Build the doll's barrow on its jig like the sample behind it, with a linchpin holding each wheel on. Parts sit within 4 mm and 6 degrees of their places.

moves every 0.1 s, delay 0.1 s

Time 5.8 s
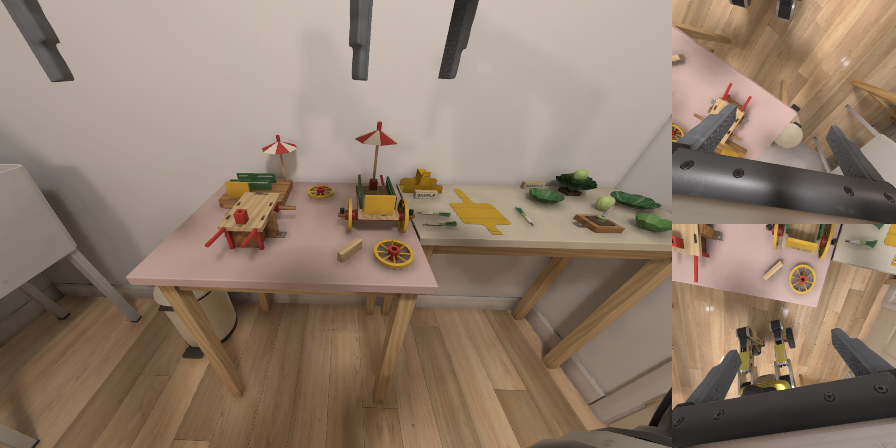C534 R520503328500600500593500536110e572473285 L420503308500600500407500464110e416473240 E479535

hold
R500499500 L500498500
R500495500e500495500 L500495500e500495500
R500489500e500488500 L500489500e500488500
R500483500e500482500 L500484500e499482499
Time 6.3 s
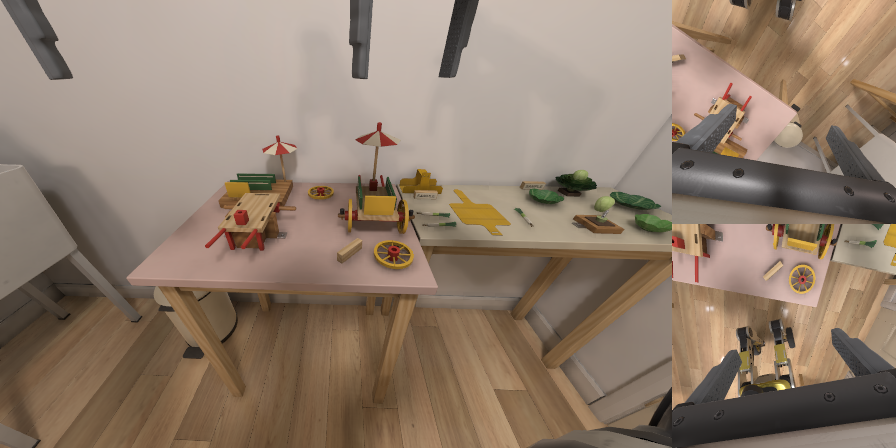C534 R520503328500600500593500536110e572474285 L420503308500600500407500464110e416474240 E479535

R500479500e500479500 L500479500e500479500
R500475500e499478500 L500475500e501478501
R500473500e498478500 L500473500e502479502
R500476500e499479500 L500476500e501479502
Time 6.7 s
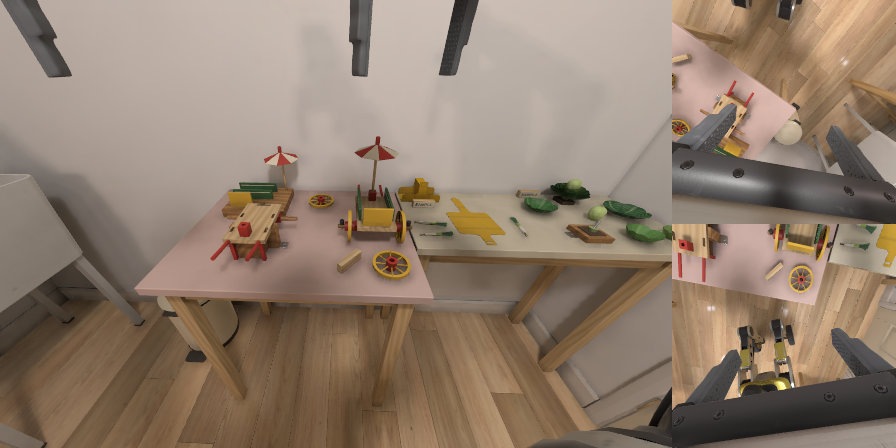C534 R520502328500600500593500536110e572474285 L420502308500600500407500464110e417474241 E479535

R500479500e500479500 L500479500e500479500
R500479500e500479500 L500479500e500479500
R500480500e500479500 L500480500e500479500
R500480500e500479500 L500480500e500479500
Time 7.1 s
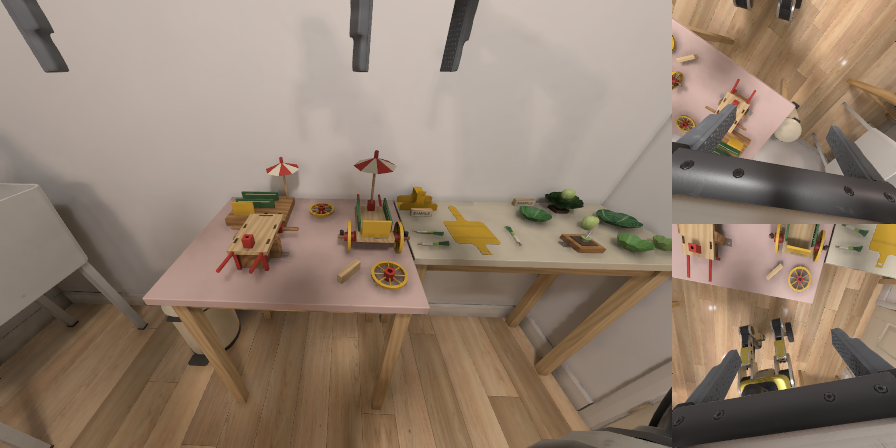C534 R520501328500600500593500536110e571473285 L420501308500600500407500464110e417473241 E479535

R500479500e500479500 L500479500e500479500
R500479500e500479500 L500479500e500479500
R500479500e500479500 L500479500e500479500
R500479500e500479500 L500479500e500479500
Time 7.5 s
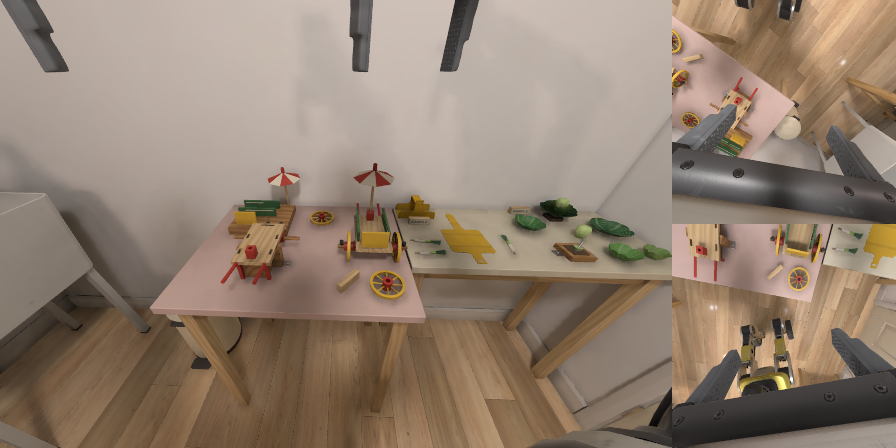C534 R520501328500600500593500536110e571473285 L420501308500600500407500464110e417473241 E479535

R500479500e500479500 L500479500e500479500
R500480500e500479500 L500479500e500479500
R500480500e501479500 L500480500e500479500
R500480500e501479500 L500480500e500479500
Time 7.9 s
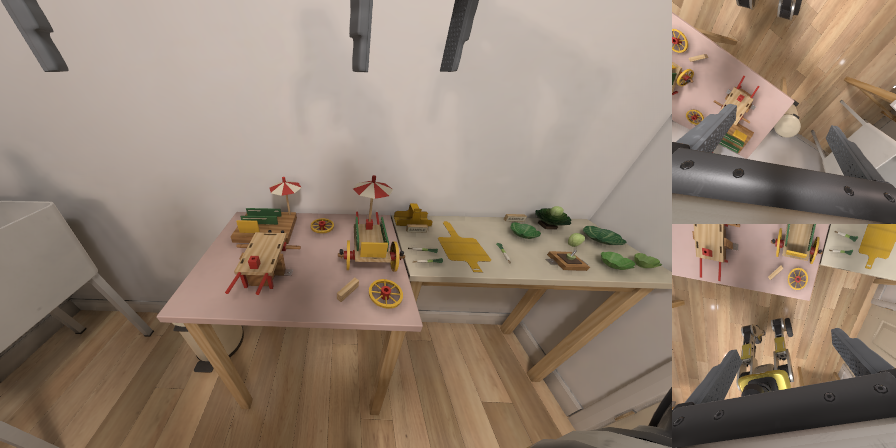C534 R520501328500600500593500536110e571473285 L420501308500600500407500464110e417473241 E479535

R500479500e500479500 L500479500e500479500
R500479500e500479500 L500479500e500479500
R500480500e500479500 L500480500e499479500
R500483500e502480500 L500483500e498479499
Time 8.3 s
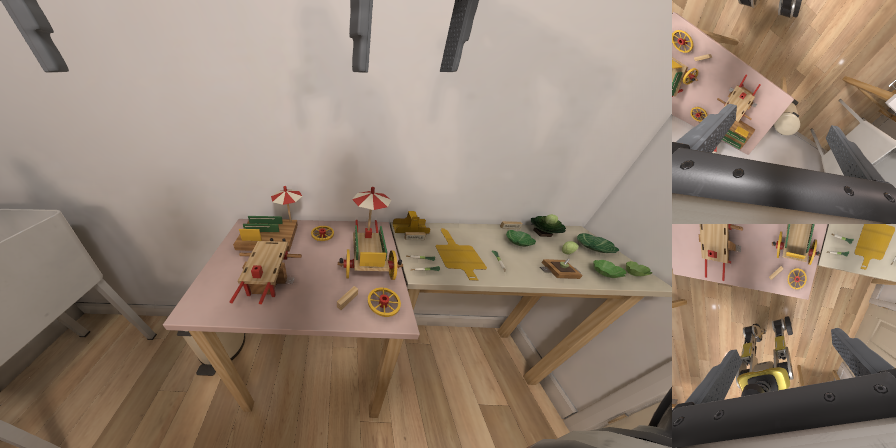C534 R520501328500600500593500536110e571474285 L420501308500600500407500464110e417474241 E479535

R500488500e503482500 L500488500e497481498
R500493500e502490500 L500494500e498489498
hold
hold
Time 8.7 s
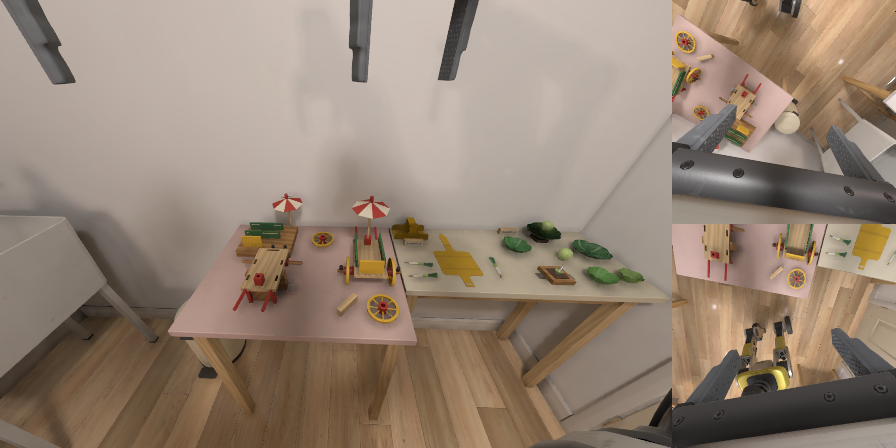C534 R520503328500600500593500536110e572473285 L420503308500600500407500464110e416473240 E479535

hold
hold
L500499500 B501500501
B509500509
B524500524
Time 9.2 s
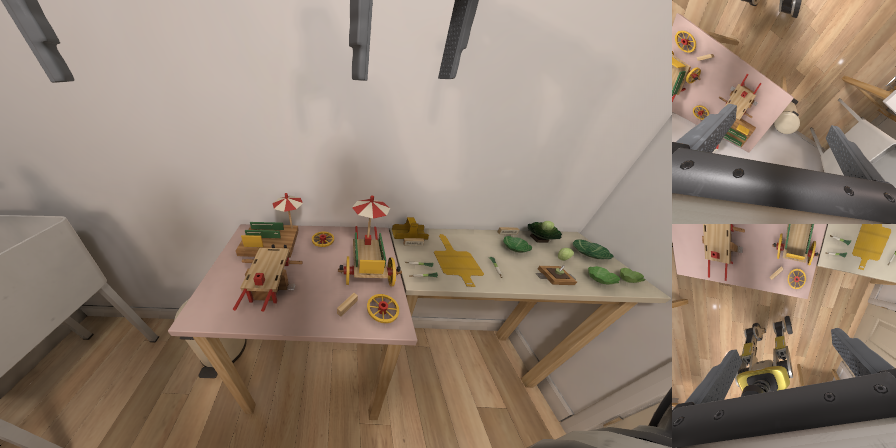C534 R520503328500600500593500536110e572473285 L420503308500600500407500464110e416473241 E479535

L498501502 B539501540
B550502550
R497501502 B554503553
L499499499 B550503550
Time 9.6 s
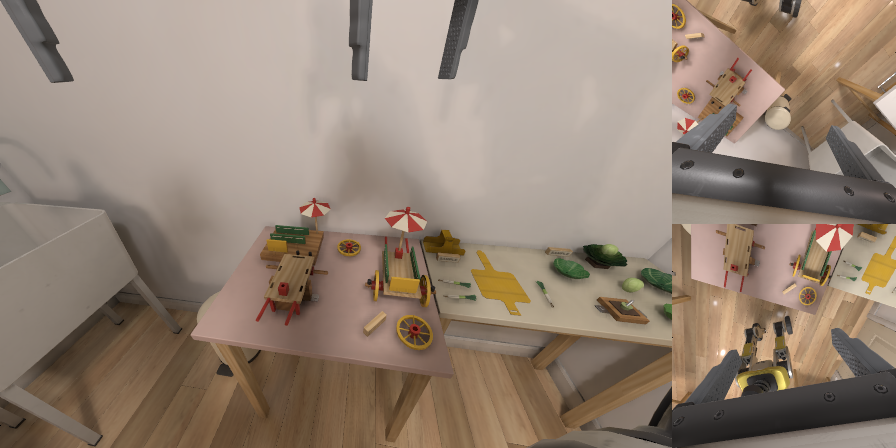C534 R520503328500600500593500536110e575473280 L420503308500600500407500464110e418473239 E479535

B539502540
L501499498 B524501524
hold
R504499497 B500500501
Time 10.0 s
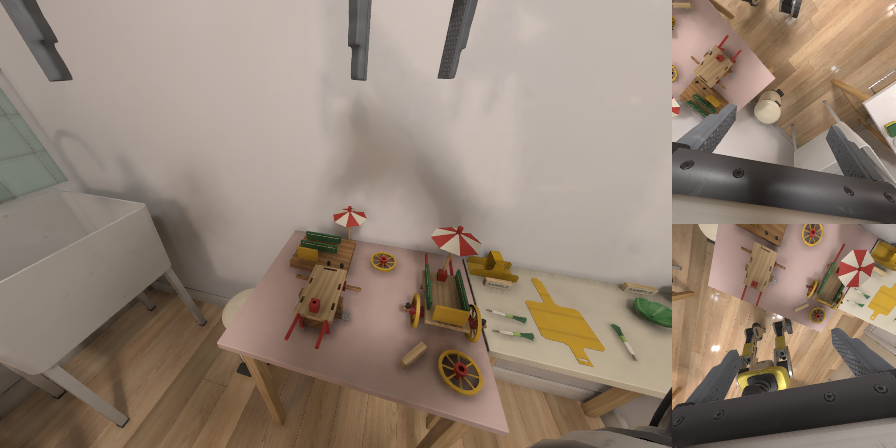C534 R519503328500600500593500535110e572473284 L420503308500600500407500464110e416473240 E479535

R503499498 B499500501
B501500502
L499501502 B503500503
B505500505
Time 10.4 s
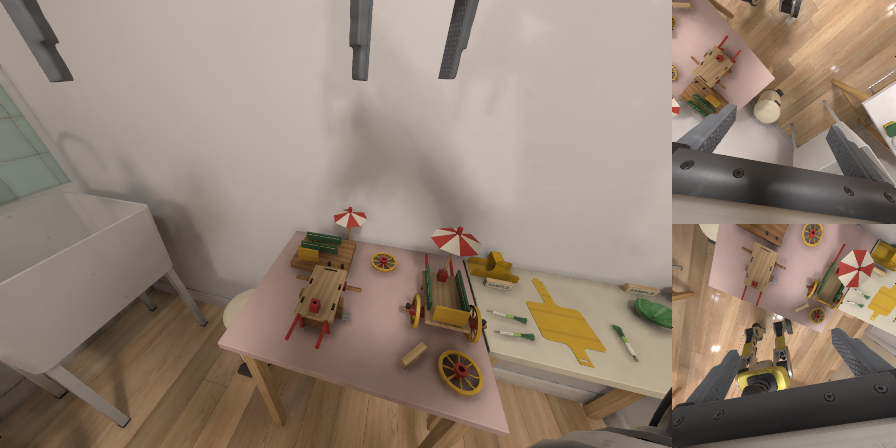C534 R520503328500600500593500536110e572473285 L420503308500600500407500464110e416473240 E479535

B506500506
B507500506
B507500507
B508500508
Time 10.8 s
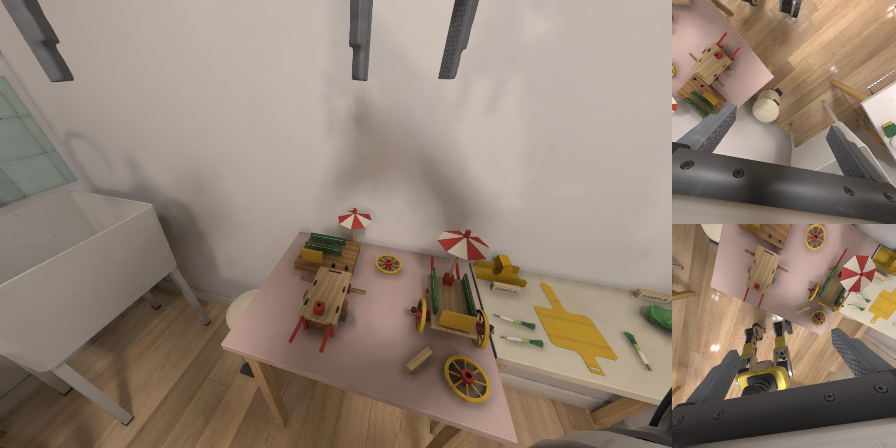C534 R520503328500600500593500536110e572473285 L420503308500600500407500464110e416473240 E479535

B509500508
B509500509
B509500510
B510500510
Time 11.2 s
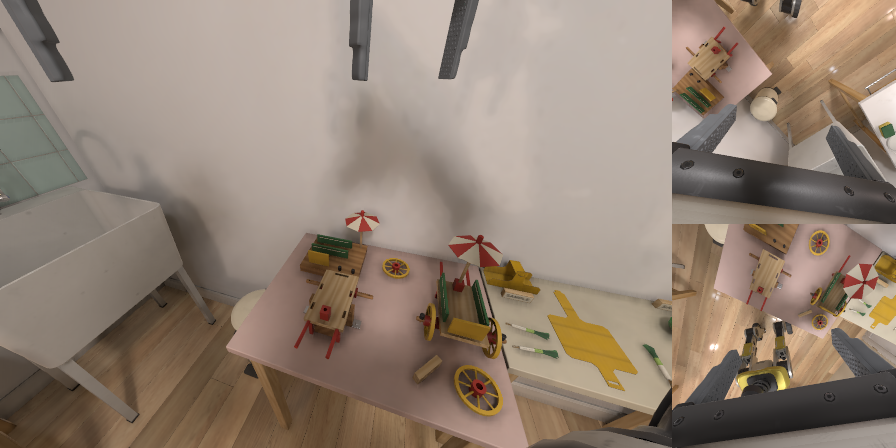C534 R520503328500600500593500536110e573473284 L420503308500600500407500464110e416473240 E479535

B510500510
B511500511
B511500511
B511500511
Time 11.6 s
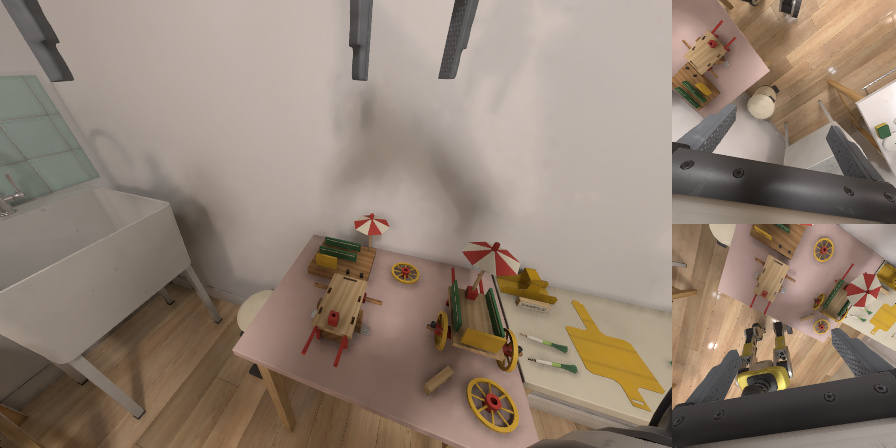C534 R520503328500600500593500536110e573473284 L420503308500600500407500464110e416473240 E479535

B511500511
B511500511
B511500511
B510500511
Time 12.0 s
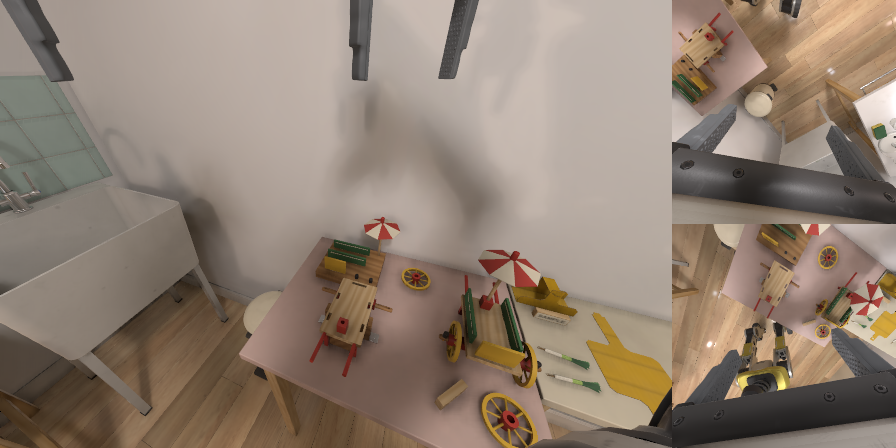C534 R520503328500600500593500536110e573473284 L420503308500600500407500464110e416473240 E479535

B510500510
L500500500 B510500510
B510500510
B509500509
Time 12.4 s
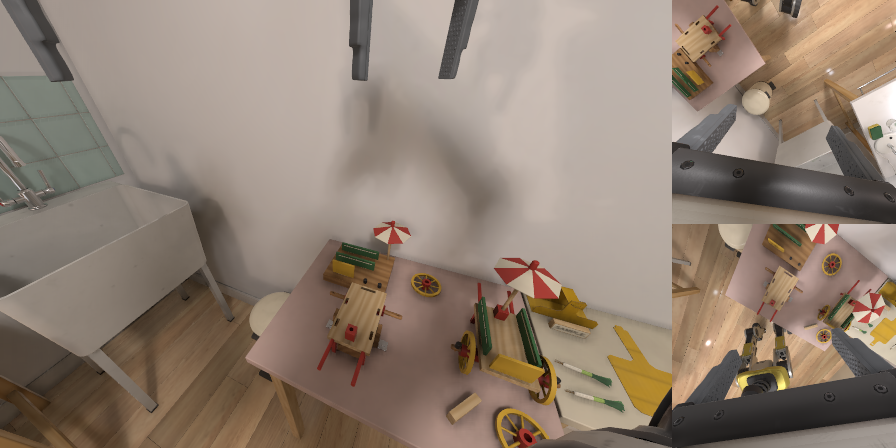C534 R520503328500600500593500536110e573473284 L420503308500600500407500464110e416473240 E479535

B508500508
B508500508
B507500507
B506500506
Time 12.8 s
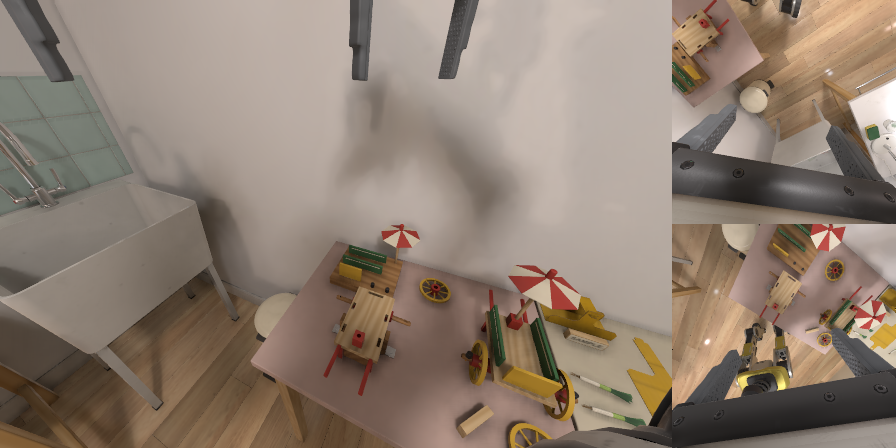C534 R520503328500600500593500536110e572473284 L420503308500600500407500464110e416473240 E479535

B506500506
B505500505
B504500504
B503500503
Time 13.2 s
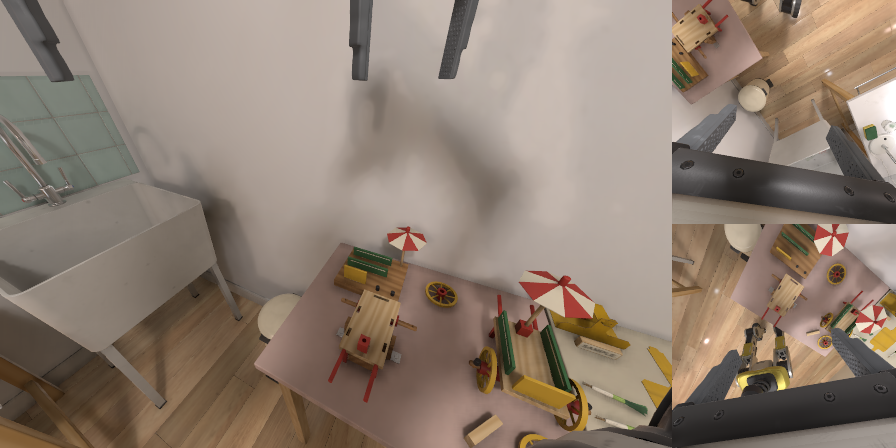C534 R520503328500600500593500536110e572473285 L420503308500600500407500464110e416473240 E479535

hold
hold
hold
hold
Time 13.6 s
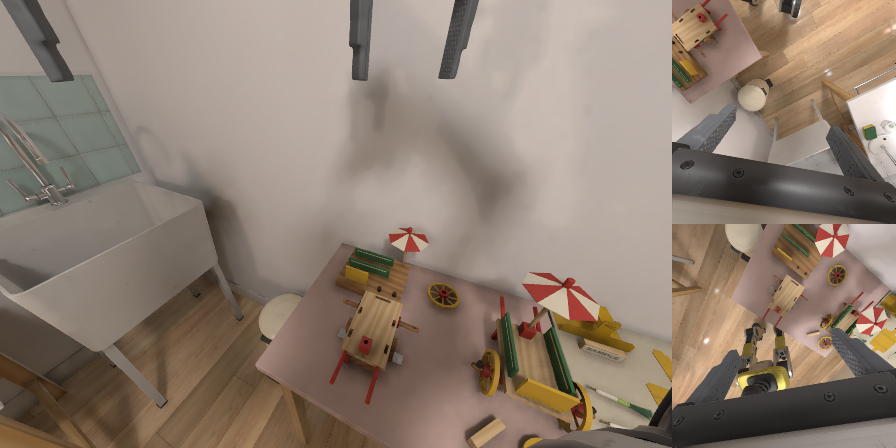C534 R520503328500600500593500536110e572473285 L420503308500600500407500464110e416473240 E479535

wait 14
E496503
E478514
E452530
E432541
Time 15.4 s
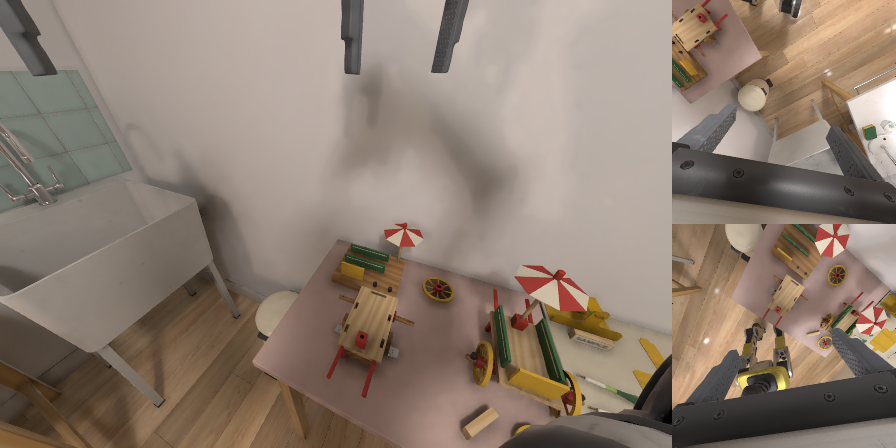C536 R515502329500600500592500540110e570473288 L417502305500600500408500460110e416473237 E476536

E433541
E454528
hold
hold
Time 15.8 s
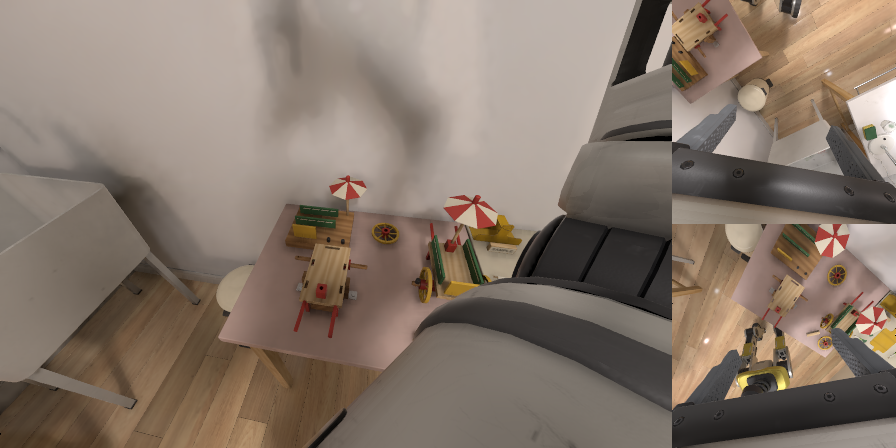C545 R489499331500600500579500562110e552469306 L400499283500600500421500438110e416469217 E461545

hold
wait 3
B500500499
B501500494
B501500486
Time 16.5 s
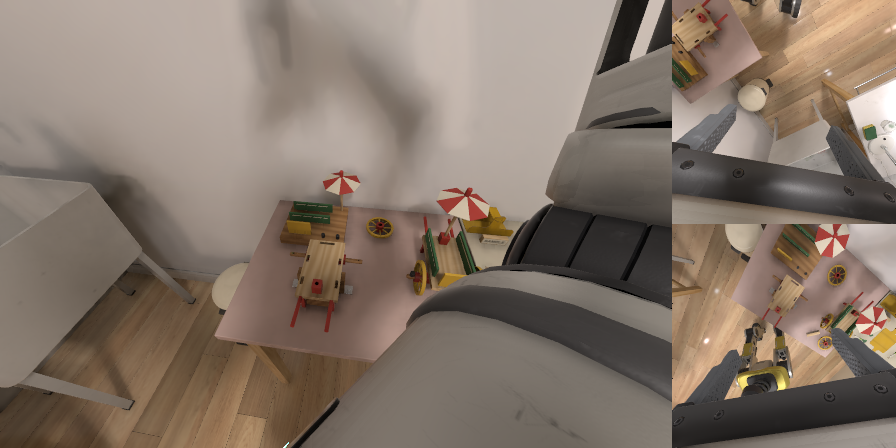C545 R488499331500600500578500562110e551469307 L400499282500600500422500437110e416469216 E461546

B502500475
L501500501 B503500465
R501500500 B504500456
R501500501 B505500448
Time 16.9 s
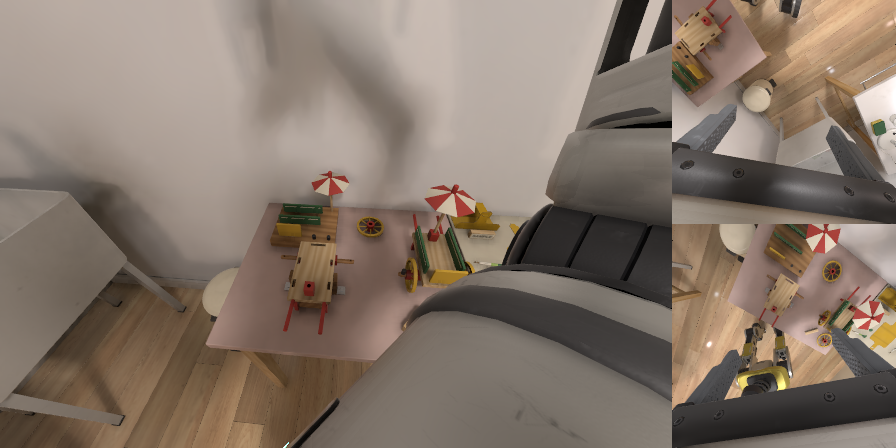C545 R488499331500600500578500562110e553469306 L400499282500600500422500437110e416469218 E461546

B505500441
B506499434
R501500500 L501500501 B507499428
B507499423
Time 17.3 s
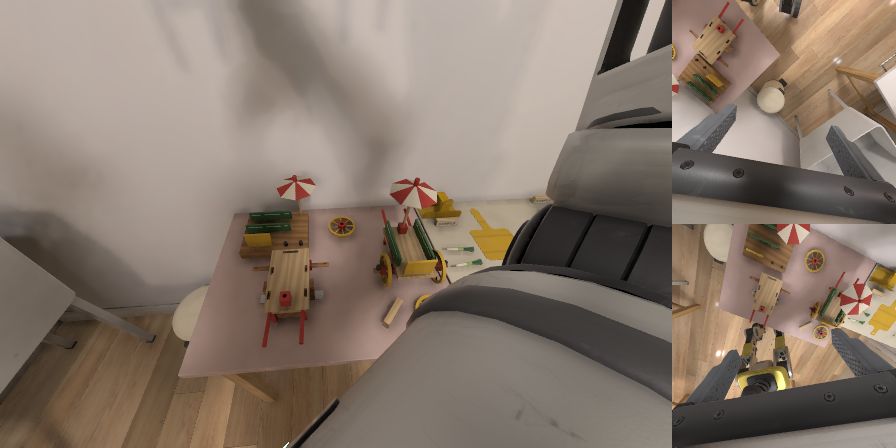C545 R488499331500600500578500562110e551469307 L400499282500600500422500437110e416469217 E461546

B507500420
B507500419
B507500418
B507499418
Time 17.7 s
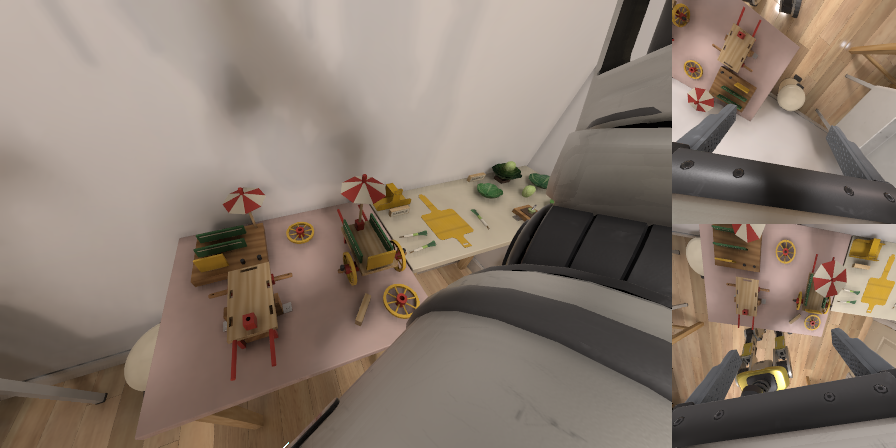C545 R488499331500600500578500562110e551469307 L400499282500600500422500437110e416469217 E461546

B507499420
B507499423
B507500427
B506500432
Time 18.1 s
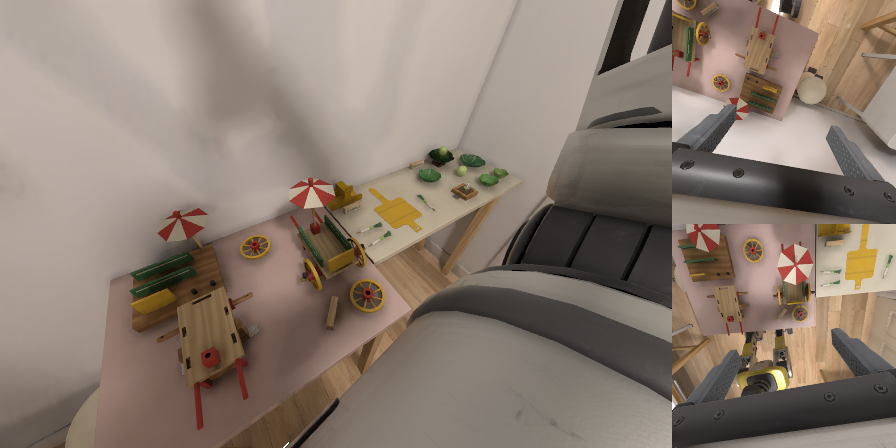C545 R488499331500600500578500562110e551469307 L400499282500600500422500437110e416469217 E461546

B505500439
B505500446
B504500454
L499500499 B503500463
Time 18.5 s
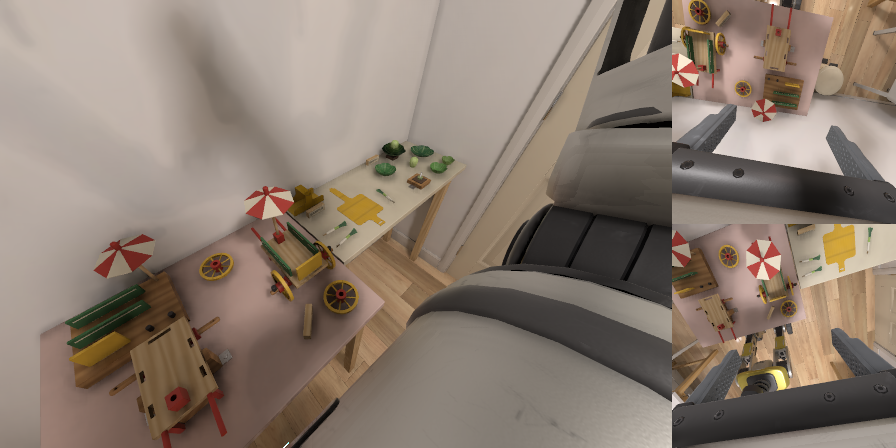C545 R488499331500600500578500562110e551469307 L400499282500600500422500437110e416469217 E461546

R499500499 B502500473
R499500499 B502500483
L499500499 B501500492
hold
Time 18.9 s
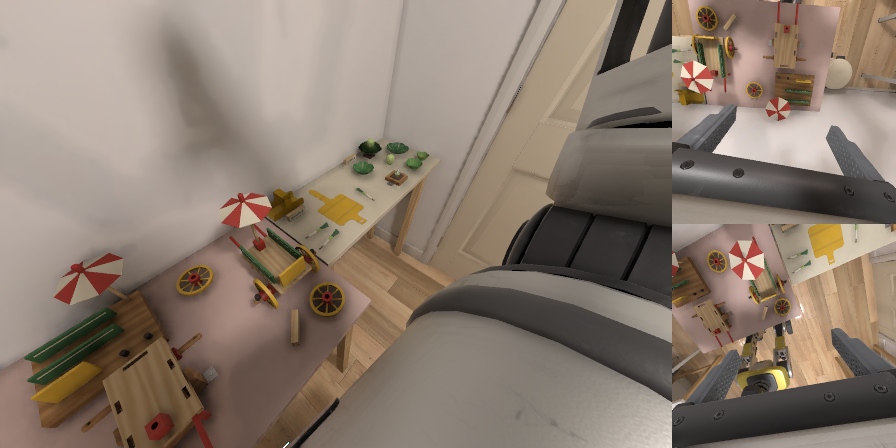C545 R488499331500600500578500562110e551469307 L400499282500600500422500437110e416469217 E461546

hold
hold
L500500500
hold
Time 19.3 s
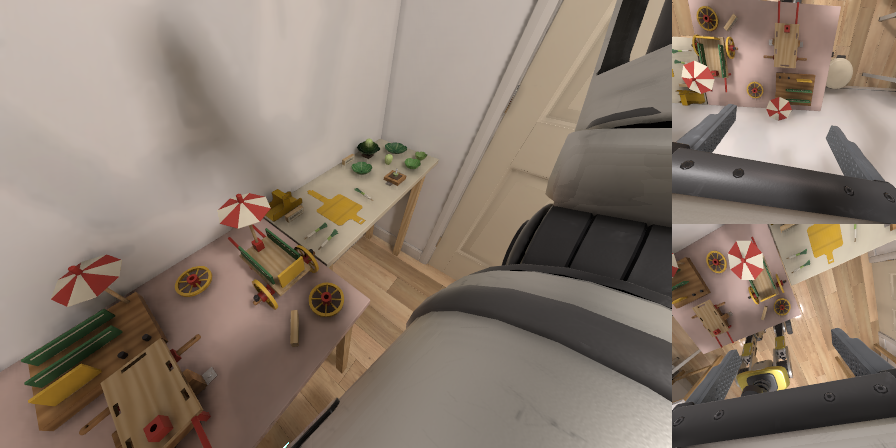C545 R488499331500600500578500562110e551469307 L400499282500600500422500437110e416469216 E461546

hold
E501500
E513500
E538500
E570500
E602500
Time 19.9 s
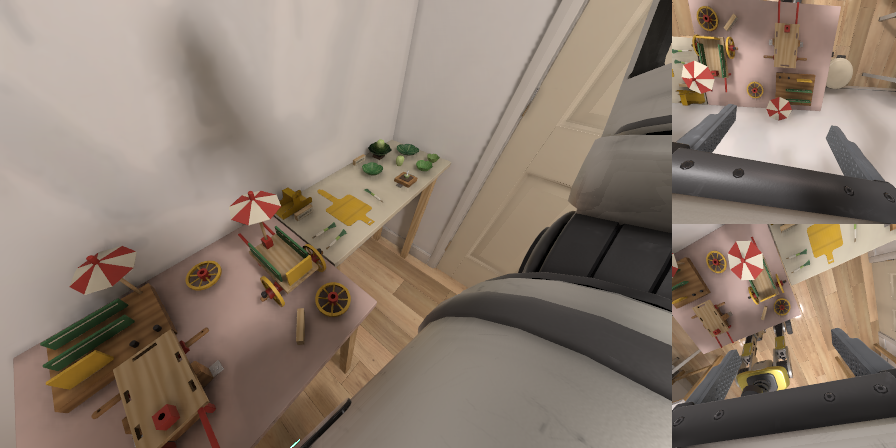C545 R501499332500600500585500552110e560469299 L407499294500600500415500448110e415469227 E468546

E629500
E646500
E652500
E647500
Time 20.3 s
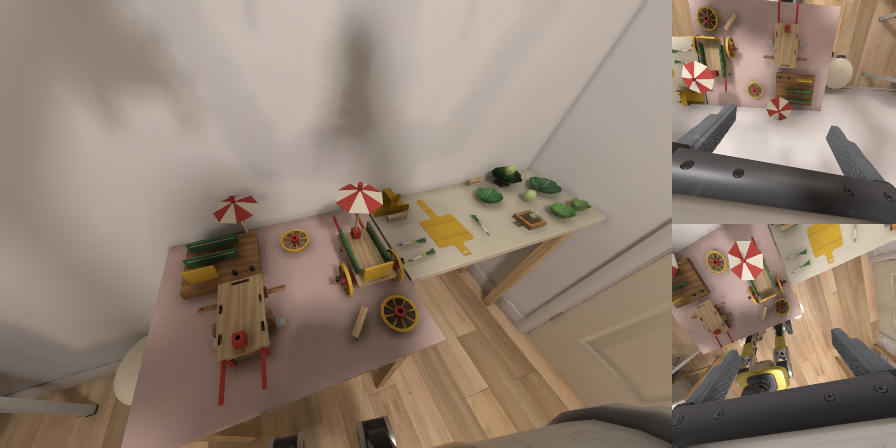C545 R549499318500600500600500505110e586469261 L449499330500600500400500494110e424469267 E496546

E631500
E605500
E571500
hold
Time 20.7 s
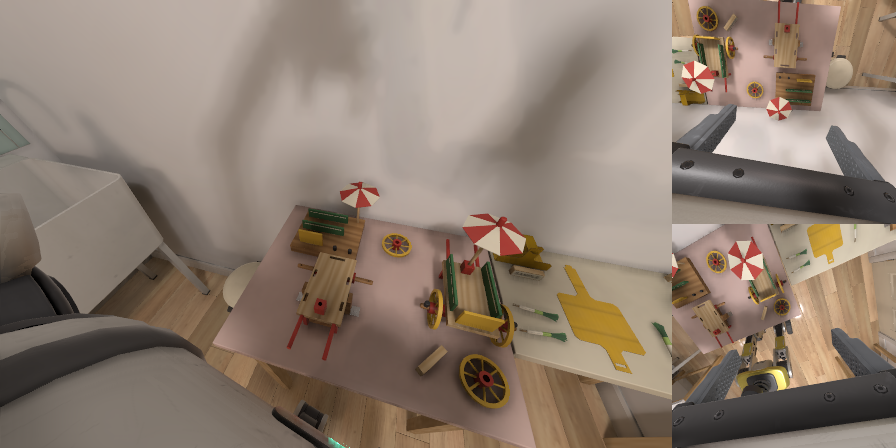C545 R588499279500600500588500453110e590469211 L508499341500600500412500547110e454469300 E528546

hold
hold
hold
hold
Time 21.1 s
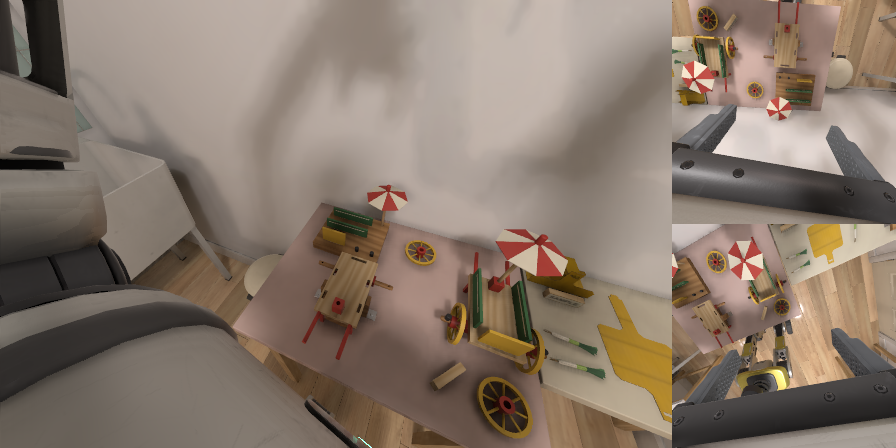C545 R592499271500600500584500445110e588469203 L517499340500600500416500555110e460469304 E533546

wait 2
L499507501500497500460
L497515503500493500460e489506510
L495527505500488500460e482511516
L494536507500484500460e479514520
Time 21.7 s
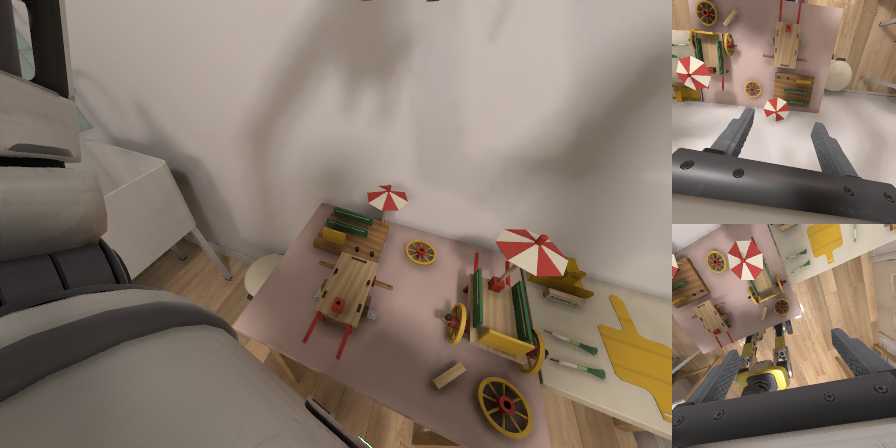C545 R592499271500600500584500445110e588469203 L517503341500600500413500549056e458470305 E533546

L493542507500482500475e479516519
L492543507500481500500e480518519
L492544507500480500500e482521519
L493545508500480500500e484520518
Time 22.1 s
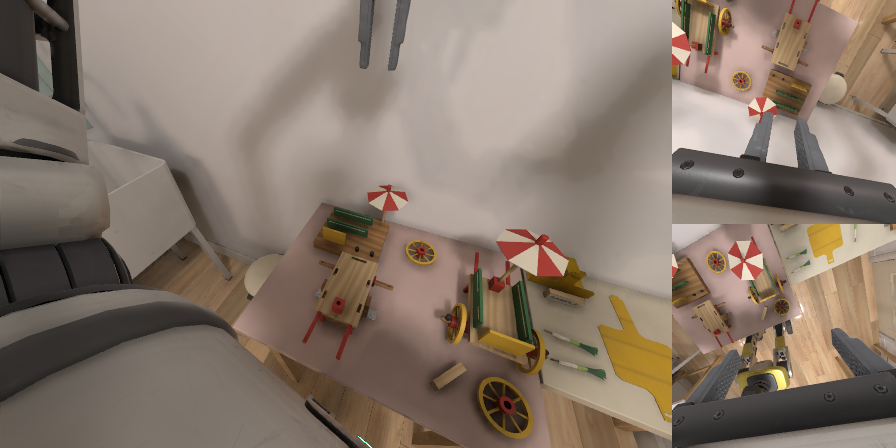C545 R592499271500600500584500445110e588469203 L513523344500600500402500520028e448479316 E533546

L493545508500480500500e486521517
L492545508500480500500e486522516
L492545508500480500500e487525516
L492544508500480499500e489523514
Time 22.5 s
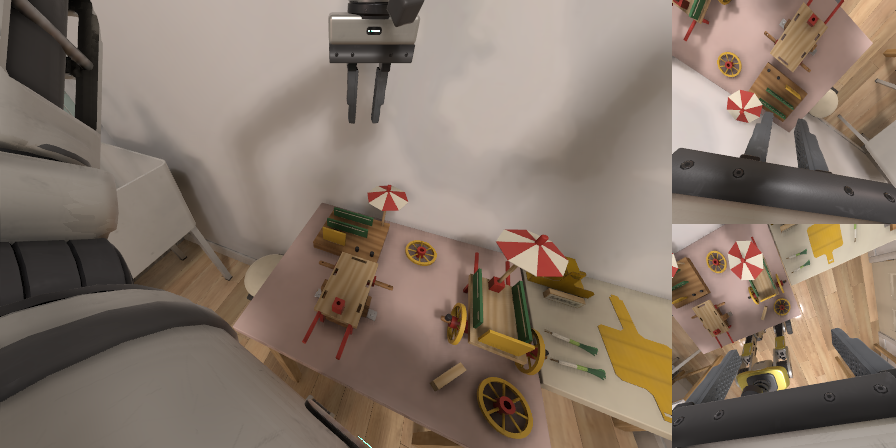C545 R592499271500600500584500445110e588469203 L510540347500600500400500494028e444486321 E533546

L492544507500480499500e491525514
L492544507500480500500
L493545508500481500500e494523511
L493545508500481500500e494524510
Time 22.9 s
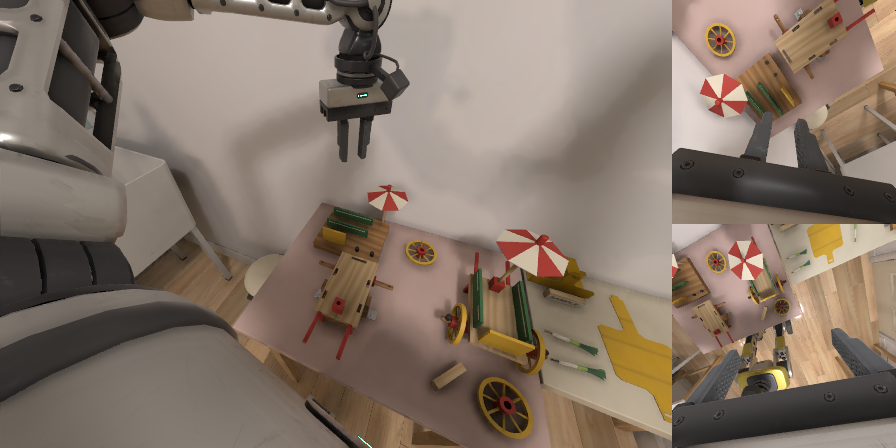C545 R592499271500600500584500445110e588469203 L507562351500600500407500462028e439498328 E533546

L492545508500480500500
L492544507500480500500e496522508
L492544507500480500500e495525508
L493544508500480500500e498523507
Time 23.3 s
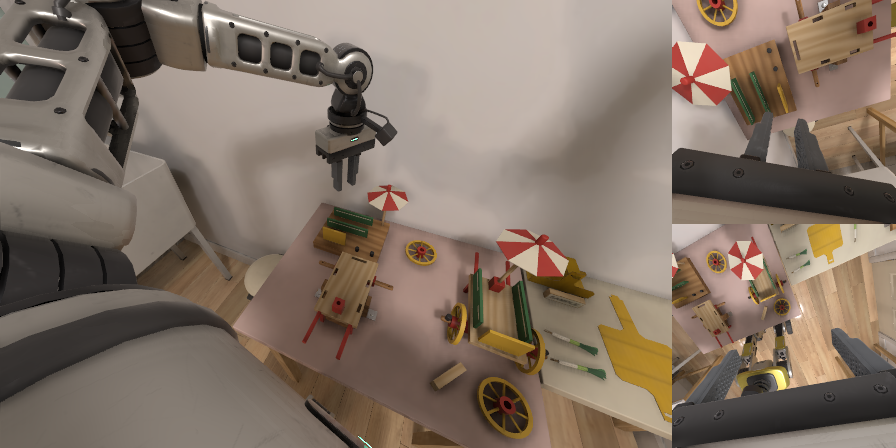C545 R592499271500600500584500445110e588469203 L504579353500600500420500440028e438506331 E533546

L492545508500480500500e499523506
L492544508501481500500e500525506
L492544508501481500500
L493544508500481500500
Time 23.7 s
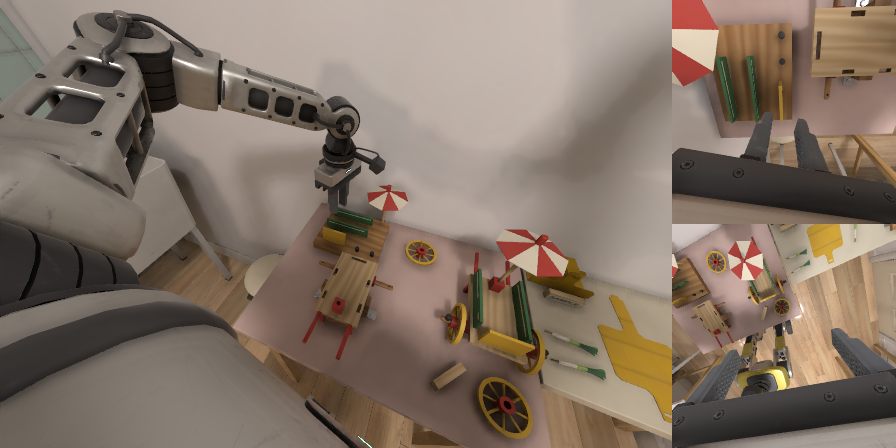C545 R592499271500600500584500445110e588469203 L501598357499600500441500419028e437516334 E533546

L494542506500484500500
L495537504500488500500e503524503
L497526502501494499500
L499517501500498499500
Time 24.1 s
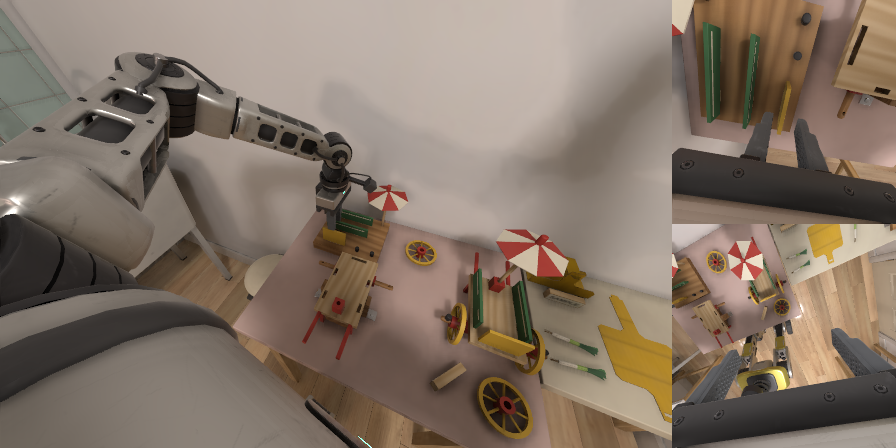C545 R592499271500600500584500445110e588469203 L498615359499600499459499409028e439525335 E533546

L500507501
L500502500500500500500
hold
hold
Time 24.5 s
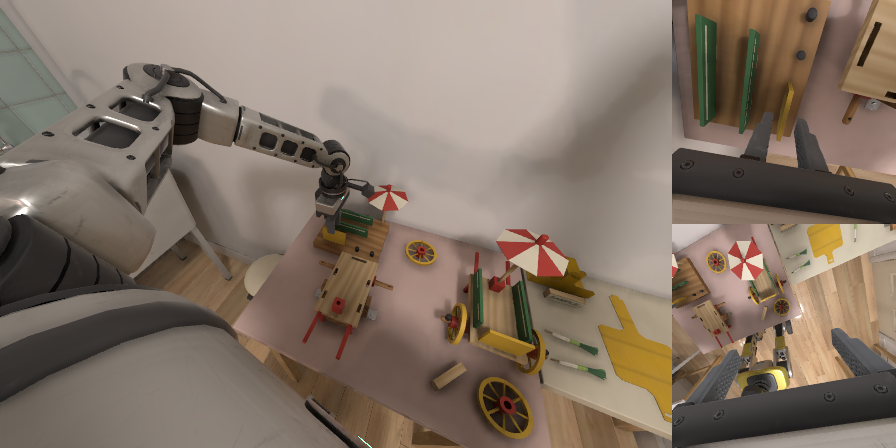C545 R592499271500600500584500445110e588469203 L498617359500600500460500408028e439528335 E533546

L500502500
L501505500
L501510500
L500513500
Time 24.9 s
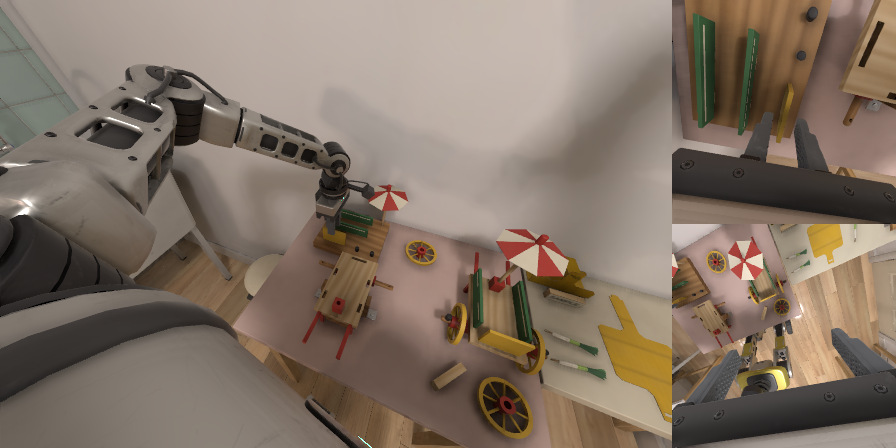C545 R592499271500600500584500445110e588469203 L498619359500600500460500408028e440529335 E533546

L500514500
L500514500
L500511500
L500508500
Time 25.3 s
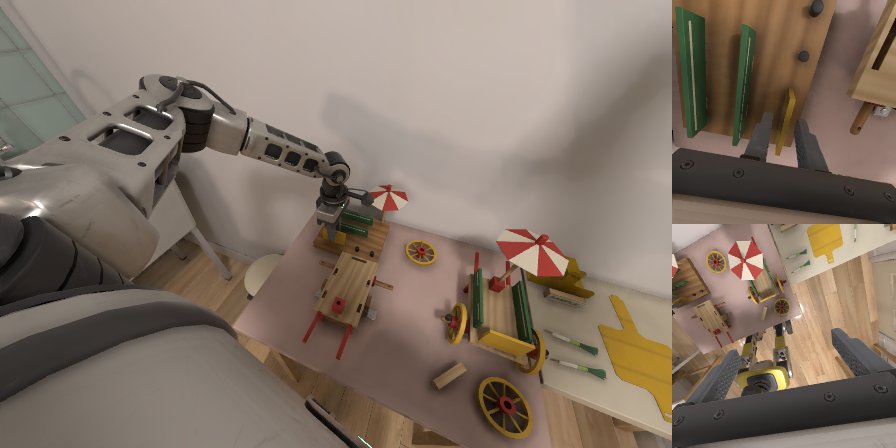C545 R592499271500600500584500445110e588469203 L498625359500600500460500408028e441532336 E533546

L500504500
hold
hold
L500500500500500500472
hold
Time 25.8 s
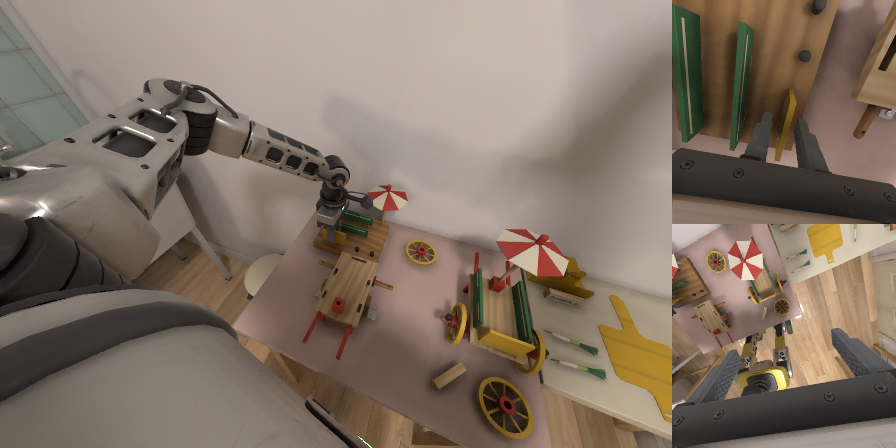C545 R592499271500600500584500445110e588469203 L498626359500600500460500408028e442533336 E533546

hold
hold
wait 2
L500495500
L500490500
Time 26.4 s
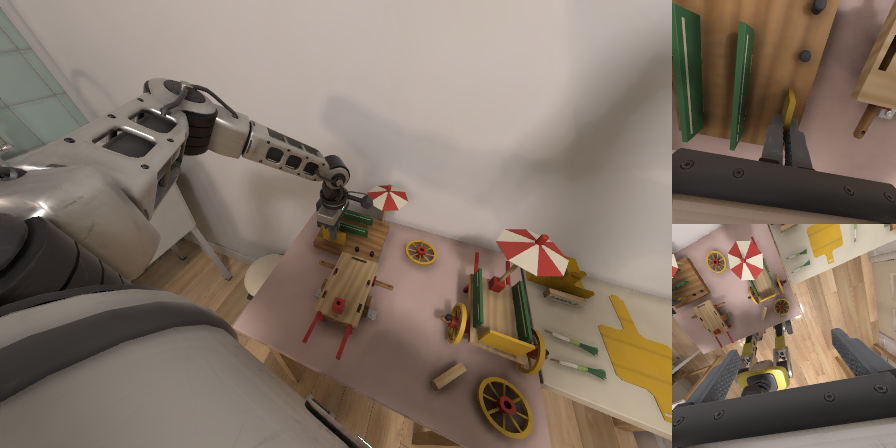C545 R592499271500600500584500445110e588469203 L498626359500600500460500408005e442533336 E533546

L500482499
L501476498
L505473492
L511475484
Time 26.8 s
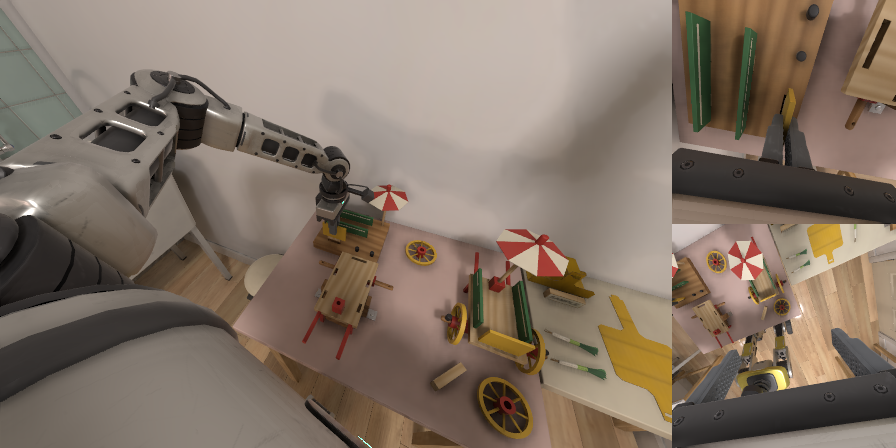C545 R592499271500600500584500445110e588469203 L498619359500600500460500408005e440529335 E533546

L518478473
L524481464e511486501
L526485460e519488502
L525489462
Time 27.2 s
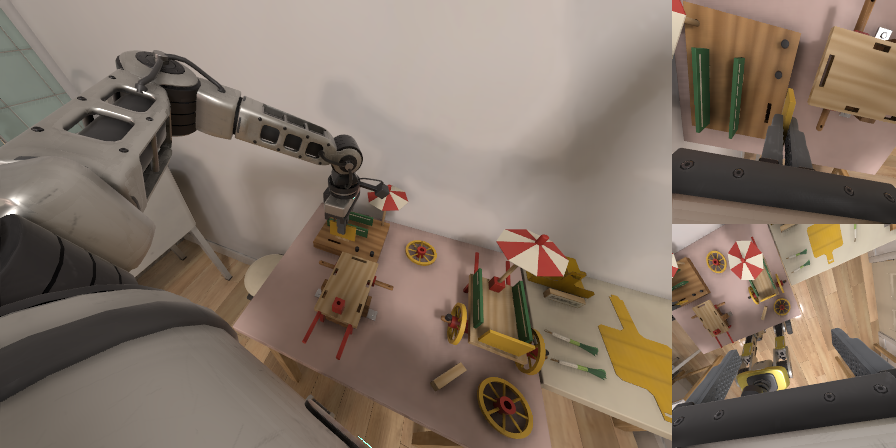C545 R592499271500600500584500445110e588469203 L507609346500600500460500408005e443523336 E533546

L520497470
L513505479
L507510489
L502510496
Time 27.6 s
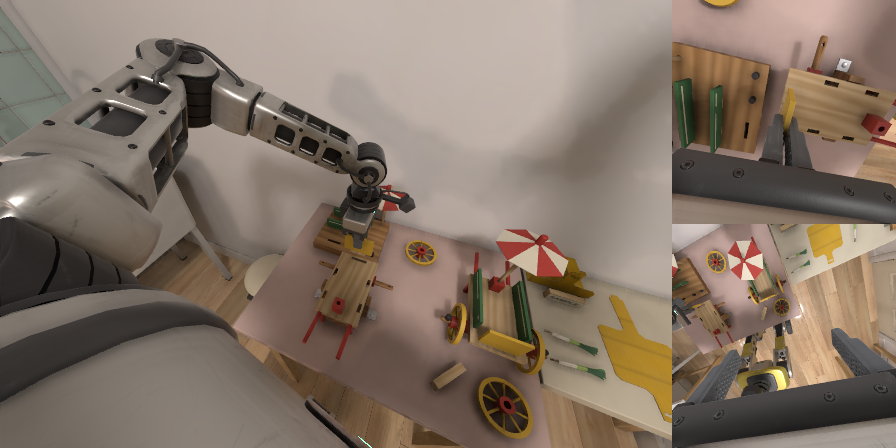C545 R592499271500600500584500445110e588469203 L514609335500600500460500408005e449523336 E533546

L500507500
hold
hold
hold
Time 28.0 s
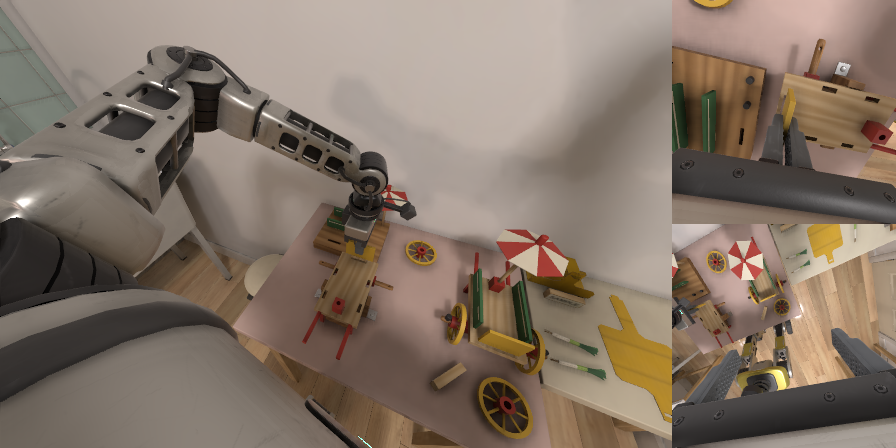C545 R592499271500600500584500445110e588469203 L514611334500600500460500408005e450524336 E533546

L501501500501500500500
L501502501
L500504500
L500505500
L500506500
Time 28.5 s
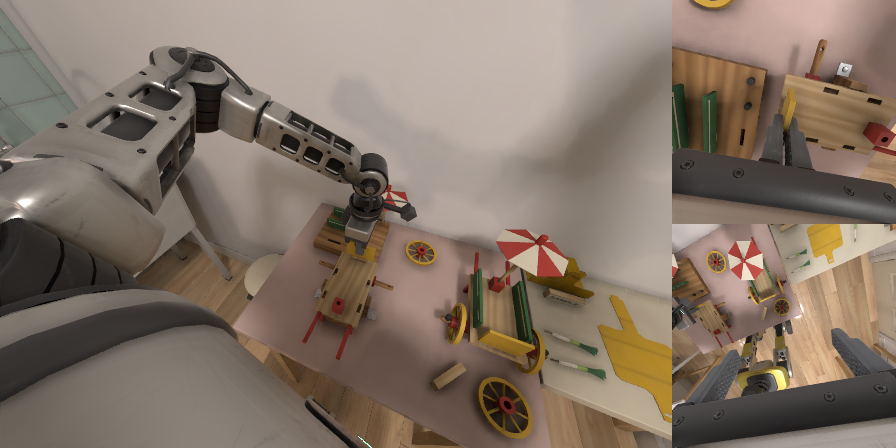C545 R592499271500600500584500445110e588469203 L514612334500600501460501408005e450525336 E533546

L500507501
L500506500
L500504500
L500502500
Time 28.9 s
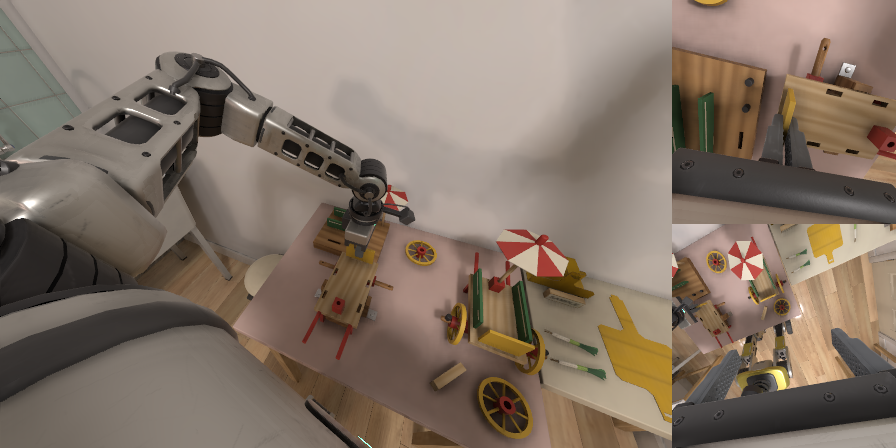C545 R592499271500600500584500445110e588469203 L514615334500600501460501408005e451526336 E533546

hold
hold
hold
L500500500500500500523
hold
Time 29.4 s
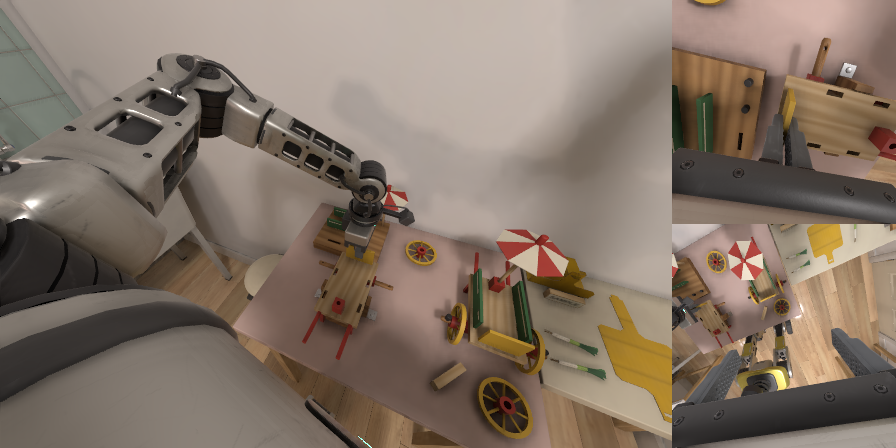C545 R592499271500600500584500445110e588469203 L514615334500600501460501408005e451526336 E533546

hold
hold
L500496500
L500489500
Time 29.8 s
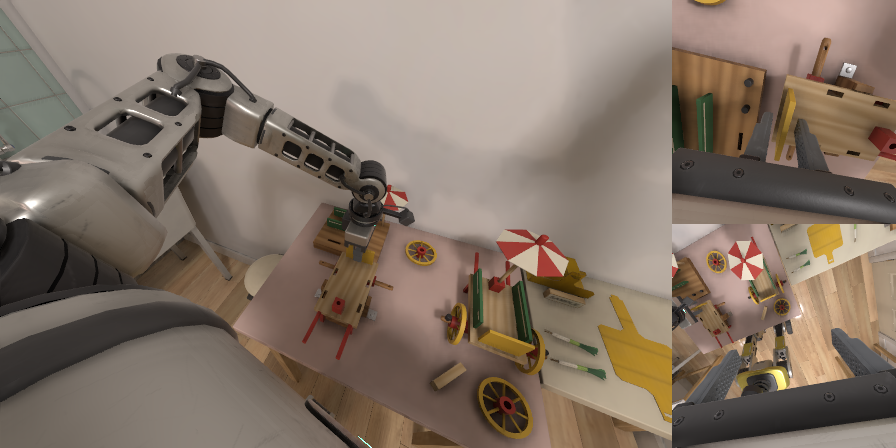C545 R592499271500600500584500445110e588469203 L514615334500600501460501408028e451526336 E533546

L500480500
L500471500500499500500
L500470502500496500500
L499477503500491500500e495487498
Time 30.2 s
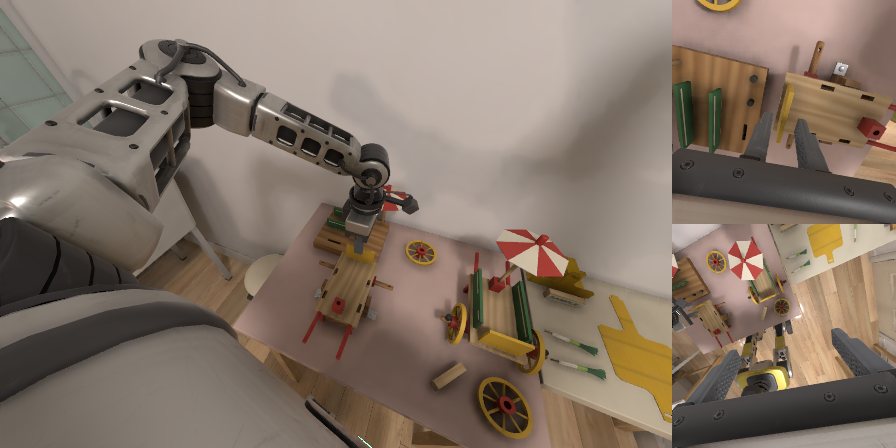C545 R592499271500600500584500445110e588469203 L514604335500600501462501407028e448521336 E533546

L498488505500487500500e497490498
L498497507500483500500
L498502509499481500500
L497504509499480500500
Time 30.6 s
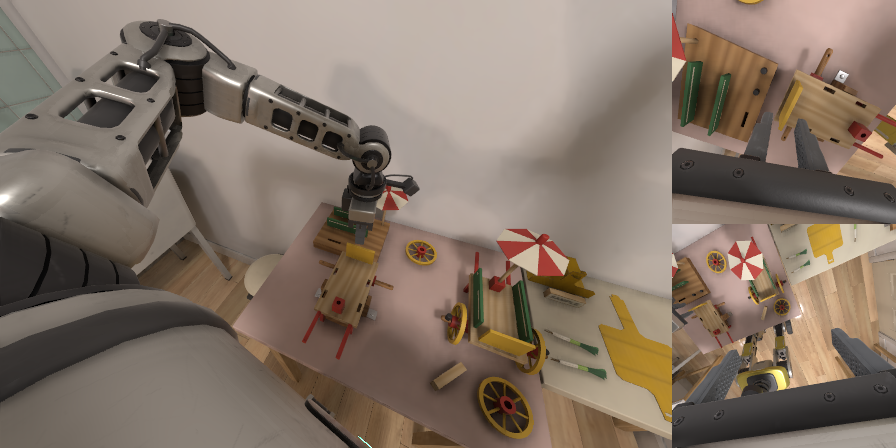C545 R592499271500600500584500445110e588469203 L514601337500600501481501402028e447518335 E533546

L497504508500480500500
L498503508500480500500
L498503508500480500500
L498504508500480500500
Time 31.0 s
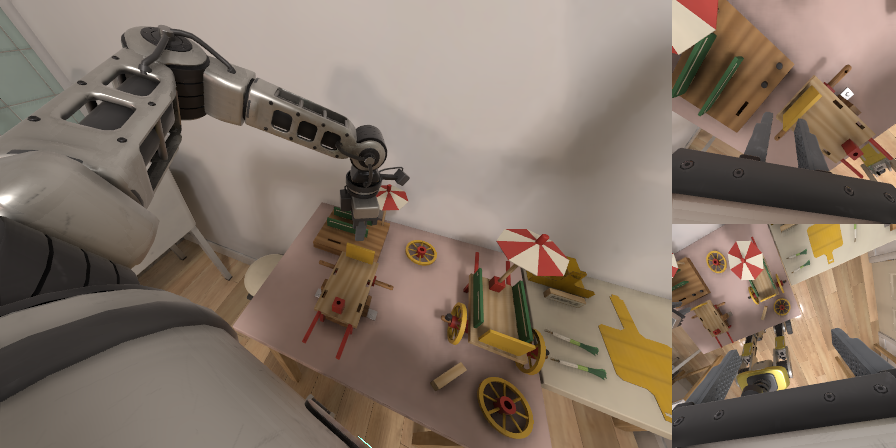C545 R592499271500600500584500445110e588469203 L513602341500600500514500401028e446520336 E533546

L498504508500480500500
L498504508500480500500
L497503508500480500500
L497503508500481500500
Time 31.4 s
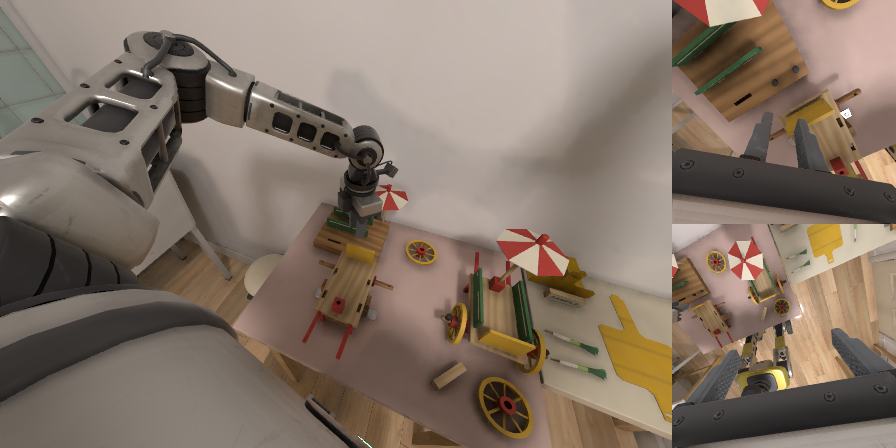C545 R592499271500600500584500445110e588469203 L512604344500600500540500408028e446520336 E533546

L498503508500481500500
L498504509500480500500e501498500
L498504508500480500500
L498503508500480499500
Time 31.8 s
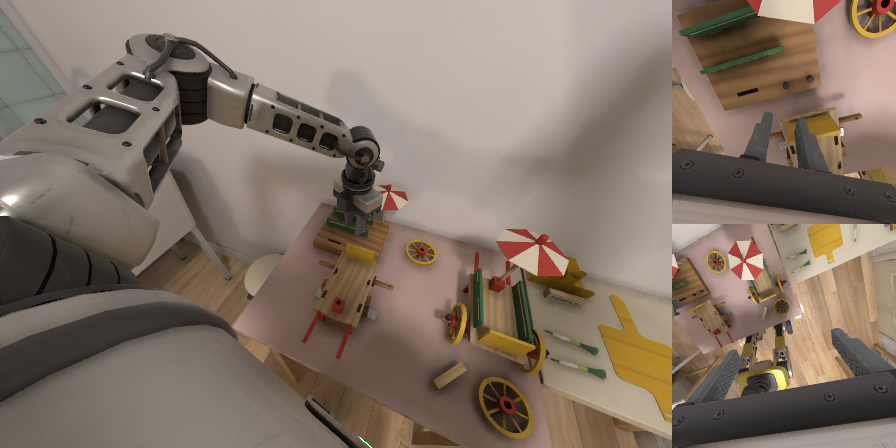C545 R592499271500600500584500445110e588469203 L511606348500600500567500426028e446521336 E533546

L497503508499480500500
L497503508499481500500
L499502506500485500500
L499501503
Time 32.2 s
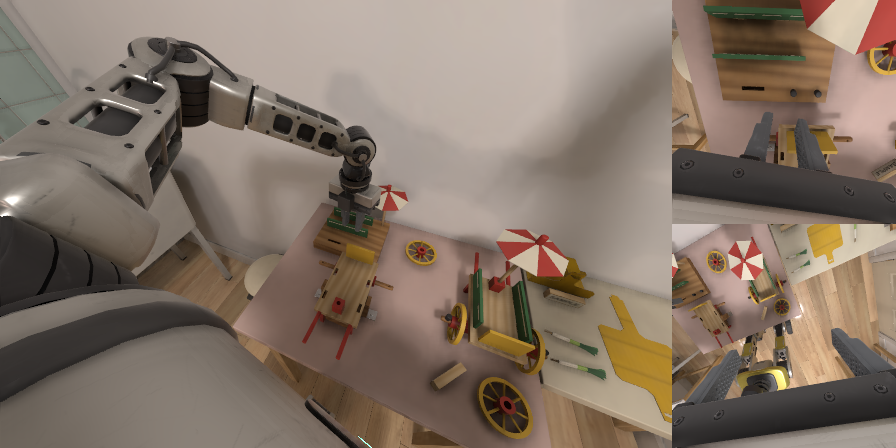C545 R592499271500600500584500445110e588469203 L510607351501600499583499445028e446522336 E533546

hold
L500501500500500500500
hold
L500500500
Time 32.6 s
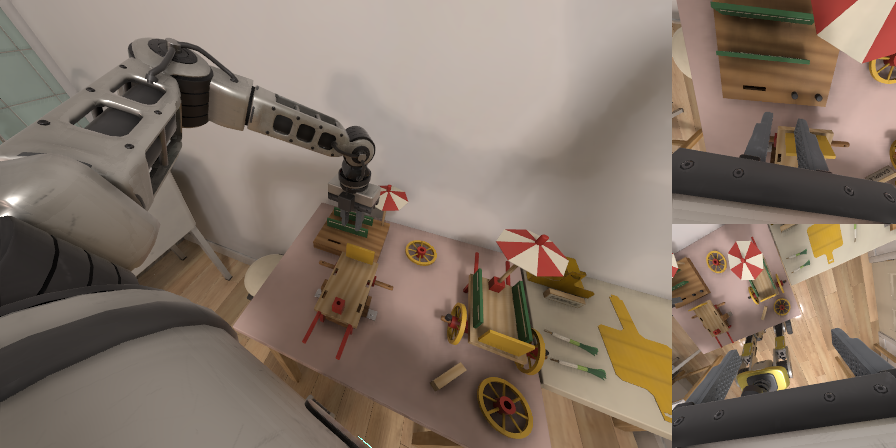C545 R592499271500600500584500445110e588469203 L510607351501600499586499448028e446522336 E533546

L499500502500496500500
L499502505500488500500
L498503508500482500500
L498504508500480500500
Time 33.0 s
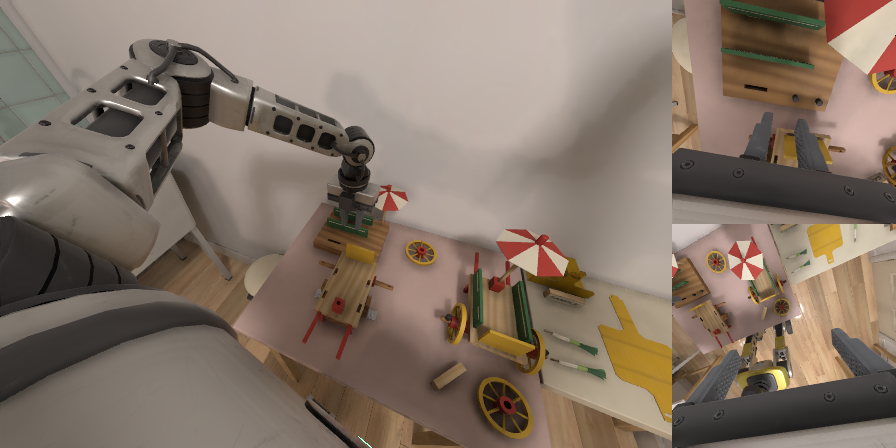C545 R592499271500600500584500445110e588469203 L510608353501600499591499458028e446522336 E533546

L498503508500480500500
L498503508500480500500
L498503508500480500500
L497504508500480500500
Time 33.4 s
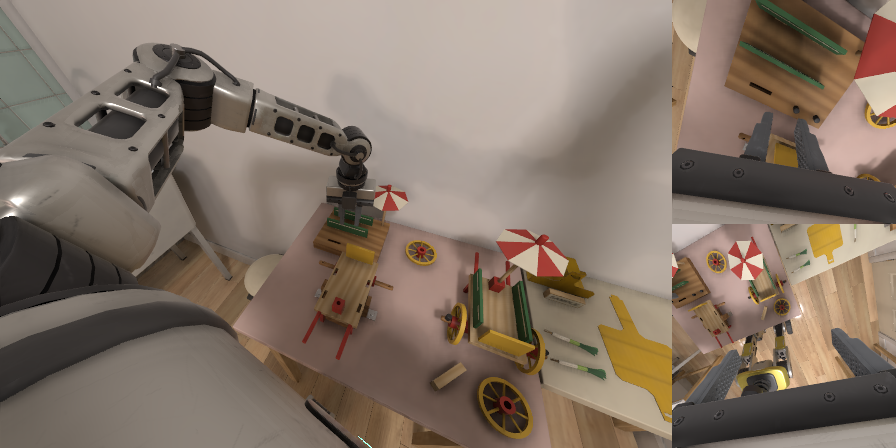C545 R592499271500600500584500445110e588469203 L509609356501600500599499487028e446523336 E533546

L498504508500480500500e502499500
L498503509499480500500e503498500
L498502509500481500500
L497504508500481501500
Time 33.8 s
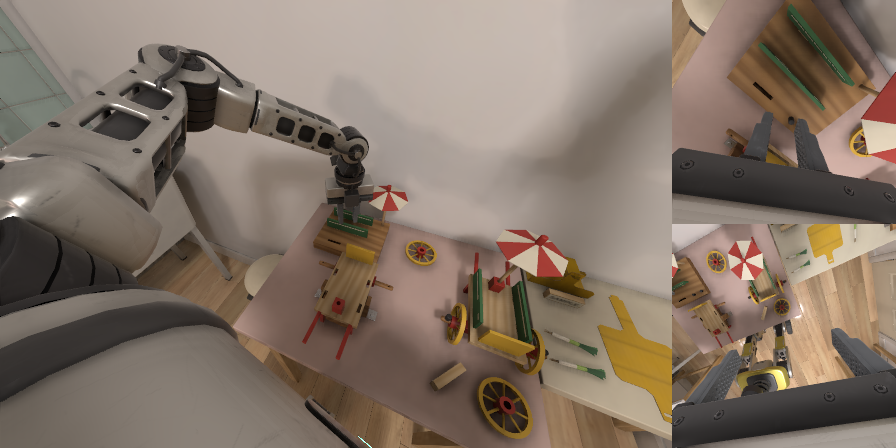C545 R592499271500600500584500445110e588469203 L508610360501600499599499517028e447524336 E533546

L497504508500480501500
L498503508500480500500
L498503508500480500500
L498503508500480500500
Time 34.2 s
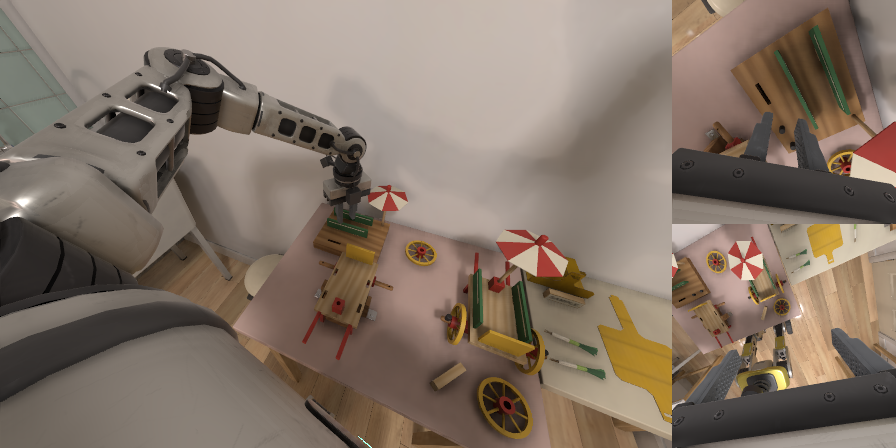C545 R592499271500600500584500445110e588469203 L507612363501600500590500544028e448525336 E533546

L498503508500480500500
L498504508500481500500
L498504508500481500500
L497503509500480500500
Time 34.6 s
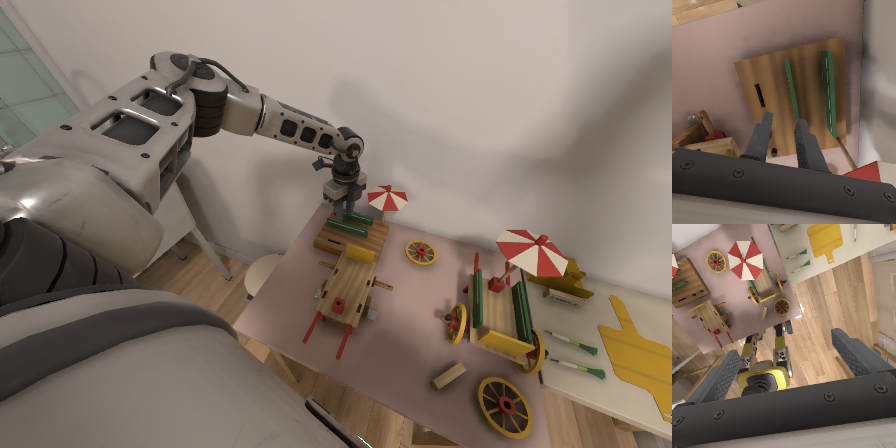C545 R592499271500600500584500445110e588469203 L506614367501600500573500568028e449526336 E533546

L498503508500480500500e501508501
L498504508500481501500e500509500
L497507507500483501500e501508500
L498511506500486500500e504505500
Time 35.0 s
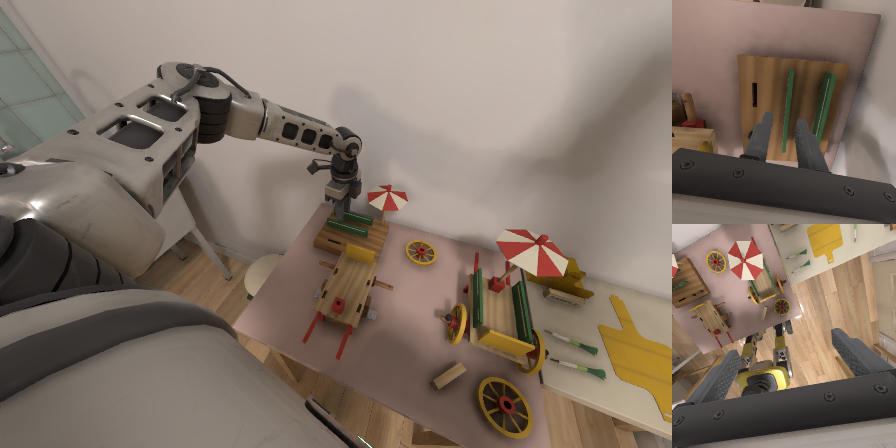C545 R592499271500600500584500445110e588469203 L505615370500600500550500586028e449528337 E533546

L499513504500491500500e505505500
L499513502500496500500e505506500
L500509500e502506500
L500504500
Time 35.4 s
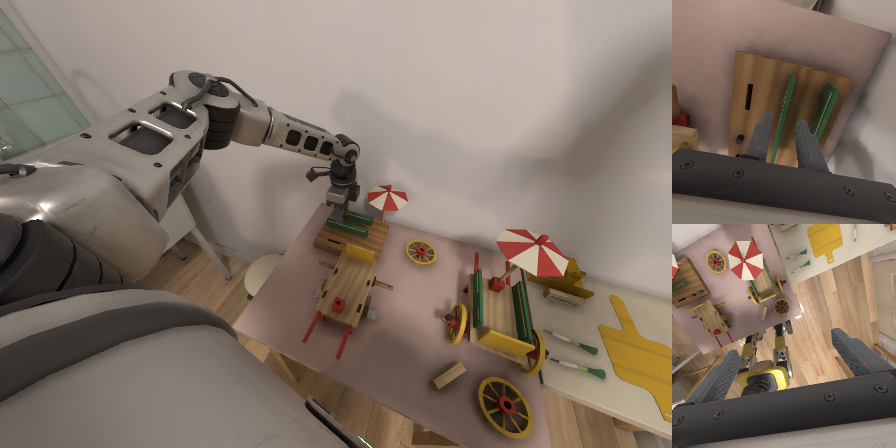C545 R592499271500600500584500445110e588469203 L504620372500600499540500592028e451531337 E533546

L500501500
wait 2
L500502500
L500505500
L500509500501499500500
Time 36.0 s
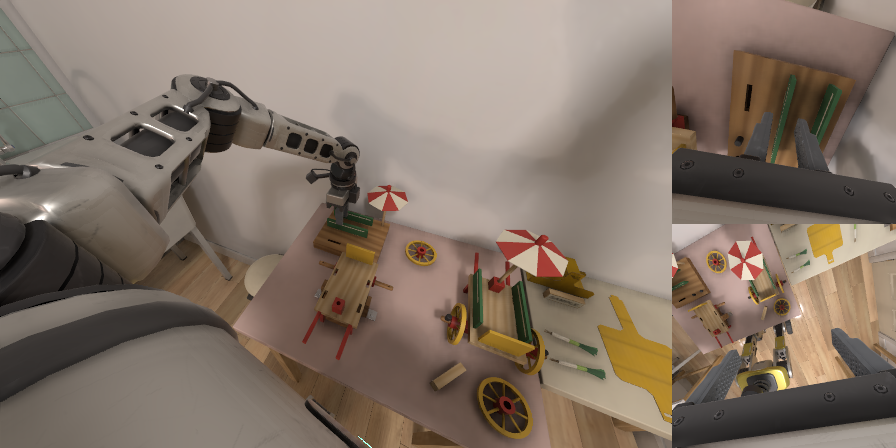C545 R592499271500600500584500445110e588469203 L504622372500600499540500592028e451533337 E533546

L500513500
L500516500
L500515500
L500512500
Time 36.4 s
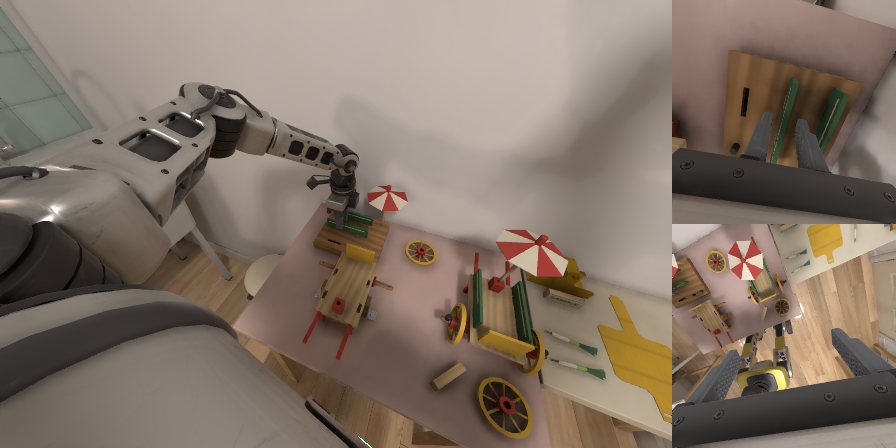C545 R592499271500600500584500445110e588469203 L504626372500600500540500592028e453535337 E533546

L500508500
hold
hold
L500500500500501500472
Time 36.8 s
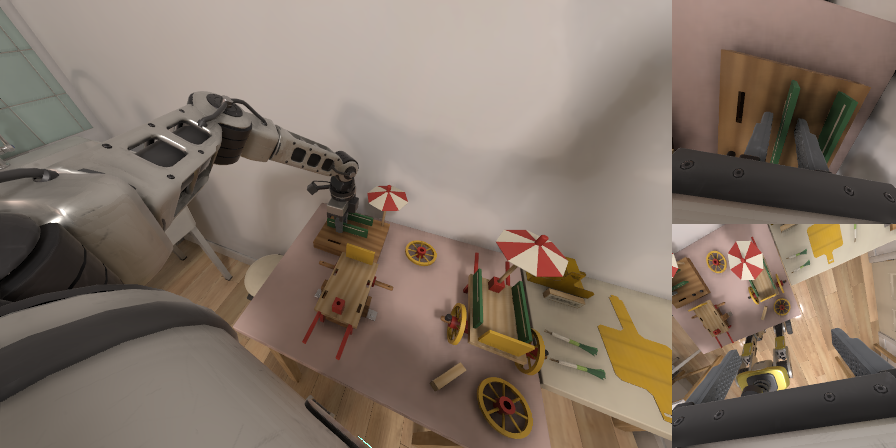C545 R592499271500600500584500445110e588469203 L504630372500600500539500592028e454537336 E533546

hold
hold
hold
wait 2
L500495500
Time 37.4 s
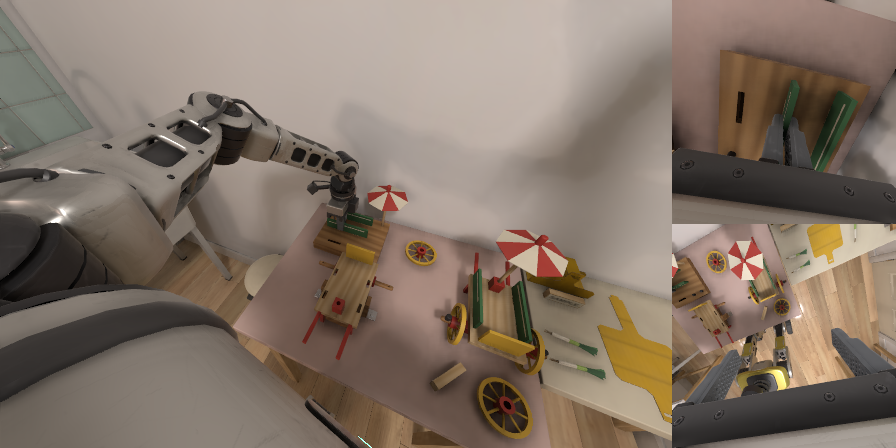C545 R592499271500600500584500445110e588469203 L504630372500600500540500592005e454537336 E533546

L500489500
L500481500
L500475499500501500500
L500472496500504500500
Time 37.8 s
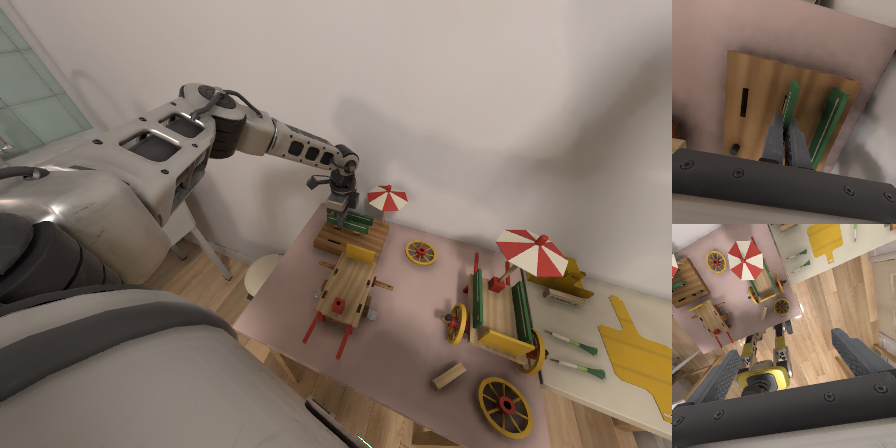C545 R592499271500600500584500445110e588469203 L504624372500600501540499591005e452535337 E533546

L499472493500508500500
L498475489500513500500
L498478486499517500500
L498479484499519501500
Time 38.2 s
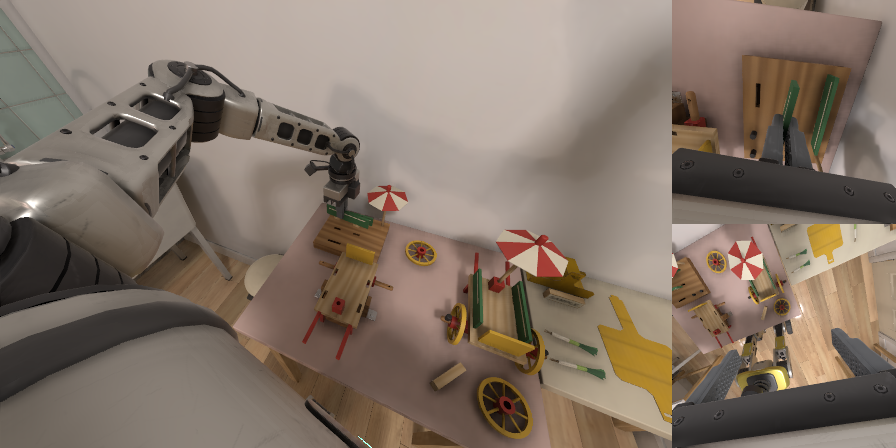C545 R592499271500600500584500445110e588469203 L503612367501600500556499583005e446526336 E533546

L499479484500519501500
L499479484500519500500
L498480484500519500500
L497482482500520500500
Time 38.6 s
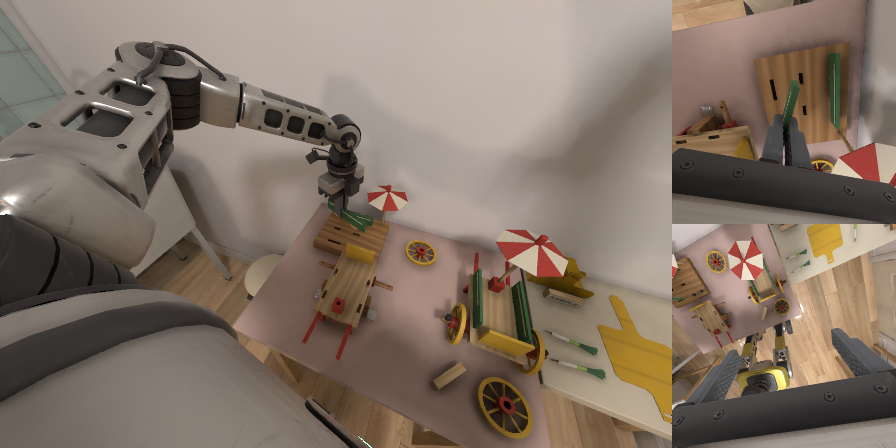C545 R592499271500600500584500445110e588469203 L503603360500600501577500564005e440522335 E533546

L498486480499520500500e489489496
L498492478499519500500
L497496476500519500500
L496499474500519500500
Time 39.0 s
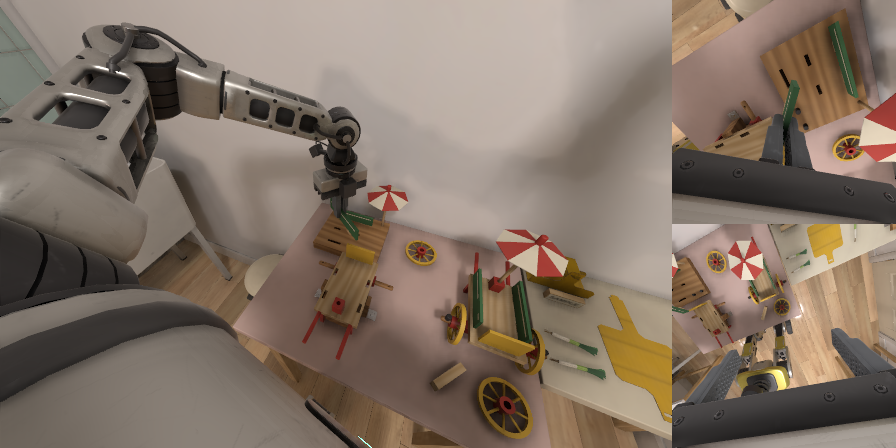C545 R592499271500600500584500445110e588469203 L502599352500600500591500542005e437519334 E533546

L497500474500519500500
L497501474500519500500
L497502474499520500500
L497505475499520500500
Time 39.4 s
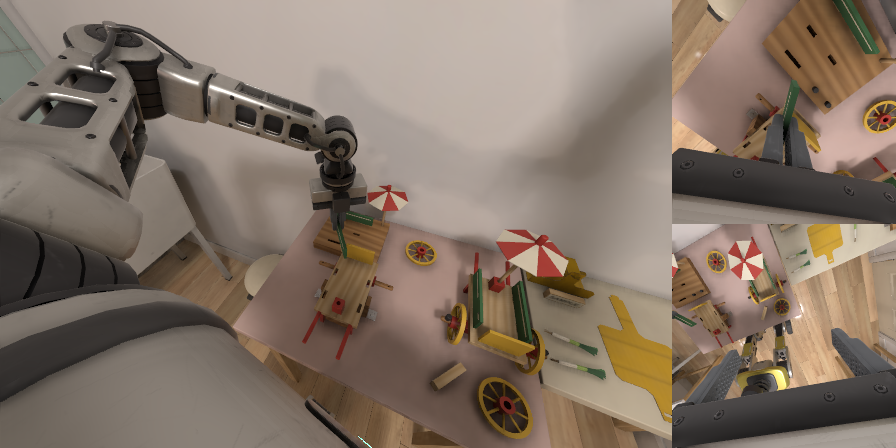C545 R592499271500600500584500445110e588469203 L500599340501600500599499511005e433519333 E533546

L497508476500519500500
L497511477500519501500
L497513477500519501500e504501501
L498515478500519500500
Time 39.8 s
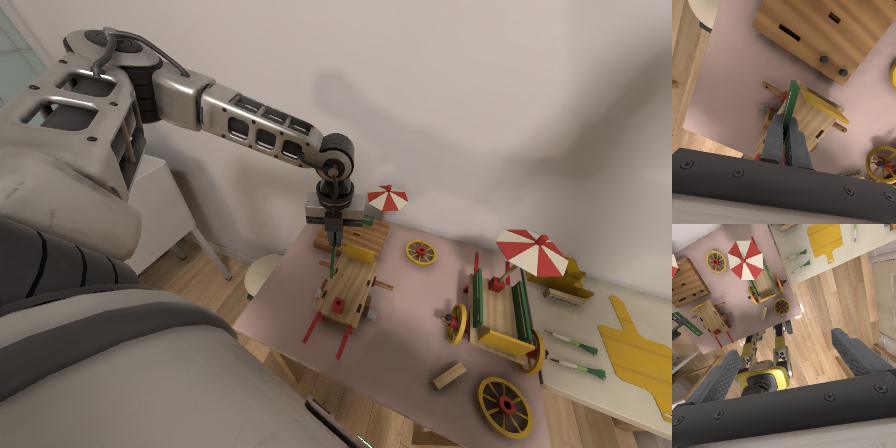C545 R592499271500600500584500445110e588469203 L499603331500600500599500486005e432520333 E533546

L498515480500518499500
L498518484499514500500e503512503
L498520489499509500500e502518502
L499518495500505500500e502514502
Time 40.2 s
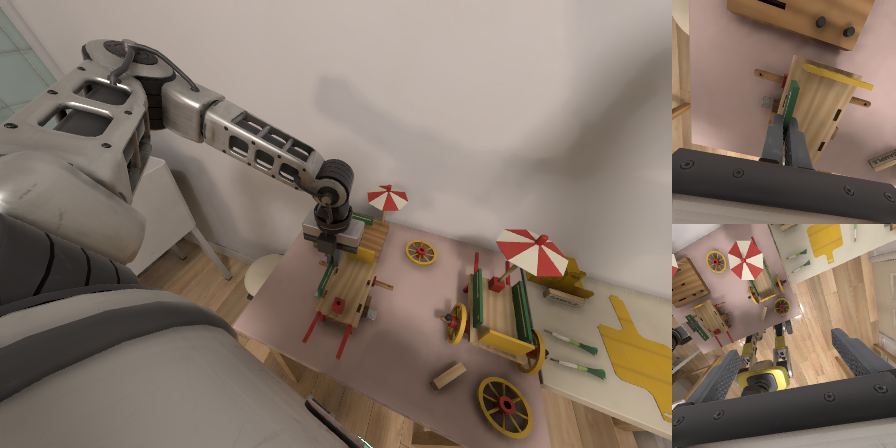C545 R592499271500600500584500445110e588469203 L498610323500600500593500463005e434522334 E533546

L500513498e503510501
hold
L500503500
hold
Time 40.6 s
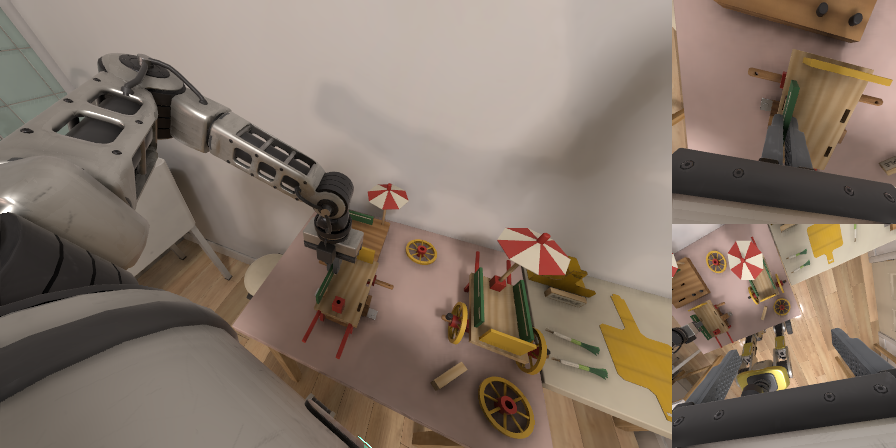C545 R592498271500600500584500445110e588469203 L498613322500600500592500460005e435526334 E533546

hold
L499501500
L499502500
L499504500499500501500
L500505500
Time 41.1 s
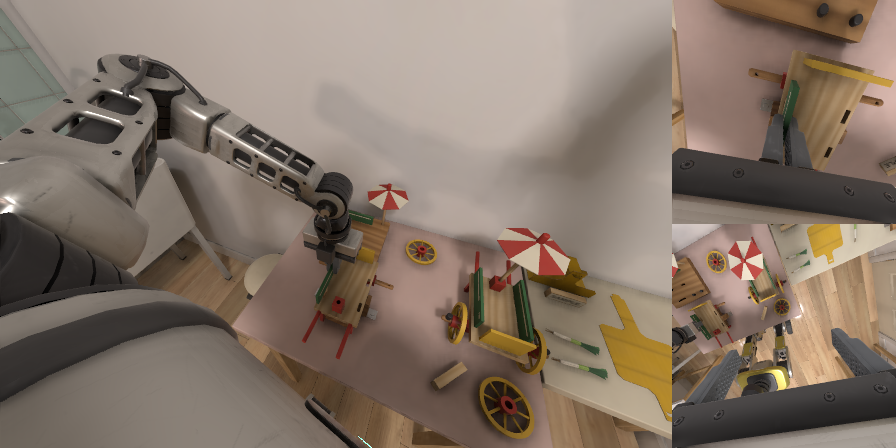C545 R592498271500600500584500445110e588469204 L498614322500600500592500460005e435526334 E533546

L500506500
L500507500
L500506500
L500504500
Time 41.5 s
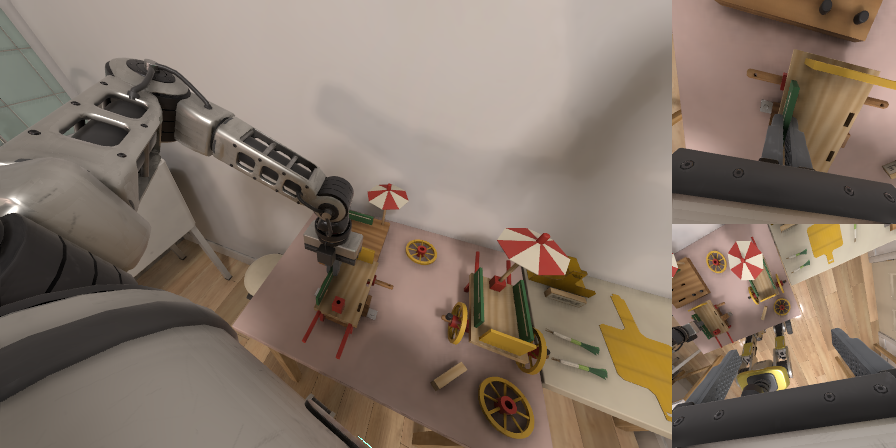C545 R592498271500600500584500445110e588469204 L498616322499600499592500460005e436527335 E533546

hold
hold
hold
hold
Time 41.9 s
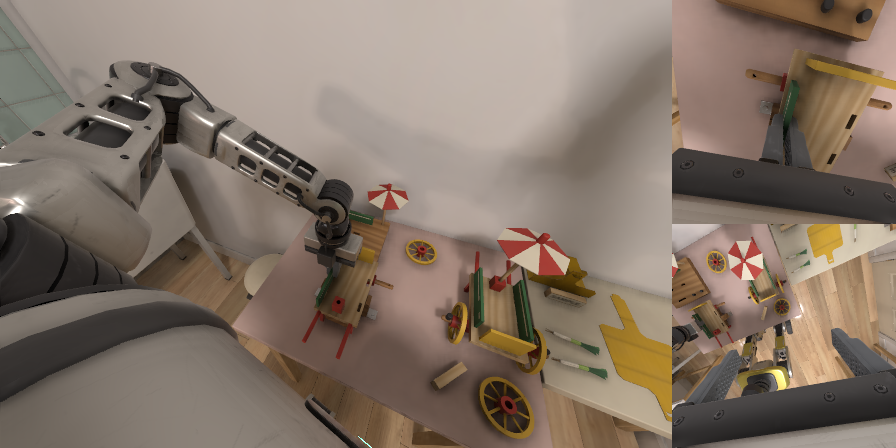C545 R592498271500600500584500445110e588469204 L498617322499600499592500460005e436528335 E533546

L500500500500500500523
hold
hold
hold
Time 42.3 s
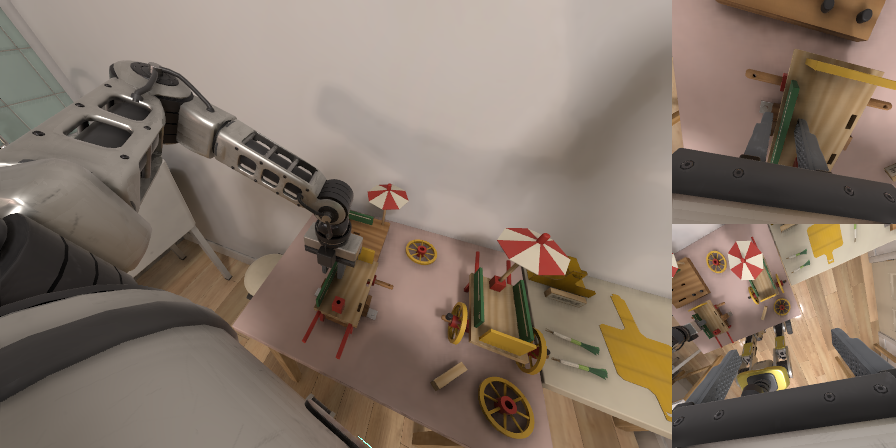C545 R592498271500600500584500445110e588469204 L498617322499600499592500460028e436528335 E533546

hold
L500496500
L500489500
L502479501501500499500
L504471502501500499518
L513470506503500499500
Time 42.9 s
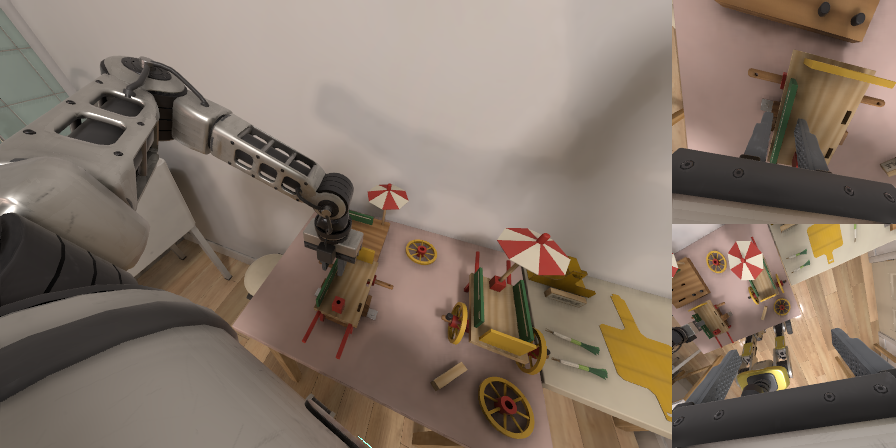C545 R592498271500600500584500445110e588469204 L498611323500600500592500460028e434524334 E533546

L526476512506499499500e520485503
L539485518509497498500e534488506
L548492523511497496500e541494506
L553496524512497495500e546497504
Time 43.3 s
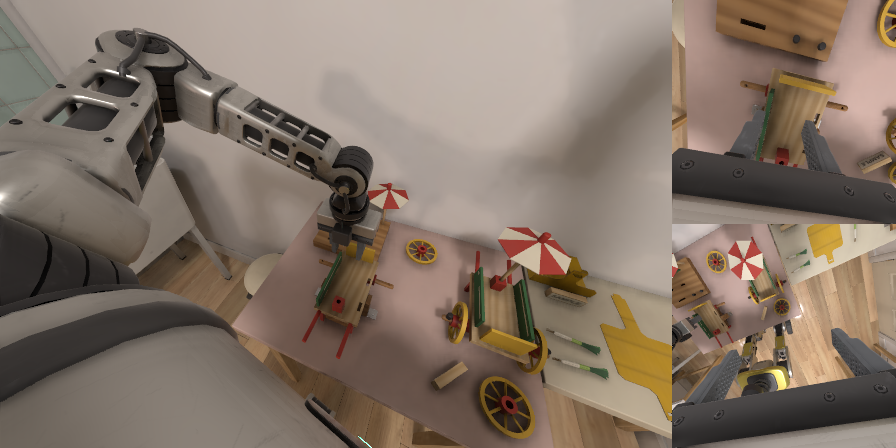C545 R592498271500600500584500445110e588469204 L511602329502599510593501463046e446520336 E533546

L554499525512497495500e548500501
L554500525513496496500
L553501525513496496500
L551508524513497495500
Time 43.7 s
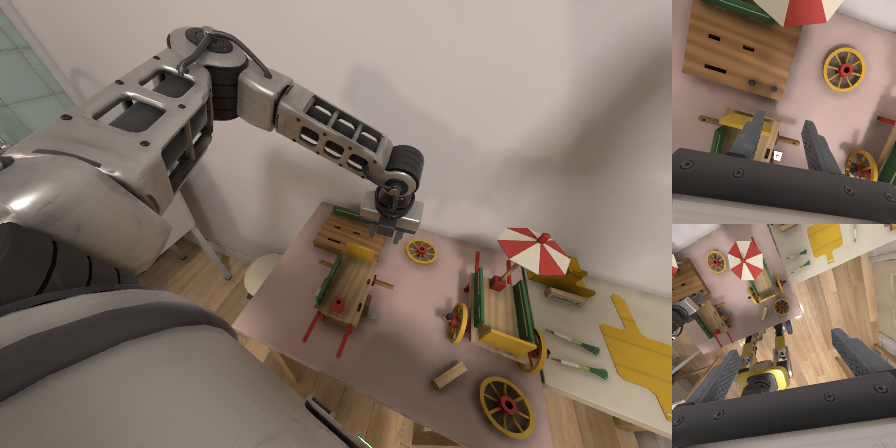C545 R592498271500600500584500445110e588469204 L531601338507596525594502467046e462520335 E533546

L548517523513497495500
L544526522513497495500
L541533520513497495500
L534536517511497496500
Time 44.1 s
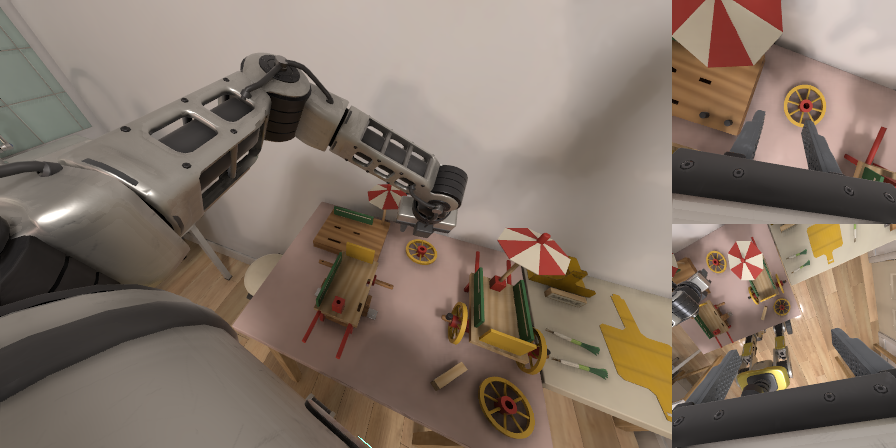C545 R592498271500600500584500445110e588469204 L552608347512590543596501472046e481527331 E533546

L526535513509498497500e531529482
L516528509507499498500
L508520505
L502513502
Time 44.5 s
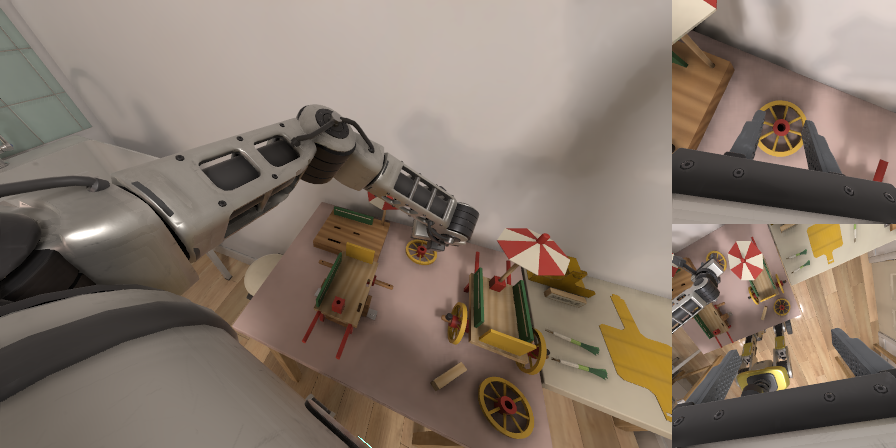C545 R592498271500600500584500445110e588469203 L563622353514583555597500475046e494539324 E533546

hold
hold
hold
L500502500
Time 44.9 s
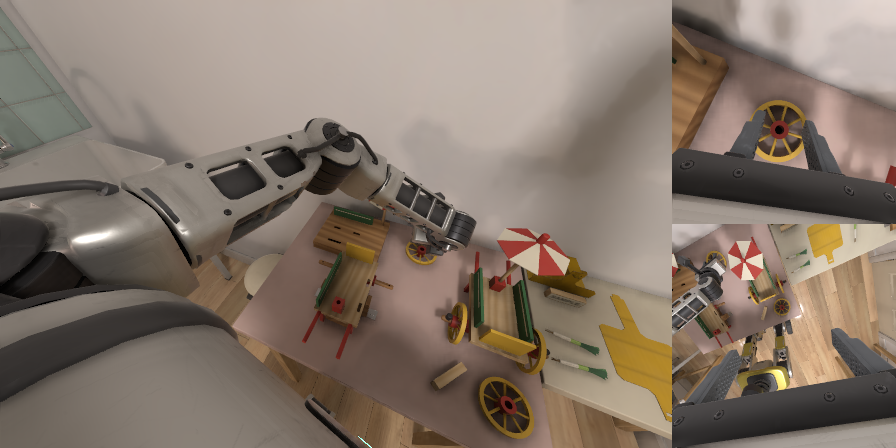C545 R592498271500600500584500445110e588469204 L564625353514582556597500475046e495542323 E533546

L500504500
L499508500
L499512500
L500514500
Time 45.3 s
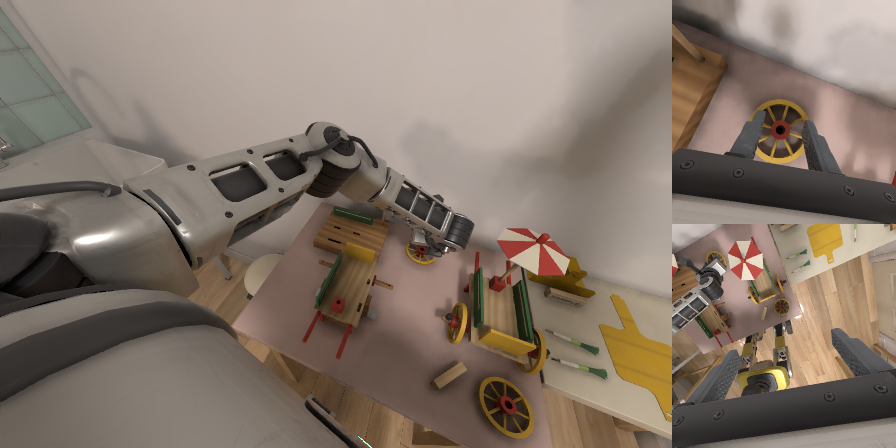C545 R592498271500600500584500445110e588469204 L564627353514582556597500475046e495543323 E533546

L500513500
L500510500
L500507500
hold
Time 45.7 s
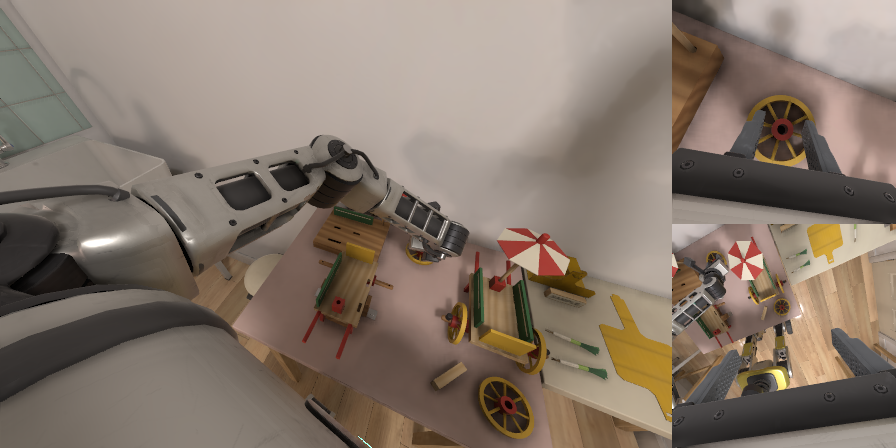C545 R592498271500600500584500445110e588469203 L564632353514582556597500475046e496547321 E533546

L500501500
hold
L500500500500500499460
L500500500500500499460
L500500501500500500460
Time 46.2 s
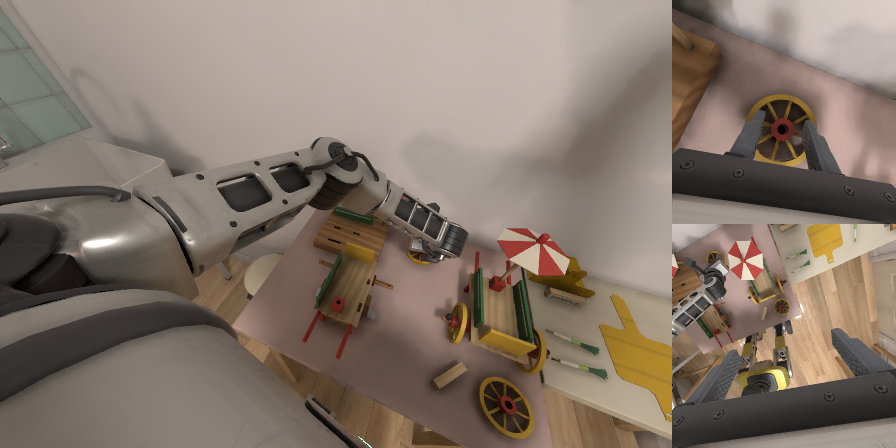C545 R592498271500600500584500445110e588469204 L564633353515582555597499475027e496547321 E533546

hold
hold
hold
L500495499
L499489499
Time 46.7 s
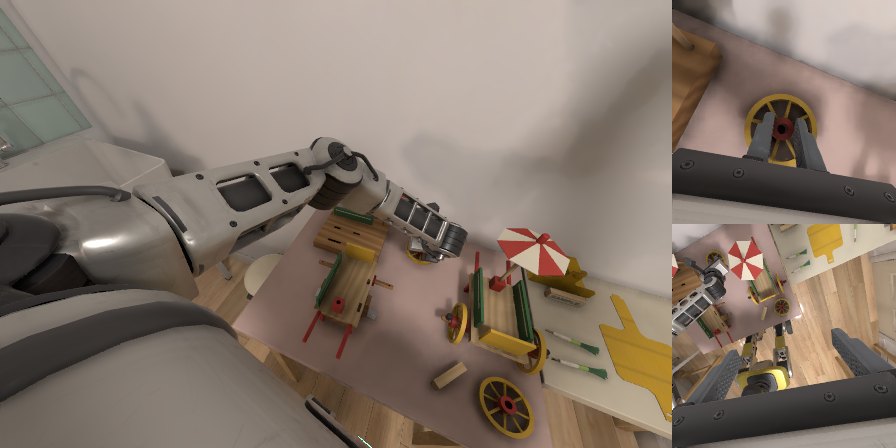C545 R592498271500600500584500445110e588469203 L564633353514582555597500475025e496547321 E533546

L498481500499499499500
L495475500497497498500
L489471498493495497500
L483471497490493496500e475475517
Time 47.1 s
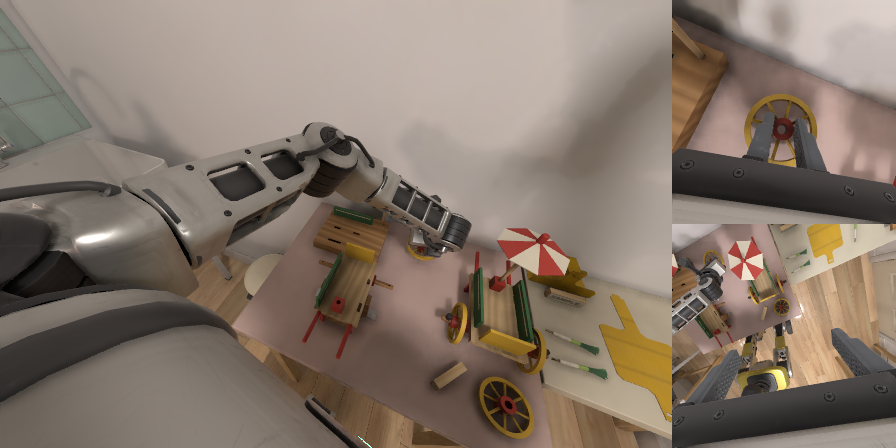C545 R592498271500600500584500445110e588469203 L562624353515583553597497478025e491540326 E533546

L479472496487491494500e471475517
L477472495486490493500e465479517
L476472496485489493500e463483514
L476473495485489493500
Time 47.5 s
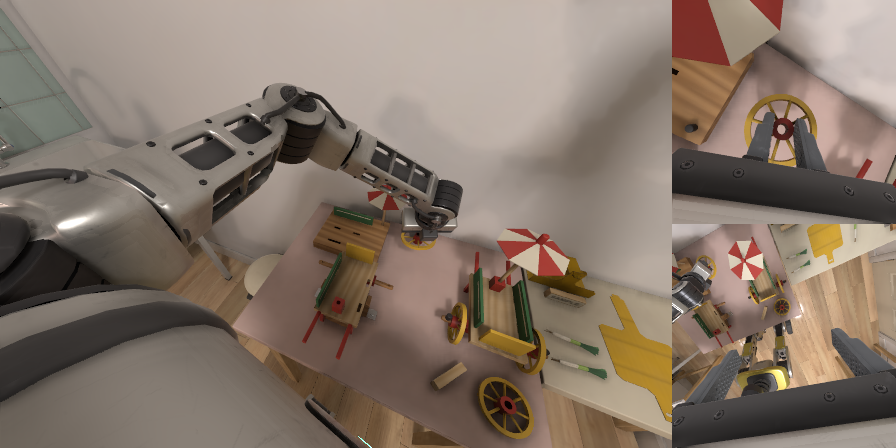C545 R592498271500600500584500445110e588469204 L554613351516590541599487490025e481532331 E533546

L477472495485489493500
L476473495485490493500
L475474496485490493500
L474477495485489493500
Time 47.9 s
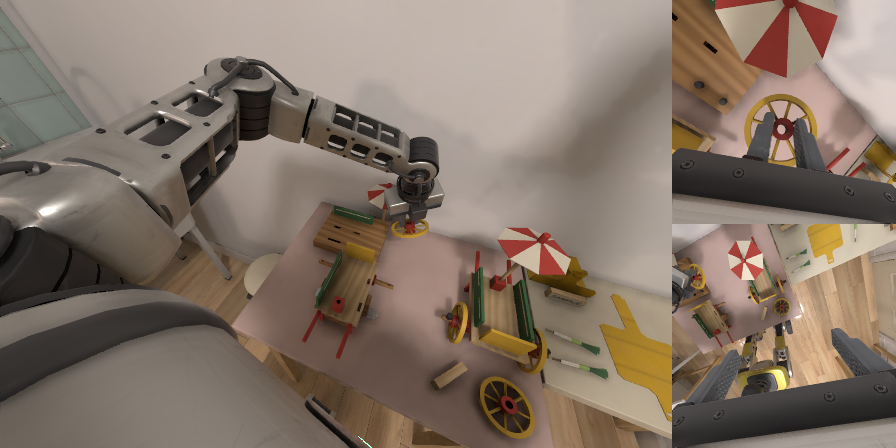C545 R592498271500600500584500445110e588469204 L543599349522595521596475512025e460526336 E533546

L471484495485489493500
L468491495485489493500
L466496494485490493500
L465499494485490493500
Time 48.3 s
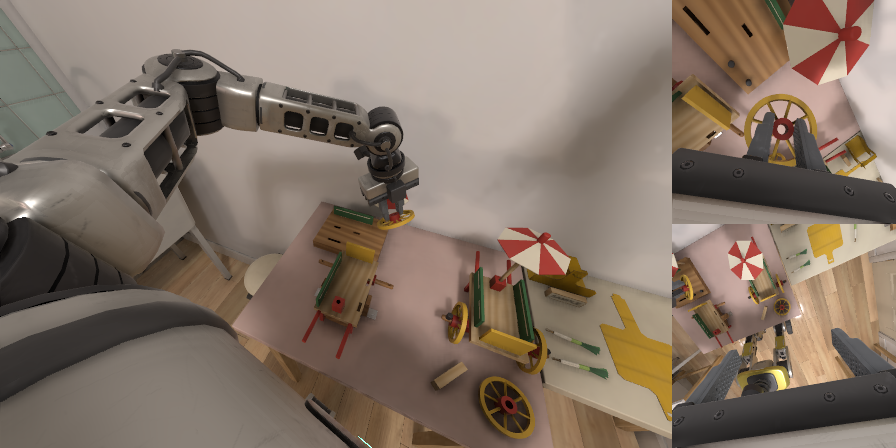C545 R592498271500600500584500445110e588469204 L532593347529596507591471531025e446526336 E533546

L464500494485490493500
L464500495485489493500
L464500495485489493500
L465502495486490493500
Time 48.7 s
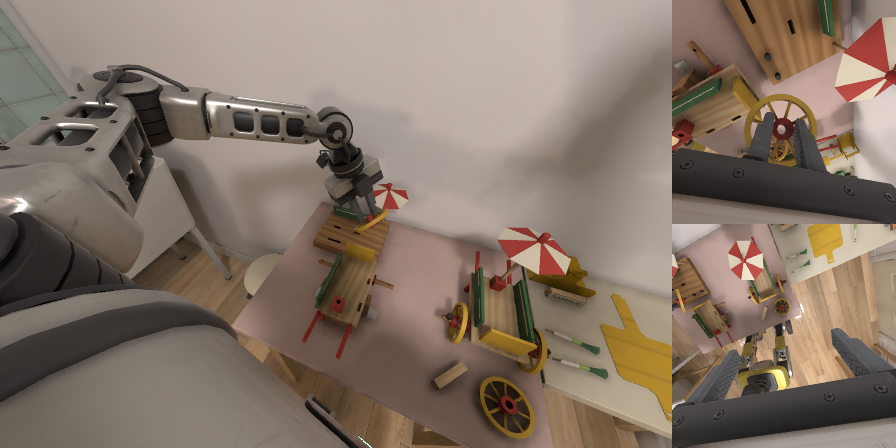C545 R592498271500600500584500445110e588469204 L517593345539592491581471551025e427529332 E533546

L468507495486490493500
L470513496485490493500
L473519496485489493500
L474523496485489493500
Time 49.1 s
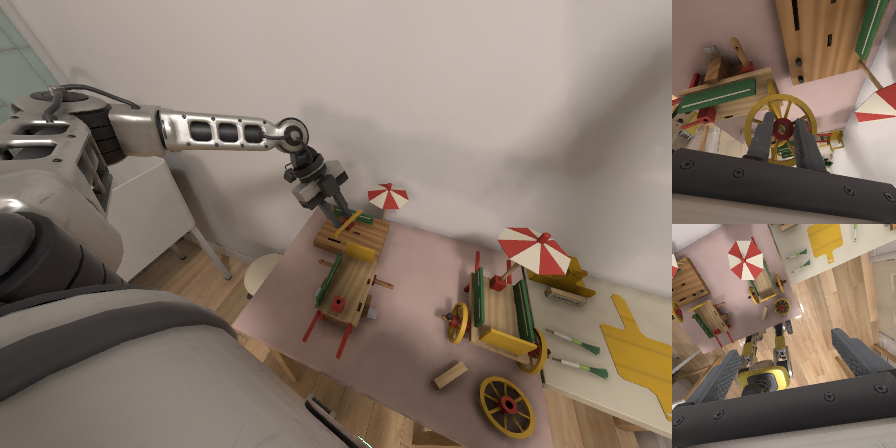C545 R592498271500600500584500445110e588469204 L503596343550584479569476568025e412533324 E533546

L475525497486489493500
L475525497486490492500
L475525497485490492500
L476525497485490493500
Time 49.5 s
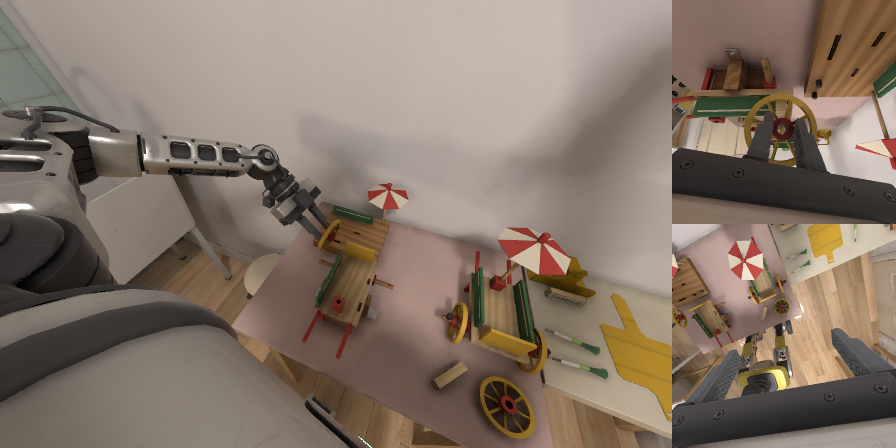C545 R592498271500600500584500445110e588469204 L492606342563572471555485582025e404537318 E533546

L479526498487491494500
L482527498490492495500
L488529499493495497500e506509503
L494529499496497498500e510511506
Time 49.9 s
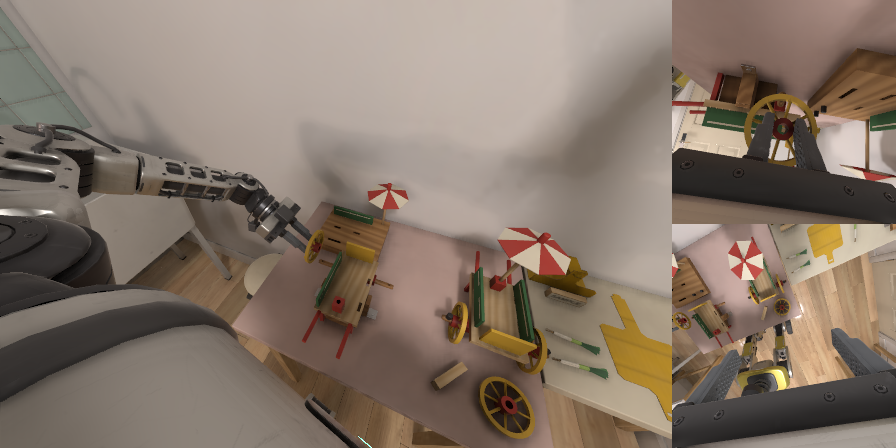C545 R592498271500600500584500445110e588469204 L482618341574559468541499591025e404542317 E533546

L499524499e510511506
L500517499e506508503
L500508500e504503503
hold
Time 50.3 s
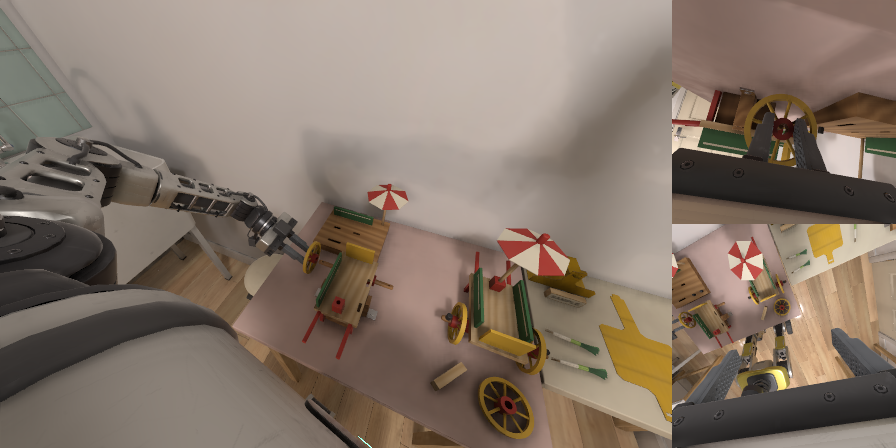C545 R592498271500600500584500445110e588469203 L481628340575557467540500592025e407545319 E533546

hold
hold
L502500499
L504501498
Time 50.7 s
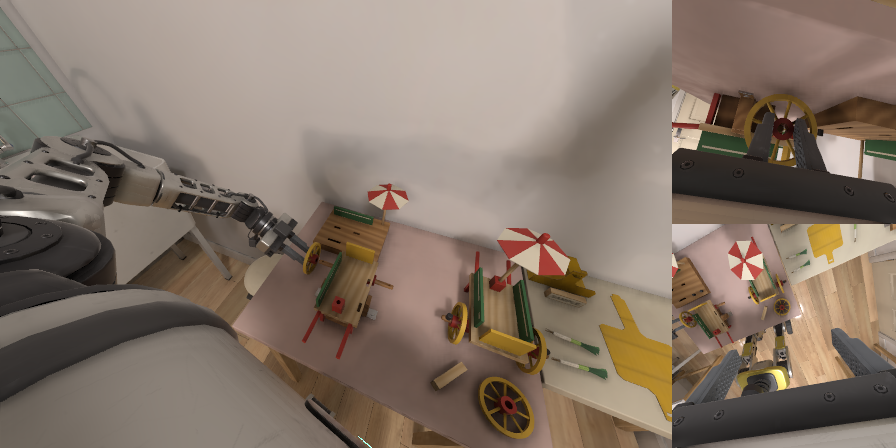C545 R592498271500600500584500445110e588469204 L481628340575557467540500592025e407545319 E533546

L505501497
L505501497
L506500497
L507500497
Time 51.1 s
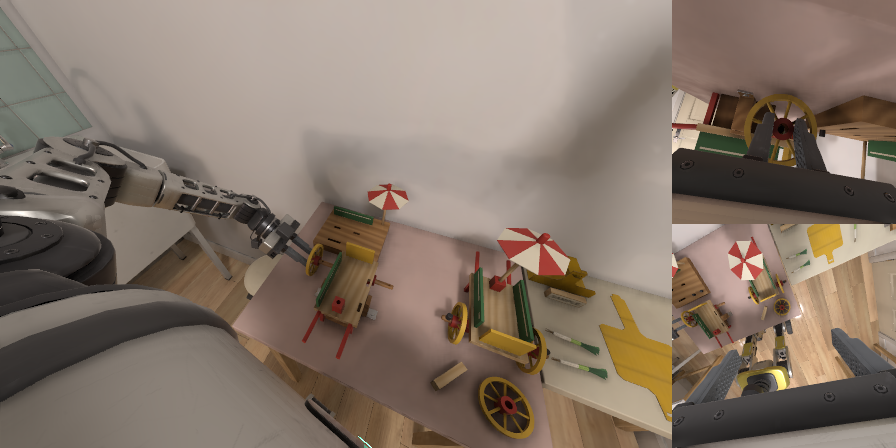C545 R592498271500600500584500445110e588469204 L483628339575557467540500592025e408546319 E533546

hold
L502500500
hold
hold
L505500498
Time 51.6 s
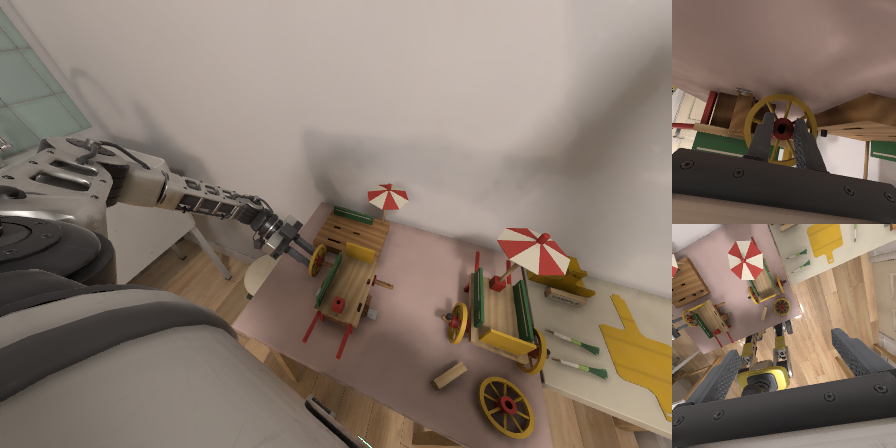C545 R592498271500600500584500445110e588469204 L485628339575557467540500592025e408546320 E533546

L509500496
L513500494
L513500494500499500500
L513499494
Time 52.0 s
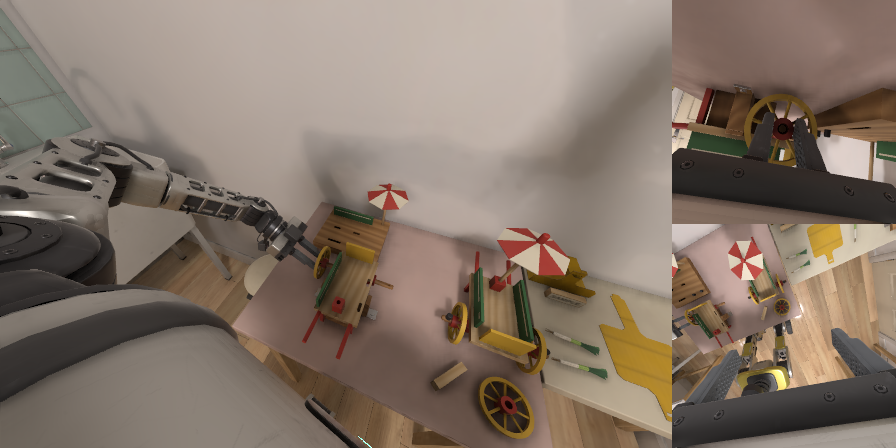C545 R592498271500600500584500445110e588469204 L489628337575557468539500592025e409546320 E533546

L511499496
L508500497
L505500498
hold
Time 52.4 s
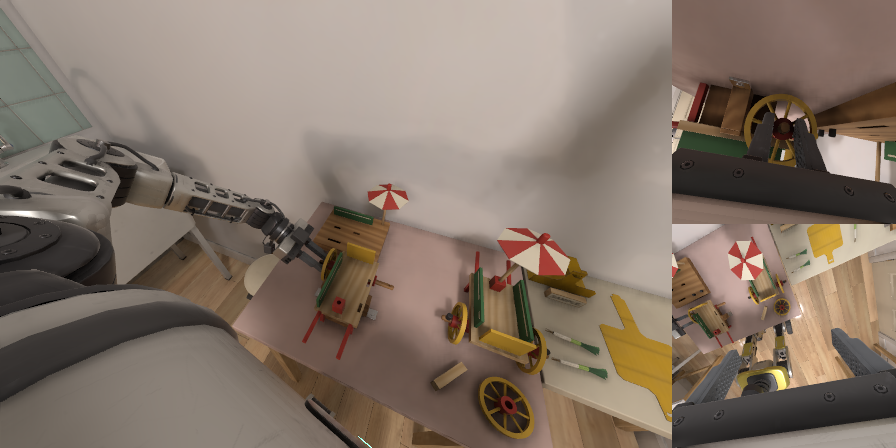C545 R592498271500600500584500445110e588469204 L493628335575557468539500592025e410547321 E533546

hold
hold
L500500500500500500511
hold
hold
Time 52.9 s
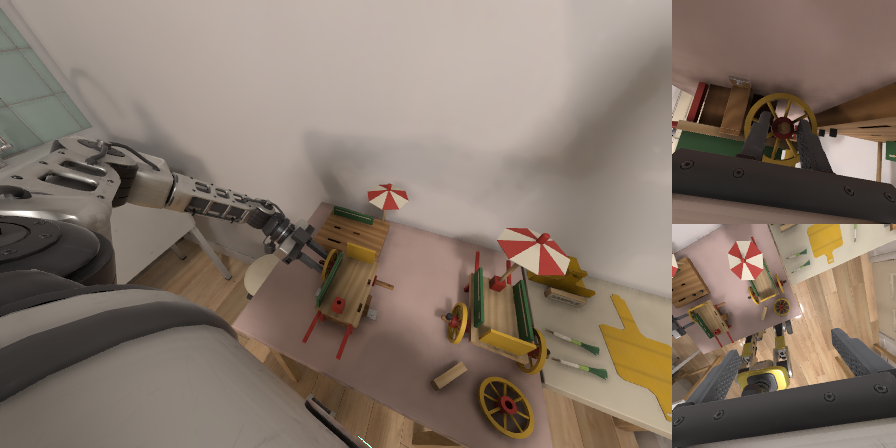C545 R592498271500600500584500445110e588469204 L493628335575557468539500592036e410547321 E533546

hold
L497498501
L493494503
L488487505501500501492
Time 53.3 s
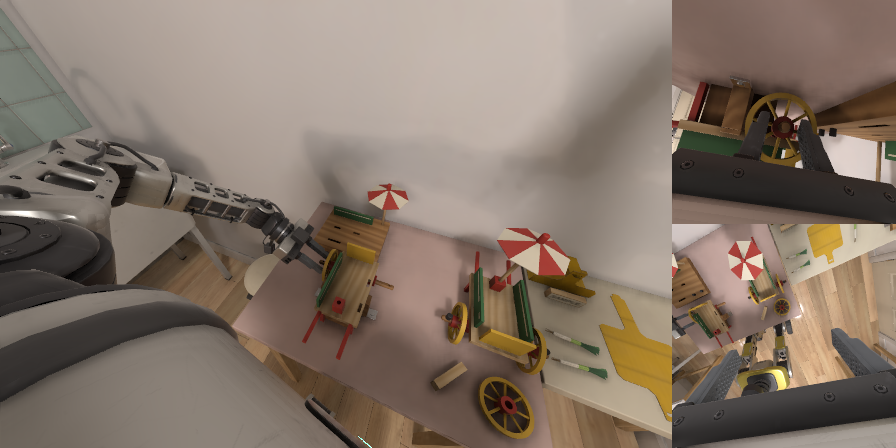C545 R592498271500600500584500445110e588469204 L492628335575557468539500592036e410547321 E533546

L484479507502500504500
L485473508503500508500
L492470508504501512500
L501475514506501515500
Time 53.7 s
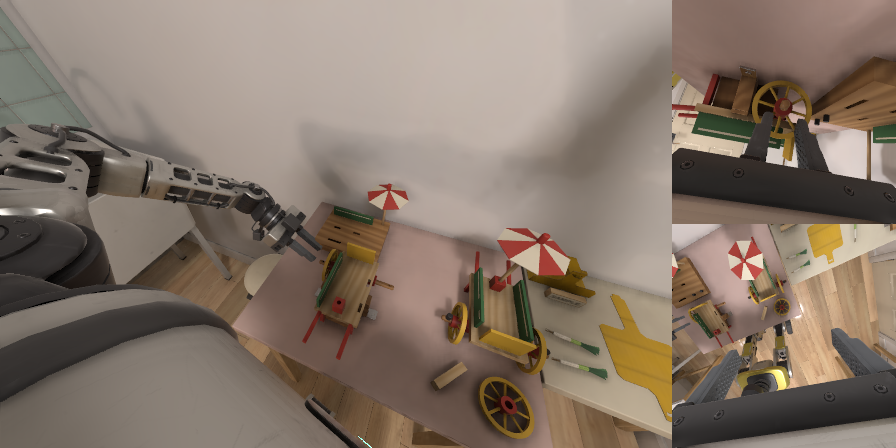C545 R592498271500600500584500445110e588469204 L487617339569567470539500592028e404538317 E533546

L508484523507500517500
L513493531507500518500
L517499538508500518500
L518502541508500518500
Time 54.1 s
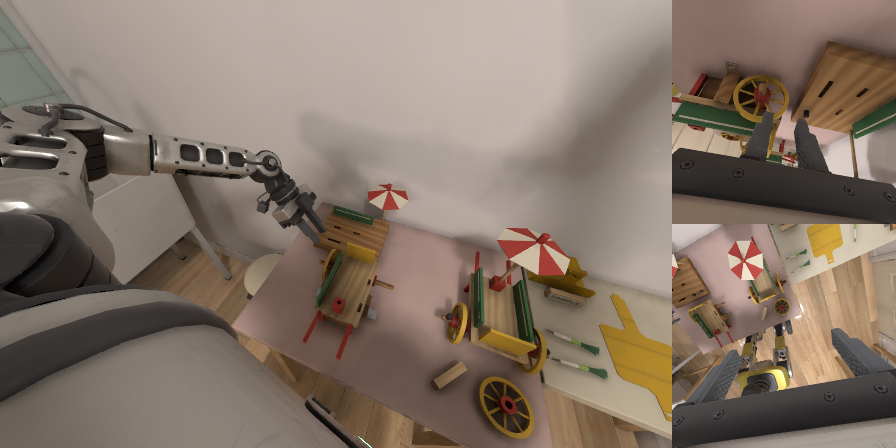C545 R592498271500600500584500445110e588469204 L490612349552582477540500592028e408536321 E533546

L518503541508500518500
L518502541508500518500e550491524
L518502541508500518500
L518502541508500518500
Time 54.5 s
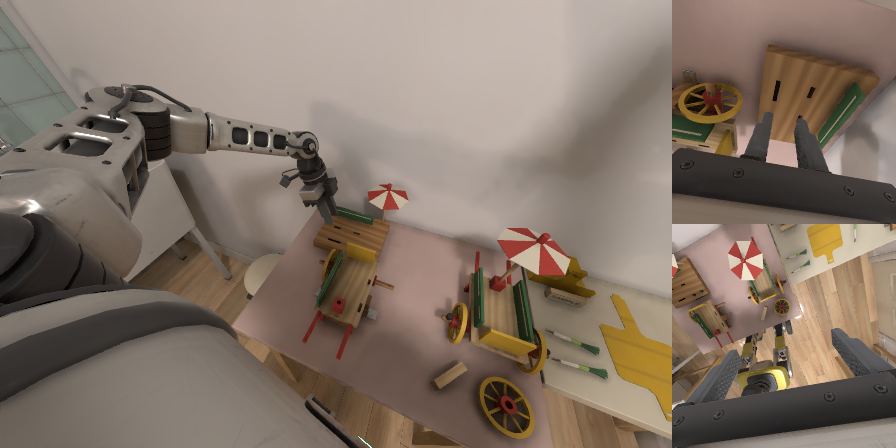C545 R592498271500600500584500445110e588469204 L499613369525596489540500592028e433533334 E533546

L517504539507500517500
L516507535506499515500
L512512527505500512500
L508514517504500508500
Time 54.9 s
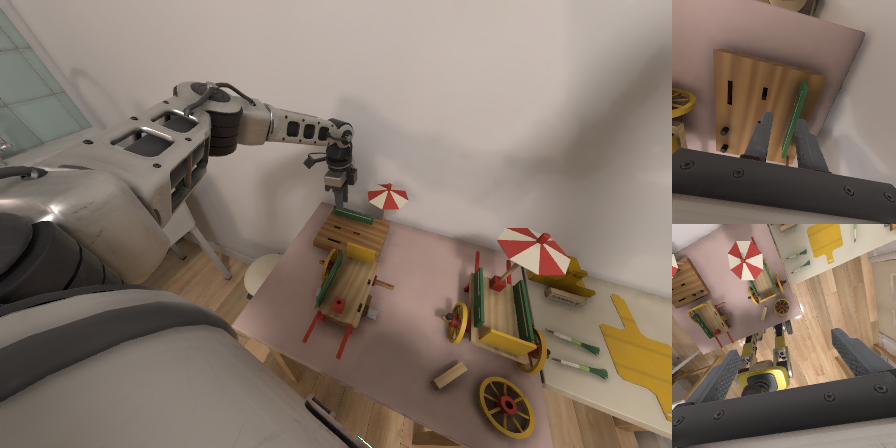C545 R592498271500600500584500445110e588469204 L506615382505600497539500592028e452534337 E533546

L503514508
L500510502501500501500
L500505500
hold
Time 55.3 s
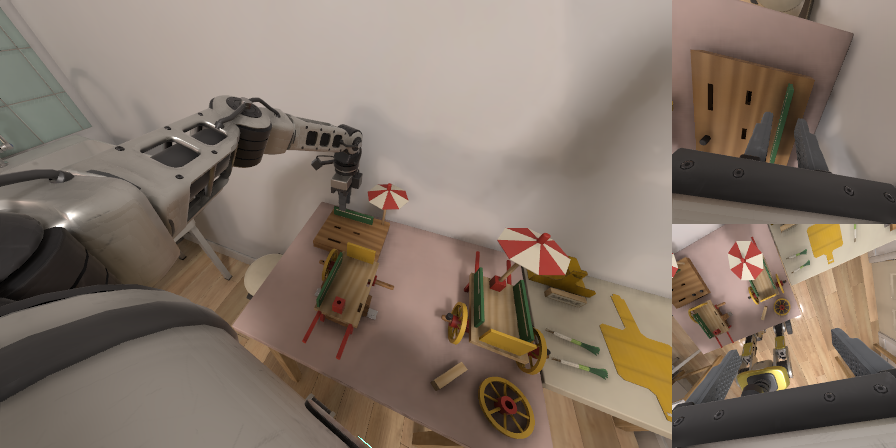C545 R592498271500600500584500445110e588469204 L507620385500600500540500592028e462538336 E533546

hold
hold
L499502500
L500505500
L500510501
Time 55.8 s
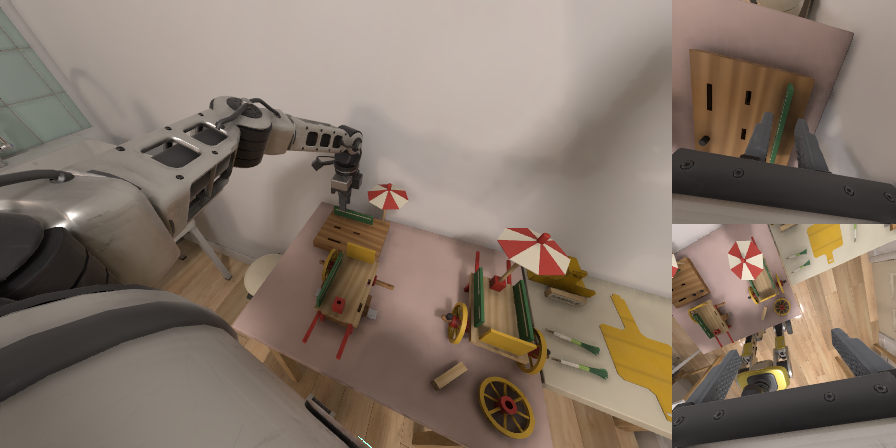C545 R592498271500600500584500445110e588469204 L507620385500600500540500592028e462539336 E533546

L500513500
L500515500
L500515500
L500512500
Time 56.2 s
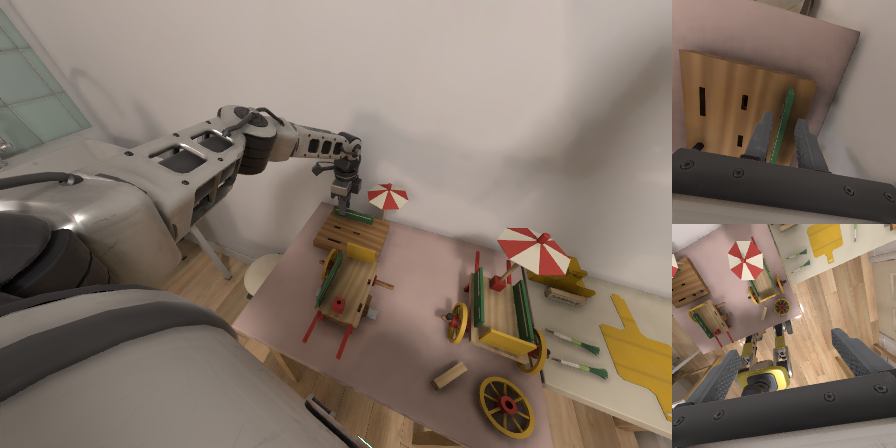C545 R592498271500600500584500445110e588469204 L507625386500600500540500592028e464542335 E533546

L500508500
hold
hold
L500500500500500500472
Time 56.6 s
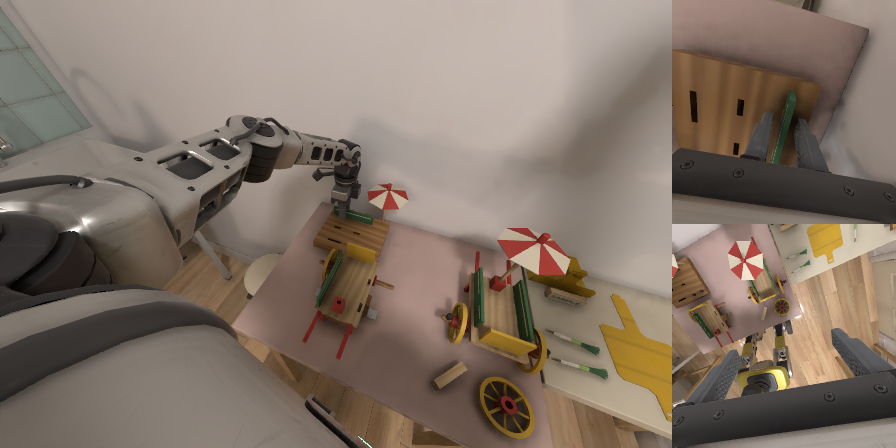C545 R592498271500600500584500445110e588469204 L507629385500600500540500592028e465544334 E533546

hold
L500500500
hold
hold
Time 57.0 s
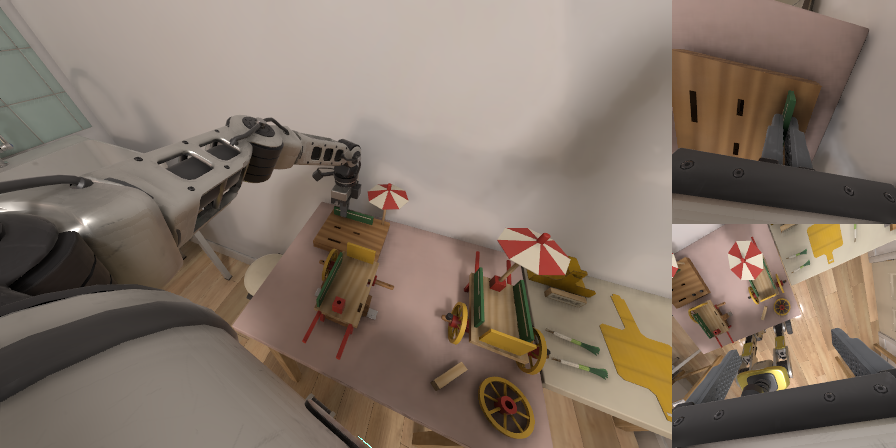C545 R592498271500600500584500445110e588469204 L507629385500600500540500592005e465544334 E533546

hold
L500495500
L500489500
L499480500
L498474498500501500500
L493471493500505500500
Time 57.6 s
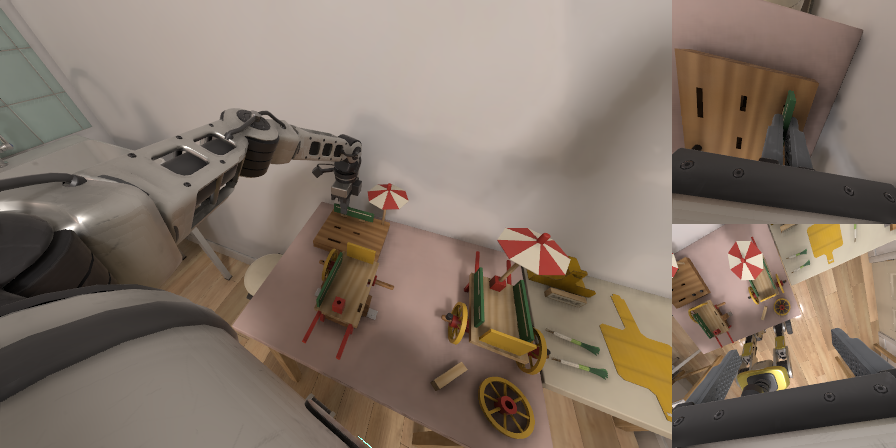C545 R592498271500600500584500445110e588469204 L507624385500600500540500592005e463541335 E533546

L488472487500509500500
L481474480500513500500
L475476474499516500500
L472477470499519500500
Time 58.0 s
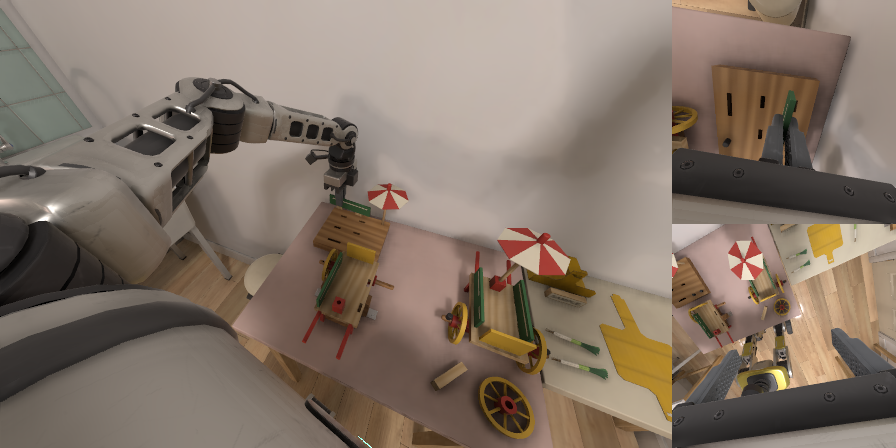C545 R592498271500600500584500445110e588469204 L501611379500600501553499585005e445529336 E533546

L472477468499520500500e455481490
L472478468500520500500e459482488
L474480467499519500500e461489486
L481484464499520501500
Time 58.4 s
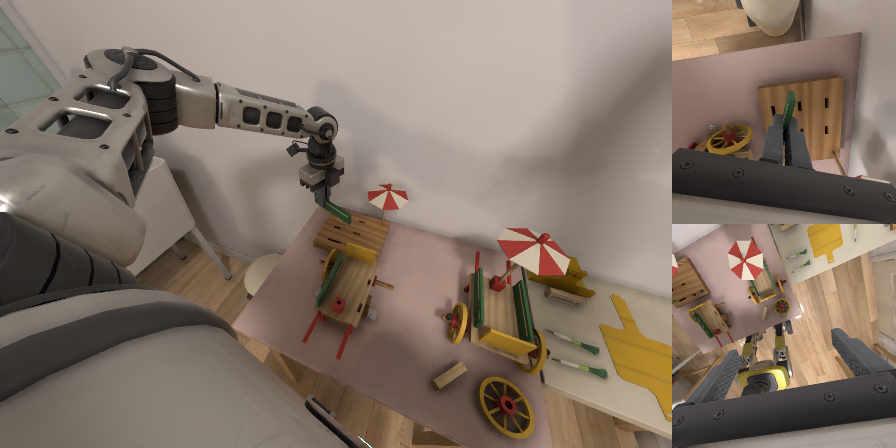C545 R592498271500600500584500445110e588469204 L490603368501600501572499569005e431523333 E533546

L490489461499520501500
L499494457500520500500
L505498454500519500500
L508500453500519500500
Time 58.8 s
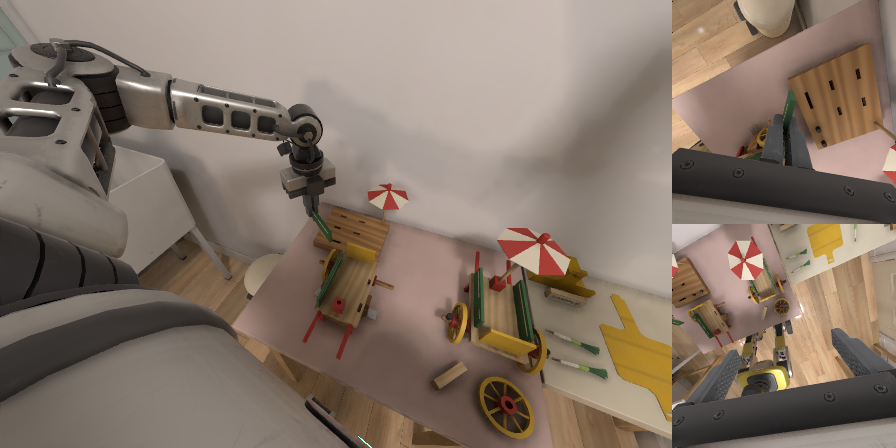C545 R592498271500600500584500445110e588469204 L485598351500600501589500545005e419522328 E533546

L508500453499519500500
L509501453499520500500e505496502
L511501456499520500500
L518504464499519500500
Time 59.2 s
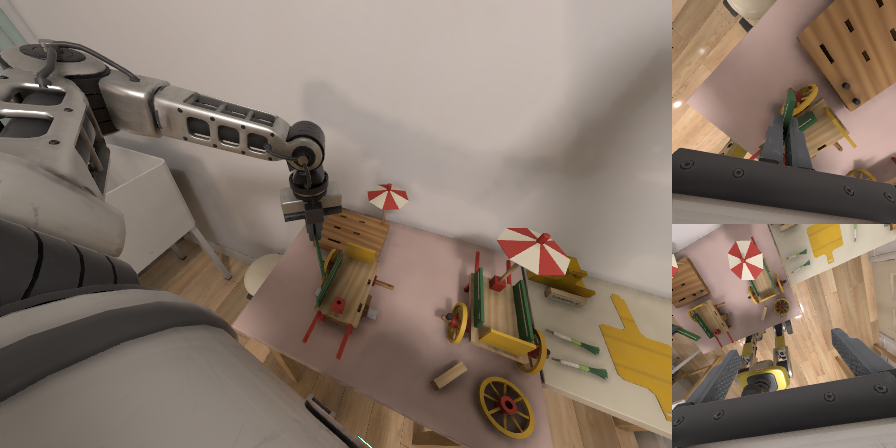C545 R592498271500600500584500445110e588469204 L488598331500600501598500518005e419521328 E533546

L525507473500519500500
L534511483500519500500
L541514491500519500500
L544516496499519500500e551503512
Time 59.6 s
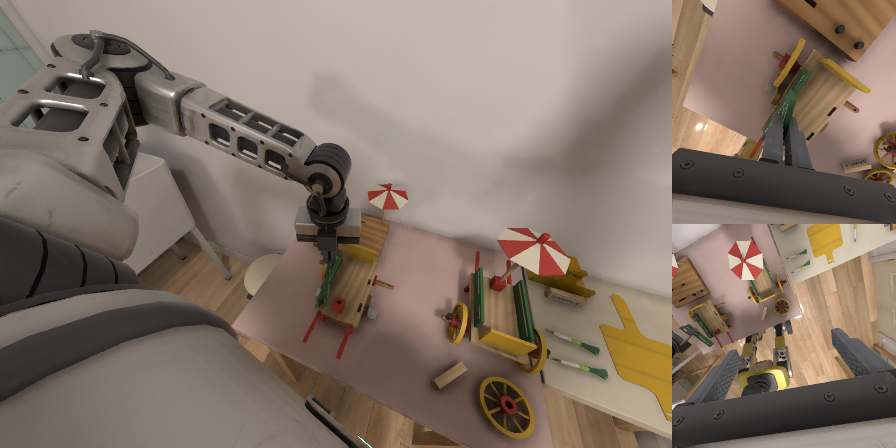C545 R592498271500600500584500445110e588469204 L498600319500600500599500489005e432521333 E533546

L542516497500518499500e549505507
L532518498500514499500
L522520498500509499500
L512518500500505500500
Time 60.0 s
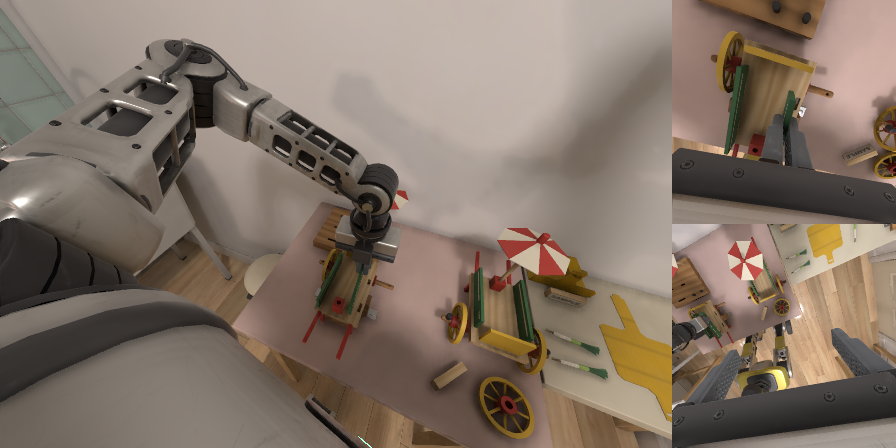C545 R592498271500600500584500445110e588469204 L515608317500600500594500465005e452523336 E533546

L504513500
L500507500
hold
hold
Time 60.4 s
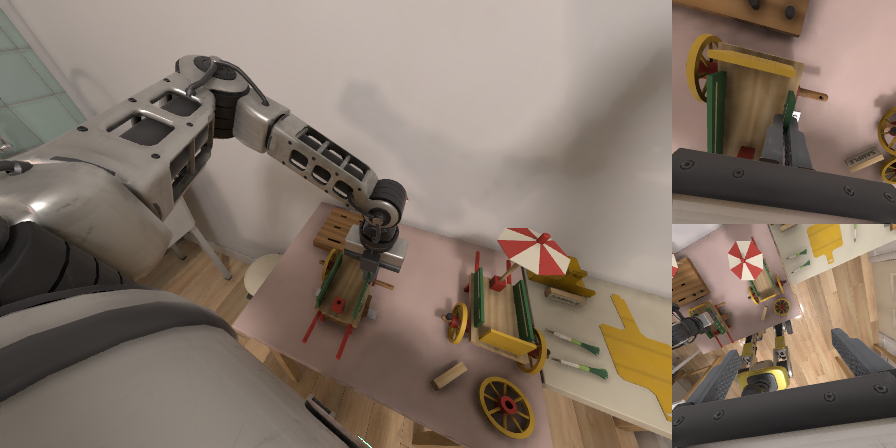C545 R592498271500600500584500445110e588469204 L518613317500600500592500460005e456527336 E533546

hold
L500500500
L501502500500501500500
L501504500
L500505500
L500506500
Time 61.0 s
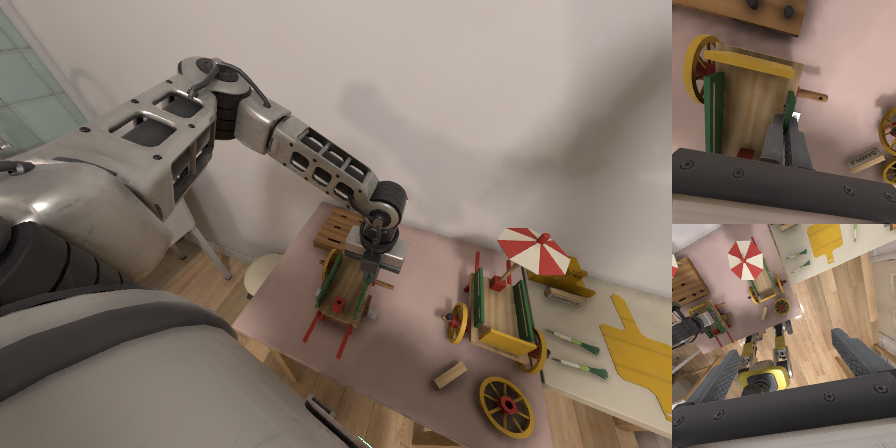C545 R592498271500600500584500445110e588469204 L518614317500600500591500460005e457527337 E533546

L500507500
L500506500
L500504500
L500502500
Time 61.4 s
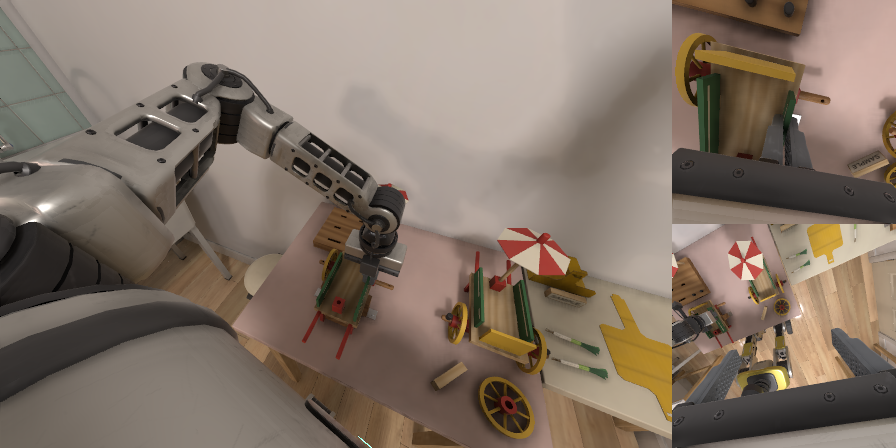C545 R592498271500600500584500445110e588469204 L518617317500600500591500460005e457529337 E533546

hold
hold
L500500500500500500523
hold
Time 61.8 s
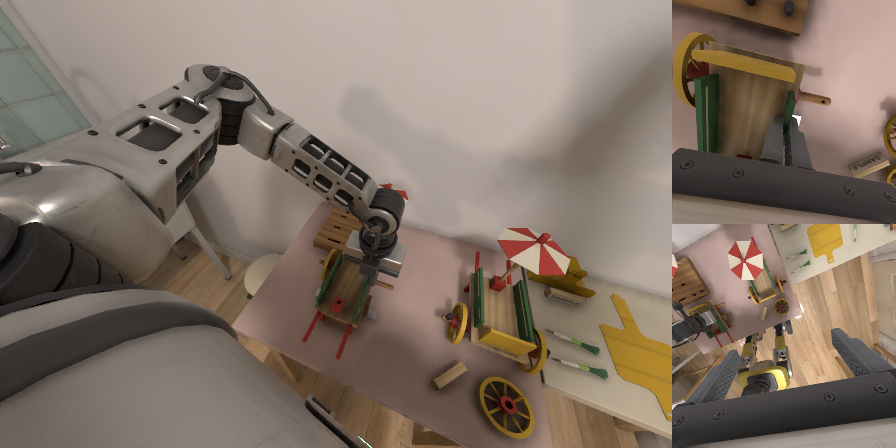C545 R592498271500600500584500445110e588469204 L518617317500600500592500460016e458529337 E533546

hold
hold
R500501500500500500460 L500499500
R499507499499502502460e507505499 L500494500
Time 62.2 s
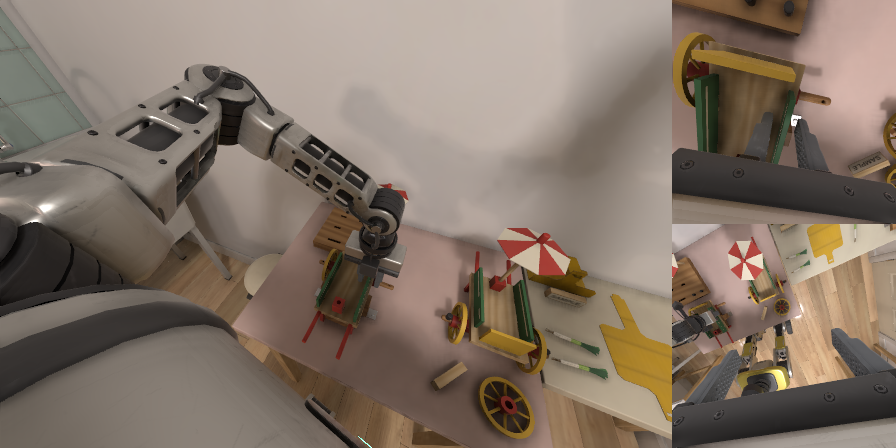C545 R592498271500600500584500445109e588469204 L518617317500600500591500460028e458529337 E533546

R498516498498504504460e516511499 L500486500
R496529497497507508476e526520498 L499475500
R495539496496510511500e532527497 L498465499
R494546494495512513500e530529495 L493458497
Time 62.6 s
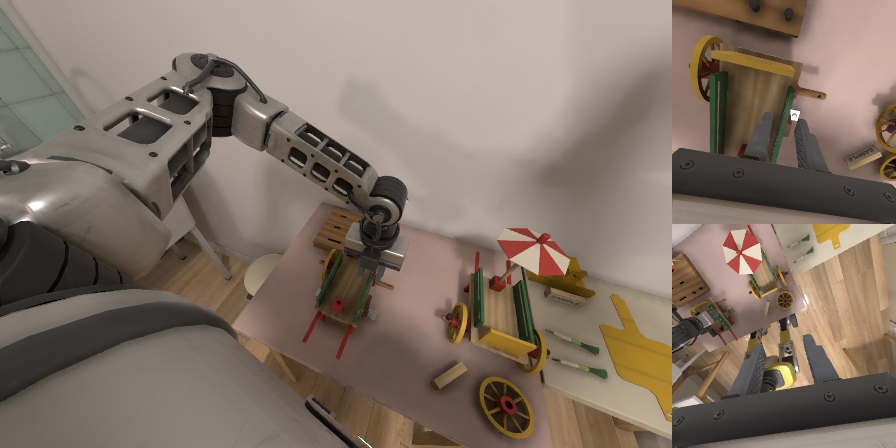C545 R591507270492600497579505439046e594473203 L518610317500600500592500460028e456526336 E533546

R493548494495512513500e528530494 L488455495
R492548495495512513500 L482456493500500500500
R493548495495513514500 L481459492
R493549495495513514500 L484469494
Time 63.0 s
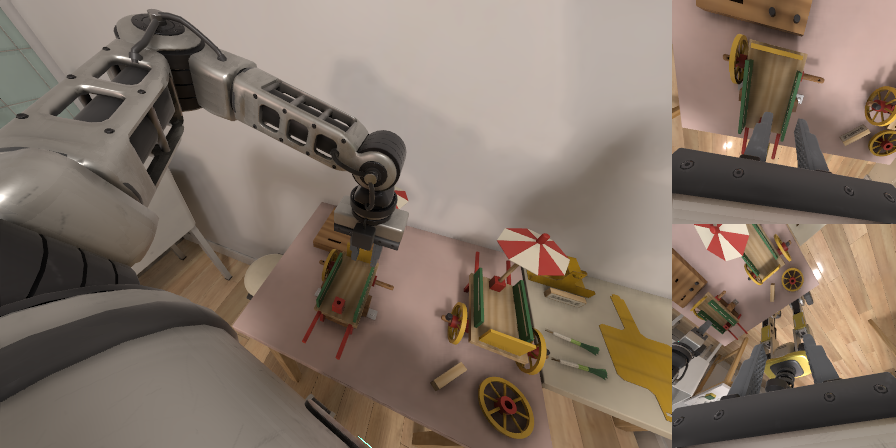C545 R587530267469595493562515423046e608489200 L511589314501600500591500460028e445515334 E533546

R493548495495512514500e518532493 L489479496
R493548496495512513500e518536494 L495490498e494493497
R494548496495513513500e516536493 L498497499
R494548496495513513500e513533492
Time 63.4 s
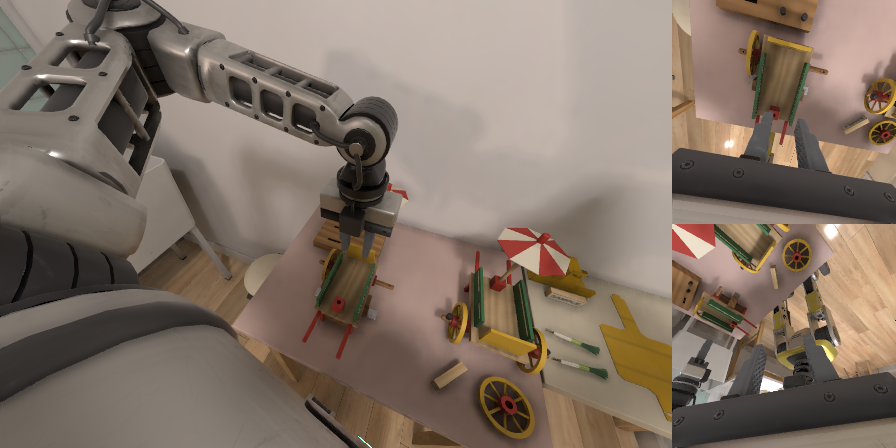C545 R585548266452587493546519413046e614499198 L508583313500600500592500460028e441512333 E533546

R494547496495513514500e511535492
R494547496495512514500
R494547496495512513500
R494547497495513513500e505530495
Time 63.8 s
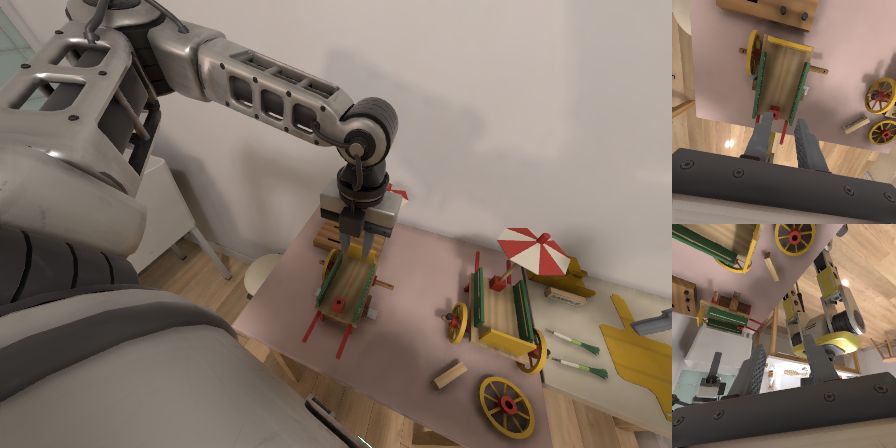C545 R581571264432574499523519404046e619516194 L508583313500600500591500460028e441511333 E533546

R494547497495513513500
R495547497495513513500
R495547497495512513500
R495547497495512513500
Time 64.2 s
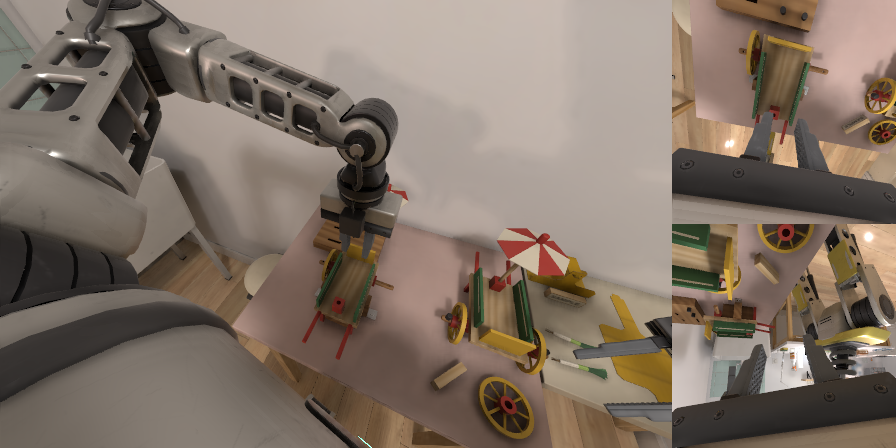C545 R579589263421561506503515401046e620526193 L508583313500600500591500460028e441511333 E533546

R495547497495513513500
R495547498495513513500
R496546498495512512500
R497542498496510510500
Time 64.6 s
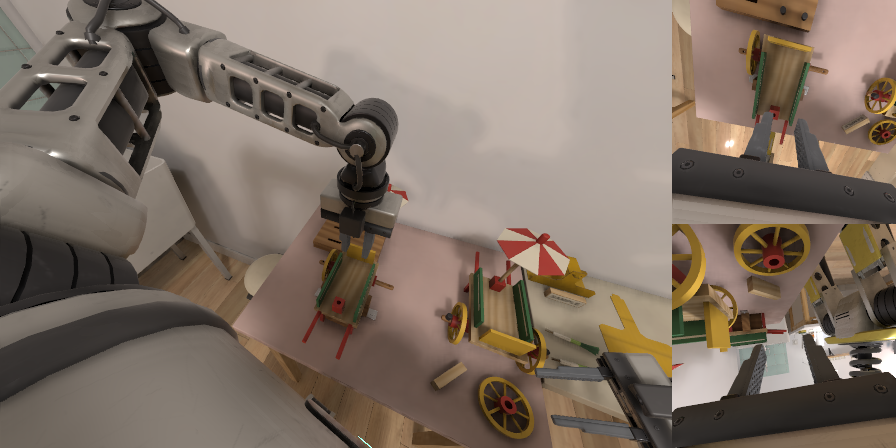C545 R577609262413545518483506402046e620537196 L508583313500600500591500460028e441511333 E533546

R497537499497507507500
R498527500499504504500
R499516500
R500507500500501500500
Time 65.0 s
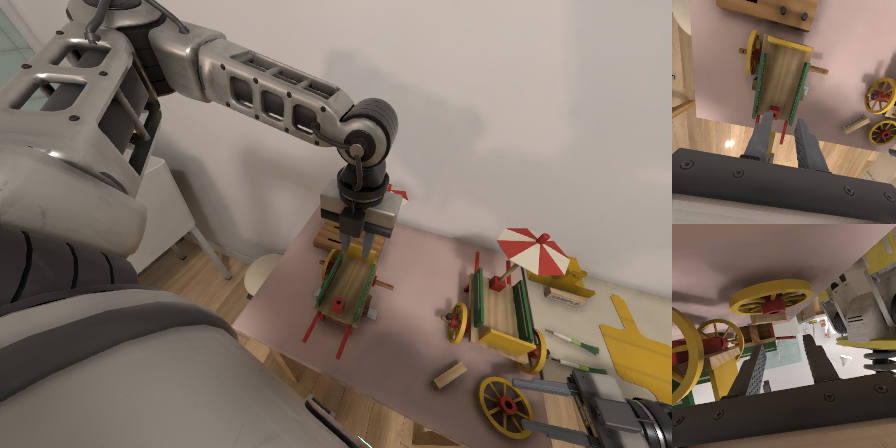C545 R576623261410537524474500403046e619548200 L508583313500600500591500460028e441511333 E533546

hold
hold
hold
hold
Re499506494
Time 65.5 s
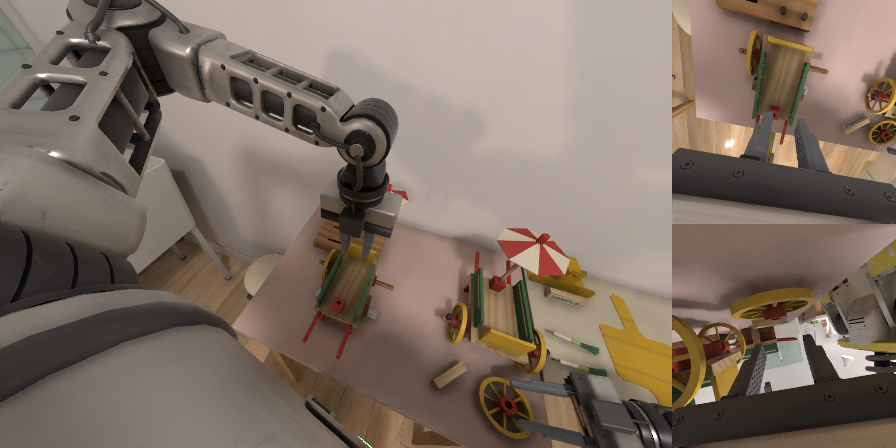C545 R576624261411538525474500404046e618549201 L508583313500600500591500460028e441511333 E533546

Re497512489
Re496514487
Re495514488
Re495513490
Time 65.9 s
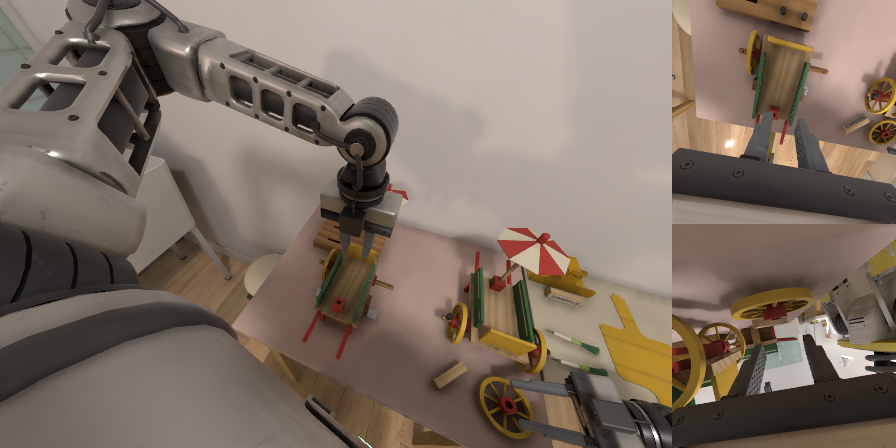C545 R576624261411538524474500404046e617552197 L508583313500600500591500460028e441511333 E533546

Re495512491
Re495512492
Re494514491
Re494513492
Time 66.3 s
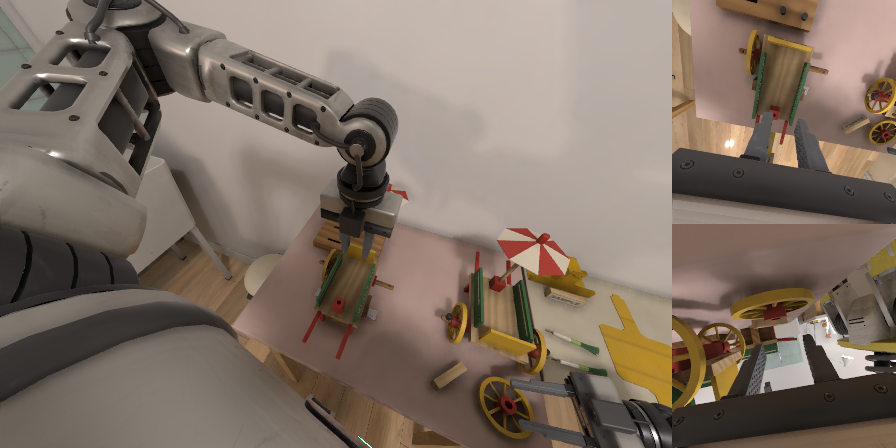C545 R576624261411538524474500404046e615558193 L508583313500600500592500460028e441511333 E533546

R500500500e493513492
Re493513493
Re492514494
Re492514494
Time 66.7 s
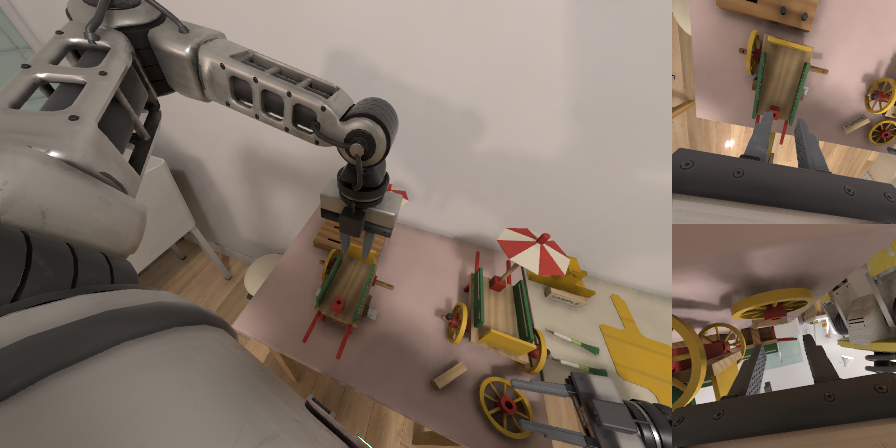C545 R576624261411538525474500404046e612563189 L508583313500600500591500460028e441511333 E533546

Re493512495
hold
hold
hold
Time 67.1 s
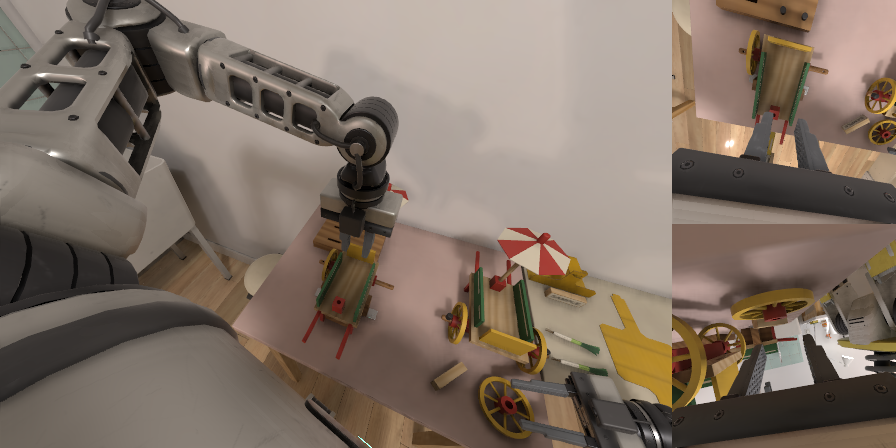C545 R576624261411538524474500404046e610567187 L508583313500600500591500460028e441511333 E533546

R500502500
R500505500
R500508501
R500511501
R500513501
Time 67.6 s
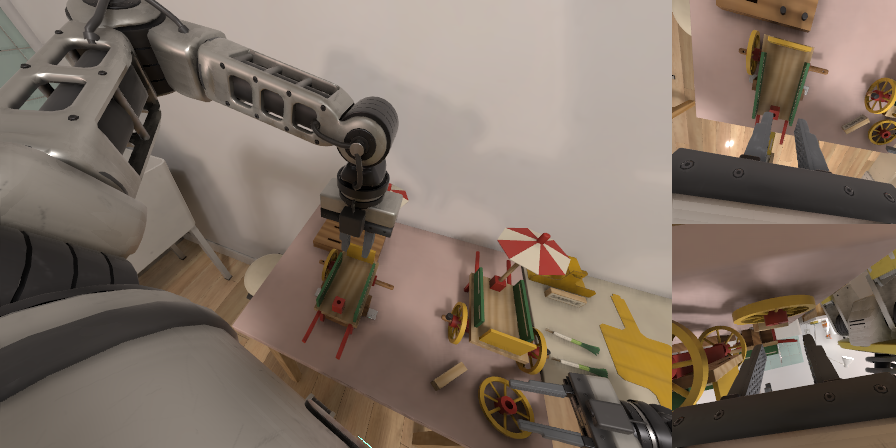C545 R576626261411538525474500404046e609568188 L508583313500600500591500460028e441511333 E533546

R501514500500499500500
R500511500
R500507500
hold
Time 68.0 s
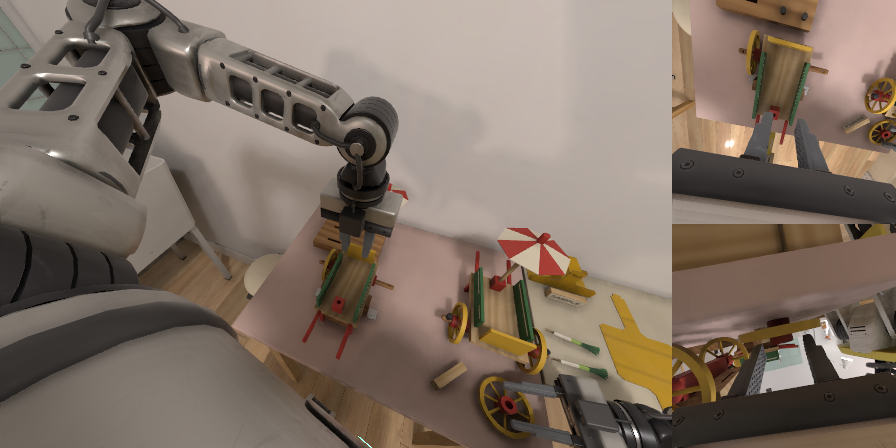C545 R577631261410537524474500403046e608571190 L508583313500600500591500460028e441511333 E533546

hold
R500500500500500500460
R501500500500500500460
R501500500500500500475
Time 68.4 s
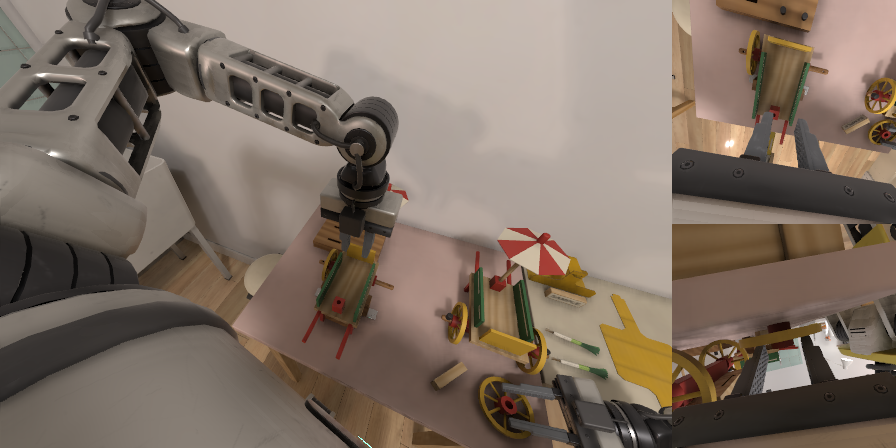C545 R576632261410537524475500403025e607572191 L508583313500600500591500460028e441511333 E533546

hold
hold
hold
R500494500
R499487500499501500500
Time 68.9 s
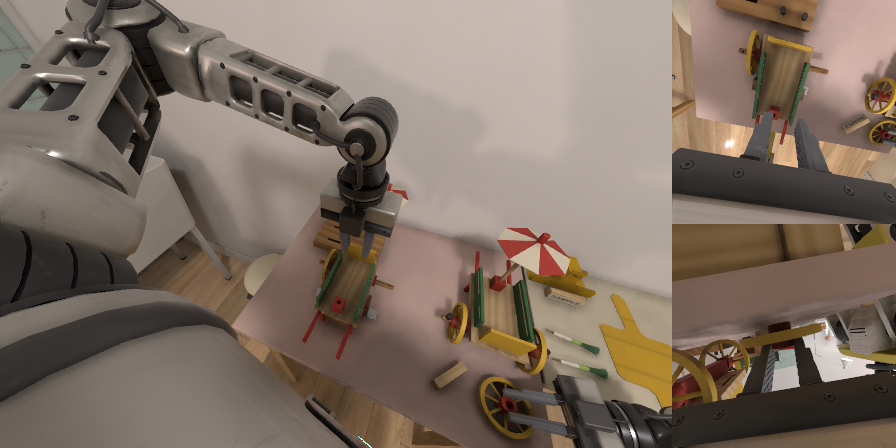C545 R577631261410537524475500403024e608572191 L508583313500600500591500460028e441511333 E533546

R498479501497502500500
R496474503495504501500
R493473505491507501500
R490476506486510502500
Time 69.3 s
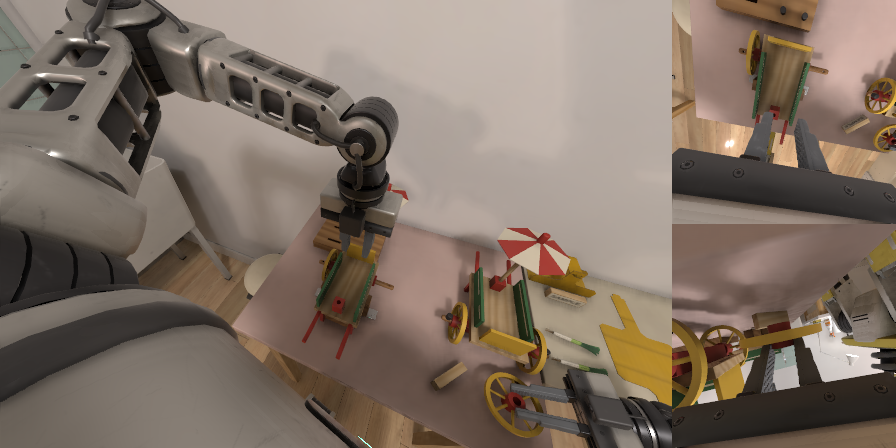C545 R575621263412539526469492405024e610566186 L508583313500600500591500460028e441511333 E533546

R488478508484512502500
R487479508483512502500
R488480508483513502500
R488481508483513502500
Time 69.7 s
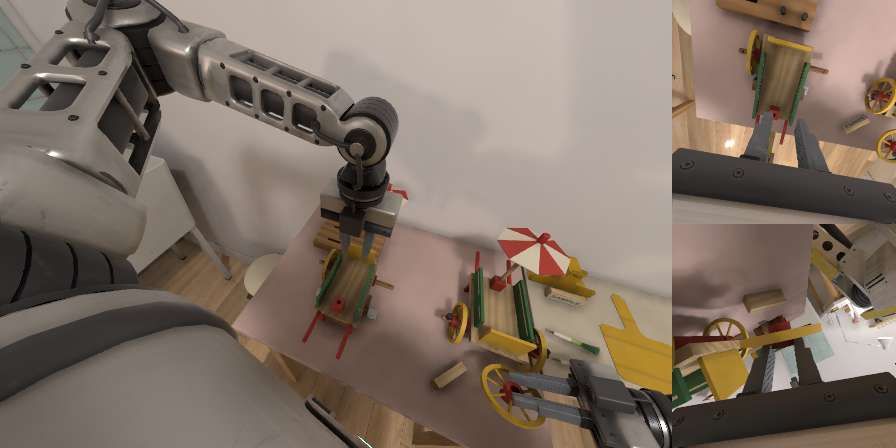C545 R570613266415543531455472415024e612561183 L508583313500600500591500460028e441511333 E533546

R488481508483514503500
R488480508483514503500
R489481507483514503500
R489482507483514503500
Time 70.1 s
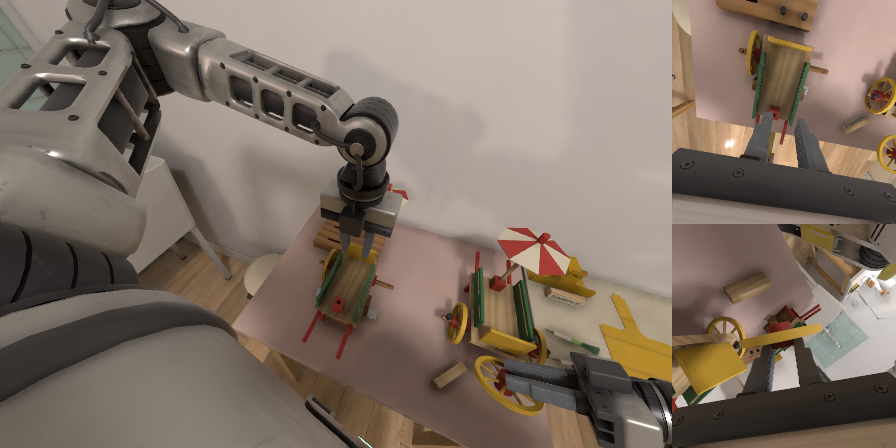C545 R565604269420548536441451435024e614556181 L508583313500600500591500460028e441511333 E533546

R489482507484514503500
R489483507484514503500
R489486508484515504500
R489490509484515504500
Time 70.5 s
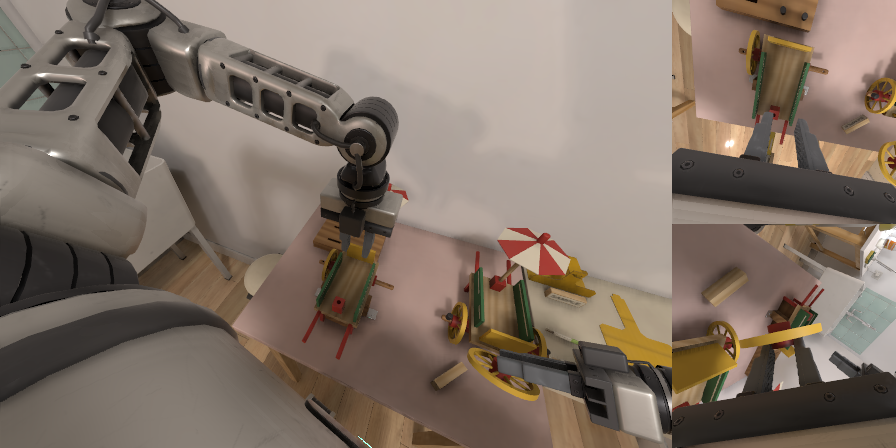C545 R561597272426554540433436462024e615551181 L508583313500600500591500460028e441511333 E533546

R488496511484515503500
R487500514484515503500
R486503515484515504500
R486504515484515504500
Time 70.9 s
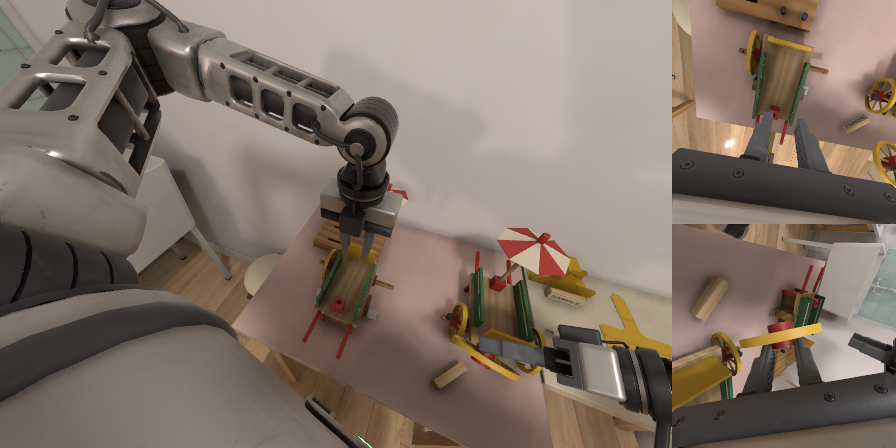C545 R555596277432560542431427493024e616551186 L508583313500600500591500460028e441511333 E533546

R487505514484515504500
R487505513484515504500e502501524
R487505513484515504500e501502525
R487504514484516503500
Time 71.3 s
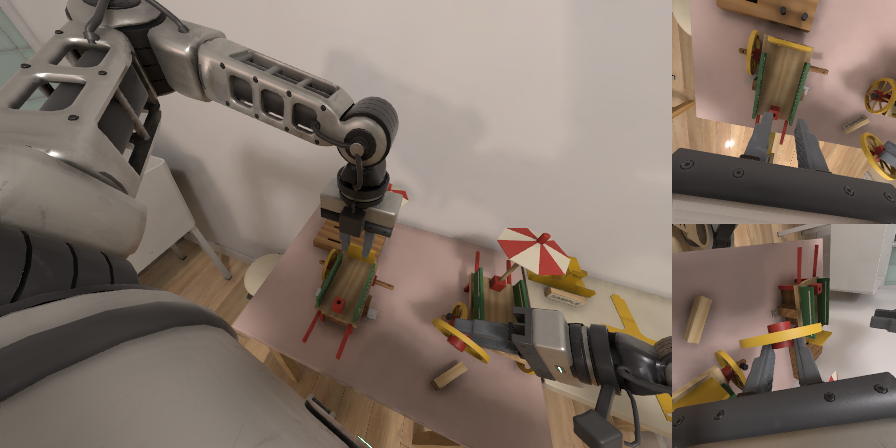C545 R550598283438566542438426524024e617553195 L508583313500600500591500460028e441511333 E533546

R487505514484516503500
R487504513485516503500
R487505513485516503500
R488504513485516503500
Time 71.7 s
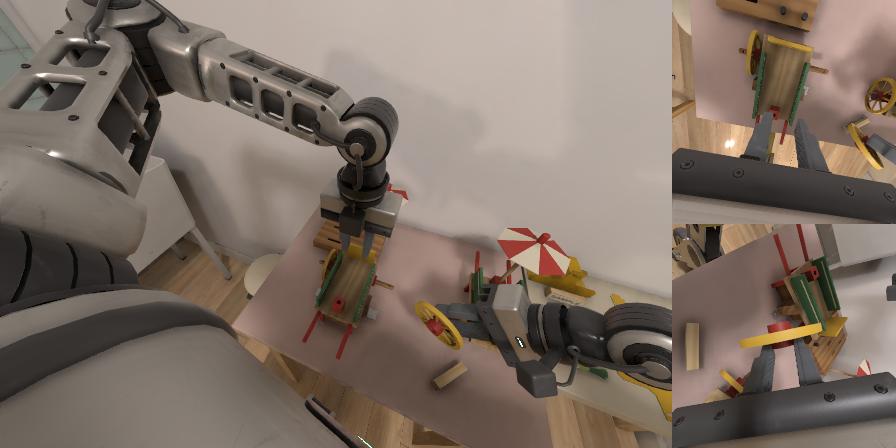C545 R544600289444572540450432554024e616556207 L508583313500600500591500460028e441511333 E533546

R488504513485516503500
R488504513485516503500
R489505513485516503500
R491506513485516502500
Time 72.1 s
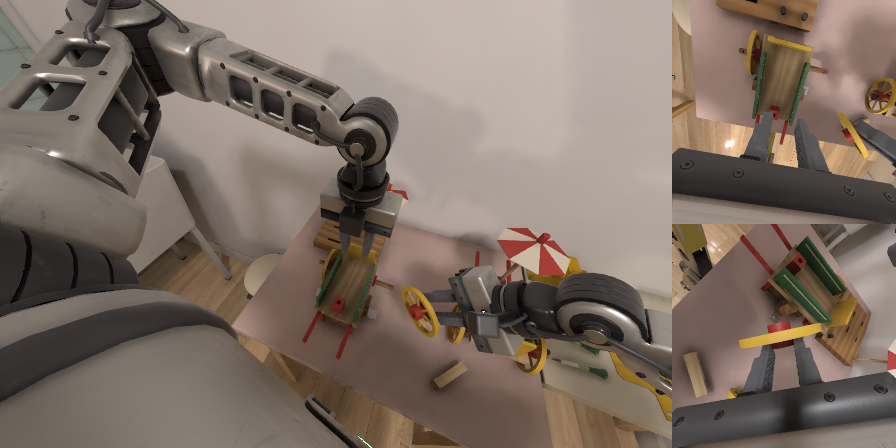C545 R538602295450579535471447579024e612559221 L508583313500600500591500460028e441511333 E533546

R496508513486516502500
R500510514486517502500
R503511514486517501500
R504512515486517501500
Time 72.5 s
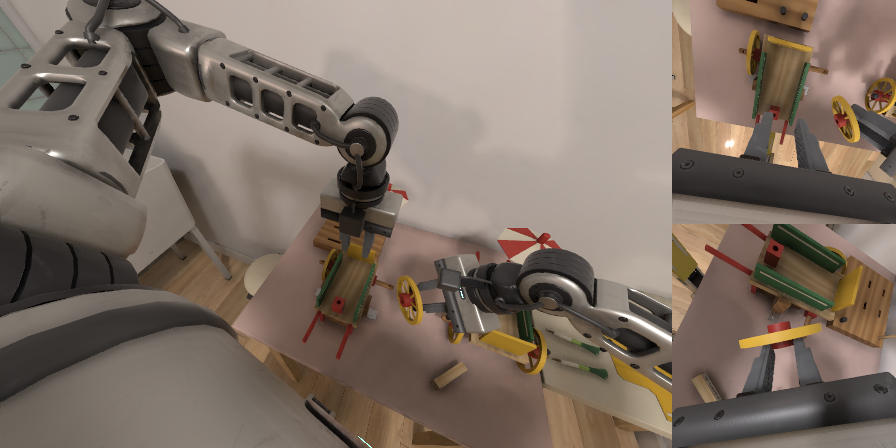C545 R538606301455584530491462592024e609561228 L508583313500600500591500460028e441511333 E533546

R505512515487517501500
R506512515487517500500
R506512515487517500500
R505513515487517500500
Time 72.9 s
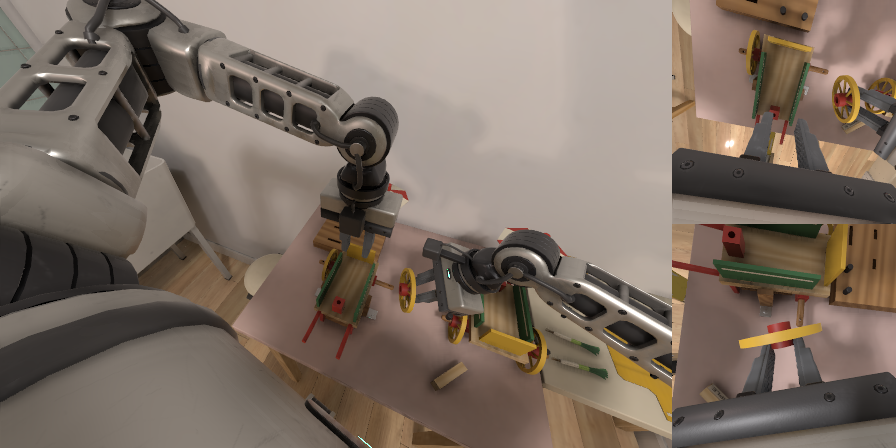C545 R540612308461589522518484597024e603562237 L508583313500600500591500460028e441511333 E533546

R505514514488517500500
R505517512490515499500
R503523509493510499500
R502528505496506500500
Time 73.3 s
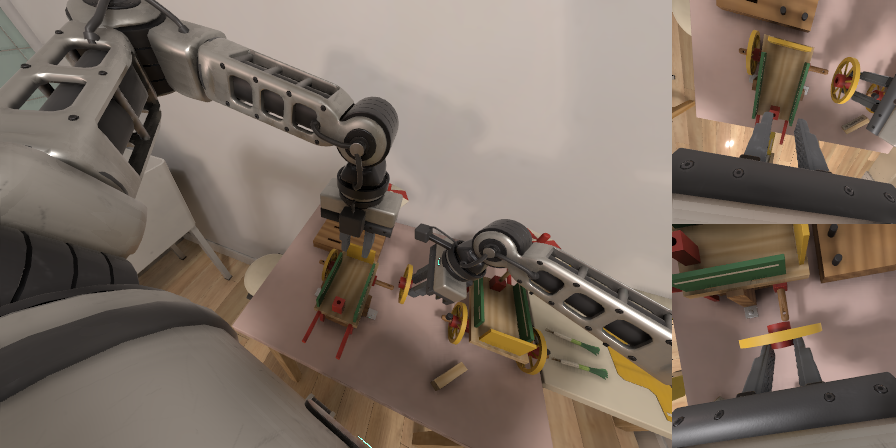C545 R542618313465592517537497593024e600563242 L508583313500600500591500460028e441511333 E533546

R501526502
R500519500500501500500e497504500
R500510500
hold
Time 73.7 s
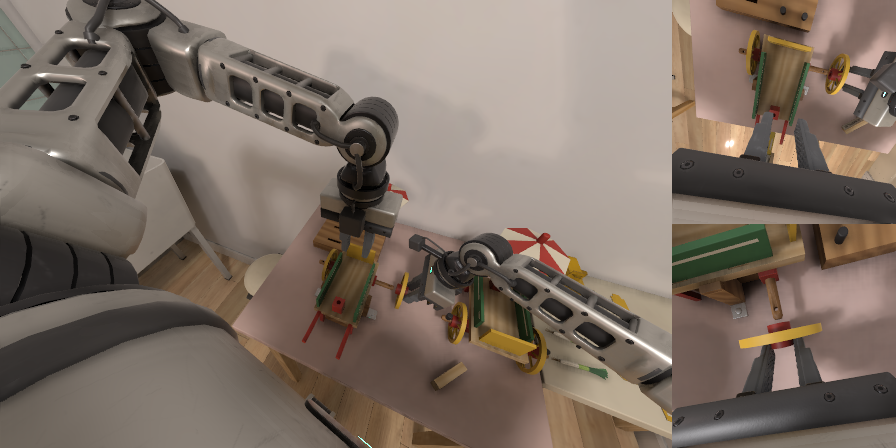C545 R542627313466593516540500591024e596567243 L508583313500600500591500460028e441511333 E533546

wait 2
R499501500
R498502501
R496502501
R495501502
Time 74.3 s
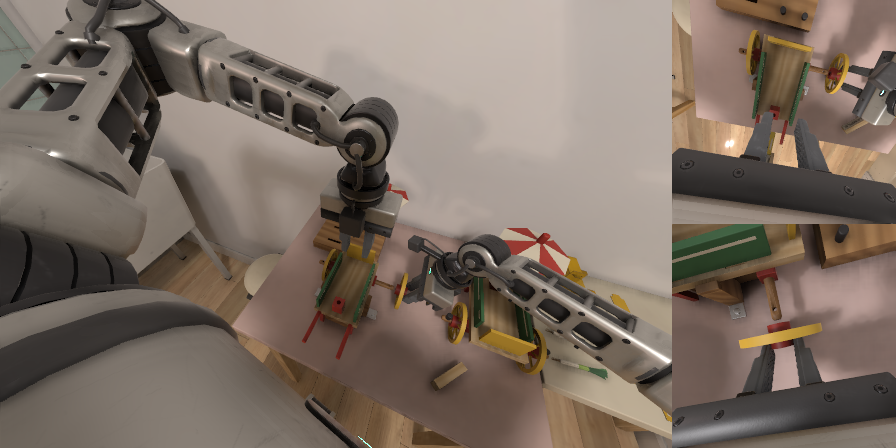C545 R542628314466593516540499591024e596567243 L508583313500600500591500460028e441511333 E533546

R493500503
R493499503
R496499502
R499500501
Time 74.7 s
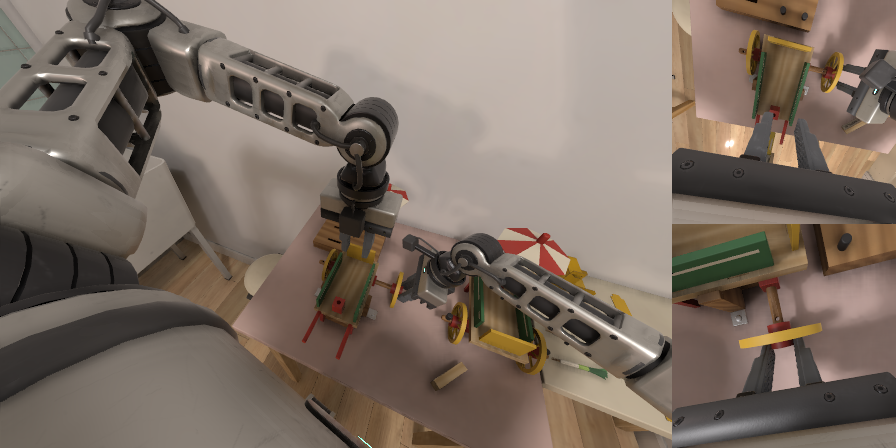C545 R539628315466593516540500591024e594567245 L508583313500600500591500460028e441511333 E533546

hold
hold
R495500502
R490500504
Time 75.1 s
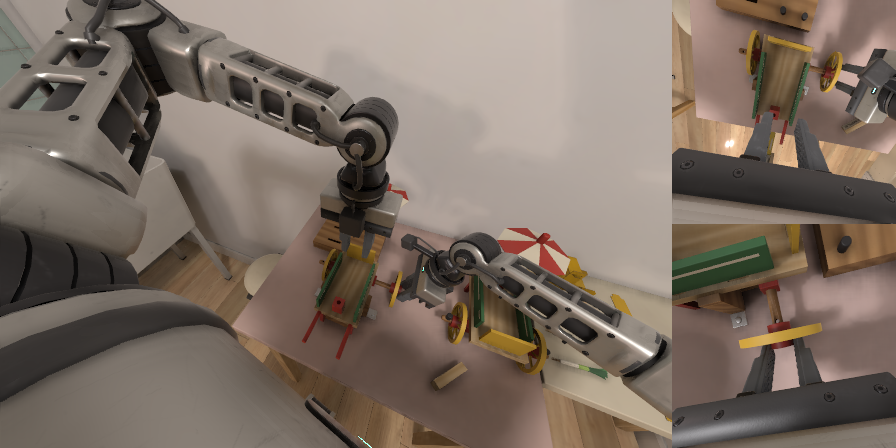C545 R539628315466593516540499591024e594567245 L508583313500600500591500460028e441511333 E533546

R487500505
R487500506
R488500506
R490500505
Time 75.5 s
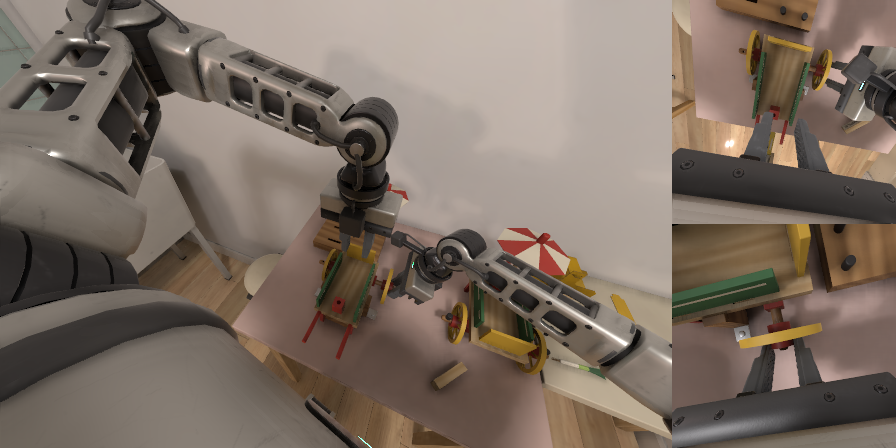C545 R533628318466593516540500591024e590568249 L508583313500600500591500460028e441511333 E533546

R492499503
R495500502
hold
R499500500
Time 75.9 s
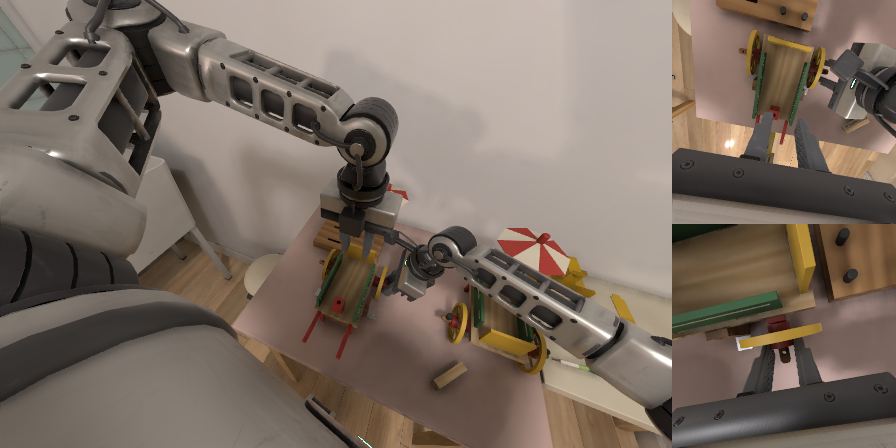C545 R531628319466593516540499591024e588568250 L508583313500600500591500460028e441511333 E533546

hold
hold
R501500500499500500512
hold
hold
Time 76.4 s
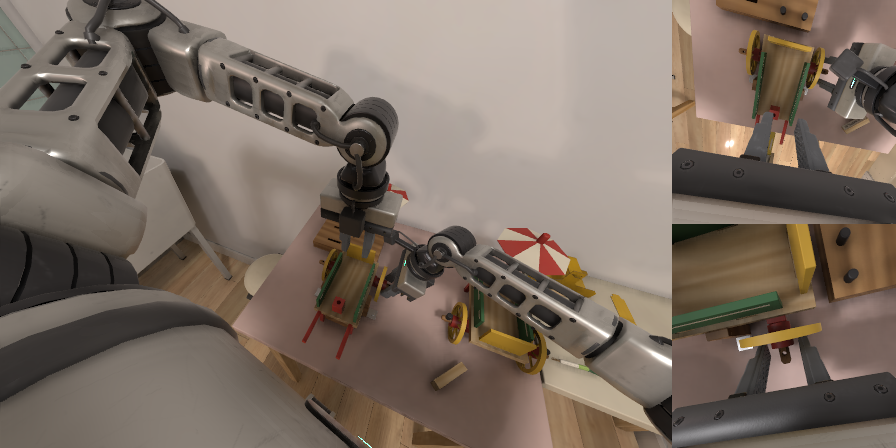C545 R531628319466593515540500591036e588568250 L508583313500600500591500460028e441511333 E533546

hold
L501500501500500500503
R504496498 L503500508501501499500
R510491495 L507500517503504498500
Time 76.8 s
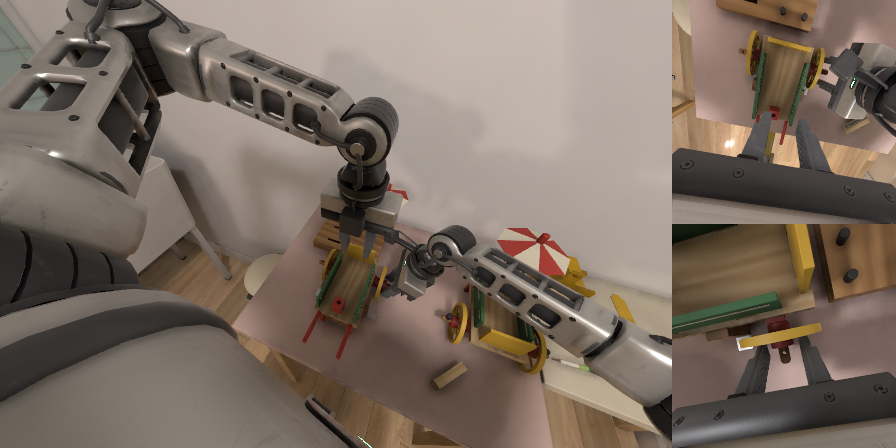C545 R531628319466593515540500592036e588568250 L509583313500600500591500459031e441511333 E533546

R519484488 L513499530505507496500
R524477481 L518499540507509494500
R527471474 L521499548508511493500
R527468469 L522499551509512493500e503503501
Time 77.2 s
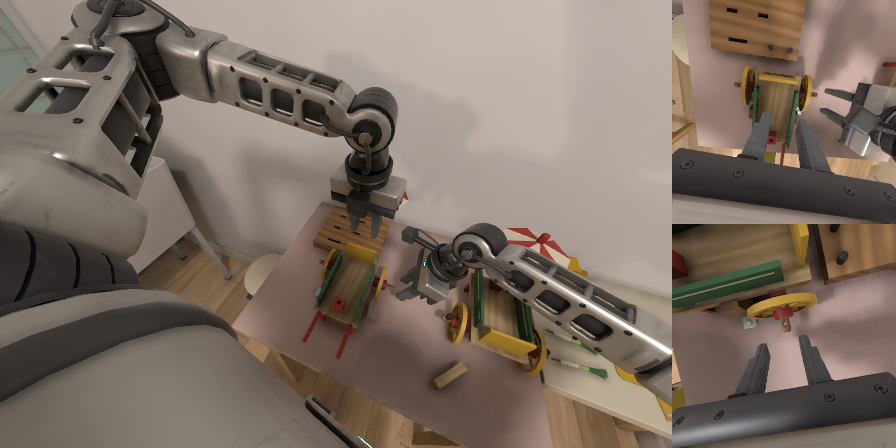C545 R539620312466593515540500591036e596565245 L515583327507599508586497450031e441513333 E533546

R527467466 L522499552509512493500e505502501
R527467464 L523498552509512493500
R527467464 L523498552509512493500
R527466464 L523498552509512492500
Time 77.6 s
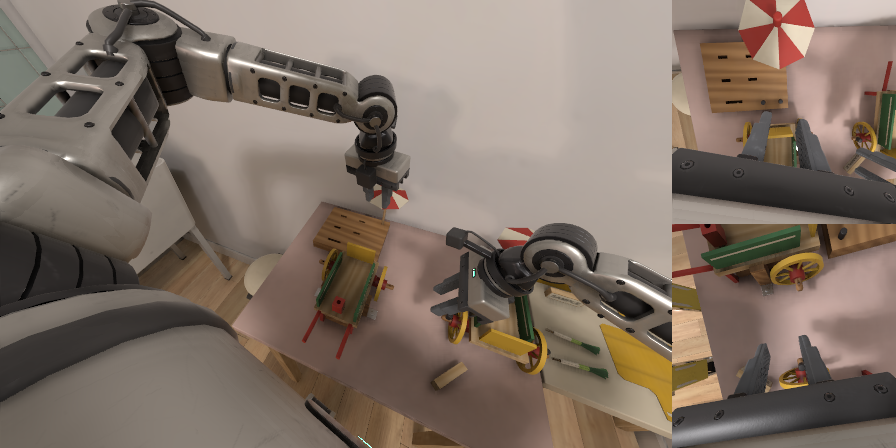C545 R550606298466593515541500591036e608559232 L524582349519597517576496435031e443514334 E533546

R526466464 L523499551509512492500
R526467464 L522501548509511493500
R525468465 L518505538508509494500
R523470468 L513509528506507495500
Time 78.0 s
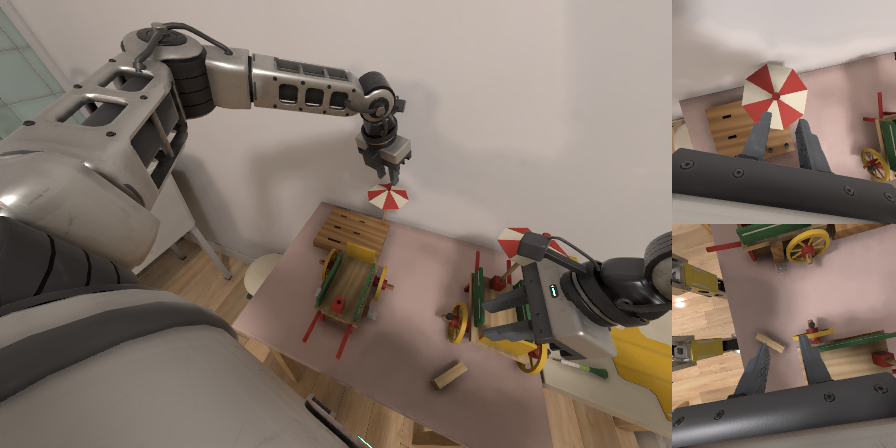C545 R561591282466593516541500591036e617550215 L534582370532591524563498423031e447519336 E533546

R518477476 L507511516503504497500
R512485484e503487481 L504510506
R506493492 L502507501
hold
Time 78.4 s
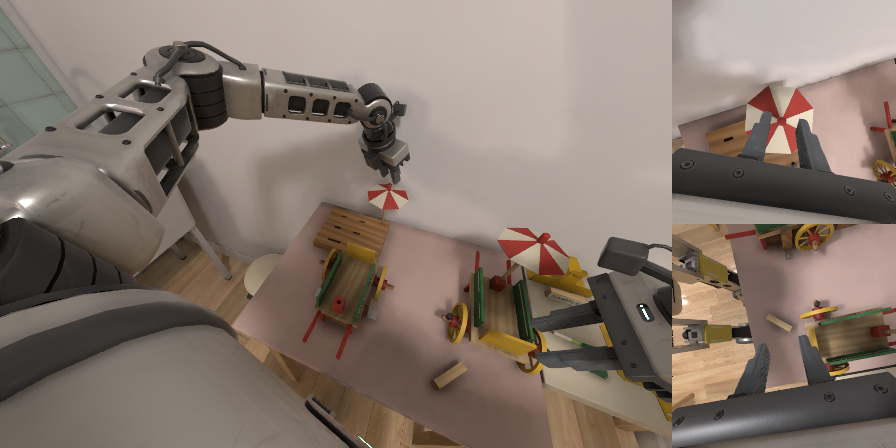C545 R568583273466593515540500591036e620544202 L537587376537589526559499419031e450524336 E533546

hold
hold
L500501500
L500504500
L499508500
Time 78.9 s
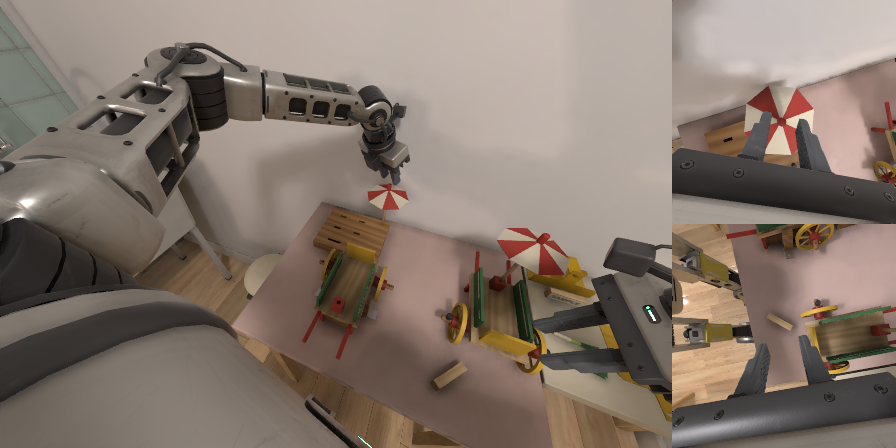C545 R568583273466593515540500591036e620543201 L537587376537589526559499420031e450524336 E533546

L499512500
L500513500
L500513500
L500510500e505501501
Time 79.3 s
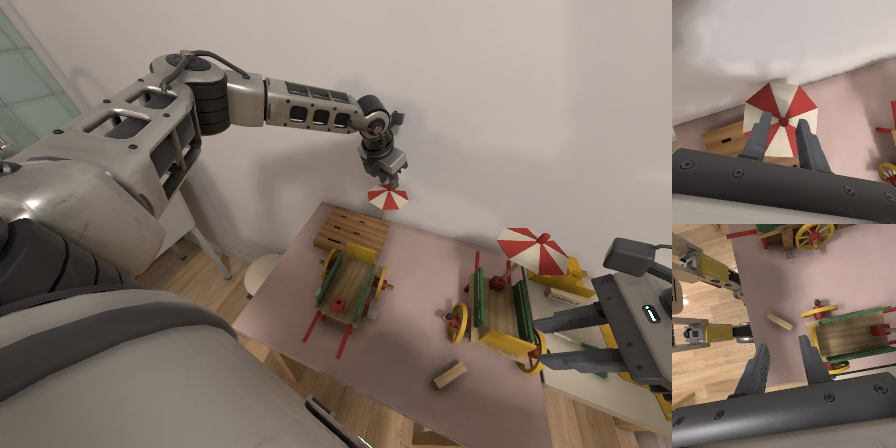C545 R568583273466593515540500591036e620543201 L536592376537589526559499420031e451526336 E533546

L500507500
L501503500500500500500
L500502500
hold
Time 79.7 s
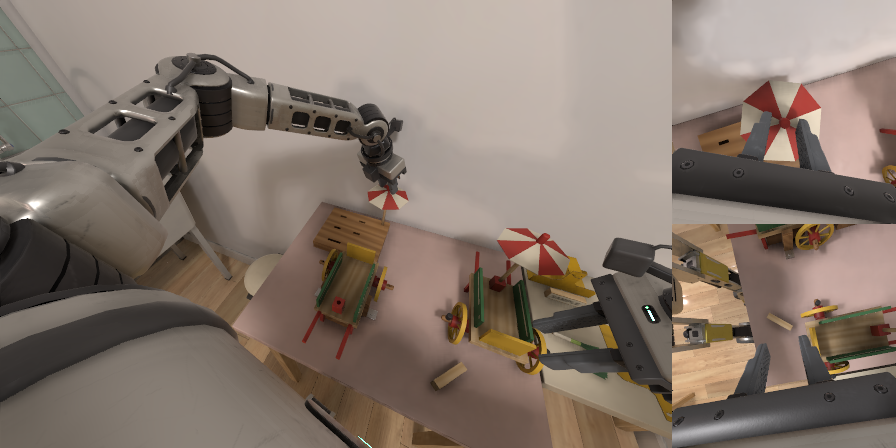C545 R568583273466593515540500591036e620543201 L537595376537589526560499420031e451526337 E533546

L500500500500500500469
hold
hold
hold
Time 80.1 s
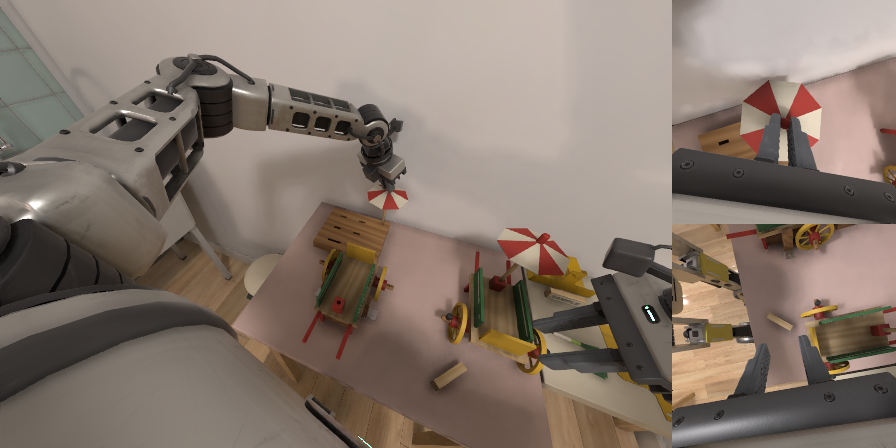C545 R568583273466593515540500591036e620543201 L537595376537589526560499420011e452526337 E533546

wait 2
L500495500
L500489500
L500481500
L500475500
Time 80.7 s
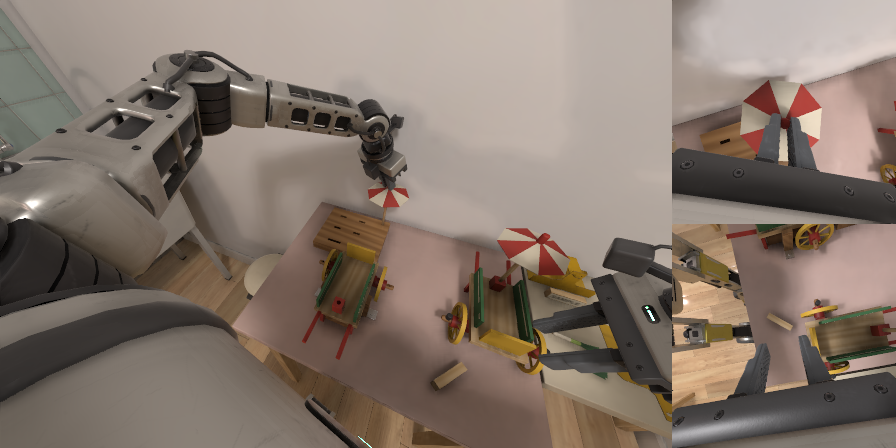C545 R568583273466593515540500591036e620543201 L537592376537589526559499420011e451526336 E533546

L499471498500502500500
L497471495500504501500
L495472489500508501500
L493474483500512500500
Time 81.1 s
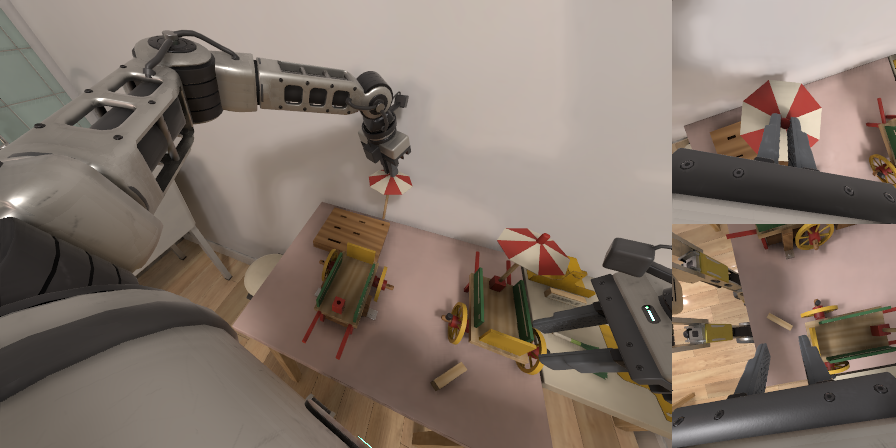C545 R568583273466593515540500591036e620543201 L536580374537589525556500417011e449521336 E533546

L491477478500516500500
L490478475499518500500
L489478473499519500500
L488478473500519501500
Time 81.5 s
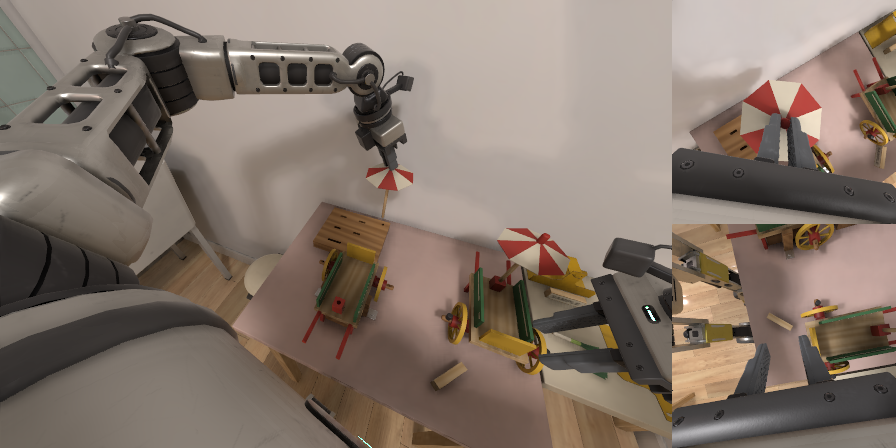C545 R568583273466593515540500591036e620543201 L532570365542590515535499406011e441518335 E533546

L488480473500519501500
L488483472500519500500
L487488471500519500500e485497495
L486493469500519500500e483498494
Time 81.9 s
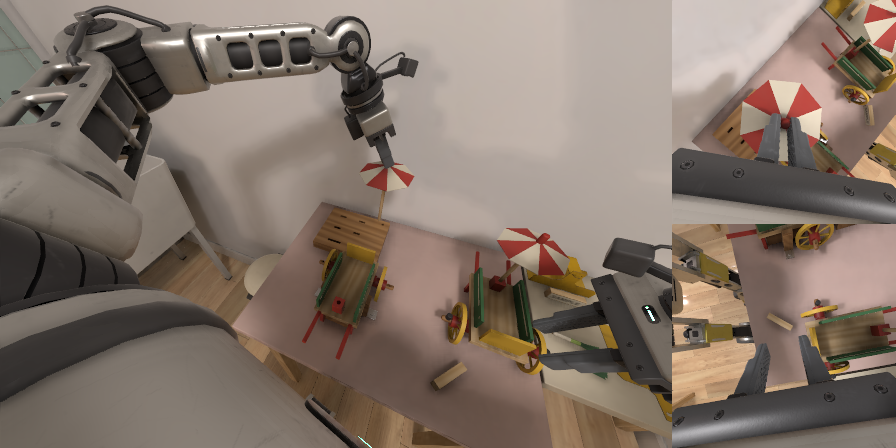C545 R568583273466593515540500591036e620543201 L526562353544590503508500400011e433517333 E533546

L485497468500519501500
L485499467499519501500
L485500467499518501500
L484501467500518500500
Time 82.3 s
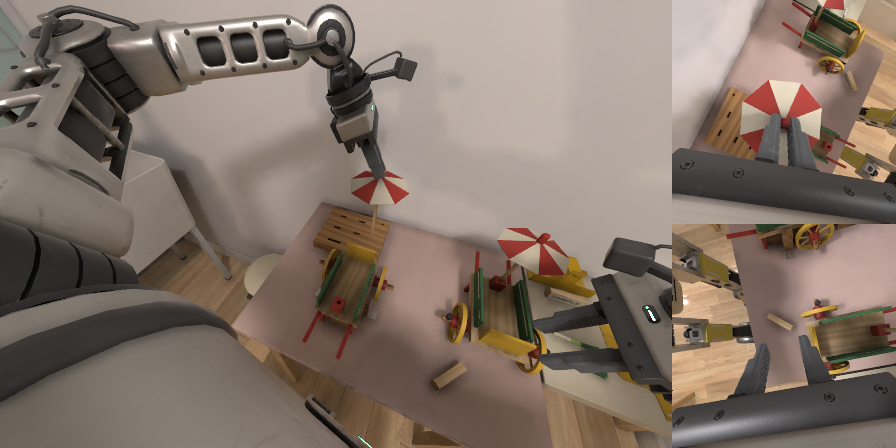C545 R568583273466593515540500591036e620543201 L520560339543590491480500402011e427517330 E533546

L483501466500519500500
L483501466500519501500
L484501467500519501500
L484501467500519500500
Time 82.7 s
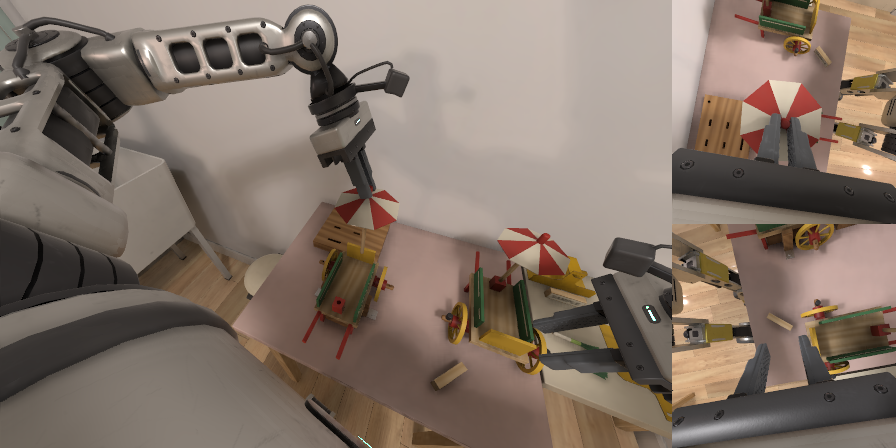C545 R568583273466593515540500591036e620543201 L513561325538590481454501411011e421519328 E533546

L483502467499519500500e491500495
L484503468499519501500
L484504469500518501500
L485506471500516500500
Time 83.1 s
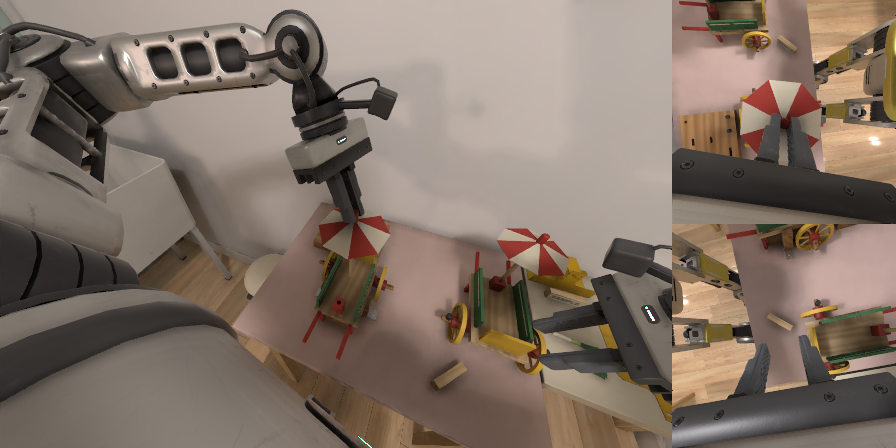C545 R568583273466593515540500591036e620543201 L506562311531590471431500428011e417520326 E533546

L488509478500513500500
L492513485500509500500
L496514492500505500500
L499512497
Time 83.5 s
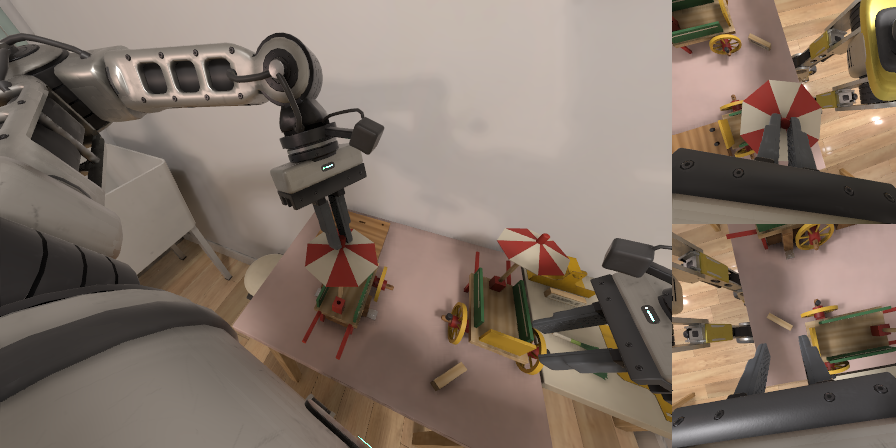C545 R568583273466593515540500591036e620543201 L501567302526591466420500440011e415522326 E533546

hold
L500502500
hold
hold
L499502500499500501500
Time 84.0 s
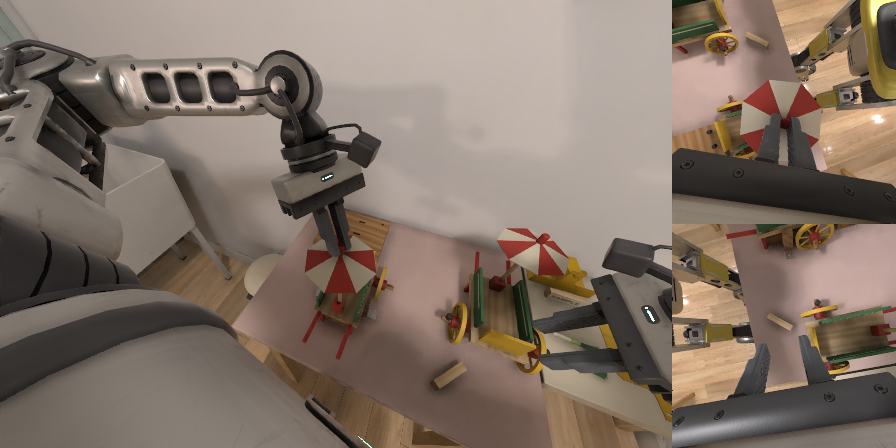C545 R568583273466593515540500591036e620543201 L501569302525590466419500441011e415523326 E533546

L499505500
L499506500
L499506500
L499506500
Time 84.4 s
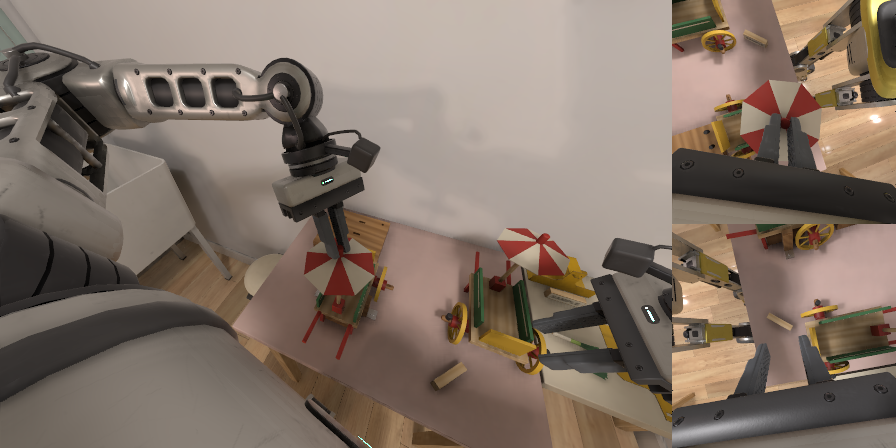C545 R568583273466593515540500591036e620543201 L500571302525590465419499441011e415524326 E533546

L499507500500500499500
L499508500
hold
hold
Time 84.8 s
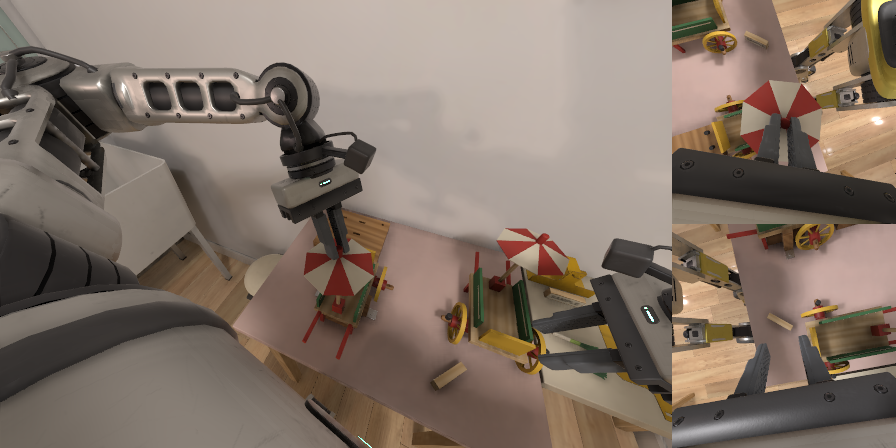C545 R568583273466593515540500591036e620544202 L500571302526590465419500441011e414524325 E533546

L499506499501500501500
L499503499
L500499500
L500495500
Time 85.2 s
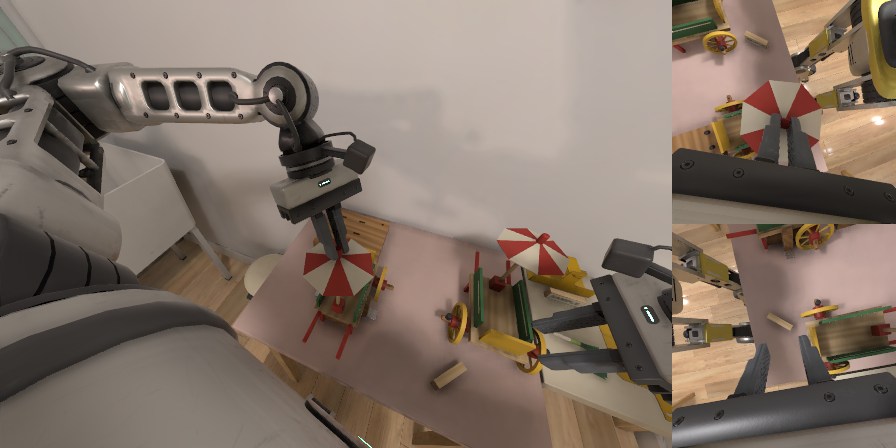C545 R568583273466593515540500591036e620543201 L500571302526590465419501441011e414524325 E533546

L500492500
L500493500
hold
L500499500
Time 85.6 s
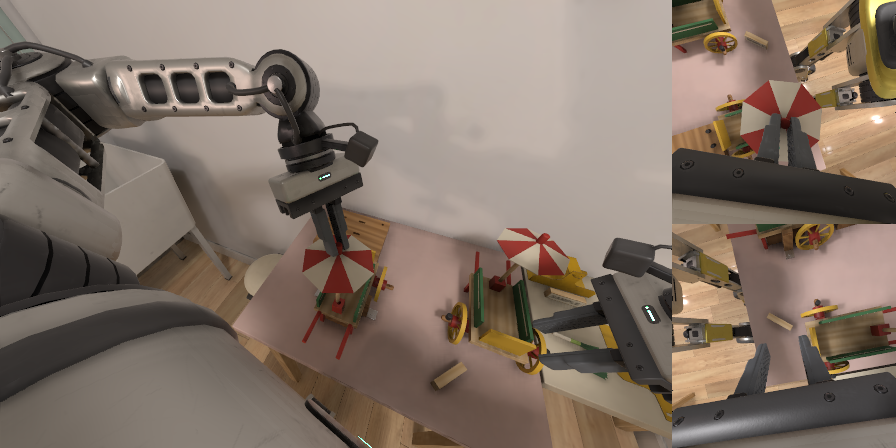C545 R568583273466593515540500591036e620543201 L500569302525590466419500441011e414523325 E533546

hold
hold
L501503500
L502506500
L501507500
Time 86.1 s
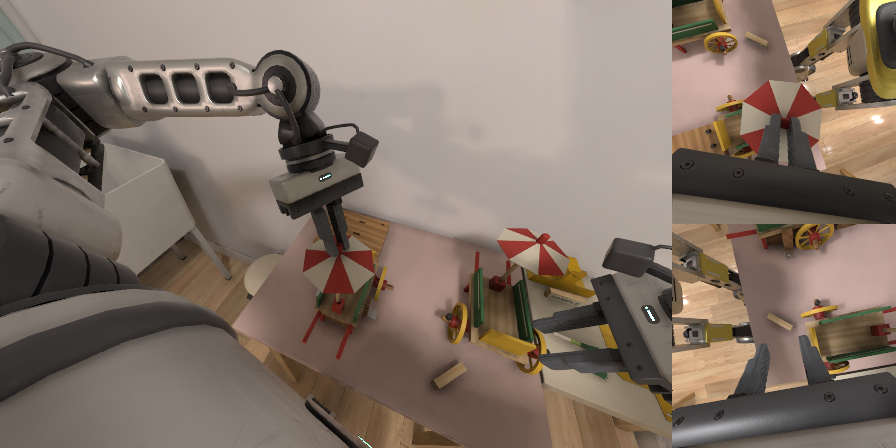C545 R568583273466593515540500591036e620543201 L500570302525590466419500441011e415524325 E533546

L500507500
L499507500500500499500
L499507500
hold
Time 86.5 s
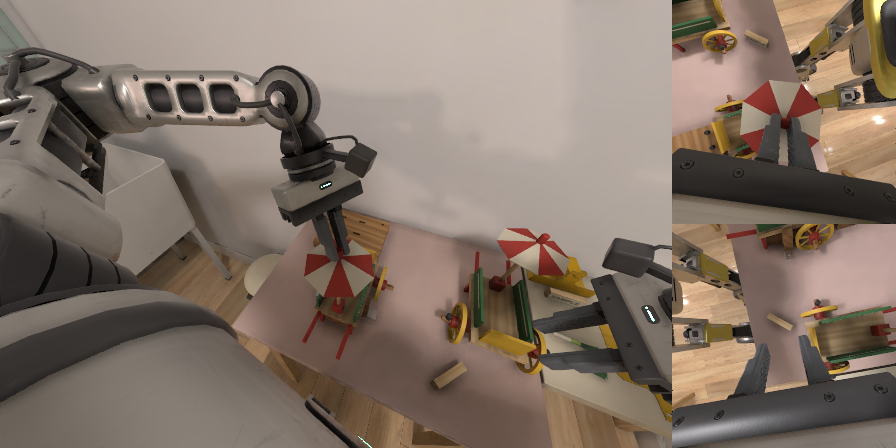C545 R568583273466593515540500591036e620543201 L500573302526590466419501441011e414525325 E533546

hold
hold
L499505499
L498509499
L498510499500500499500
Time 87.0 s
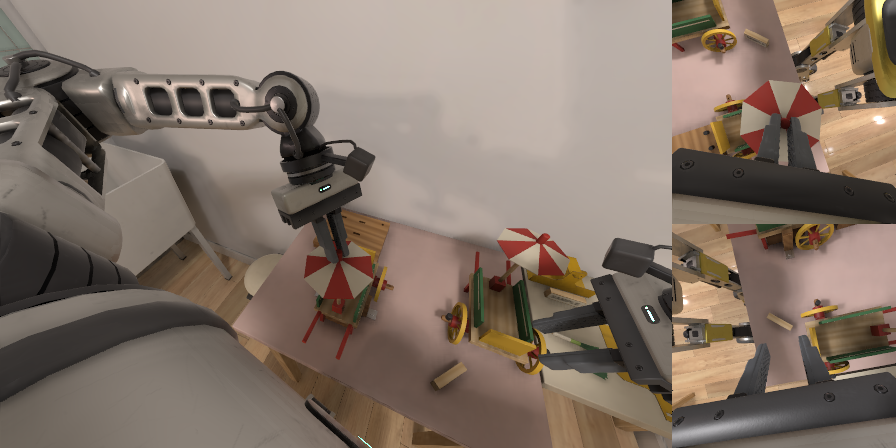C545 R568583273466593515540500591036e620543201 L500574302526590466419501441011e414525325 E533546

L498509499
L499507500
L499505500e499498499
hold
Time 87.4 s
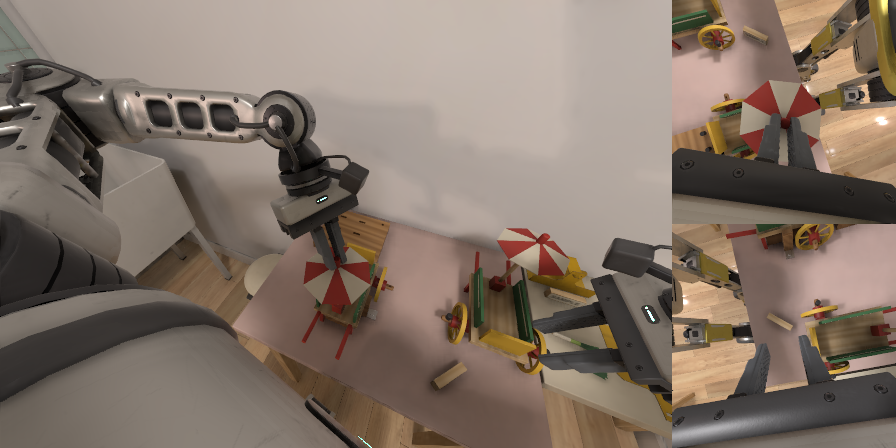C545 R568583273466593515540500591036e620543201 L499577302527590466419502441011e412527324 E533546

hold
hold
hold
L500500500500500500520
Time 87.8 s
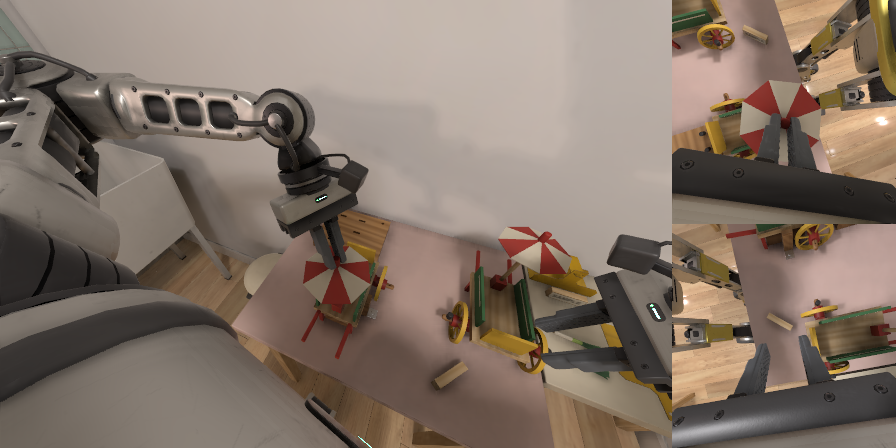C545 R568582273466593515540500591036e620543201 L499577302527590466419502441011e412525324 E533546

hold
hold
hold
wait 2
L500494500
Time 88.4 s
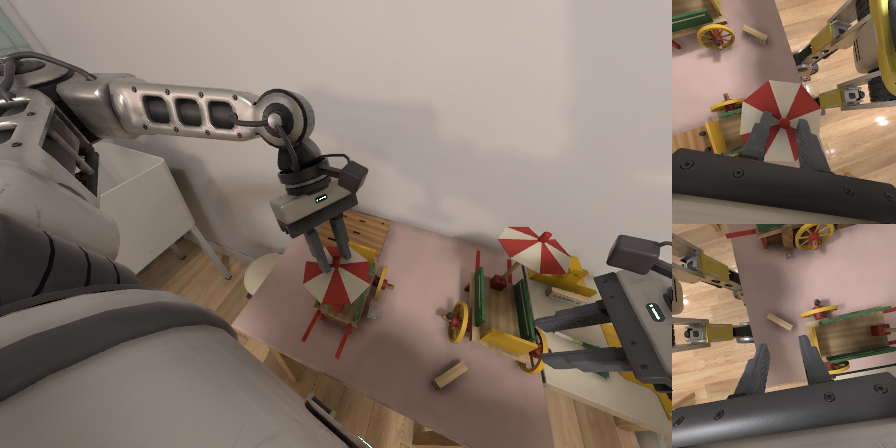C545 R568582273466593515540500591036e620543201 L499577302527590466419502441031e412525324 E533546

L500487500
L502480502500499501500
L504477505500497502497
L507485512501493504500
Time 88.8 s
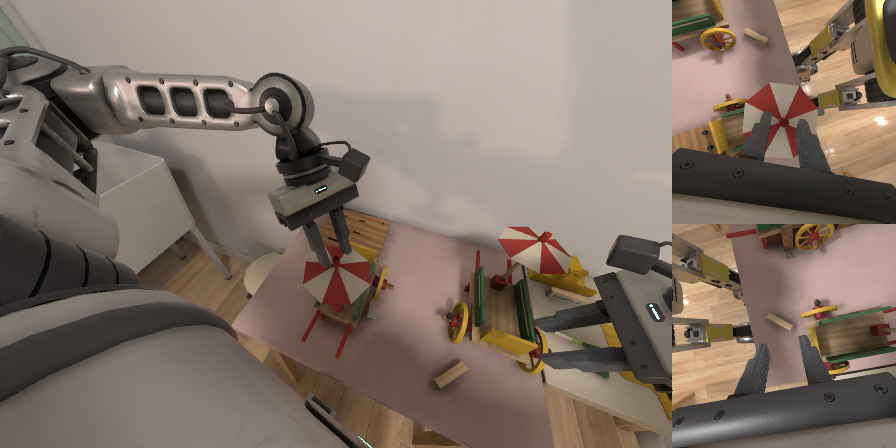C545 R568582273466593515540500591036e620543201 L500572302527590466420502440031e413523324 E533546

L511497519502489506500
L515508524502486508500
L517514526502485509500
L517517527502484510500
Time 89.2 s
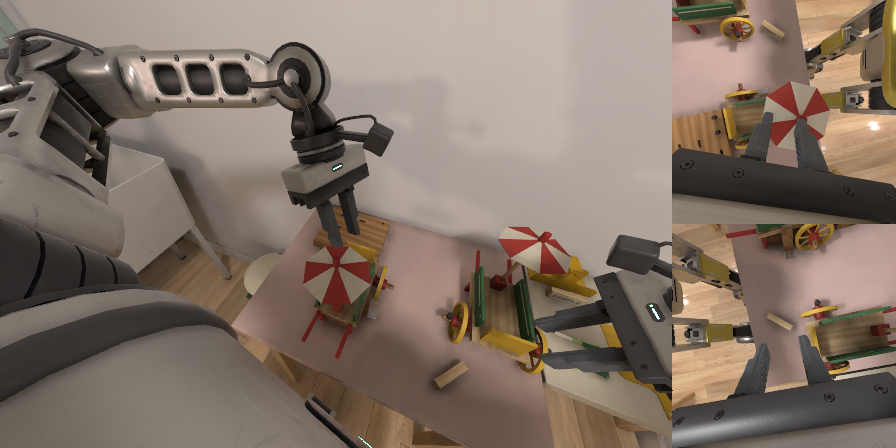C545 R568582273466593515540500591036e620543201 L505570310523593473431496427028e422520329 E533546

L517517528503484510500
L517516528503484509500e528494510
L516516528503483509500
L516516528503483509500
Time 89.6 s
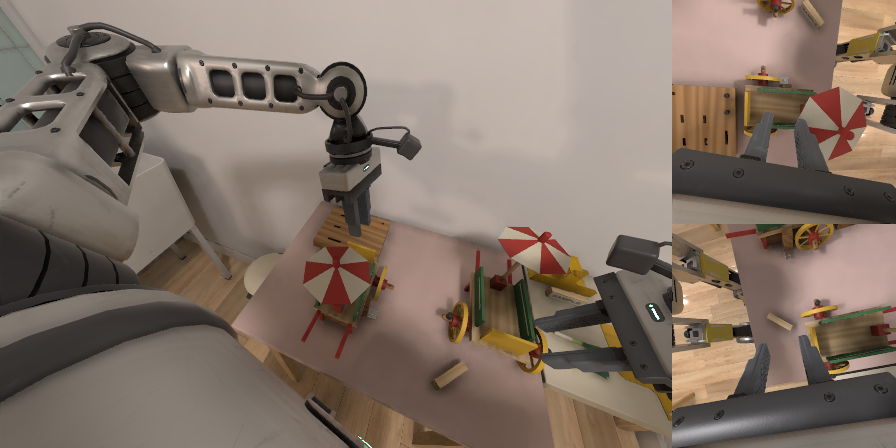C545 R568582273466593515540500591036e620543201 L511577321516597480449490415028e431519332 E533546

L516517527503484510500
L516517526503484509500
L515519524503484509500
L512522521503484509500
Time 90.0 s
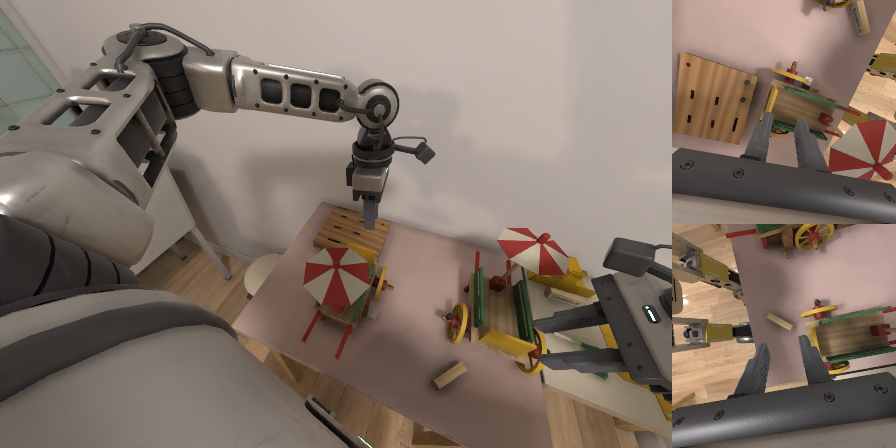C545 R568583273466593515540500591036e620543201 L519585333505599487476488404028e447520336 E533546

L509526517503484510500
L507530513503484510500
L505532511503484509500e527509500
L504533510503484509500
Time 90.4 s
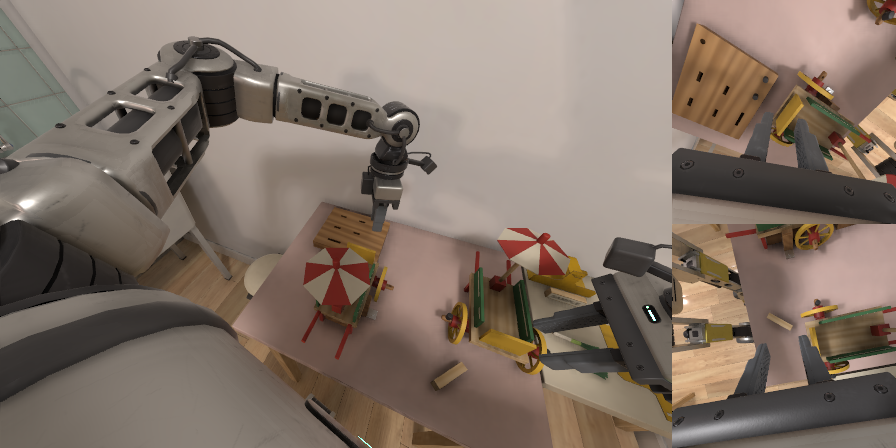C545 R568583273466593515540500591036e620543201 L523595340494599490498490401028e456523336 E533546

L504534510503484509500
L505534509502484509500
L504533508502485508500
L503531507502488507500
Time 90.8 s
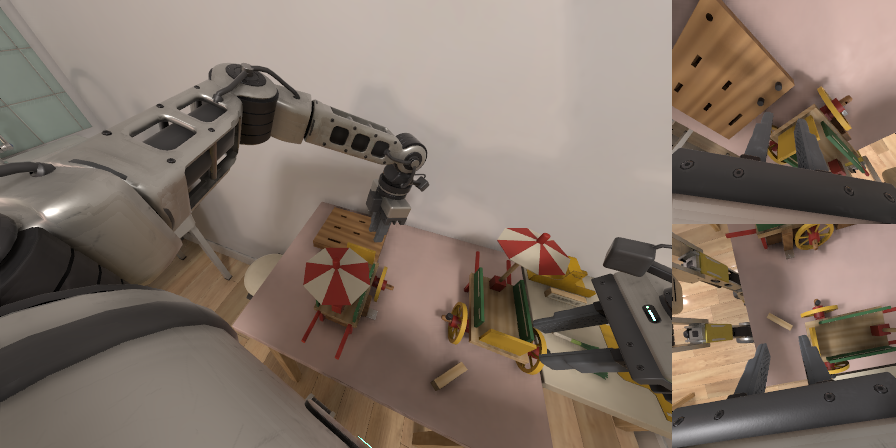C545 R568583273466593515540500591036e620543201 L525610344483598491523495403028e468529335 E533546

L502529505502491505500
L502523503501495503500
L501515501501498501500
L500507500
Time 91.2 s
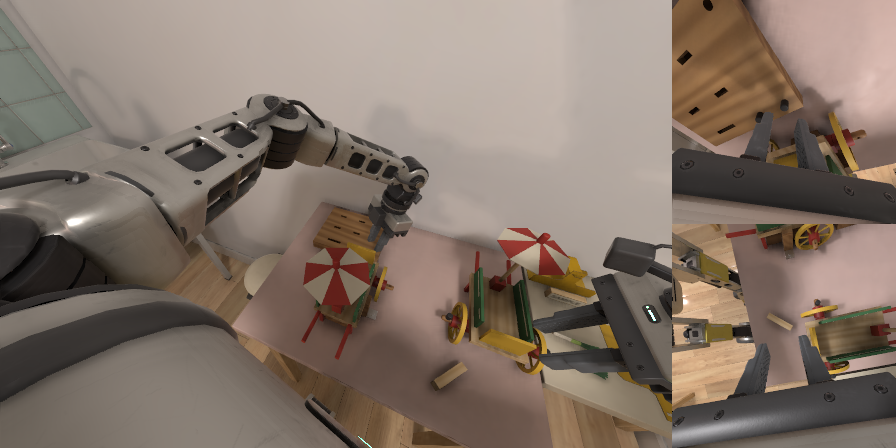C545 R568583273466593515540500591036e620543201 L526622346476597490536499407028e476538333 E533546

L500502500
hold
hold
L500501500
L500503500
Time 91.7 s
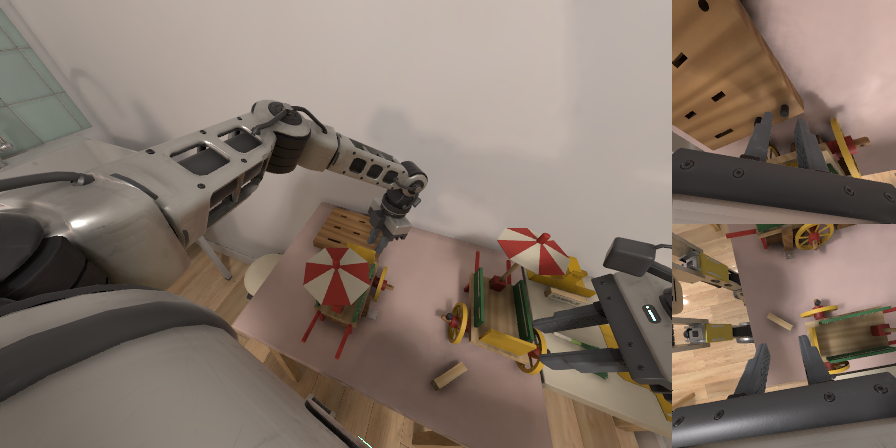C545 R568583273466593515540500591036e620543201 L526624346476597491537500407028e477539332 E533546

L500507500
L500510500
L500511501
L500511501
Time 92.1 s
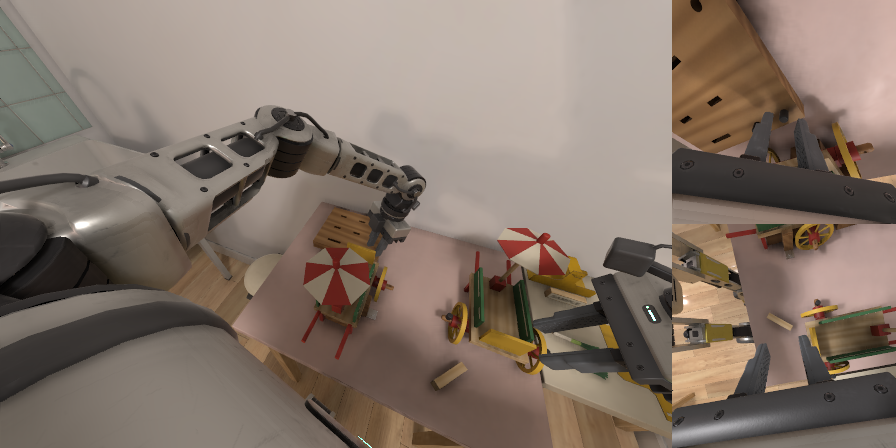C545 R568583273466593515540500591036e620543201 L526627346476597491537500407028e478540332 E533546

L500509500
L500506499
L501503500
hold
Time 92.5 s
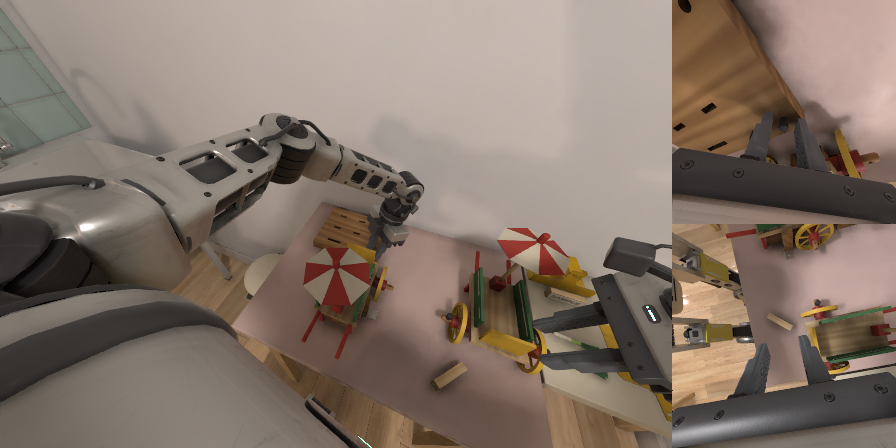C545 R568583273466593515540500591036e620543201 L526630346476597491537500407028e479543331 E533546

hold
L500499500500500500473
hold
hold
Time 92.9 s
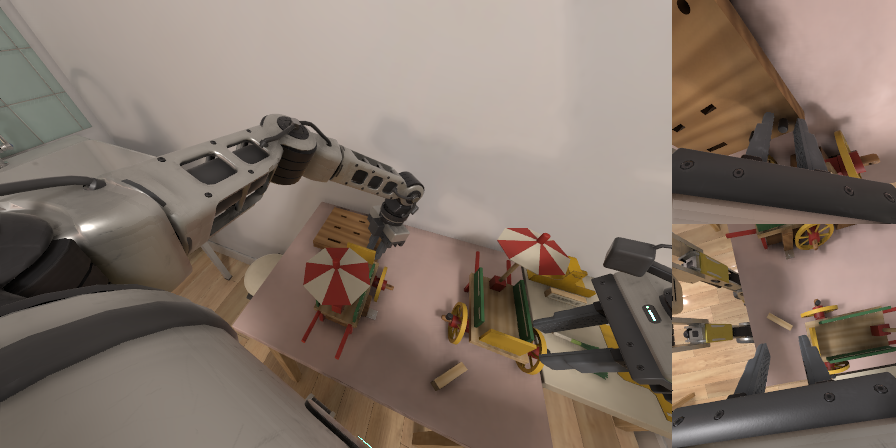C545 R568583273466593515540500591036e620543201 L526630346476597491536500407012e479543331 E533546

hold
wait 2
L500496500
L500490500
L500482500
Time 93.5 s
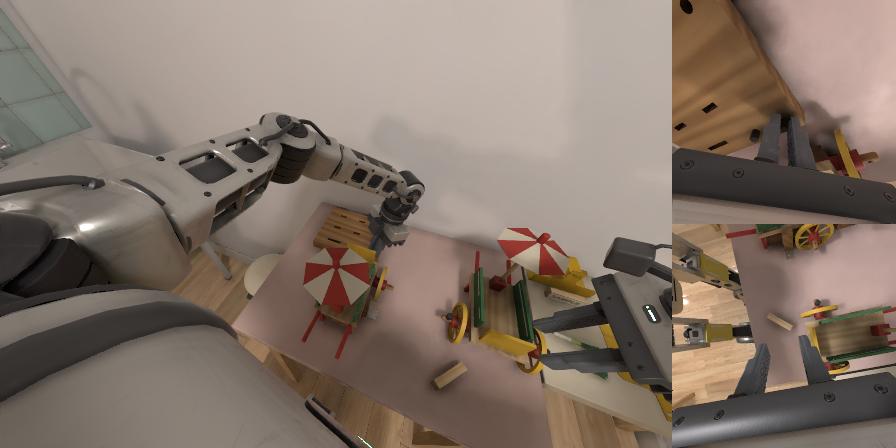C545 R568583273466593515540500591036e620543201 L526628346476597491536500407011e478542331 E533546

L501477499
L504475498500502500500
L509476496500504500500
L519481491501508500500
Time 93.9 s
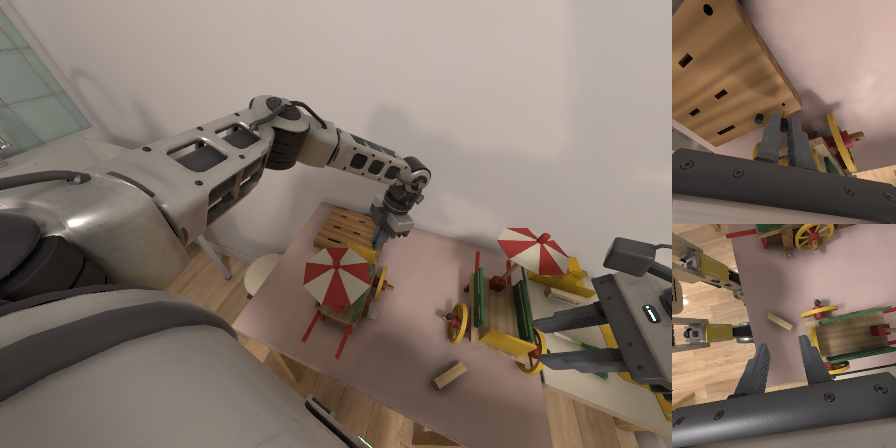C545 R568583273466593515540500591036e620543201 L527619346476597491535500406011e477537333 E533546

L528487486501513500500
L530491478502516500500
L526493471502517500500
L515494465502518500500e513487495
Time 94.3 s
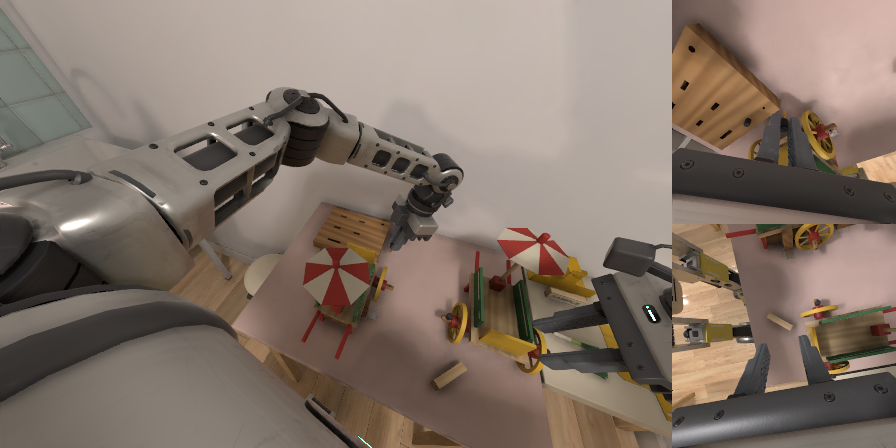C545 R568583273466593515540500591036e620543201 L538614338475597498516502401011e484534330 E533546

L502495463502518500500e502486499
L489497464502517500500e493487503
L482499467501516499500e489489505
L482505476501512500500
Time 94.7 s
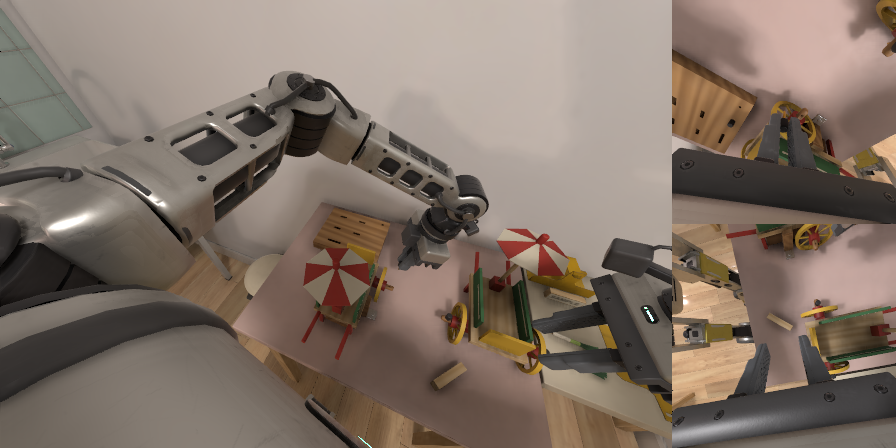C545 R568583273466593515540500592036e620543201 L537613323476597508490506401011e486529329 E533546

L486510484501508500500
L493512492500504500500
L497511497
L500507500
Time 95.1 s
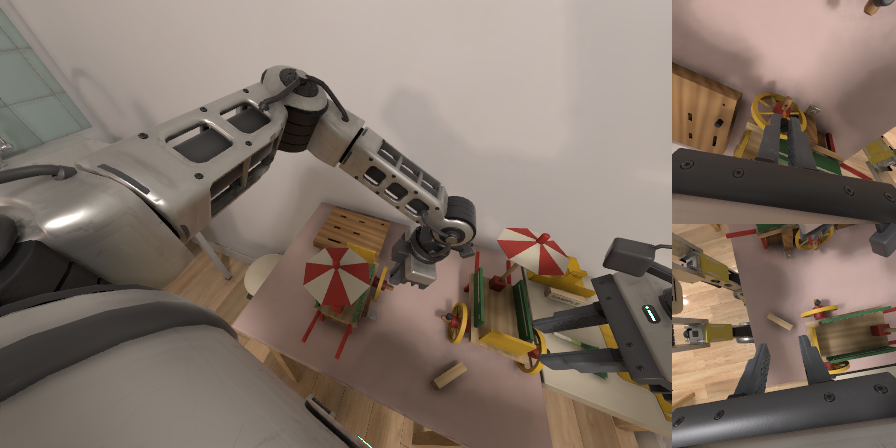C545 R568583273466593515540500591036e620543201 L532616317478597511480507402011e484528330 E533546

hold
L500500500
hold
hold
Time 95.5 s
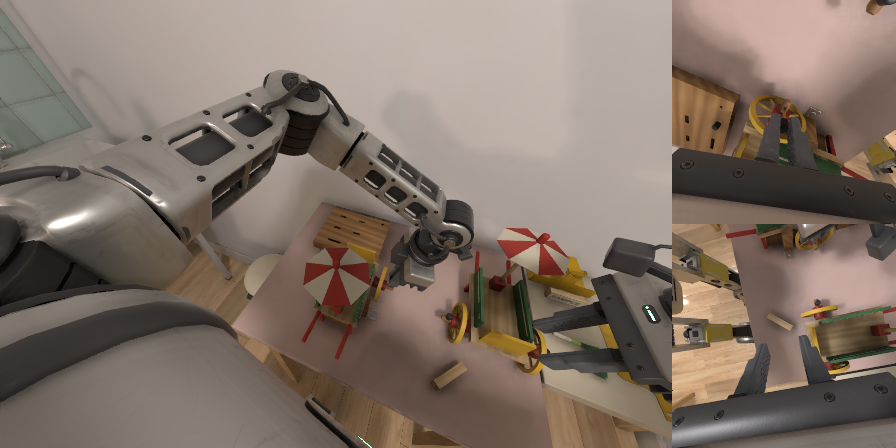C545 R568583273466593515540500591036e620543201 L532617317478597511480506402011e484530330 E533546

L500501501500501501500
L500502501
L500504500
L500505500501500501500
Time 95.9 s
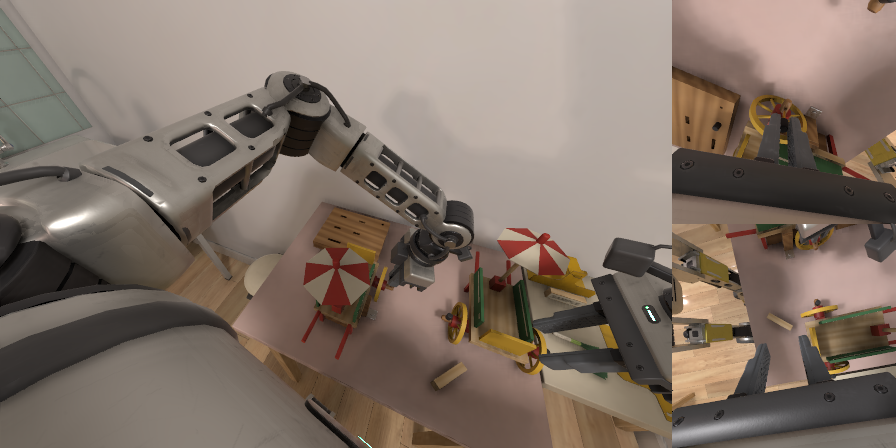C545 R568583273466593515540500591036e620543201 L532618317477597511479506402011e485530330 E533546

L500508500
L501509500500500500500
L501509500
L500508501
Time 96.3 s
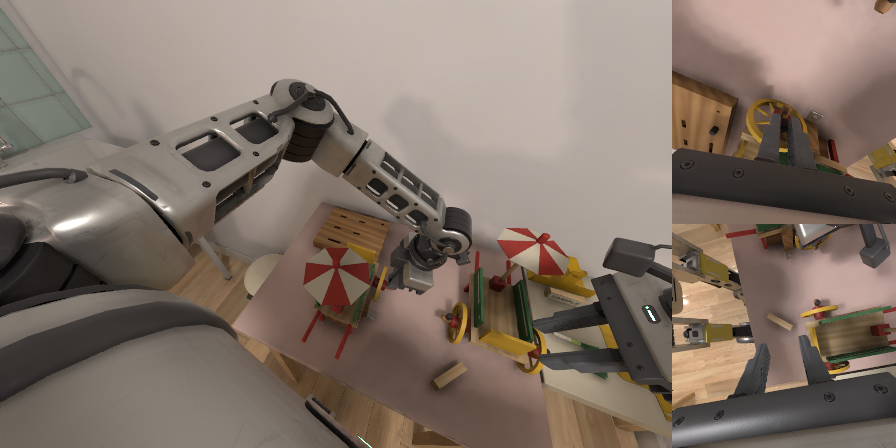C545 R568583273466593515540500591036e620543201 L532621317476596512479507402011e486532329 E533546

L500507501
L501504501
L501502501
hold
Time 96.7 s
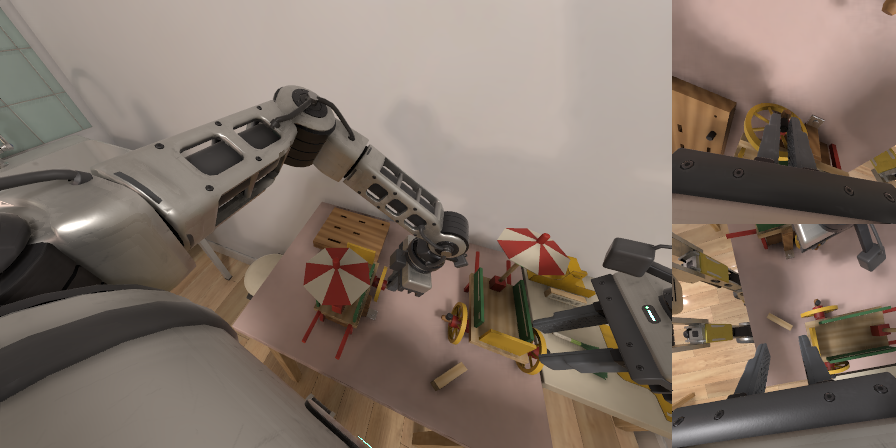C545 R568583273466593515540500591036e620543201 L533624318476596512479507402011e486534329 E533546

hold
hold
L500500500500500500518
hold
hold
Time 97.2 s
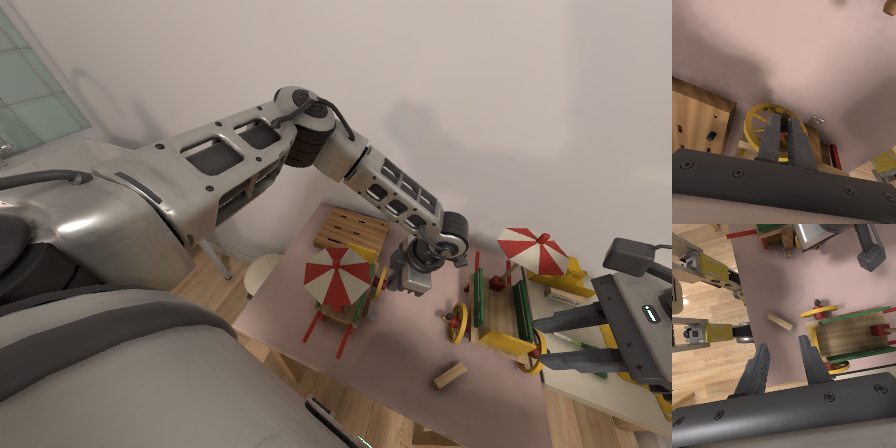C545 R568583273466593515540500591036e620543201 L533624318476596512479507402028e486534329 E533546

hold
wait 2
L500493500
L500484500
L499474501500498500500
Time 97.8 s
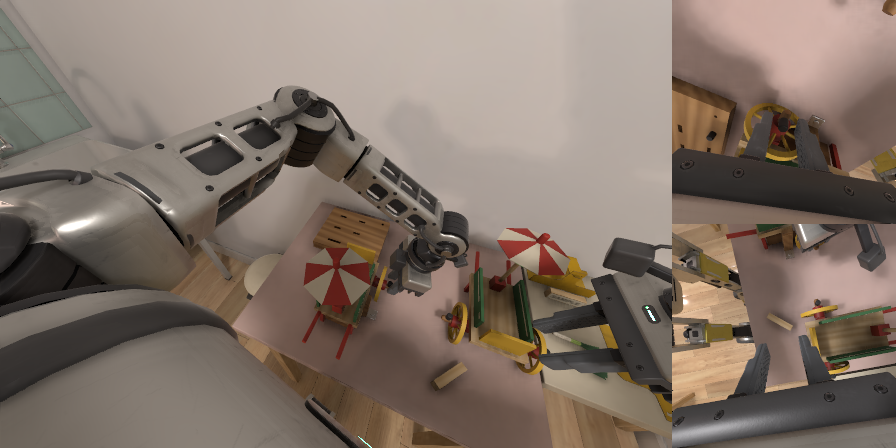C545 R568583273466593515540500591036e620543201 L533623318476596512479506403029e486533329 E533546

L498466502500495500500
L498463504499491500500
L496464507499487500500
L493471512499483500500
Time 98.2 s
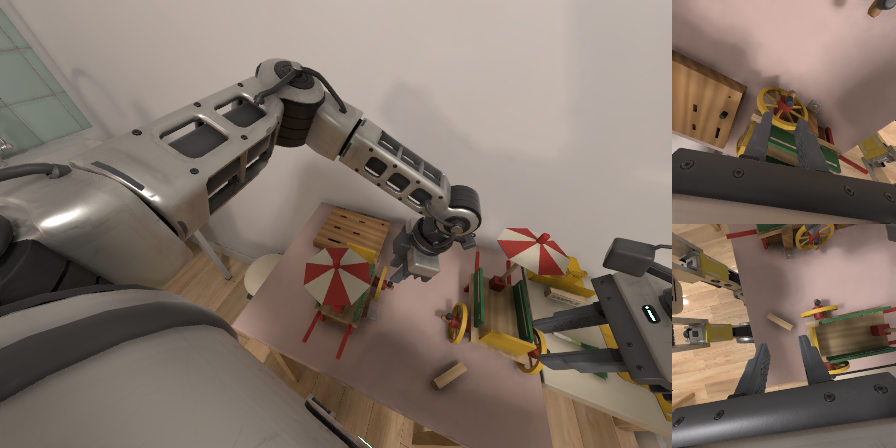C545 R568583273466593515540500591036e620543201 L532608319476597509488506401029e481524331 E533546

L490478517499481500500
L487488523499480500500
L485495527499480500500
L484499530498480500500e481501505
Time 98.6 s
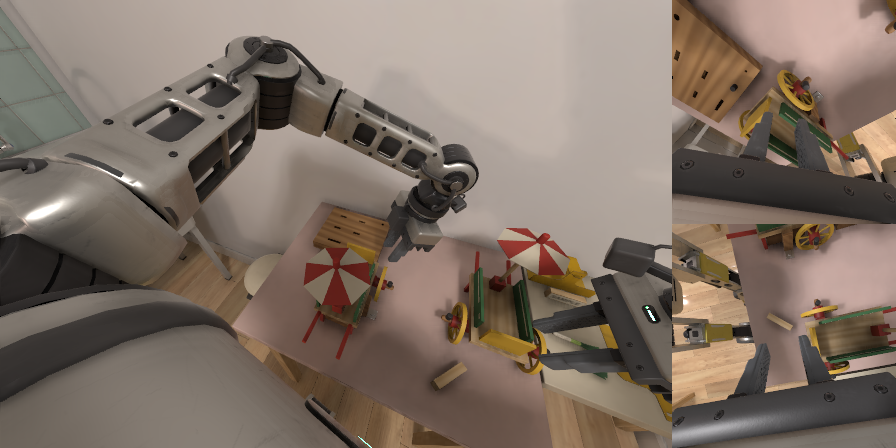C545 R568583273466593515540500591036e620543201 L528600326475597502512505401029e475521333 E533546

L484501530498480500500e482501504
L485505528499480499500
L486511526499481500500
L488519522499481500500
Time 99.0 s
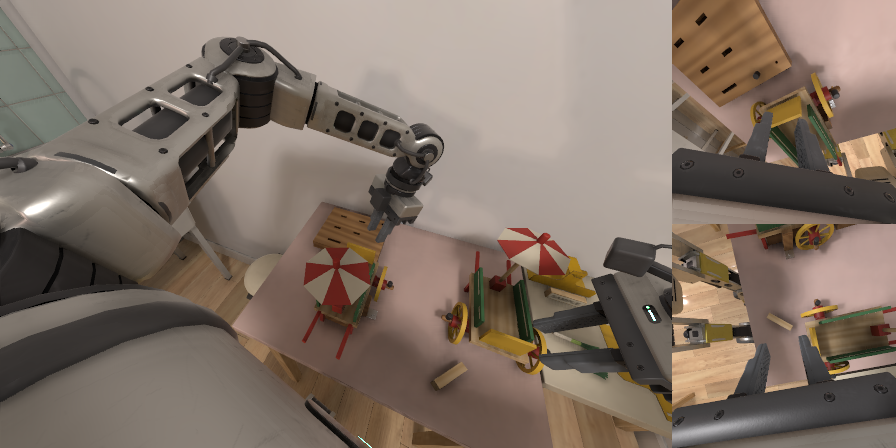C545 R568583273466593515540500591036e620543201 L522600338477597492541502409029e467522335 E533546

L491525519499480500500
L492529516499480500500
L492531515500482500500
L493531513500485499500
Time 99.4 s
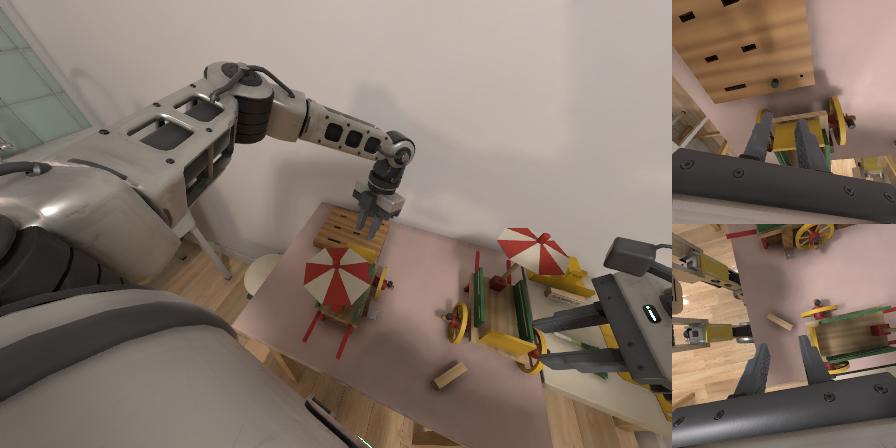C545 R568583273466593515540500591036e620543201 L517612347480597483568501427029e465531336 E533546

L495529510500489499500
L498522506500493500500
L500515502
L500507500
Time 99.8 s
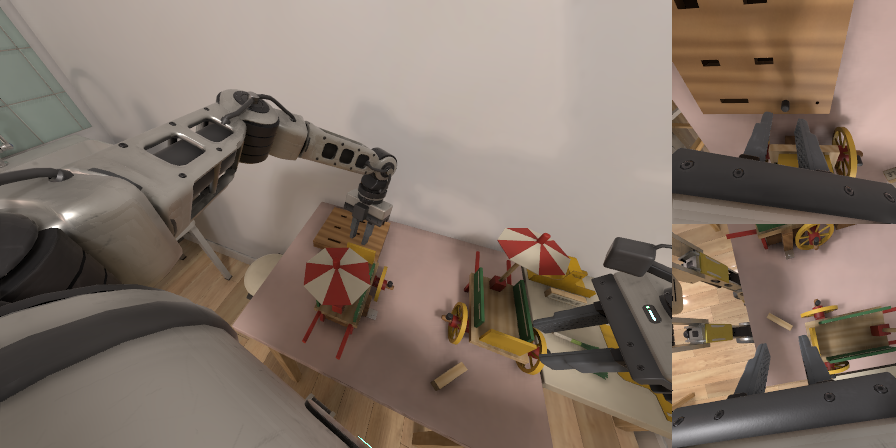C545 R568583273466593515540500591036e620543201 L515622351484597480578500438029e466538335 E533546

L500503500
hold
hold
L500502500
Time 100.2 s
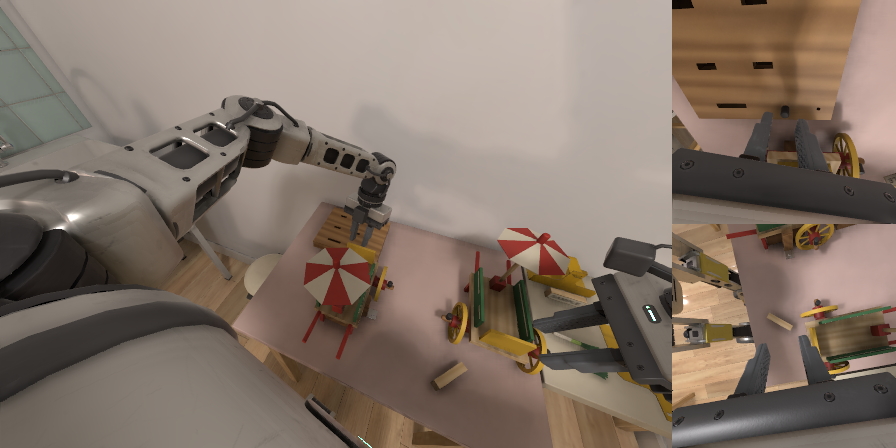C545 R568583273466593515540500591036e620543201 L515624351484597480578500438029e466538335 E533546

L500505500
L500511500
L500514500
L500513499
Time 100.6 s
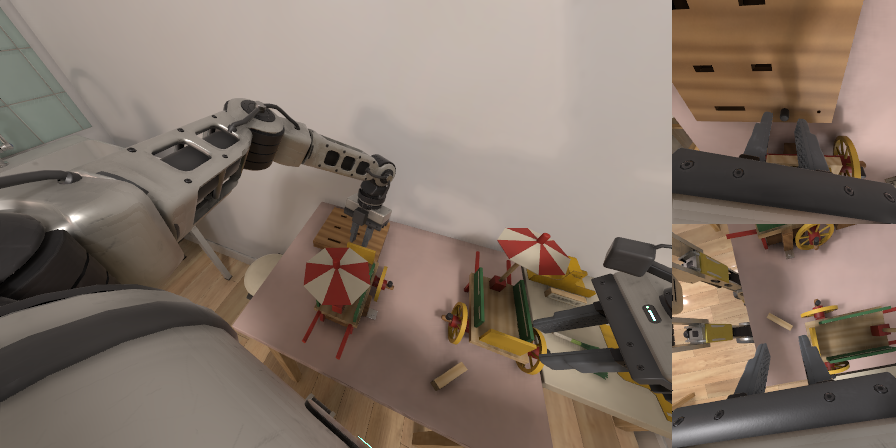C545 R568583273466593515540500591036e620543201 L515626351484597480578500438029e467539335 E533546

L500509500
hold
hold
L501500500
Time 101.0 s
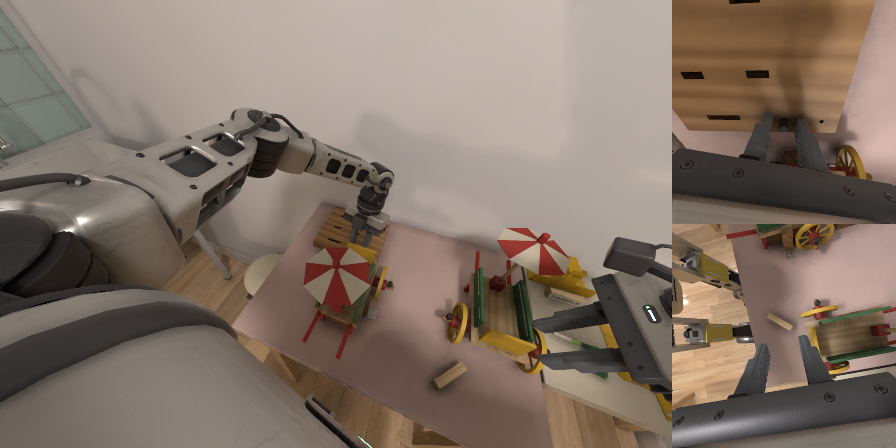C545 R568583273466593515540500591036e620543201 L515630351483597480578500437029e468542334 E533546

L500500500500500500471
L500500500
hold
hold
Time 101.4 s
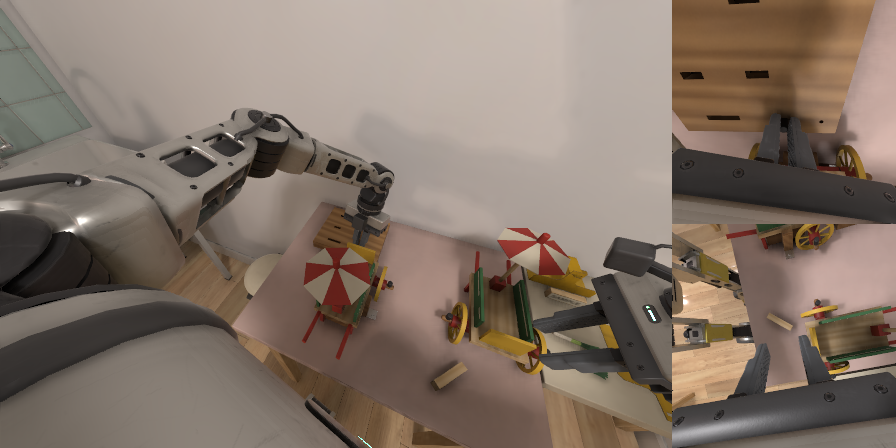C545 R568583273466593515540500591036e620543201 L515630351483597480578500437010e468542334 E533546

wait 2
L500495500
L500489500
L500481500
L500476499
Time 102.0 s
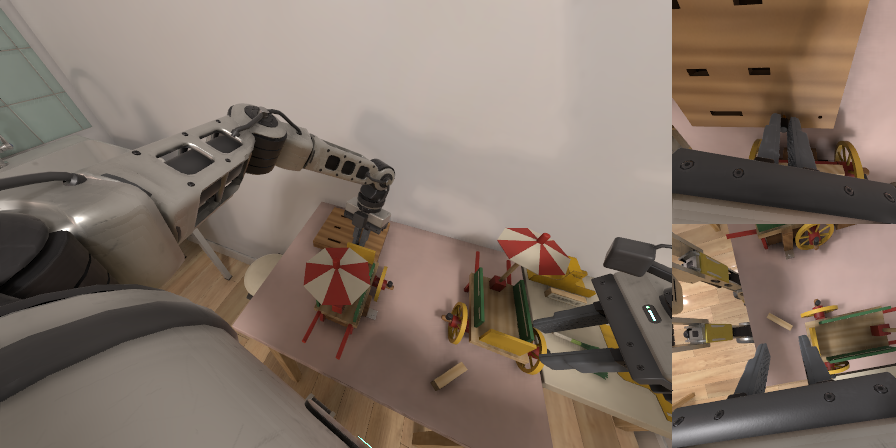C545 R568583273466593515540500591036e620543201 L515626351483597480578500437010e466539335 E533546

L499473499500497499500
L498473499500494500500
L496477497500490500500e487483502
L494481495499487499500e485486503
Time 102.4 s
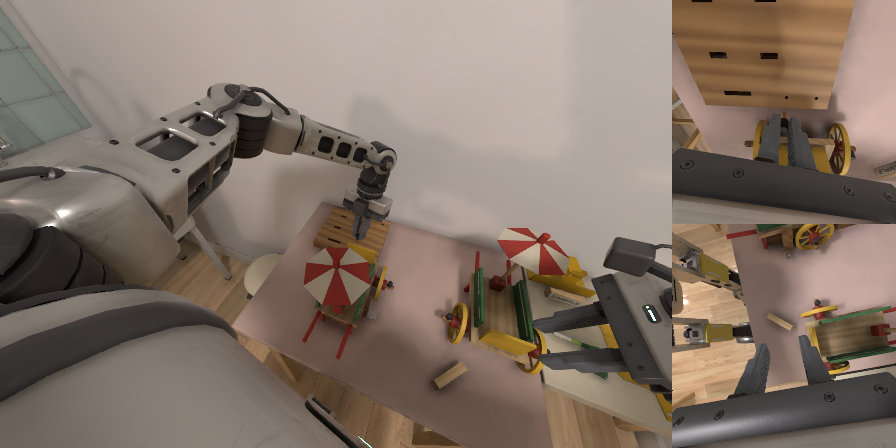C545 R568583273466593515540500591036e620543201 L515615350486597479583500444010e462532336 E533546

L492484495500483499500e480487501
L492486495500482499500
L492487494500481500500
L492486494500481500500
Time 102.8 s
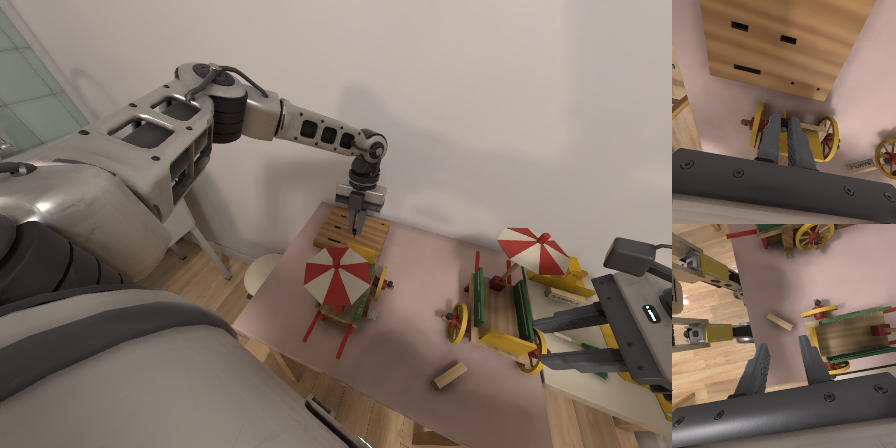C545 R568583273466593515540500591036e620543201 L512609348492597477593499464010e455528337 E533546

L492487494500481499500
L491489494500481499500
L490492494500481499500
L489495493500481499500
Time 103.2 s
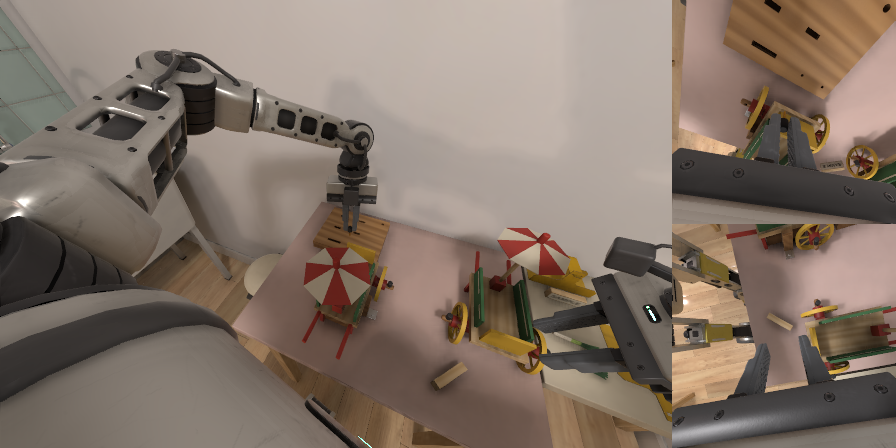C545 R568583273466593515540500591036e620543201 L508604346500597476600498492010e446525336 E533546

L487498492500481499500
L486500492500482499500
L486500492500482499500
L486500492500481500500
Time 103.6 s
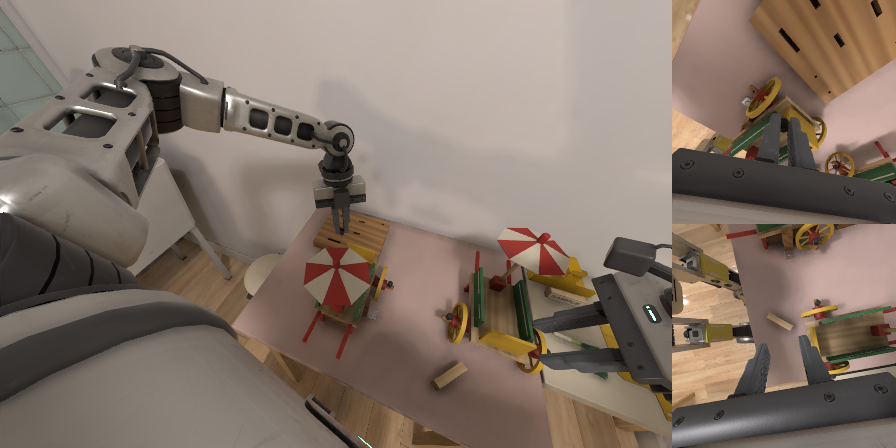C545 R568583273466593515540500591036e620543201 L502603343508597477598496519010e435524334 E533546

L486500492500481500500
L486500492500481499500
L486501492500481499500e477498490
L487503493500481499500
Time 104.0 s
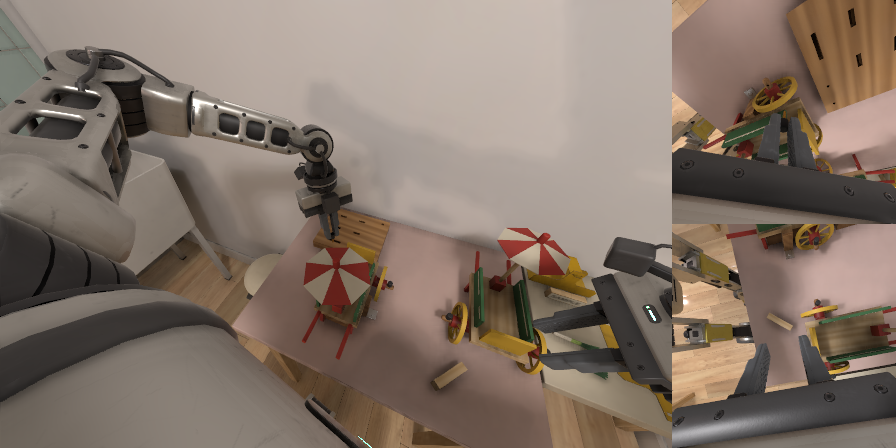C545 R568583273466593515540500591036e620543201 L496603339516597481587495549010e423523330 E533546

L490506494500481500500e480507491
L491510495500482500500e483511492
L493514497500482499500
L495517498501483499500
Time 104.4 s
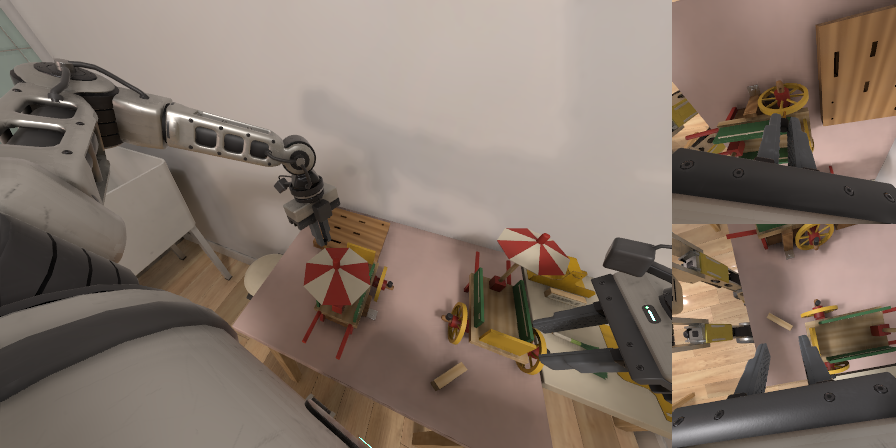C545 R568583273466593515540500591036e620543201 L492607337521597486573494568010e417526327 E533546

L497519498501487500500
L498520499500491500500
L499517500500495500500
L499513500
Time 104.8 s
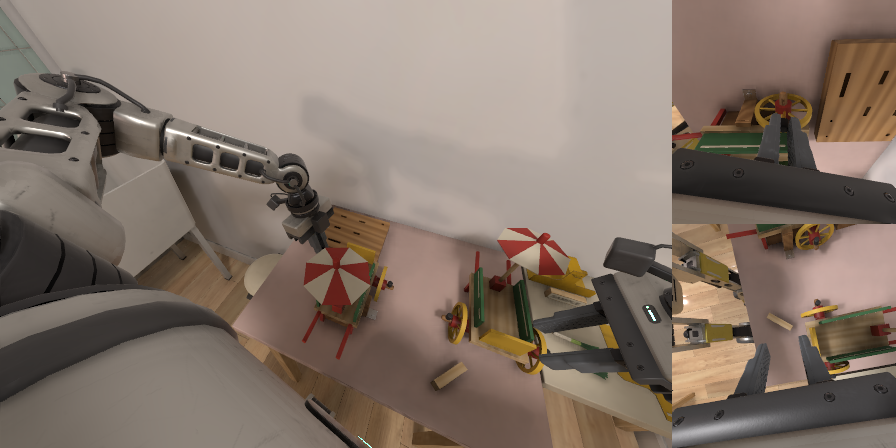C545 R568583273466593515540500591036e620543201 L491615336523597490559494580010e415529326 E533546

L499507500
hold
L500500500
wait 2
L500501499499500499500
L499502499499499498500
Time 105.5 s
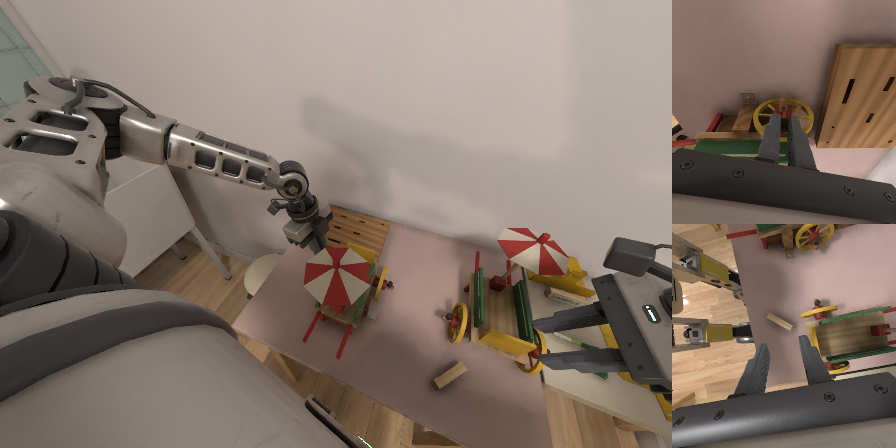C545 R568583273466593515540500591036e620543201 L490617336523597491559494580010e416530327 E533546

L499504499
L499506499
L500508500
L500509501
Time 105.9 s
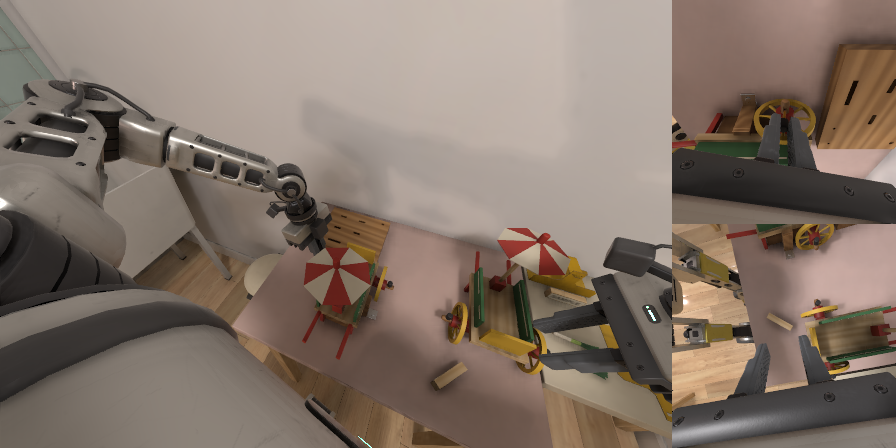C545 R568583273466593515540500591036e620543201 L490619336525596490558493581010e415531326 E533546

L500509501
L500508501
L501506501
L501504501
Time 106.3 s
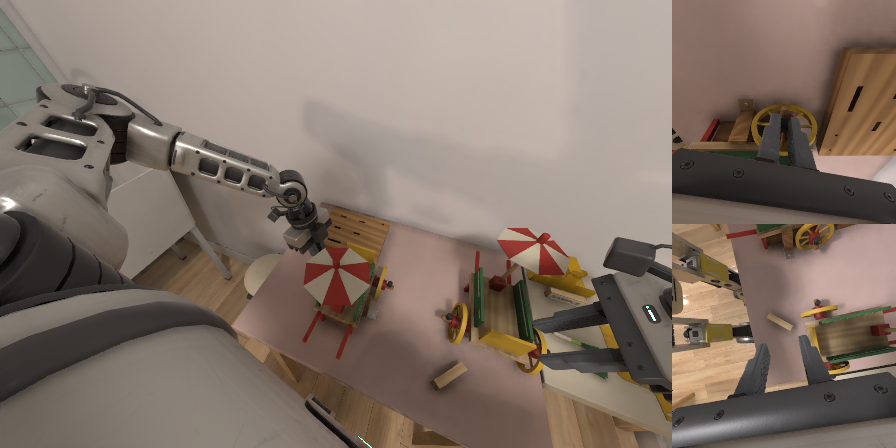C545 R568583273466593515540500591036e620543201 L490623336525596490558493581010e417532327 E533546

hold
hold
hold
L500500500500500500518
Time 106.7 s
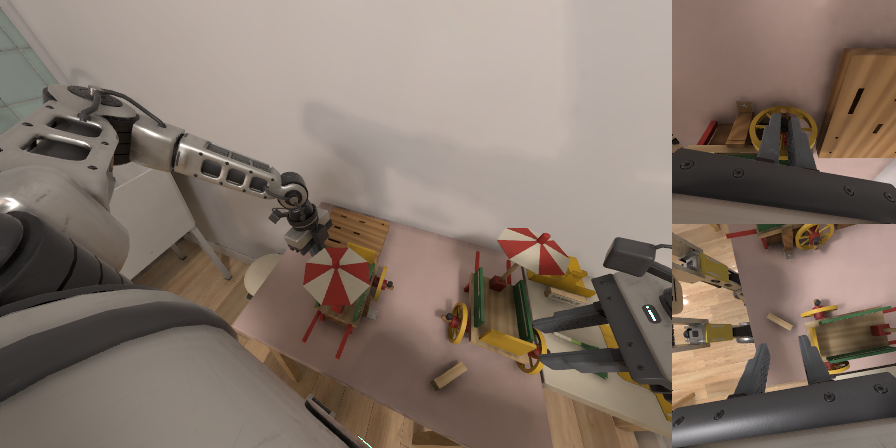C545 R568583273466593515540500591036e620543201 L490624336525596490558493581010e417532327 E533546

hold
hold
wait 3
R500500500500500500540
R500500500500500500540
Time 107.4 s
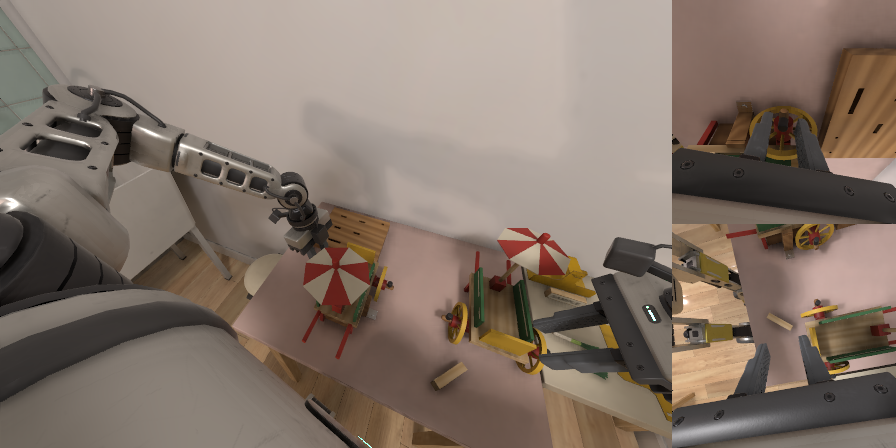C545 R568583273466593515540500591036e620543201 L490624336525596490558493581028e417532327 E533546

R500500500500500500540
R500500500500500500514
hold
hold
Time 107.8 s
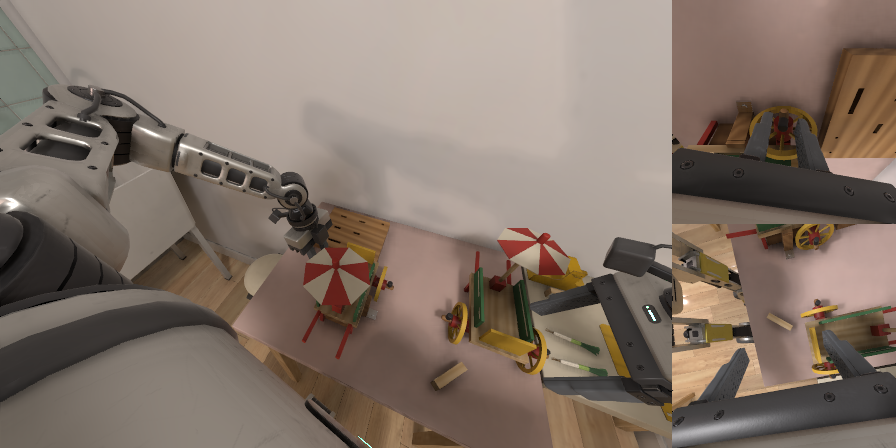C545 R568583273466593515540500591090e620543201 L490624336525596490558493581028e417532327 E533546

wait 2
R495503506500500499460
R489507513500500499460
R481513523501500498460 L500500501
R475518531501500497471
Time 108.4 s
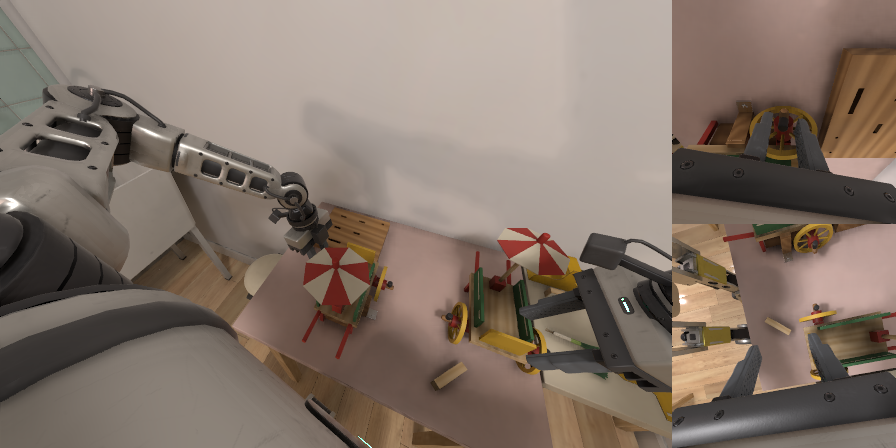C545 R565585277467593515540500591050e619544205 L490624337525596490558493581028e417532327 E533546

R470520536500500497500
R469521539500500497500
R468522539501500496500
R468522539501501496500
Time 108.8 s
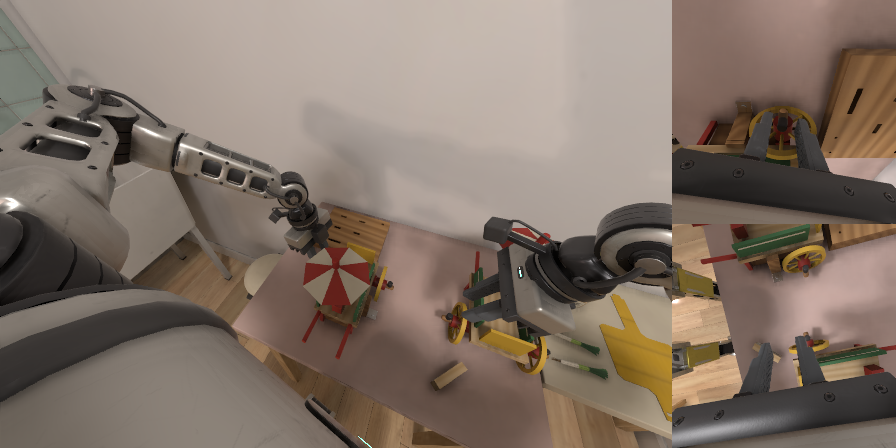C545 R553594292471595515540498592028e614550225 L490623337525596490558493581028e417532327 E533546

R468522539501501496500
R468522539501500497500
R470523537501500497500e468505537
R474524532501500497500
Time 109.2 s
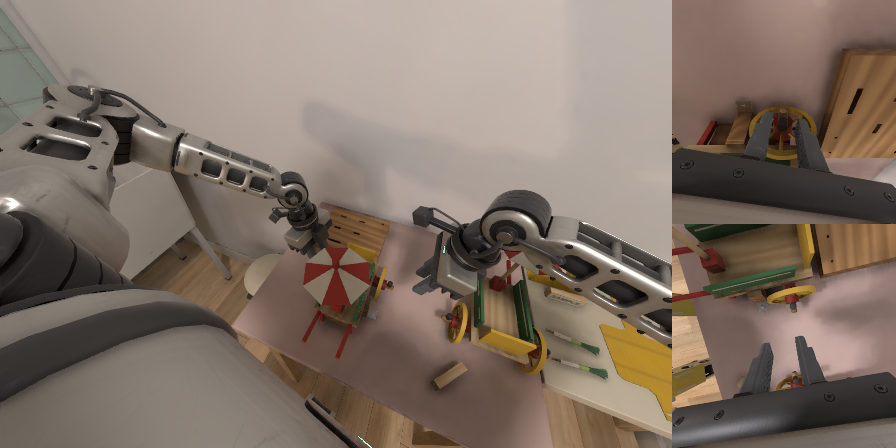C545 R539603309476596515540495591028e602555244 L490623337525596490558493581028e417532327 E533546

R482524523
R489524514501500499500
R496524507
R499522502
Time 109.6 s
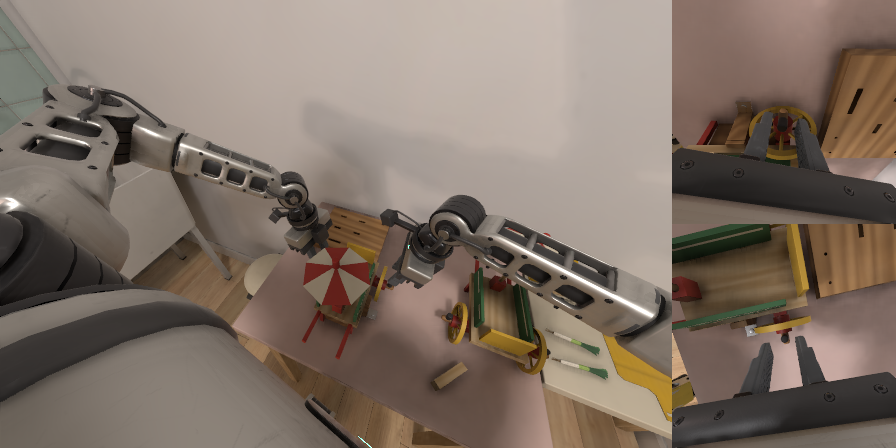C545 R532613318479596516540493591028e591558254 L490623337525596490558493581028e417532327 E533546

R501521500
R501518500
R500514500
R500509500
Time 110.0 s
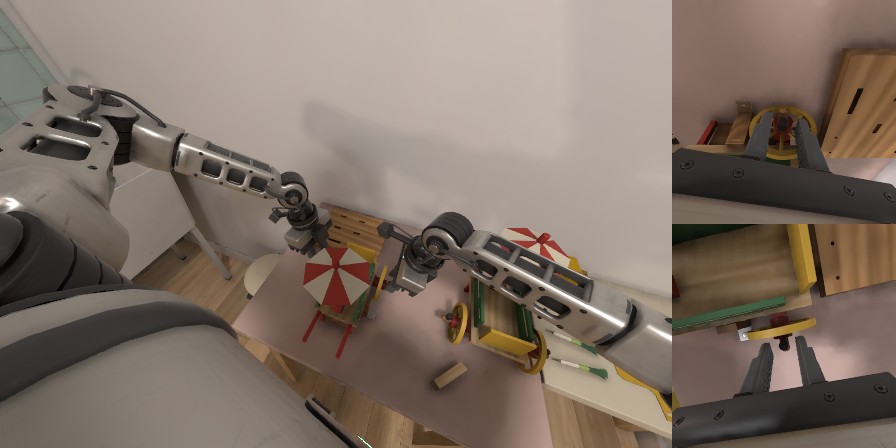C545 R532622318479596516540493591028e589562253 L490623337525596490558493581028e417532327 E533546

R501504500
R500501500
hold
hold
R501500500
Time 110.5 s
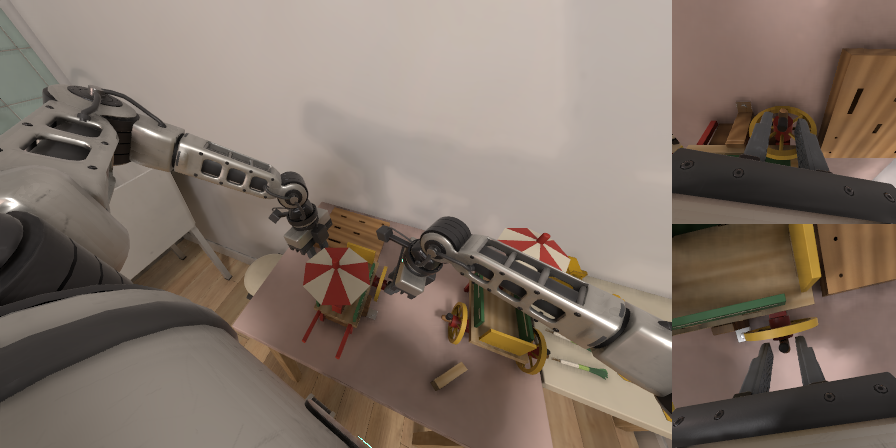C545 R532624318479596517540493591028e589563253 L490623337525596490558493581028e417532327 E533546

R502501500500500499471
hold
R500500500
hold
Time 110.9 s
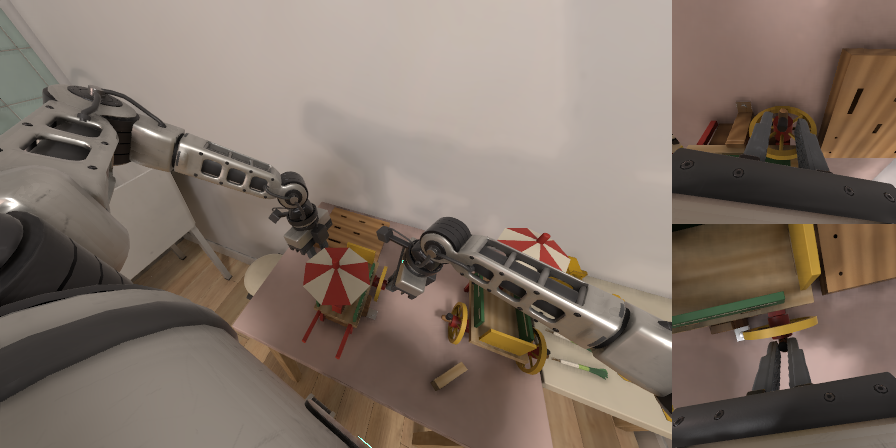C545 R533624318480597517540493591010e589563253 L490623337525596490558493581028e417532327 E533546

hold
R500499500500500501500
R500497500499500501500
R500494500498500501500
R500492500498500501500
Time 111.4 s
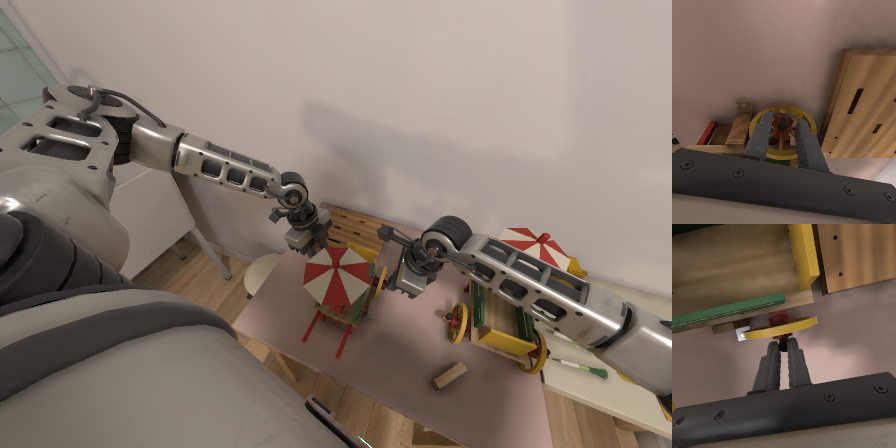C545 R532623318479596516540494591010e589563253 L490623337525596490558493581028e417532327 E533546

R500490500499500500500
R500488500501500499500
R500490500
R501494500
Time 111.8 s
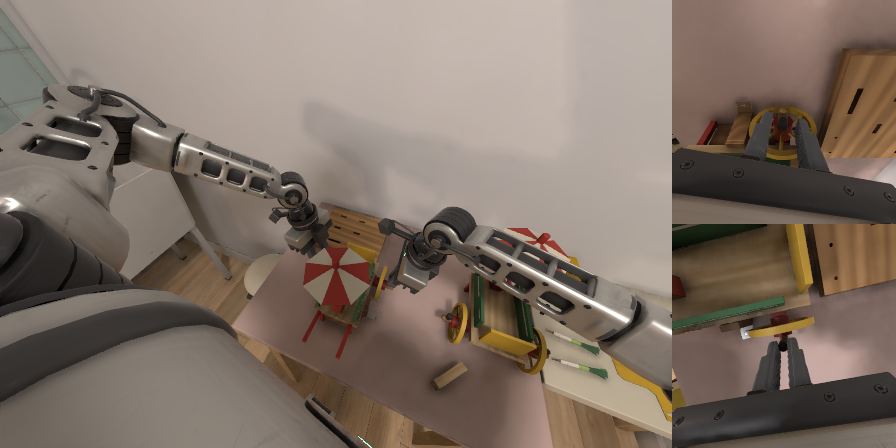C545 R532618318479597515540494591010e590561254 L490623337525596490558493581028e417532327 E533546

R500497500501500500500
R500498500
hold
hold
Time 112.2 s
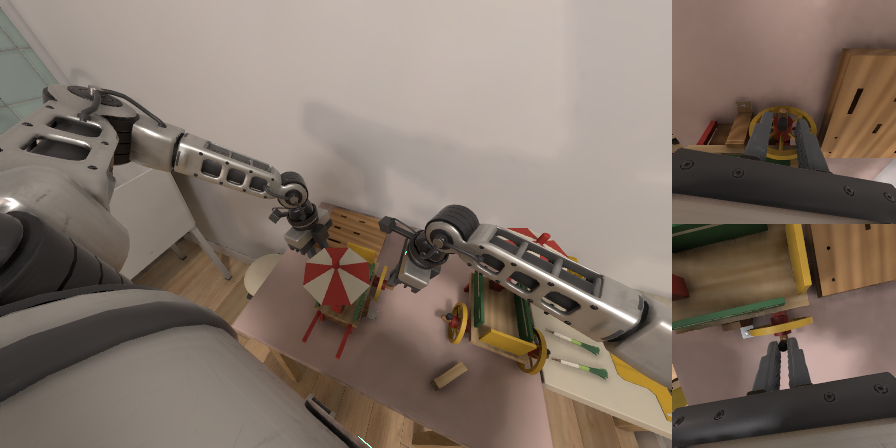C545 R532617318479596516540493591010e590561253 L490623337525596490558493581028e417532327 E533546

R500502500
R500503499499501501500
R500505499
R500506500
R500508500
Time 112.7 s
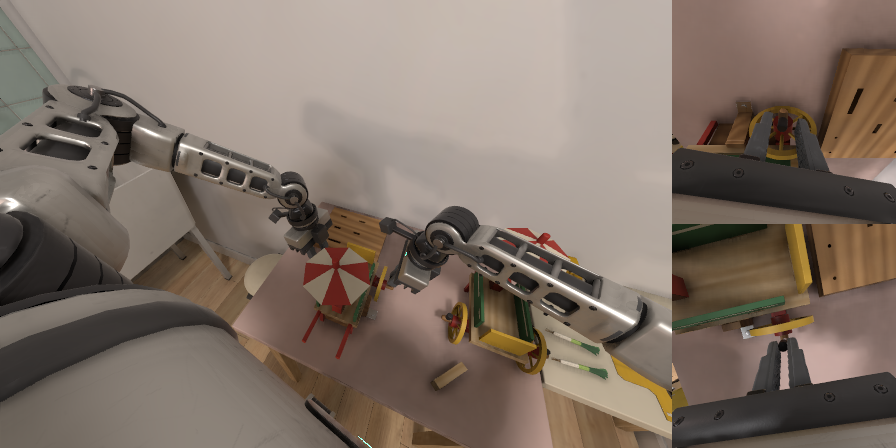C545 R533618317478596516541494591010e590561253 L490623337525596490558493581028e417532327 E533546

R499509500
R500509501
R500509501
R501507501
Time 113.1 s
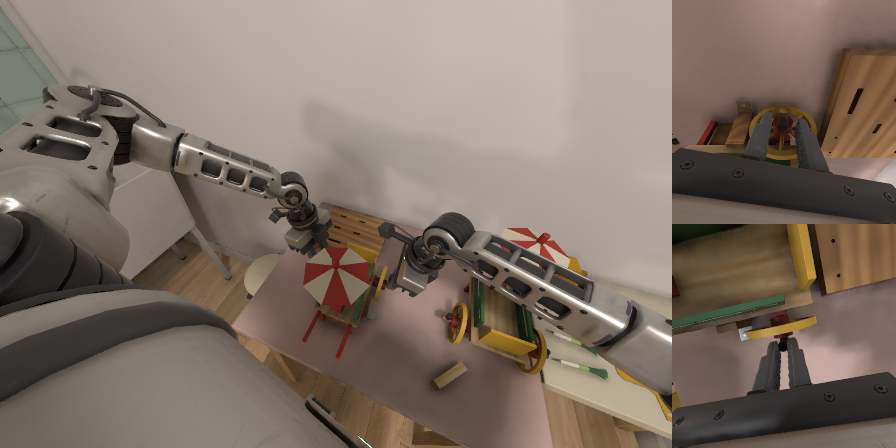C545 R532622318478596516541494591010e589563253 L490623337525596490558493581028e417532327 E533546

R501504501
hold
hold
hold
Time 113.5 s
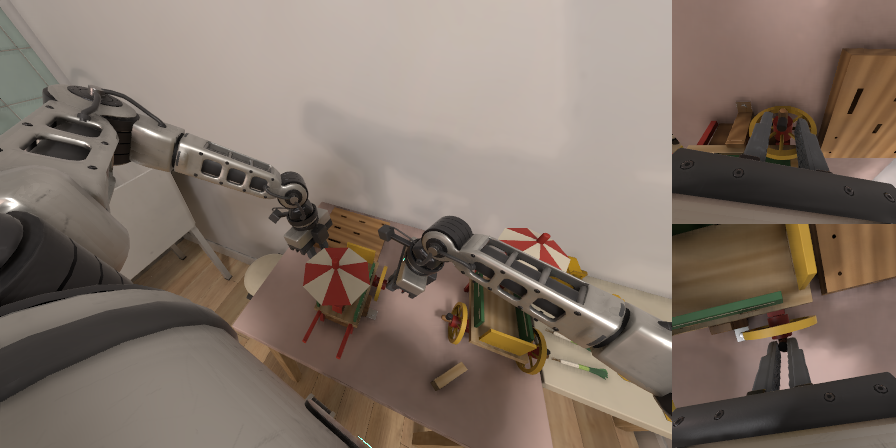C545 R533624318478596516541494591010e589564253 L490623337525596490558493581028e417532327 E533546

R500500500500500500518
hold
hold
hold
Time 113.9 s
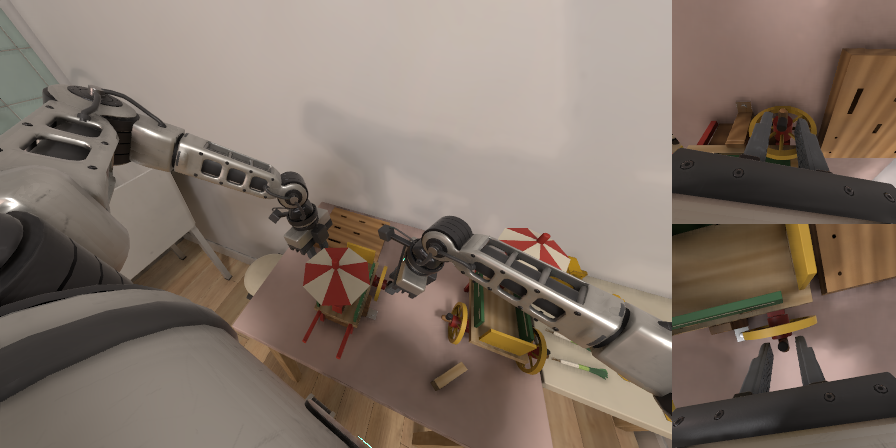C545 R533624318478596516541494591028e589564253 L490623337525596490558493581028e417532327 E533546

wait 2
L500500500500500500497
L500500500500500500496
hold
L500500500500500500497
hold
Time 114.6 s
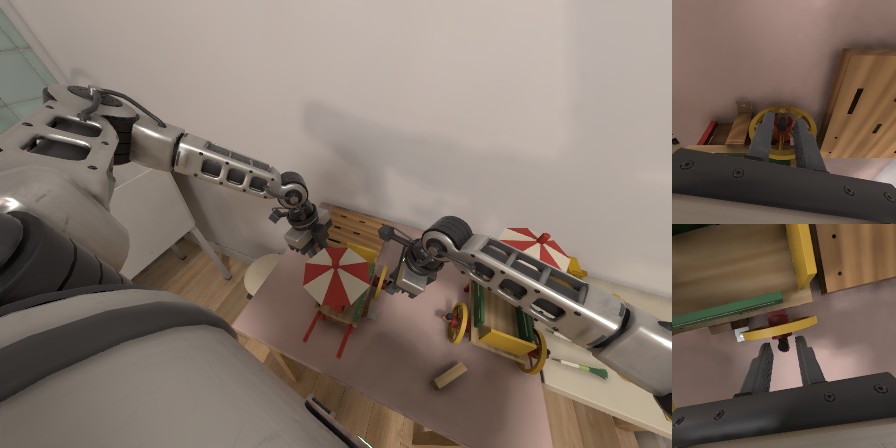C545 R533624318478596516541494591028e589564253 L490623337525596490558493581024e417532327 E533546

L500500500500500500497
hold
L500500500500500500497
hold
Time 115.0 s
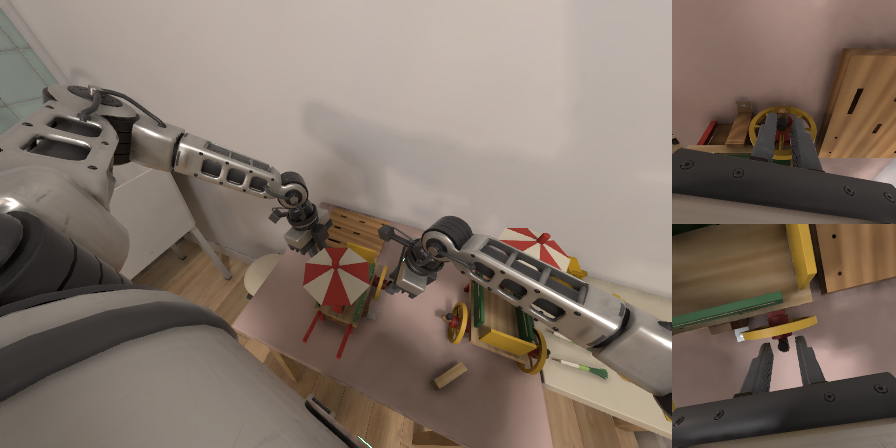C545 R533624318478596516541494591028e589564253 L490623337525596490558493581018e417532327 E533546

L500500500500500500497
hold
L500500500500500500497
hold
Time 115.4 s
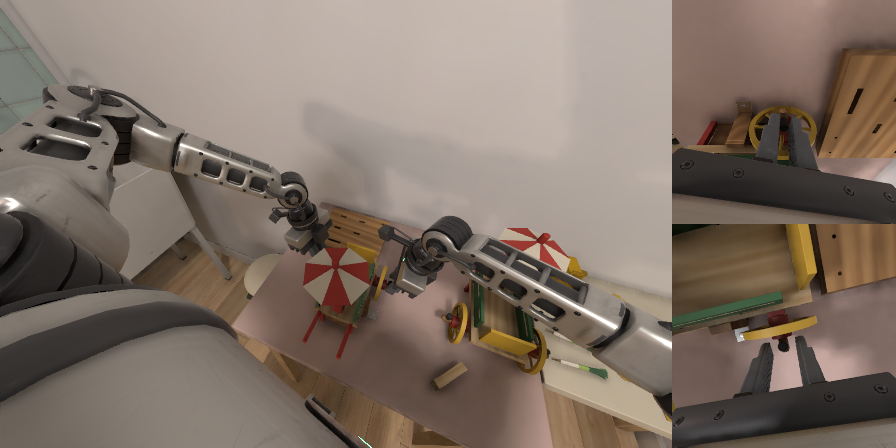C545 R533624318478596516541494591028e589564253 L490623337525596490558493581011e417532327 E533546

hold
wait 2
L500500500500500500517
hold
hold
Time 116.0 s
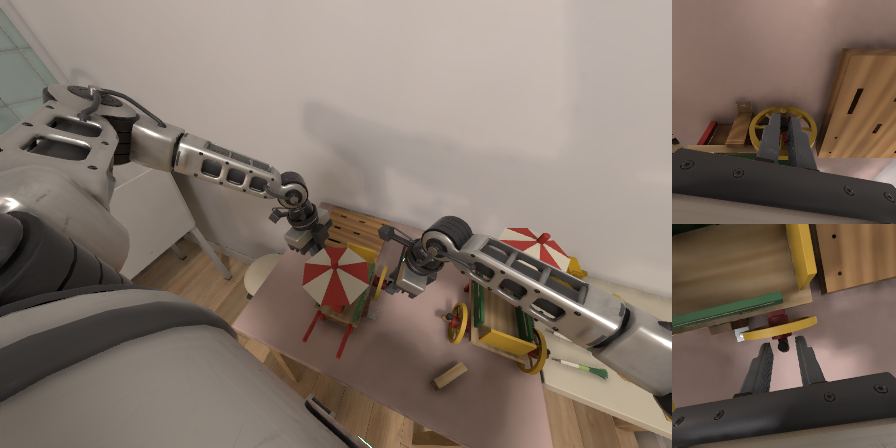C545 R533624318478596516541494591028e589564253 L490623337525596490558493581027e417532327 E533546

hold
hold
hold
hold
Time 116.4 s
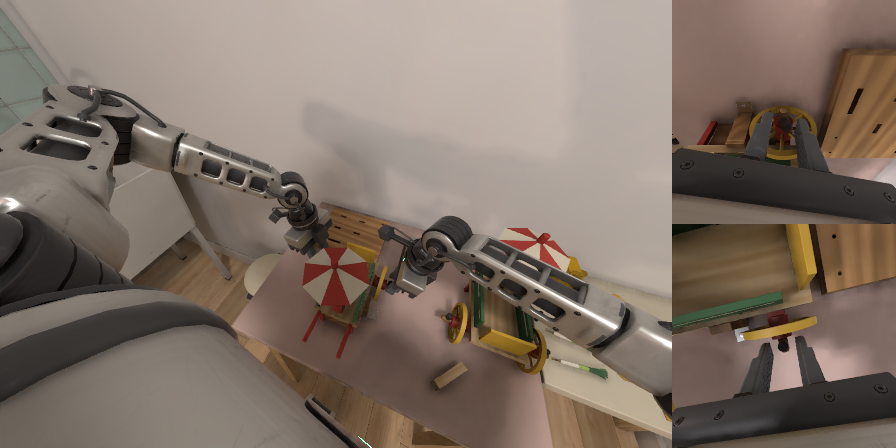C545 R533624318478596516541494591028e589564253 L490623337525596490558493581028e417532327 E533546

hold
R500499500
R500494500
R500487500
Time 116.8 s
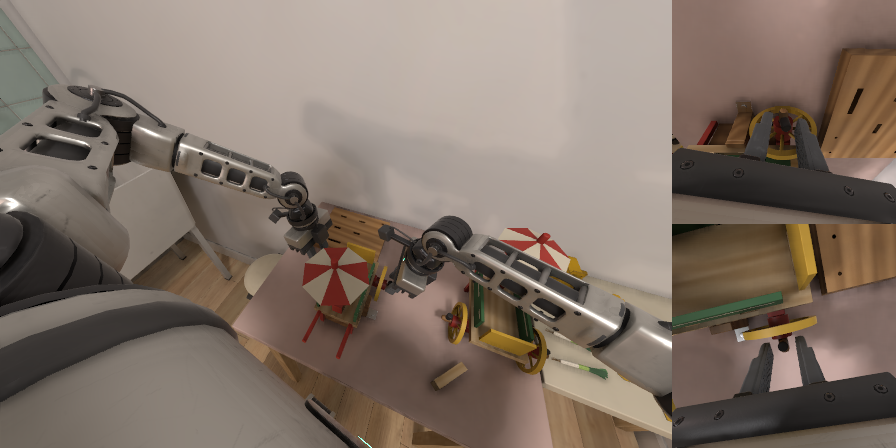C545 R533624318478596516541494591028e589564253 L490623337525596490558493581028e417532327 E533546

R499476500500499500500
R498465499500497500500
R495457498500495501500
R493452496500492502500
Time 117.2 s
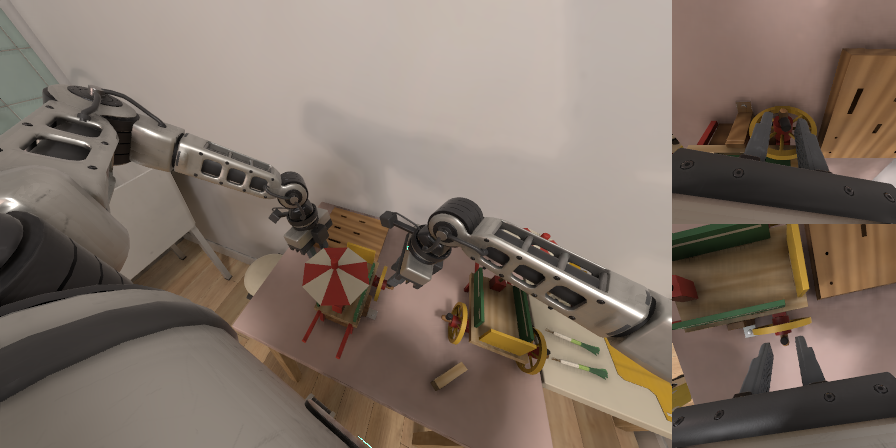C545 R532609318477596515537494593028e591558254 L490623337525596490558493581028e417532327 E533546

R490449495499490503500
R488449494499488503500
R484451492499487503500
R480454490499488503500
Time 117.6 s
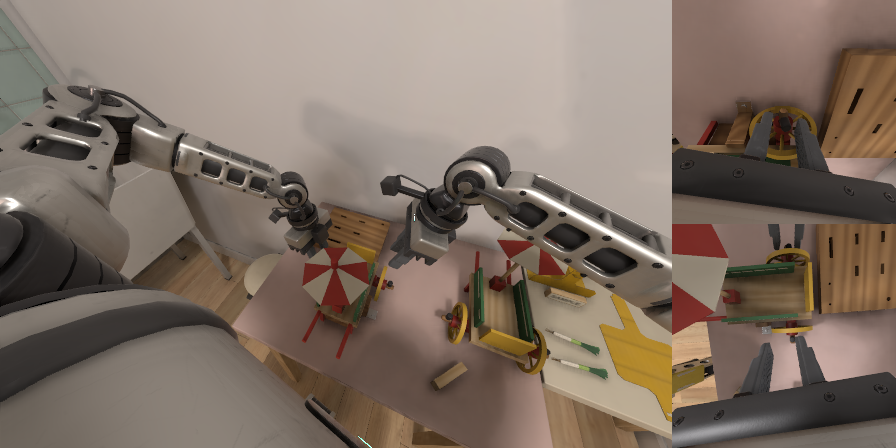C545 R528590315472595511524496597028e592551257 L490623337525596490558493581028e417532327 E533546

R473459487499488503500
R466465484500488503500
R461469481500487503500
R460471480499488503500
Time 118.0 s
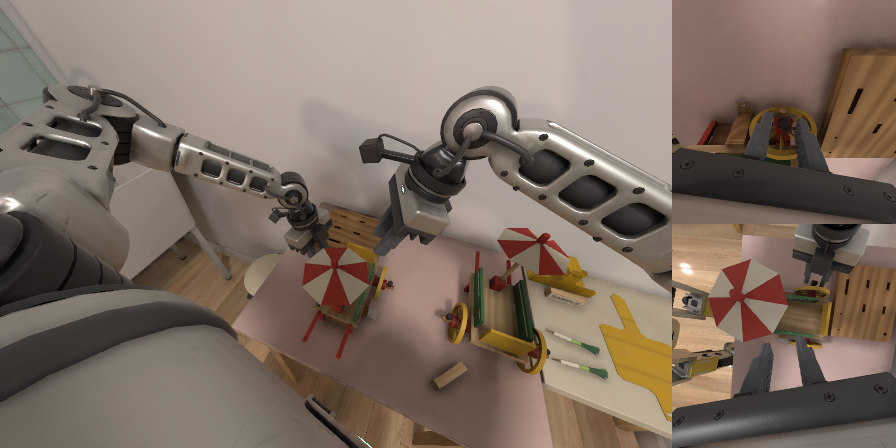C545 R515574310466594505506497600028e588543262 L490623337525596490558493581028e417532327 E533546

R463478482499489502500
R469486485499491502500
R480499490500494502500
R489510494500497501500
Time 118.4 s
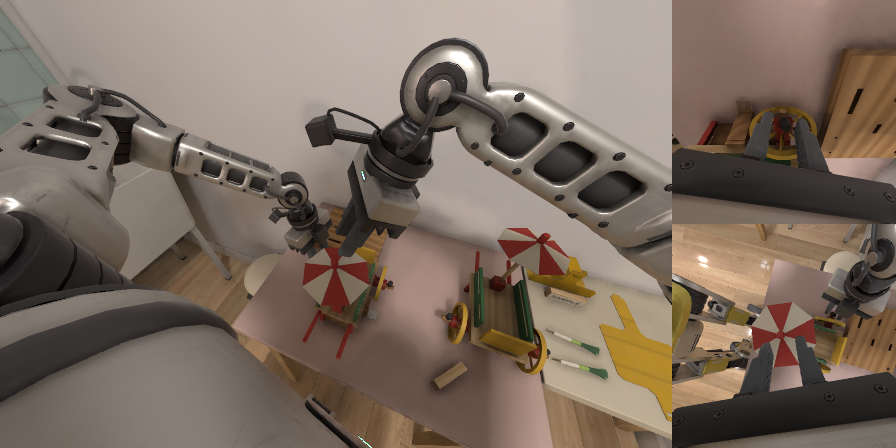C545 R501565302463593498491498600028e579539268 L490623337525596490558493581028e417532327 E533546

R495518497500498501500
R498519499
R501519500
R500517501
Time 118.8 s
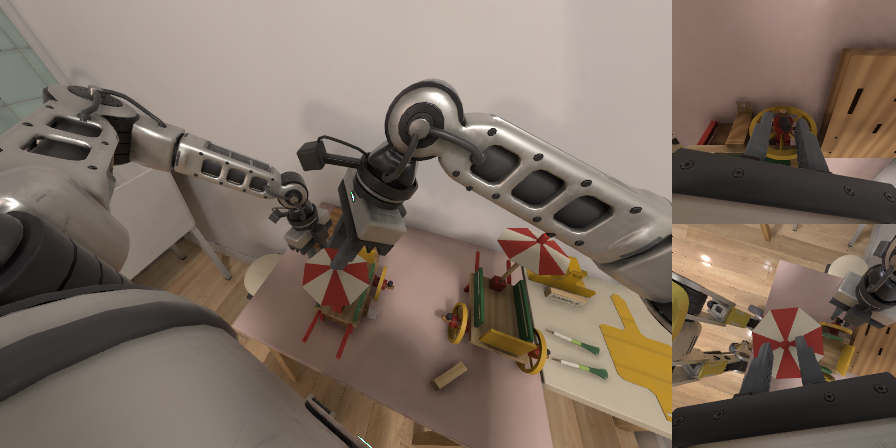C545 R499573301462593498489498599028e578542267 L490623337525596490558493581028e417532327 E533546

R500514500
R500509500
R500504500
hold
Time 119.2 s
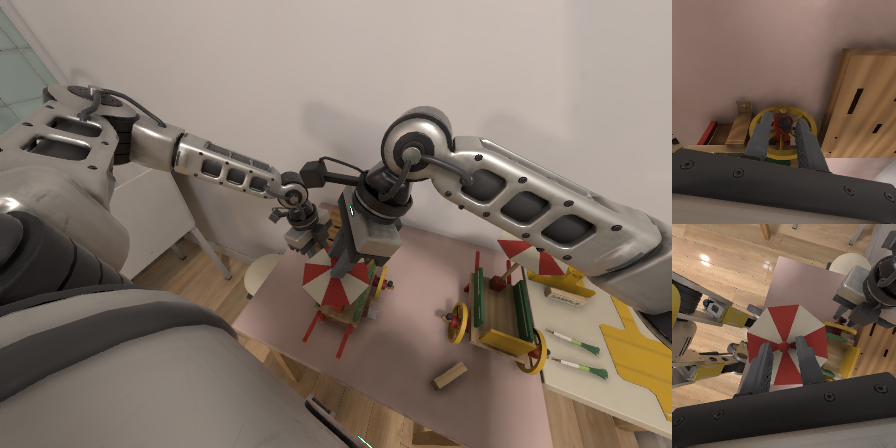C545 R498578301462593498489498599028e579546267 L490623337525596490558493581028e417532327 E533546

hold
hold
R501500500500501500472
R501500501
R501500501499500500500
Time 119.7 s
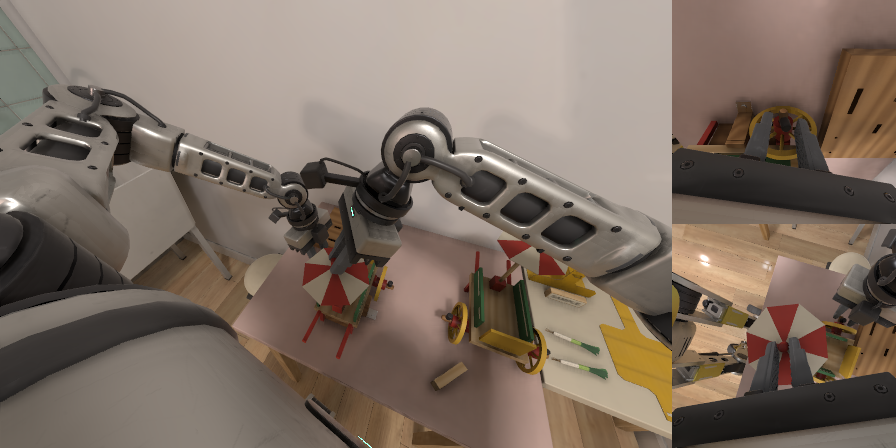C545 R499578301462593498490498599011e579546267 L490623337525596490558493581028e417532327 E533546

R501500501
R503500501499500502500
R504500502499500503500
R505500502499500503500
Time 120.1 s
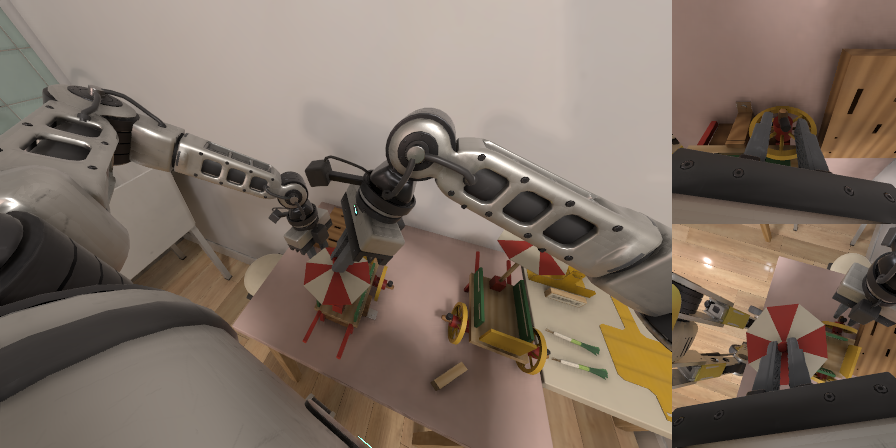C545 R500578302460592497490499599010e579546266 L490623337525596490558493581028e417532327 E533546

R504500502499500502500
R503500501499500502500
R502500501499500501520
hold
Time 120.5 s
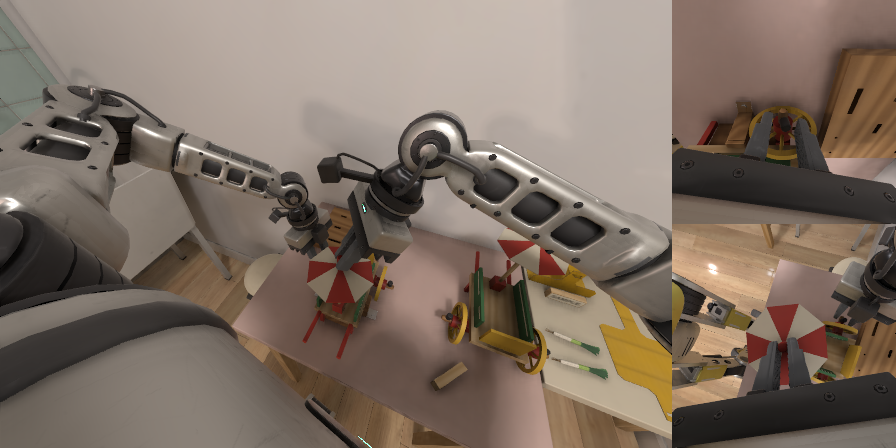C545 R501578303457590495489500599011e581548265 L490623337525596490558493581028e417532327 E533546

hold
hold
hold
hold
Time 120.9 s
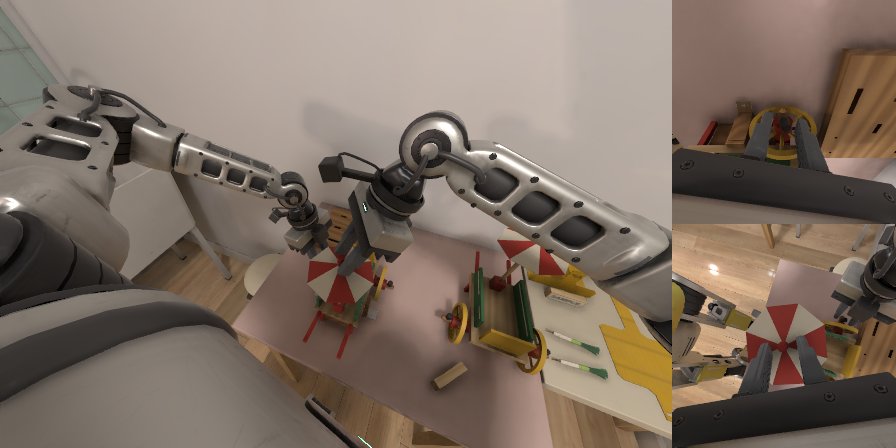C545 R501578303457590495489501599030e581548265 L490623337525596490558493581028e417532327 E533546

hold
L500501500495500503500
L500501501489500506500
L500500501487500507500
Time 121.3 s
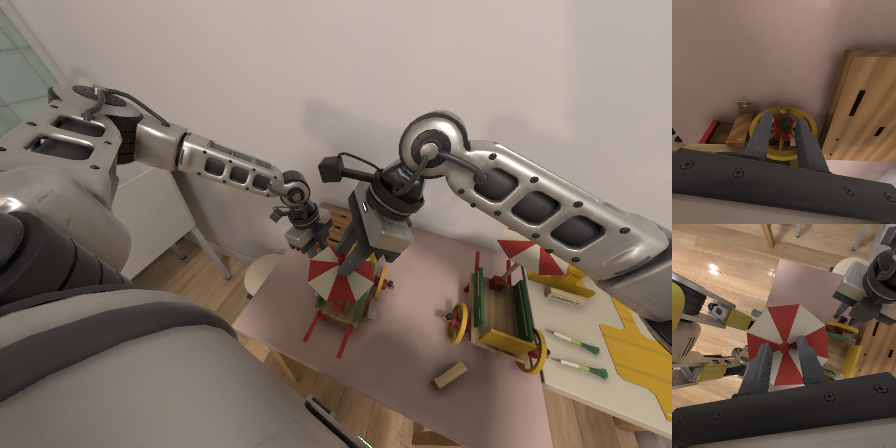C545 R501578303457590495489501599030e581548265 L490624337522596485558499581028e418532328 E533546

R501500500 L501500500488500506500
L501500500492500504500
L500500500
hold
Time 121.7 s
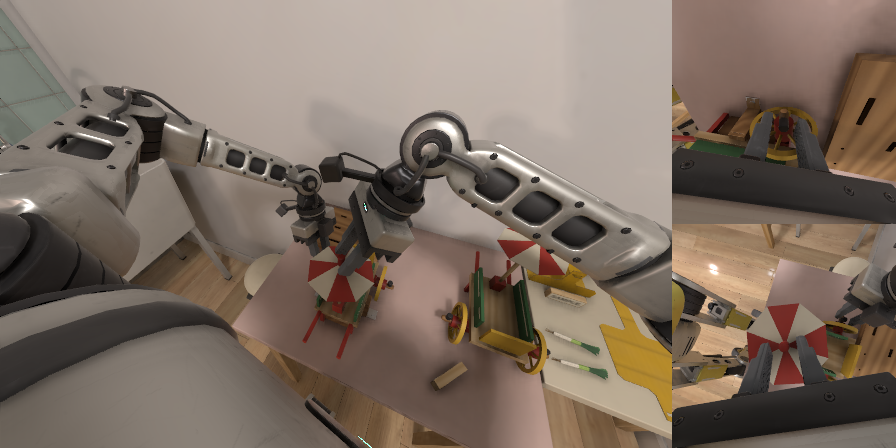C545 R501578303457590495489501599030e581548265 L491624337515595471558515580028e425533331 E533546

L500500500501500499472
L500500500
L500500500500500500500
hold
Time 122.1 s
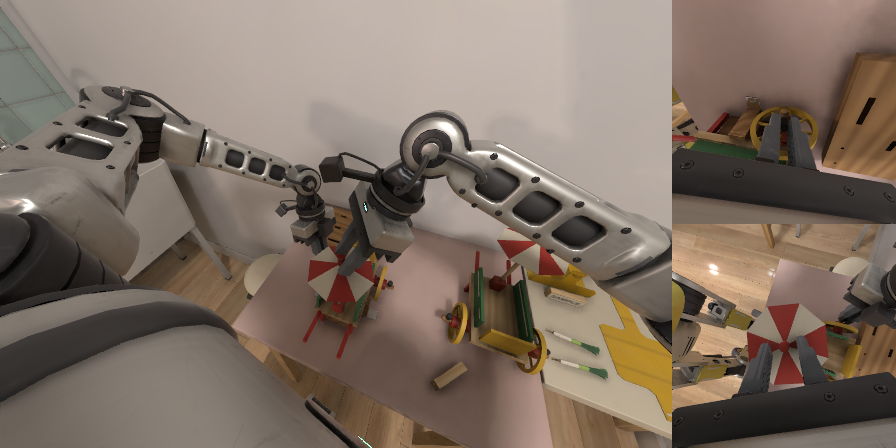C545 R501578303457590495489501599030e581548265 L491624337516595472558514580010e425533331 E533546

hold
L500499500501500500500
L499498500502500499500
L499497500504500498500
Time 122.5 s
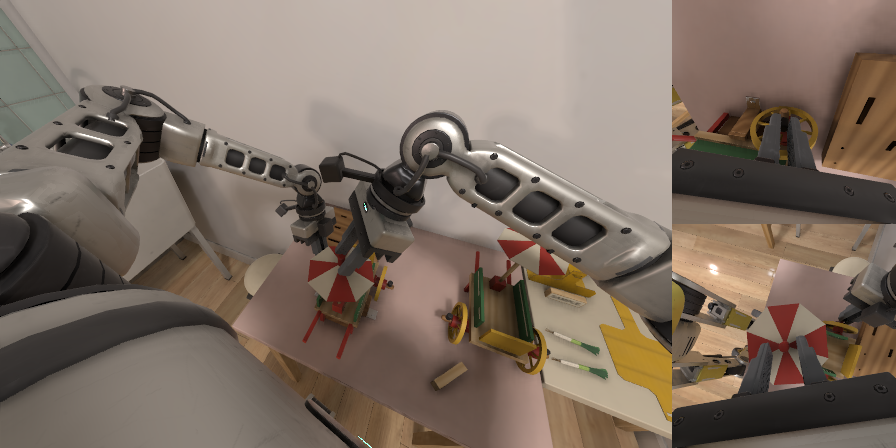C545 R501578303457590495489501599030e581548265 L491623337515595473558514580010e425533331 E533546

L499496499505500498500
L500493499507500498500
L500491499508500497500
L500490499508500496500
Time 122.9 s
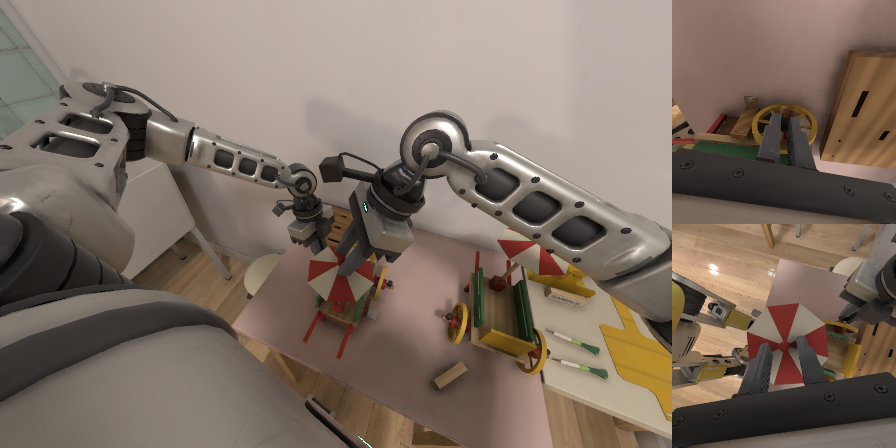C545 R501578303457590495489501599030e581548265 L490621337519596481558505581010e421532329 E533546

L500491500507500496500
L500493500505500498500
L500495500503500499500
L500497500502500499500
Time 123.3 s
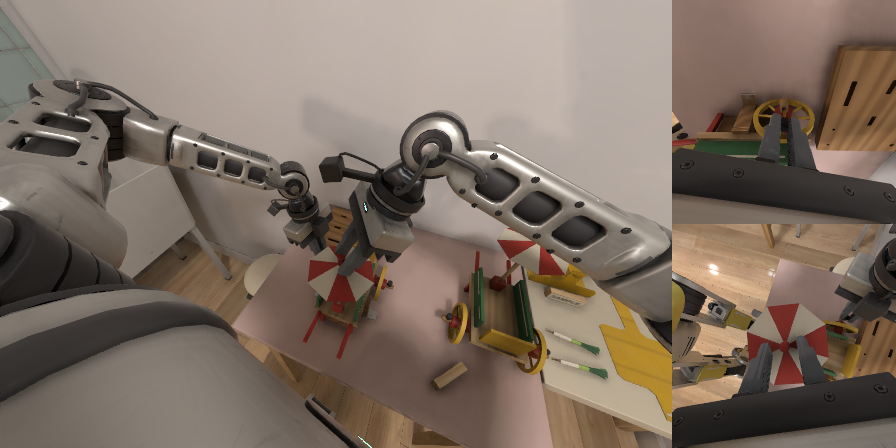C545 R501578303457590495489501599030e581548265 L490618336523597490558495581010e416531327 E533546

hold
hold
hold
L499501499499500500500
L499503499499499500500
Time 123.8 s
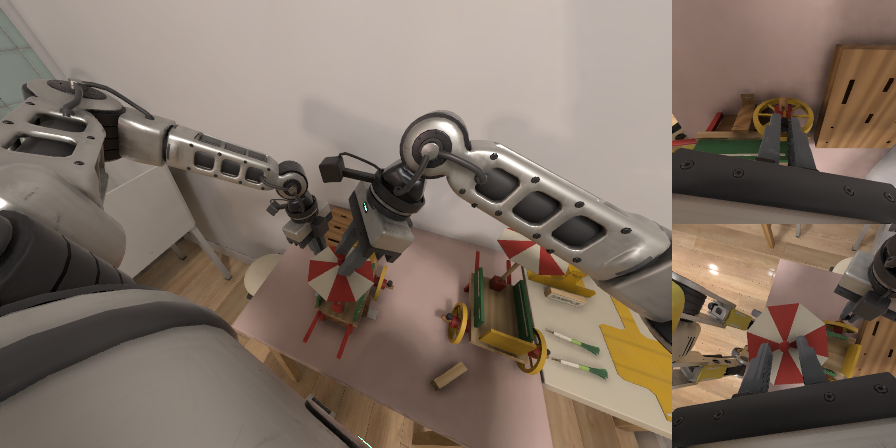C545 R501578303457590495489501599030e581548265 L490617336524597491558493581010e415530326 E533546

L499504499499499500500
L500506500
L500508500
L500509500
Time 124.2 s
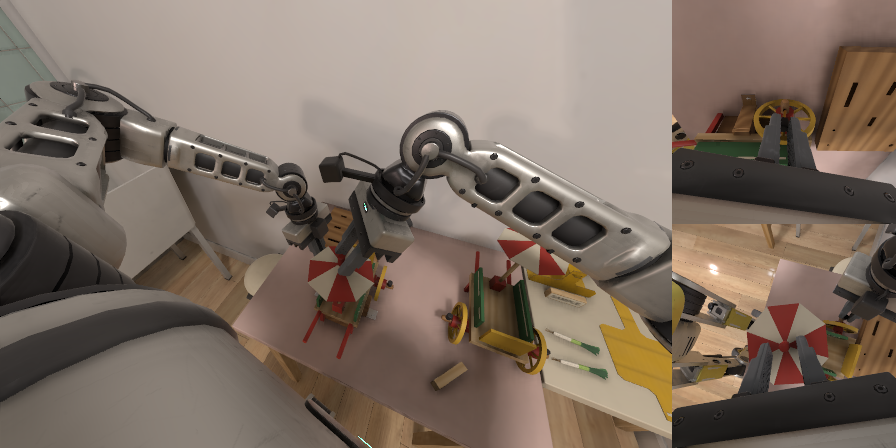C545 R501578303457590495489501599030e581548265 L490619336524597490557494582010e416531327 E533546

L501509500
L501508501
L500506501
L500504501
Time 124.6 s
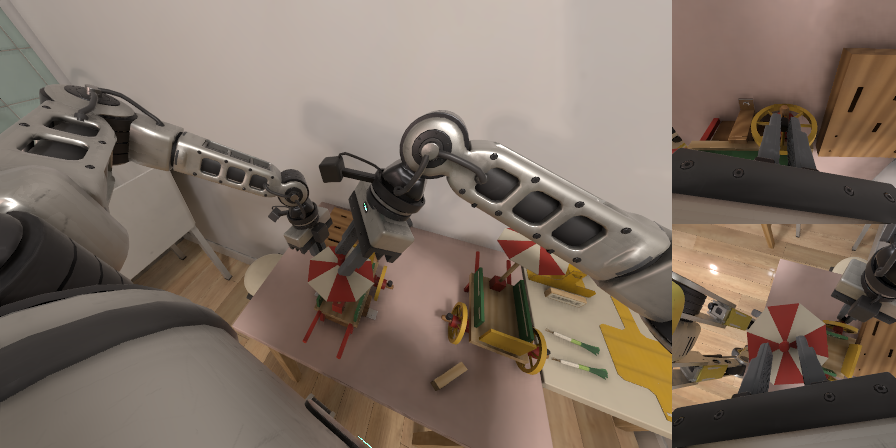C545 R501578303457590495489501599030e581548265 L490622336524597490557495582010e417532327 E533546

L500502501
hold
hold
L500500500500500500518
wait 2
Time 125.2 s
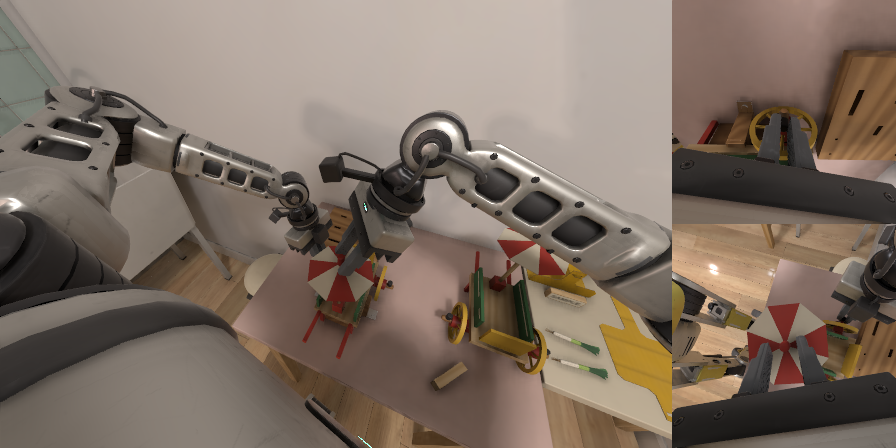C545 R501578303457590495489501599030e581548265 L490624337524597490557495582010e417533328 E533546

hold
hold
hold
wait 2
R500495500 L500495500
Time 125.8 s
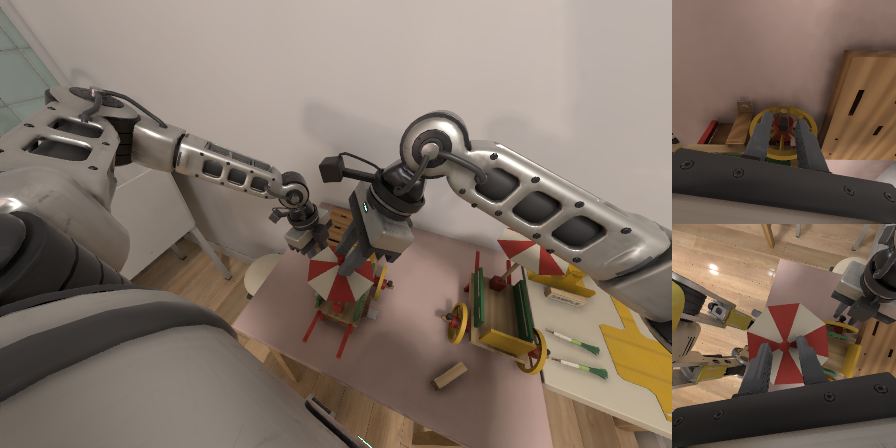C545 R501578303457590495489501599030e581548265 L490624337524597490557495582028e417533328 E533546

R500488500 L500489501
R503480500 L499480502
R508477500 L495475503
R518483499 L488475508
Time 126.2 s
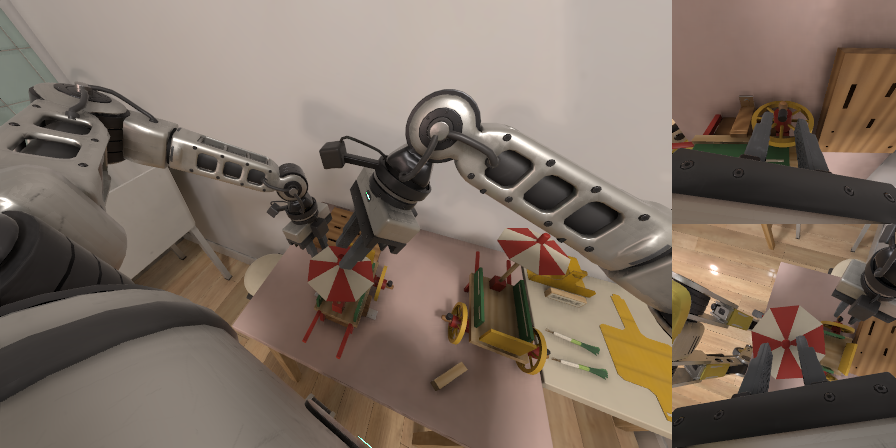C545 R502572303457590495489501599030e581545265 L490617337524597490557494582028e416531326 E533546

R528491498500500500529 L480479514500500500532
R540501497 L474485519
R547509496 L471490520e484497486
R550513496 L476494517
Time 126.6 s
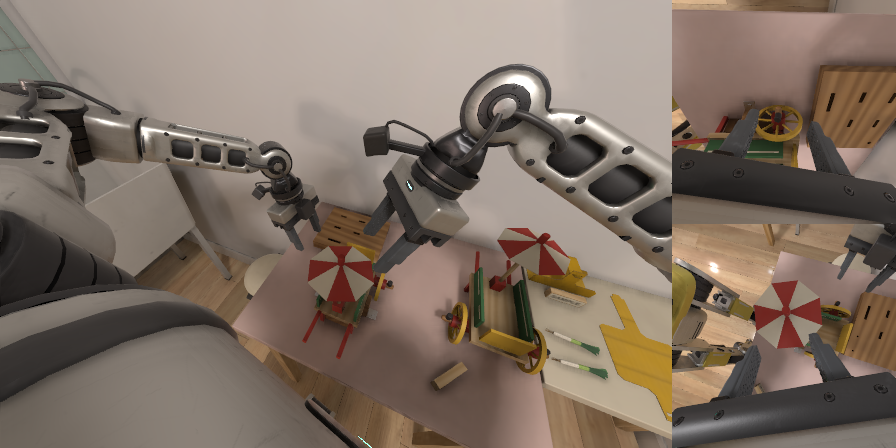C545 R516569302457590495490500599059e589543261 L481609343524597490557494582060e408530321 E533546

R549513496 L484496512
R547512496
R542511496 L498500502
R532508497 L500500500
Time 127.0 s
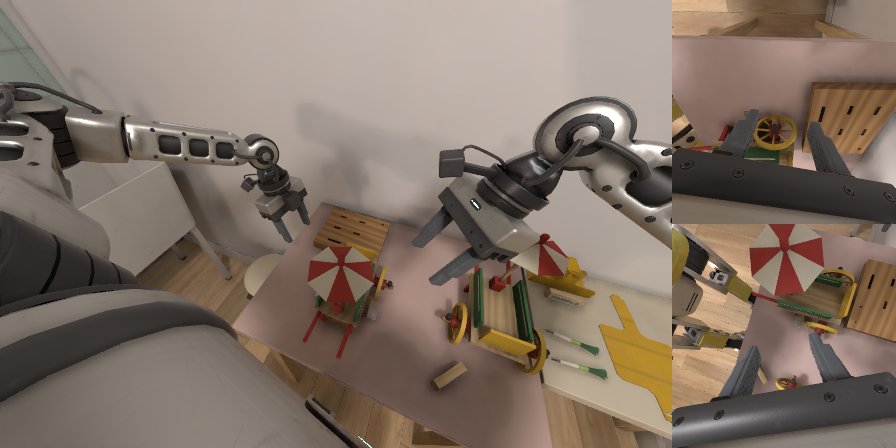C545 R538575299457590495489500599059e603548247 L475608348524597490558494582060e404530318 E533546

R521505499
R510503500
hold
R500500500
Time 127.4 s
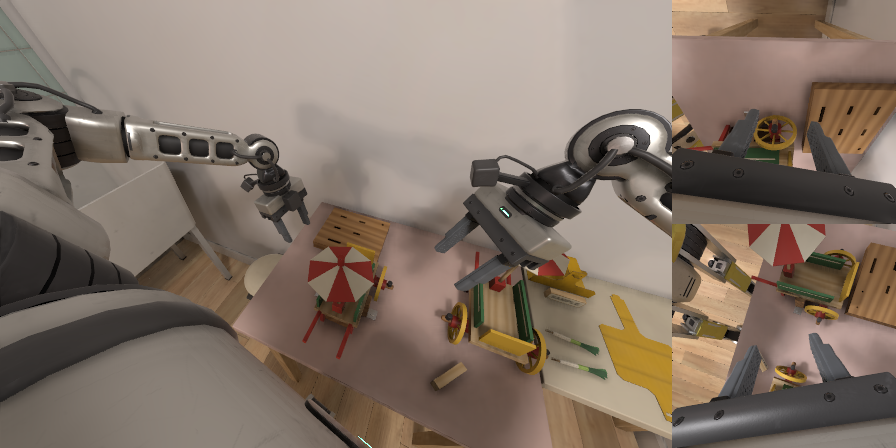C545 R544577299457590495489501599059e605548244 L475608348524597490557494582060e404530318 E533546

hold
hold
hold
hold
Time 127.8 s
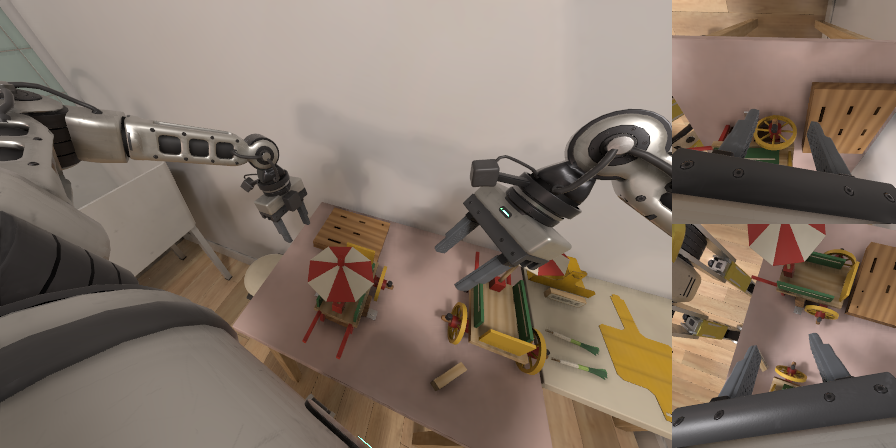C545 R544577299457590495489501599059e605548244 L475608348524597490557494582060e404530318 E533546

hold
hold
hold
hold
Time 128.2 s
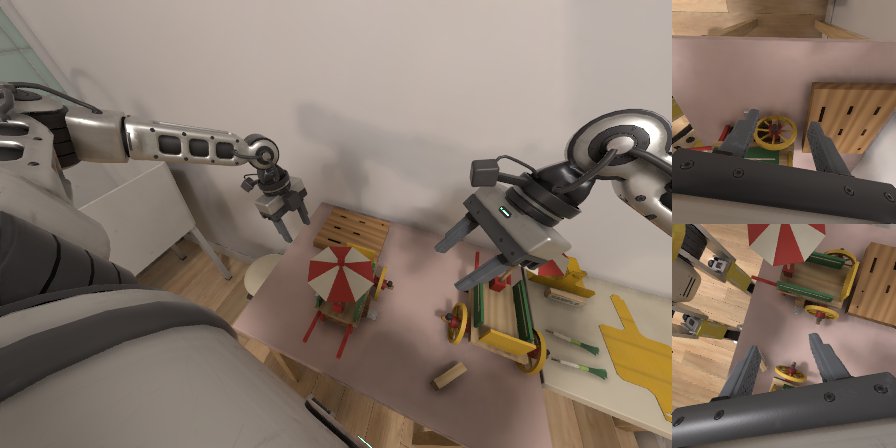C545 R544577299457590495489501599059e605548244 L475608348524597490557494582060e404530318 E533546

done
